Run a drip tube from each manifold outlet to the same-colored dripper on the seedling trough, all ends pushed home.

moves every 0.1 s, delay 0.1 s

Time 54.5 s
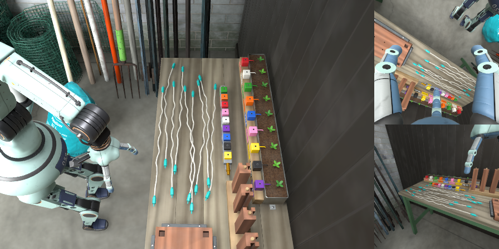C558 R438720352500600501492499600142t500418647i571541647m429541647e365628388

hold
B502502500
B506505499
B512511498
B518516496
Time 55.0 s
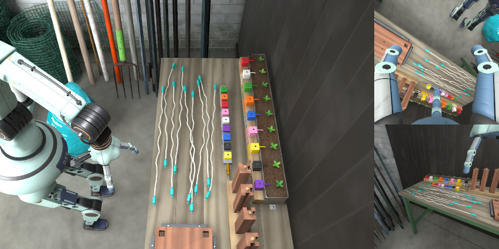C558 R439720353500600501492499600142t500418647i571541647m429541647e366628389

B523521495
B528525495
B532529494
B535532493
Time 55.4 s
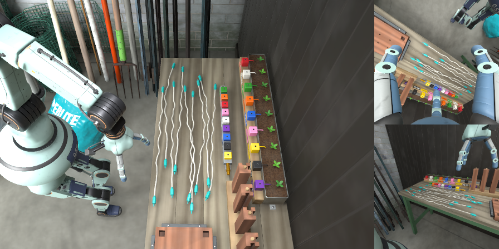C558 R449720363500600501494499600142t500418647i571541647m429541647e375628398

B536534493
B538535493
B539535493
B539535493
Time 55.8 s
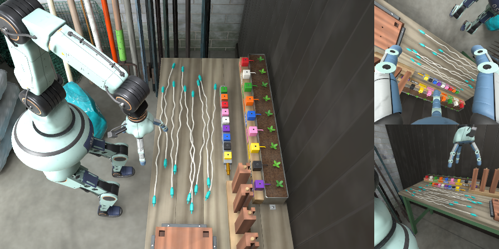C558 R464720377500600501496499600142t500418647i571541647m429541647e390628414

B538534493
B535531493
B531528494
B527525495
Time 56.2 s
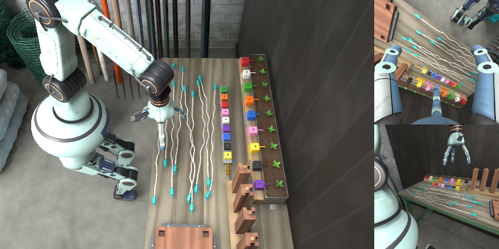C558 R479720390500600501498499600142t500418647i571541647m429541647e406628429

B522521496
B518517496
B513512497
B506506499
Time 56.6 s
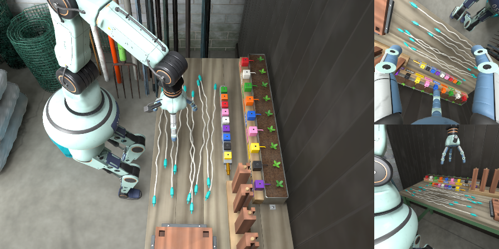C558 R488720398500600501499499600142t500418647i571541647m429541647e417628438

hold
hold
hold
hold
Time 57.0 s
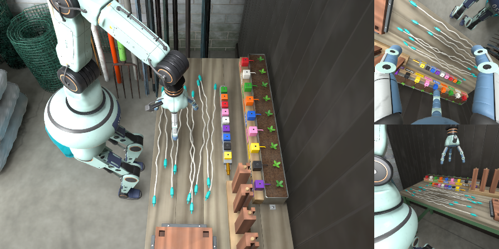C558 R488720398500600501499499600142t500418647i571541647m429541647e418628440

hold
hold
hold
hold
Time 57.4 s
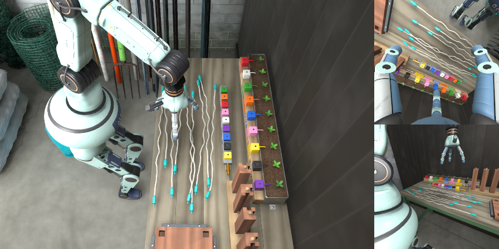C558 R488720399500600501499499600142t500418647i571541647m429541647e418628440

hold
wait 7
R503507511500497501500t500512500i490494500m510494500
R507514523500493501500
R511520533501491502500t500510499i491495499m509495499
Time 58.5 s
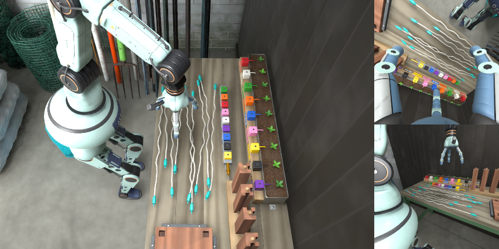C558 R489722402499600501496499600134t500425647i565537647m435537647e418628440

R513524540501489502500t500507499i491495499m509495499
R514527544501487502500t500506500i490495500m510495500
R514528547501486502500t500506500i490494500m510494500
R514529548501487502500t500506500i489494500m511494500
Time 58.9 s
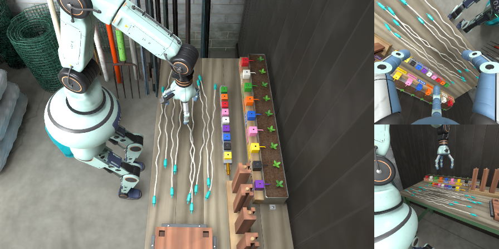C558 R494733420495600501478498598109t500435647i553531647m447531647e423630441

R515529548501487501500t500507500i490494500m510494500
R515529548501487501500t500508500i490494500m510494500
R514530548501487501500t500508500i490494496m510494496
R515530548501487500500t500509500i490494492m510494492
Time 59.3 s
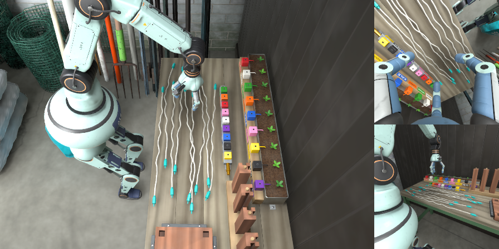C558 R500746441492600500459497591084t500444647i541524646m459524646e432633445

R515529548501487499500t500509500i488493487m512493487
R515529549501488498500t500511497i496497494m504497494
R514529549501489498500t500512492i496498494m504498494
R514529548501489498500t500512489
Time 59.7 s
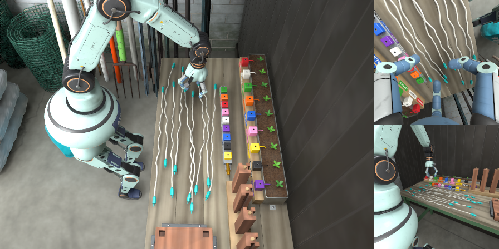C558 R506759463493600498442497582058t500457645i530517636m470517636e444639452

R514529547501490497500t500510492i498499499m502499499
R514527544501491497500t500511498i490494495m510494495
R512525541502492497500t500499500i500500499m500500499
R510521533502494497500t500500497i500500499m500500499
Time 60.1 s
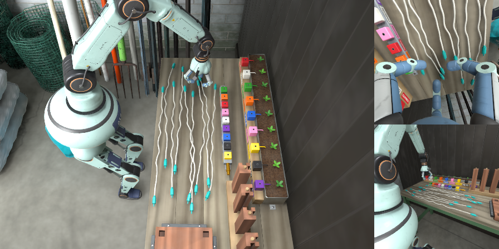C558 R511772483496600498430499572039t500471636i523514632m477514632e454648462

R508515525501496497500t500497496i505503501m495503501
R505509516501497498500
R502505508i502501501m498501501
hold
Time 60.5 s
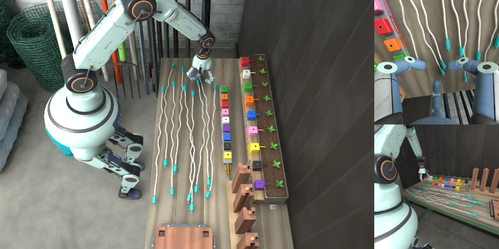C558 R514777493500600499426500568047t500468633i527516632m473516632e458654468

hold
hold
R499504502500493500500
R498509504500487500500
R497514505500482500500
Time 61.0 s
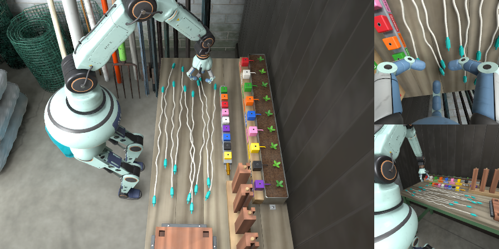C558 R514778494500600500423500564048t500468633i528516633m472516633e459654468

R496516506500477500500
R495518507500474500500
R495518508500473500500
R495518507500475500500
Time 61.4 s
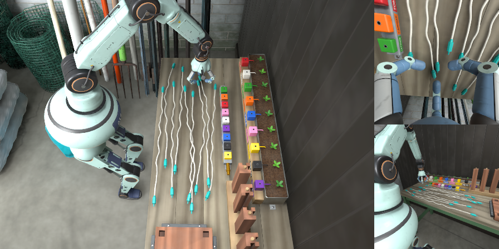C558 R512785496500600500407500536048t500468633i528516633m472516633e461658471

R495517506500477500500
R496513505500480500500
R497510504500485500500
R499506503500491500500
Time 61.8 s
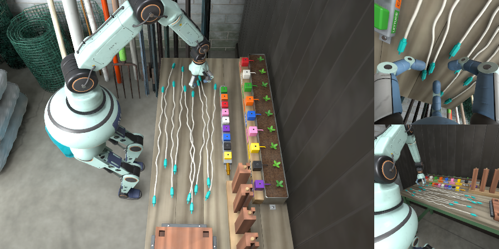C558 R510792499500600499400500501048t500468633i528516633m472516633e463662474

R499503501500496500500
hold
R500501500
hold
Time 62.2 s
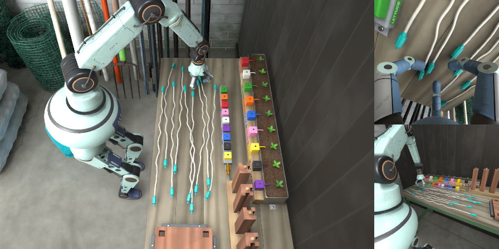C558 R510794500500600499400500492048t500468633i528516633m472516633e464663475

hold
R500500509
R501501519
R501503528
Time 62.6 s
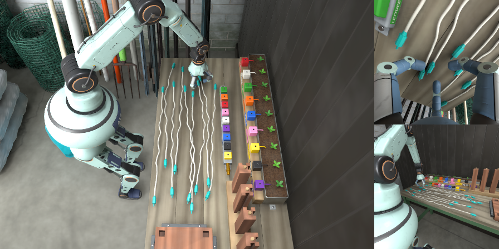C558 R510794501500600499400500492048t500468633i528516633m472516633e464663475

R502504534
R502504538
R502506538
R501513529501499500500
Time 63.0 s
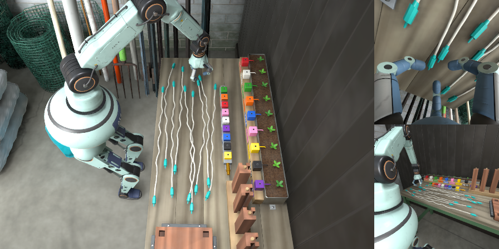C558 R510796515500600499400500492048t500468633i528516633m472516633e464668483

R501519519
R501517509
R501513502
R504507500
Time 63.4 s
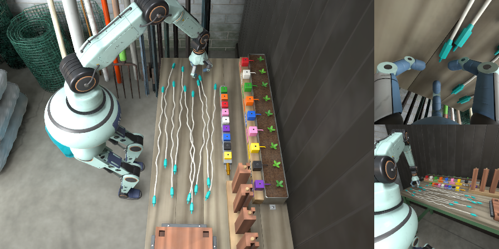C558 R510803525499600500400499491048t500468633i528516633m472516633e465675489

R508502500
R512500500
R514500500
R513500500
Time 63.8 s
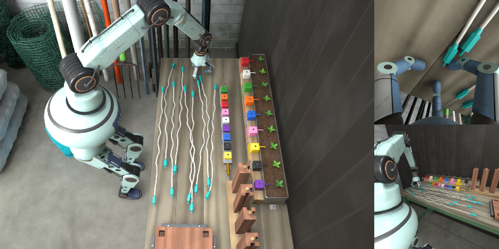C558 R514804525499600500400499491048t500468633i528516633m472516633e467678489

R510500500
R506500500
hold
hold
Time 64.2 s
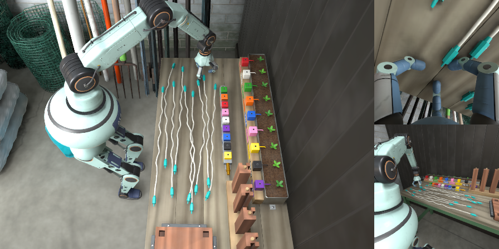C558 R518804525499600500400499491048t500468633i528516633m472516633e469681489

hold
R499497500
R498494500
R497489500
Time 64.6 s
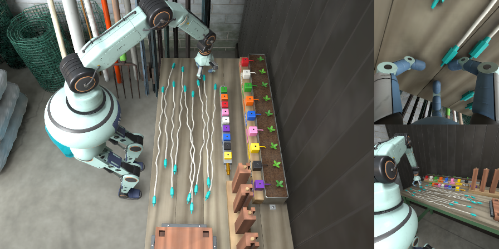C558 R518803525500600500400500491048t500468633i528516633m472516633e468680489

R497485498
R495486487
R491491473500499500500
R489493463
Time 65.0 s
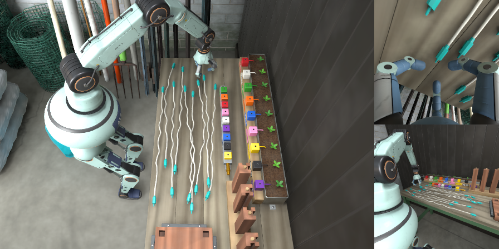C558 R516798521500600500400500491048t500468633i528516633m472516633e467675487

R487493458500499500500
R488493460
R490494468499500501500
R494496480
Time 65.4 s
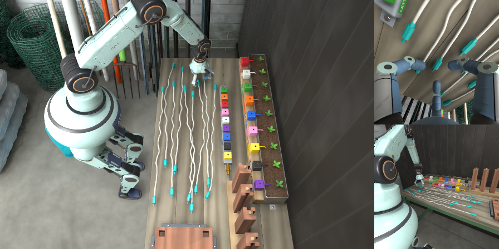C558 R511795504500600501401500490048t500468633i528516633m472516633e465665477

R497498490
R499500496
hold
hold
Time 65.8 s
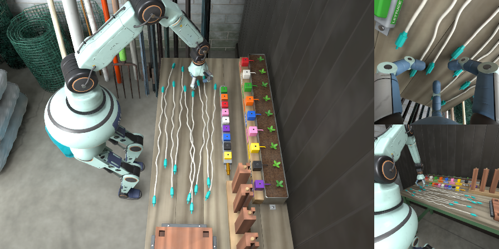C558 R510794499499600500401499490048t500468633i528516633m472516633e464663474

hold
R500504500500499499500t500505500i496498500m504498500
R500509499501499497500
R500512498501499496500i496497500m504497500
R500512498501499496500t500506500i496497500m504497500
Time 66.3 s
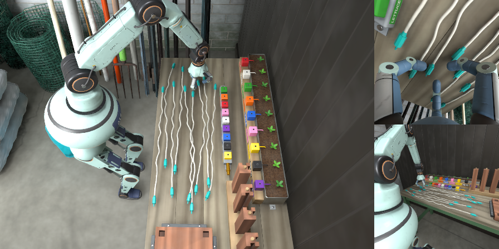C558 R510796499501600500401501489042t500471633i525515633m475515633e464663475

R500511498t500506500i496497500m504497500
R500510499i495498500m505498500
R500508500t500503500i495498500m505498500
R500507500t500502500i495498500m505498500
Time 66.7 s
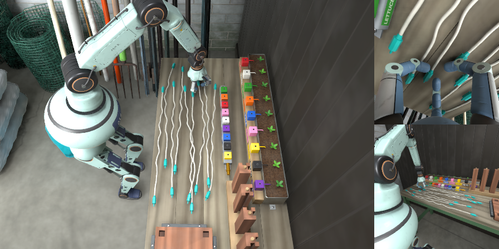C558 R510801498505600501401505488030t500478633i521512633m479512633e466666475

R500506500t500503500i496497500m504497500
R500505500t500503500i496497500m504497500
R500505500t500504500i496498500m504497500
R500504500t500504500i495498500m505497500
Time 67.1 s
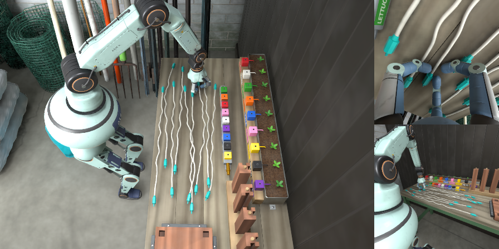C558 R510804498505600501401505488020t500481633i515508633m484509633e467668476

R500503500t500504500i495498500m505498500
Rt500505500i496498500m505498500
R499502500499500501500t500505500i496498500m504498500
Rt500505499i496498500m504497500
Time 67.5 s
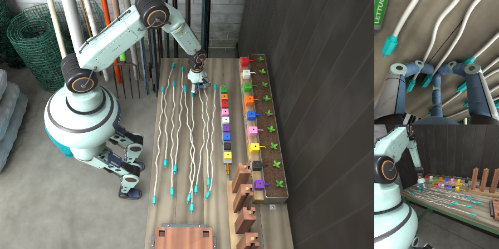C558 R510805499505600501401505488009t500485633i510506632m490506632e468668476

Rt500500499i496497500m504497500
R500501500i495497500m505497500
R500497500501500499500i495497499
R500492500i495497499m505497499
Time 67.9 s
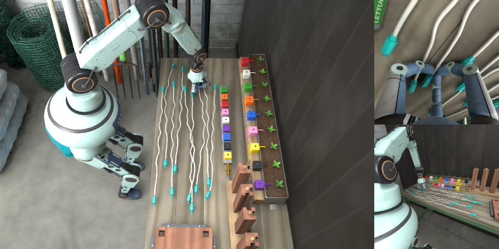C558 R510804499504600500401504488005t500485634i508504633m493504633e467668476

R500488500500500499500i494497499m506496499
R500485500500500499500i494497499
R500485500501500498500t500504498i496498497m504498497
R500488500t500508496i493497494m508496493
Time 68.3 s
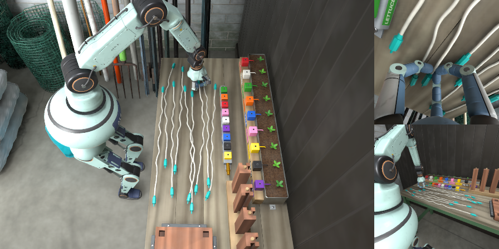C558 R510800499506600501401506488003t500483634i506502635m495503635e465664475

R500493500i492497494
Ri492496494
R500500500
hold
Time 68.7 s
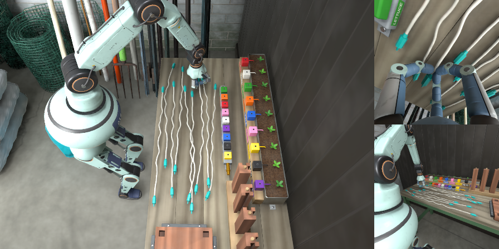C558 R510796499507600502401507488002t500485634i506503634m495503635e463662474

R500499500500499500500t500507496i491495494m509495493
R501492504497494499500t500510494i488493490m512493490
R503484509493489497500t500511493i487493489m513493488
R503478514490485495500
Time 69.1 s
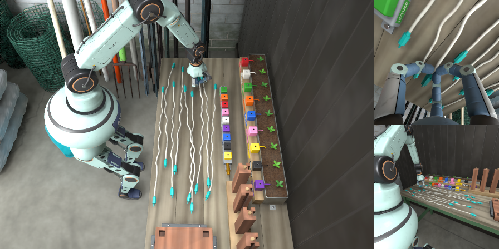C558 R510794500508600499402508482002t500485634i506503634m495503635e463661474

R503474517487482494500
R504470518485480492500
R505470516484480491500
R508472511482481489500
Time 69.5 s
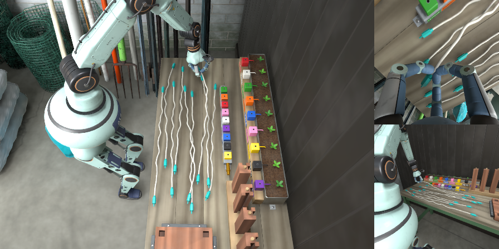C558 R512782506521596484412512453002t500486634i506503634m495503634e456656480

R512474504481482487500
R517478493480485487500t500512492i485491487m515491486
R522482485479487486500t500513491i483490485m517490484
R525484480479488485500t500515489i481489482m519489481
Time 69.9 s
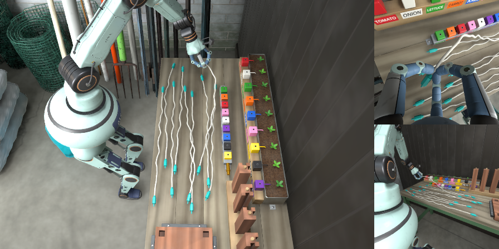C558 R519771505545583466429510430001t500486634i506503634m495502634e450654485

R526485477479488484500t500516488i479488479m521488479
R527486476480488483500t500518487i477487477m522488476
R530488477481488482500t500518486i476486476m523487475
R534493479482487481500
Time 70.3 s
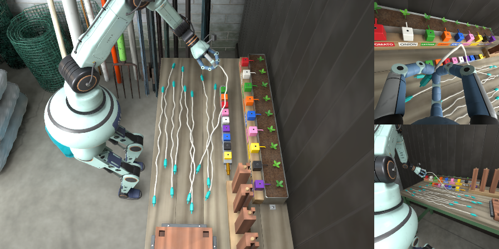C558 R532763496570556456445502416001t500486633i506503634m495502634e452657487

R539497482484486480500t500518486
R542500485487485480500
R544503486489485479500
R545506486493485481500
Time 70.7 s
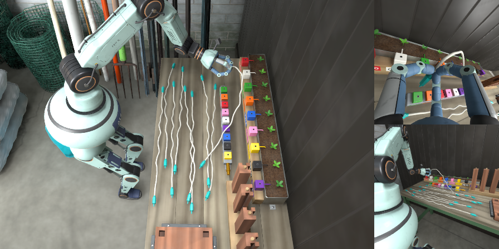C558 R550761489591523464464497407001t500486633i506504634m496502634e462667486

R543508486496487484500
R537509487498492490500
R529510490499497496500
R519508493
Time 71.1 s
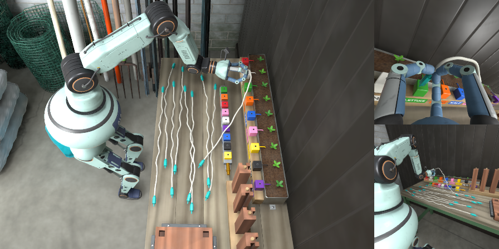C558 R568763485598503478478498402001t500486633i506504634m496502634e474682480

R510505496
R504502498500499500500t500517488i478487478m521489478
Rt500513491i482489484m517491484
Rt500509494i487492489m513494489
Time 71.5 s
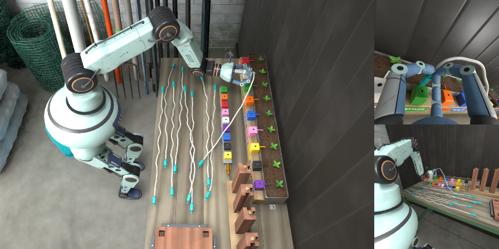C558 R572765484598502479479498402001t500486633i506504634m495502634e476687478

R500500499
hold
hold
R499501499496500499500
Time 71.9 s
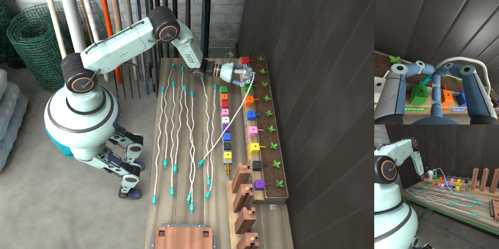C558 R572765484598502479479498402001t500486633i506504634m495502634e476687478

R497502499493500498500
R497504498492500498500
R498504498493500498500
R498504499495500498500
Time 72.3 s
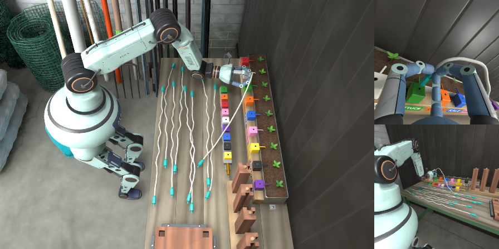C558 R571766483598498479479489403001t500486633i506504634m495502634e477689478

R499503500497500499500
R501503499
R502504498
R502505498
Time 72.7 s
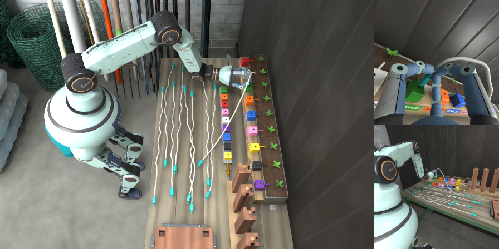C558 R571767483598495479479486403001t500486633i506504634m495502634e478692478

R501505499
R500505500t500511493i486491488m514493488
R500506500t500512492i484490486m516492486
R500505501t500514490i482489483m518491483
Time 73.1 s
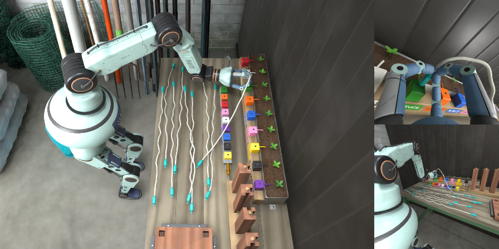C558 R572769482598495479479486403001t500486633i506504634m495502634e479693478

Rt500515489i480488481m520489480
Rt500517487i478487478m521488477
Rt500518486i477486476m523487475
R500504500
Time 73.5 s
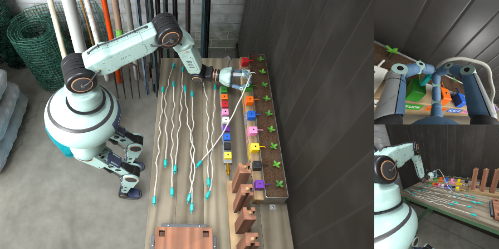C558 R572769482598495479479486403001t500486633i506504634m496502634e479694478

R501506500
R501508500
R501508500
R501511500
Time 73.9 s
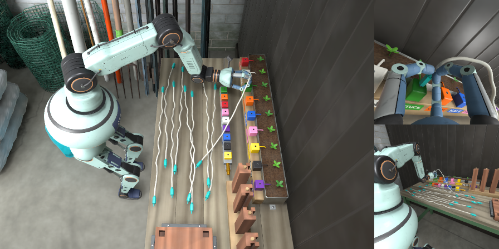C558 R572770482598495479478486403001t500487633i506504634m496502634e479695478

R501513501
R500513501
R499514501m523487475
R499515500
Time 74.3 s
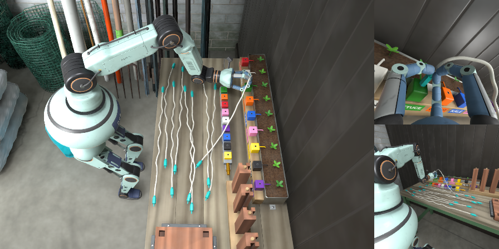C558 R572771482598494479478487403001t500487633i506504634m496502634e479696478

R500516500499500502500
R500516500
hold
hold
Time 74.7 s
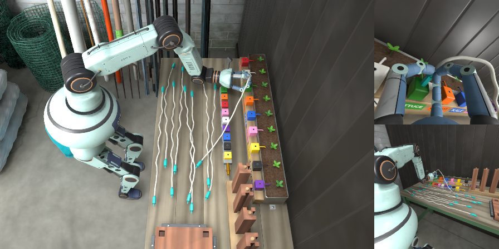C558 R572772483598494479478487403001t500487633i506504634m496502634e479697479

hold
R501514500
R501514501
R499515501
R498515500
R499515498
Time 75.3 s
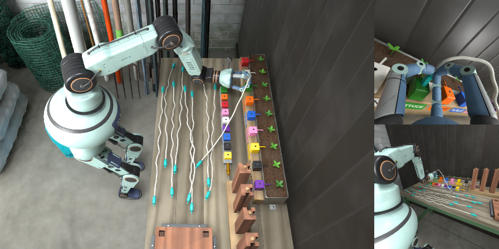C558 R572772483598494479478487403001t500487633i506504634m496503634e479697479

R501516496
R503516496
R505515496
R504516497
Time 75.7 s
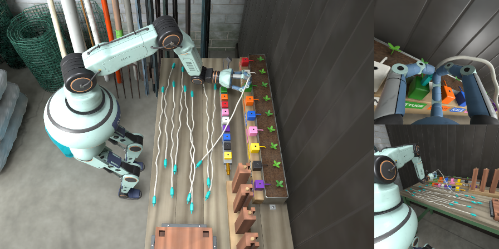C558 R572772483598494479479487403001t500487633i506504633m496502634e479697479

R501516498
R501516499
hold
hold
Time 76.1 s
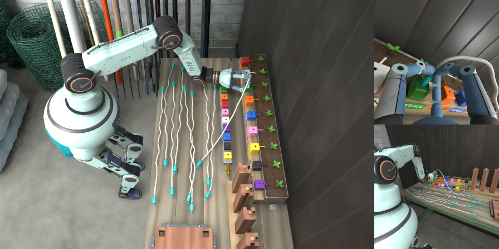C558 R572772483598494479478487403001t500487633i506504633m496502634e479697479

R501508499t500517487m522487476
R500501500t500509493i486491486m513493485
R499499500t500494497i506503496m493504496
R498498500t500483501i519510499m479513500
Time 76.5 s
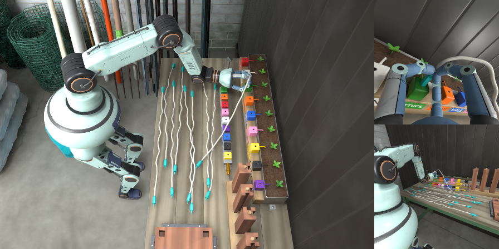C558 R572771483598495479479486403001t500487633i506504633m496502634e479696479

R493496502t500481501i522511501m479512500
R487494504t500486502i520511502m482511502
R479494505t500495500i509505501m491505500
R470494507502501501500
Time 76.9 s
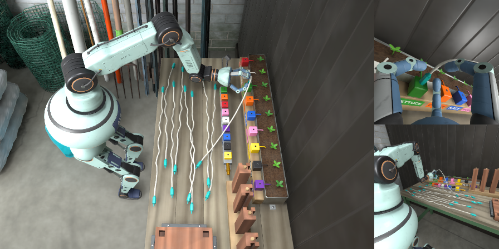C558 R569769484598496479479486403043t500468633i525514632m476514632e478693479

R460493511510504503500
R452492513518508504500t500501500
R450492512526513505500
R452494509531517505500
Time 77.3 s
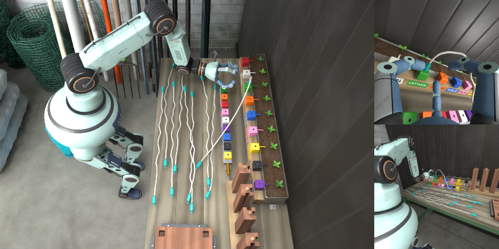C558 R552766487596503474474498404049t500468633i528516633m472516632e471682486

R458496500533520502500i499500500
R467498489532523500500
R476501480530526498500
R482502473528528497500
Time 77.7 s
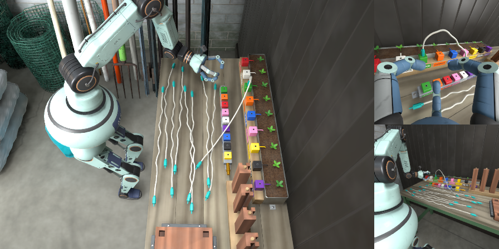C558 R533765486585524454448539424048t500468633i528516633m472516632e460669491

R486502469526528495500
R488503467525529494500
R489503468524530493500
R490502469523530491500
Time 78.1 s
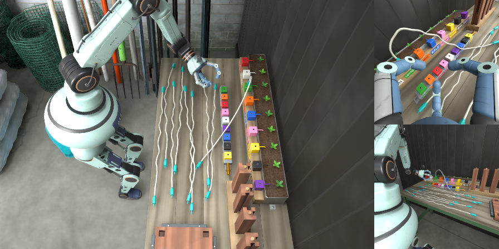C558 R526766472564542436429565472048t500468633i527516633m472516632e458662486

R490502470522531490500
R490502470520531490500
R490502471519531490500
R490503471519531489500
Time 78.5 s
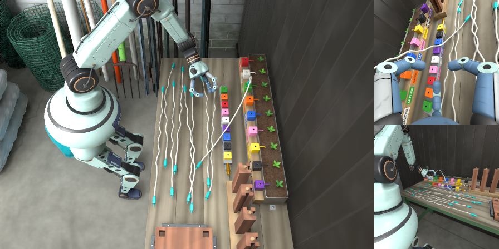C558 R521768459539558428440575528048t500468633i527516633m472516632e459658477

R492503471517532489500
R493504471516532489500
R495506472515532488500
R496507472514533488500
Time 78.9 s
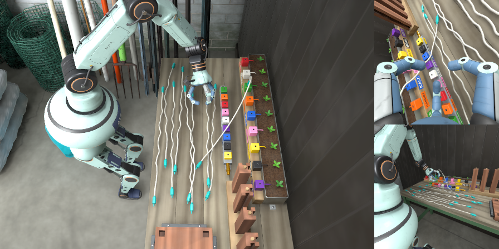C558 R516770446515573433478569569048t500468633i527516633m472516632e459655467

R497509472513533489500
R498511473512533489500
R500512473512534488500
R500512473511535488500
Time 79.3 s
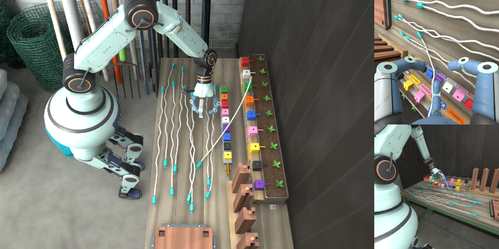C558 R515774434498584446528552580048t500468633i527516633m472516632e462655457

R500513473510535489500
R500513473509535489500
R501513472509535489500
R500514472508535489500
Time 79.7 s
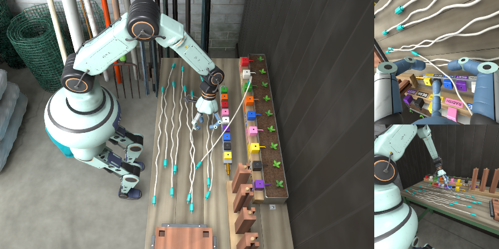C558 R515780423489593464575532558048t500468633i527516633m472516632e464657446

R500513473507535489500
R500513473507535490500
R499514473507536491500
R499514473507536491500
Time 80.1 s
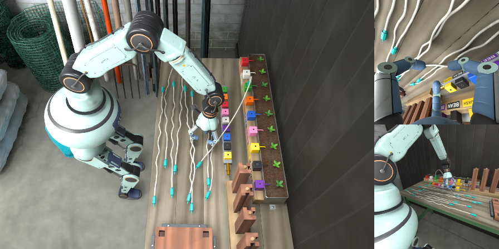C558 R515786412489598482598514512048t500468633i527516633m472516632e466660435

R500513474506534491500
R499512476505532492500
R499510480504526494500
R499508484504520496500
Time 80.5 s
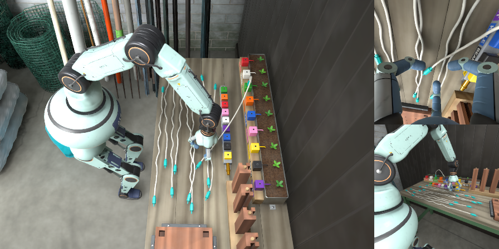C558 R516792401495600496592503461048t500468633i527516633m472516632e466663424

R500505490502513497500
R500502496501507498500
R500501499
hold
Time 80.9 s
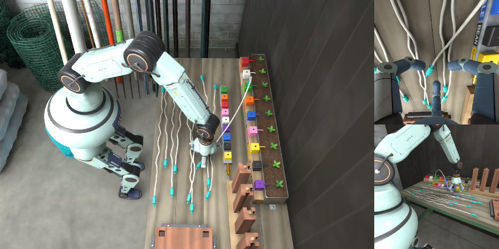C558 R516794396499600500581501441048t500468633i527516633m472516632e466665420

hold
hold
R499504499t500504500i496497500m505497500
R498509498500498499500
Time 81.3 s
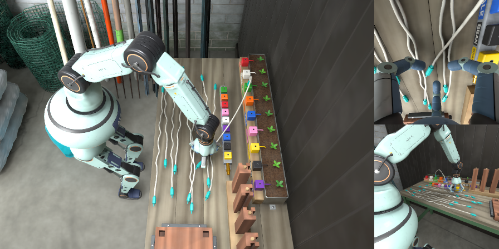C558 R516794396500600500581500441048t500468633i527516633m472516632e466665420

R498512497499498499500i496497500
R498512497499498499500t500506500i496497500m504498500
R499511499t500506500i496498500m504498500
R499510499500499500500i495498500m504498500
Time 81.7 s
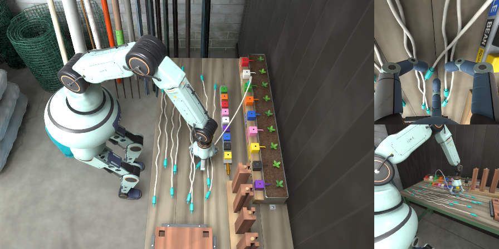C558 R515799395501600500583499443035t500475633i522512633m478513632e467667418

R499508499t500503500i495498500m504497500
R500506500t500503500i496497500m504497500
R500506500t500503500i496497500m504497500
R500506500500500501500t500504500i496497500m504498500
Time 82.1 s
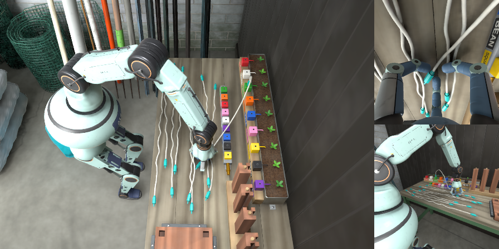C558 R515803394501600500583499444024t500479633i517510633m482510633e468670418

R500505500t500504500i495498500m504498500
R500504500t500504500i495498500m504498500
Rt500504500i495498500m504498500
R499502500t500505500i499500500m504497500
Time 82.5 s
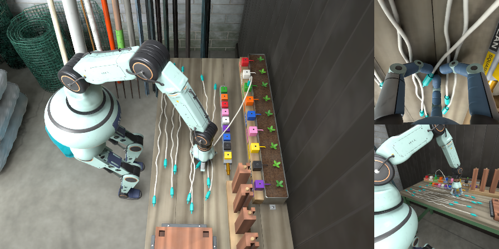C558 R515804394500600500583500444015t500484633i513508633m487508633e469671417

Rt500505500m505497500
Rt500505499m505497499
Rt500500499m505496500
R500500500m504496499
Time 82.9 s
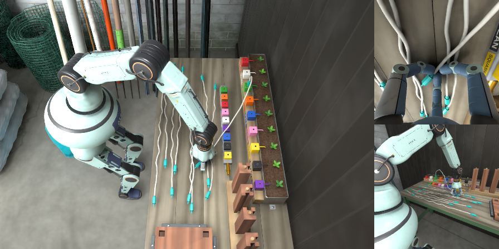C558 R515804395500600500583500444009t500488633i513508633m491507633e469671417

R500497500500500500500m505495499
R500492500m505495499
R500487500500500499500m506496499
R499485500499500498500i499499499m503498497
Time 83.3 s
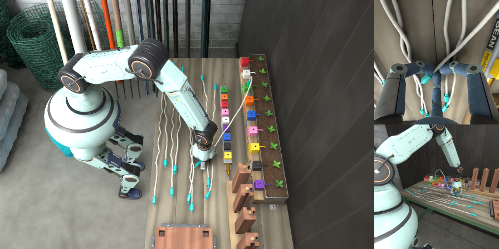C558 R515802395501600500583499444009t500485633i513508633m494504635e469670418

R499486500t500505497i495496497m506496494
R500488500t500509495i491494494m510493490
Rt500510494i490494493m512492489
R500498500t500508495i494496495m510493491
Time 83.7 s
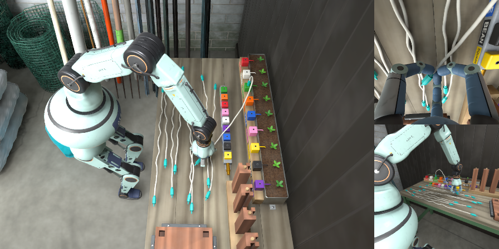C558 R515796394502600499583497444003t500487633i508505630m496504633e466665419

Rt500505497i497498498m506494495
R500500500500500499500t500504498i498499499m505495496
hold
hold
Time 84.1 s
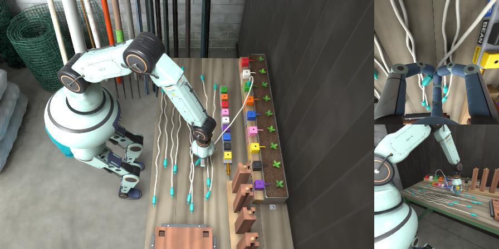C558 R515796394503600499583497444003t500487633i508505631m496505633e465665419

R502497513499504495500t500506497i497498498m507494495
R505494527497509490500t500508495i494496495m510492491
R507490539497512485500t500509494i492495494m511491490
R507489544498513482500t500509494
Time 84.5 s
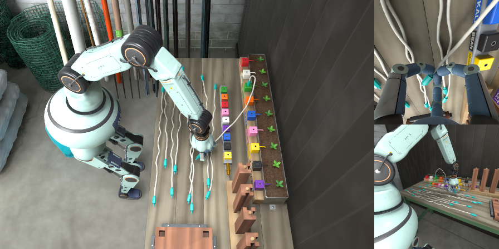C558 R516794402513599495577487437003t500487633i508505631m496504633e464662423

R506491536499511485500
R504495524500507490500
R503496518500506493500
R504495518500505493500
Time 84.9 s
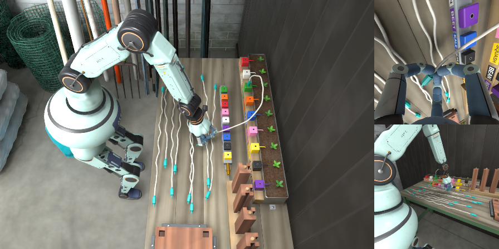C558 R519791416531594491562472427003t500487633i508505631m496504633e461655432

R504495520501504492500
R504496521501504491500
R507493533502507486500
R509489548504511479500
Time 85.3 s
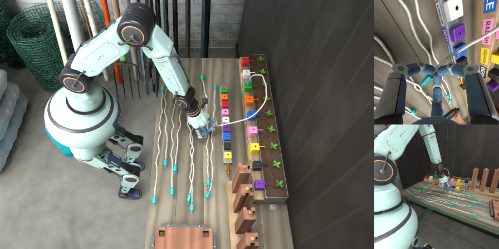C558 R521789425543590489552465422003t500487633i508505631m496504633e460653437

R509488556506511475500
R509488557508510474500t500511493i490494492m513491488
R510488556509508474500t500513491i488493490m515489485
R510489554510506474500t500514490i486491488m517488483
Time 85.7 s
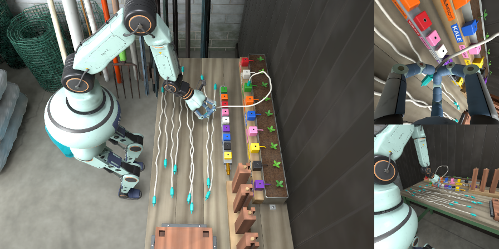C558 R525783449570570487524460412002t500487633i508505631m496504633e461654451

R509490552512505475500t500516489i484490486m519487481
R509490550513503475500t500517487i483489483m520486478
R509491547513502474500t500518486i482489482m521486477
R510492545514501474500
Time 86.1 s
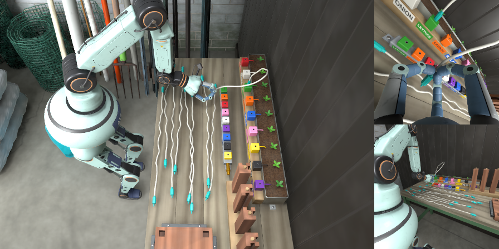C558 R529777471591541492504472404001t500488633i508505631m497504633e466663468

R516497539513501475500
R523502529512502478500m521486477
R526507516508502483500
R527510504504502489500
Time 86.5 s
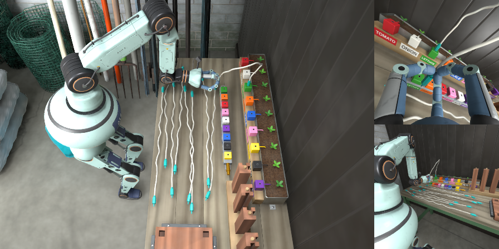C558 R537775487599510494495492400001t500488633i508505631m497504633e472681482

R521508498502502495500
R512505498501501498500
Rt500517487i482489483m520486478
R501501500t500514490i487491488m516488484
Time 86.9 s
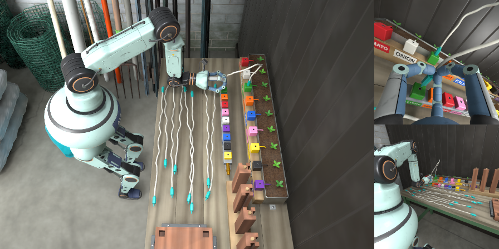C558 R544778487600502492492495400001t500488633i508505631m497504633e476691483

Rt500510494i491494493m512491490
Rt500509494i492494494m511492491
Ri492494493
Rm511491490
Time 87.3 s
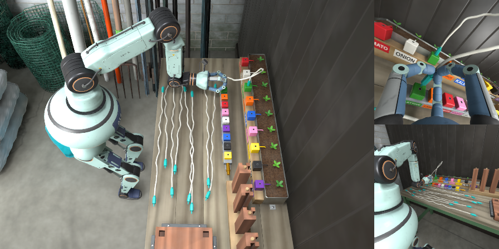C558 R545778487600502492492495400002t500488633i508506632m497504633e476691483

R500500500499500500500
R500503501496500499500
R499505502494500499500
R499505502494500499500
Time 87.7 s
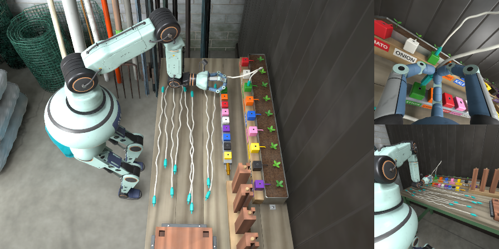C558 R545779487600501492492491401002t500488633i508506632m497504633e476692483

R500504501496500499500
R501504499
R502504498
R503504499
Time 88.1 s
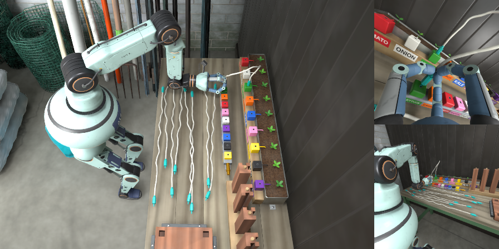C558 R545781487600500492492487401002t500488633i508506632m497504633e477695484

R502504500
R500505500
R499505500t500511492i490493491m513490488
R499504500t500513491i488492489m515489486
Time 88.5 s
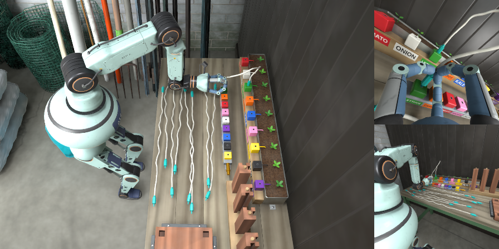C558 R545782487600499492492487401002t500488633i508506632m497504633e477697484

Rt500515489i486491487m517488483
Rt500516488i484489485m519487481
Rt500518486i482488482m521486478
Ri481488481m521485476
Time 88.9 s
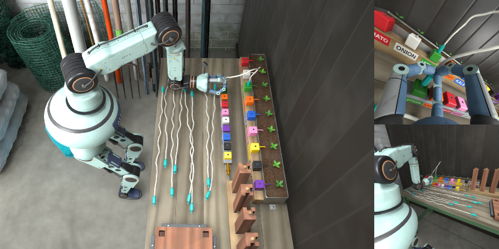C558 R545782487600499492492487401001t500488633i508506632m497504633e477697484

Rm521485477
R499505500t500518486
R498507500
R497509501
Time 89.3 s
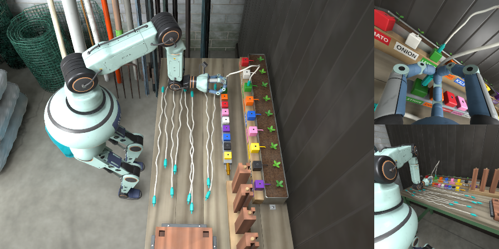C558 R545783487600499492492487401001t500488633i508506632m497504633e477697484

R497510501
R498512500
R499513500
R500511500
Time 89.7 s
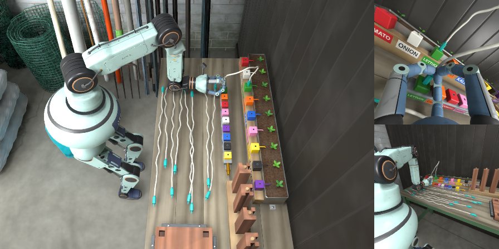C558 R544785488600499492492487401001t500488633i508506632m498504633e478699485

R500512500i482488482m520485478
R500513499t500515489i485490486m517487483
Rt500513491i487492489m514489487
Rt500510493i490494492m510490490
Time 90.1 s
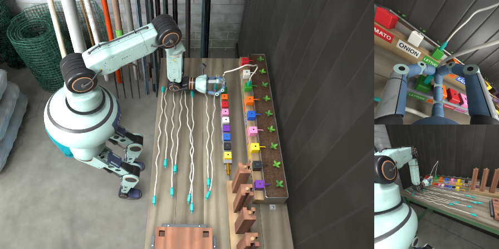C558 R544785488600498492492487401002t500488633i509506632m499505632e478700485

Rt500508495i491495494m507491493
hold
Rt500509494i489494493m507491492
Rt500510493m508490491
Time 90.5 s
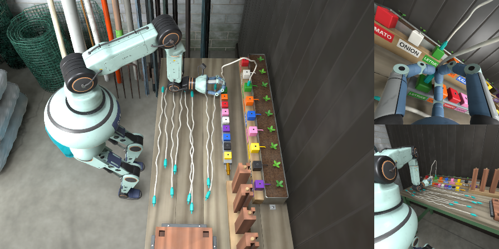C558 R544786488600498492492487401003t500488634i511506632m501505632e478701485

Ri487493492m508490490
Rt500511493m509489490
Rt500512492i486493491m510489489
Ri486492490m510489488
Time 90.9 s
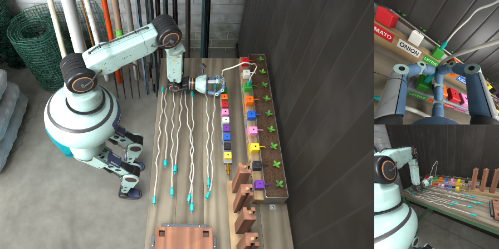C558 R544786488600498492492488401003t500488634i511506632m501505632e478701485

Rt500513491i485492489m511488487
Ri484492489
Rt500513490i484491488m512488486
Rt500514490i483491487m513487485
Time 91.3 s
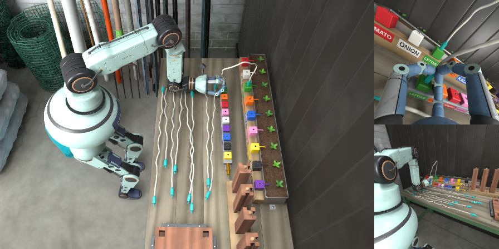C558 R544786488600498492492488401003t500488633i511505632m501505632e478701485

hold
R501509499m513489485
R500504499t500505495i491496493m503495492
R500500500t500490498i506505499m485505499
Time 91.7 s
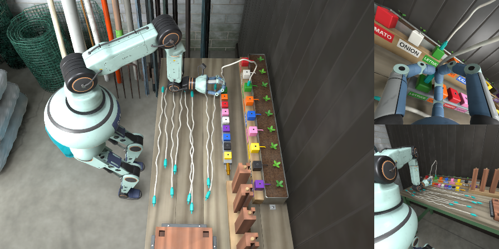C558 R544786488600499492492488401003t500488634i511505632m501505632e478701485

R499498500t500482499i516510501m475511501
R497496500t500479501i519511502m476510501
R492495500t500488501i513507502m475511502
R487495500500500501500m478508501
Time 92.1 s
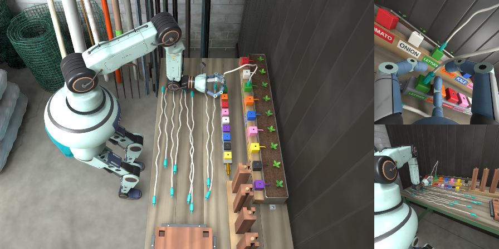C558 R543784488600500492492487401038t500469633i525515632m483513630e477698485

R479493502498498504500m482506501
R472491504497498507500m498500501
R471494508495505511500m505498501
R475499512495513513500m508497501
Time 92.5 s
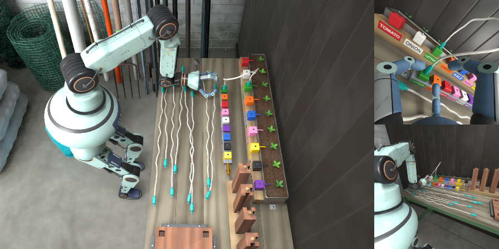C558 R533781489599508493494483402053t500468633i528516633m466519632e474691487

R483503514498520512500m505498500
R490506514503524512500
R493508514508524512500
R493507513512524512500
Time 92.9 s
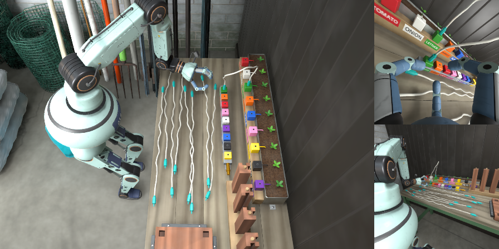C558 R525783494590526464469479407049t500468633i528516633m472516633e463683499

R494506511516523512500
R496505510518522512500
R496504509519520511500
R496504509520519510500
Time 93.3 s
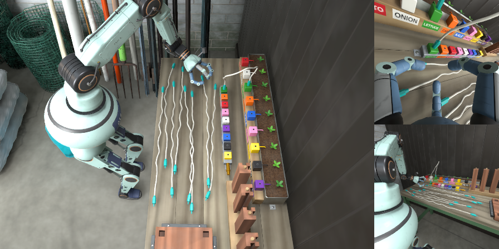C558 R522787498567551446442492419049t500468633i528516633m472516633e458677501

R496504508521519510500
R497504506521518510500
R496505506522518509500
R496504506523518509500
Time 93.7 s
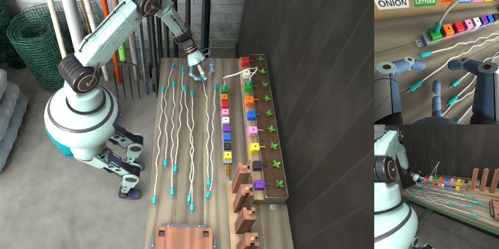C558 R520789502543576451422504438049t500468633i528516633m472516633e458672496

R496505506523518508500
R496505505522518507500
R495505505522517506500
R496505505520515505500
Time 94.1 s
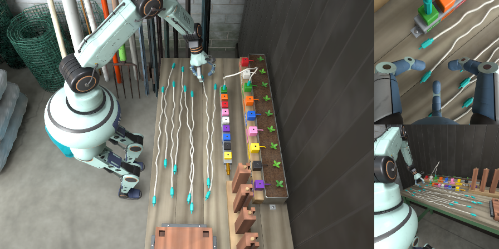C558 R517792505522593471407511465049t500468633i528516633m472516633e460667488

R496505504517513504500
R497503503513511503500
R498502502507507502500
R499501501504503501500
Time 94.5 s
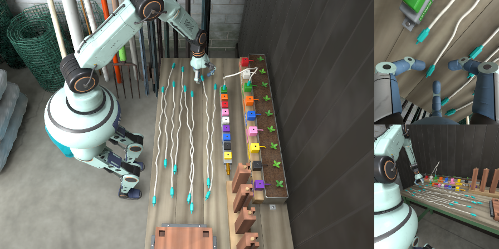C558 R515794507513599490402512486049t500468633i528516633m472516633e462665482

R499501500
hold
hold
R500501500i499499500m501499500
R500506500t500504500i495497500m505497500
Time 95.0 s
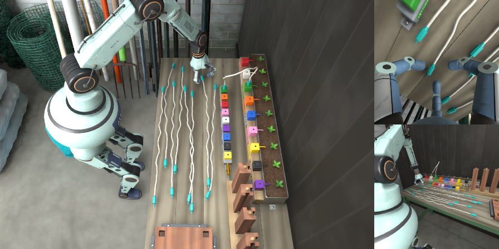C558 R515794507513599492402512487049t500468633i528516633m472516633e462665481

R500512499501499501500
R501515498501499502500t500504500i496498500m504498500
R501516498501499502500i496498500m504498500
R500515498501499502500t500507500i496498500m504498500
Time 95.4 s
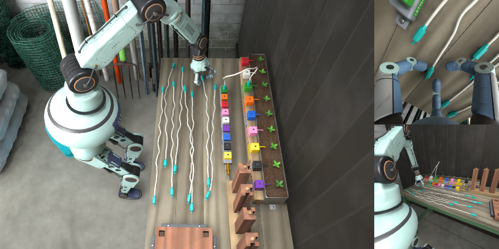C558 R515798507511599493401510487039t500471633i524513633m476513633e464668482

R500512499t500506500i496498500m504498500
R500508500i496498500m504498500
R500505500t500503500i496498500m504498500
R500503500t500503500i496497500m504498500
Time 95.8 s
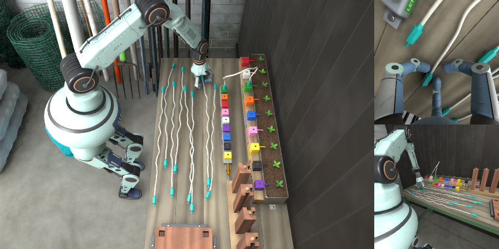C558 R515804507509599494401508486028t500478633i519511633m481511633e467671482

R500502500500500501500t500503500i496497500m504497500
Rt500504500i496497500m504498500
R500502500t500504500i495498500m504498500
Rt500504500i495498500m504498501
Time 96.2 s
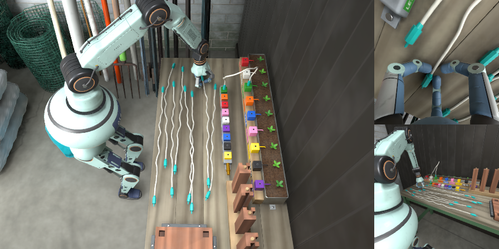C558 R515804507509599494401508486019t500481633i515508633m485508632e467672482

Rt500505500i495498500m504498501
Rt500505500i495497500m503498501
Rt500505500i495497500m504498501
R500501499t500506499i495497499m504497500
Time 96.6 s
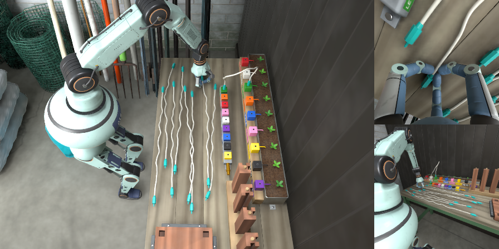C558 R515804507509599494401508486008t500486633i510506633m490506632e467672482

R500500499t500501499i495496499m504497500
R500497499500500499500i499499498m505496499
R500492500m505496499
R500487500500500499500m506496499
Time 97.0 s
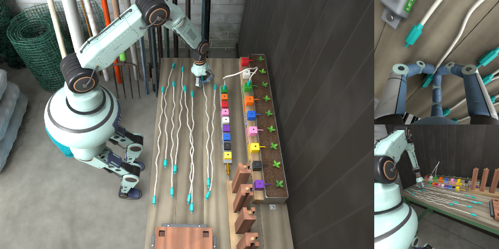C558 R515804507509599494401508486005t500486635i508505634m493505634e467672482

R500485500i499499499
R500486500501500499500t500503498m503498498
R500488500501500498500t500506496i495497497m506497495
R500493500t500507496i494496496m507496494
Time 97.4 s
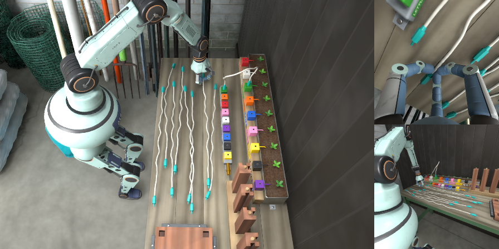C558 R515798507511599495402510486004t500485635i508505633m495503635e464667481

Rt500507496
hold
hold
R498491503497494498500t500507496i494496496m507495494
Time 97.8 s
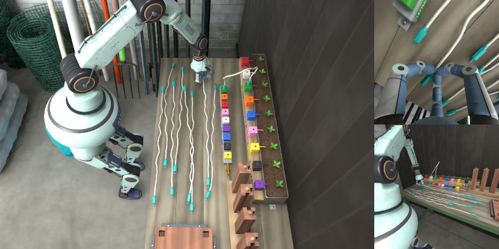C558 R515796507512599495402511486002t500487634i507505632m495504634e464666480

R496480507493489496500t500510494i491494493m510493491
R495472510489485495500t500510493i490493492m511492490
R495468510486482493500t500510493m511492490
R495466508484481491500
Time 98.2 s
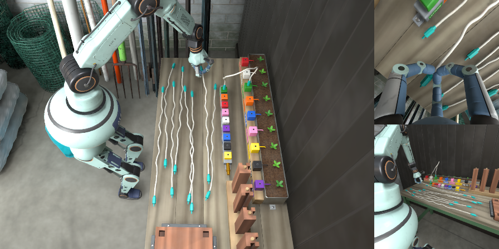C558 R514787509520597486407514466002t500487634i507505633m496504634e459661483

R497466504482481490500
R503472493481483490500t500511492i489492490m513492488
R509479481479485489500t500513491i486491488m515491486
R514485469477487489500t500514490i484490486m517490484
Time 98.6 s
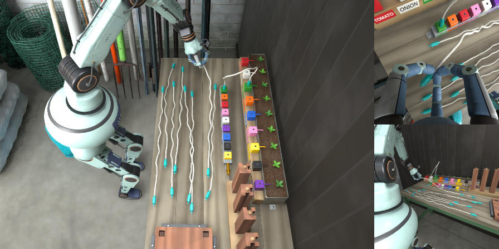C558 R515773508541586469423515438001t500487634i507505632m496503633e450654486

R518488462477488488500t500516488i483489483m518488481
R520490458477488488500t500517487i481488482m520487479
R520490456477488488500t500519485i480487479m522486476
R521490453477487487500
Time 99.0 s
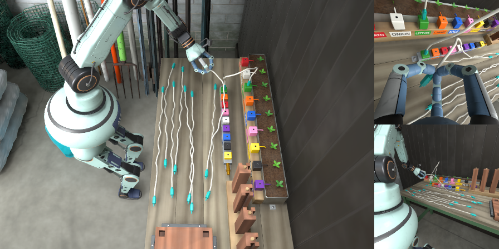C558 R524767491562563453438503421001t500488634i506505632m496503633e451655485

R523490452479486486500
R530492456482486485500
R537495464485486484500
R545498473489485482500
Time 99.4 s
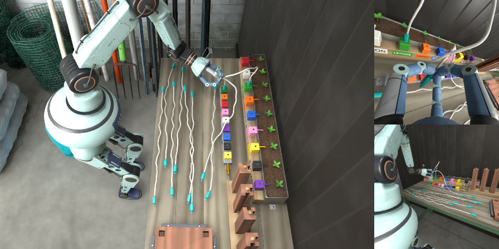C558 R537761472583533455455491411001t500488633i506505632m496503633e458659480

R551501480492484481500
R552505483495485482500
R549507485498487485500
R540508488499492490500
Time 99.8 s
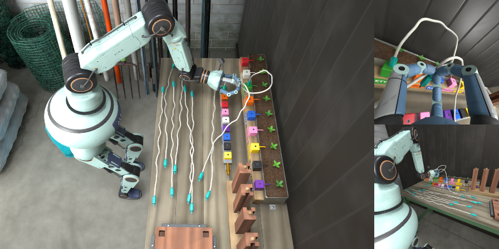C558 R559761465596506473473491404001t500488633i506505632m496503633e472674471

R531509490
R520507493500499499500
R510504497500499500500
R504502498
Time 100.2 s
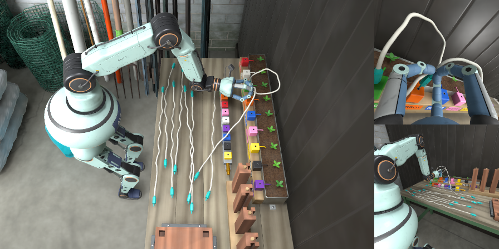C558 R571764462597500478478493403001t500488633i506505632m496503633e479684466

R501501499
hold
hold
hold
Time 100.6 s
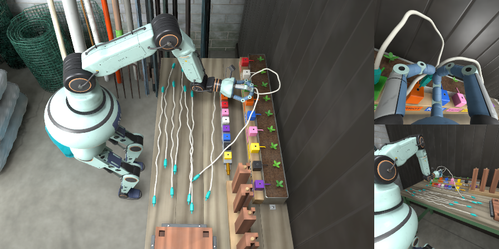C558 R572765462598500478478493403001t500488633i506505632m496503633e479685465

R499501501497500498500
R498503502495500497500
R499504502494500497500
R499504502494500497500
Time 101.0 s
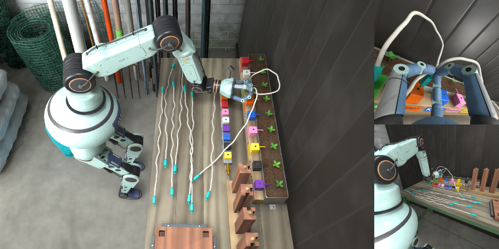C558 R571765462597496478478489403001t500488633i506505632m496503633e480687466

R499504502496500498500
R499504501498500499500
R501504500
R502504499
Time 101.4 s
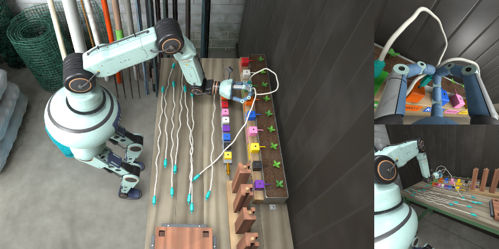C558 R571767463597492478477484404001t500488633i506505632m496503633e481690466

R502504498
R502504499
R501505500499500500500
R499505500
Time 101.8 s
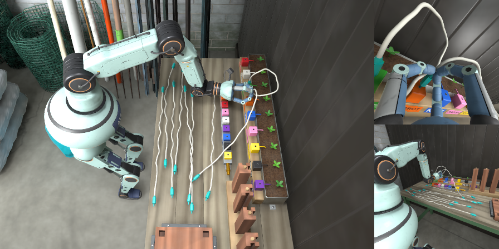C558 R572768462597492478477484404001t500488633i506505632m496503633e482692466

R499505500
hold
hold
hold
R499505501
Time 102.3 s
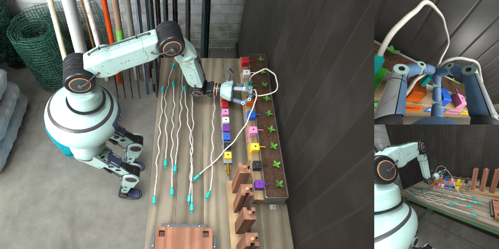C558 R572769462597492478477484404001t500488633i506505632m496503633e482693466

R499508501
R499509501
R499511501
R500513501
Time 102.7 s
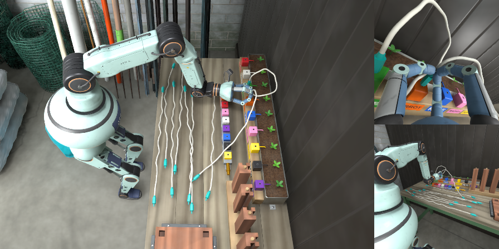C558 R571770462597491478477484404001t500488633i506505632m496503633e482694466

R500514500
R500512500
R500513500i479486479
R500514500
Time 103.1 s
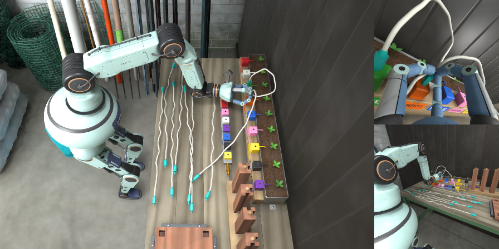C558 R571771463597491479477484404001t500488633i506505632m496504633e483696466

hold
R500514500
hold
hold
R500507500t500515487i482488482m518488480
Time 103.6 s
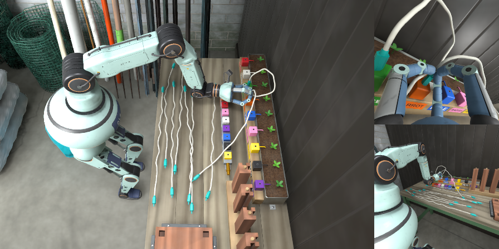C558 R571772463597491479477485404001t500489633i506505632m496504633e483696467

R500501500t500502494i497496493m502496492
R499499500t500487500i515507500m483508499
R497497501t500481500i521510501m478511500
R492495503t500479501i523512502m476513502
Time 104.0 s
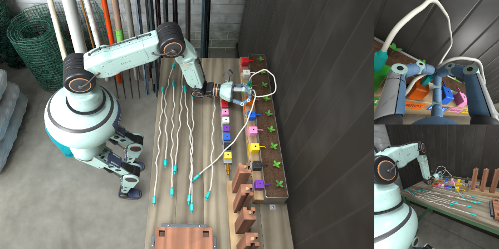C558 R571771462597492478477484404006t500485632i508506630m493505630e482694466

R487494504t500484500i512507501m487507501
R479494505500500500500t500490500
R471494507500499502500t500495499i500500501m499500500
R463493510498498508500t500499499
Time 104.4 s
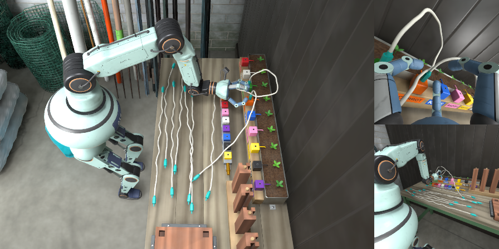C558 R565768464597493479478484404052t500463633i528517632m472516632e481690468

R456492510495496516500t500501499
R455492510493494521500t500506500
R456492508492492524500
R458494500491491526500t500505500
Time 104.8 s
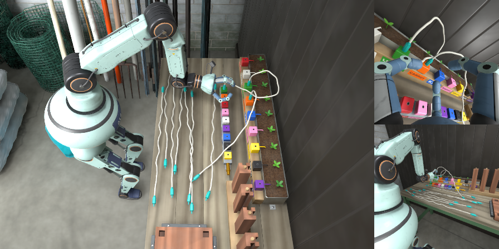C558 R547766468598512485488473404051t500463632i528516633m472516632e473673469

R460496489490492526500t500502500
R465500471490495526500
R471502456491497525500
R475503448492498524500
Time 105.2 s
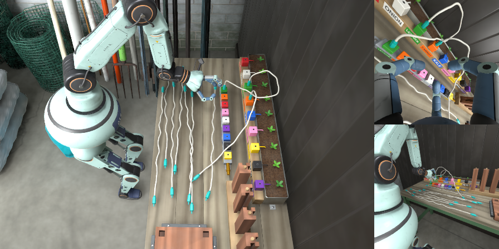C558 R530765463589546491511459409048t500467632i528516633m472516632e458652461

R477504445492499523500
R478505445493499522500
R479505446495498522500
R483509444496498522500
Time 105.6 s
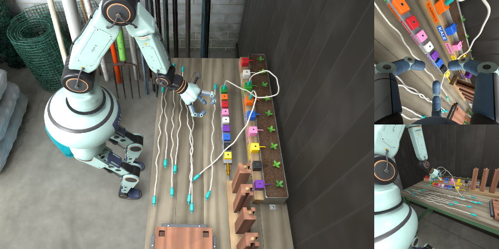C558 R519768439569571486529456415048t500467632i528516633m472516632e447641447

R487513447497497521500
R494511463499498515500
R499507480500499508500
R500506487500499505500
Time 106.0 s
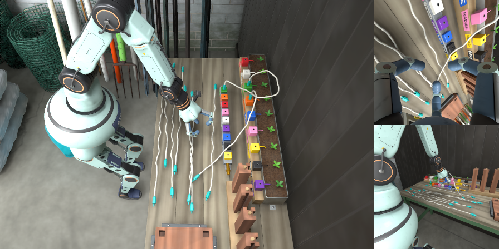C558 R513772419547587485544463418048t500468632i528516633m472516632e445641438

R499507488500499505500
R500506488500499504500
R500506488499499504500
R499506487500499505500
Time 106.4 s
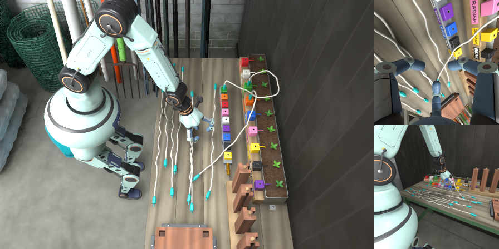C558 R513775414540591486548466419048t500468632i528516633m472516632e447643435

R500505488501498505500
R501505489501498504500
R500509482501497506500
R500518465502494512500
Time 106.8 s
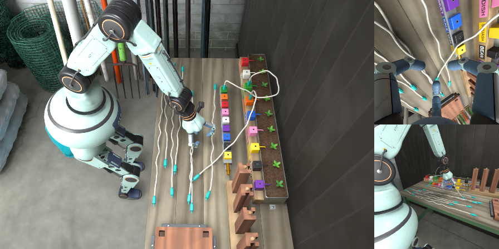C558 R513778409534593487553470421048t500468632i528516633m472516632e450645432

R501525452504492517500
R501526449505491517500
R501523455504491515500
R500518465503492512500
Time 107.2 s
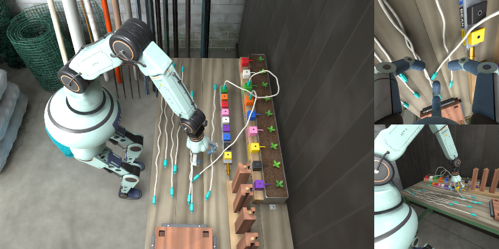C558 R513787390513599495566487426048t500468632i528516633m472516632e458656419

R500514475503494508500
R500508485502497504500
R500504493500499502500
R500501497
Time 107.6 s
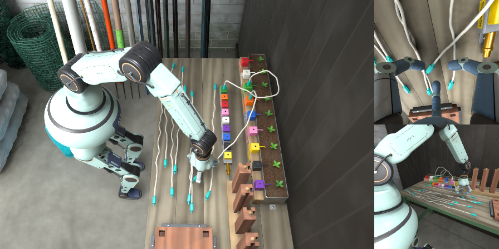C558 R513794379500600501574500433048t500468632i528516633m472516632e463667411

hold
hold
R500505501500502500500t500503500i497498499m504498500
R501510501500503500500t500505500i496498499m505498500
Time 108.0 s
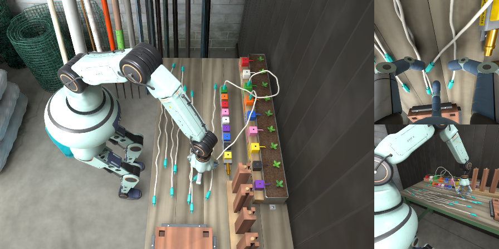C558 R513794378500600500574500433048t500468632i528516633m472516632e464668410

R502512500500504499500i495497499
R501512500500505499500i496497500m504498500
R500511500500504499500t500506500i496498500m504498500
R501510500i496498500m504498500
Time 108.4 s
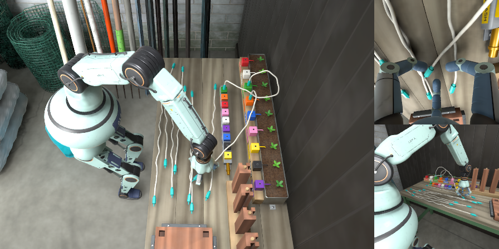C558 R513799378500600500570500428038t500472632i523513632m477514632e465671410

R500509500500501500500i496498500m504497500
R500507500t500502500i496498500m504497500
R500506500t500503500i496498500m504497500
R500505500i496498500m504498500
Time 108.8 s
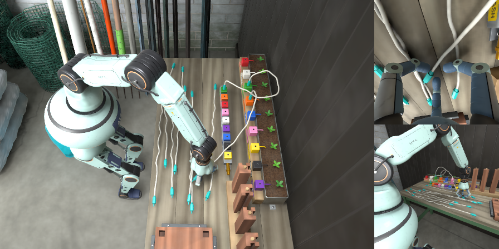C558 R513803378501600500568500427027t500478632i519511632m481511632e467673409

R500504500500500501500t500503500i496497500m504498500
R500504500t500504500i496497500m504498500
Rt500504500i496497500m504498500
R500501500t500504500i496498500m504498500
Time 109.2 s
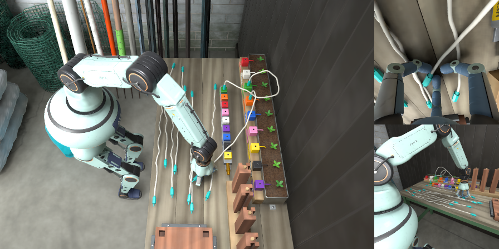C558 R513804378500600500568500427018t500481632i514508632m486508633e467675408

R500501500t500504500i496498500m504497500
Rt500504500i496498500m504497500
R500500500t500504500i496498500m504497500
R500498500t500505500i495497500m505497500
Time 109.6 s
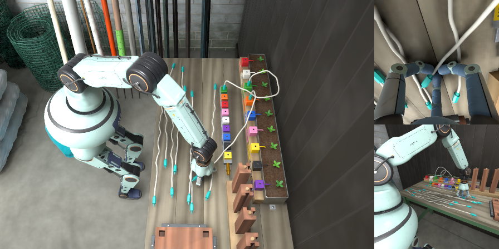C558 R514805378500600500568500427009t500486633i510506633m490506633e468675408

R500495500t500500499
R500492500500500499500t500500499i495496499m506496499
R500488500i494496498m506495498
R500485500499500499500i494496498m506496498
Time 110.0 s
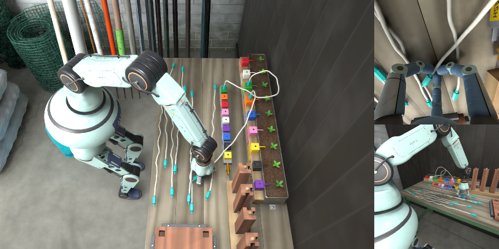C558 R514803378500600500568500427005t500485634i507504634m493505634e467674409

R500485500499500498500i493497498m506496498
R500488500t500506497i495497496m505497496
R500493500t500508495i492496493m508495493
R500498500
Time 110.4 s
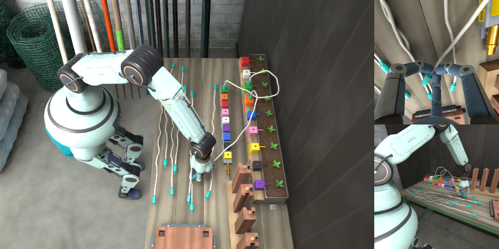C558 R513797378503600499568498427003t500484635i506502635m495503635e464669410

hold
Rt500507496i492496494
R500499502499501499500t500508495i491496493m509495492
R502497514498504496500t500511493i488494490m512493489
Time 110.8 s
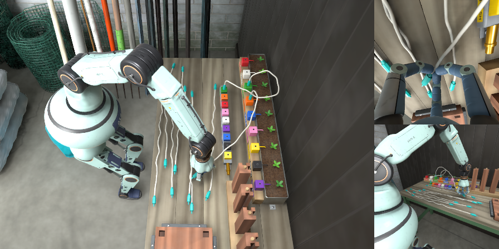C558 R513796378502600499568498427002t500485634i506503634m495503635e464668410

R505494528496507491500i487493489m513492488
R508491540495510486500t500511493
R508489546495512483500
R506491539496509486500
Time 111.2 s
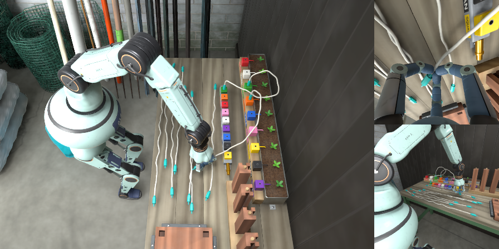C558 R516794389515599493559485421002t500486634i506503634m495503634e462661418

R505494527498506490500
R505495521499505491500
R503496520499505492500
R504496521499504492500
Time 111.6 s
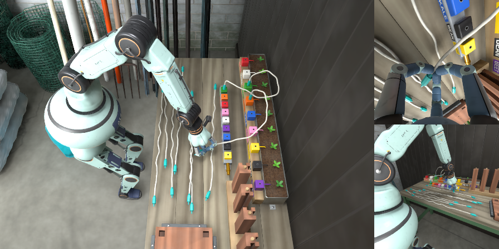C558 R518790402531594486546472416002t500486634i506503634m495503634e460655427

R506493529500505488500
R508490544501507482500
R510488556502508477500
R510488559504507474500t500512492i484491487m515491486
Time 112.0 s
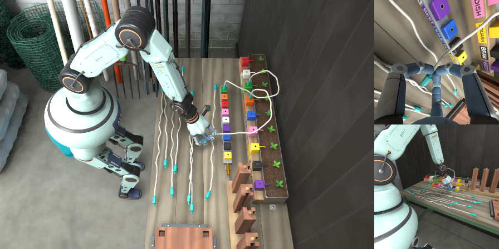C558 R520787416547586482532465412002t500486634i506503634m495503634e459653435

R510489558506506473500t500514491i482490485m517490484
R510489557508505473500t500516489i480489482m519489481
R510489556510503473500t500517488i479488480m521488479
R510489555511501473500t500518486i477487477m522487476
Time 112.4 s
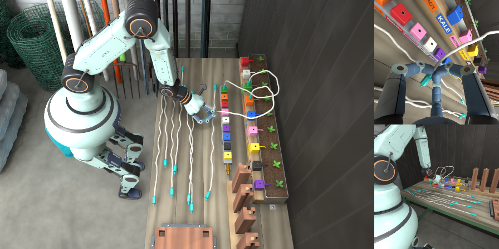C558 R525781441575563483508465407001t500486634i506504634m496502634e463656450

R510490552512500474500t500519486i476486476m523487475
R510491549513499474500
R513494543512498474500
R520499536511499475500
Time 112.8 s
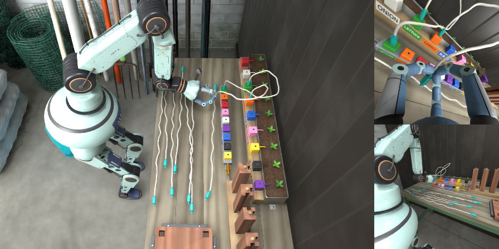C558 R529775465594533491496483402001t500487633i506504634m496502634e470668467

R526505524509500480500
R528510509505501487500
R525510500502502492500
R516507498501501496500
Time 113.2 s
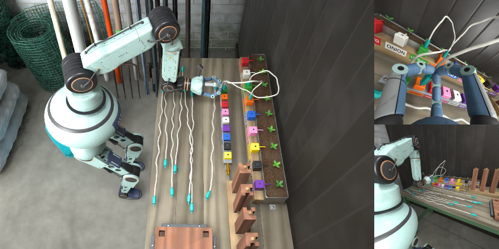C558 R539776476600505493493498400001t500487633i506504634m496502634e477686475

R507503499t500517487i477486477m522488477
R502501499t500514490i481489483m518490483
Rt500510494i486491489m513493489
Ri487492489
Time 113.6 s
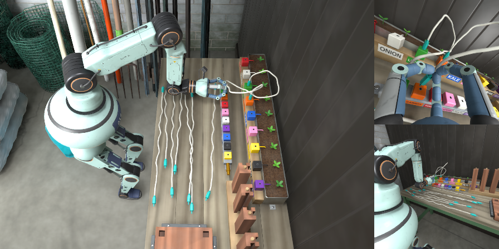C558 R544778475600502492492499400001t500487633i506504634m496502634e479690475

hold
Rt500510493
R500500500499500500500
R499500501497500500500
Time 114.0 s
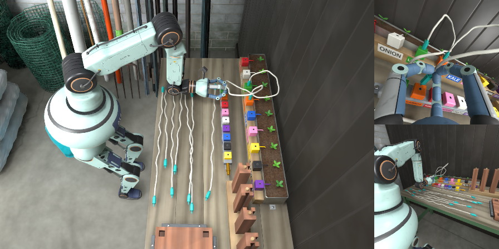C558 R544778475600502492492499400001t500486634i506504634m496502635e479690475

R498500501495500501500
R497501501494500501500
R497501501494500501500
R498501501495500501500
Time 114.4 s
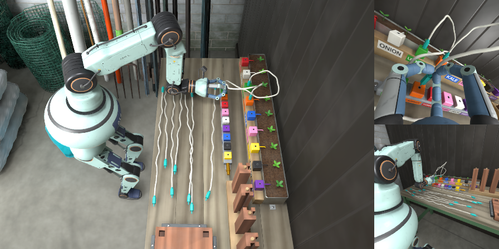C558 R543778476600502492492492401001t500486634i506504634m496502635e479690475

hold
R501502500
R502504500
R502504499
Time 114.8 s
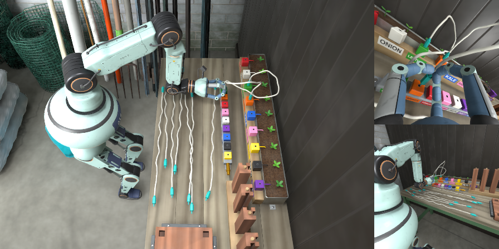C558 R543778476600503492492488401001t500486634i506504634m496502635e479690475

R502504499
R501505500
R500505500
R499503500
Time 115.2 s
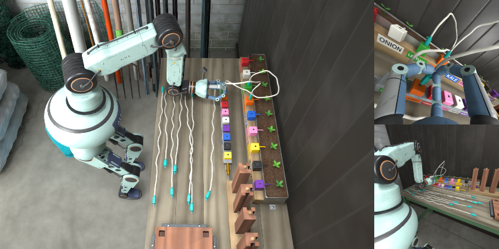C558 R544780476600502492492488401001t500486634i506504634m496502635e479692475

hold
Rt500511492i485491488m514492487
Rt500513491i483490485m516491485
Rt500514490i481488483m518490482
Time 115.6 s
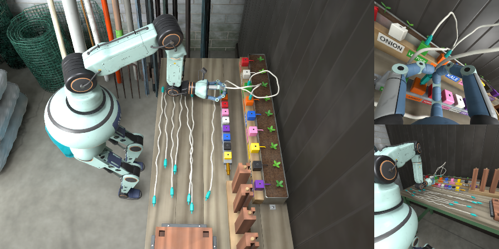C558 R543781476600502492492488401001t500486634i506504634m496502634e479693475

Rt500516488i479487480m520488479
R501503500t500518486i477486477m522487476
R502505500t500519485i476486475m523487474
R502507500
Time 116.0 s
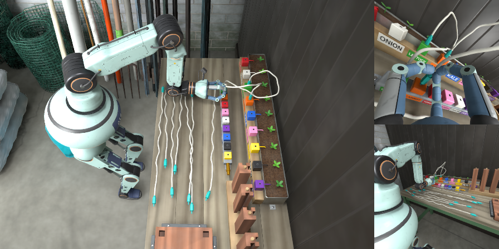C558 R543781476600502492492488401001t500487634i506504634m496502634e480693475

R502510500
R501511500m523487475
R500512500499500501500
R499513500
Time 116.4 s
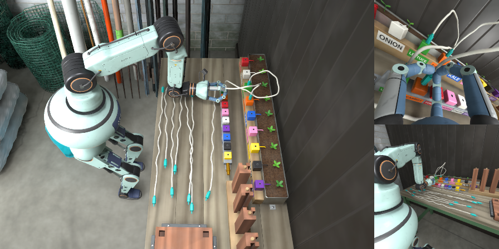C558 R544783476600501492492488401001t500487633i506504634m496503634e480696475

R500511500
R500511499
R500512499
hold
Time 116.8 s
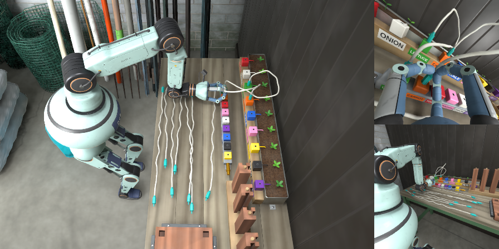C558 R544784476600501492492488401001t500487633i506504634m496503634e481697476

hold
hold
hold
hold
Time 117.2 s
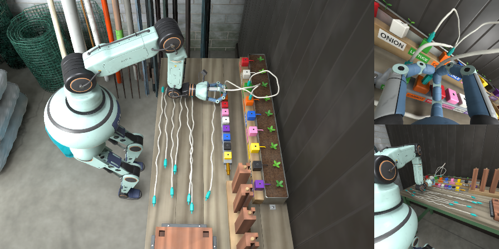C558 R544784476600501492492488401001t500487633i506504634m496503634e481697476

R501511499
R500506500t500514489i480488480m518489480
R500501500t500500495i497497492m501499493
R500499500t500486499i516508498m481510499
R498497500t500481501i522511500m480511499
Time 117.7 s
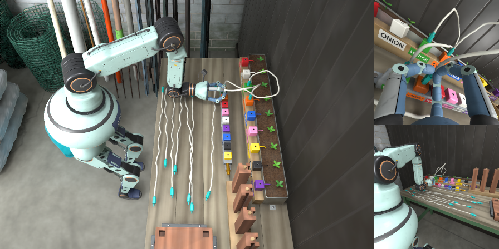C558 R544784476600502492492488401001t500486633i506505633m496503633e480696476

R492495501t500481503i523512502m478513501
R487493502500500500500t500489502i512507501m487507501
R479492502499498504500t500497501m494503501
R473490499497497508500t500501500
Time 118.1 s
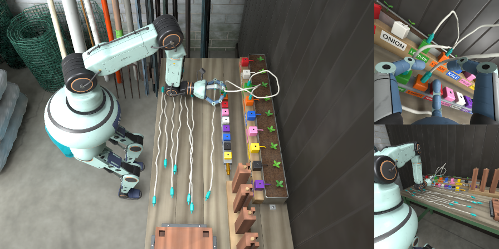C558 R541782476600503492493487401048t500466634i528516632m474515632e479694477

R472489487493498514500t500502498i499500500
R475489473489500519500t500502498
R482490459486502522500
R488492450485502524500
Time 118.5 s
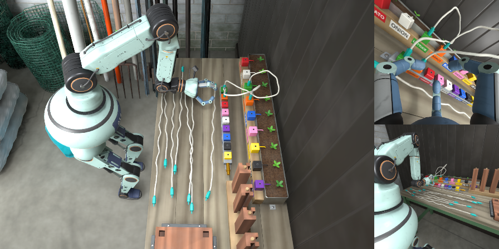C558 R529778470597522494499476403048t500468633i528516632m472516633e474678472

R490493444486501525500
R490493441486500525500
R490492441487499525500
R490492440488498524500
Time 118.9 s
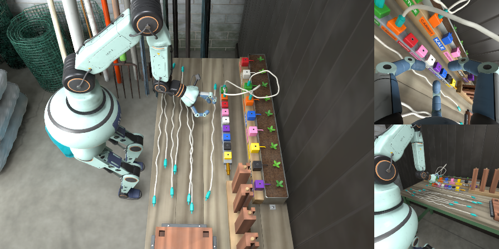C558 R524775446584552484510456411048t500468632i527516632m472516633e464656454

R490493441490496523500
R491494440492494524500
R493498440494492524500
R495503441495491523500
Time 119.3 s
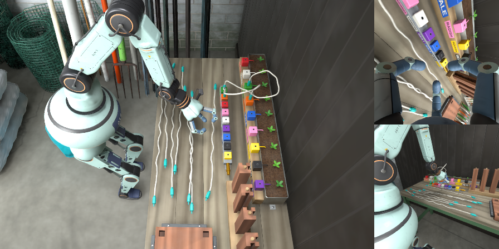C558 R520773420562575479533450420048t500468632i527516632m472516633e451645439

R499508455497492518500
R501509471499494513500
R501507484500497507500
R499503493500499503500
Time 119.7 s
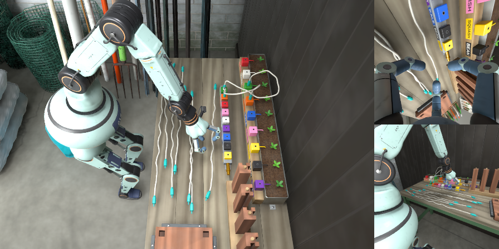C558 R519776401542589481555458428048t500468632i527516632m472516633e451646430

hold
hold
hold
R501506486500497506500
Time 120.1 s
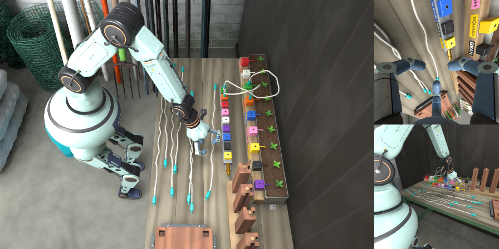C558 R519776399540590481557459429048t500468632i527516632m472516633e451647429

R503512471501492512500
R506519457502487516500
R507523449503483519500
R507524447504482519500
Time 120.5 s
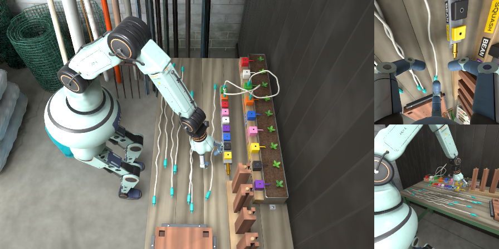C558 R520783385524596488574473438048t500468632i527516632m472516633e456653422

R506522451505482516500
R504519459505484513500
R503514468503488509500
R503508480501493505500
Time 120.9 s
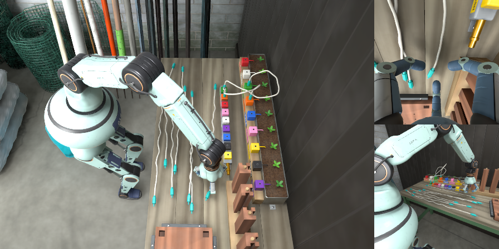C558 R523792365503600499591497459048t500468632i527516632m472516633e465673406

R502504490501496502500
hold
hold
hold
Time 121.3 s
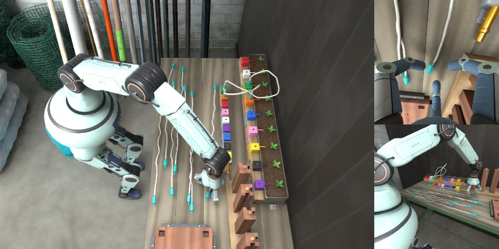C558 R523794361500600500593500464048t500468632i527516632m472516633e467680402

R501507500t500504500i496497500m504498499
R501513499
R501516498i496497500m505498500
R501516498499501500500i496498500m504498500
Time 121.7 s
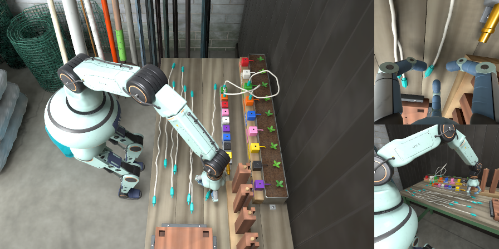C558 R524797361500600500593500464041t500471632i524514632m475514632e467682402

R501515499t500506500i496498500m504498500
R501512500i496498500m504497500
R500509500i496498500m504498500
R500505500t500503500i496498500m504498500
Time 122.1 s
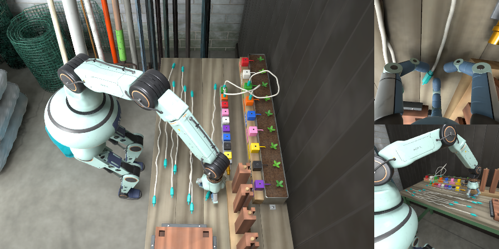C558 R524804361500600499593500463030t500477632i520512632m480512632e469686401

R500503500t500503500i496498500m504498500
R500502500t500503500i496497500m504497500
R500501500501500501500t500503500i496497500m504497500
R500501500t500504500i496497500m504497500
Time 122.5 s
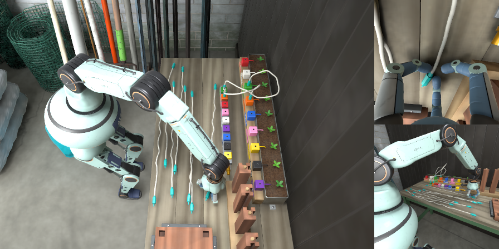C558 R524805361500600499593500463021t500480632i515509632m484509632e469688400

R500501500500500500500t500504500i496498500m504498500
R500501500t500504500i496498500m504498500
Rt500504500i496498500m504498500
Rt500504500i496498500m504497500
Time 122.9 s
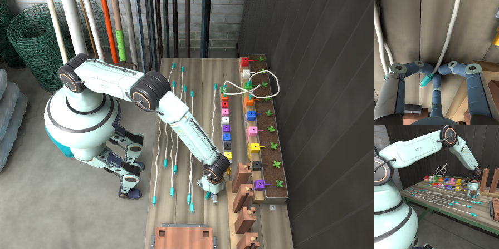C558 R524805361499600500593500463011t500485633i511506632m489507633e469688400

Rt500505500i496498500m504497500
R500499500t500505500i495497500m504497500
R500496500t500500499i497498499m500499499
R500492500500500499500t500505497i494497496m506496496
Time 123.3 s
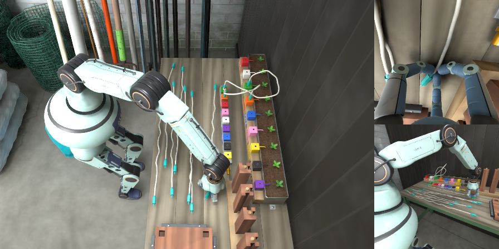C558 R524804361499600500593500463007t500487634i510505634m491506634e469688400

R500488500499500499500t500508495i490495493m509494493
R500485500499500499500t500507497i493496495m507495496
R500485500
R500488500t500505497
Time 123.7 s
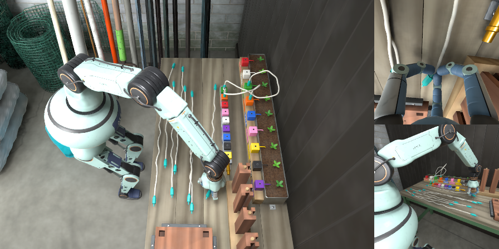C558 R524799361501600499593499463003t500488634i508505633m494505632e468684401

R500494500
R500498500
hold
hold
R501495508505503497500t500506496i493496495m505495496
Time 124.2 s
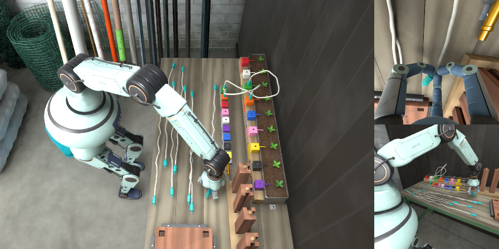C558 R524796361501600499593499463003t500488634i508505633m494505633e467681402

R503489517511506495500t500509494i490494492m508493493
R505483523516507493500i489493491m509492492
R505481528520508490500t500510493i488492490m510492491
R506479531522509488500t500512492i486491488m512491489
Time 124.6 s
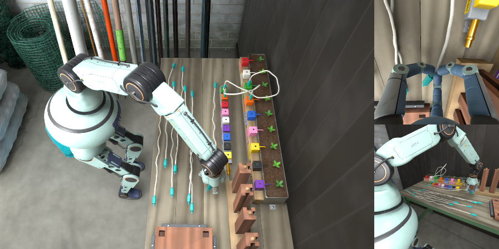C558 R525792368508599513590499456003t500488633i508505633m495505632e465678401

R506478532524510487500t500514490i483490485m513490487
R506478533524510486500t500515489i482489483m515489485
R506479533523511485500t500517487i480488480m516487482
R507478534523512485500t500518486i478487478m518486480
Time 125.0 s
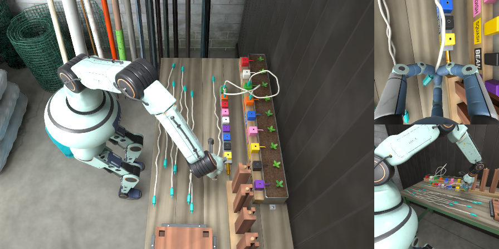C558 R528782382529586542582500443002t500488633i508505633m496505632e460672400

R506478534522513485500
R506478535521514484500
R507478537520515484500
R510478537518516485500
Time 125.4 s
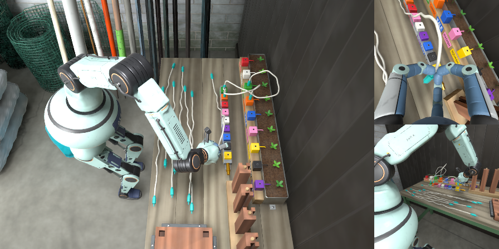C558 R532772398556560557569504428001t500489633i507504632m497505632e457667401

R514480535515517485500
R522485529511517484500
R531492522507517483500
R540498515503517482500
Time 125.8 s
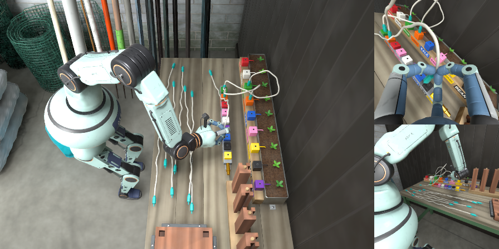C558 R539763413580532550551508414001t500489633i507504632m497505632e460665407

R545501511500517483500
R547503510498517484500
R546505511497515486500
R539507509498509491500
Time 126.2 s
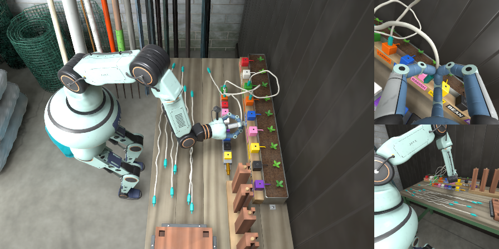C558 R558762418595509528528499404001t500489633i507504632m497505632e471675416

R531509506499504496500
R520507503
R510503502
R504501501t500516488i480488481m516487482
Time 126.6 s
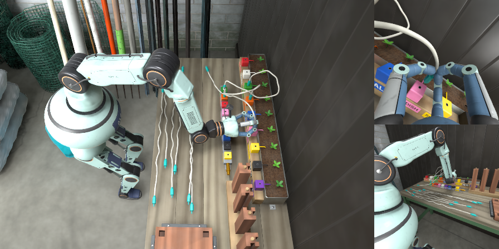C558 R571765421598502520520495402001t500489633i507504632m497505632e477685421

Rt500513491i484491486m512490487
R501500500t500509494i489493491m507492492
hold
hold
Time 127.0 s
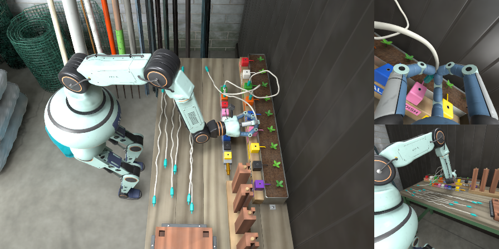C558 R572765421598502520520495402001t500489633i507504632m497505632e478685422

R500500500500500501500
R499500500499500506500
R497500501498500510500
R497500502498500510500t500510493i488493490m509492491
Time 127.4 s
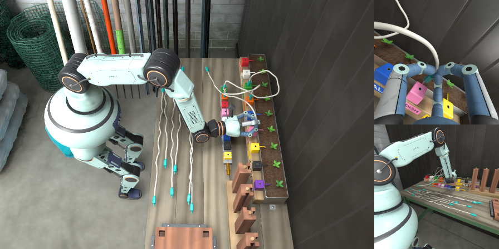C558 R572765421598506520520495402001t500489633i507504633m497505632e477683422

R499500502499500509500t500509494i489493491m508492492
hold
R499500500500500502500
hold
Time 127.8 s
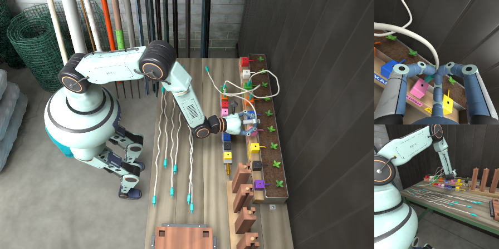C558 R571766422596518520521496402001t500489633i507504633m497505632e475677423

hold
R499502500500500501500
R498504500500500502500
R498504500500500503500
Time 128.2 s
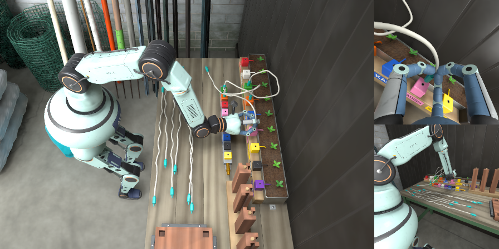C558 R571766422596519520521496402001t500489633i507504633m497505632e475677423

R498504500
R500504500500500501500
R502504500
R502504500
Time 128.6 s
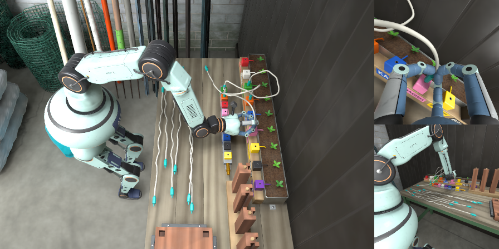C558 R570768422596522519521496402001t500489633i507504633m497505632e475677423

R501504500
R500505500
R500506500
Rt500510493i488493490m508492491
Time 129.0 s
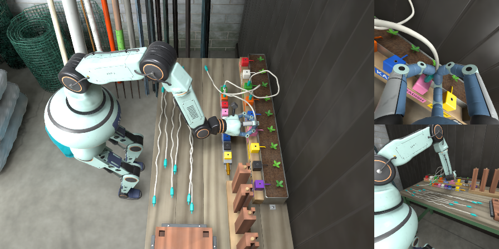C558 R571770422596521520521496402001t500488633i507504633m497505632e475679423

Rt500510494i488493491
Rt500507496i492495494m504494495
Rt500505497i495497496m502495497
R500504500
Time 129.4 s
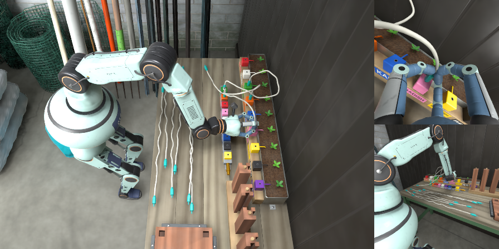C558 R571770422596521520521496402002t500488633i507504633m497506632e475679423

R500505500
R500507500
R500509500i494496497
R500510500
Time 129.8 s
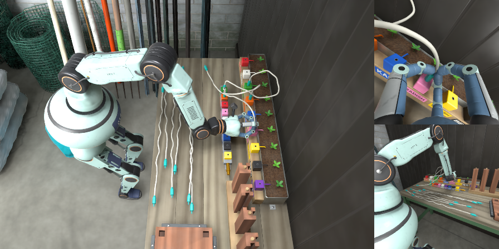C558 R571771422596521520521496402002t500488633i508505632m496506632e476680423

R501512500
R501513500
R500514500i493497496
R500513500
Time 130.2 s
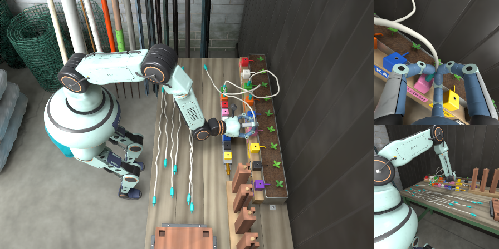C558 R571772422596521520521496402003t500488633i510503634m498506631e476681423

R501511499
R500509499t500507496i489497494m501494497
Ri488497493m502493496
Rt500508495
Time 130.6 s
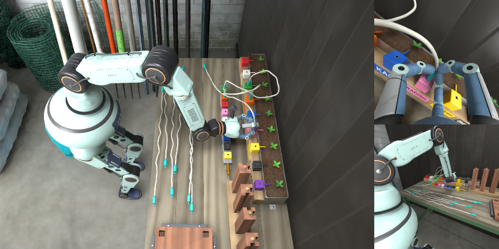C558 R571774422596521520521496402004t500487634i511503634m499507631e477683423

Rt500509495i487496492m503492495
hold
Rt500509494i486496491m505494494
R500505500t500502497i493500495m498498498
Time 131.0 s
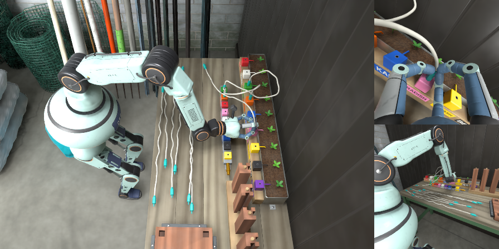C558 R571774422596521520521496402004t500488633i511503634m499507631e477683423

R500501500t500491499i507507498m485505501
R499498500t500481500i515512499m479509501
R498496500t500481502i517512500m476510502
R494494499m481507501
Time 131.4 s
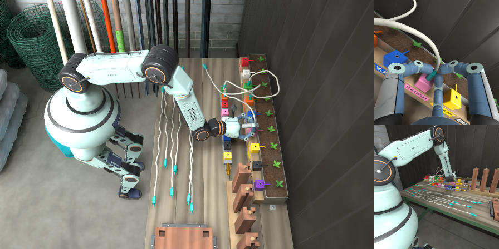C558 R571773422596522520521497402020t500479633i516509632m488511631e476681423

R488494497i505503501m491502501
R479494496t500499500i501501500
R471493495501501502500t500500499
R461493493505504507500t500501499m501500500
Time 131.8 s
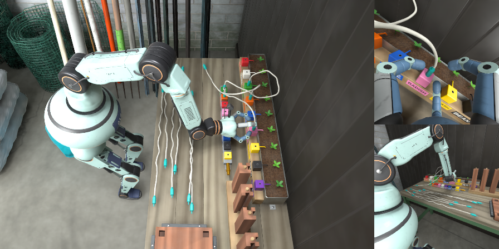C558 R565771421596522519521496402049t500467634i528516633m472516633e474677422

R454492492509507512500t500501499
R453492493512510516500
R455494495515512519500
R460496504517513520500
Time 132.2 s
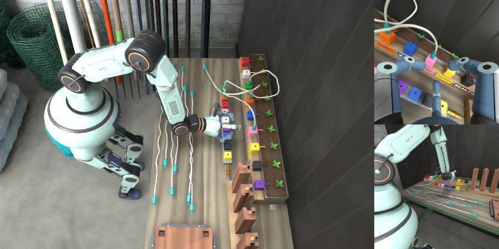C558 R546768417593535513510510401048t500468633i527516633m472516633e465663422

R466498517517513520500
R474500535516511520500
R482502550516508520500
R488503557515507519500
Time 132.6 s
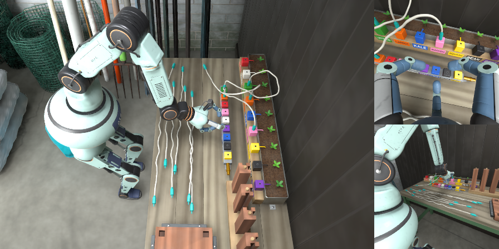C558 R530767424580559508485534407048t500468633i527516633m472516633e454649430

R490504557513507518500
R490504559512507517500
R490504559510508517500
R490505559508509517500
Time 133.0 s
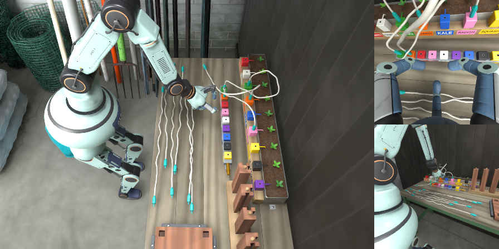C558 R524769450563577514464545418048t500468633i527516633m472516633e449643444

R492507560507510516500
R495512559505510515500
R498517558503511515500
R500522558501513515500
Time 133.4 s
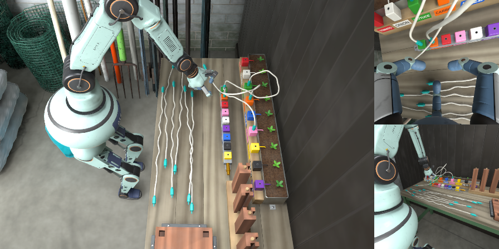C558 R520773475545588514442540429048t500468633i527516633m472516633e449643456

R501524558500515513500
R502524557499517511500
R503523555498517510500
R503522553498517509500
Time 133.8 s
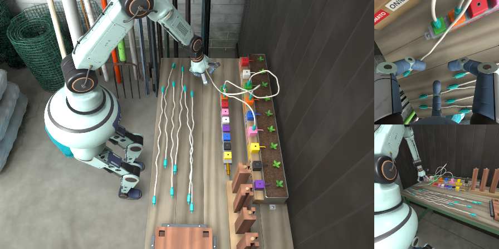C558 R520783500528596505421526445048t500468633i527516633m472516633e457653471

R503521549497517506500
R502517540497514504500
R501512530498511502500
R501508519499507501500
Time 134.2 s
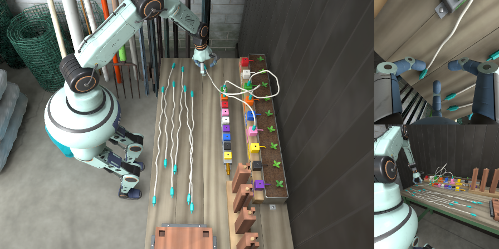C558 R520792521517598494407514465048t500468633i527516633m472516633e462668487

R501504509500504501500
R500502503
hold
R500500500
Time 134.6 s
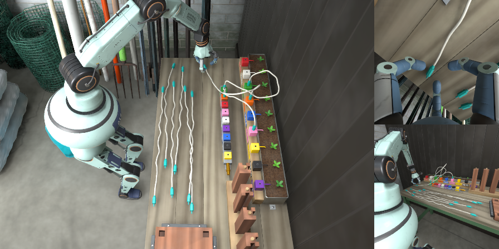C558 R520794527515598491405512473048t500468633i527516633m472516633e463673491

hold
R500501500t500504500i496497500m504497500
R500506500
R500511499501499501500i496497500m504497500
R501515499501499502500t500505500i496498500m505497500
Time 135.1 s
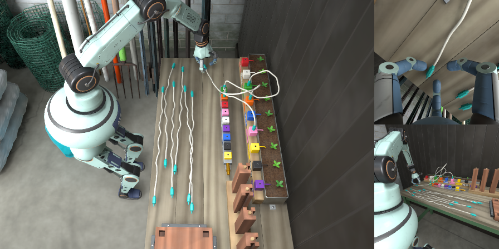C558 R520795527515598492405513472042t500471633i525514633m475514633e463673491

R501516499501499502500t500506500i496498500
R501514500501500502500i496498500m505498500
R500512500t500503500i496497500m505498500
R500508500t500503500i496497500m505497500
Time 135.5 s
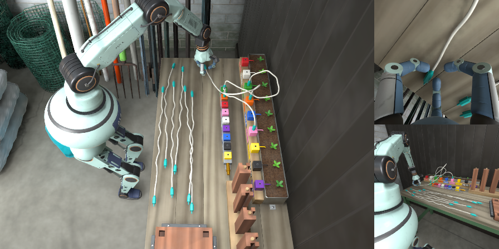C558 R520801526512599493405510472030t500477633i520512633m480512633e465678492

R500505500t500503500i496498500m504497500
R500503500t500504500i496498500m504497500
R500502500t500504500i496498500m505497500
Rt500504500i496498500m505497500
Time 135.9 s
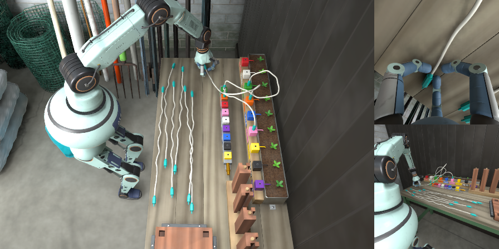C558 R520804526512599493405510472020t500481633i516509633m485509633e466680492

R500501500500499501500t500504500i496498500m504497500
Rt500505500i496497500m504497500
R500501500t500505499i496497500m504498500
R500501500t500505499i495497500m504498500
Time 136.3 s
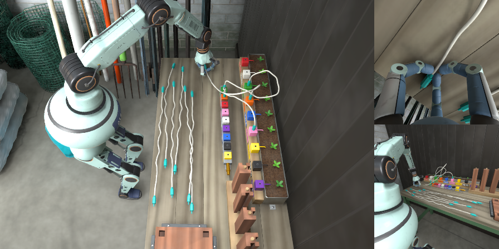C558 R520804526511599493405509471010t500486633i511507633m490505633e466680492

Rt500506499i495497499m505497500
Rt500501499i494497499
R500500500m505497499
R500496499i498499498m505496499
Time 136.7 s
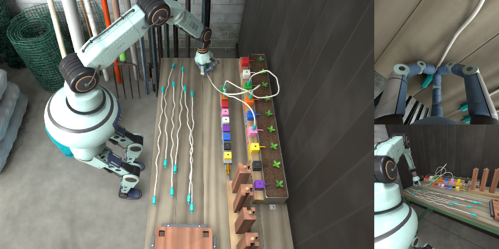C558 R520804527511599494405509471005t500487635i509505634m493505634e466680492

R500492500500500499500m506496499
R500487500t500503498i497499498m502498498
R500485500501500499500t500506496i494497496m505497495
R500486500501500499500t500507495i492496495m506496494
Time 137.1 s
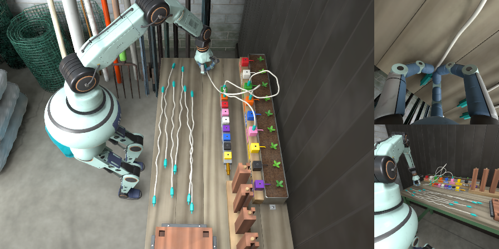C558 R520801526512599494405510471004t500485635i508504634m495503635e465678492

R500488500
R500493500500500499500t500506496
hold
R500500500
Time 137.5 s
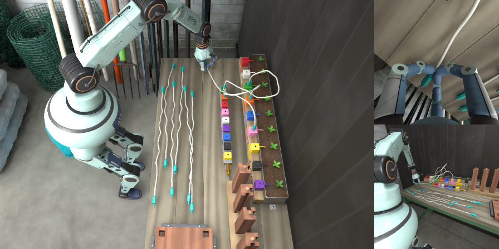C558 R520796526514599495405512471002t500486634i506504633m495503633e464674490

hold
R500499499499500500500t500507496i493496495m507496494
R501498493495497499500t500509494i489494492m510494491
R502496487490493497500t500510493i488493491m511493490
R502494481484491496500
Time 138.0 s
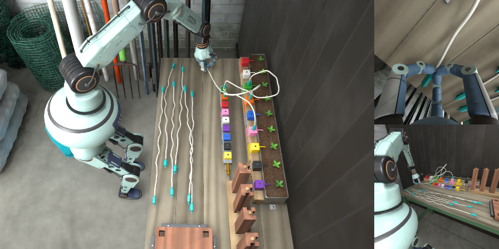C558 R520796525515599492406511469001t500487634i506504633m496503633e463673491

R502492477480489494500
R503492475477488493500t500511493i487493490m512493490
R503492474476488492500t500513491i485491487m514492487
R502492474476487491500t500514489i483490485m516490485
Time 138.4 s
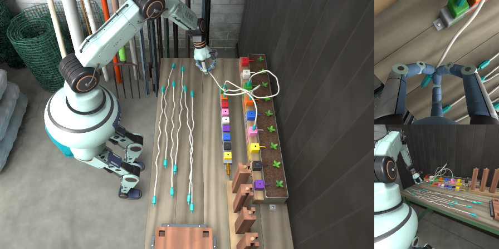C558 R522792515526591468413508451001t500487634i506504633m496503633e461673493

R502492474475486491500t500516488i481489483m517489483
R502493473475486490500t500517486i479488480m519488480
R502494473477485490500t500519485i478487478m521488477
R503493472478484490500
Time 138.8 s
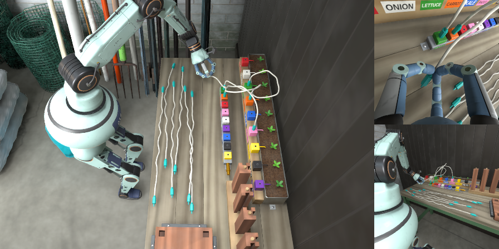C558 R524788502547570446426498433001t500487634i507504633m496503633e460675497

R503492471478484490500
R503492469479483490500
R503492468481481490500i477487478
R503491465484480490500
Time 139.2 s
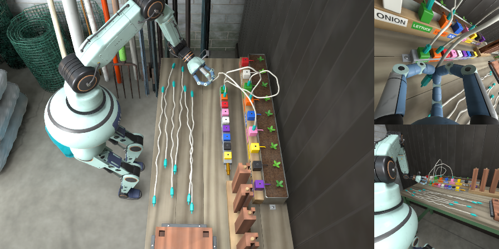C558 R526784489570543443443485419000t500488634i507504633m496503633e461678498

R504490463488480490500
R505490462493480491500
R505490462498481491500
R504490462503483491500
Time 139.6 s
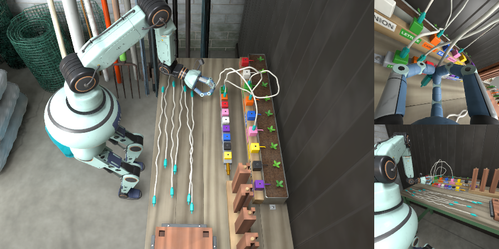C558 R529779473590522462467476409000t500488634i507504633m496503633e469679487

R506490462507485490500
R514494465509488488500
R521500469510490487500
R526506480506494489500
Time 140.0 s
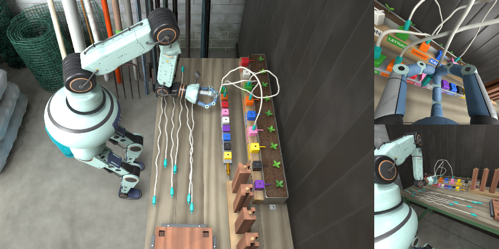C558 R533775458598510484485488402000t500488634i507504633m496503633e478682466

R526509491502499492500
R518508498500501495500
R510504500
R504501500500500499500
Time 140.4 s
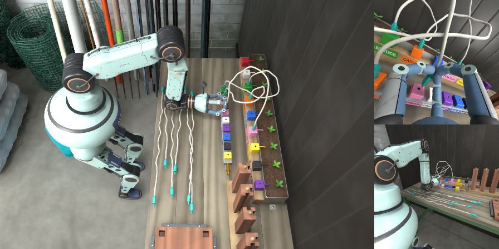C558 R543777452599498489489496401000t500488634i507504633m496503633e483692458

hold
hold
hold
hold
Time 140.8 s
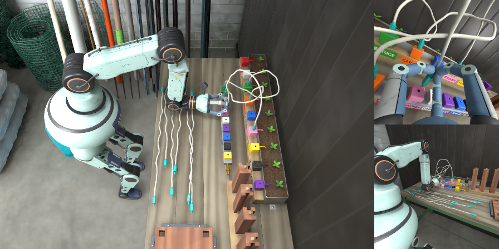C558 R544778452599497489489496401000t500488634i507504633m496503633e483693458

R498502501500500501500
R496503502500500502500
R496504503499500503500
R498504502
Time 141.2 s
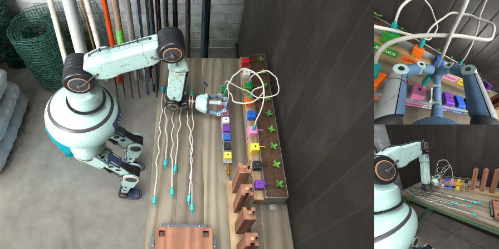C558 R544778453599498489489496401000t500488634i507504633m496503633e483693458

R500504500500500501500
R502504499
R502504498
R502504499
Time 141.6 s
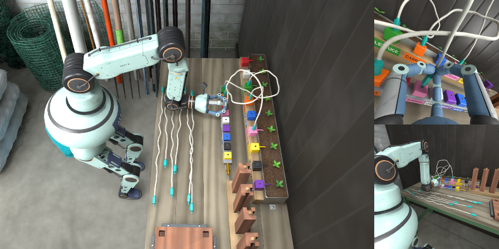C558 R543780453599500489489495401000t500487634i507504633m496503633e483693458

R501504500
R500505500
hold
hold
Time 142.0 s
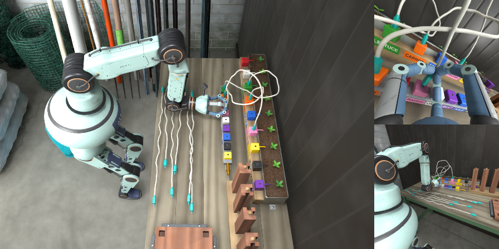C558 R544782453599500489489495401000t500488634i507504633m496503633e484695458

hold
hold
R499504501
R499507501
R499510500
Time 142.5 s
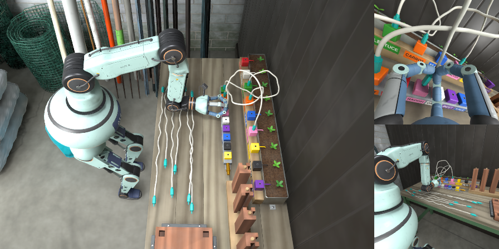C558 R544782453599500489489495401000t500488634i507504633m496503633e484696458

R499510500
R499512500
R499513500
R500511500
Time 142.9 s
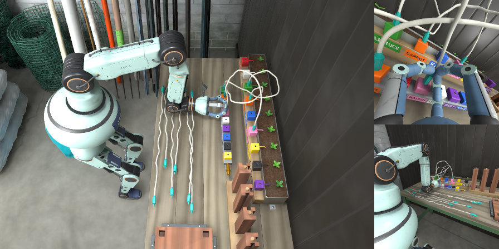C558 R543784453599500489489495401001t500487634i507504633m496503633e485698458

R500512500
R500513500
R501513500
Rm520486478
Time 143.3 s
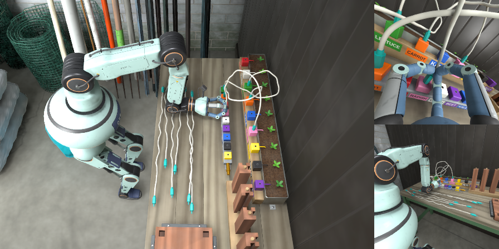C558 R543785453599499489489496401001t500488634i507504633m497504632e485699459

hold
hold
hold
hold
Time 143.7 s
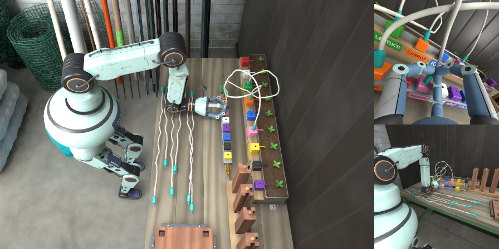C558 R543785453599499489489496401001t500488634i507504633m497504632e485699459

hold
hold
R501506500
R500501500t500512491i485492486m512491486
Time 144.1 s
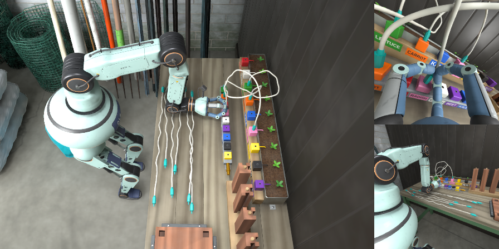C558 R543785453599499489489496401001t500487634i507504633m497504632e485699459

R500499500t500496496i503502496m493502497
R498498501t500483500i518511500m481509500
R493496501t500480501i521512501m475513501
R487494501500500501500
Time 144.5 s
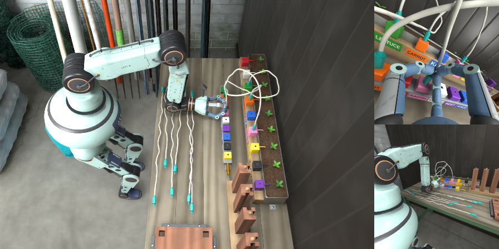C558 R543784453599501489489495401011t500482632i511506630m491505630e484697459

R480492502500499504500m490506501
R474490502498498508500t500499500
R473489493493499513500
R475490482488501517500t500501498
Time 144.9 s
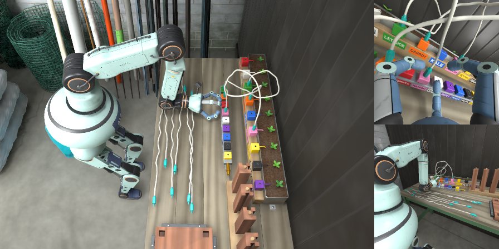C558 R534781454599507490491493401048t500467634i528516632m473516632e482690459

R481491473483502519500
R488493467480501520500t500500499
R491494463480500520500
R491494461481499520500
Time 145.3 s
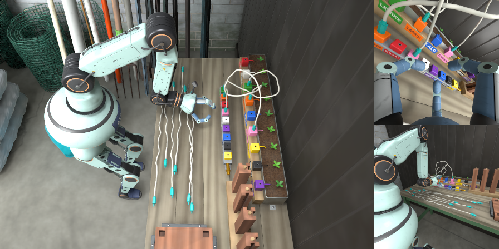C558 R526777443594530484495467406048t500468632i528516632m473516632e475672452

R491494460481498520500
R491494459481497521500
R491493458482495522500
R491493457483494522500
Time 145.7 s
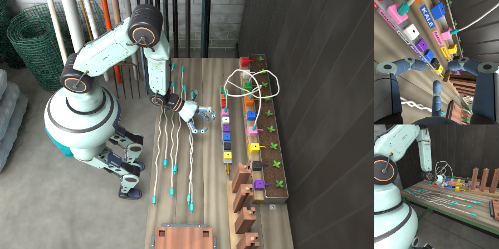C558 R522775425582551475512441420048t500468632i528516632m473516632e464657442

R490494456484493522500
R490494456486491522500
R490497455488489523500
R491501456490488524500
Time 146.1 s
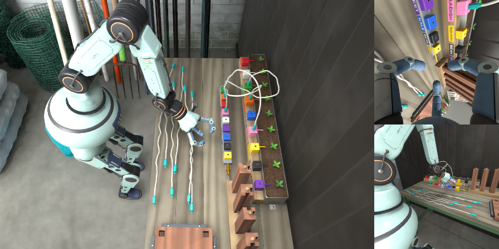C558 R517773405566568469542432439048t500468632i528516632m473516632e453647433

R491507457492486524500
R492512459494485523500
R492515460496484522500
R492516459498483522500
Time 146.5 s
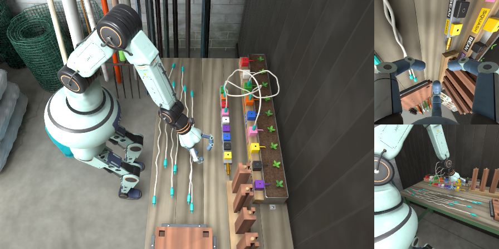C558 R513776387546584471574446461048t500468632i528516632m473516632e450647425

R491517459500482521500
R491517460502481519500
R491517460504479518500
R491517460505478517500
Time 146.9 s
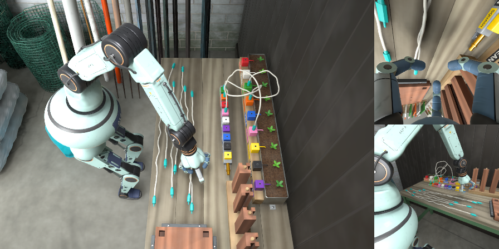C558 R510784369525595480595472485048t500468632i528516632m473516632e454655413

R492516462506479515500
R493515465506480512500
R494513471506483509500
R495510478505486507500
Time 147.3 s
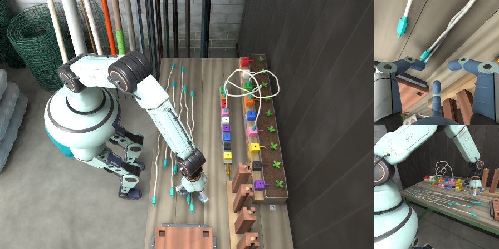C558 R506791353507600494599494516048t500468632i528516632m473516632e457668400

R497506486503491504500
R499503493501496502500
R499501497
hold
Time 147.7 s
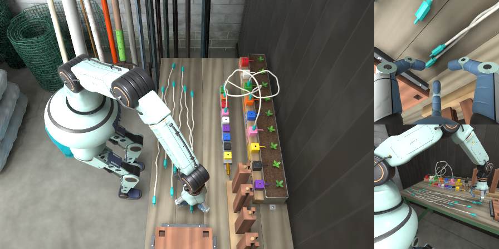C558 R505794346500600500595500530048t500468632i528516632m473516632e458676394

R500501500
hold
hold
R500505498
R501512495
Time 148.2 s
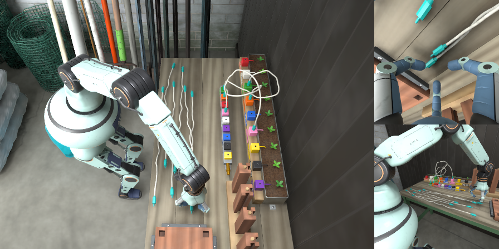C558 R505794346500600500595500530048t500468632i528516632m473516632e458676394

R501518495
R500520498
R500516500
R500511500
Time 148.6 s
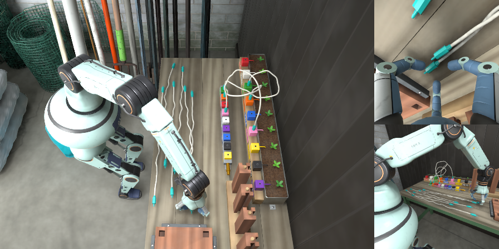C558 R505802344499600500595501530048t500468632i528516632m473516632e460682391

R505506500
R511502501
R516500502
R520500502
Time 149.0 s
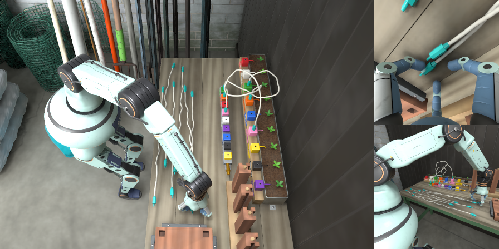C558 R508804344499600500595501530048t500468632i528516632m473516632e461685391

R521500501
R520500501
R518500501
R514500501
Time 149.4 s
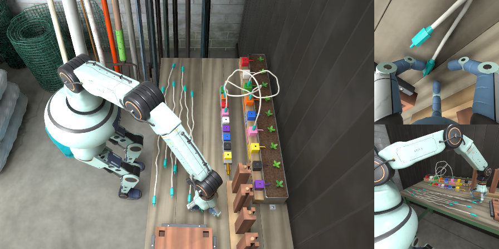C558 R517804345499600500595501530048t500468632i528516632m473516632e464690392

R508500500
R503500500
hold
hold
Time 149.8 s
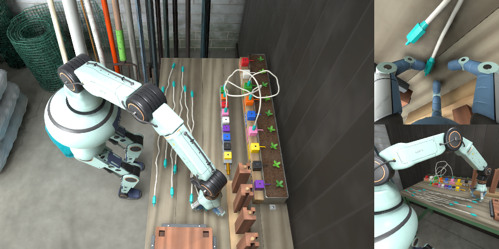C558 R520804345499600500595501530048t500468632i528516632m473516632e466693392

hold
R499498500
R498494500
R498488500
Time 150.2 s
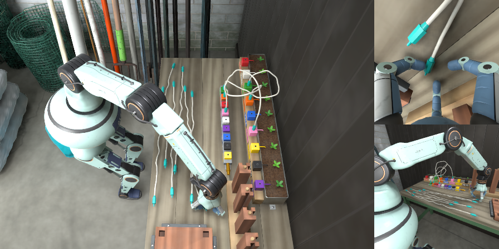C558 R520803345500600500595500530048t500468632i528516632m473516632e466693392

R497484500500499500500
R494484506500498500500
R490488511500498500500
R490490512500497500500
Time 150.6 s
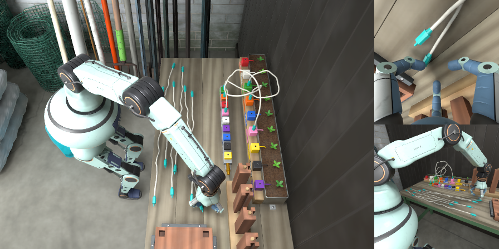C558 R518797347500600500595500532048t500468632i528516632m473516632e464687394

R492492510500497500500
R495495507
R498498504500499500500
R499499502
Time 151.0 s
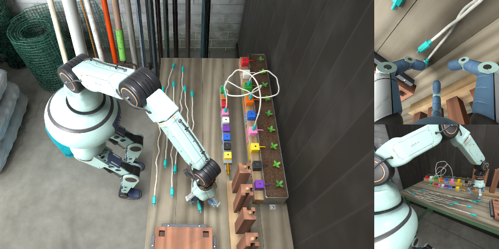C558 R515794351500600499594500535048t500468632i528516632m473516632e463679396

hold
hold
hold
R494500500500505500500
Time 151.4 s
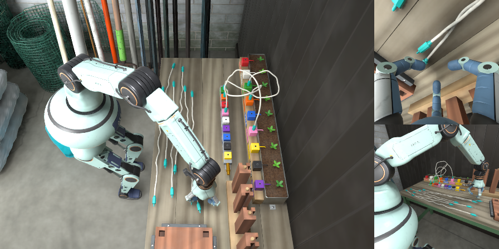C558 R514794351500600499594500535048t500468632i528516632m473516632e462679397

R488500499500510500500
R490500499500509500500
R495500500500505500500
R498500500
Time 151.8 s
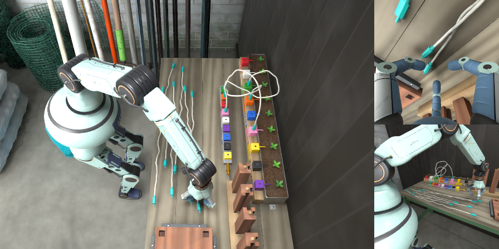C558 R511794351500600499597500525048t500468632i528516632m473516632e461677397

hold
hold
R502504492501502500500
R504509484501504500500
R505516481500504500500
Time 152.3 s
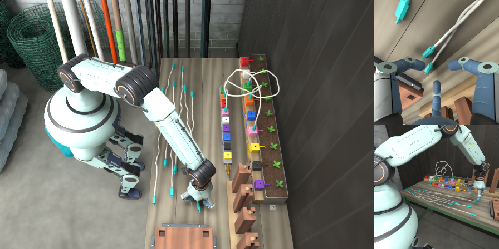C558 R511794350500600500597500523048t500468632i528516632m473516632e461678396

R505520483499503500500
R503518490
R501514497500500500500
R504508502500497500500
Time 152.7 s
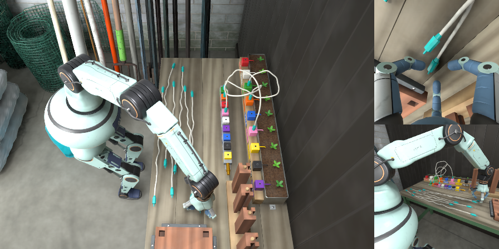C558 R513802343500600500598500518048t500468632i528516632m473516632e463688391

R510502504500495500500
R514500505500493500500
R516500506500491500500
R515500508500491500500
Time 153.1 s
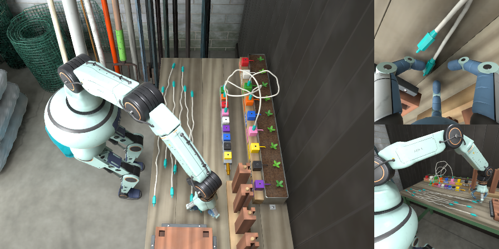C558 R517804344500600500597500525048t500468632i528516632m473516632e464691392

R513500509500492500500
R507500513500495500500
R501500516
R498500514500499499500
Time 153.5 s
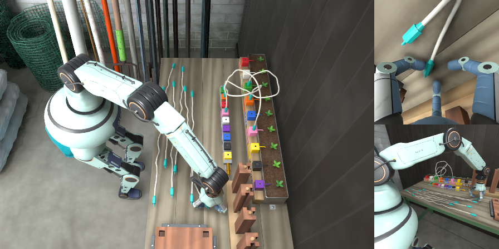C558 R522804349499600500593501536048t500468632i528516632m473516632e467692394

R498500511
R498500506500500500500
hold
R500500500
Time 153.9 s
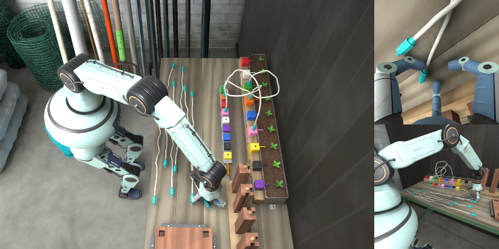C558 R521804353500600500593500537048t500468632i528516632m473516632e467689397

hold
hold
hold
R499500500500498500500t500504500i495498500m504497500
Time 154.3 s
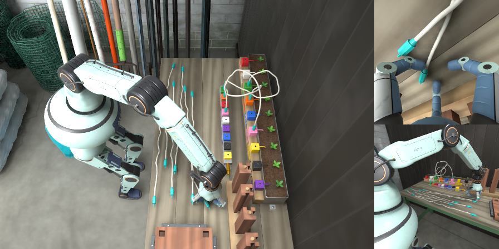C558 R521804353500600500593500537048t500468632i528516632m473516632e467689397

R498501500500496500500
R497501500500495500500i496498500m504497500
R496500500500495500500t500503500i496497500m504498500
R496500500500495500500t500506500i496497500m504498500
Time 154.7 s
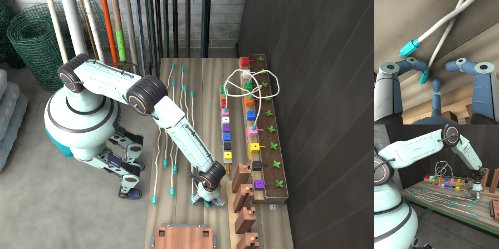C558 R520804353500600500591500542039t500472632i523514632m477513632e467688396

R497501500500495500500i496498500m504498500
R497501500501495500500t500504500i496498500m504498500
R496501500501495500500t500503500i496498500m504498500
R496501500500497500500t500503500i496498500m504498500
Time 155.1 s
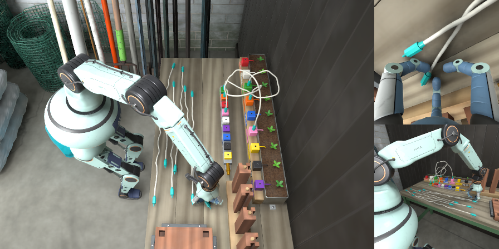C558 R518804353500600501587500549028t500477632i519511632m481511632e466687396

R496501500t500503500i496498500m504498500
R497501500t500504500i496498500m504497500
R498501500t500504500i496497500m504497500
Rt500504500i496497500m504497500
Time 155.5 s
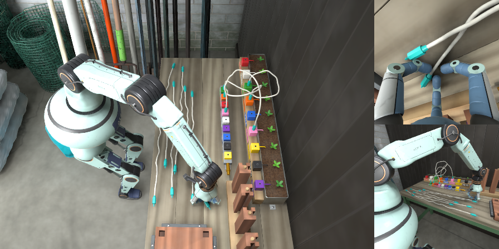C558 R517805353500600500586500551018t500482633i514509632m486508633e466687396

R499500500t500504500i496497500m504498500
Rt500504500i496498500m504498500
Rt500504500i496498500m504498500
Rt500505500i495497500m504497500
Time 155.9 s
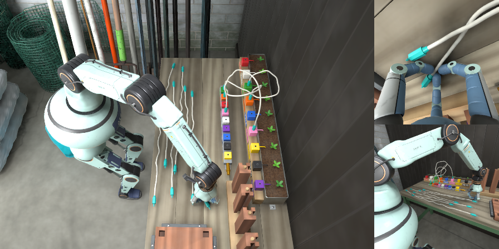C558 R516805353500600500586500551009t500486633i511506633m490506633e466686396

R500499500t500505499m505497499
R500496500t500500499i499499499m505496499
R500491500i499499498m506496498
R500487500m506496498
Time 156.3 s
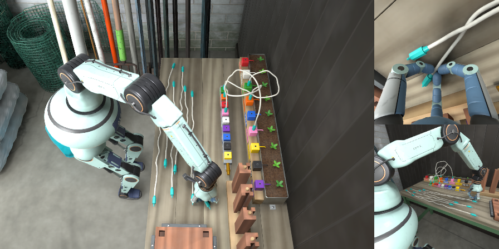C558 R516803354500600500586500551007t500486634i509506634m493505634e465686396

R500485500m506496499
R500486500m504497499
R500488500t500505497i495497497m505497495
R500494500t500509494i491495493m509495491
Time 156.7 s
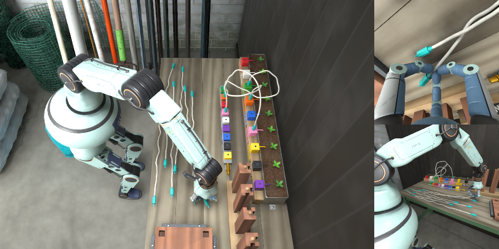C558 R516797354500600500586500551005t500484634i509505633m495503635e464681397

Rt500511493i488493491m512493489
Rt500509495i492495494m510494492
Rt500506497i495497497m507496495
Rt500505497i496497497m506496495
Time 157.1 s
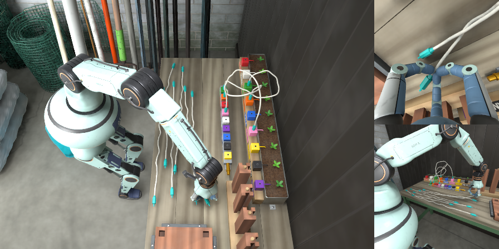C558 R516796354500600500586500551002t500486633i507505632m496503633e464681397

Rm506496495
hold
R502495503499497501500t500507496i493495495m509494493
R504488508497492502500t500509494i491494492m511493490
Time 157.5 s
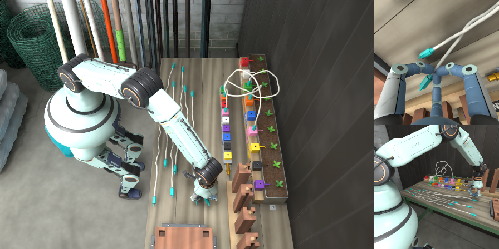C558 R516796354500600500586500551002t500486633i507505632m495503633e464681397

R507480514496487502500
R509474518495483503500t500509494
R511470521494480505500
R513468524493478505500
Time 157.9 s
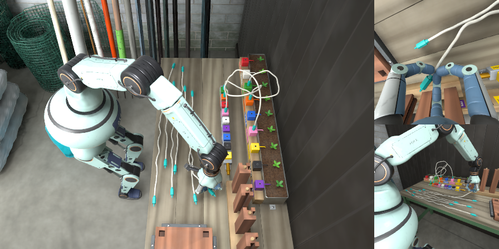C558 R519786360497600493573507568002t500487633i507505632m496503633e464674404

R516467525492476505500
R518468524492476505500
R520472523492478504500
R520476520493480504500
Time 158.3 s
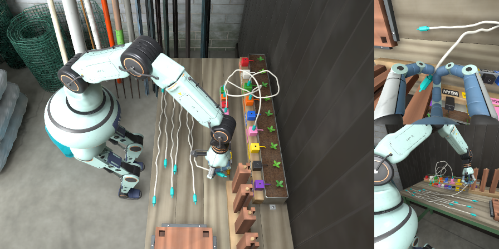C558 R526772370495598479543521588002t500487633i506505632m496503633e464665415

R518480518494483503500
R515485514495487502500
R511490509496491502500
R507494504498495501500
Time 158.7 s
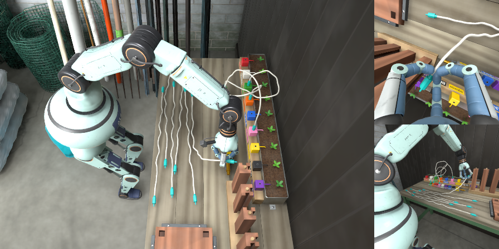C558 R534764377497595470520530593002t500487633i506505632m495503633e465662423

R503498502499497500500
hold
hold
hold
R503499501497495502500
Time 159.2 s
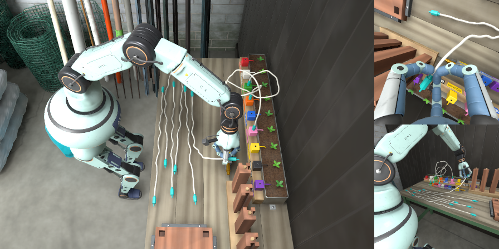C558 R535763378498595468516532593002t500487633i506505632m495503633e465662424

R506499502494489505500
R508499502492484508500
R509499503491481510500
R510499503489480511500
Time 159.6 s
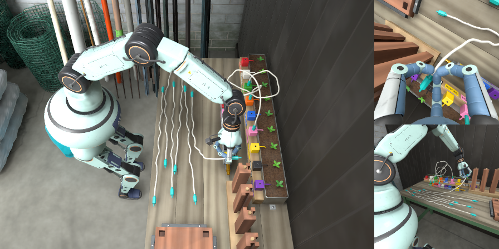C558 R537763378497592460500540592002t500487633i506505632m495503633e467663426

R511498503488479512500
R511498503488479513500
R511499504487479513500
R511499504487479514500
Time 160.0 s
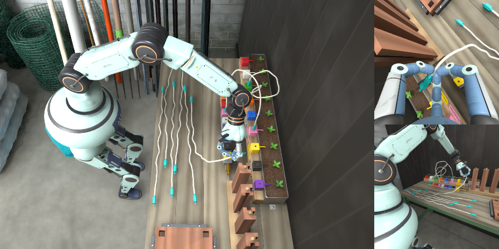C558 R541762379497583444464551578002t500487633i506505632m495503633e470667431

R511498503487480514500
R511499503487481515500
R511499503486482515500
R512499502486482515500
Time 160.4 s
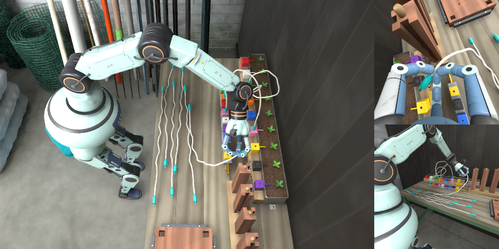C558 R546761380500570428432553551002t500487633i506505632m495503633e474671436

R512499501485482515500
R512500499485482516500
R513501497484483516500
R514502494483484516500
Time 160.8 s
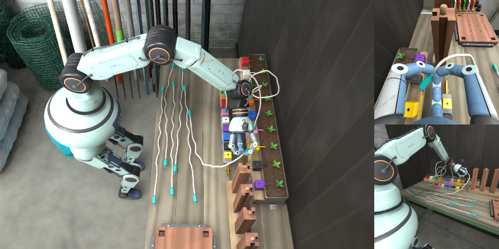C558 R552760380507553416411542518002t500487633i506505632m495503633e477676440

R516502491483485516500t500511493i489492490m514492488
R518503486482486516500t500510493i490493491m513492489
R519505480481487515500
R520508472482489514500t500512493i488492490m515491487
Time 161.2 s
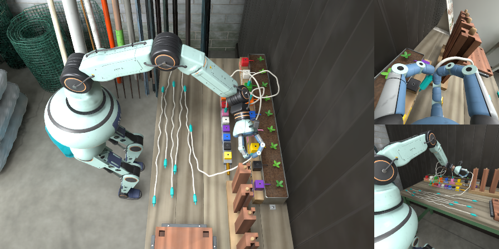C558 R559760376518533407403520488002t500487633i506505632m495503633e481685440

R518510467485491511500t500513491i486490487m517490484
R513510468491494506500t500515490i484489485m519489482
R507509472t500516488i482488482m520488479
R503506481t500518487i480487480m522487477
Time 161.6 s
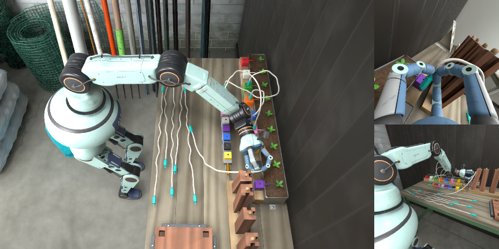C558 R568764363526516405404499474001t500487633i506505632m495503633e485700433

R502504490t500514490i484489485m518489482
Rt500511493i488492490m514491488
R500500499t500509494i491493492m512493490
hold
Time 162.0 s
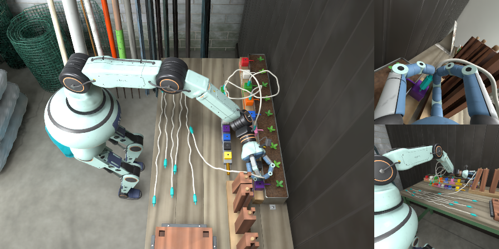C558 R569766358527515405404499473001t500487633i506505632m495503633e485703430

hold
hold
hold
hold
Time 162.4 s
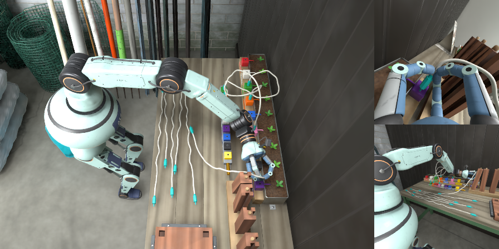C558 R569766357527515405404500473001t500487633i506505632m495503633e485703430

R500501496495500502500
R500502492491499503500
R500503491492499503500
R499501493494500502500
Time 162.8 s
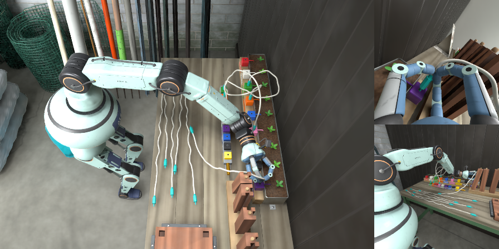C558 R569766356527509404404496473001t500487633i506505632m495503633e485707429

R499500497496500501500
R500500499
hold
hold
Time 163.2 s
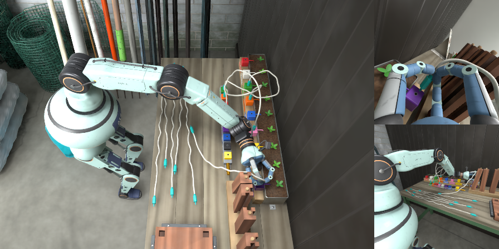C558 R569766354527504404404492473001t500487633i506505632m495503633e485710428

hold
hold
hold
hold
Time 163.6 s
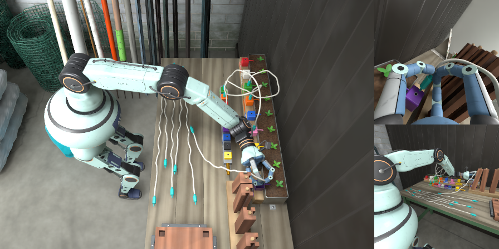C558 R569766354527504404404492473001t500487633i506505632m495503633e485710428

R501502501
R501504503
R501505503
R501504502
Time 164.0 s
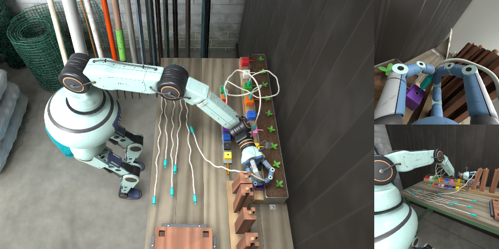C558 R569767354527504404404492473001t500487633i506505632m495503633e485711429

R501504500
R500505498
R500505498
R500504499
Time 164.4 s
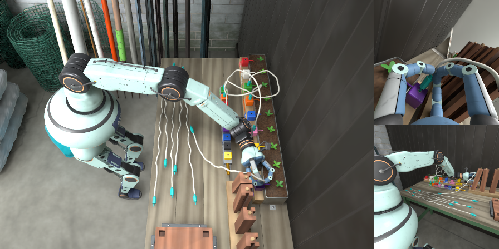C558 R569769354527504404404492473001t500487633i506505632m495503633e486713429

R500504500
R500505501t500511493i489492490m514491488
Rt500512491i486491488m516490485
Rt500514490i484490486m518489483
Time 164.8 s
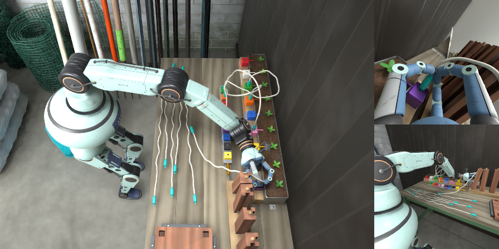C558 R569770354527504404404492473001t500487633i506505632m495503633e486714428

Rt500516488i483489483m520488480
Rt500517487i481488481m521487478
Rt500506496i494495495m508495493
R500503502501499500500t500512491i486491488m516490485
R500503504501498500500t500518486i480487479m522487476
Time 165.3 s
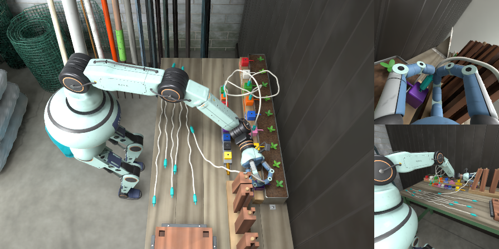C558 R569770354527504404404492473001t500487633i506505632m495503633e486714428

R500503505501498500500
R499503506502497500500
R499503507502497499500
R500503507502497499500
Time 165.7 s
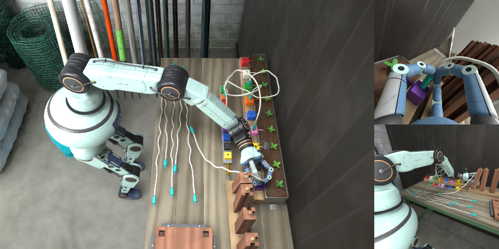C558 R569770356530505405405494469001t500488633i506505632m496504633e486711429

R500504506502497500500
R500503505502497500500
R500503504
R500503503501499500500
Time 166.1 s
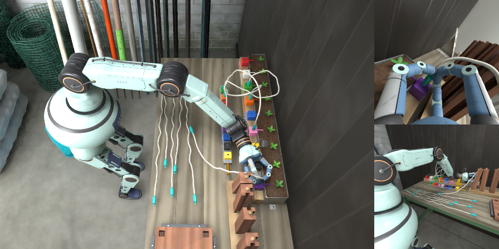C558 R569770358534507406406496465001t500488633i506505632m496504633e485707429

hold
hold
hold
hold
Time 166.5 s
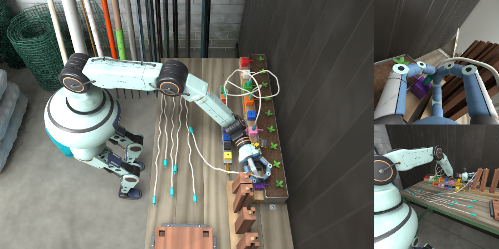C558 R569770359535507407407496464001t500488633i506505632m496504633e485706429

hold
R500505500
R500507500
R500509500
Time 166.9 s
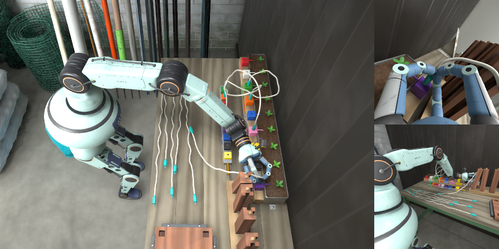C558 R569770358535507407407496464001t500488633i506505632m496504633e485706429

R500511500
R500513500
R500514500
R500515500
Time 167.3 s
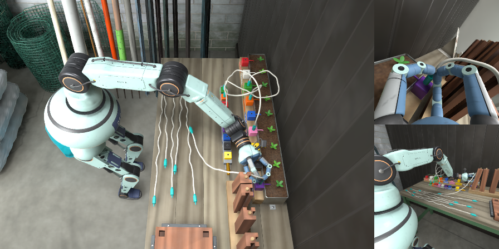C558 R569771358535507407407497464001t500488633i506505632m496504633e485708429

R501513500
R500513501
R500513501
hold
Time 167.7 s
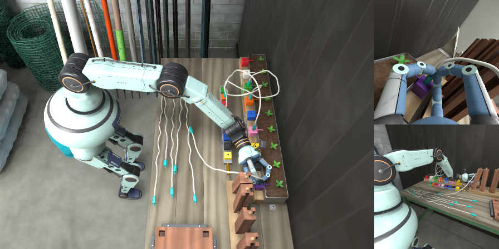C558 R569772358535507407407497465001t500488633i506505632m496504633e485709429

hold
R500507501t500514489i483488483m518488481
R500501500t500502496i497497493m503497492
R501498501t500486500i515507500m483508499
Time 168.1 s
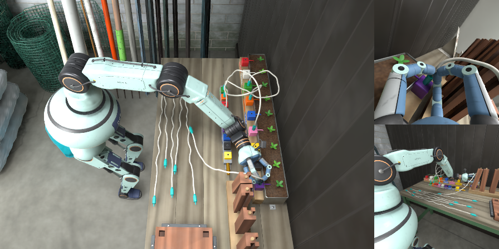C558 R569772358535507407407497464001t500488633i506505632m496504633e485709429

R501497503t500480502i521510501m478511500
R499495508t500480503i523512503m475513502
R497492512t500490502i520510502m483509501
R496492517t500498500i514507500m494503500
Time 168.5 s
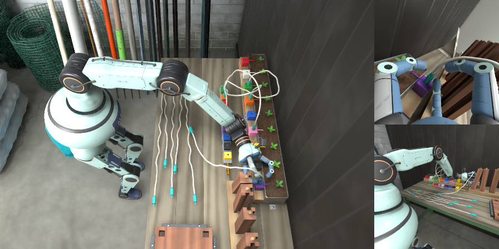C558 R569770360535508407407496464045t500468634i525515632m474515633e485706430

R495493520
R495495519t500501499i504501500m502499500
R496496516t500501498i498499500
R497498510i496498501
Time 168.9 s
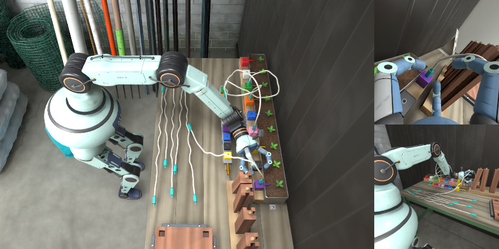C558 R567767368535508407407496464054t500468634i535520632m471516632e485700434

R499499505t500500499i494497500
Rt500500501i495497500
Ri496498500
R500500500
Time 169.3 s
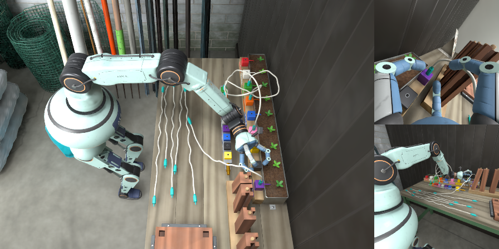C558 R566767370535508407407496464049t500468633i529517632m472516632e485699436

Rt500500499
Rt500500499
hold
hold
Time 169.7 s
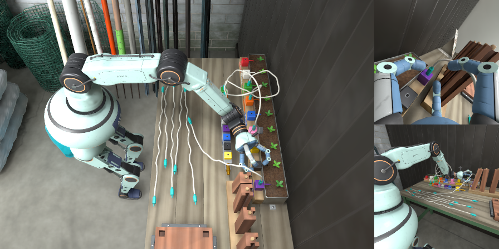C558 R566767370535508407407496464048t500468632i528516632m472516632e485699436

R498490509505500501500
R496479520510500502500
R493471529515500503500
R489472536519500504500
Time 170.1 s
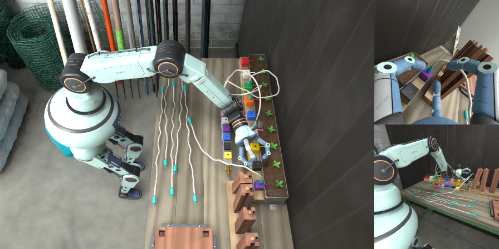C558 R565761376535518408407498464048t500468632i528516632m472516632e483691438

R480481541521500506500
R471492545523499508500
R466502545523498509500
R465508545522498509500
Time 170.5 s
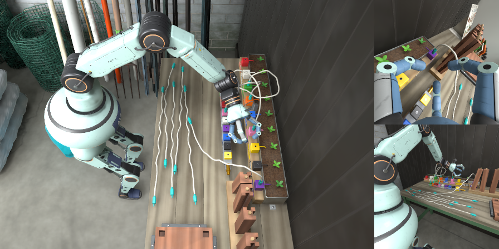C558 R554755395533549419408500462048t500468632i528516632m472516632e472667445

R464511544522499508500
R464513542521499507500
R463517540521499506500
R462522538522500506500
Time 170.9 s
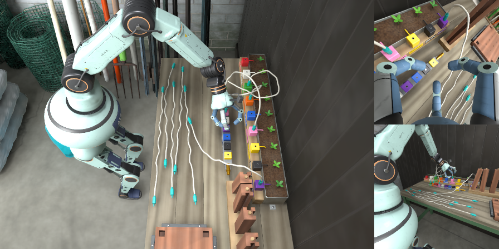C558 R538761414528574440409502460048t500468632i528516632m472516632e461653449

R463528533521502507500
R463533529520503507500
R464536527519504506500
R464538526518505506500
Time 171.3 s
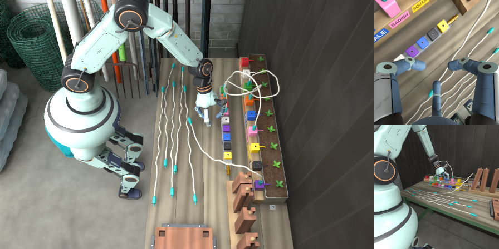C558 R521773429520591464407505463048t500468632i528516632m472516632e456648449

R465537524516505506500
R468534521514505505500
R473528518511505504500
R480521514508504503500
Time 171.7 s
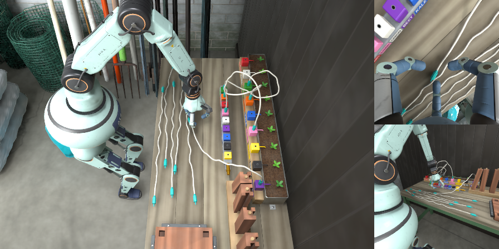C558 R506789439510598483404505472048t500468632i528516632m472516632e458650448

R488513509505502502500
R493507504502501501500
R497503502
hold
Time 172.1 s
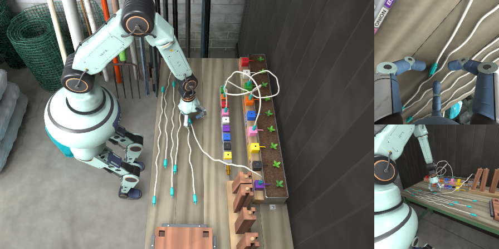C558 R501794443508599488403504475048t500468632i528516632m472516632e460653448

hold
hold
R499505498501500500500
R499509495501499500500
R500511494
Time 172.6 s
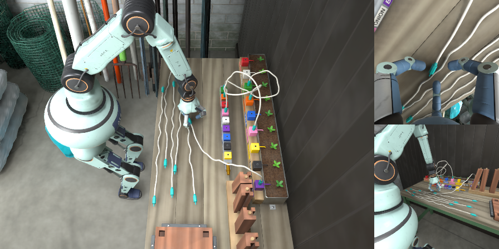C558 R501794443507599489403504475048t500468632i528516632m472516632e461653448

R500512494501499500500
R500512496501499501500
R500511497
R500508499500499501500
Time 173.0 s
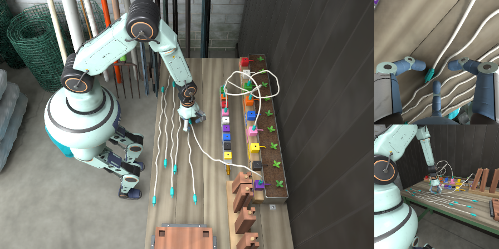C558 R501800440507599490404504474048t500468632i528516632m472516632e464657446

R500505500
hold
hold
hold
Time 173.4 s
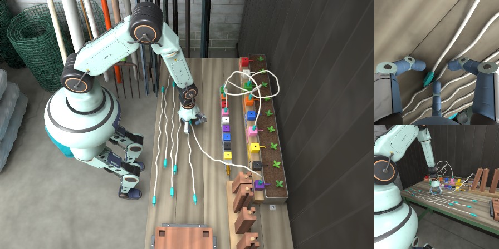C558 R501802440506599490404503473048t500468632i528516632m472516632e466659446

R501501500t500504500i496497500m505497500
R502502500
R503502501i496498500
R503502501t500505500i496498500m504498500
R504503501t500506500i496498500m504498500
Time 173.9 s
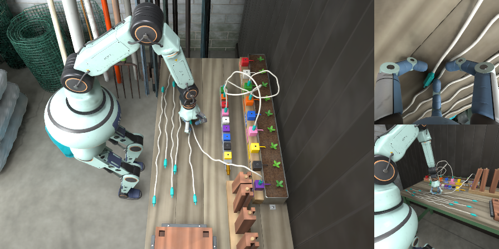C558 R501803440506599490404503473039t500472632i524513632m476514632e467659446

R504504501i496498500m504497500
R504504500t500503500i496498500m503497501
R504504500t500502500i496498500m498500501
Rt500502500i496498500
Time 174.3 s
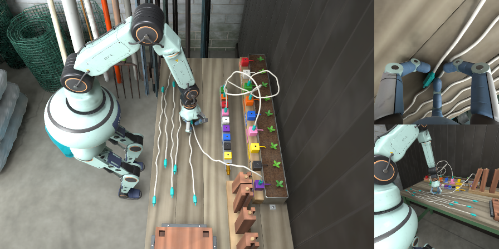C558 R502803441506599491404503473029t500478632i519511633m480513631e467660446

Rt500503500i496497500
R503503500t500503500i496497500
Rt500504500i496497500m496500503
R502503500t500504500i496498500m496499503
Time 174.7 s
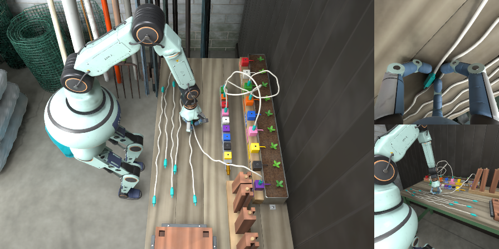C558 R503804441506599491404503473024t500481632i514508633m480515630e468661446

Rt500504500i495498500
Rt500503500i495498500
R502503499t500504500i496498500
Rt500504500i496497500
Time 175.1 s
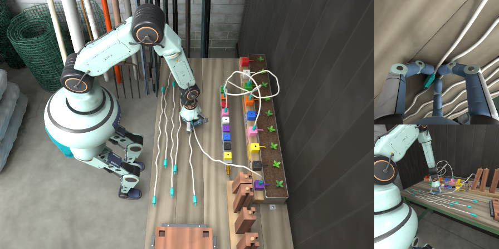C558 R503804441506599491404503473017t500486632i509506633m480515629e468661446

R502501500t500504500i496497500
R502498500500500498500t500504500i495497499
R502493500t500505500i494497499
R501488500499500498500t500505499i498499498
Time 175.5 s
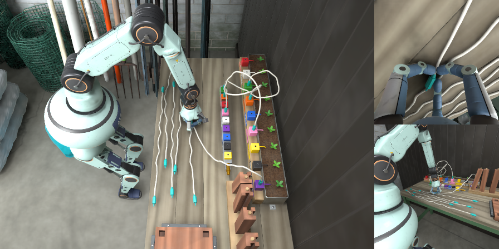C558 R503803441507599491404504472014t500489634i507505635m478515631e467660446

R500485500499500498500t500504497i494495495m503497499
R499486500500500498500t500507494i489492490m509494496
R500488500500500498500t500510493i485490488m512492494
R500493500t500510493m509494495
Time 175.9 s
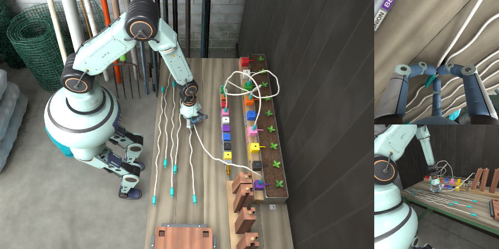C558 R503797441510599491404507472011t500490634i507505635m481511630e463656446

R500498500t500509493i487491489m504497498
Rt500507495i489492492m498500502
Rt500506496i490493493m496502503
Rm496501503
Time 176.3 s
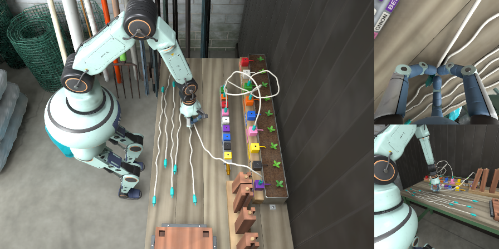C558 R503796441510599490404507472006t500491634i507506635m487508628e462654446

hold
hold
hold
hold
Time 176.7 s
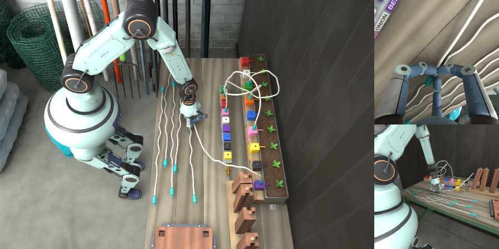C558 R503796441510599490404507472008t500491634i507506636m485510630e462654446

R501500500500500498500
R502499500500500496500t500509494i487491490m502498498
R504499500500500494500t500511492i485489487m505496497
R504499501501500493500i484489487
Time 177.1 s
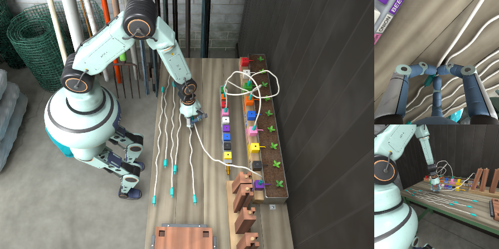C558 R504796441515598490405511472007t500491635i507506636m486509629e462654446

R504499501504500494500t500511492
R505498500506501494500t500511492
R506498499507502494500i483488487m501499500
R505499500508502496500t500512492
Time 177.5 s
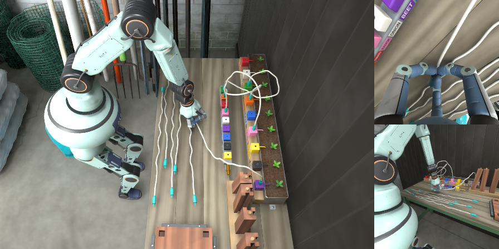C558 R506795441524597497406522475003t500492635i506506636m490506627e461653445

R505499501508502498500i483488486
R505499501509502501500t500512491m501499500e501501491
R508498500509502502500t500513490i482487484m502498499
R503498500508502504500
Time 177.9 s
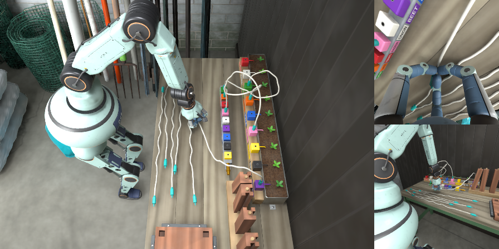C558 R509797442525596507406526480002t500492635i506506637m491506627e463653441

R505489500507501504500t500514489i480486483m503498499
R506499499505500506500i480486482m503498499
R507501501503499507500t500515488m503498498
R504501501500498507500i479485481m504498498
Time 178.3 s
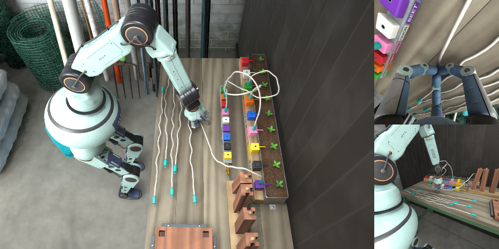C558 R511794443518597516404521483001t500493636i506506637m492504627e462655439

R503505501498498508500t500516487i479485480m504498497
R504512501497498508500
R503520500498499506500i478484479m505497497
R501522499499500504500t500517486i478484478
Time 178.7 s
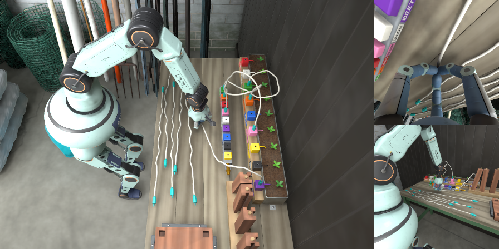C558 R512798443507599513402509480000t500493636i506507637m493504627e466659439

R500516500500500502500i477484478m505497497
R500508500500500501500t500517485i477483477m506496496
R500504500t500518485
Rt500519483i475482473m508495494
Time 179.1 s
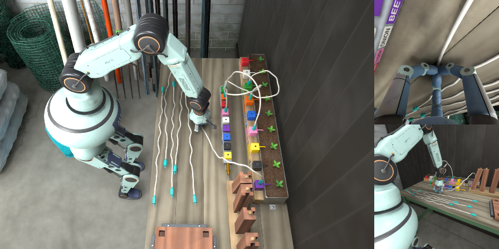C558 R512803443503599513402506480000t500494636i506507637m493504626e470664439

Rt500521482i473481471m509494493
Rt500521481i472481469m509494493
Rm504497497
Rt500518483i475482473m500500501
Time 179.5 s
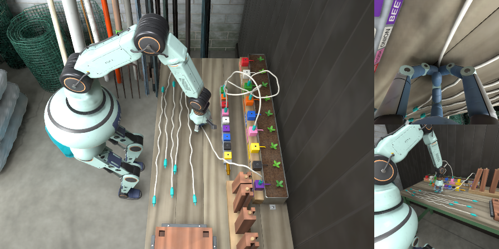C558 R512803443503599513402506480000t500495636i506508637m502499620e470665439

Rt500502493i491491487m489506508
Rt500484497i512503495m476514512
Rt500476498i521508496m472516511
Rt500475501i524510499m472516511
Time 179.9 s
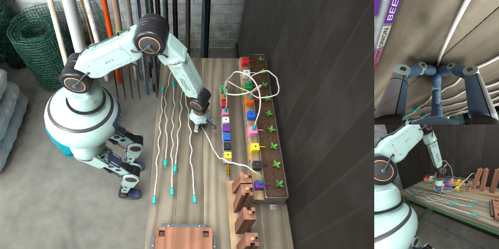C558 R512804443503599513402506480008t500486633i510508632m492505625e470665439

Rt500486501i515507500m477514507
Ri505503501m481512506
Rm485509505
Rt500501500
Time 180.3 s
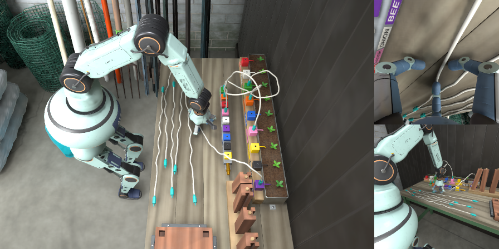C558 R512804443503599513402506480052t500467634i528516632m469518631e470665439

Rt500501499m495504503
Rm499502502
Rm502500502
R500499501m503499502
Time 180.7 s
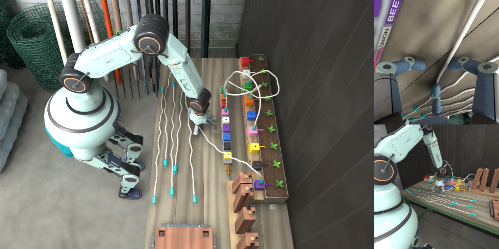C558 R512804443503599513402506480055t500468633i528516633m463521633e470665439

R500496500t500500501m505499502
R500493500m506498501
R500489500m506497500
R500486500m505497498
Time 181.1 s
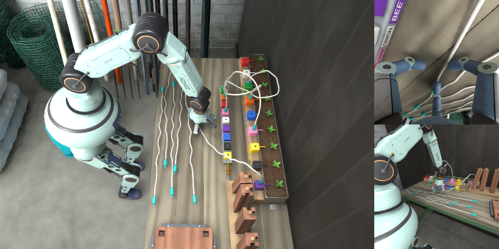C558 R512801443503599513402506480051t500468634i528516633m468519635e469663439

R500485500
R500487500m502498498
R500489500
R500492500
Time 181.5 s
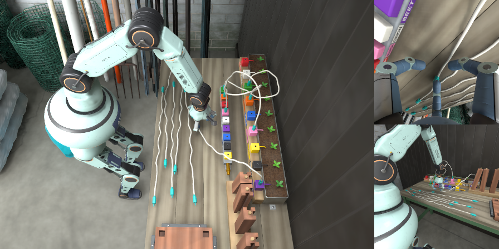C558 R512795443504599513402506480048t500468634i528516633m472516633e466659440

Rt500500499
hold
hold
R492501505499495499500
R484502511499490498500
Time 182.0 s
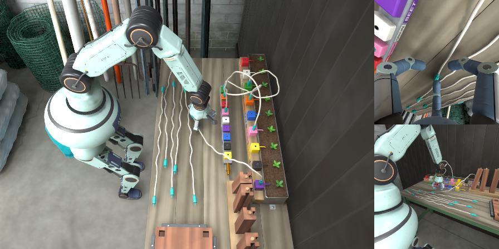C558 R512794443503599513402506480048t500468633i528516633m472516633e465658440

R483501513498488497500
R485501511498489498500
R489501507499493499500
R495501504
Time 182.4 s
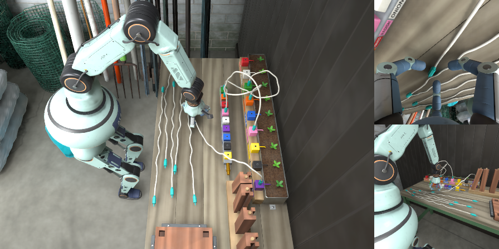C558 R505794447505599511407509465048t500468633i528516633m472516633e463655443

R498501501500499500500
hold
R500500500
hold
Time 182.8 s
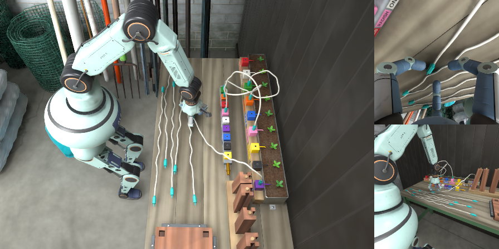C558 R504795448505599511408509462048t500468633i528516633m472516633e462655443

Rt500504500i496497500m504498500
R501504500
R501509500499499500500i496497500m505497500
R501511500t500504500i495497500m505497500
R500511500499499499500t500506500i495498500m505497500
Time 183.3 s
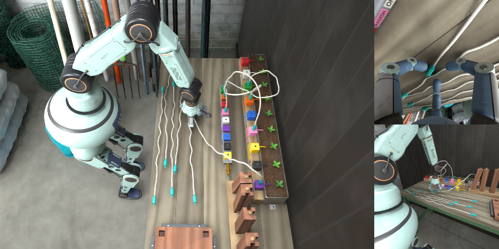C558 R504797448505599510408509461039t500472633i524513633m477513633e464656444

R500510500i495498500m505497500
R500508500499500500500t500504500i495497500m505497500
R500507500t500503500i495497500m505497500
R500506500499500501500t500503500i495497500m505497500
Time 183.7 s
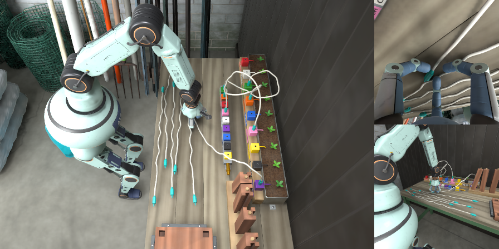C558 R504801448505599509409509460025t500478633i518510633m483510633e466659444

R500505500t500504500i495497500m505497500
R500505500t500504500i495497500m505497500
R500505500t500504500i495497500m505497500
R500504500500500501500t500505499i495497499m505497499
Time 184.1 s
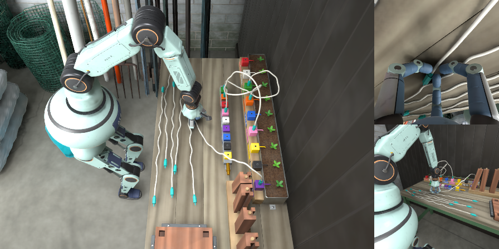C558 R504804448505600508409507460014t500483633i512507633m489507633e468661444

Rt500505499i495497499m505497499
R501501500t500505500i495497500m505497500
Rt500505500i495497500
Rt500501499i495497499m505497499
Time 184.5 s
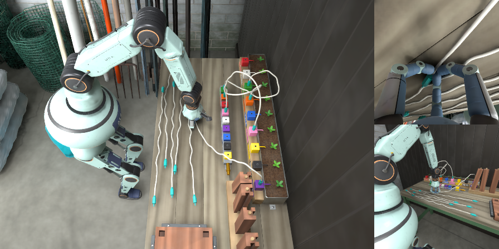C558 R504804448504600508408507460005t500486634i508505634m492505634e469662444

R500501500i494496498m506496498
R500500500i498498498m506496498
R500495500500500499500m506496499
R500491500t500506497i495497496m505497495
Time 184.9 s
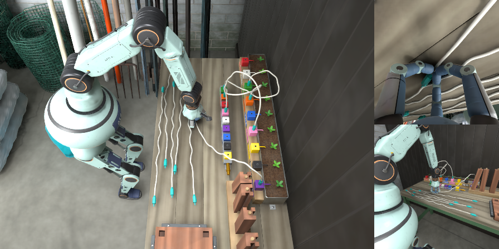C558 R504804448504600508409507460003t500485634i506503634m494503635e468662444

R500488500500500498500t500508496i492495494m508496493
R499486500500500498500t500507496i492496494m506497493
R499486500500500498500i492496495
R500488500500500498500
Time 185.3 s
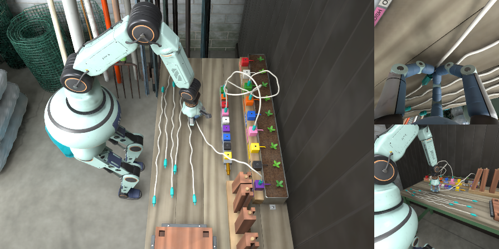C558 R504798448507599508409509460002t500486634i506503634m495503634e465658444

R500493500m506496495
hold
hold
hold
hold
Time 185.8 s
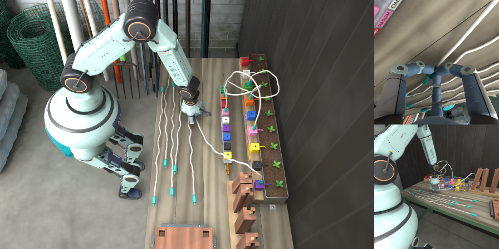C558 R504796448508599508409511460002t500486634i506503634m495503634e463655444

R503497498498497495500t500507496i491495494m507495494
R506494497495494490500t500509494i488493491m511493491
R508491496492492486500t500510493i487493490m512493490
R510490495489491483500
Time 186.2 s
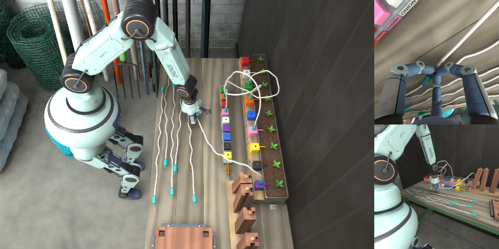C558 R506794447518598504413518454001t500486634i506503634m495503634e461653445

R512489494487489481500
R513488493486488481500
R513488493484488481500t500511493i486492489m512493489
R513488493483489481500t500510493m511494490
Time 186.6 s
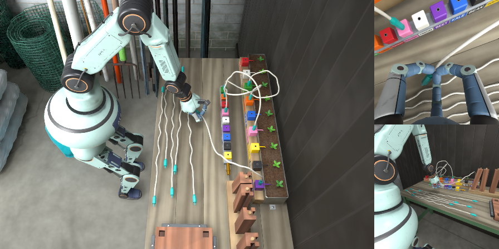C558 R512789444545589491429530436001t500486634i506504634m496503633e458650448

R514488493482489481500t500512492i485491487m513492488
R514488493482490482500t500514491i483490485m515491486
R514489493481491483500t500515489i481489482m517490483
R514489493480491483500t500517488i479488480m519489481
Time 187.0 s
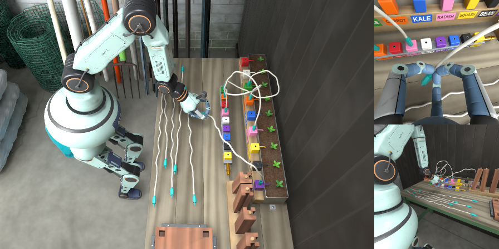C558 R519783440570569480449527418001t500487634i506504634m496503633e461653451

R515489492480492482500t500518486i477487477m521488478
R515489492479493482500t500519485i476486476m521487477
R514490492479495482500
R516491492479497482500
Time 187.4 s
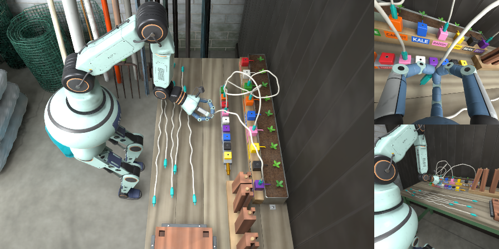C558 R526777437587540472465511407001t500487634i506504634m496502633e470663453

R522496490482499483500
R527502488486500484500
R527507488492501488500
R524509490497502492500
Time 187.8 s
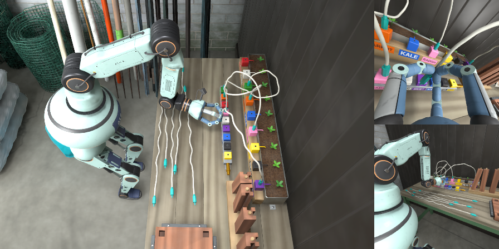C558 R537776432594511467467496406001t500487634i506504634m496502633e479680452

R516507494
R508504497500501498500
hold
hold
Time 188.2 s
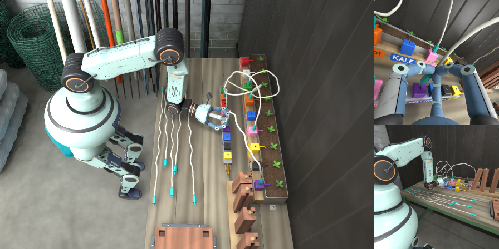C558 R543778430594505465465497406001t500487634i506504634m496502633e482688451

hold
hold
R500501500497500500500
R499503500494500500500
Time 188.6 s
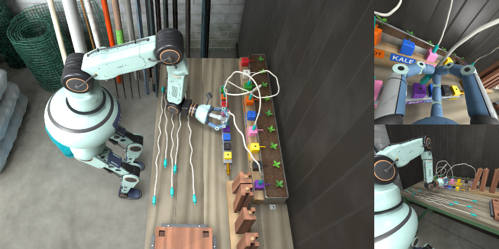C558 R543778430594505465465496406001t500487634i506504634m496502633e483688451

R499504500494500500500
R499504500494500500500
R500503500496500500500
R500503500498500500500
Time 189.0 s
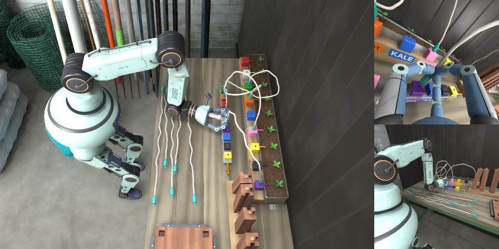C558 R543779430594501465465488407001t500487634i506504634m496502633e484692451

R501504499
R502504498
R502504498
R501505499
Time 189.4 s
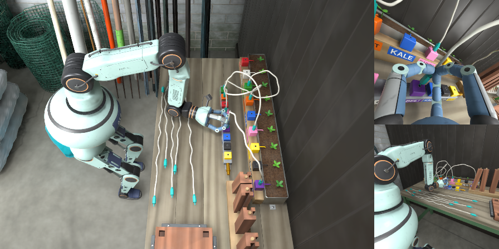C558 R543781429594501465465487407001t500487634i506504634m496502633e484694451

R500506500
R500507500
R500507500m522487477
hold
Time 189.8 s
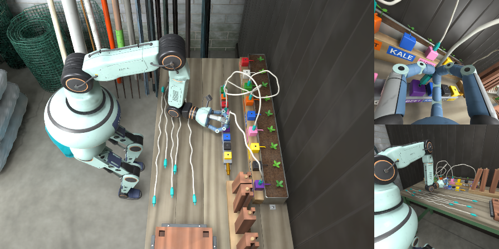C558 R543781429594500465465487407001t500488634i506504634m496503633e485695450

hold
hold
hold
hold
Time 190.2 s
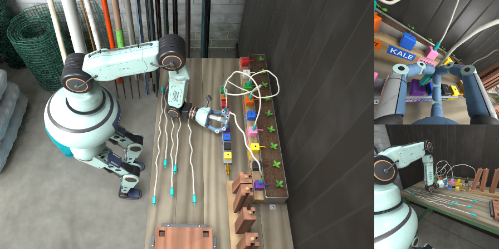C558 R543782429594501465465487407000t500488634i506504634m496503633e485695450

hold
R500498500
R500493500
R500491500
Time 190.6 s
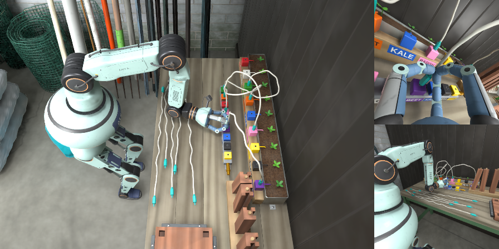C558 R543782429594501465465487407000t500488634i506504634m496502633e484695450

R501492500t500517487i478486478m520488479
R500497499t500518486i477486477m521488478
Ri476486476m521487477
R500500500t500518485i476485475m522487476
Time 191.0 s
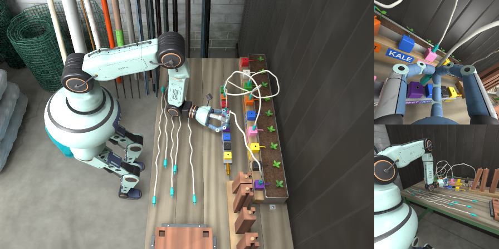C558 R543779429594501465465487407000t500488634i506504634m496503633e484692450

hold
hold
R498501501499500500500
R497502502
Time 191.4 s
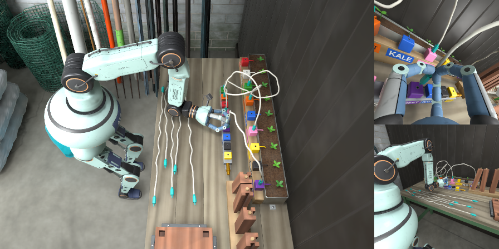C558 R543779429594501465465487407000t500488634i506504634m496502633e484692450

R497502502
R498502502
R500502500499500500500
R502503498
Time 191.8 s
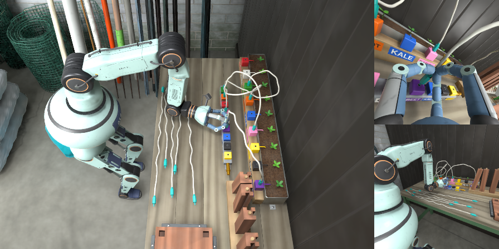C558 R542780430594501465465486407000t500488634i506504634m496502633e484693451

R502504498
R501505499
R500505499
R500506500
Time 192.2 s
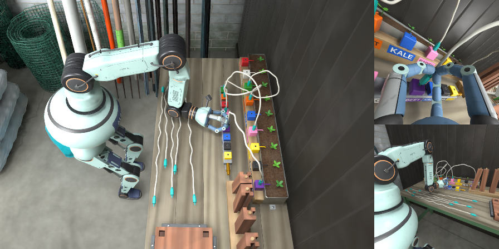C558 R543781429594500465465485407000t500488634i506504634m496502633e484695450

hold
hold
hold
R499505501
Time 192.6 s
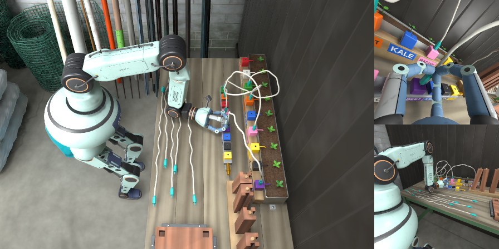C558 R543782429594500465465485407000t500488634i506504634m496502633e485696450

R499507502
R500509502
R500511502
R499513501
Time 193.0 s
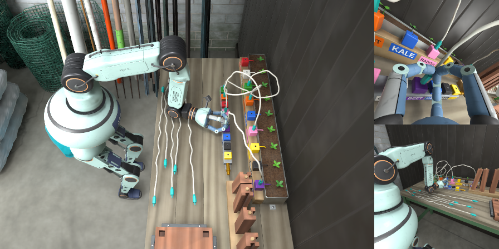C558 R543783430594499465465486407000t500488634i506504634m496503633e485697451

R500513500
R500513500
R500514500t500517486i477486477m520487478
Rt500515489i479487481m518489482
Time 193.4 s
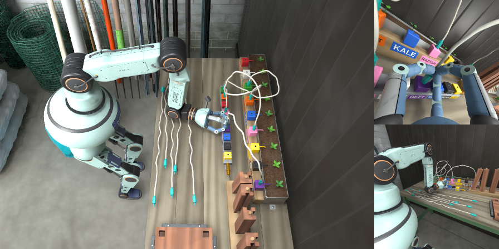C558 R543784430594499465465486407000t500488634i506504634m496503633e485699451

R500515499t500512491i482489485m515491486
Rt500510493i485491489m512492490
Rt500507495i489493492m508494493
Rt500505497i492495495m505496496
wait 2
R500508500t500503497i494496495m503497496
R500501500t500494499i505502498m492503499
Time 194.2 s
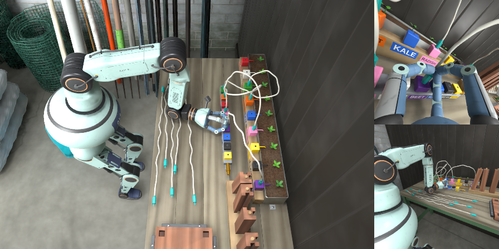C558 R542784430594499465465487407001t500487634i507505635m496503634e486699451

R500498500t500484499i517509498m481510499
R498496501t500482501i519511499m481511500
R493494503t500486501i516509500m483510500
R488493505500500500500
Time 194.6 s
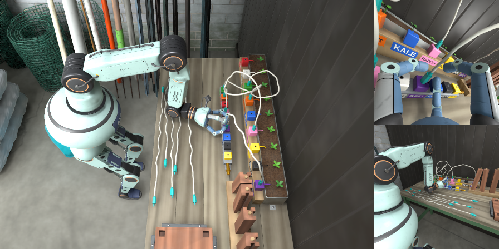C558 R542783431594501465465485407036t500471634i522513633m479512633e485697451

R481492507500499503500t500498500
R475491507501499507500
R473490498504507507500t500501499
R473491486507518505500
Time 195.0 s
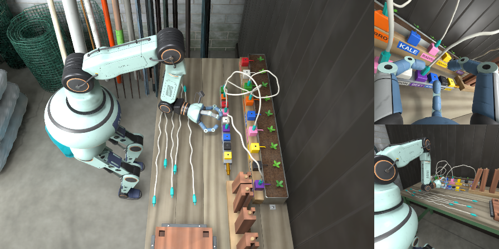C558 R532780433593507464466484407048t500467634i527516633m473516632e483690454

R479494477509526500500
R485496471511531495500
R489497470514533491500
R491497472515533488500
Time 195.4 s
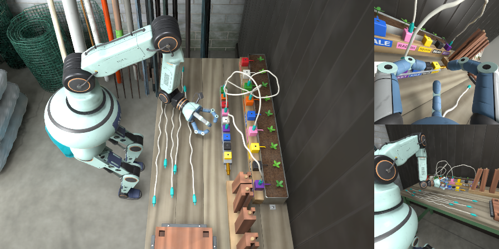C558 R523777421573513433433499426047t500468633i528516633m472516632e479683460

R491498473515532486500
R492498474515531484500
R494497476515530483500
R494497477515530482500
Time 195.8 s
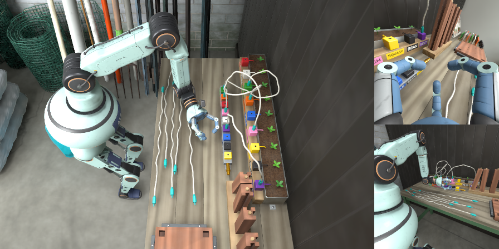C558 R519776409539520410410529467047t500468633i528516633m472516632e478679460

R494498478515528482500
R494498478515528482500
R494498478515528481500
R495499479514527480500
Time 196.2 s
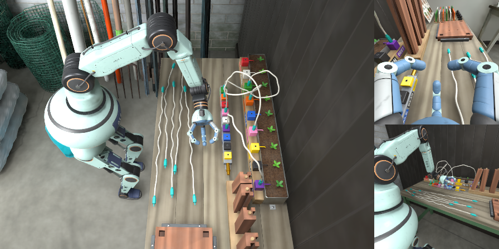C558 R515775399505535407418556516047t500468633i528516633m472516632e477675454

R495500479513527480500
R495501479513527481500
R495503479513528481500
R496505478512528480500
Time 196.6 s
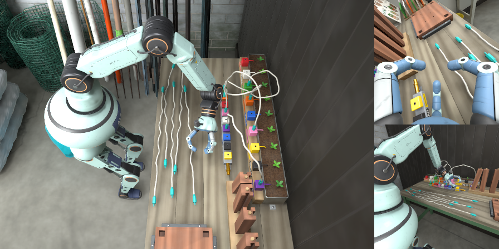C558 R513776390482556419454568557047t500468633i528516633m472516632e474671444

R496507479511528481500
R496508479511528481500
R496509479511529481500
R496509479511529481500
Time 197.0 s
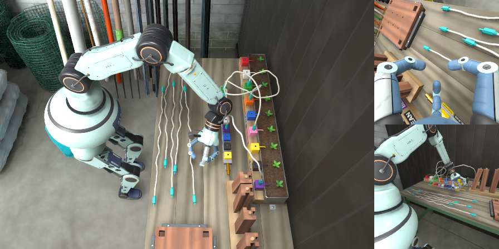C558 R511780381470576442504562578047t500468633i528516633m472516632e472669433

R496510479510529481500
R496510479509530482500
R495511479509530483500
R495511479509530483500
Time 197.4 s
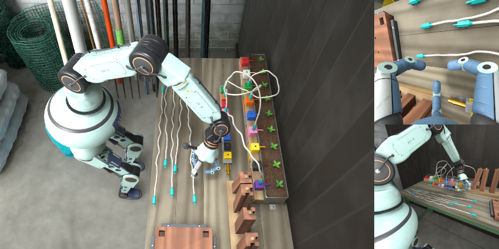C558 R510785373473591468555542572047t500468633i528516633m472516632e469669421

R495512479508531483500
R495512479507532484500
R495511480507530485500
R495509482506527487500
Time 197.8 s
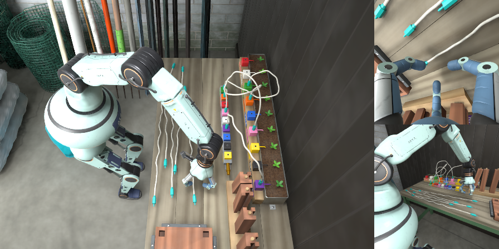C558 R508790364486598490590517540047t500468633i528516633m472516632e465670409

R496508486505523490500
R497507489504517492500
R498504493502511495500
R499502497501505498500
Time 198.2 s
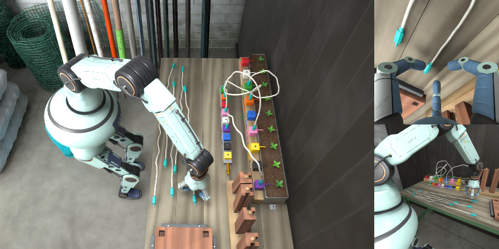C558 R507794359499600499600502510047t500468633i528516633m472516632e461671401

R500501499501502499500
hold
hold
hold
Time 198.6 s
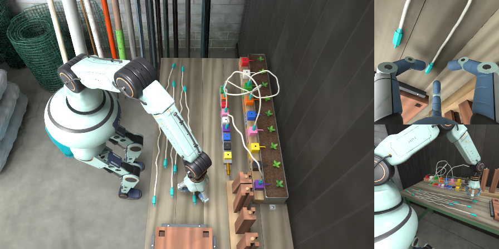C558 R507794358500600500600500506047t500468633i528516633m472516632e460672400

R500506501t500504500i495497500m504497500
R500512501
R500516500m504497500
R499516500499500500500t500507500i495497500m504498500
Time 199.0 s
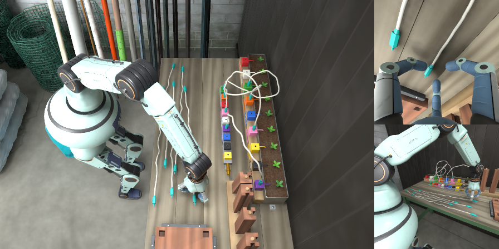C558 R507797358500600500600500507040t500472633i524514633m475514632e461673399

R499515501i495497500m504498500
R500512501i495497500m504498500
R500509500t500503500i495497500m504498500
R500505500t500503500i495497500m504498500
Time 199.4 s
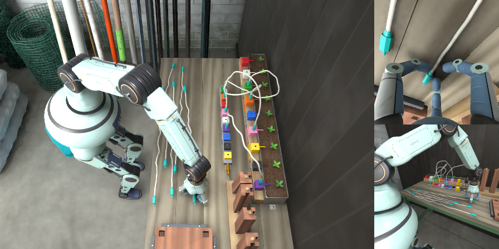C558 R507803359500600499600500506028t500478633i518510633m480512632e463677398

R500503500t500503500i495497500m504498500
Rt500504500i495497500m504498500
R500501500t500504500i495497500m504498500
R500501500501500500500t500504499i495497499m504497500
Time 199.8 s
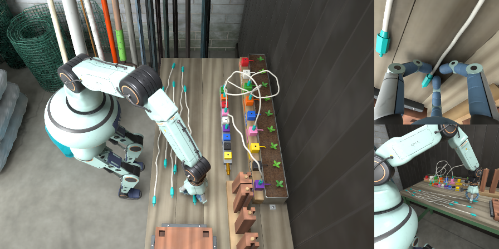C558 R507805359500600499600500506017t500482633i513507633m484509633e463678398

Rt500505499i495497499m504497500
Ri495497500m504497500
R500501500t500504500m504497500
Rt500505500i495497500m505497500
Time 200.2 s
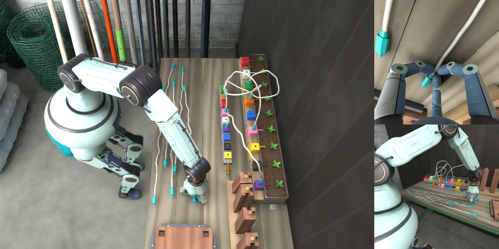C558 R507805359500600500600500507009t500486633i508505633m489507633e463679398

R500501499t500500499i499499499m505497499
R499500499m505497499
R500497500499500500500m505496499
R500491500m505496499
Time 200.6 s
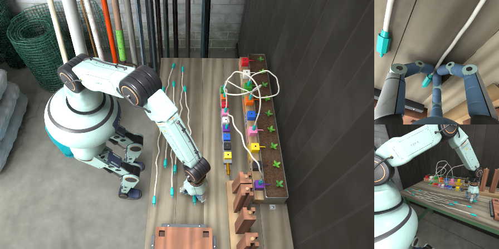C558 R507804358500600500600500506006t500485633i508505633m493505633e463678398

R500487500499500499500m505496499
R500485500m506496499
R500486500499500499500t500503498i497498498m504498497
R500488500t500506497i493496496m507496494
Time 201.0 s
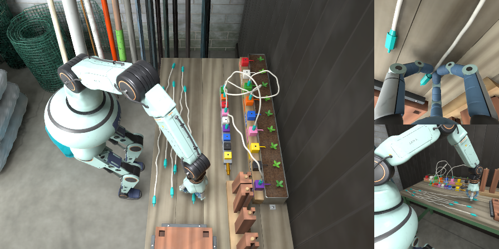C558 R507799358501600498600499506004t500484634i508504633m495502635e461674399

R500493500
Ri495497496
R500500500i495497496
hold
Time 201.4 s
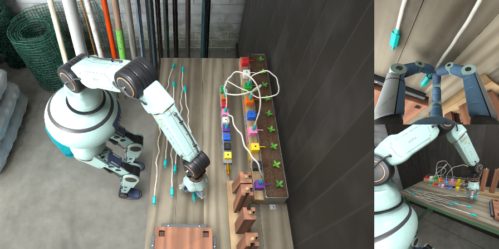C558 R507796358501600498600499506002t500485633i507504633m495503634e460672400

hold
hold
R505494506497506496500t500506497i494496496m507496494
R510487512493512492500t500509495i490495493m511494491
R513481517492517489500t500510494i489494491m512493489
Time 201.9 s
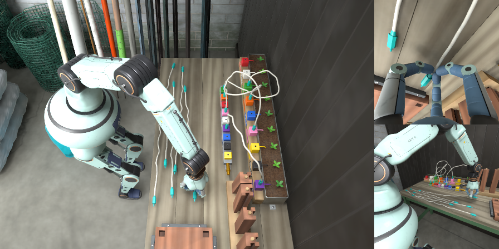C558 R508795360505600495600495500002t500485633i507504633m495503634e460670401

R516478520492520485500
R517476522493521482500
R517476523495521480500
R518476523498521477500
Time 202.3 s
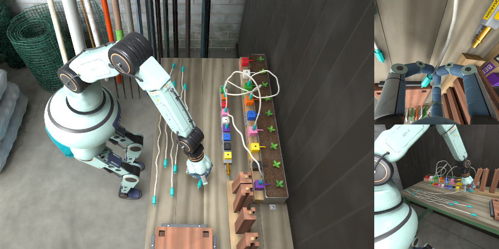C558 R516785369525595479591470473002t500486633i506504633m496503634e457659412

R518476522500520476500
R517476521502518476500
R518477522505516476500
R518478522507515475500
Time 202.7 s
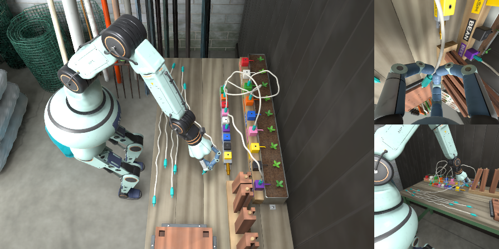C558 R524774378549582469564443449002t500486633i506504633m496503634e453650421

R517479520509514475500
R517481518511513475500t500511493i487493489m514492487
R518483514512512475500t500510494i488493491m513492489
R520488508513510476500t500511492i486492488m515491486
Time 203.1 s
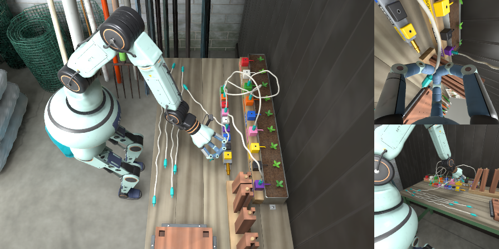C558 R532764386570564467527435429001t500486633i506504632m496503633e451648426

R523493502514509476500t500513491i484491486m517490484
R525497496514509476500t500515490i482490484m519489482
R526501493515508477500t500516488i480489481m520488479
R527502492515506477500t500517487i479488479m522487476
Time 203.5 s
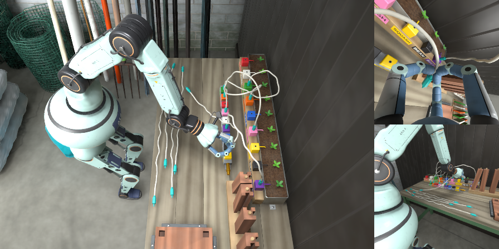C558 R542761387584544468494448414001t500487633i506504632m496503633e457653424

R526502491515505476500
R526502491515504476500
R526502491515502477500
R528504491514500479500
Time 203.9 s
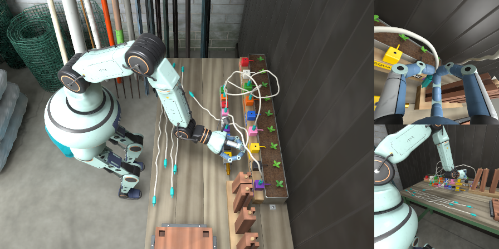C558 R555761383593520469474476406001t500487632i506504632m496503633e467666419

R529506490511499481500
R528508491506499488500
R525509493502500495500
R516506495
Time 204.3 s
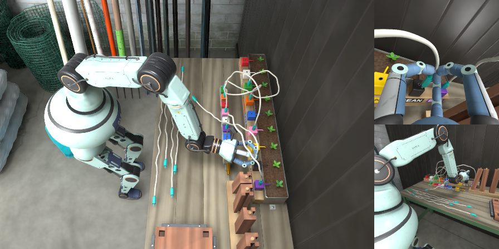C558 R568763379596502472472496404001t500487632i506504632m496503633e474682415

R508503497
hold
R501501500
hold
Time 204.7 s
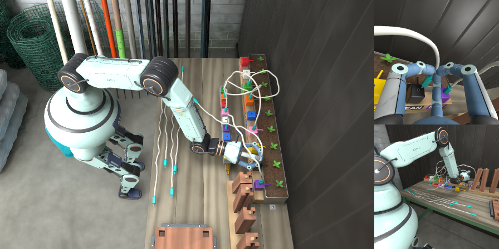C558 R571764378596502471472496404001t500487632i506504632m496503633e476686414

hold
R499502501
R499504503
R500505503
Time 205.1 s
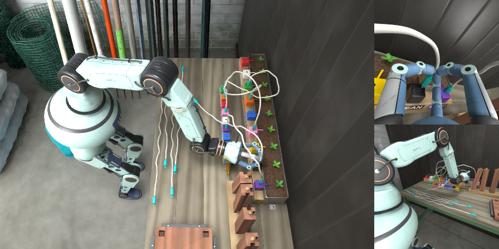C558 R571765379596502471472496404001t500487632i506504632m496503633e476686414

R500504502500500499500
R501504500
R502504499
R502504499
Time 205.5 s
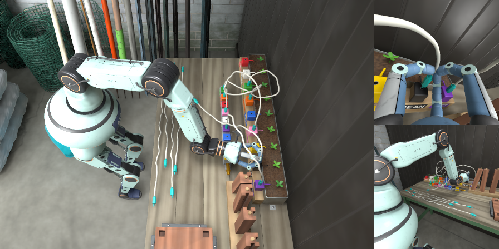C558 R571767379596501471472496404001t500487632i506504632m496503633e477688415

R501505499
R500505499
R500504500
R500504500
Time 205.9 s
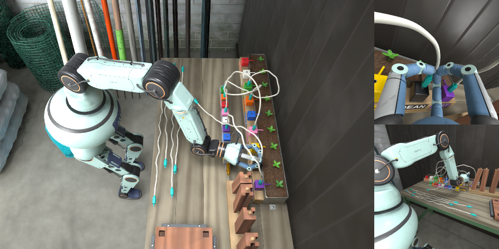C558 R572769379596501471472496404001t500487632i506504632m496503633e477690414

hold
hold
R499505501
R498507502
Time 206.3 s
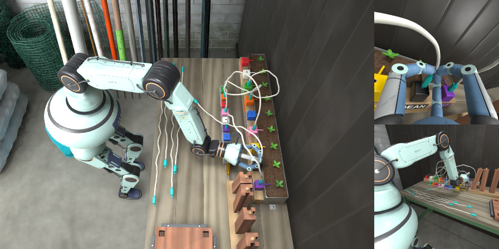C558 R572769379596501471472496404001t500487632i506504632m496503633e477691414

R498509502
R498510501
R499512501
R499514501
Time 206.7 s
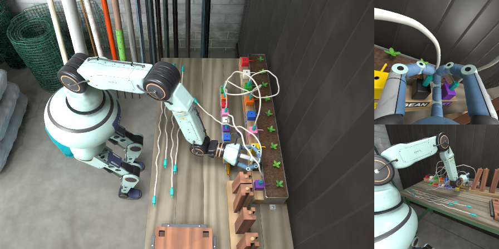C558 R571770379596500471472496404001t500487632i507504632m496503633e478692414

R500515501
R500512500
R499512501
R499513501
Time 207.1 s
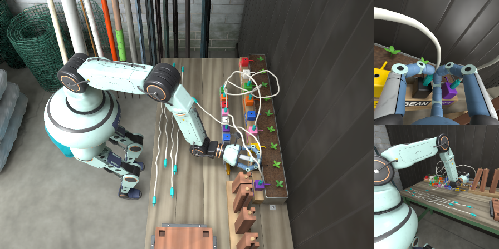C558 R571771379596500471471496404001t500487632i507504632m497503633e478694414

hold
hold
R500507501t500514489i482489482m518489480
R500501500t500502496i496498493m502498492
R499499500t500487499i514508499m483509499
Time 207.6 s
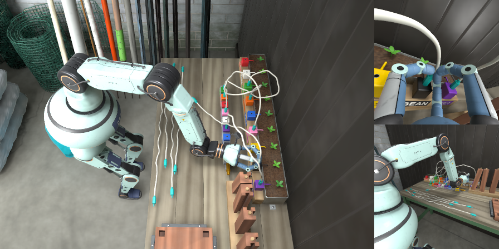C558 R571771379596501471471496404001t500487632i507504632m496503633e478693414

R497497501t500481502i520511501m476513500
R493495503t500481503i522512503m475513502
R488494504t500491502i512507502m487507501
R480494506
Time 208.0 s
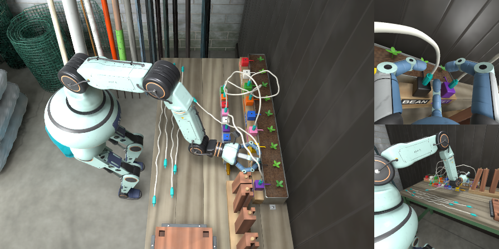C558 R569770380596501471472496404045t500468634i526515633m474515632e477690414

R472493509501500502500
R462492512506501506500t500501499
R456492514512503511500
R453492516517504515500m501500500
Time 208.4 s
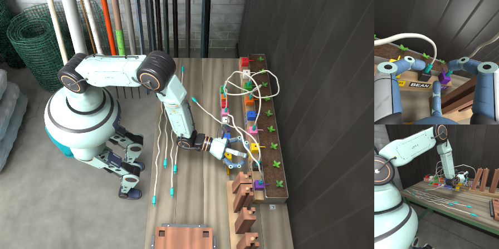C558 R555767384595509471470500404048t500468633i528516633m472516632e474681415

R453492518520506517500
R455495525522507517500
R459498533522506517500
R467501542522505517500
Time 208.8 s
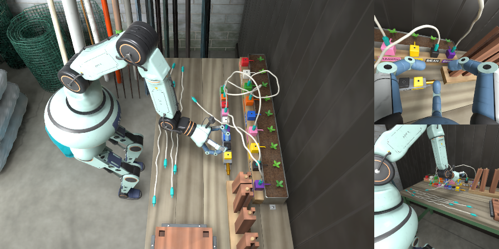C558 R534765393586541470460520411048t500468633i528516633m473516632e461658422

R473503550522504517500
R475505553520504518500
R476506553519504518500
R478507555518504518500
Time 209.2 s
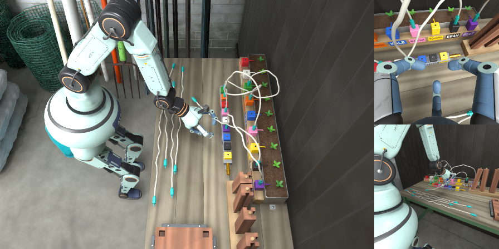C558 R521767415571569482447534422048t500468633i528516633m473516632e449644434

R481511554516504519500
R487517554515505520500
R492524554514506522500
R496528553511506523500
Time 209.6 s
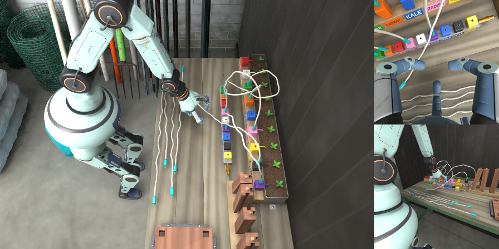C558 R512774438547588495432533434048t500468633i528516633m473516632e445640443

R498530552509506522500
R499529551506506521500
R498527548505506520500
R498523538503505517500
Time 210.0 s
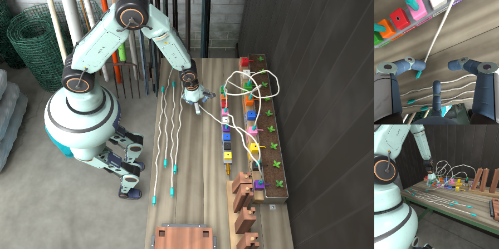C558 R510787460516599503418515444048t500468633i528516633m473516632e456648451

R499518528502504512500
R500510517501503507500
R499505509501501504500
hold
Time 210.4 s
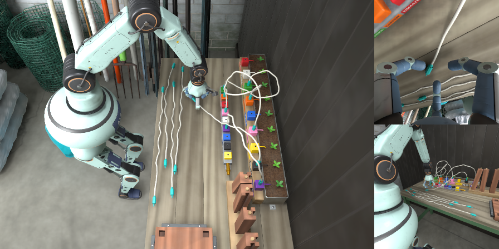C558 R509793471500600504414502449048t500468633i528516633m473516632e464657458

hold
R500500500
hold
R500501500t500504500i496497500m504497501
R501506500499498500500
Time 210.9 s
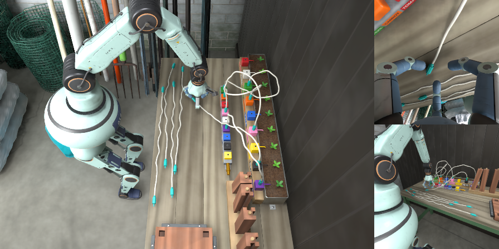C558 R508794471499600505414501449048t500468633i528516633m473516632e464658458

R501512501499496500500i495497500m504497500
R500516502499495499500t500504500i495498500m505497500
R500516502498494499500t500507500i495498500m505497500
R500515502498495499500t500506500i495497500m505497500
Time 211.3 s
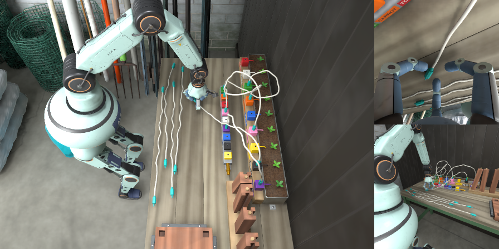C558 R508799472499600503417501444035t500473633i522513633m478512633e467661459

R500512501499497500500i495497500m505497500
R500508500t500503500i495497500m505497500
R500505500t500503500i495497500m505497500
R500503500t500504500i495497500m505497500
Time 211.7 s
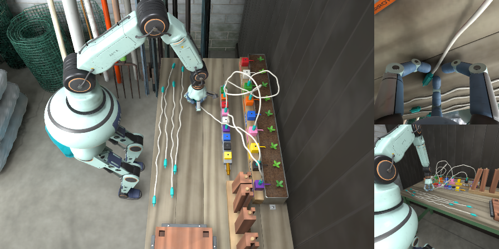C558 R509804472499600501420500440022t500479633i516509633m484509633e469665461

R500502500t500504500i495497500m505497500
Rt500505500i495497500m505497500
R500501500t500505499i495497499m505497499
R500501500t500505499i495497499m505497499
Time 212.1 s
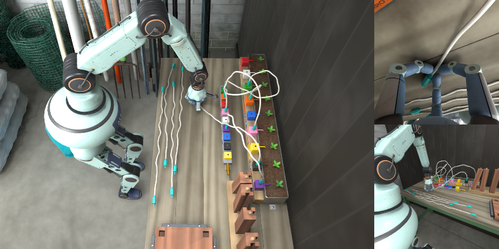C558 R509804472499600501420500440010t500484633i510506633m490506633e470665461

R500501500t500505499i495497499m505497499
Rt500505500i495497500m505497500
Rt500500499i499499499m505497499
Rm506496499
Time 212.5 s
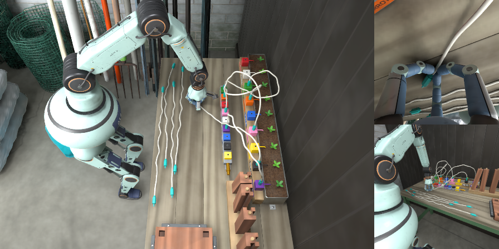C558 R509804472499600501420500440005t500486634i508505634m492505634e470665461

R500501500m506496498
R500496500m506496499
R500492500500500499500t500504498i497498498m503498497
R500487500500500498500t500508496i492496495m507496493
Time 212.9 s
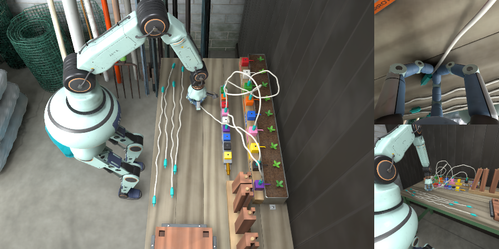C558 R509803472499600501420500440005t500484634i508505633m495503635e469665461

R500485500500500498500t500511494i489494492m511494489
R500486500500500498500t500507495i492495494m509494492
R500488500t500505497i495497496m506496495
R500493500
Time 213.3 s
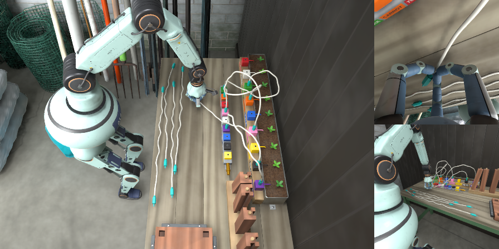C558 R509797472503600501420503440002t500486633i507504632m496503633e466660460

hold
hold
R502497492501497495500i494496496m507495495
R505493483501494490500t500508495i490494493m510493491
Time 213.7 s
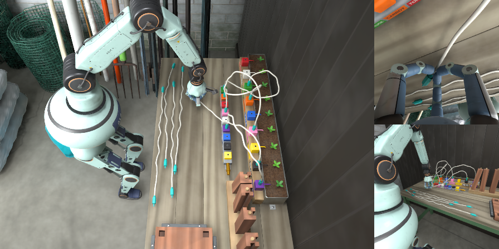C558 R509796472504600502420504440002t500486633i507504632m496504633e465659460

R506490475500491485500t500509494i489494492m511492490
R507489471499489482500
R509488467498488479500
R510487464496488477500
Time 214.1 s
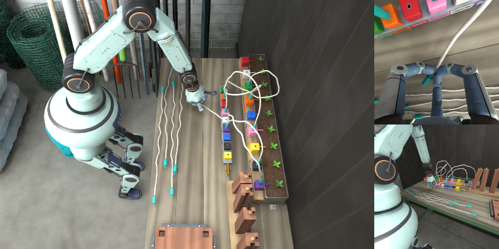C558 R513792461527596504433522429002t500486633i507504632m496503633e461653454

R510487462494488477500
R511486461492489477500
R511487462490490477500t500511493i487493490m513492488
R511487463489491477500t500510493i488493490m512492489
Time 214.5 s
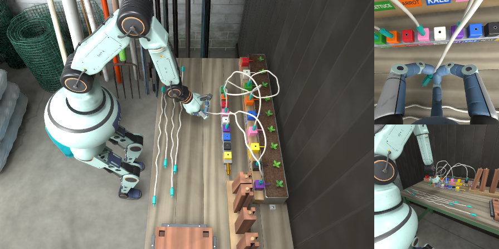C558 R518785444558581504457534416002t500486633i507504632m496503633e458651445

R511487464487492478500t500512492i486492488m514491487
R511488463486493478500t500513491i484491486m516490484
R511488464485495478500t500515490i482490484m518489482
R510488465484496478500t500516488i480489481m519488479
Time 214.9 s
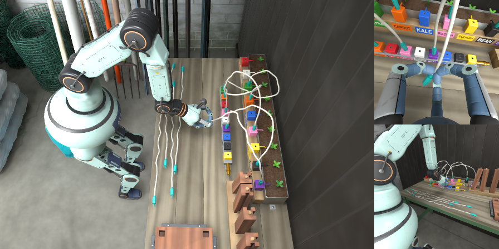C558 R524779428582558498479528406001t500487633i507504632m496503633e462656434

R510488466484497478500t500517487i479487479m521487477
R512490468484498478500
R519496472485498479500
R526502477487499481500
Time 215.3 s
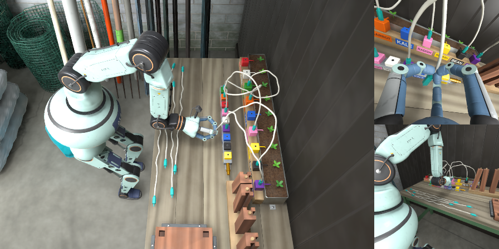C558 R530773413596527492489509401001t500488632i507504632m497503633e469668423

R528507486491499486500
R525509494496499492500
R517507498498499496500
R509504500499500498500
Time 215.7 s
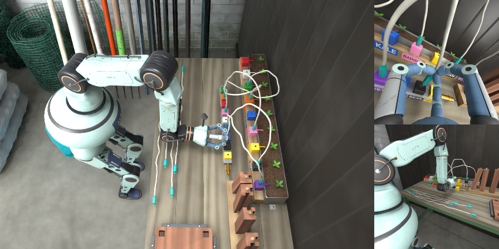C558 R542776408599509492492500400001t500488632i507504632m496503633e476683418

R504502500500500499500t500516489i480488482m520488480
Rt500512492i484491487m515490485
R500500500t500508495i489494492m511493491
hold
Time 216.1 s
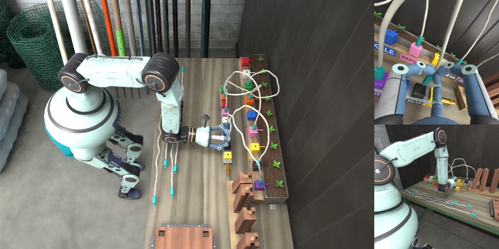C558 R543776408599507492492500400001t500487633i507504632m496503633e477685418

hold
hold
R500503500m511492490
R499506501
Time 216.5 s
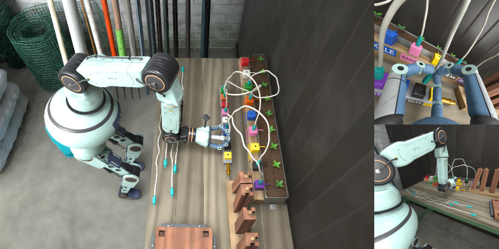C558 R543776408599507492492500400001t500487633i507504633m496504633e477685418

R499507501
R499507500
R501505499
R502504499
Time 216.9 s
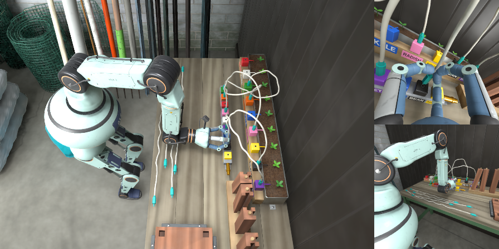C558 R543780408599508492492500400001t500487633i507504633m496504633e478688417

R502505499
R502505500
R501504500
R499505500t500510493i488493490m512492489
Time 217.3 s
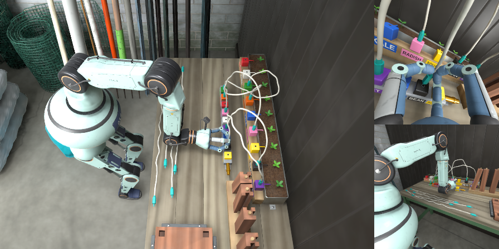C558 R544781408599507492492500400001t500487633i507504633m496504633e478690417

Rt500512492i486492488m514490487
Rt500514490i484490486m516489484
Rt500515489i482489483m518488481
Rt500516488i480488481m520487479
Rt500518486i478487478m521486476
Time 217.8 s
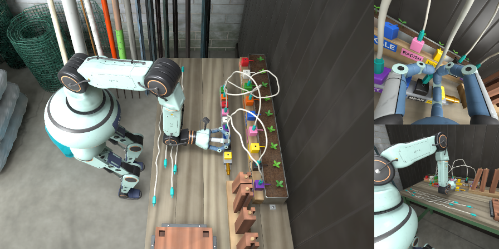C558 R544781407599507492492500400001t500487633i507504632m496504633e478691417

R500500500
R500497500
R501495500
R501494500t500516488i480488481m520487479
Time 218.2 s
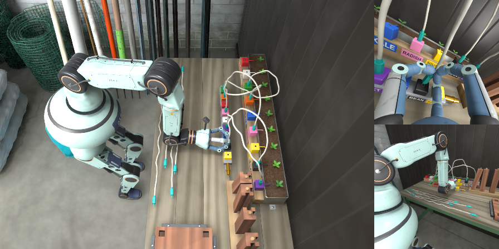C558 R543781407599508492492500400001t500487633i507504632m496503633e478690417

R500496500t500513491i484491486m516490485
Rt500509494i489493491m511492490
hold
hold
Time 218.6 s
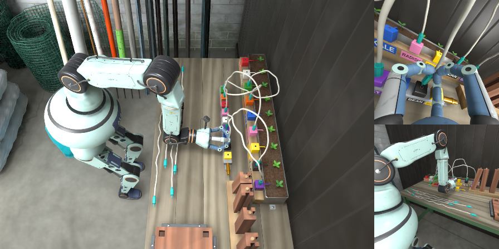C558 R544779407599508492492500400001t500487633i507504633m496503633e477688417

hold
R498500500499500500500i488493491m512492490
R497500500498500500500t500510493i488493490m512492489
R497499500m513491488
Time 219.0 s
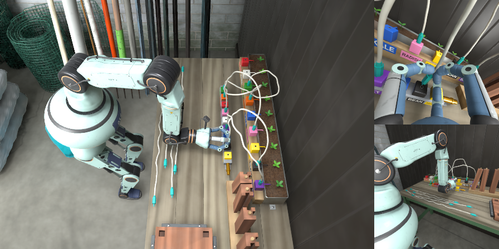C558 R543779407599507492492499400001t500487633i507504633m496503633e477688417

R497499500499500500500t500511493i487492489
R500501500
R502503499t500512492i486492488m514491487
R502505499
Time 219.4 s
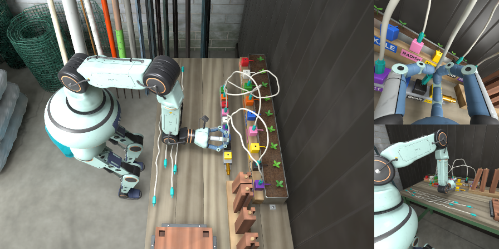C558 R542779407599507492492497400001t500487633i507504633m496503633e477688417

R502505499m515490486
R501505500i485491487m515490485
R500504500t500513491m516490485
R499503500i484491486
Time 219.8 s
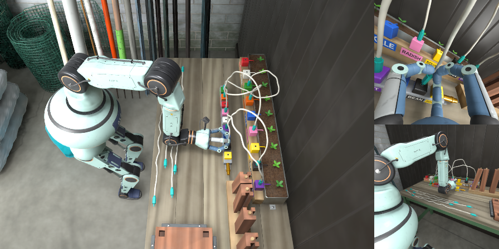C558 R543781407599507492492497400001t500487633i507504633m496503633e478690417

Rt500511492i486492488m514491487
Rt500513491i484491486m516490485
Rt500515489i482490484m518489482
Rt500517487i480488480m520487478
R500504501t500518486i478487478m522486476
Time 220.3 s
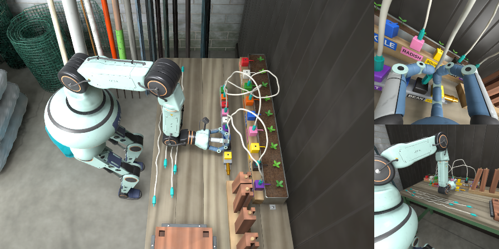C558 R543782407599507492492497400001t500487633i507504633m496503633e478691417

R500506502
R500508502
R500510501
R500511501
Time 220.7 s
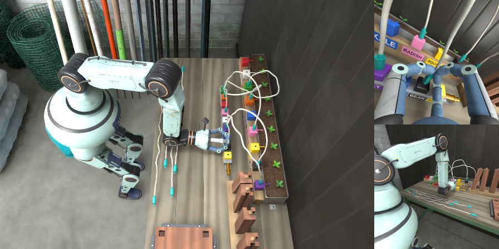C558 R543783408599507492492497400001t500487633i507504633m496503633e479692417

R500512501
R500512501
R499511501
R499511501
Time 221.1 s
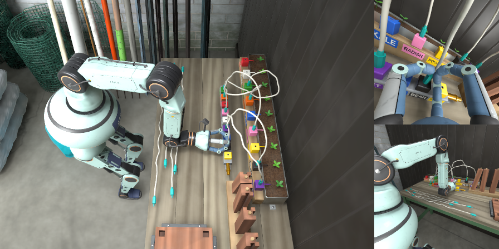C558 R543785408600506492492497400001t500487633i507504633m496503633e479694417

R499512501
hold
hold
hold
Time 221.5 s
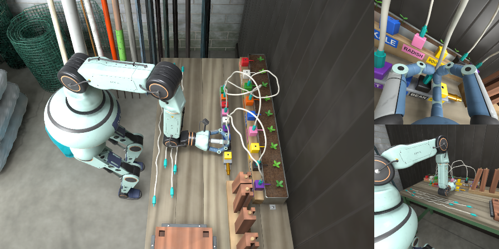C558 R543785408600506492492498400001t500487633i507504632m497503633e479695417

hold
hold
hold
R499506500m521487477
R500501500t500511492i486492486m513491485
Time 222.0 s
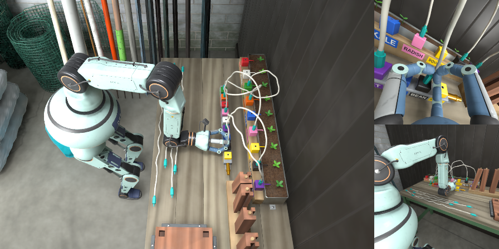C558 R543785408600506492492498400000t500487633i507504632m497503633e479695417

R499499500t500495497i504502496m494503496
R497498500t500483500i519511500m481510500
R493496501t500481501i521512501m476513501
R487494502t500485501i518510502m480511502
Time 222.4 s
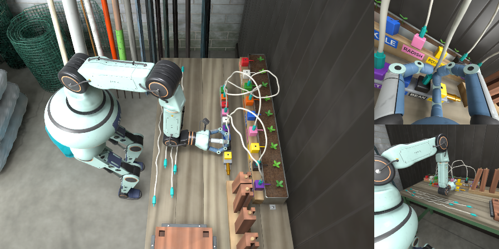C558 R543784407599508492492497400012t500481632i511506630m491505630e479693417

R479492502501501503500t500494501i508505501m490506501
R472491505502503508500t500499500
R468492516500507513500
R468496528497510517500t500501499
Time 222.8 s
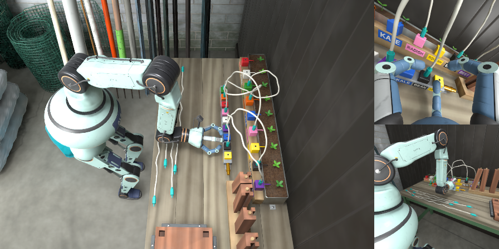C558 R534781409599513490490498400048t500467633i528516632m473516633e476686417

R472500536494512519500
R477504539493512519500
R479506541494512518500
R480506541495512516500
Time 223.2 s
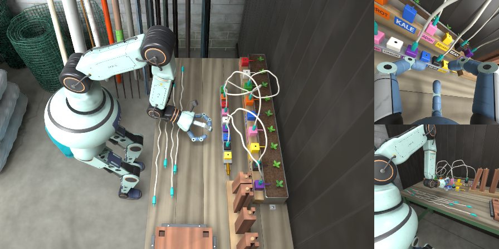C558 R521781422589537473476486404048t500468632i528516632m473516633e475671439

R480506541497512514500
R479506542499513512500
R479506542503515511500
R480506542506517510500
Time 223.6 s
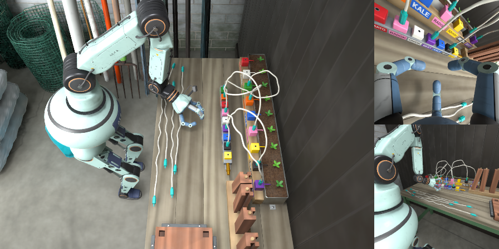C558 R511784438573552456464474410048t500468632i528516632m472516633e469664464

R481506541510519509500
R481506540514520508500
R481505538517521507500
R483505536518522506500
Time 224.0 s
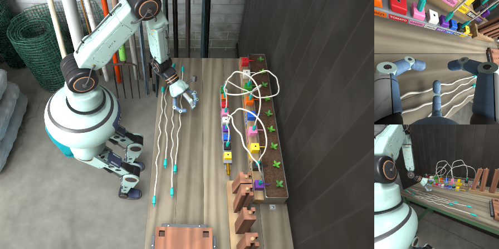C558 R501787455551567447443480420048t500468632i528516632m472516633e460659477

R484505534519522505500
R485505532520521505500
R485504531521522505500
R485504531521522505500
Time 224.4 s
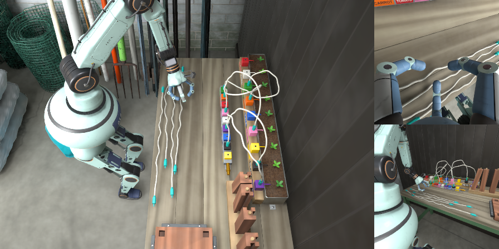C558 R492789470529584455421494439048t500468632i528516632m472516633e454654479

R485505530521521504500
R485505530521521504500
R485505529519521504500
R485505527518520503500
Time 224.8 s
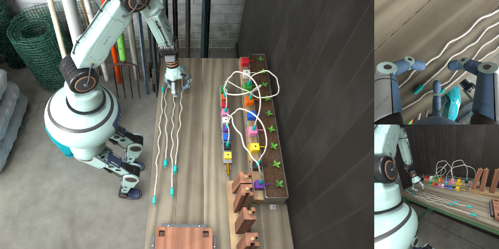C558 R484792484511596476406503467048t500468632i528516632m472516633e452651476

R488504523515517502500
R491503518511513502500
R494502512507508501500
R496502506503504500500
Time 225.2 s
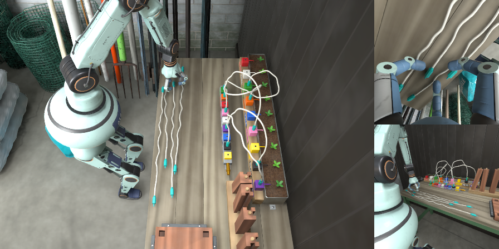C558 R478793494504600495400503493048t500468632i528516632m472516633e451650476

R498501502
R500500500501501500500
hold
R500500500
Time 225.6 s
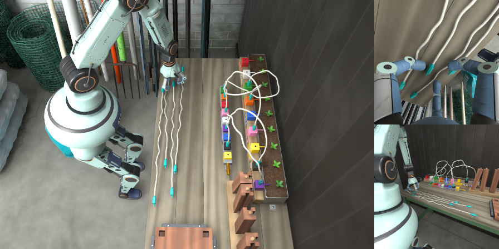C558 R477794496504600498400504497048t500468632i528516632m472516633e451650476

R500501500t500504500i496497500m504497500
R500505500
R500509500501500501500i496498500m505497500
R500512500502500501500t500504500i496498500m505497500
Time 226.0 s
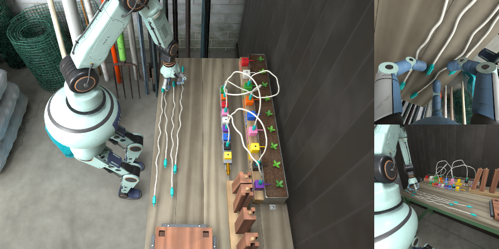C558 R477794496504600498400504497042t500471632i525514633m475514633e452651476

R501512500t500506500i496498500m505497500
R501511500501500501500i496498500m505497500
R500510500i496498500m505497500
R500508500t500503500i496498500m505497500
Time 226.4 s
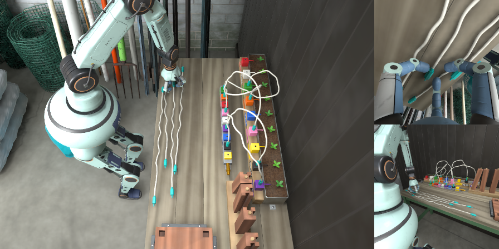C558 R477800496502600500400502497030t500477632i521512632m481511633e456655477

R500507500500500501500t500503500i496498500m505497500
R500506500t500503500i496497500m505497500
R500506500t500504500i496497500m505497500
R500505500t500504500i496497500m505497499
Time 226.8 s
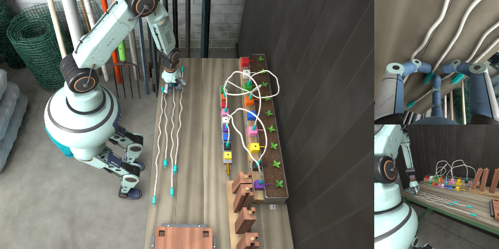C558 R477803496501600500400501497020t500480632i516509633m486508633e458657478

R500504500499500501500t500504500i496498500m505497499
Rt500504500i495498500m505497500
Rt500504500i495498500m504498500
Rt500505500i496497500m504497500
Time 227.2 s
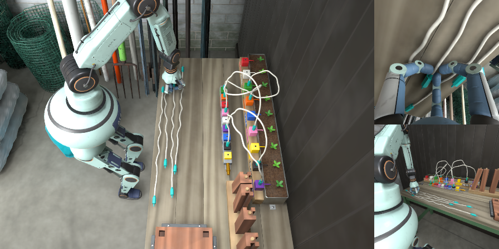C558 R477804496500600500400500497009t500485633i511507633m492505633e459659479

R500501500t500505500i496497500m505497500
R500500500t500501499i495497499
R500499500t500500499i495497499m506496499
R500496499501500499500i494496499m502498498
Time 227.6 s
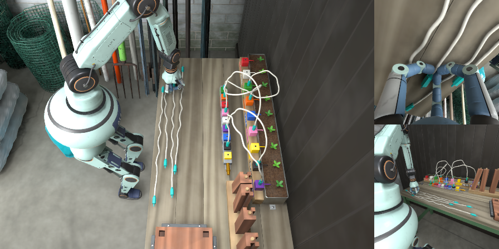C558 R477804496500600500400500497004t500486634i508505634m494504635e459659479

R500492499i494497499
R500488500501499498500i494497499
R500486500501499498500t500506497i495497495m507496495
R500486500501500498500t500508495i493496492m511494492
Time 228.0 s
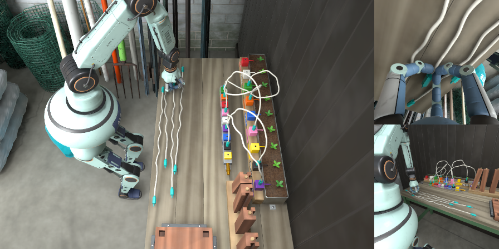C558 R477801496502600501400502497003t500484634i505503635m493504635e456656477

R500488500t500507496i494497494m510495494
R499493500
hold
hold
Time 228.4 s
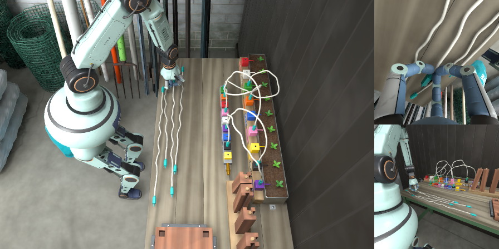C558 R477796496504600502400504497002t500486634i505504634m494503635e453652475

hold
R505496496497495499500t500508495i491494492m511494491
R511492490493490498500t500510494i489493490m514492489
R514490486489485497500i488493490
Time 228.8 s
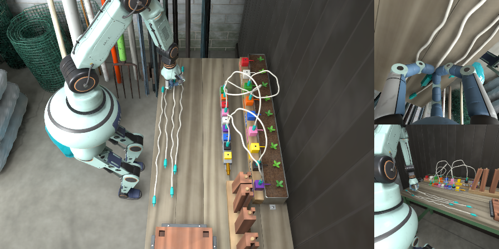C558 R479795495505600499400505491001t500486634i505504634m494503634e453651475

R516488484486482497500m514492489
R518487483484480495500
R518487482482479494500t500510493i487491488m515492487
R517487483481480493500t500512492i485490486m517491485
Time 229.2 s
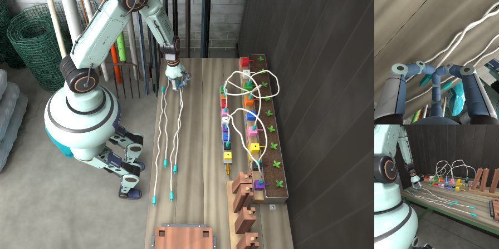C558 R486790487514597481407506463001t500486634i505504634m495502634e451650475

R517487483481480492500t500514490i483489483m519490482
R516488483481480492500t500515489i481488481m521489480
R516488482481481492500t500517487i479487478m523488477
R516488482482481491500t500518486i478486476m524487475
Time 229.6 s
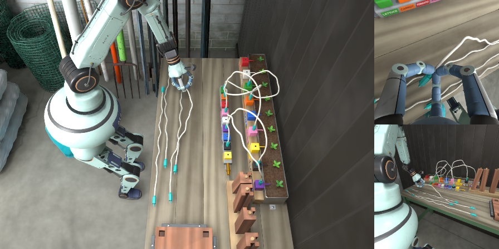C558 R495784478534586462424501435001t500487633i505504634m495502634e450650478

R516488481482480490500
R518488480483480489500
R519487479484480489500
R520486477485480488500
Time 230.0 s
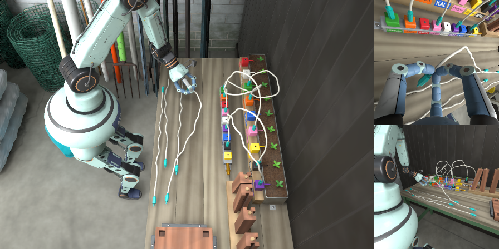C558 R503778470558568455446492416001t500487633i505504634m495502634e451651479

R521485476487481487500
R522485475491482486500
R522485475495483486500
R523485475499485486500
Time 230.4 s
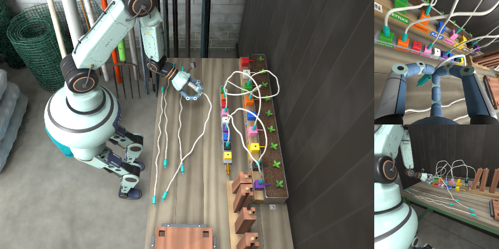C558 R514770459581547466469486406001t500487633i505504634m495501634e456654474

R525484474502486484500
R525484473504486483500
R527486474505487484500
R538489479504492486500
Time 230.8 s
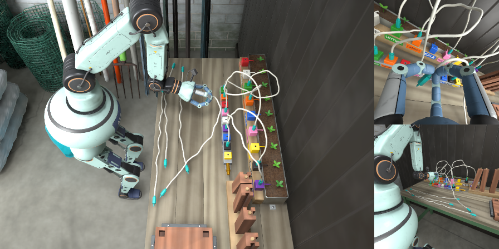C558 R525763449595528486487495401001t500487633i505504634m495501634e465658458

R549494485501496488500
R556498490498498489500t500517488i480487479m523489478
R558501493497499491500t500518486i478486476m524488475
R555503494498500493500
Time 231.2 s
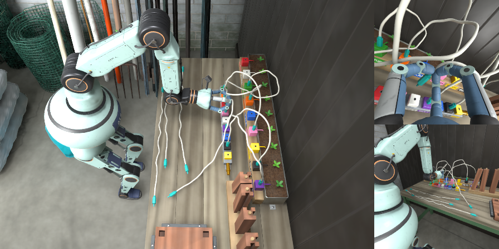C558 R548760443599510492492499400001t500487633i505504634m495502634e472666448

R549505495498500494500
R541507497
R531508499
R519506500500500500500
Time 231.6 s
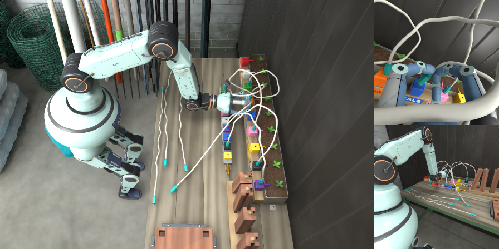C558 R567762441600503492492497400001t500487633i504504633m495502634e478677446

R510504500
R504502500t500517487i480486478m523488477
Rt500513491i484489485m519491484
Rt500509494i489492490m514493489
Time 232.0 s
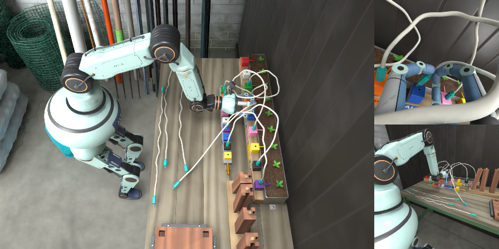C558 R571764441600503492492497400001t500487633i504504633m495502634e480681446

hold
hold
R500500500499500500500
R500500500495500499500
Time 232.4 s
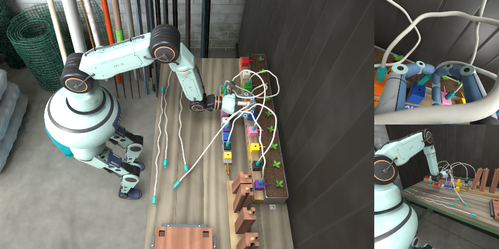C558 R571764441600503492492497400001t500486634i504504634m495502634e480680446

R500501500491500497500
R500501500489499496500
R499501500488500496500
R499501500490500497500
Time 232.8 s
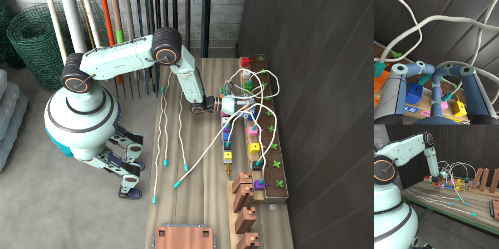C558 R571764441600497493492484402001t500486634i504504634m495502634e481683446

R500501501492500498500
R500500500
hold
hold
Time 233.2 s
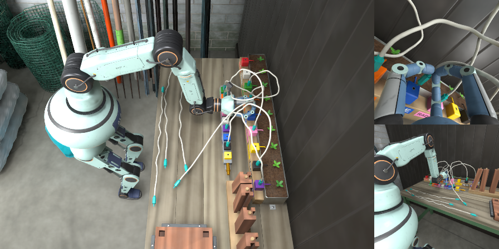C558 R571764442600494493491475404001t500486634i504504634m495502634e482686446

hold
R499502500
R498504501
R498504501
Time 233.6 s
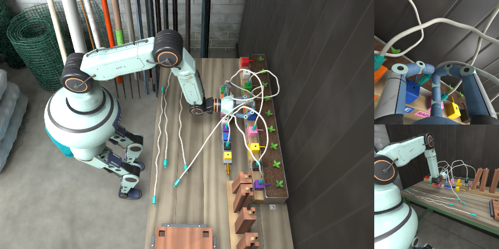C558 R571765442600494493491475404001t500486634i504504634m495502634e482686446

R498504501
R500504500
R503504499
R503504498
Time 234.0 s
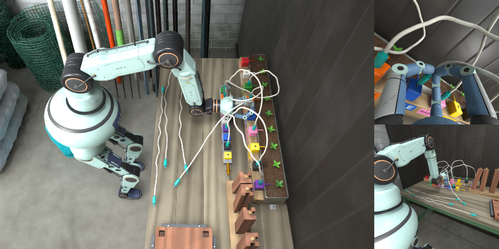C558 R571766442600494493491475404001t500486634i504504634m495502634e482687446

R502504498
R501505499
R500505500
R499504501t500511492i487491488m515493487
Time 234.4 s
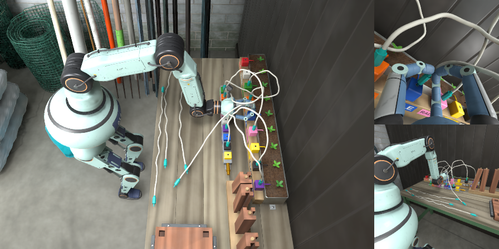C558 R571768441600493493491475404001t500486634i504504634m495502634e483689445

Rt500512491i485490486m517491485
R500503500t500514490i483489484m519490482
Rt500516489i481488481m521489480
Rt500518486i479486477m524488475
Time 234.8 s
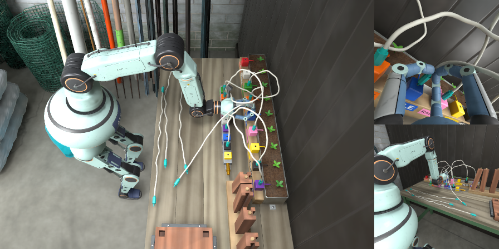C558 R571768441600493493491475404001t500487634i504504634m495502634e483690446

R500505501i478485476
R499507501t500518486
R499510501
R500511501
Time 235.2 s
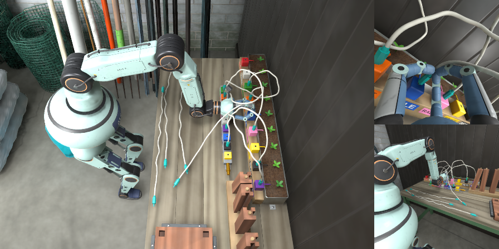C558 R571769441599493493491475404000t500487633i504505634m495502634e483691446

R500512501
R500514501
R500515500
R500512500m525486475
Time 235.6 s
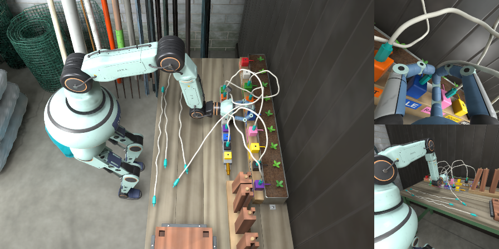C558 R571771442599492493491475403000t500488633i504505634m495502634e484693446

R500513500
R500513500m525486474
hold
R500513500
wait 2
R500507500t500515488i481487479m521488478
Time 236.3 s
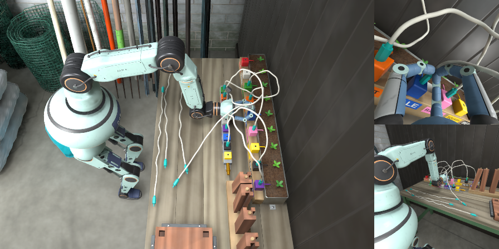C558 R571771442599492493491476403000t500488633i505505634m495502634e484693446

R500501500t500502494i497496491m505498490
R499499500t500487499i516507499m484510499
R497498500t500481500i520509499m479513499
R493495501t500481501i525512501m478514501
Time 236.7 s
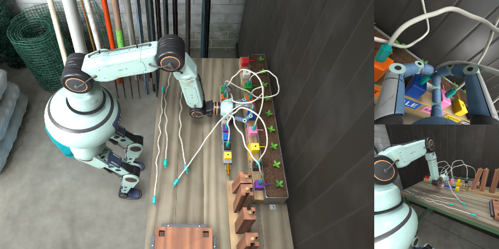C558 R571771442600494493491475403013t500481631i510507631m489506631e484691446

R487493501t500491500i521511500m487507500
R479494502i515508500m495503500
R470493503i510505500
R459491504
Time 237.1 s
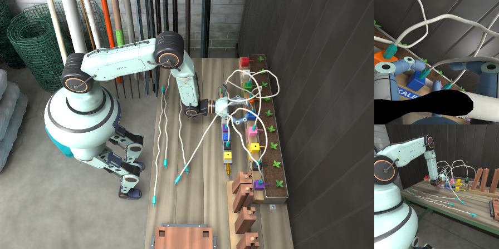C558 R564768442600494493492475404052t500467632i532519631m472516632e482688446

R450491505499500500500i503501501
R445492506497500506500i498499501
R444494505493500513500i496498501
R449495504489500519500t500500501i494497501
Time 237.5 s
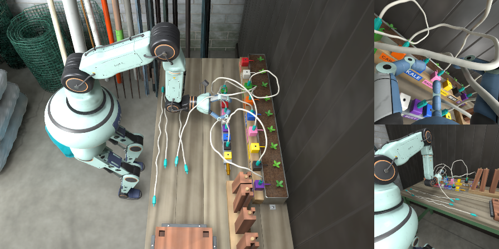C558 R541764444600500493493471404053t500468632i535520632m473516632e479679447

R459497500487499523500i494497501
R471499488485500525500i495497500
R483501476483500524500
R486503464483501524500i498498499
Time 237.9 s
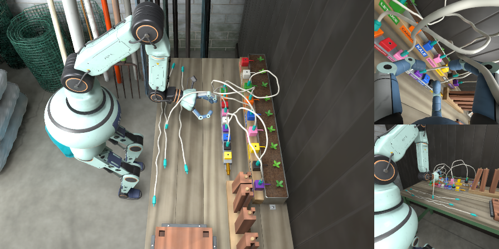C558 R526764441594532490507451413048t500468633i528517633m472516632e467660447

R483504456484502525500i499499500
R477503453486501525500
R470504454488500526500
R462506458491499527500i500501500
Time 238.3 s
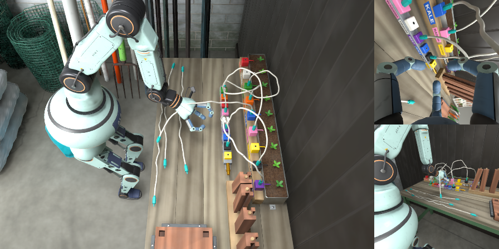C558 R516767421577560478527438427047t500468633i527515633m472516632e453646440

R458509462494499528500
R461514463497497528500
R469520462500496528500
R480527458503494528500
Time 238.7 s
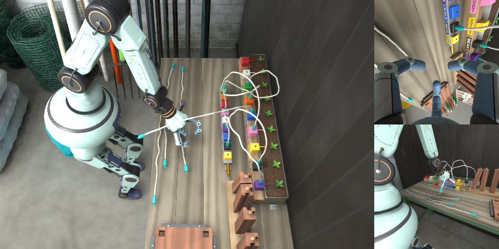C558 R499773404548584475555448434047t500468633i527516633m472516632e442639434

R488531453505493527500
R490532452508492525500
R490530455511491521500
R492524463511492516500
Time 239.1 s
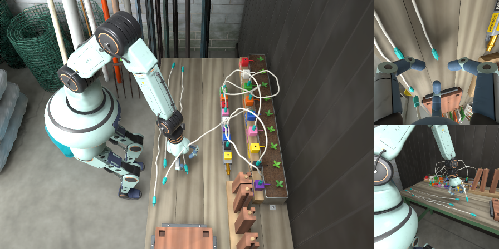C558 R493786384515598487577481439048t500468633i527516633m472516632e449648420

R494518471509494512500
R496512483506496507500
R498507492503498503500
R499502497501499501500
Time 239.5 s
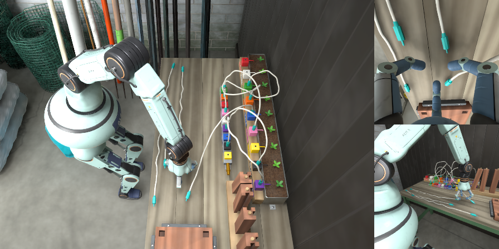C558 R491793374500600500583500445048t500468633i527516633m472516632e455659408

hold
hold
hold
hold
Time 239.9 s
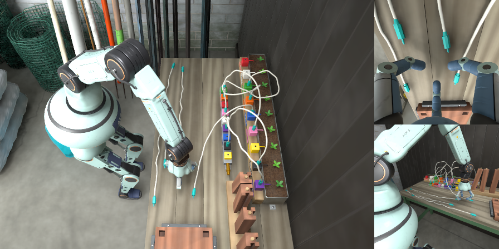C558 R491794373499600500584501445048t500468633i527516633m472516632e455660407

hold
hold
hold
hold
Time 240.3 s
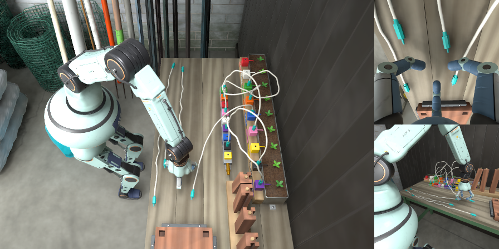C558 R491794373499600500584501445048t500468633i527516633m472516632e455660407

R509501494500493500500
R517501489500486500500
R523500485500482500500
R525500483500480500500
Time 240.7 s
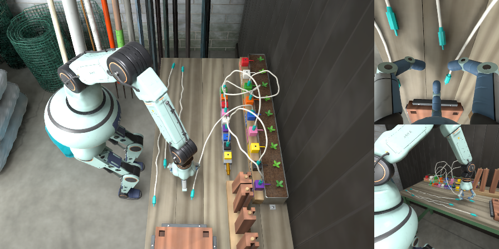C558 R496794370499600500590501457048t500468633i527516633m472516632e456662406

R523500485500482500500
R519500488500485500500
R512500492499490499500
R506500496499495499500
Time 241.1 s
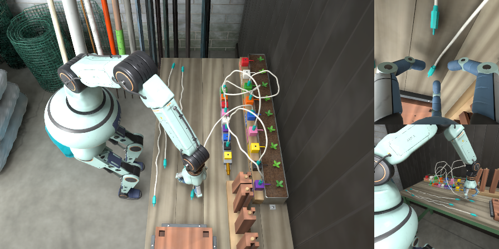C558 R505794364499600500598501481048t500468633i527516633m472516632e460668403

hold
hold
R501506500t500504500i496497500m504497501
R501513499500499500500
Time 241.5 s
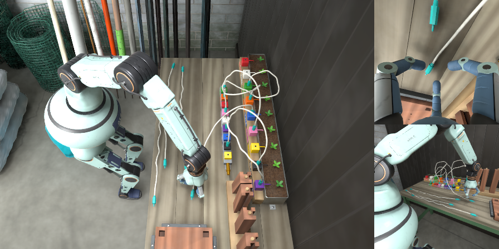C558 R506794364500600500599500484047t500468633i527516633m473516632e460669403

R501516499i496497500m504497500
R501516499500499500500t500507500i496497500m505497500
R501515500i496497500m505498500
R501512500i495497500m505498500
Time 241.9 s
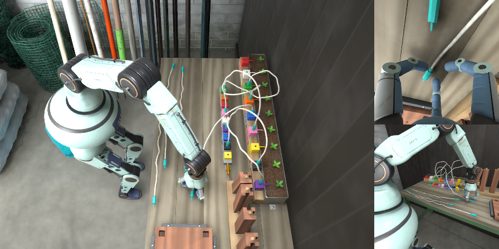C558 R507801363499600500599501486034t500475633i522513633m478512633e462674401

R500508500t500503500i495498500m505497500
R500505500500499500500t500503500i495498500m505497500
R500503500t500503500i495497500m505497500
R500502500t500504500i495497500m505497500
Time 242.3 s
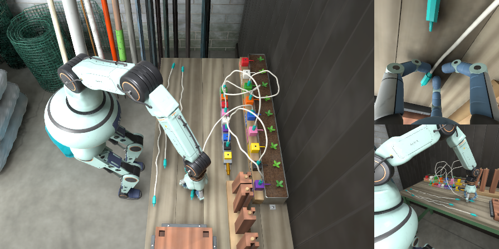C558 R507804363499600500599501487023t500480633i516510633m484509633e464676400

R500502500t500504500i495497500m505497500
Rt500505499i495497499m505497499
R500501500t500505500i495497500m505497500
Rt500505500i496497500m505497500
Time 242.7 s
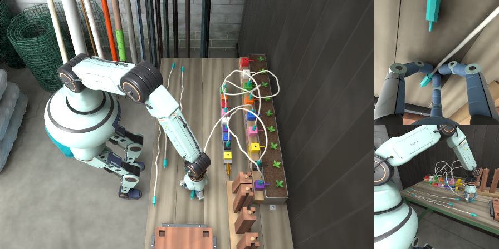C558 R507805363499600500599501487011t500485633i511506633m490506633e464677400

Rt500505500i496497500m505497500
Rt500501499i495497499m505497499
Ri494497499m506496499
R500500500i498499499
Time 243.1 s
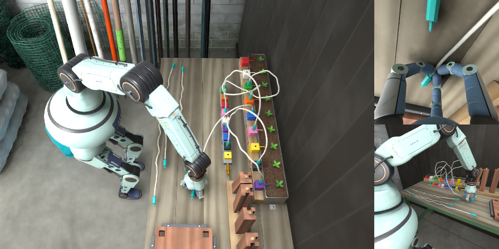C558 R507805363500600500599500487006t500486634i508505634m493505634e464677400

R500496500m506496499
R500492500499500499500t500503498i497498498m502498498
R500488500t500506497i494496496m505496495
R500485500499500499500t500507496i492496495m506496494
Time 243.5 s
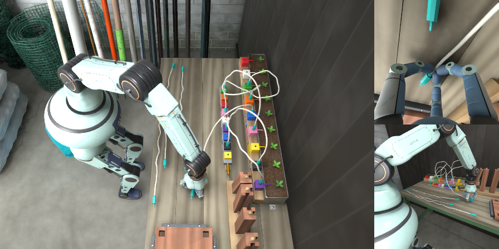C558 R507802363500600499599500487004t500484634i507504634m495503634e463675401

R499486500
R500488500500501499500
R500493500
R500498500500500500500
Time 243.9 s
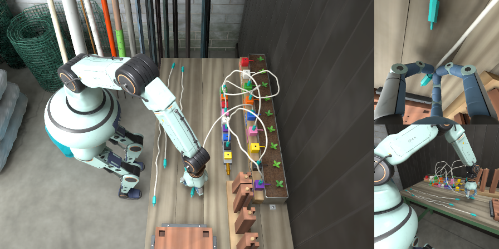C558 R507797363502600498599498486002t500486634i506504633m495503634e461671402

Rt500503498i497498498m504497497
Rt500505497i494496496m506496495
hold
hold
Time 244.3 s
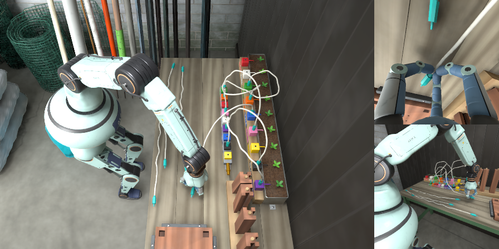C558 R507796363502600498599498486002t500485634i506504633m495504634e461670402

R503496508496505496500t500507496i493496495m508495494
R507493516492511492500t500509494i490494491m511493490
R509490524491515487500t500510493i489493490m512492489
R511490528491517483500
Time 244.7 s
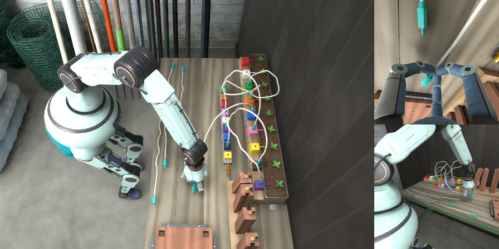C558 R509794368510599490596488476002t500486633i506504633m495503634e460666406

R511489529493519479500
R512489530495519477500
R511489528498517477500
R511489527501515477500i488493490m512492489
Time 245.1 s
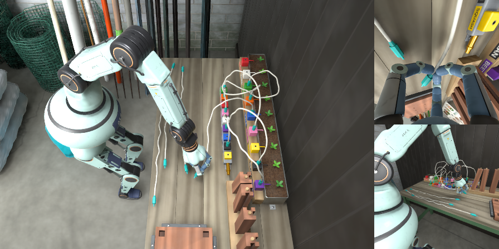C558 R514789380535590475577457453002t500486633i506504633m496503633e458657417

R513489528505514475500t500510494i487493490m513492489
R512490527508513474500t500512492i485492488m515491487
R511490527510512474500t500513491i484491486m516490485
R510491526512511475500t500515490i482490484m518489483
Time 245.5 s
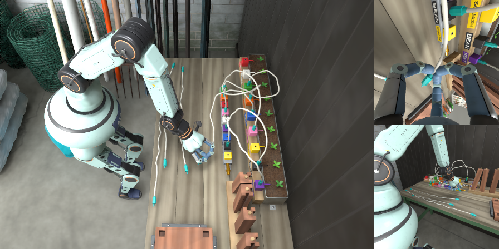C558 R520784392560575472545439435001t500486633i506504633m496503633e458655423

R510492524514509476500t500516488i480489481m519488480
R510492523515508476500t500517487i479488479m521487478
R510492522516507476500t500518487i478487478m521487477
R510493522517505478500
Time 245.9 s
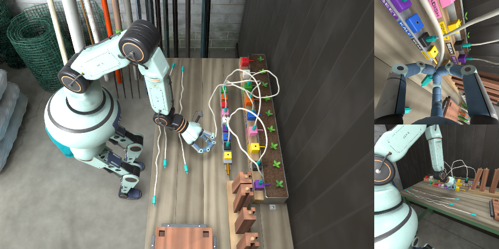C558 R524780403580555476513445417001t500487633i506504633m496503633e463659425

R509492521518504478500
R509492520519503478500
R509494520519501479500
R510495518519499480500
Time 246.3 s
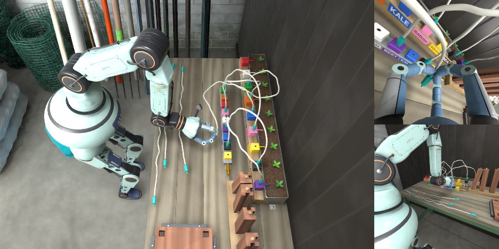C558 R529776412593533484494470405001t500487633i506504633m496503633e469667426

R517498515516498481500
R524503511512498482500
R527508506507498486500
R525510500502498491500
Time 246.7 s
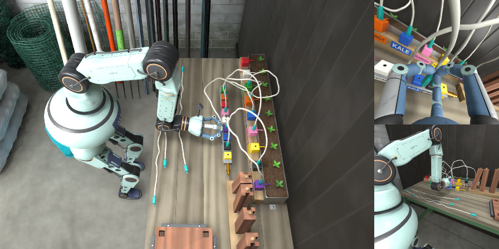C558 R537775419599509491491494401001t500487633i506504633m496503633e477681426

R518508498499499495500t500515489i481488482m519488481
R510505499t500514490i481489483m518489482
R504501500t500512492i484490487m515491486
R501500500500500500500t500509494i488493491m511493490
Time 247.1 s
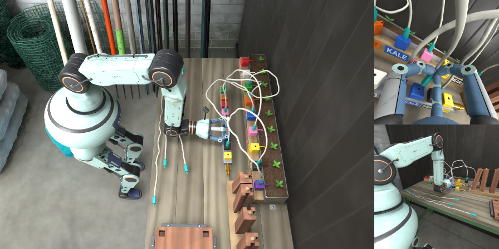C558 R544778418600503492492495400001t500487633i506504633m496503633e480689426

hold
hold
R498502501498500499500
R497503502497500499500
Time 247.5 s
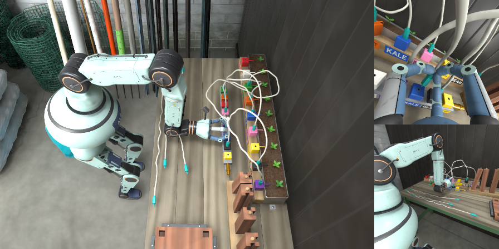C558 R544778418600502492492495400001t500487633i506504633m496503633e481689426

R498503503498500499500
R498503502498500499500
R500504500
R502504499
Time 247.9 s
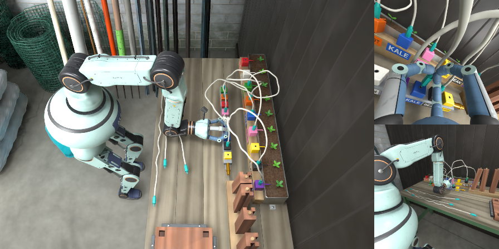C558 R543779419600500492492491401001t500487633i506504633m496503633e481692426

R502504499
R502504499
R501504500
R500504500
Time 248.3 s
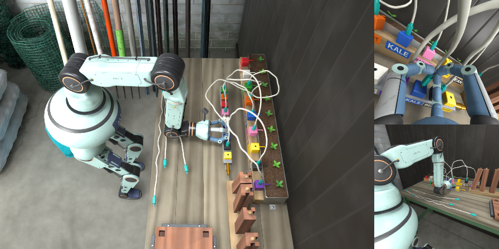C558 R544781419600500492492491401001t500487633i506504633m496503633e482694426

R499503500
Rt500511493i486491489m513491488
R500502500t500513491i484490486m515490485
Rt500514490i482489484m517489483
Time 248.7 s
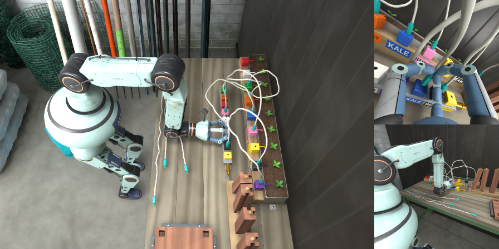C558 R544782419600500492492491401001t500487633i506504633m496503633e482695426

Rt500516488i479488480m520488479
R499504501t500518486i478487477m522487476
R498507501
R498509501
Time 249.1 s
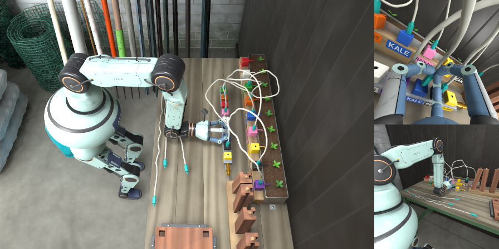C558 R544782419600500492492491401001t500487633i506504633m496503633e482695426

R499509501
R499511501
R499513500
R499513500
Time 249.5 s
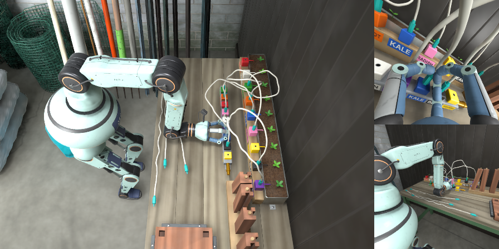C558 R543784420600500492492491401001t500487633i506504633m497503633e483697426

R499511500m521486477
R499512501
hold
hold
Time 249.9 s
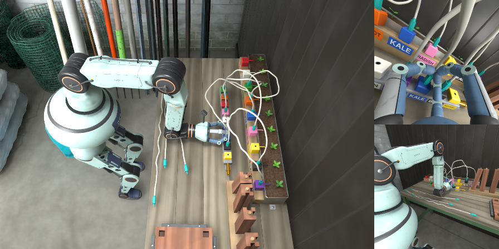C558 R543785419600499492492491401001t500487633i506504633m497504633e483699426

hold
hold
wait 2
R500506500t500515489i481488481m517488481
R500501500t500502495i496497492m502497492
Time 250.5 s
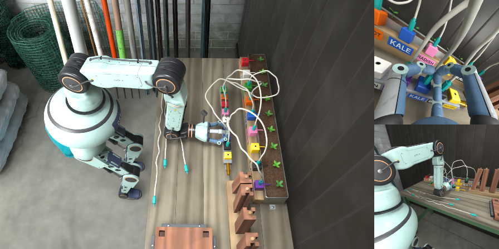C558 R543785419600499492492492401001t500487633i506504633m497504633e483699426

R499499500t500487500i514508499m482508499
R497498500t500481500i520511500m476512500
R492496501t500481502i522512503m476513502
R488494501t500488501i513507502m482510502
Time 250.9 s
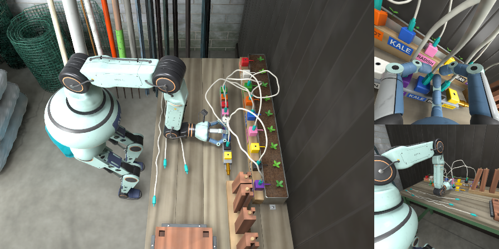C558 R543784419600501492492491401023t500477632i516510631m486509631e483697426

R480493502501501504500t500497501i505503501m486507501
R473490505502502508500t500501500i501500500m497501501
R466488513500505513500t500502499m502499500
R462488523497508517500m504498500
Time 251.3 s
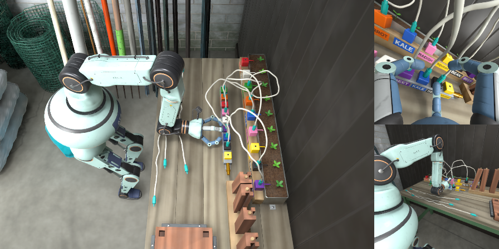C558 R534780420599507491491492401052t500467634i528516633m468518633e481690426

R466489531494510517500
R473491535493511516500m502499500
R481492538493512513500
R485493539495512511500
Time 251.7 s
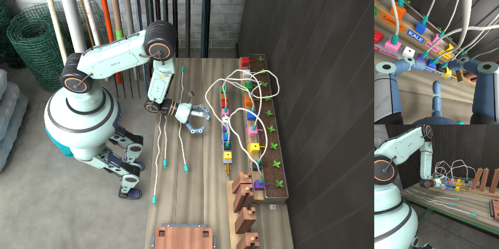C558 R519776432592529476481481404049t500468632i528516633m471516633e475672446

R481496543498511510500
R474500545500511510500
R470505547502511511500
R471509547505512510500
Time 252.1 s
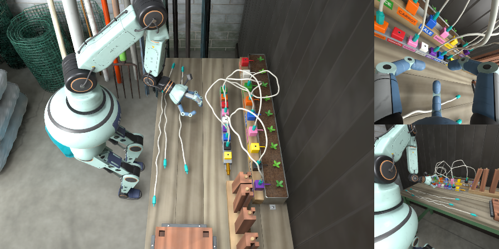C558 R509775449582541460469472409048t500468632i528516633m472516633e465662472

R479511547509515507500
R486512548513518506500
R491511547517521505500
R494510544519521504500
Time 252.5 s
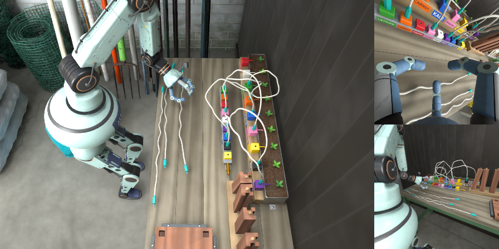C558 R499779468566556449452479415048t500468632i528516633m472516633e454659487

R496509539520520504500
R496508536520520505500
R496508534520520505500
R496508533520519505500
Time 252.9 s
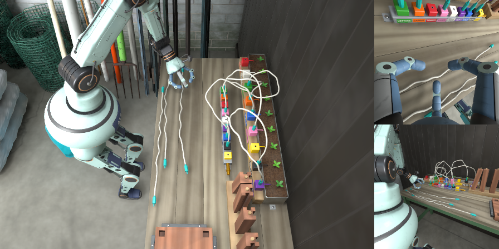C558 R495784486545574450428498431048t500468632i528516633m472516633e449657491

R496508532521519505500
R496508532521519505500
R496509532520519505500
R495509532520519505500
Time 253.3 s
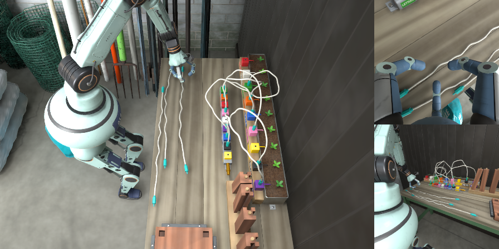C558 R492788502526590465411509456048t500468632i528516633m472516633e450656490

R495509530519518505500
R495508528517517504500
R496507523514514504500
R497505518511510503500
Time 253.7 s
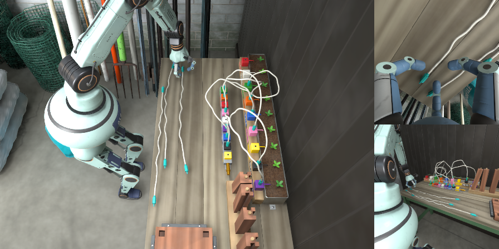C558 R490792516513598486402511486048t500468632i528516633m472516633e451657489

R498503511507507502500
R499502506504504501500
hold
hold
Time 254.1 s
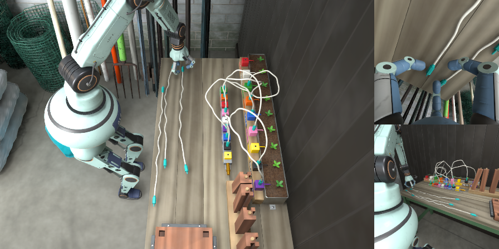C558 R488794522509600496400509498048t500468632i528516633m472516633e452658489

hold
hold
R499506499500500501500t500504500i495498500m504497500
R499512499501501501500
R500516499501501502500i495498500m504498500
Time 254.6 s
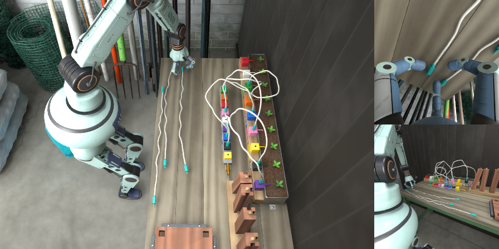C558 R488795522508600497400508499046t500469632i527515633m473516633e453659489

R500517500501501502500t500502500i496497500m504498500
R500515500501501501500t500507500i496497500m504498500
R500512499501501501500t500506500i496497500m504498500
R500508499500500501500i495498500m504498500
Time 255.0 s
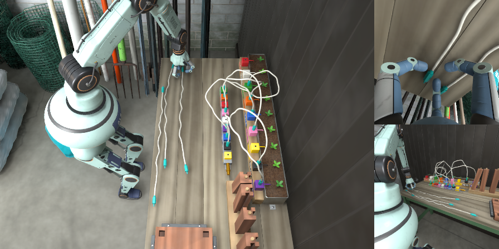C558 R488802522506600498400506501035t500474632i521512633m478513633e456664491

R500505500t500503500i495498500m504498500
R500503501t500503500i495497500m504498500
Rt500503500i496497500m504497500
R500501500t500504500i496497500m504497500
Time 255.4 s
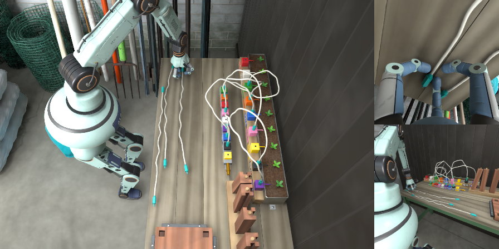C558 R488804522505600498400505501024t500479633i516510633m483510633e457666492

R500501500t500504500i495497500m504497500
R500501500t500504500i495497500m505498500
R500501500t500504500i495497500m505498500
Rt500504500i495497500m504498500
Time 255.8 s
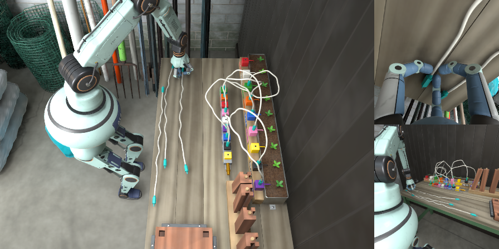C558 R488805522505600498400505501012t500484633i511506633m487507633e457666492

Rt500505500i495497500m504497500
Rt500505500i495497500m504497500
R500500500t500501499i499499499m505497500
R500496500m505497499
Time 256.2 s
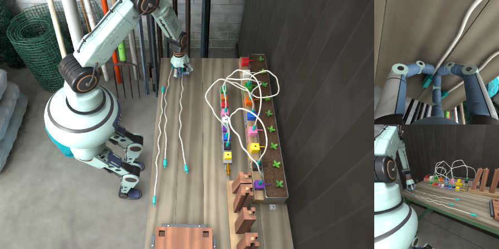C558 R488804522505600498400505501006t500486634i508505634m491506634e457666492

R500492500m506496498
R500488500501500499500m506496499
R500485500502500498500
R499486500t500504498i497498498m504497497
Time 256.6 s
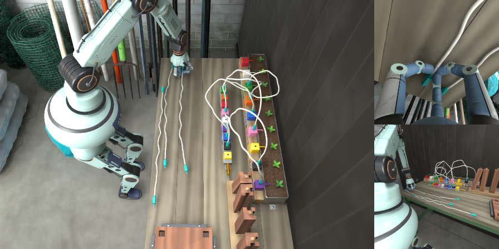C558 R488801522505600499400505501005t500485634i508505634m494504634e456663491

R500488500501500499500t500507496i493496495m507496493
R500493500
Rm506496494
hold
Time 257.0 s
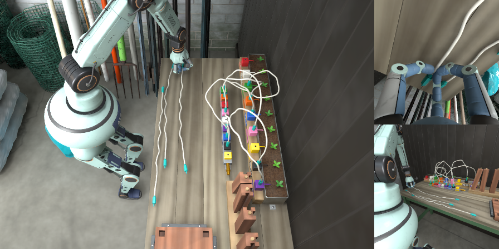C558 R488796522507600501400507501002t500486633i507504633m495503634e454659488

hold
R508494499497495498500t500508495i492495494m509494492
R516487497494489495500t500510494i489493492m511493490
R522482496491485493500i489493491
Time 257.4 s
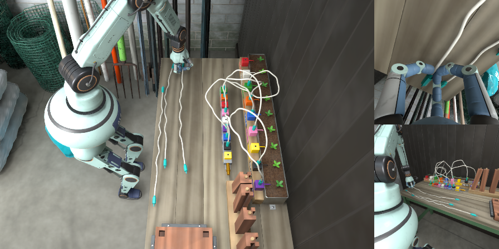C558 R490795522508600499400508497002t500486633i507504633m495503634e453659488

R526479496488483491500
R529477496486482489500t500510493i488492490m512492489
R531476496484482488500t500512492i486491488m514491486
R531476495483482487500t500513491i484490486m516490484
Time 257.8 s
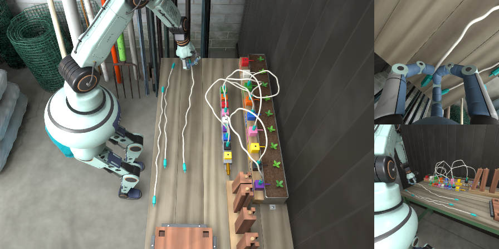C558 R501786520523596487406518471002t500487633i507505633m496503633e451657489

R530476495482483487500t500515489i482489483m518489481
R530476496482484486500t500516488i480488481m520488479
R529477495481484486500t500518486i479487478m522487476
R529477495481485485500m522487477
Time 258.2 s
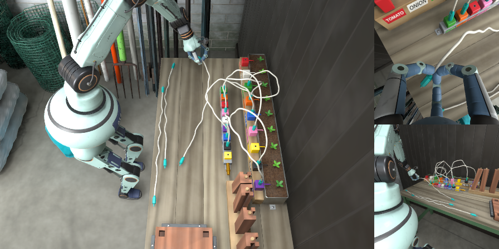C558 R516775517546584472422524442001t500487633i506505632m496503633e449657491

R530478495481486485500
R532480494481487484500
R533484492480488484500
R535490490480488484500
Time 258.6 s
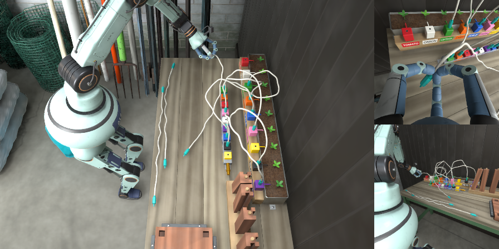C558 R530765515570562464443520421001t500487633i506505632m496503633e450660494

R538496488480489483500
R541500486480489482500i479486479
R544503485481490482500
R544506484484491484500
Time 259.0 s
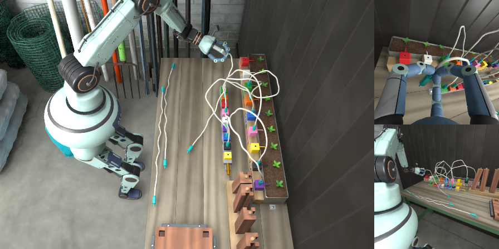C558 R548760510588530464461506408001t500487633i506505632m496503633e458671496

R542508484488492486500
R536509486493495491500
R528510489
R517508493499499499500
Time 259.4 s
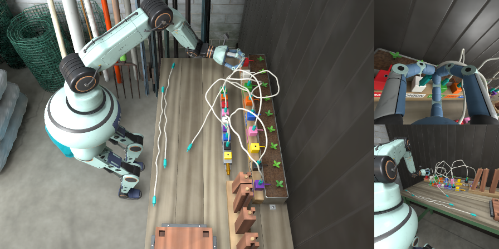C558 R566762505595506471471496404001t500487633i506505632m496503633e469687492

R508505496t500516488i481487481m520488479
R504502498t500512491i485490486m516491485
R501501499t500509495i490492492m511493491
Rt500509494
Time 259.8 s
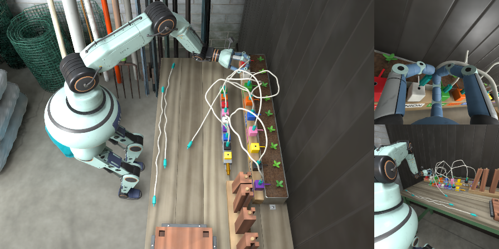C558 R571764503596505472472496404001t500487633i506505632m496503633e472691491

hold
Rm512493490
hold
R500500500499500500500
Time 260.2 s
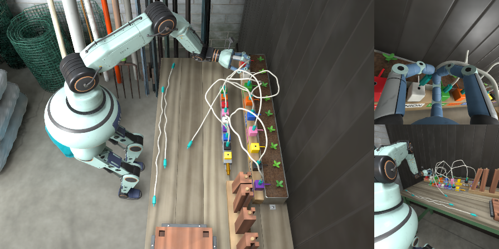C558 R571765503596505472472496404001t500487633i506505633m496503633e472691491

R499501501496500501500
R499502502494500501500
R499503502494500500500
R500503502495500500500
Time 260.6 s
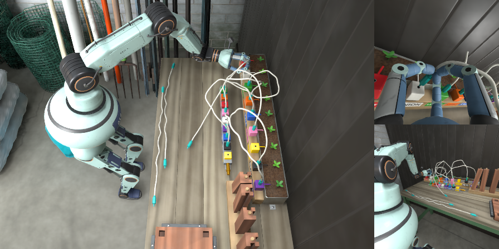C558 R571765504596504471472489405001t500487633i506505633m496503633e472691491

R500502501
R500502500498500500500
R501503499
R502504498
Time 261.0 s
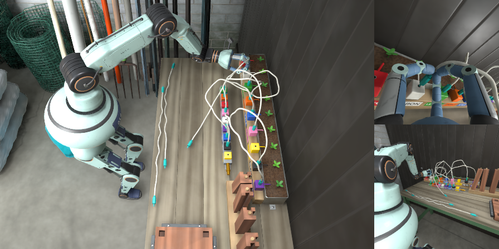C558 R571766504596502471472485405001t500487633i506505633m496503633e472693492

R502505498
R501505499
R500504500
R500503500
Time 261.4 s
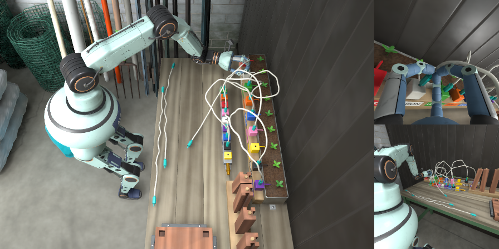C558 R572768503596502471472485405001t500487633i506505633m496503633e473695492

Rt500510493i488492490m513493489
R500502500t500512492i486490488m515491486
Rt500514491i484489486m517490484
Rt500516489i482488483m519489481
R500503500t500517486i480487479m521488477
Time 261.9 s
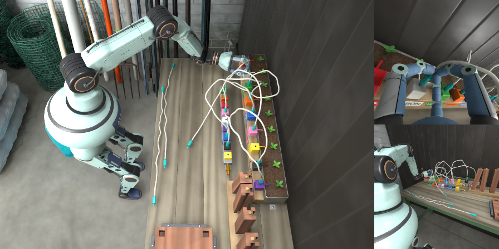C558 R572768503596502471472485405001t500487633i506505633m496503633e473696492

R501506500t500518486i479486478m522487476
R502508500
R501511500500500501500
R500511500
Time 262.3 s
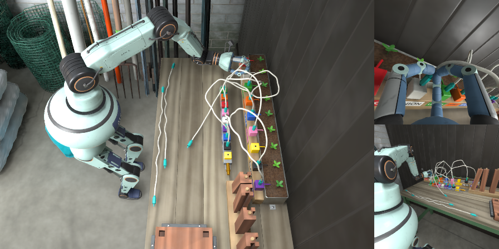C558 R572769503596502471472485405001t500488633i506505633m496503633e473697492

R500513500
R500514501
R500515501
R500514500
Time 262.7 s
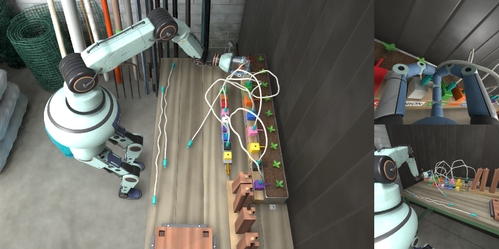C558 R572771503596502471472486405001t500488633i506505633m496503633e474699492

R500513499
hold
hold
R501507500t500517487i480486479m521487477
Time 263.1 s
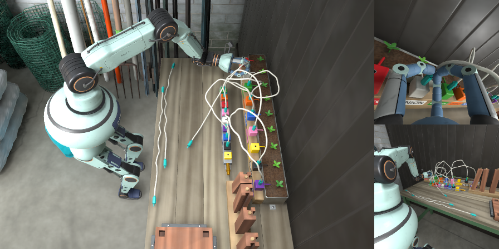C558 R572771504596502471472486405001t500488633i506505633m496503633e474699492

R501501500t500507494i490492488m511493487
R500499500t500492498i508503497m491505497
R498497501t500482500i520510500m478512500
R493496502t500480502i524511502m475514501
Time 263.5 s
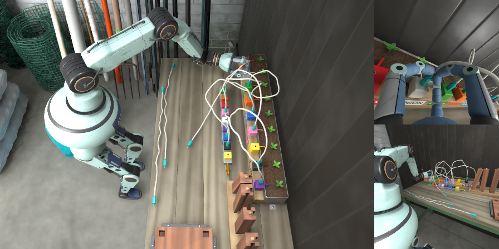C558 R572771504596503471472485405007t500484631i508506629m493505630e473698492

R488494504t500486502i523511503m482510502
R480493507t500495500i517508501m493504500
R471493509500499502500i511505500
R462493512497494508500t500501499i499500500
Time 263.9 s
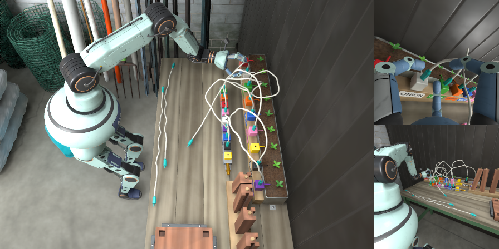C558 R565768506596503472472485405053t500467633i533519632m472516632e471693494

R456492513493490513500t500501500i494497500
R455492513492487517500
R456494511491484520500i496498500
R457495503490483521500
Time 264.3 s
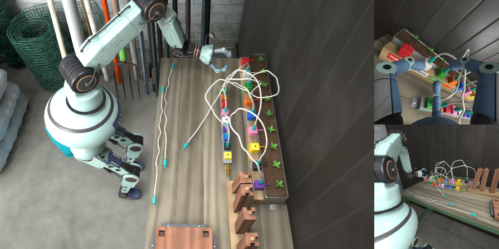C558 R546765511597521487493472404049t500468633i529517632m472516632e463676494

R457498493490484521500
R459501479489485522500
R461504466489486522500
R462505458490488522500
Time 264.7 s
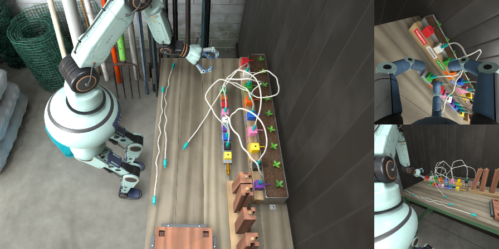C558 R527765506587549503526459413048t500468633i528516632m472516632e453656483

R463506456490490521500
R464507455491490520500
R465508454491491520500
R471510451492492520500
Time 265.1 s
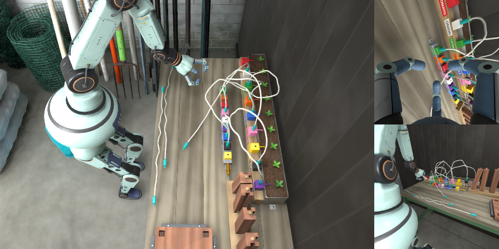C558 R511769486568573507552459425048t500468633i528516632m472516632e445643467

R480513449493493519500
R489518447493495519500
R498520447494496518500
R502521446495495517500
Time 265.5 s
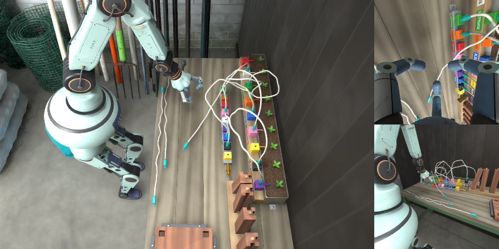C558 R503776465544590504569469435048t500468633i528516632m472516632e443639455

R503522445496495517500
R503523445496494516500
R502523445497494516500
R502521450498494515500
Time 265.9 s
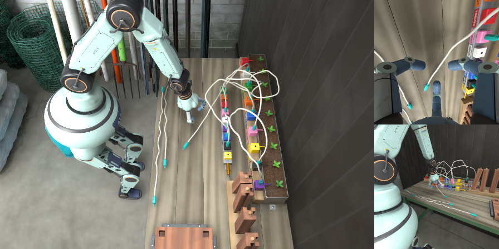C558 R504785442521598501580484443048t500468633i528516632m472516632e452645445

R502518456498493513500
R502514465498494510500
R502511474499496507500
R501506485499497504500
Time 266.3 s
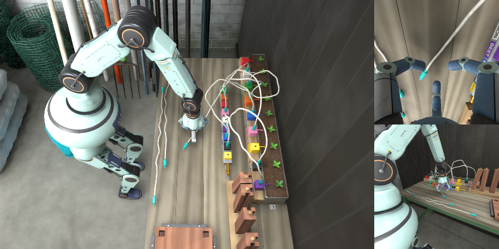C558 R505792424503600501587498451048t500468633i528516632m472516632e461654435

R500503492499499503500
hold
hold
hold
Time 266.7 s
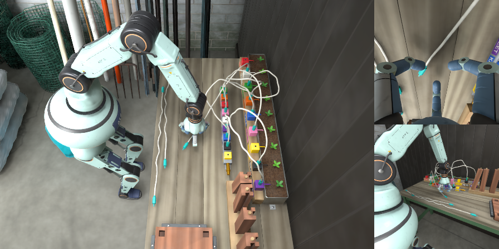C558 R505794421499600500588501452048t500468633i528516632m472516632e463657432

R497506498500501500500t500504500i495497500m504497500
R494513496500502500500
R492516496500503499500m504498500
R491516495499503499500t500502500i496498500m504498500
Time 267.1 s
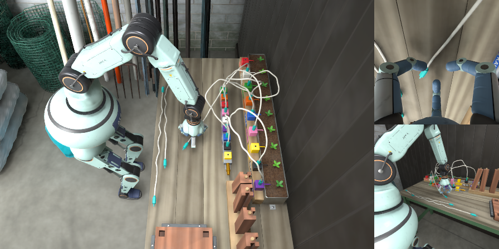C558 R503797420499600500587501451040t500471633i524514632m475514632e464658432

R492514496499502500500t500506500i496498501m504498501
R495512498500502500500m504498501
R497509499i496498500m504497500
R499506499t500503500i495497500m505497500
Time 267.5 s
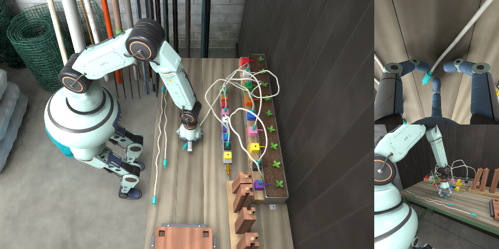C558 R500803418499600499585500447031t500477633i520512633m480512633e466661430

Rt500503500i495497500m505497500
R500501500t500504500i495497500m505497500
R500501500t500504500i495497500m505497500
Rt500504500i495497500m505497500
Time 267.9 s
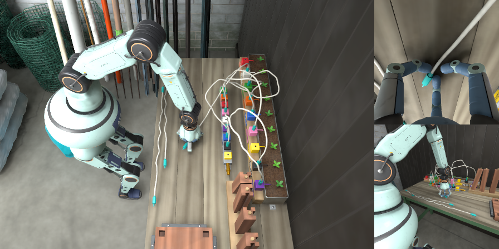C558 R500804418500600499585500447019t500481633i514509633m485508633e467663429

R500501500t500504500i495497500m505497500
Rt500505500i495497500m505497500
Rt500505500i495497500m505497500
R500501500500500501500t500505499i495497499m505497499
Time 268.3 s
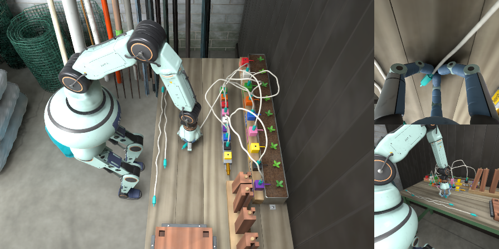C558 R500805418500600499585500447008t500485633i509506633m491506633e467663429

Rt500501499i495497499m506497499
R500500500i499499499m506496499
R500496501500500499500
R500492501m506496499
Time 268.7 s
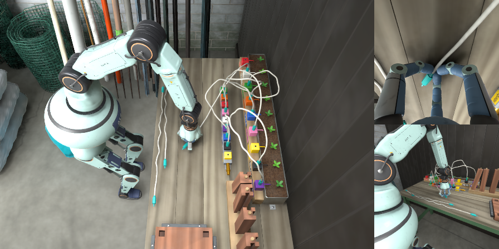C558 R500804418499600499585501448005t500484634i508505634m494504635e467663429

R500487500500500498500t500504498i495497497m504497496
R500485500499500498500t500507496i492495495m507495493
R499486500499500498500i493496495
R500489500
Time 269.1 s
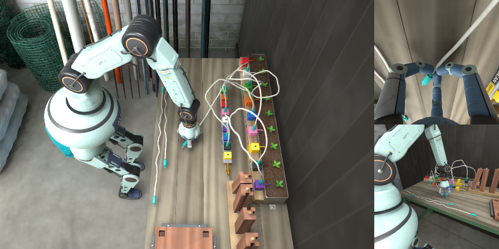C558 R500799418502600499585498448003t500485633i507504633m496504634e464658430

R500493500
hold
Ri493496495
hold
R501500500500501499500t500507496i492495494m508494493
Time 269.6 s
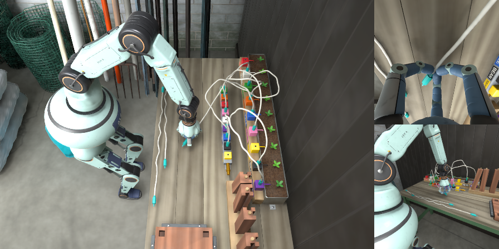C558 R500796418503600498585497448002t500486633i507504633m496504634e462656431

R504497503498504494500t500510493i488493490m512492489
R508493507497508489500t500512492i486492488m514491486
R512490511497512483500i485492487
R514489513498514479500t500512492m514490486
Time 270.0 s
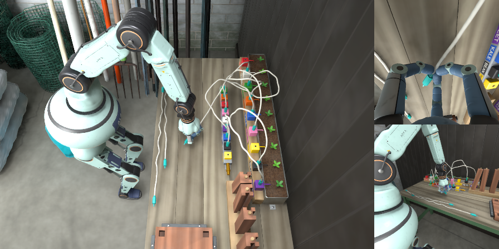C558 R503794420514599495579485441002t500486633i507503633m496504633e460654433

R515487514499515476500m515490486
R516487515502516475500t500514490i482490484m517489483
R517487516505515475500t500515490i481490483m518488482
R517487515507514475500t500516488i480489480m519487479
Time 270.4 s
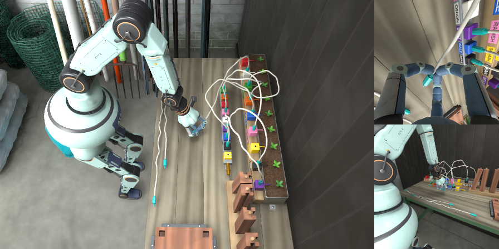C558 R511788426546588489553462424001t500486633i507503633m496504633e457650438

R517488514509513475500t500518487i478488478m521486477
R517488514510512475500
R517488514511511475500
R517489514513510475500
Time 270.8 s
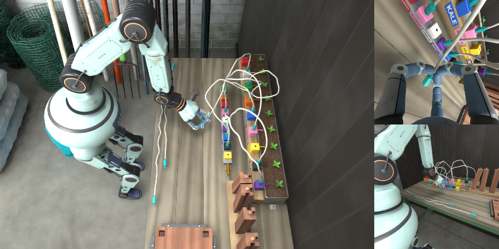C558 R519782432573567488522461411001t500487633i507504633m497503633e461653441

R516490513514508476500
R516490512515506476500
R516490511515504476500
R518492511515503477500
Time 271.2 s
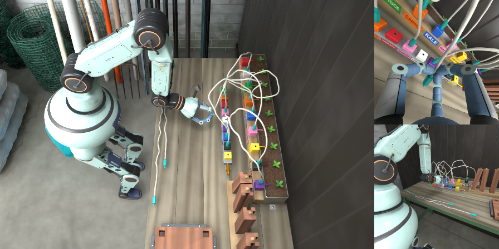C558 R526777438591540490499479402001t500487633i507504633m497503633e469663444

R524497509513502478500
R529503505509501480500
R529507501505501486500t500516489i480489481m519488480
R525509498501501492500t500517487i478488478m521487477
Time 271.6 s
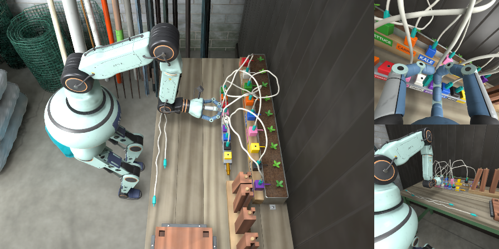C558 R537775442599513493493498400001t500487633i507504632m497503633e479679446

R516507498500500495500t500516489i479488481m519487480
R508504499t500514490i481489483m517488482
Rt500513491i483490485m516489484
R501501500t500509494i488493491m511492490
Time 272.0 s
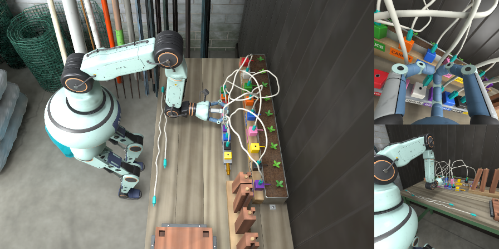C558 R544777441600507493493499400001t500487633i507504633m497503633e482687446

Rm510492491
hold
Rt500509494
hold
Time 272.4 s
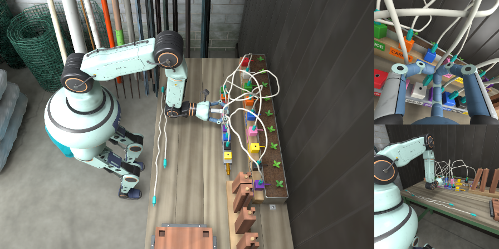C558 R544778441599507493493499400001t500486633i507503633m496503633e482687446

R499501500
R499504501499500499500i488494491
R499505502
R499505502
R500504501500500499500
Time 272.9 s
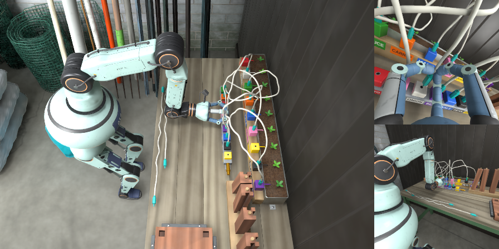C558 R544779442600506492493498400001t500486633i507503633m496503633e483689446

R502504500
R503505499
R502504499
R501504500
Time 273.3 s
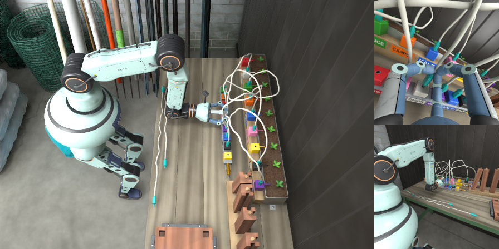C558 R544781442600505492493498400001t500486633i507503633m496503633e484691446

R500505500
R499504500m511492490
Rt500511493i486492489m513491488
Rt500513491i483491486m515490485
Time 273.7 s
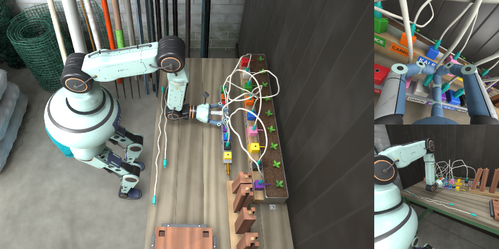C558 R544782442600505492493498400001t500486633i507503633m497503633e484693446

Rt500515490i482490484m517489483
Rt500517488i479488480m519487479
R500504500t500518487i478488478m521487477
R500506500
R499509499
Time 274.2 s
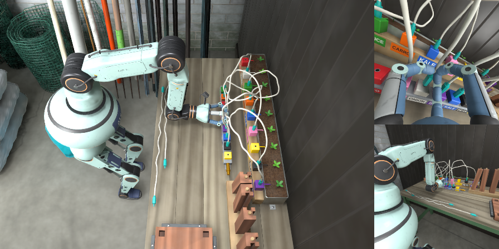C558 R544783442600505492493498400001t500487633i507504633m497504633e484693446

R499510499
R499511499
R500513500
R500512500
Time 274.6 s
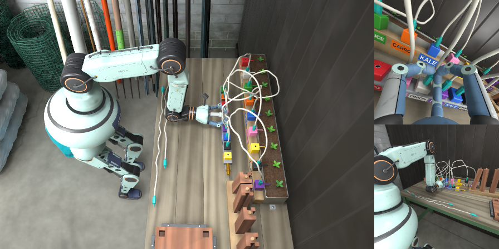C558 R544785442600504493493498400001t500487633i507504633m497504633e485695446

R500513499
R500513499
R500513499
hold
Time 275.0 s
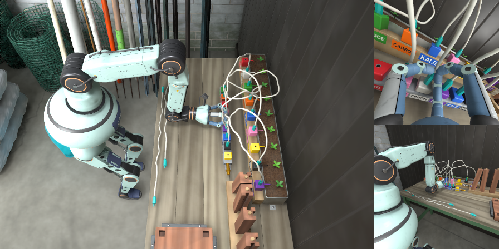C558 R544785442600503493493499400001t500487633i507503633m498504632e485697446

R500513499
hold
hold
hold
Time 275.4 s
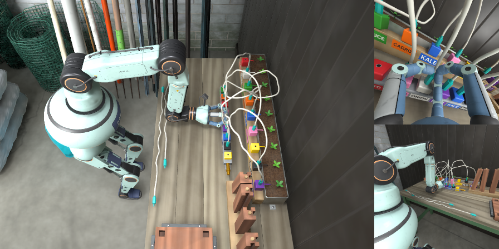C558 R544785442600503493493499400001t500487633i508503633m499504632e485697446

hold
hold
hold
hold
R500506499t500517487i477489479m518486479
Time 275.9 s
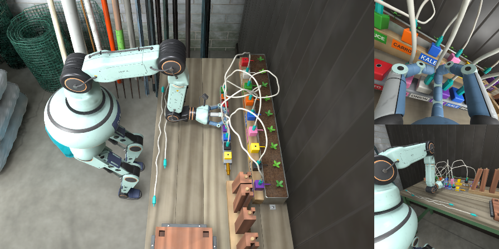C558 R544785442600503493493499400001t500487633i508503632m499504632e485697446

R500501499t500508492i487495488m507492488
R500499500t500493499i506506498m488504498
R498498500t500483500i518512500m478510500
R492496501t500480502i522514502m477511502
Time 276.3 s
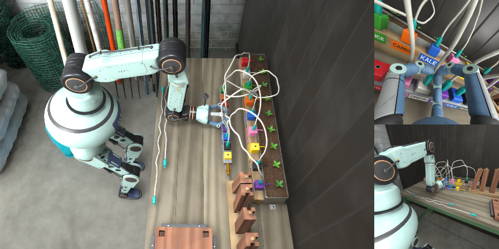C558 R544785442600505492493498400008t500483632i509505630m494506630e485695446

R487494502500500501500i516510502m475512502
R480493502500500504500t500492501i507504500m480510501
R472490504500500508500t500499500i501501500m492504501
R463488513499503512500t500502500m502499501
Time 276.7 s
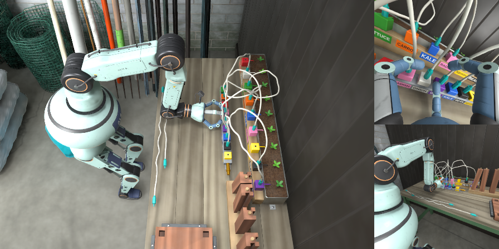C558 R537782442599510492493498400053t500465634i528516632m467518632e483691446

R457487522497507515500t500503499
R458487530495510516500m505498500
R462489534496512515500
R466491536498513512500
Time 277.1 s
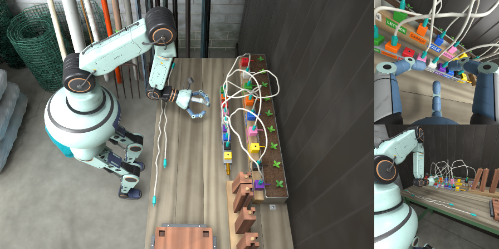C558 R519777452593530481483490402048t500468633i527516633m471516633e475674461

R468493538500514511500
R467499540504515510500
R465504543508516510500
R471509544512518509500
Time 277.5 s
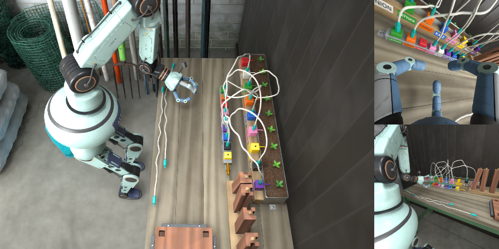C558 R503775468582545464465488407047t500468633i527516633m472516633e459662483

R479512545516521507500
R484512544518522507500
R485511540520521507500
R486510536521521507500
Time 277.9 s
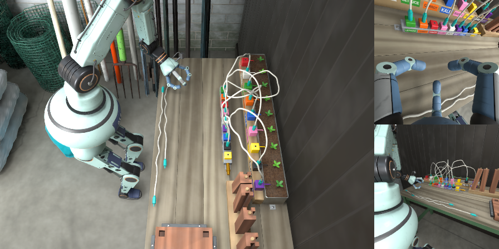C558 R493780486563563454439504421047t500468633i527516633m472516633e447657494

R488509534520521507500
R489509533520521507500
R489509531520521507500
R489508529520520507500
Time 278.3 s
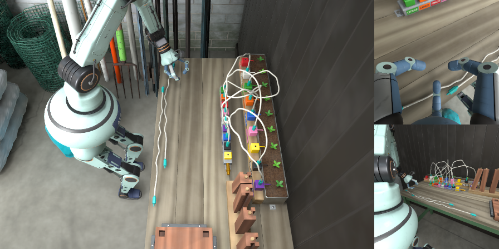C558 R486785501541581459416516448047t500468633i527516633m472516633e444655495

R489508529520520507500
R488509529520521507500
R488509529519521507500
R488509529518520507500
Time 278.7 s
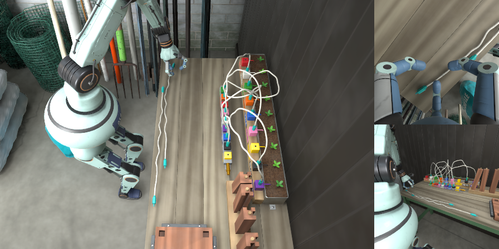C558 R480789514521595476403517483047t500468633i527516633m472516633e444655493

R489509527517518507500
R491508522514515505500
R493506517511512504500
R494504511507508503500
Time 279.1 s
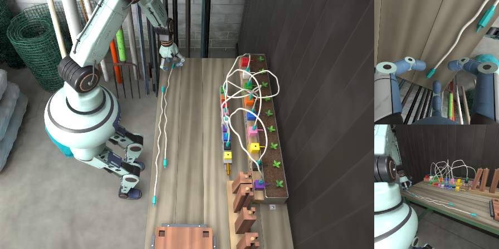C558 R475793526509599494401510511047t500468633i527516633m472516633e446656493

R497503505503504502500
hold
hold
hold
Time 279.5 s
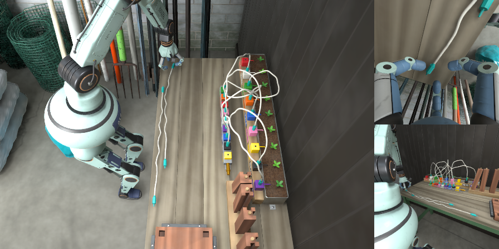C558 R474794529506600498402507517047t500468633i527516633m472516633e446656493

hold
R499506500501501501500t500503500i496497500m504497500
R499512500501502501500
R500516499501502502500t500503500i496497500m504497500
R500516499501502502500i496497500m504498500
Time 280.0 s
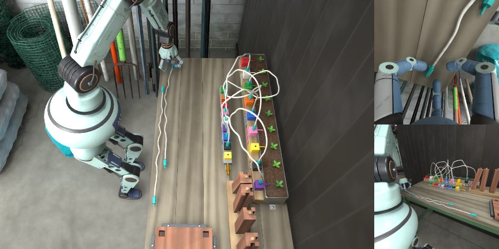C558 R474797529505600499402505519041t500471633i524514633m476514633e448658494

R500514499501502501500t500506500i496498500m504498500
R500512500500501501500i496498500m504498500
R500509500i496498500m504498500
R500505500t500503500i496498500m504498500
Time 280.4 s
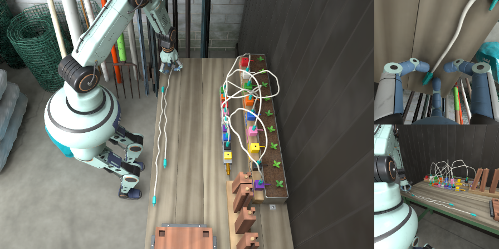C558 R474803528503600499402503521030t500476633i520512633m480511633e451663496

R500503500t500503500i496498500m504498500
R500502500t500503500i496497500m504498500
Rt500504500i496497500m504497500
R500501500t500504500i496497500m504497500
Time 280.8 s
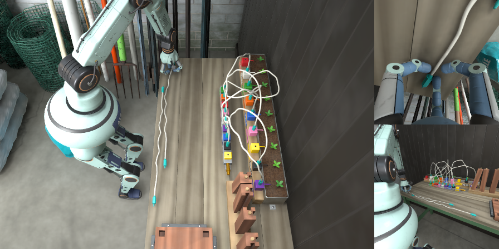C558 R474804528503600499402503521021t500480633i515509633m484509633e451664497

R500501500500500501500t500504500i495498500m504497500
Rt500504500i496498500m504498500
Rt500505500i496498500m504498500
Rt500505500i496498500m504498500
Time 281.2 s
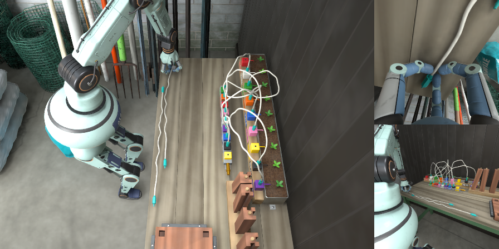C558 R474805528502600499402502521010t500485633i510506632m489506633e452664497

Rt500505500i496497500m504498500
R500499500t500501499i495497499m505497499
R500496500500500499500i499499499m505496499
R500492500501500499500m506496498
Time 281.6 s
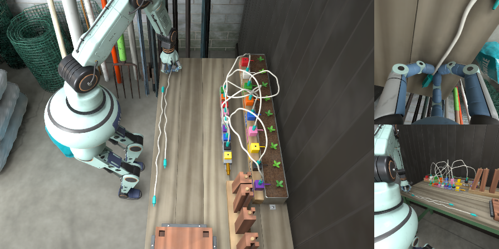C558 R474804528502600499402502521007t500486634i509505634m492505634e452664497

R499488500501500499500m505496499
R500485500501500499500m506496499
R500485500502500499500t500504498i497498498m503498497
R500488500501500499500t500507496i493496496m506496494
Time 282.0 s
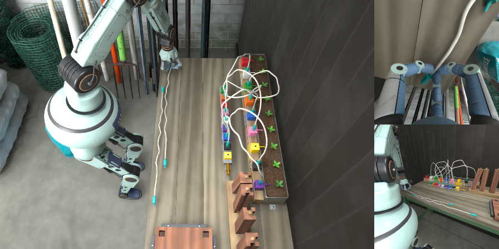C558 R474798528504600501402503521006t500485634i509506633m495503635e449660495

R500494500500500499500
hold
hold
R510494502498494497500t500506496i495496496m507495494
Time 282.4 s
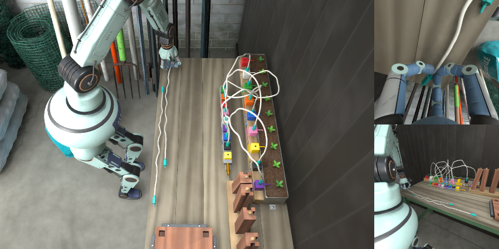C558 R474796528505600502402504521003t500486633i506505632m495504634e448657493

R520487503496487494500t500509494i492494493m510493491
R528482505494483492500t500510494i491494492m511493490
R533480506491480491500m511493490
R536478506488478489500
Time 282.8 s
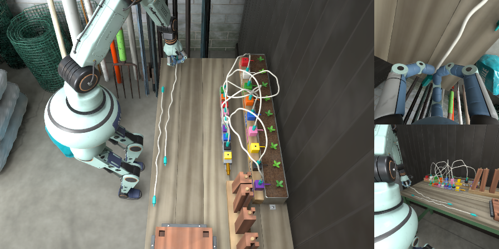C558 R483790530514599497401514500002t500487633i506505632m495504633e447656493

R538477506487477487500t500511493i489492490m513491488
R539477507486478486500t500512491i487491488m515490486
R538477507484480486500t500514490i485490486m517489484
R539477507483480485500t500515489i483489484m518488482
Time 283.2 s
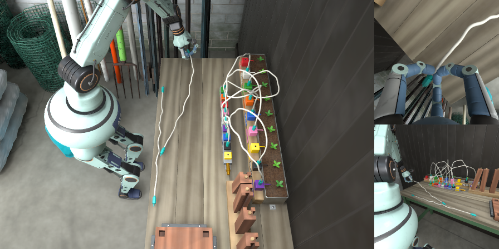C558 R501780533535593486411528463001t500487633i506505632m496504633e446657494

R538477507482481485500t500517487i481488481m520487479
R538477507481483484500m521487478
R539478506481484484500i480488481
R539480505480486484500t500517487
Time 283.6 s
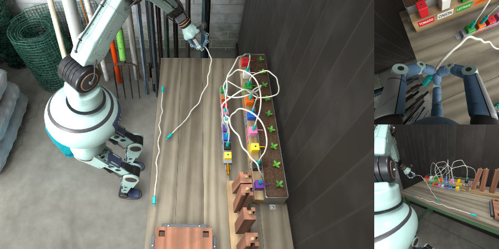C558 R519769536560576476433532433001t500488633i506505631m496504632e446660499

R540481503479487483500
R541487498478489483500
R543493492477491483500
R545498486476492483500
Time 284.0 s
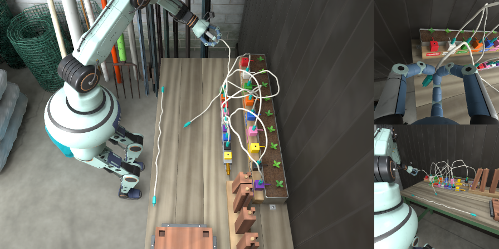C558 R538761536581550469454521414001t500488633i506504631m496503632e450669503

R545502483477493483500
R547506481478495484500
R546507481482497486500
R539510483489498490500
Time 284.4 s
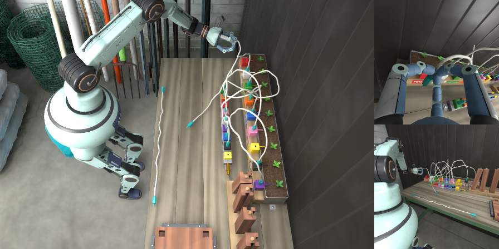C558 R559761529592518465464500407001t500488633i506505631m496503632e460686505

R530511486495499495500
R519508491
R510505495
R504503498
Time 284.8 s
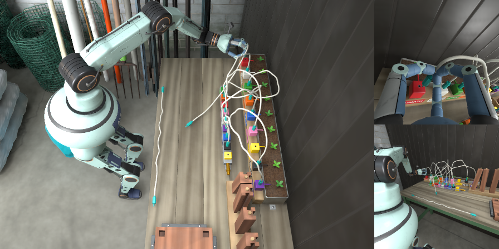C558 R570764524593509464465496407001t500488633i506505632m496503632e466698503

Ri480488480
hold
hold
R501503501
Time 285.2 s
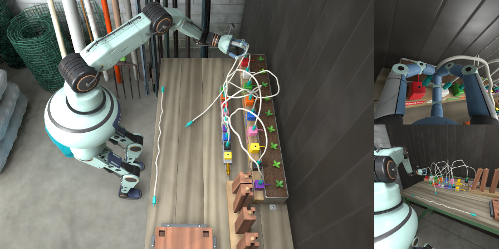C558 R571764524593509465465496406001t500488633i506505632m496503632e467699503

R502505503
R501505503
R501504502
R502504500
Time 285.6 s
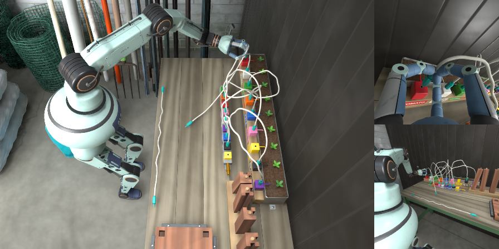C558 R572766525593509465465496406001t500488633i506505632m496503632e467701503

R502505499
R502504498
R501504499
R500504500
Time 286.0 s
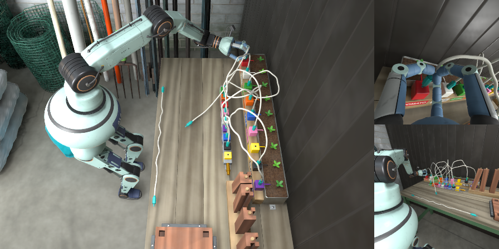C558 R573768525593509465465496406001t500488633i506505632m496503632e468703503

R500505500
hold
hold
hold
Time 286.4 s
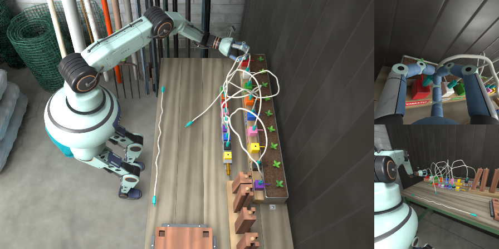C558 R573769525593509465465497406001t500488633i506505632m496503632e468705503

hold
R499505501
R499507502
R499509502
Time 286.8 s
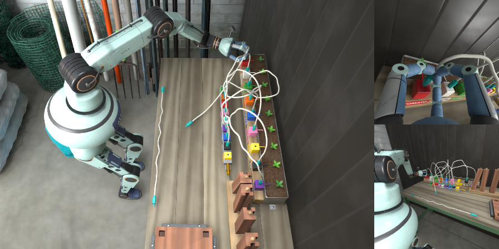C558 R572769525593509465465497406001t500488633i506505632m496503632e468705503

R499510501
R500512501
R500513500
R500514500
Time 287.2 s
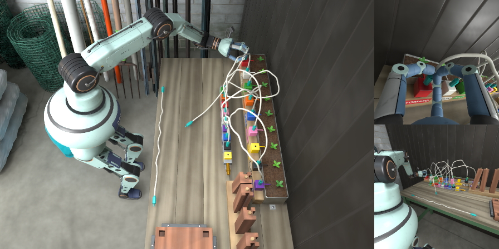C558 R572771525593508465465497406001t500488633i506505632m496503632e468707504

R500515500
R500512500499499501500t500517487
R500512501
hold
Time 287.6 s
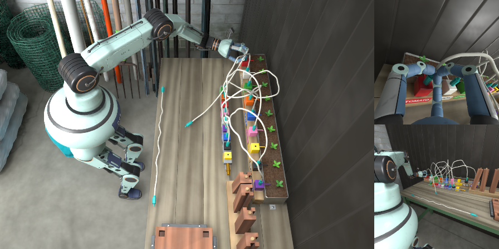C558 R572772525593508465465497406001t500488633i506505632m496504632e468708504

R500512501
Ri480487480
hold
Rm520487479
R501507500t500509493i489492488m511492487
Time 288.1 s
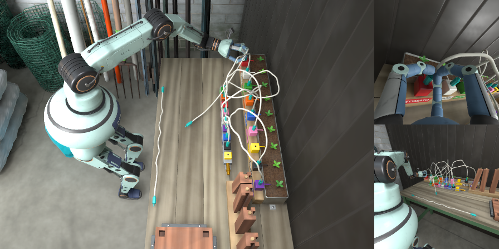C558 R572772525593508465465497406001t500488633i506505632m496504632e468708504

R501501500t500493498i507503498m492503498
R500499500t500482500i520510501m481509500
R497497501t500480501i522512502m478511501
R493494504i519510503m476512502
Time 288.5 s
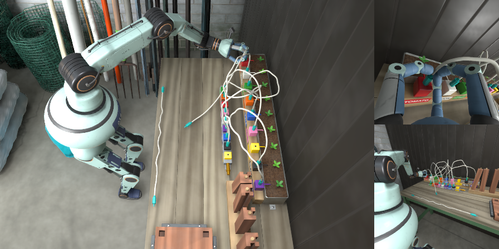C558 R572771525593509465465496406014t500481631i512508630m491506630e468706503

R488494505t500495501i512506501m486507501
R481494508i505502500m495503500
R473494511499498502500t500501500i499500500m501500500
R464492514497493506500i497499500
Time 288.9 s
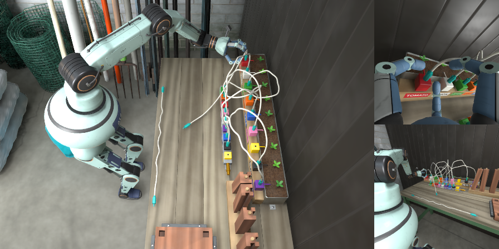C558 R567769527593509466466496406052t500467633i531517633m470517632e466702505

R457492516495488511500m502499500
R456493515494483514500
R457494513493480517500
R458496505493479518500
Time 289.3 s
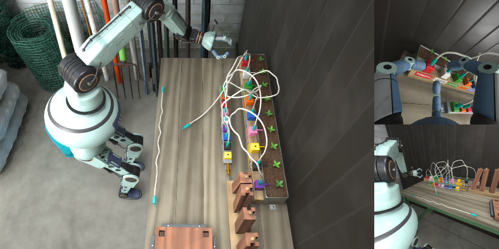C558 R549766534596520481484486402048t500468633i528516633m472516632e458683505

R459498494494479519500
R462501476494482521500
R465503460493485522500
R468505452493487521500
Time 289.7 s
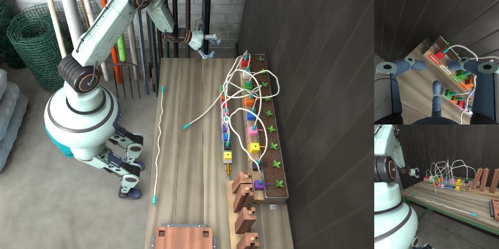C558 R531765531589546506519476405048t500468633i528516633m472516632e451661493

R469506449494489520500
R469507448495491520500
R470507447495492519500
R474510445494493519500
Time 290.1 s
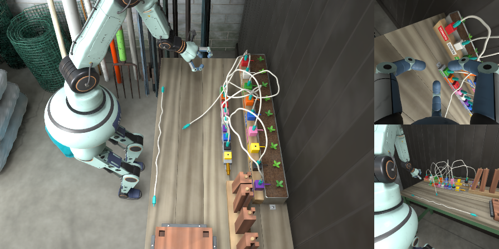C558 R517768510569570515542477412048t500468633i528516633m472516632e446646475

R480514443494494520500
R487519443494496520500
R493523442493497520500
R497526442493497520500
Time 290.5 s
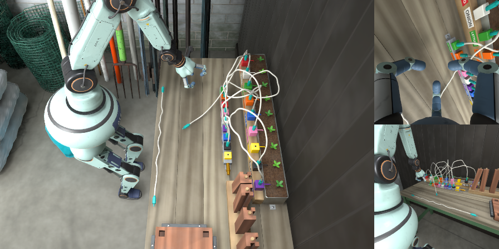C558 R507775486546588514556484419048t500468633i528516633m472516632e445641461

R498528442494497519500
R498528443493496519500
R498525446493496518500
R499520456494497514500
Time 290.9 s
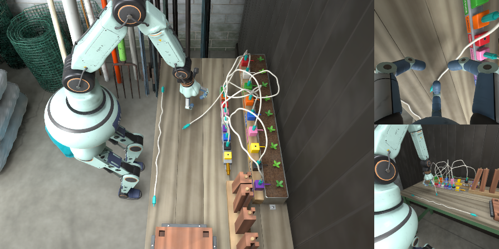C558 R505786461518598507564494423048t500468633i528516633m472516632e455648452

R499516467495498511500
R499510480497498507500
R500505489498499504500
hold
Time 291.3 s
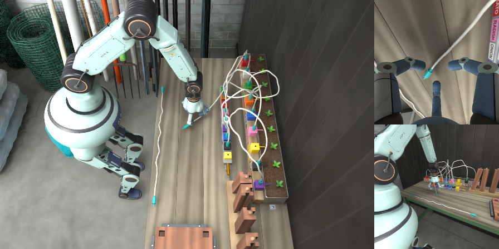C558 R505793446501600501568500426048t500468633i528516633m472516632e463655446

R500500499
R500500500
hold
R500501500t500504500i496497500m504497501
R499506499500501500500
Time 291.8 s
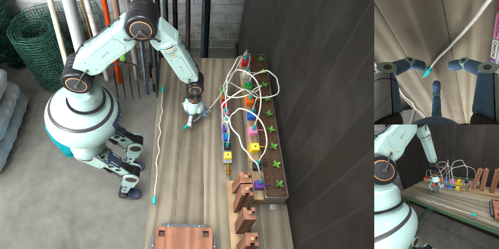C558 R505794445499600500568500426048t500468633i528516633m472516632e463655446

R497512497500503500500i496497500m504498500
R496515496500504500500t500503500i496498500m505498500
R496516496500504499500t500506500i495498500m505498500
R497515497500503499500i495498500m504497500
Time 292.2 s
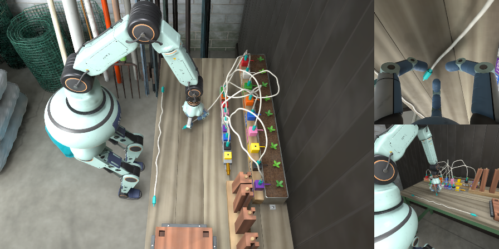C558 R504798444499600500565500424038t500473633i523513633m477513633e465658445

R498513498500502500500i496497500m505497500
R499508499t500503500i496497500m505497500
R500505500t500503500i496497500m505497500
R500503500t500504500i495498500m505497500
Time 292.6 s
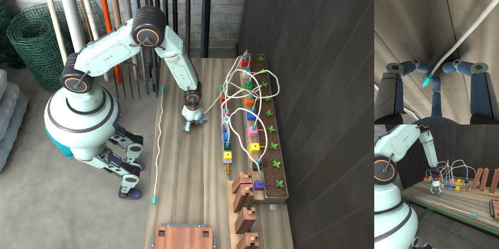C558 R503804443500600500562500422026t500478633i518510633m483510633e468661444

R500502500t500504500i495498500m505497500
R500501500500500501500t500504500i495497500m505497500
R500501500t500504500i496497500m505497500
Rt500505500i496497500m505497500
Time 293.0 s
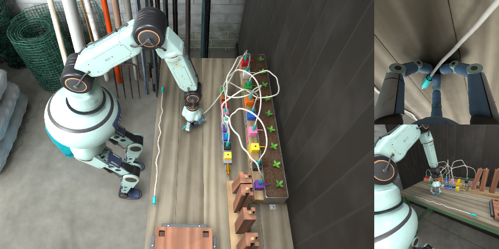C558 R503805443499600500562500422014t500483633i513508633m488507633e469662444

R500501500t500505500i496497500m505497500
Rt500505499i495497499m505497499
Rt500501499m506497499
Rt500503498i496498497m504497497
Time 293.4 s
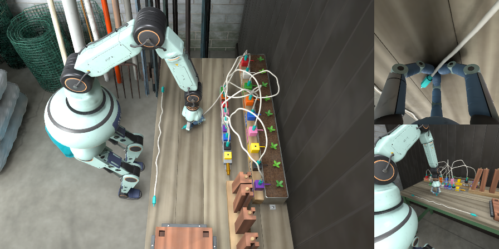C558 R503804443499600500562500422008t500486634i510506634m491505634e469662444

R500500500t500507496i492496494m508495494
R500496500500500499500t500510494i489494491m511493491
R500492500i490494492m510494491
R500488500500500498500t500505497i495496496m507495495
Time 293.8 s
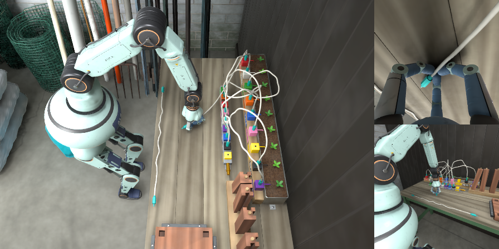C558 R503804443499600500562500422004t500487633i507505632m493505633e468662444

R500485500500500498500i497497498m505496496
R500485500500500498500t500504498
R499488500
R500494500500500499500
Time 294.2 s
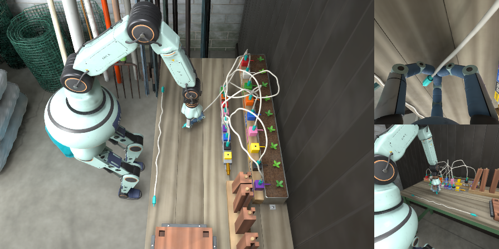C558 R503798443502600500562498422003t500487633i506505632m494506633e464657444

hold
hold
hold
R503496503500503495500t500507496i494495495m507494493
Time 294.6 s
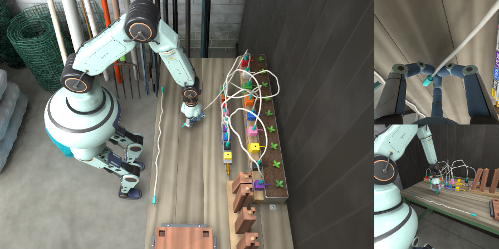C558 R503796443503600500562498422003t500487633i506506632m494506633e463656444

R507492507501507488500t500509495i492493493m510492491
R510489510502509483500i491493493
R513488512502511479500
R515487514503513476500
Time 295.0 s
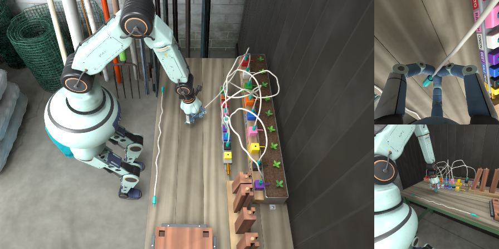C558 R507793446523597500552488415002t500488632i506505631m494505633e460652446

R517486515504513475500t500509494i491493492m511492490
R517485516505512475500t500508495i492494493m510492492
R518485516506511474500t500510493i490492491m512491489
R518485516507510474500t500512492i487491489m514490487
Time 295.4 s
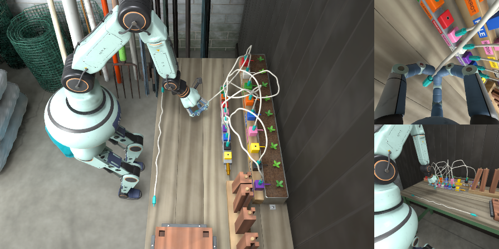C558 R515786453557582499528479406002t500488632i506505631m495505632e458650450

R518486516507509474500t500513491i486490487m516489485
R518486515507508474500t500515490i484489485m517488483
R519486515507507473500t500516488i482488482m519487480
R518486515508506473500t500517488i481488481
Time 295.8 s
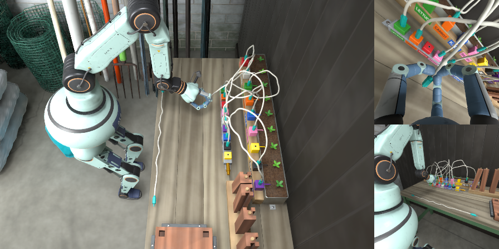C558 R524779460583555497507484402001t500489632i506505631m495504632e463656457

R519489514508505474500m520487480
R526495510506504476500
R531502506504504479500
R530507502503503485500
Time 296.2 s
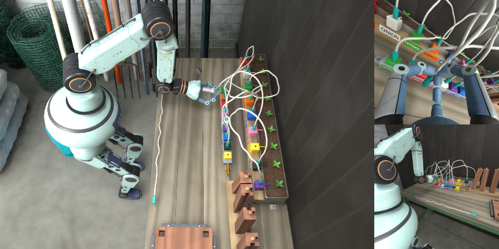C558 R534774465597522495496494400001t500489632i506505631m495504632e473671464

R525509500501502491500
R517507498500501496500t500515489i482488483m518488482
R509504499500500498500t500514491i484489486m516489485
Rt500510494i489492491m512492490
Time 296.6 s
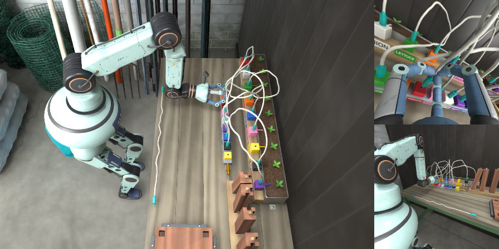C558 R544777465599510492493497400001t500489632i506505631m495504632e479683466

Rt500508495i491494493m509493492
hold
hold
R501503500499500500500
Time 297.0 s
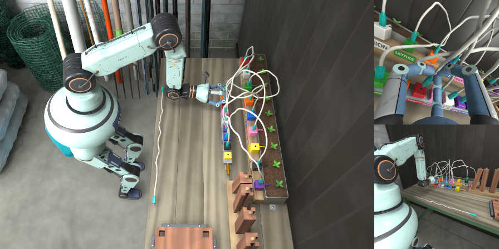C558 R544777465599510493493497400001t500488632i506505632m495505632e479684466

R501505501498500500500
R500505501498501500500
R500504501498501500500
R501504500499500500500
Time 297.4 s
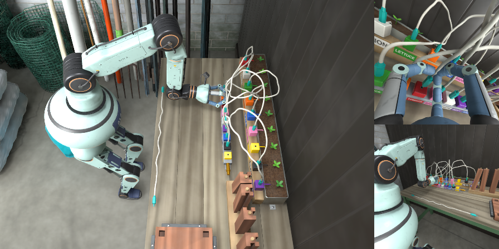C558 R544779465599510491492495400001t500488632i506505632m495505632e480686466

R502504499
R502504499
R502505499
R501505499
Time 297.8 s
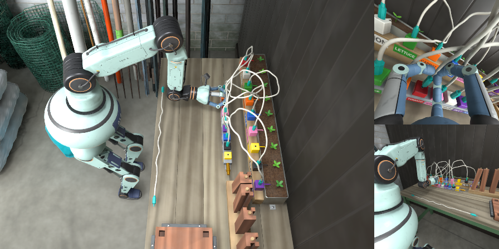C558 R545780465599509492492494400001t500488632i506505632m495505632e480688466

R500505500t500509494i490493492m510492491
Rt500511493i488491490m512491489
Rt500513491i486490487m514490486
R500503500t500514490i484489485m516489484
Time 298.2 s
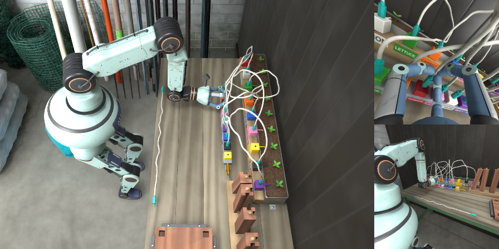C558 R545781465599509492492494400001t500488632i506505632m495505632e481689466

Rt500516489i482488483m518488482
Rt500517487i481487480m520487479
R499504500
R498506501
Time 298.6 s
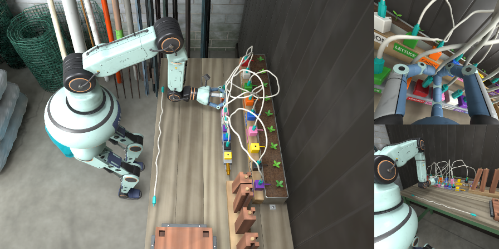C558 R545782465599509492492494400001t500489632i506505631m495504632e481689466

R498508502
R498510501m519487480
R499511500
R500512500
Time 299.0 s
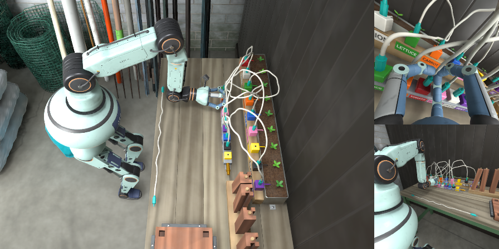C558 R544783465599509492492494400001t500489632i506505631m496504632e481691467

R500511501
R499511501
R499512501
hold
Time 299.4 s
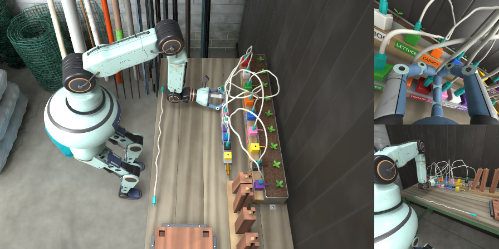C558 R545784465599508492492495400001t500489632i506505631m496505631e482692467

hold
R500506500t500516488i481487481
R500501500t500508493i490492489m510492489
R499499500t500492499i507503498m492503498
R497498500t500481502i520510501m480509501
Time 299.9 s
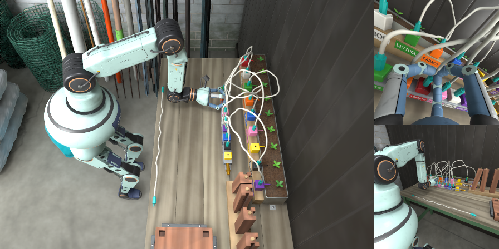C558 R545783465599509492492494400001t500489632i506505631m496505631e481691467

R493496501t500479503i523511502m477511502
R487494502t500481502i519509502m480510502
R479492503499498503500t500486501i508504501m491505501
R472490501499497508500t500496500i501501500
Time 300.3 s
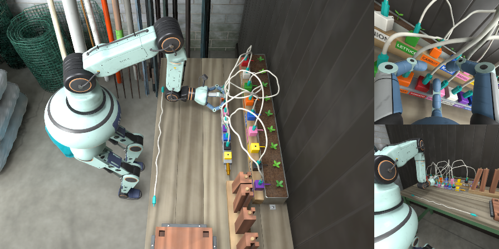C558 R541782465599510492492494400045t500468634i526515632m475514632e480689467

R466488489502494512500t500503499
R462489475504492515500t500506499
R467491463506491515500
R475493457507490513500
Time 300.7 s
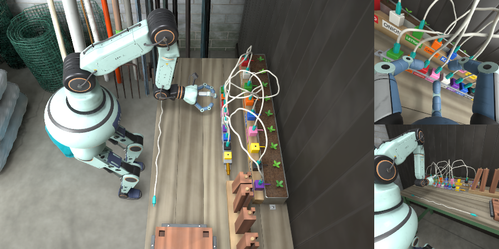C558 R527777461596527500502495400050t500466633i528516633m472516633e476675459

R482494453506490511500
R484494451505490509500
R479495450503490508500
R472496451500490509500
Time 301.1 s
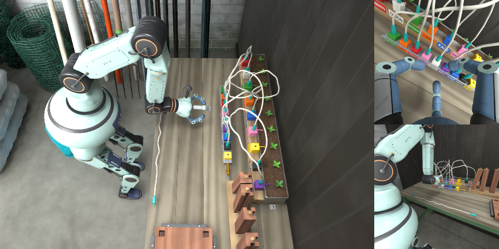C558 R518775442589541517516506401048t500468633i528516633m472516633e468662432

R464499454498490510500
R459502456497490510500
R459507458495489510500
R463510459492487510500
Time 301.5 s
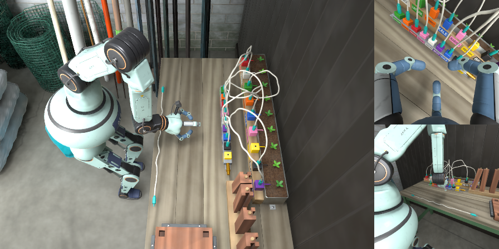C558 R503775422580553529530507405048t500468633i528516633m472516633e453655411

R470512457489484510500
R475513454485480510500
R479512456483479510500
R481511459482479509500
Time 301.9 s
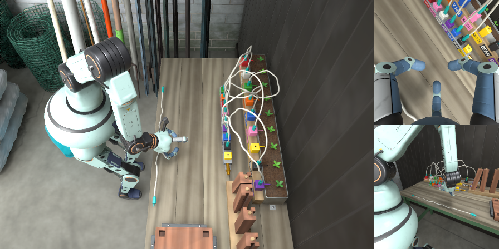C558 R489780403563568536552498414048t500468633i528516633m472516633e442653401

R483511462482478509500
R485510464482479510500
R485510464482479510500
R485510466482479510500
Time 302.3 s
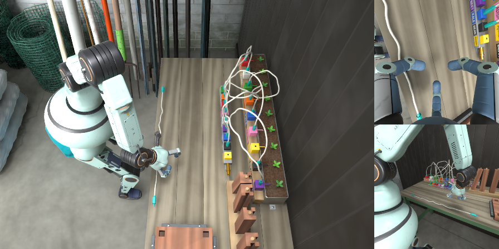C558 R480785386542585533577486438048t500468633i528516633m472516633e439653398

R485510466482479510500
R486510467482479510500
R487510468484480509500
R487509470485481509500
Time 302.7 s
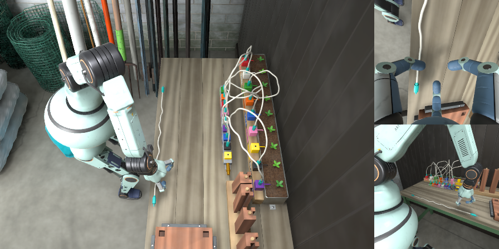C558 R472790370521596519594486470048t500468633i528516633m472516633e440654397

R489508475487484508500
R492506481490488506500
R495505489494493503500
R498503494497496502500
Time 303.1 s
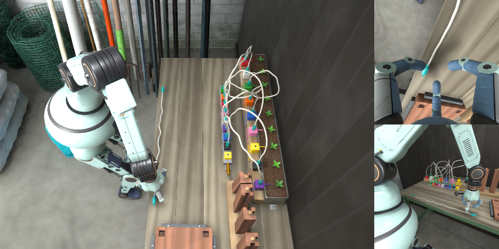C558 R467793358508600504600493496048t500468633i528516633m472516633e441656395

R499501498
hold
hold
R500506500499500501500t500504500i496497500m505497500
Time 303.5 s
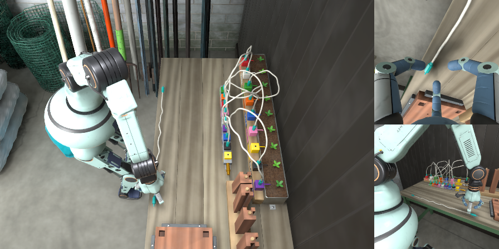C558 R466794357506600501600494499048t500468633i528516633m472516633e442657395

R500512500
R501516501500500502500i496498500
R500517501500500502500i496498500m504497500
R500515500499500502500t500507500i496498500m504497500
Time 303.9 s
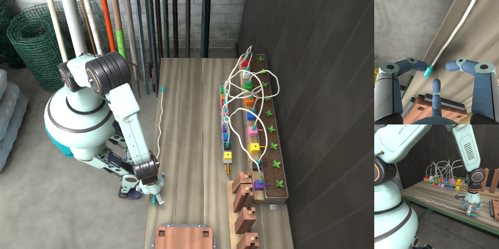C558 R466798357504600501600496499040t500472633i524514632m476514633e444660393

R499512500t500506500i496498500m504498500
R499508500i496498500m505498500
R500505500t500503500i496498500m505498500
R500503500501500500500t500503500i496498500m504497500
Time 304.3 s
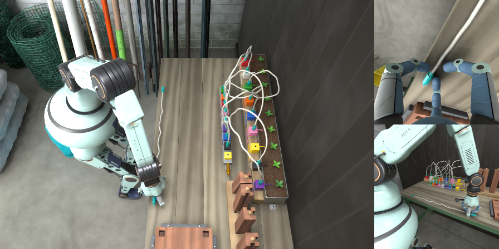C558 R465804357502600500600498500029t500477633i520511633m481511633e446664391

R500502500t500503500i496497500m504497500
Rt500504500i496497500m504497500
R500501500t500504500i496497500m505498500
Rt500504500i496498500m505498500
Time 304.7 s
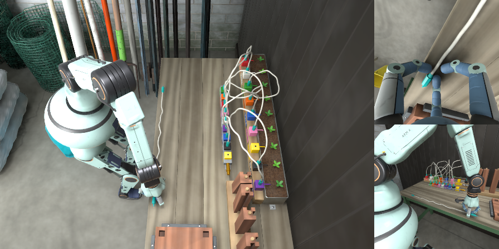C558 R466805357502600501600498500019t500481633i515508633m486508633e446664391

R500501500t500504500i495498500m505497500
Rt500504500i495498500m505497500
Rt500505500i495497500m505497500
Ri495497499m505497499
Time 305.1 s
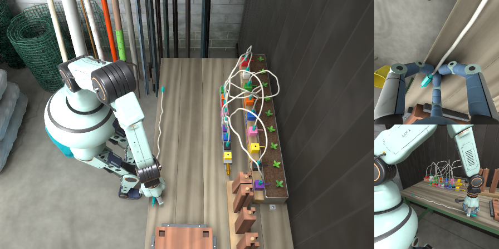C558 R465805357502600501600498500009t500485633i510506633m491506633e446665391

R500499500t500500499i495497499m505496499
R500496500499500500500t500500499i498499499m506496499
R500492500m506496498
R500487501499500499500i498498499m502498498
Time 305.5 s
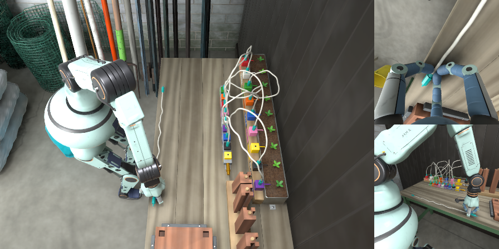C558 R465804357502600500600498500005t500485634i508505634m494504634e446664391

R500485500499500499500t500505497i495496496m505496495
R500486500498500499500t500506496i493496495m506496494
R500488500
R500493500
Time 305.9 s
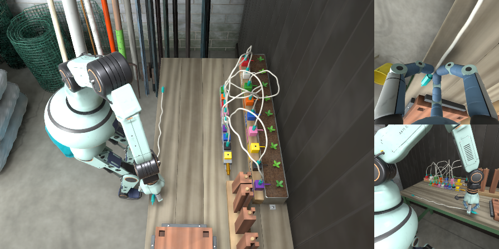C558 R466798357503600498600497500003t500485633i507504633m495504634e444659394

R500498500
hold
hold
R511493502502505497500
R523485503504510493500t500507496i492495494m508494493
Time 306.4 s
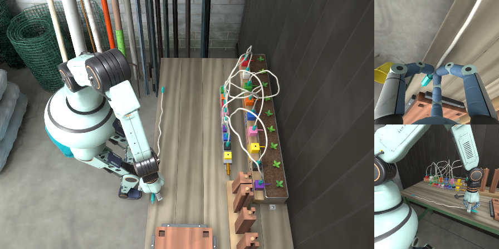C558 R466796357503600498600497500003t500486633i507504633m495504633e443658395

R533479504507514490500t500509494i489493491m511493490
R540475505510517488500
R544472506512518485500t500510494i488493490m512492489
R545472507513518484500t500512493i486492488m514491487
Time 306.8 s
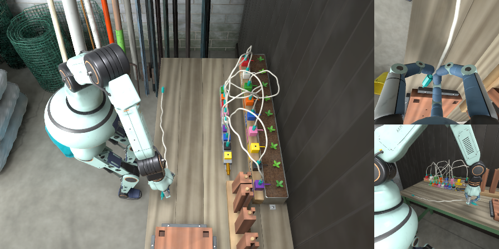C558 R479788359517598505596485478002t500486633i507503633m496504633e443655398

R545473509515517483500t500513492i484491486m516489485
R545476514517515482500t500514490i482490483m518488482
R544479519519514483500t500516489i480489481m519487480
R543482524520513483500t500517487i479488478m521486477
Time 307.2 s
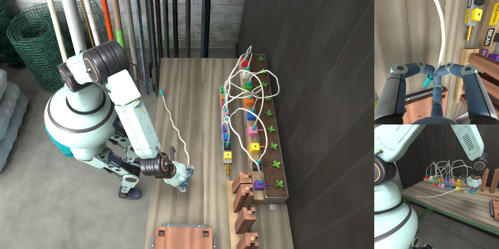C558 R500776364543588519582471450001t500487632i506503632m496504633e442654399

R543483527521512483500i479488479
R542484529521511483500
R543485530522510483500
R544486529522510483500
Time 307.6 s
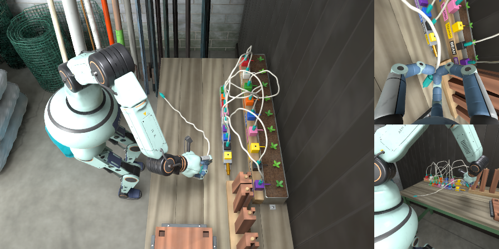C558 R520767377566567533563474427001t500487632i506503632m496504633e446657399

R548490527521510483500
R551493526521509482500
R553498523519509481500
R554502521518509481500
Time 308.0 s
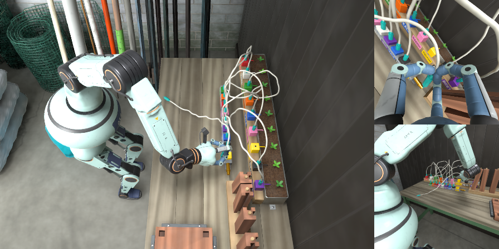C558 R541761389584537539547486413001t500487632i506503632m496503633e455666400

R552505519515507483500
R548507518511505486500
R539509515506504491500
R529510511
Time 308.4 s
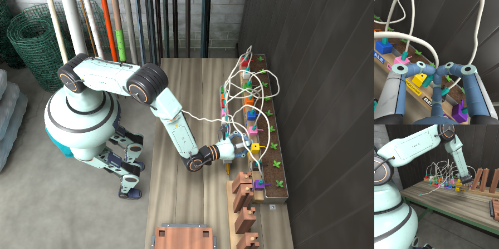C558 R564761397593507535535497407001t500487632i506503632m496503633e469683403

R517508507
R509505503
hold
hold
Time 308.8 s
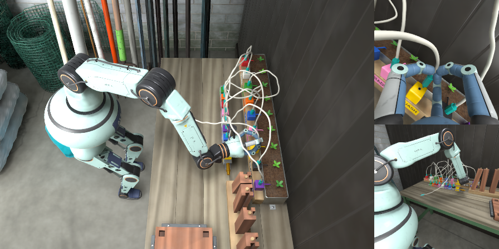C558 R572764400594504533534497406001t500487632i506503632m496503632e473690406

hold
hold
R499502501501500499500
R499504502
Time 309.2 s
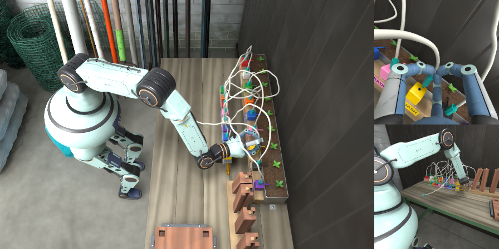C558 R573765401594504533533497406001t500487632i506503632m496503632e473690406

R499505502500500499500
R499504502500500499500
R501504501
R502504500
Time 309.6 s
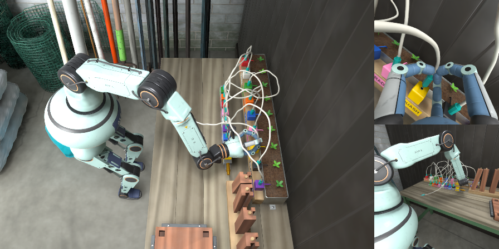C558 R572766401594502533533497406001t500487632i506503632m496503632e474692406

R502504500
R502504500
R501505500
R500505500
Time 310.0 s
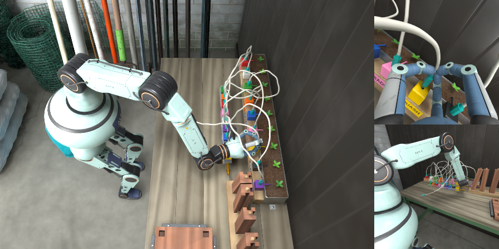C558 R573768402594502533533497406001t500487632i506503632m496503632e474694406

R499504500
hold
hold
hold
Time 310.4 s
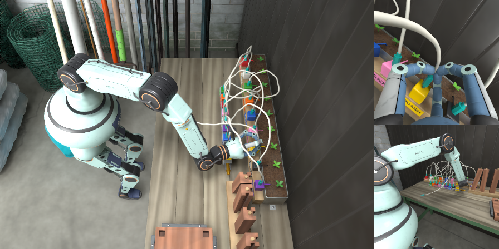C558 R573769402594502533533497406001t500487632i507503632m496503632e475695406

R499504500
R499507499
R498510499
R498510500m520487478
R499512500
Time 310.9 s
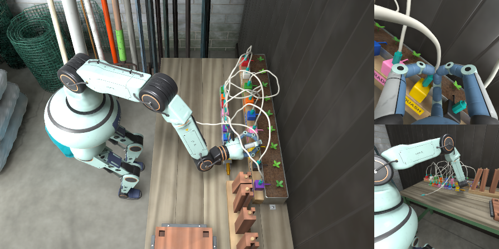C558 R572770401594501533533497406001t500487632i507503632m497503632e475696405

R500514500
R500514500
R499512501
R499513501
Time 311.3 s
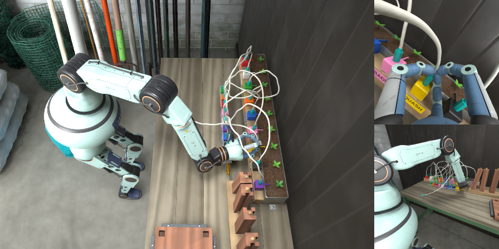C558 R572772401594501533533497406001t500487632i507504632m497504632e475698405

hold
R499513501
hold
hold
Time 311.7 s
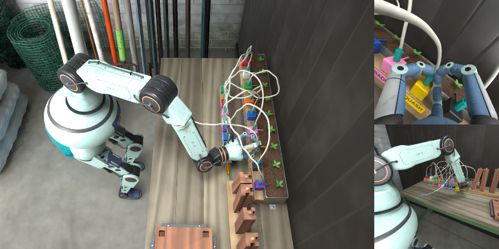C558 R572772401594501533533497406001t500487632i507504632m497504632e475698405

R500507500t500514490i482490482m517489482
R500501500t500502497i496498493m501497493
R500499500t500486500i514508499m483508499
R498497499t500481502i520511501m478511501
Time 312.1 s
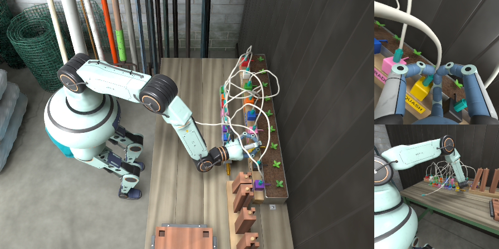C558 R572771401594502533533498406001t500487632i507504632m496504632e475697405

R493495497t500480503i522512503m475513502
R488494496t500491501i513507501m483509501
R481494494t500498500i505503500m494503500
R475494492
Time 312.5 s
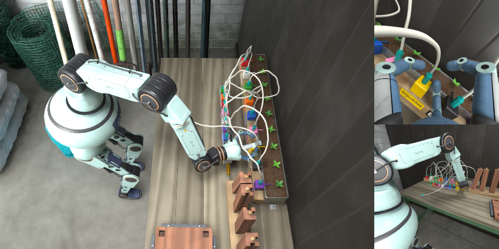C558 R570769400594502533533498406048t500467634i527515633m472516632e474694404

R466493488t500501499m502499500
R459492486501500501500
R454492485502504505500
R452493485504508510500
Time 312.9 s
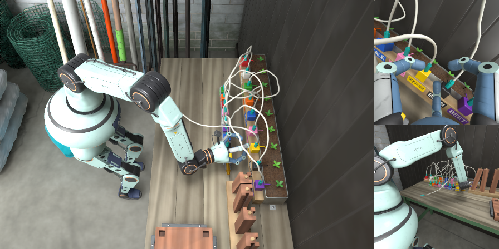C558 R555766395594502533533498406048t500468633i528516632m472516632e468687399

R457495487505512515500
R462497491506515519500
R465500500507515521500
R466502509507515522500
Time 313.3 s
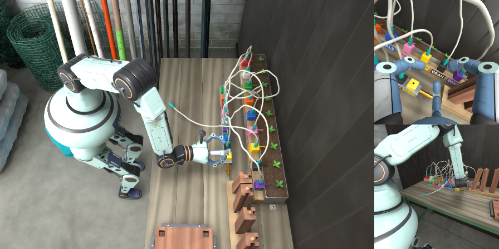C558 R536764389596521517515510402048t500468633i528516632m472516632e458669400

R466505521507514523500
R466508531508513523500
R465509537508513524500
R464510540508512525500
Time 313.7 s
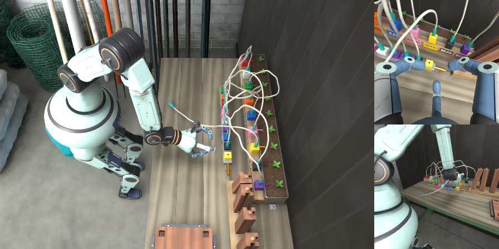C558 R520767396586551501489521403048t500468633i528516632m472516632e451652413

R464512543508512524500
R466514544508511524500
R470516547508510525500
R477519549507509524500
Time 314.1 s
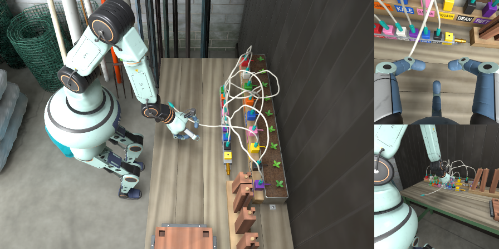C558 R503773414562578495464523410048t500468633i528516632m472516632e444641430

R485523551507508523500
R491526553506508524500
R494526550505508523500
R494524548505508521500
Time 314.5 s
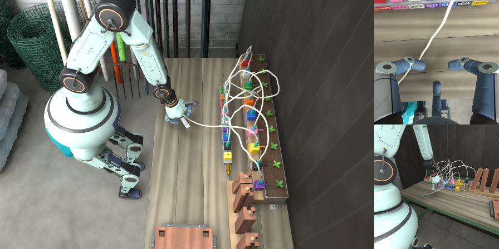C558 R494783435530595497445514418048t500468633i528516632m472516632e447642441

R494521542504507518500
R496516533503506513500
R497510520502504508500
R499505509501502505500
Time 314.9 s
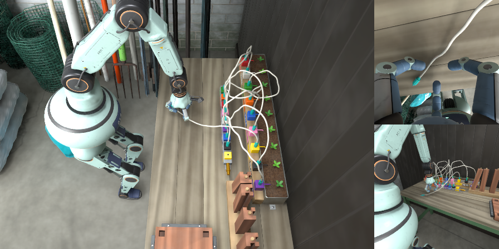C558 R491792453503600499434502425048t500468633i528516632m472516632e457649450

R500502503
hold
hold
R491500508500503500500
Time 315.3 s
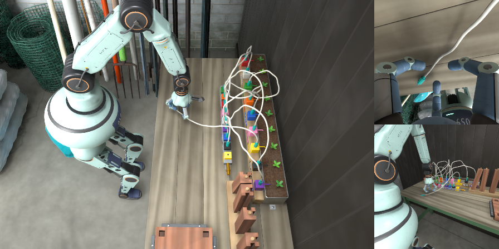C558 R490794455499600500433499426048t500468633i528516632m472516632e459651451

R482500516500506500500
R479500519500507500500
R480500518500507500500
R487500512500505500500
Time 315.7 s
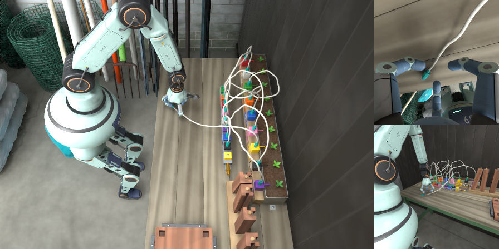C558 R484794461499600500427499431048t500468633i528516632m472516632e457649455

R494500507
R497500503501501500500
hold
hold
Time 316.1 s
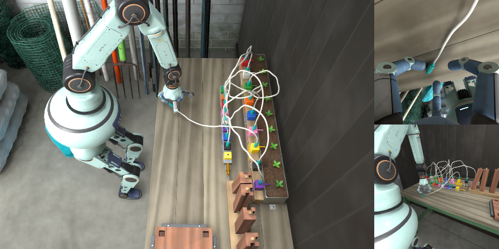C558 R480794464499600500424500435048t500468633i528516632m472516632e455648457

hold
R500506500t500504500i495498500m504497500
R500513499
R500516499i496498500m504498500
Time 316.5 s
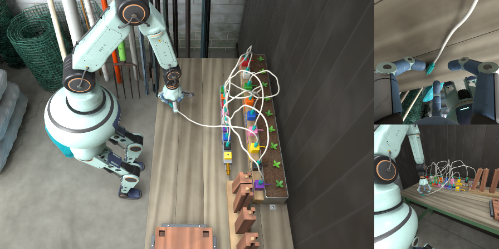C558 R480795464499600501424500435046t500469633i527516632m473516632e456649457

R500516499501500500500i496497500m504498500
R500514500t500506500i496497500m504498500
R500512500m504498500
R500509500i496498500m504498500
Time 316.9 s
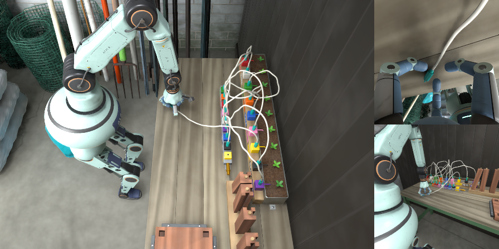C558 R480801464499600501424500435035t500473633i522512632m478513632e461654457

R500506500t500503500i496498500m504498500
R500503500t500503500i496498500m504498500
Rt500503500i496498500m504498500
R500501500t500504500i496498500m504498500
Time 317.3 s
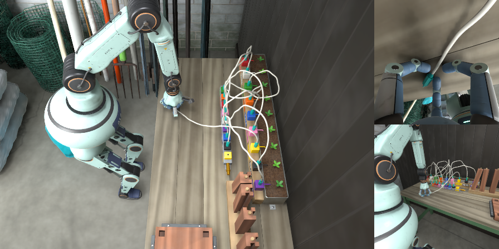C558 R480804464499600501424500435025t500479633i517510632m483510632e464657458

Rt500504500i496498500m504498500
R500501500t500504500i496497500m504497500
Rt500504500i496497500m504497500
R500501500500500501500t500504500i496497500m504497500
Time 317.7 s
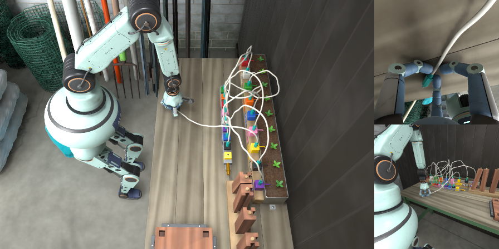C558 R480805464499600501424500435015t500483633i513508632m487508632e464657458

Rt500504500i496498500m504497500
R500500500t500505500i496498500m504497500
R500499499t500505500i495497500m504497500
R499496499500500499500t500500499m505497499
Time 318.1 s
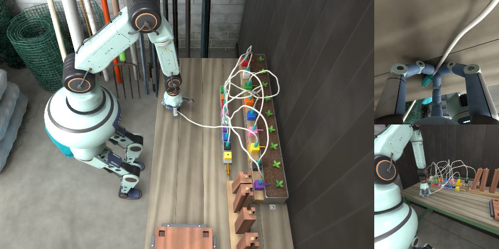C558 R480804464499600501424500435008t500486633i510506633m491506633e464657458

R499492500500500498500i499499499m506496499
R500487500500499498500m506496498
R500485500500500498500m506496499
R500486500501500498500t500503498i498499498m502498498
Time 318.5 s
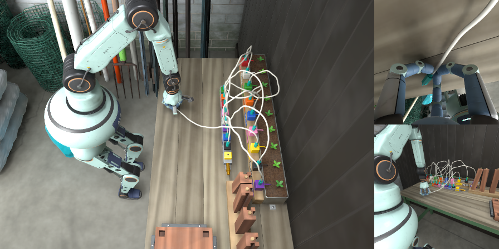C558 R480801464501600502425502434005t500485634i509505634m495504634e461654457

R500488500501500498500t500506497i494496496m505496495
R500493500500500499500t500507496i492495495m507496493
Ri494497497m506496495
Rt500505497i495497497
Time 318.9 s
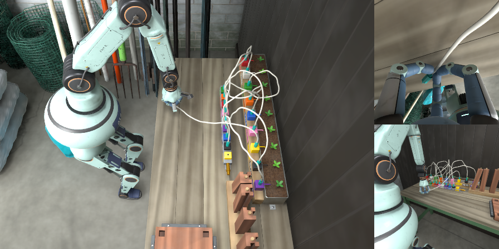C558 R480796464504600502424504435003t500486633i507504632m495503634e457650456

hold
hold
hold
R507496488500496493500t500506496i494496495m507495494
R516491474500492486500t500509495i491495493m510493491
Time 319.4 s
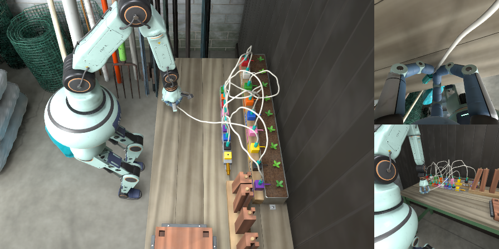C558 R480796464503600502424504435002t500486633i507504632m496504633e457650456

R524487463500490481500t500509494i490494492m511493490
R529485455498488477500t500509494i489494492
R533484450494487474500t500510493i488493491m512492489
R535484449492487472500t500512492i486492489m514491487
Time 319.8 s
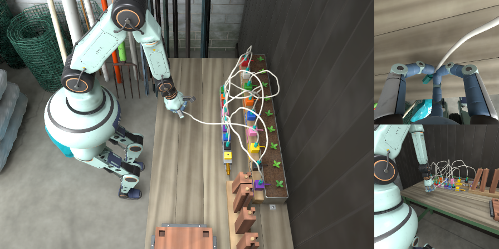C558 R491791449530595505439523424002t500486633i507504632m496503633e454646446

R533484449490487473500t500513491i484491487m516490485
R531484450488488474500t500515489i482490484m518489482
R530485452487489474500t500516488i481489482m520488480
R529486454486490474500t500518486i479488479m521487477
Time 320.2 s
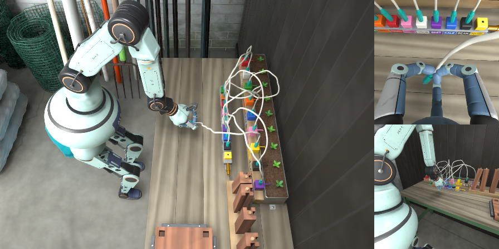C558 R507783428564577503467531411001t500487633i507504632m496503633e456649432

R528488456485491475500
R527489459485492476500t500502499i497499499m503497498
R527489461485493476500t500509495i489494492m511493491
R526491465485494477500t500515489i482490483m518489482
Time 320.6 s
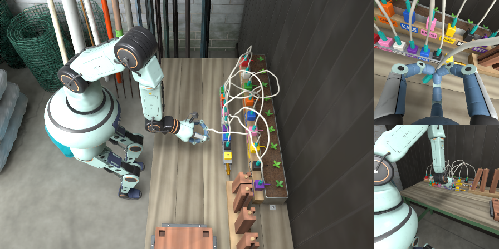C558 R521777409588548501490519402001t500487633i507504632m496503633e461661416

R530497473487494479500t500518486i479488479m521487477
R534504481490494483500t500518486
R531508491493496489500
R525509498496497494500
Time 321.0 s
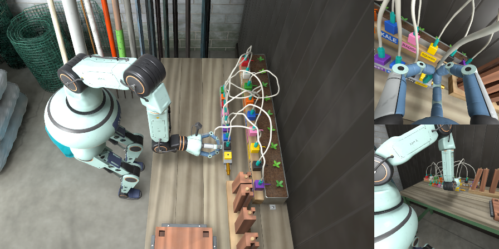C558 R535774397598519504503501400001t500487633i507504632m496503633e467677405

R517506501498498497500
R509503501t500514490i482490484m518489483
R503502501500500499500t500512491i485491487m515490486
Rt500509494i489494492m511493491
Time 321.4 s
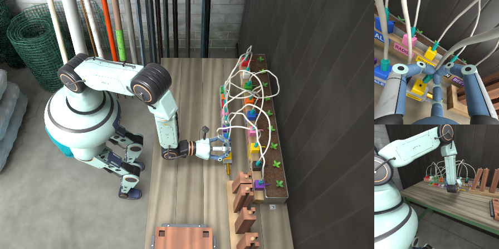C558 R543777396599513506506497400001t500487633i507504632m496503633e470684405

hold
hold
R500502501500500502500
R499504501499500504500
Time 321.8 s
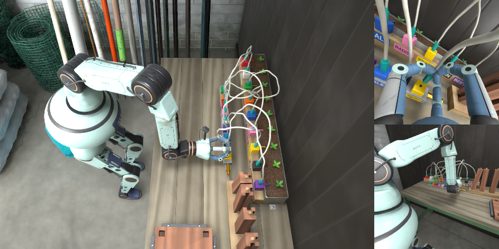C558 R543777396599512506506497400001t500487633i507504633m496503633e470684405

R499504501499500504500
R499504501499500503500
R501505501
R502505500500500501500
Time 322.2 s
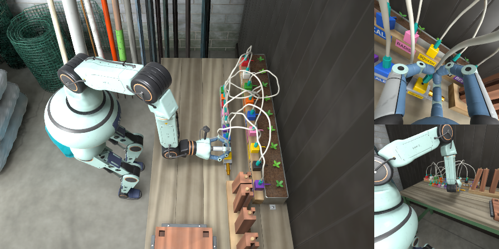C558 R543779397598517506507496400001t500487633i507504633m496503633e470683405

R502504499
R502504499
R501504499
R500505500
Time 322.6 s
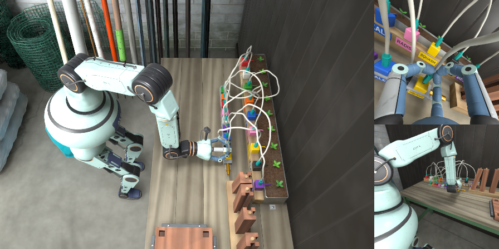C558 R543781397598518506507496400001t500487633i507504633m496503633e471685405

hold
Rt500510493i488493490m512492489
Rt500512492i486492488m514491487
Rt500513490i484491485m516490484
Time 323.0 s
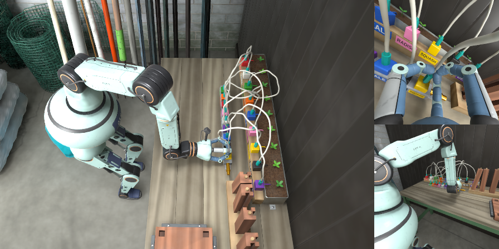C558 R543782397598518506507496400001t500487633i507504633m496503633e471686405

Rt500516488i481489482m519488481
R499504500t500517487i479488480m520487478
R499506501t500518486i479488479m521487477
R500509501
R500510500
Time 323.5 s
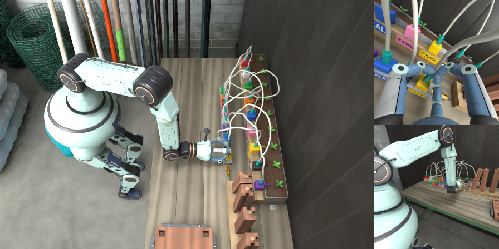C558 R543783397598518506507496400001t500488633i507504632m497503633e471686405

R500511500
R500512501
R500513501
R500512501
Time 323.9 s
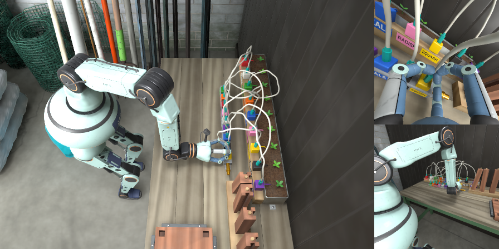C558 R543785397598517506507496400000t500488633i507504632m497503632e472689404

R499512501
R499512501
hold
Rm520486478
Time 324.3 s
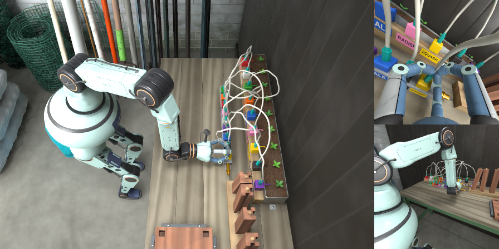C558 R543785397598517506507496400000t500488633i507504632m497504632e472689404

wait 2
R500506500t500517487
R500501500t500510495i486492490m512491490
R499499500t500490508i507505507m490504507
R498497500t500473512i527516513m469516513
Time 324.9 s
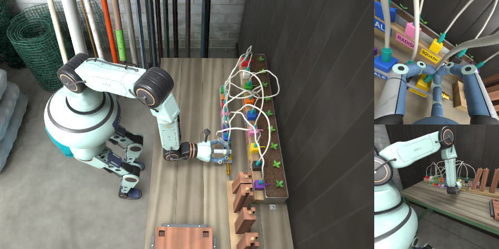C558 R544785397598518506507496400000t500488633i507504632m497503632e472688405

R493495500t500473511i531518512m464519512
R488494500500501500500t500479505i525514507m470516507
R479492499502503502500t500492501i511506501m488507501
R471490499503504505500
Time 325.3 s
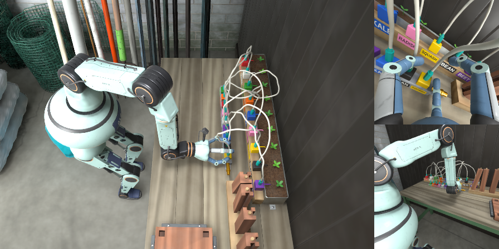C558 R540782397598518505506496400063t500460645i534520646m465520646e471685404

R464487500504505507500m501500500
R458485500504505507500t500499500
R462486501503505505500
R469489501503504504500
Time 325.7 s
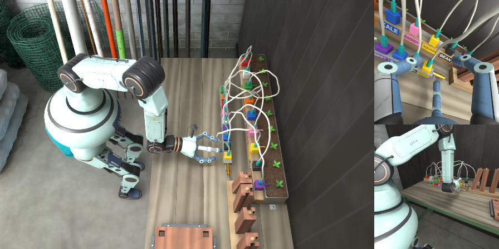C558 R525777396596527499499502400070t500458645i537522645m462522646e464674404

R480493501502502503500
R491497500501501502500
R497499500
hold
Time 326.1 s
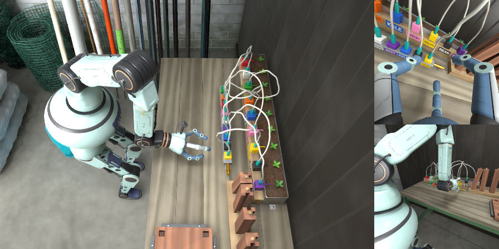C558 R515774396595532496494504400070t500457645i537522645m462522646e460667404

hold
hold
hold
hold
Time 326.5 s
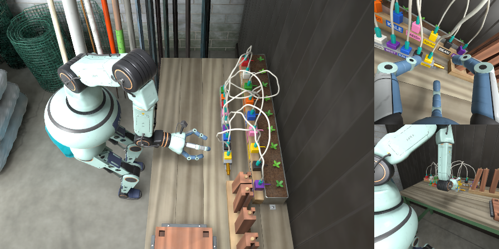C558 R515774396595532496494504400070t500457645i537522645m462522646e459667404

hold
hold
hold
hold
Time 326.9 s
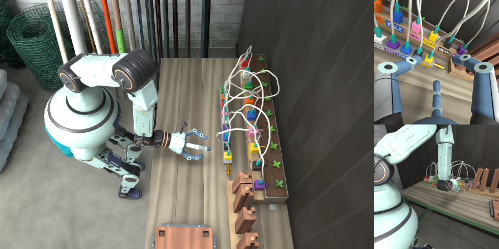C558 R515774396595532496494504400070t500457645i537522645m462522646e459667404

done
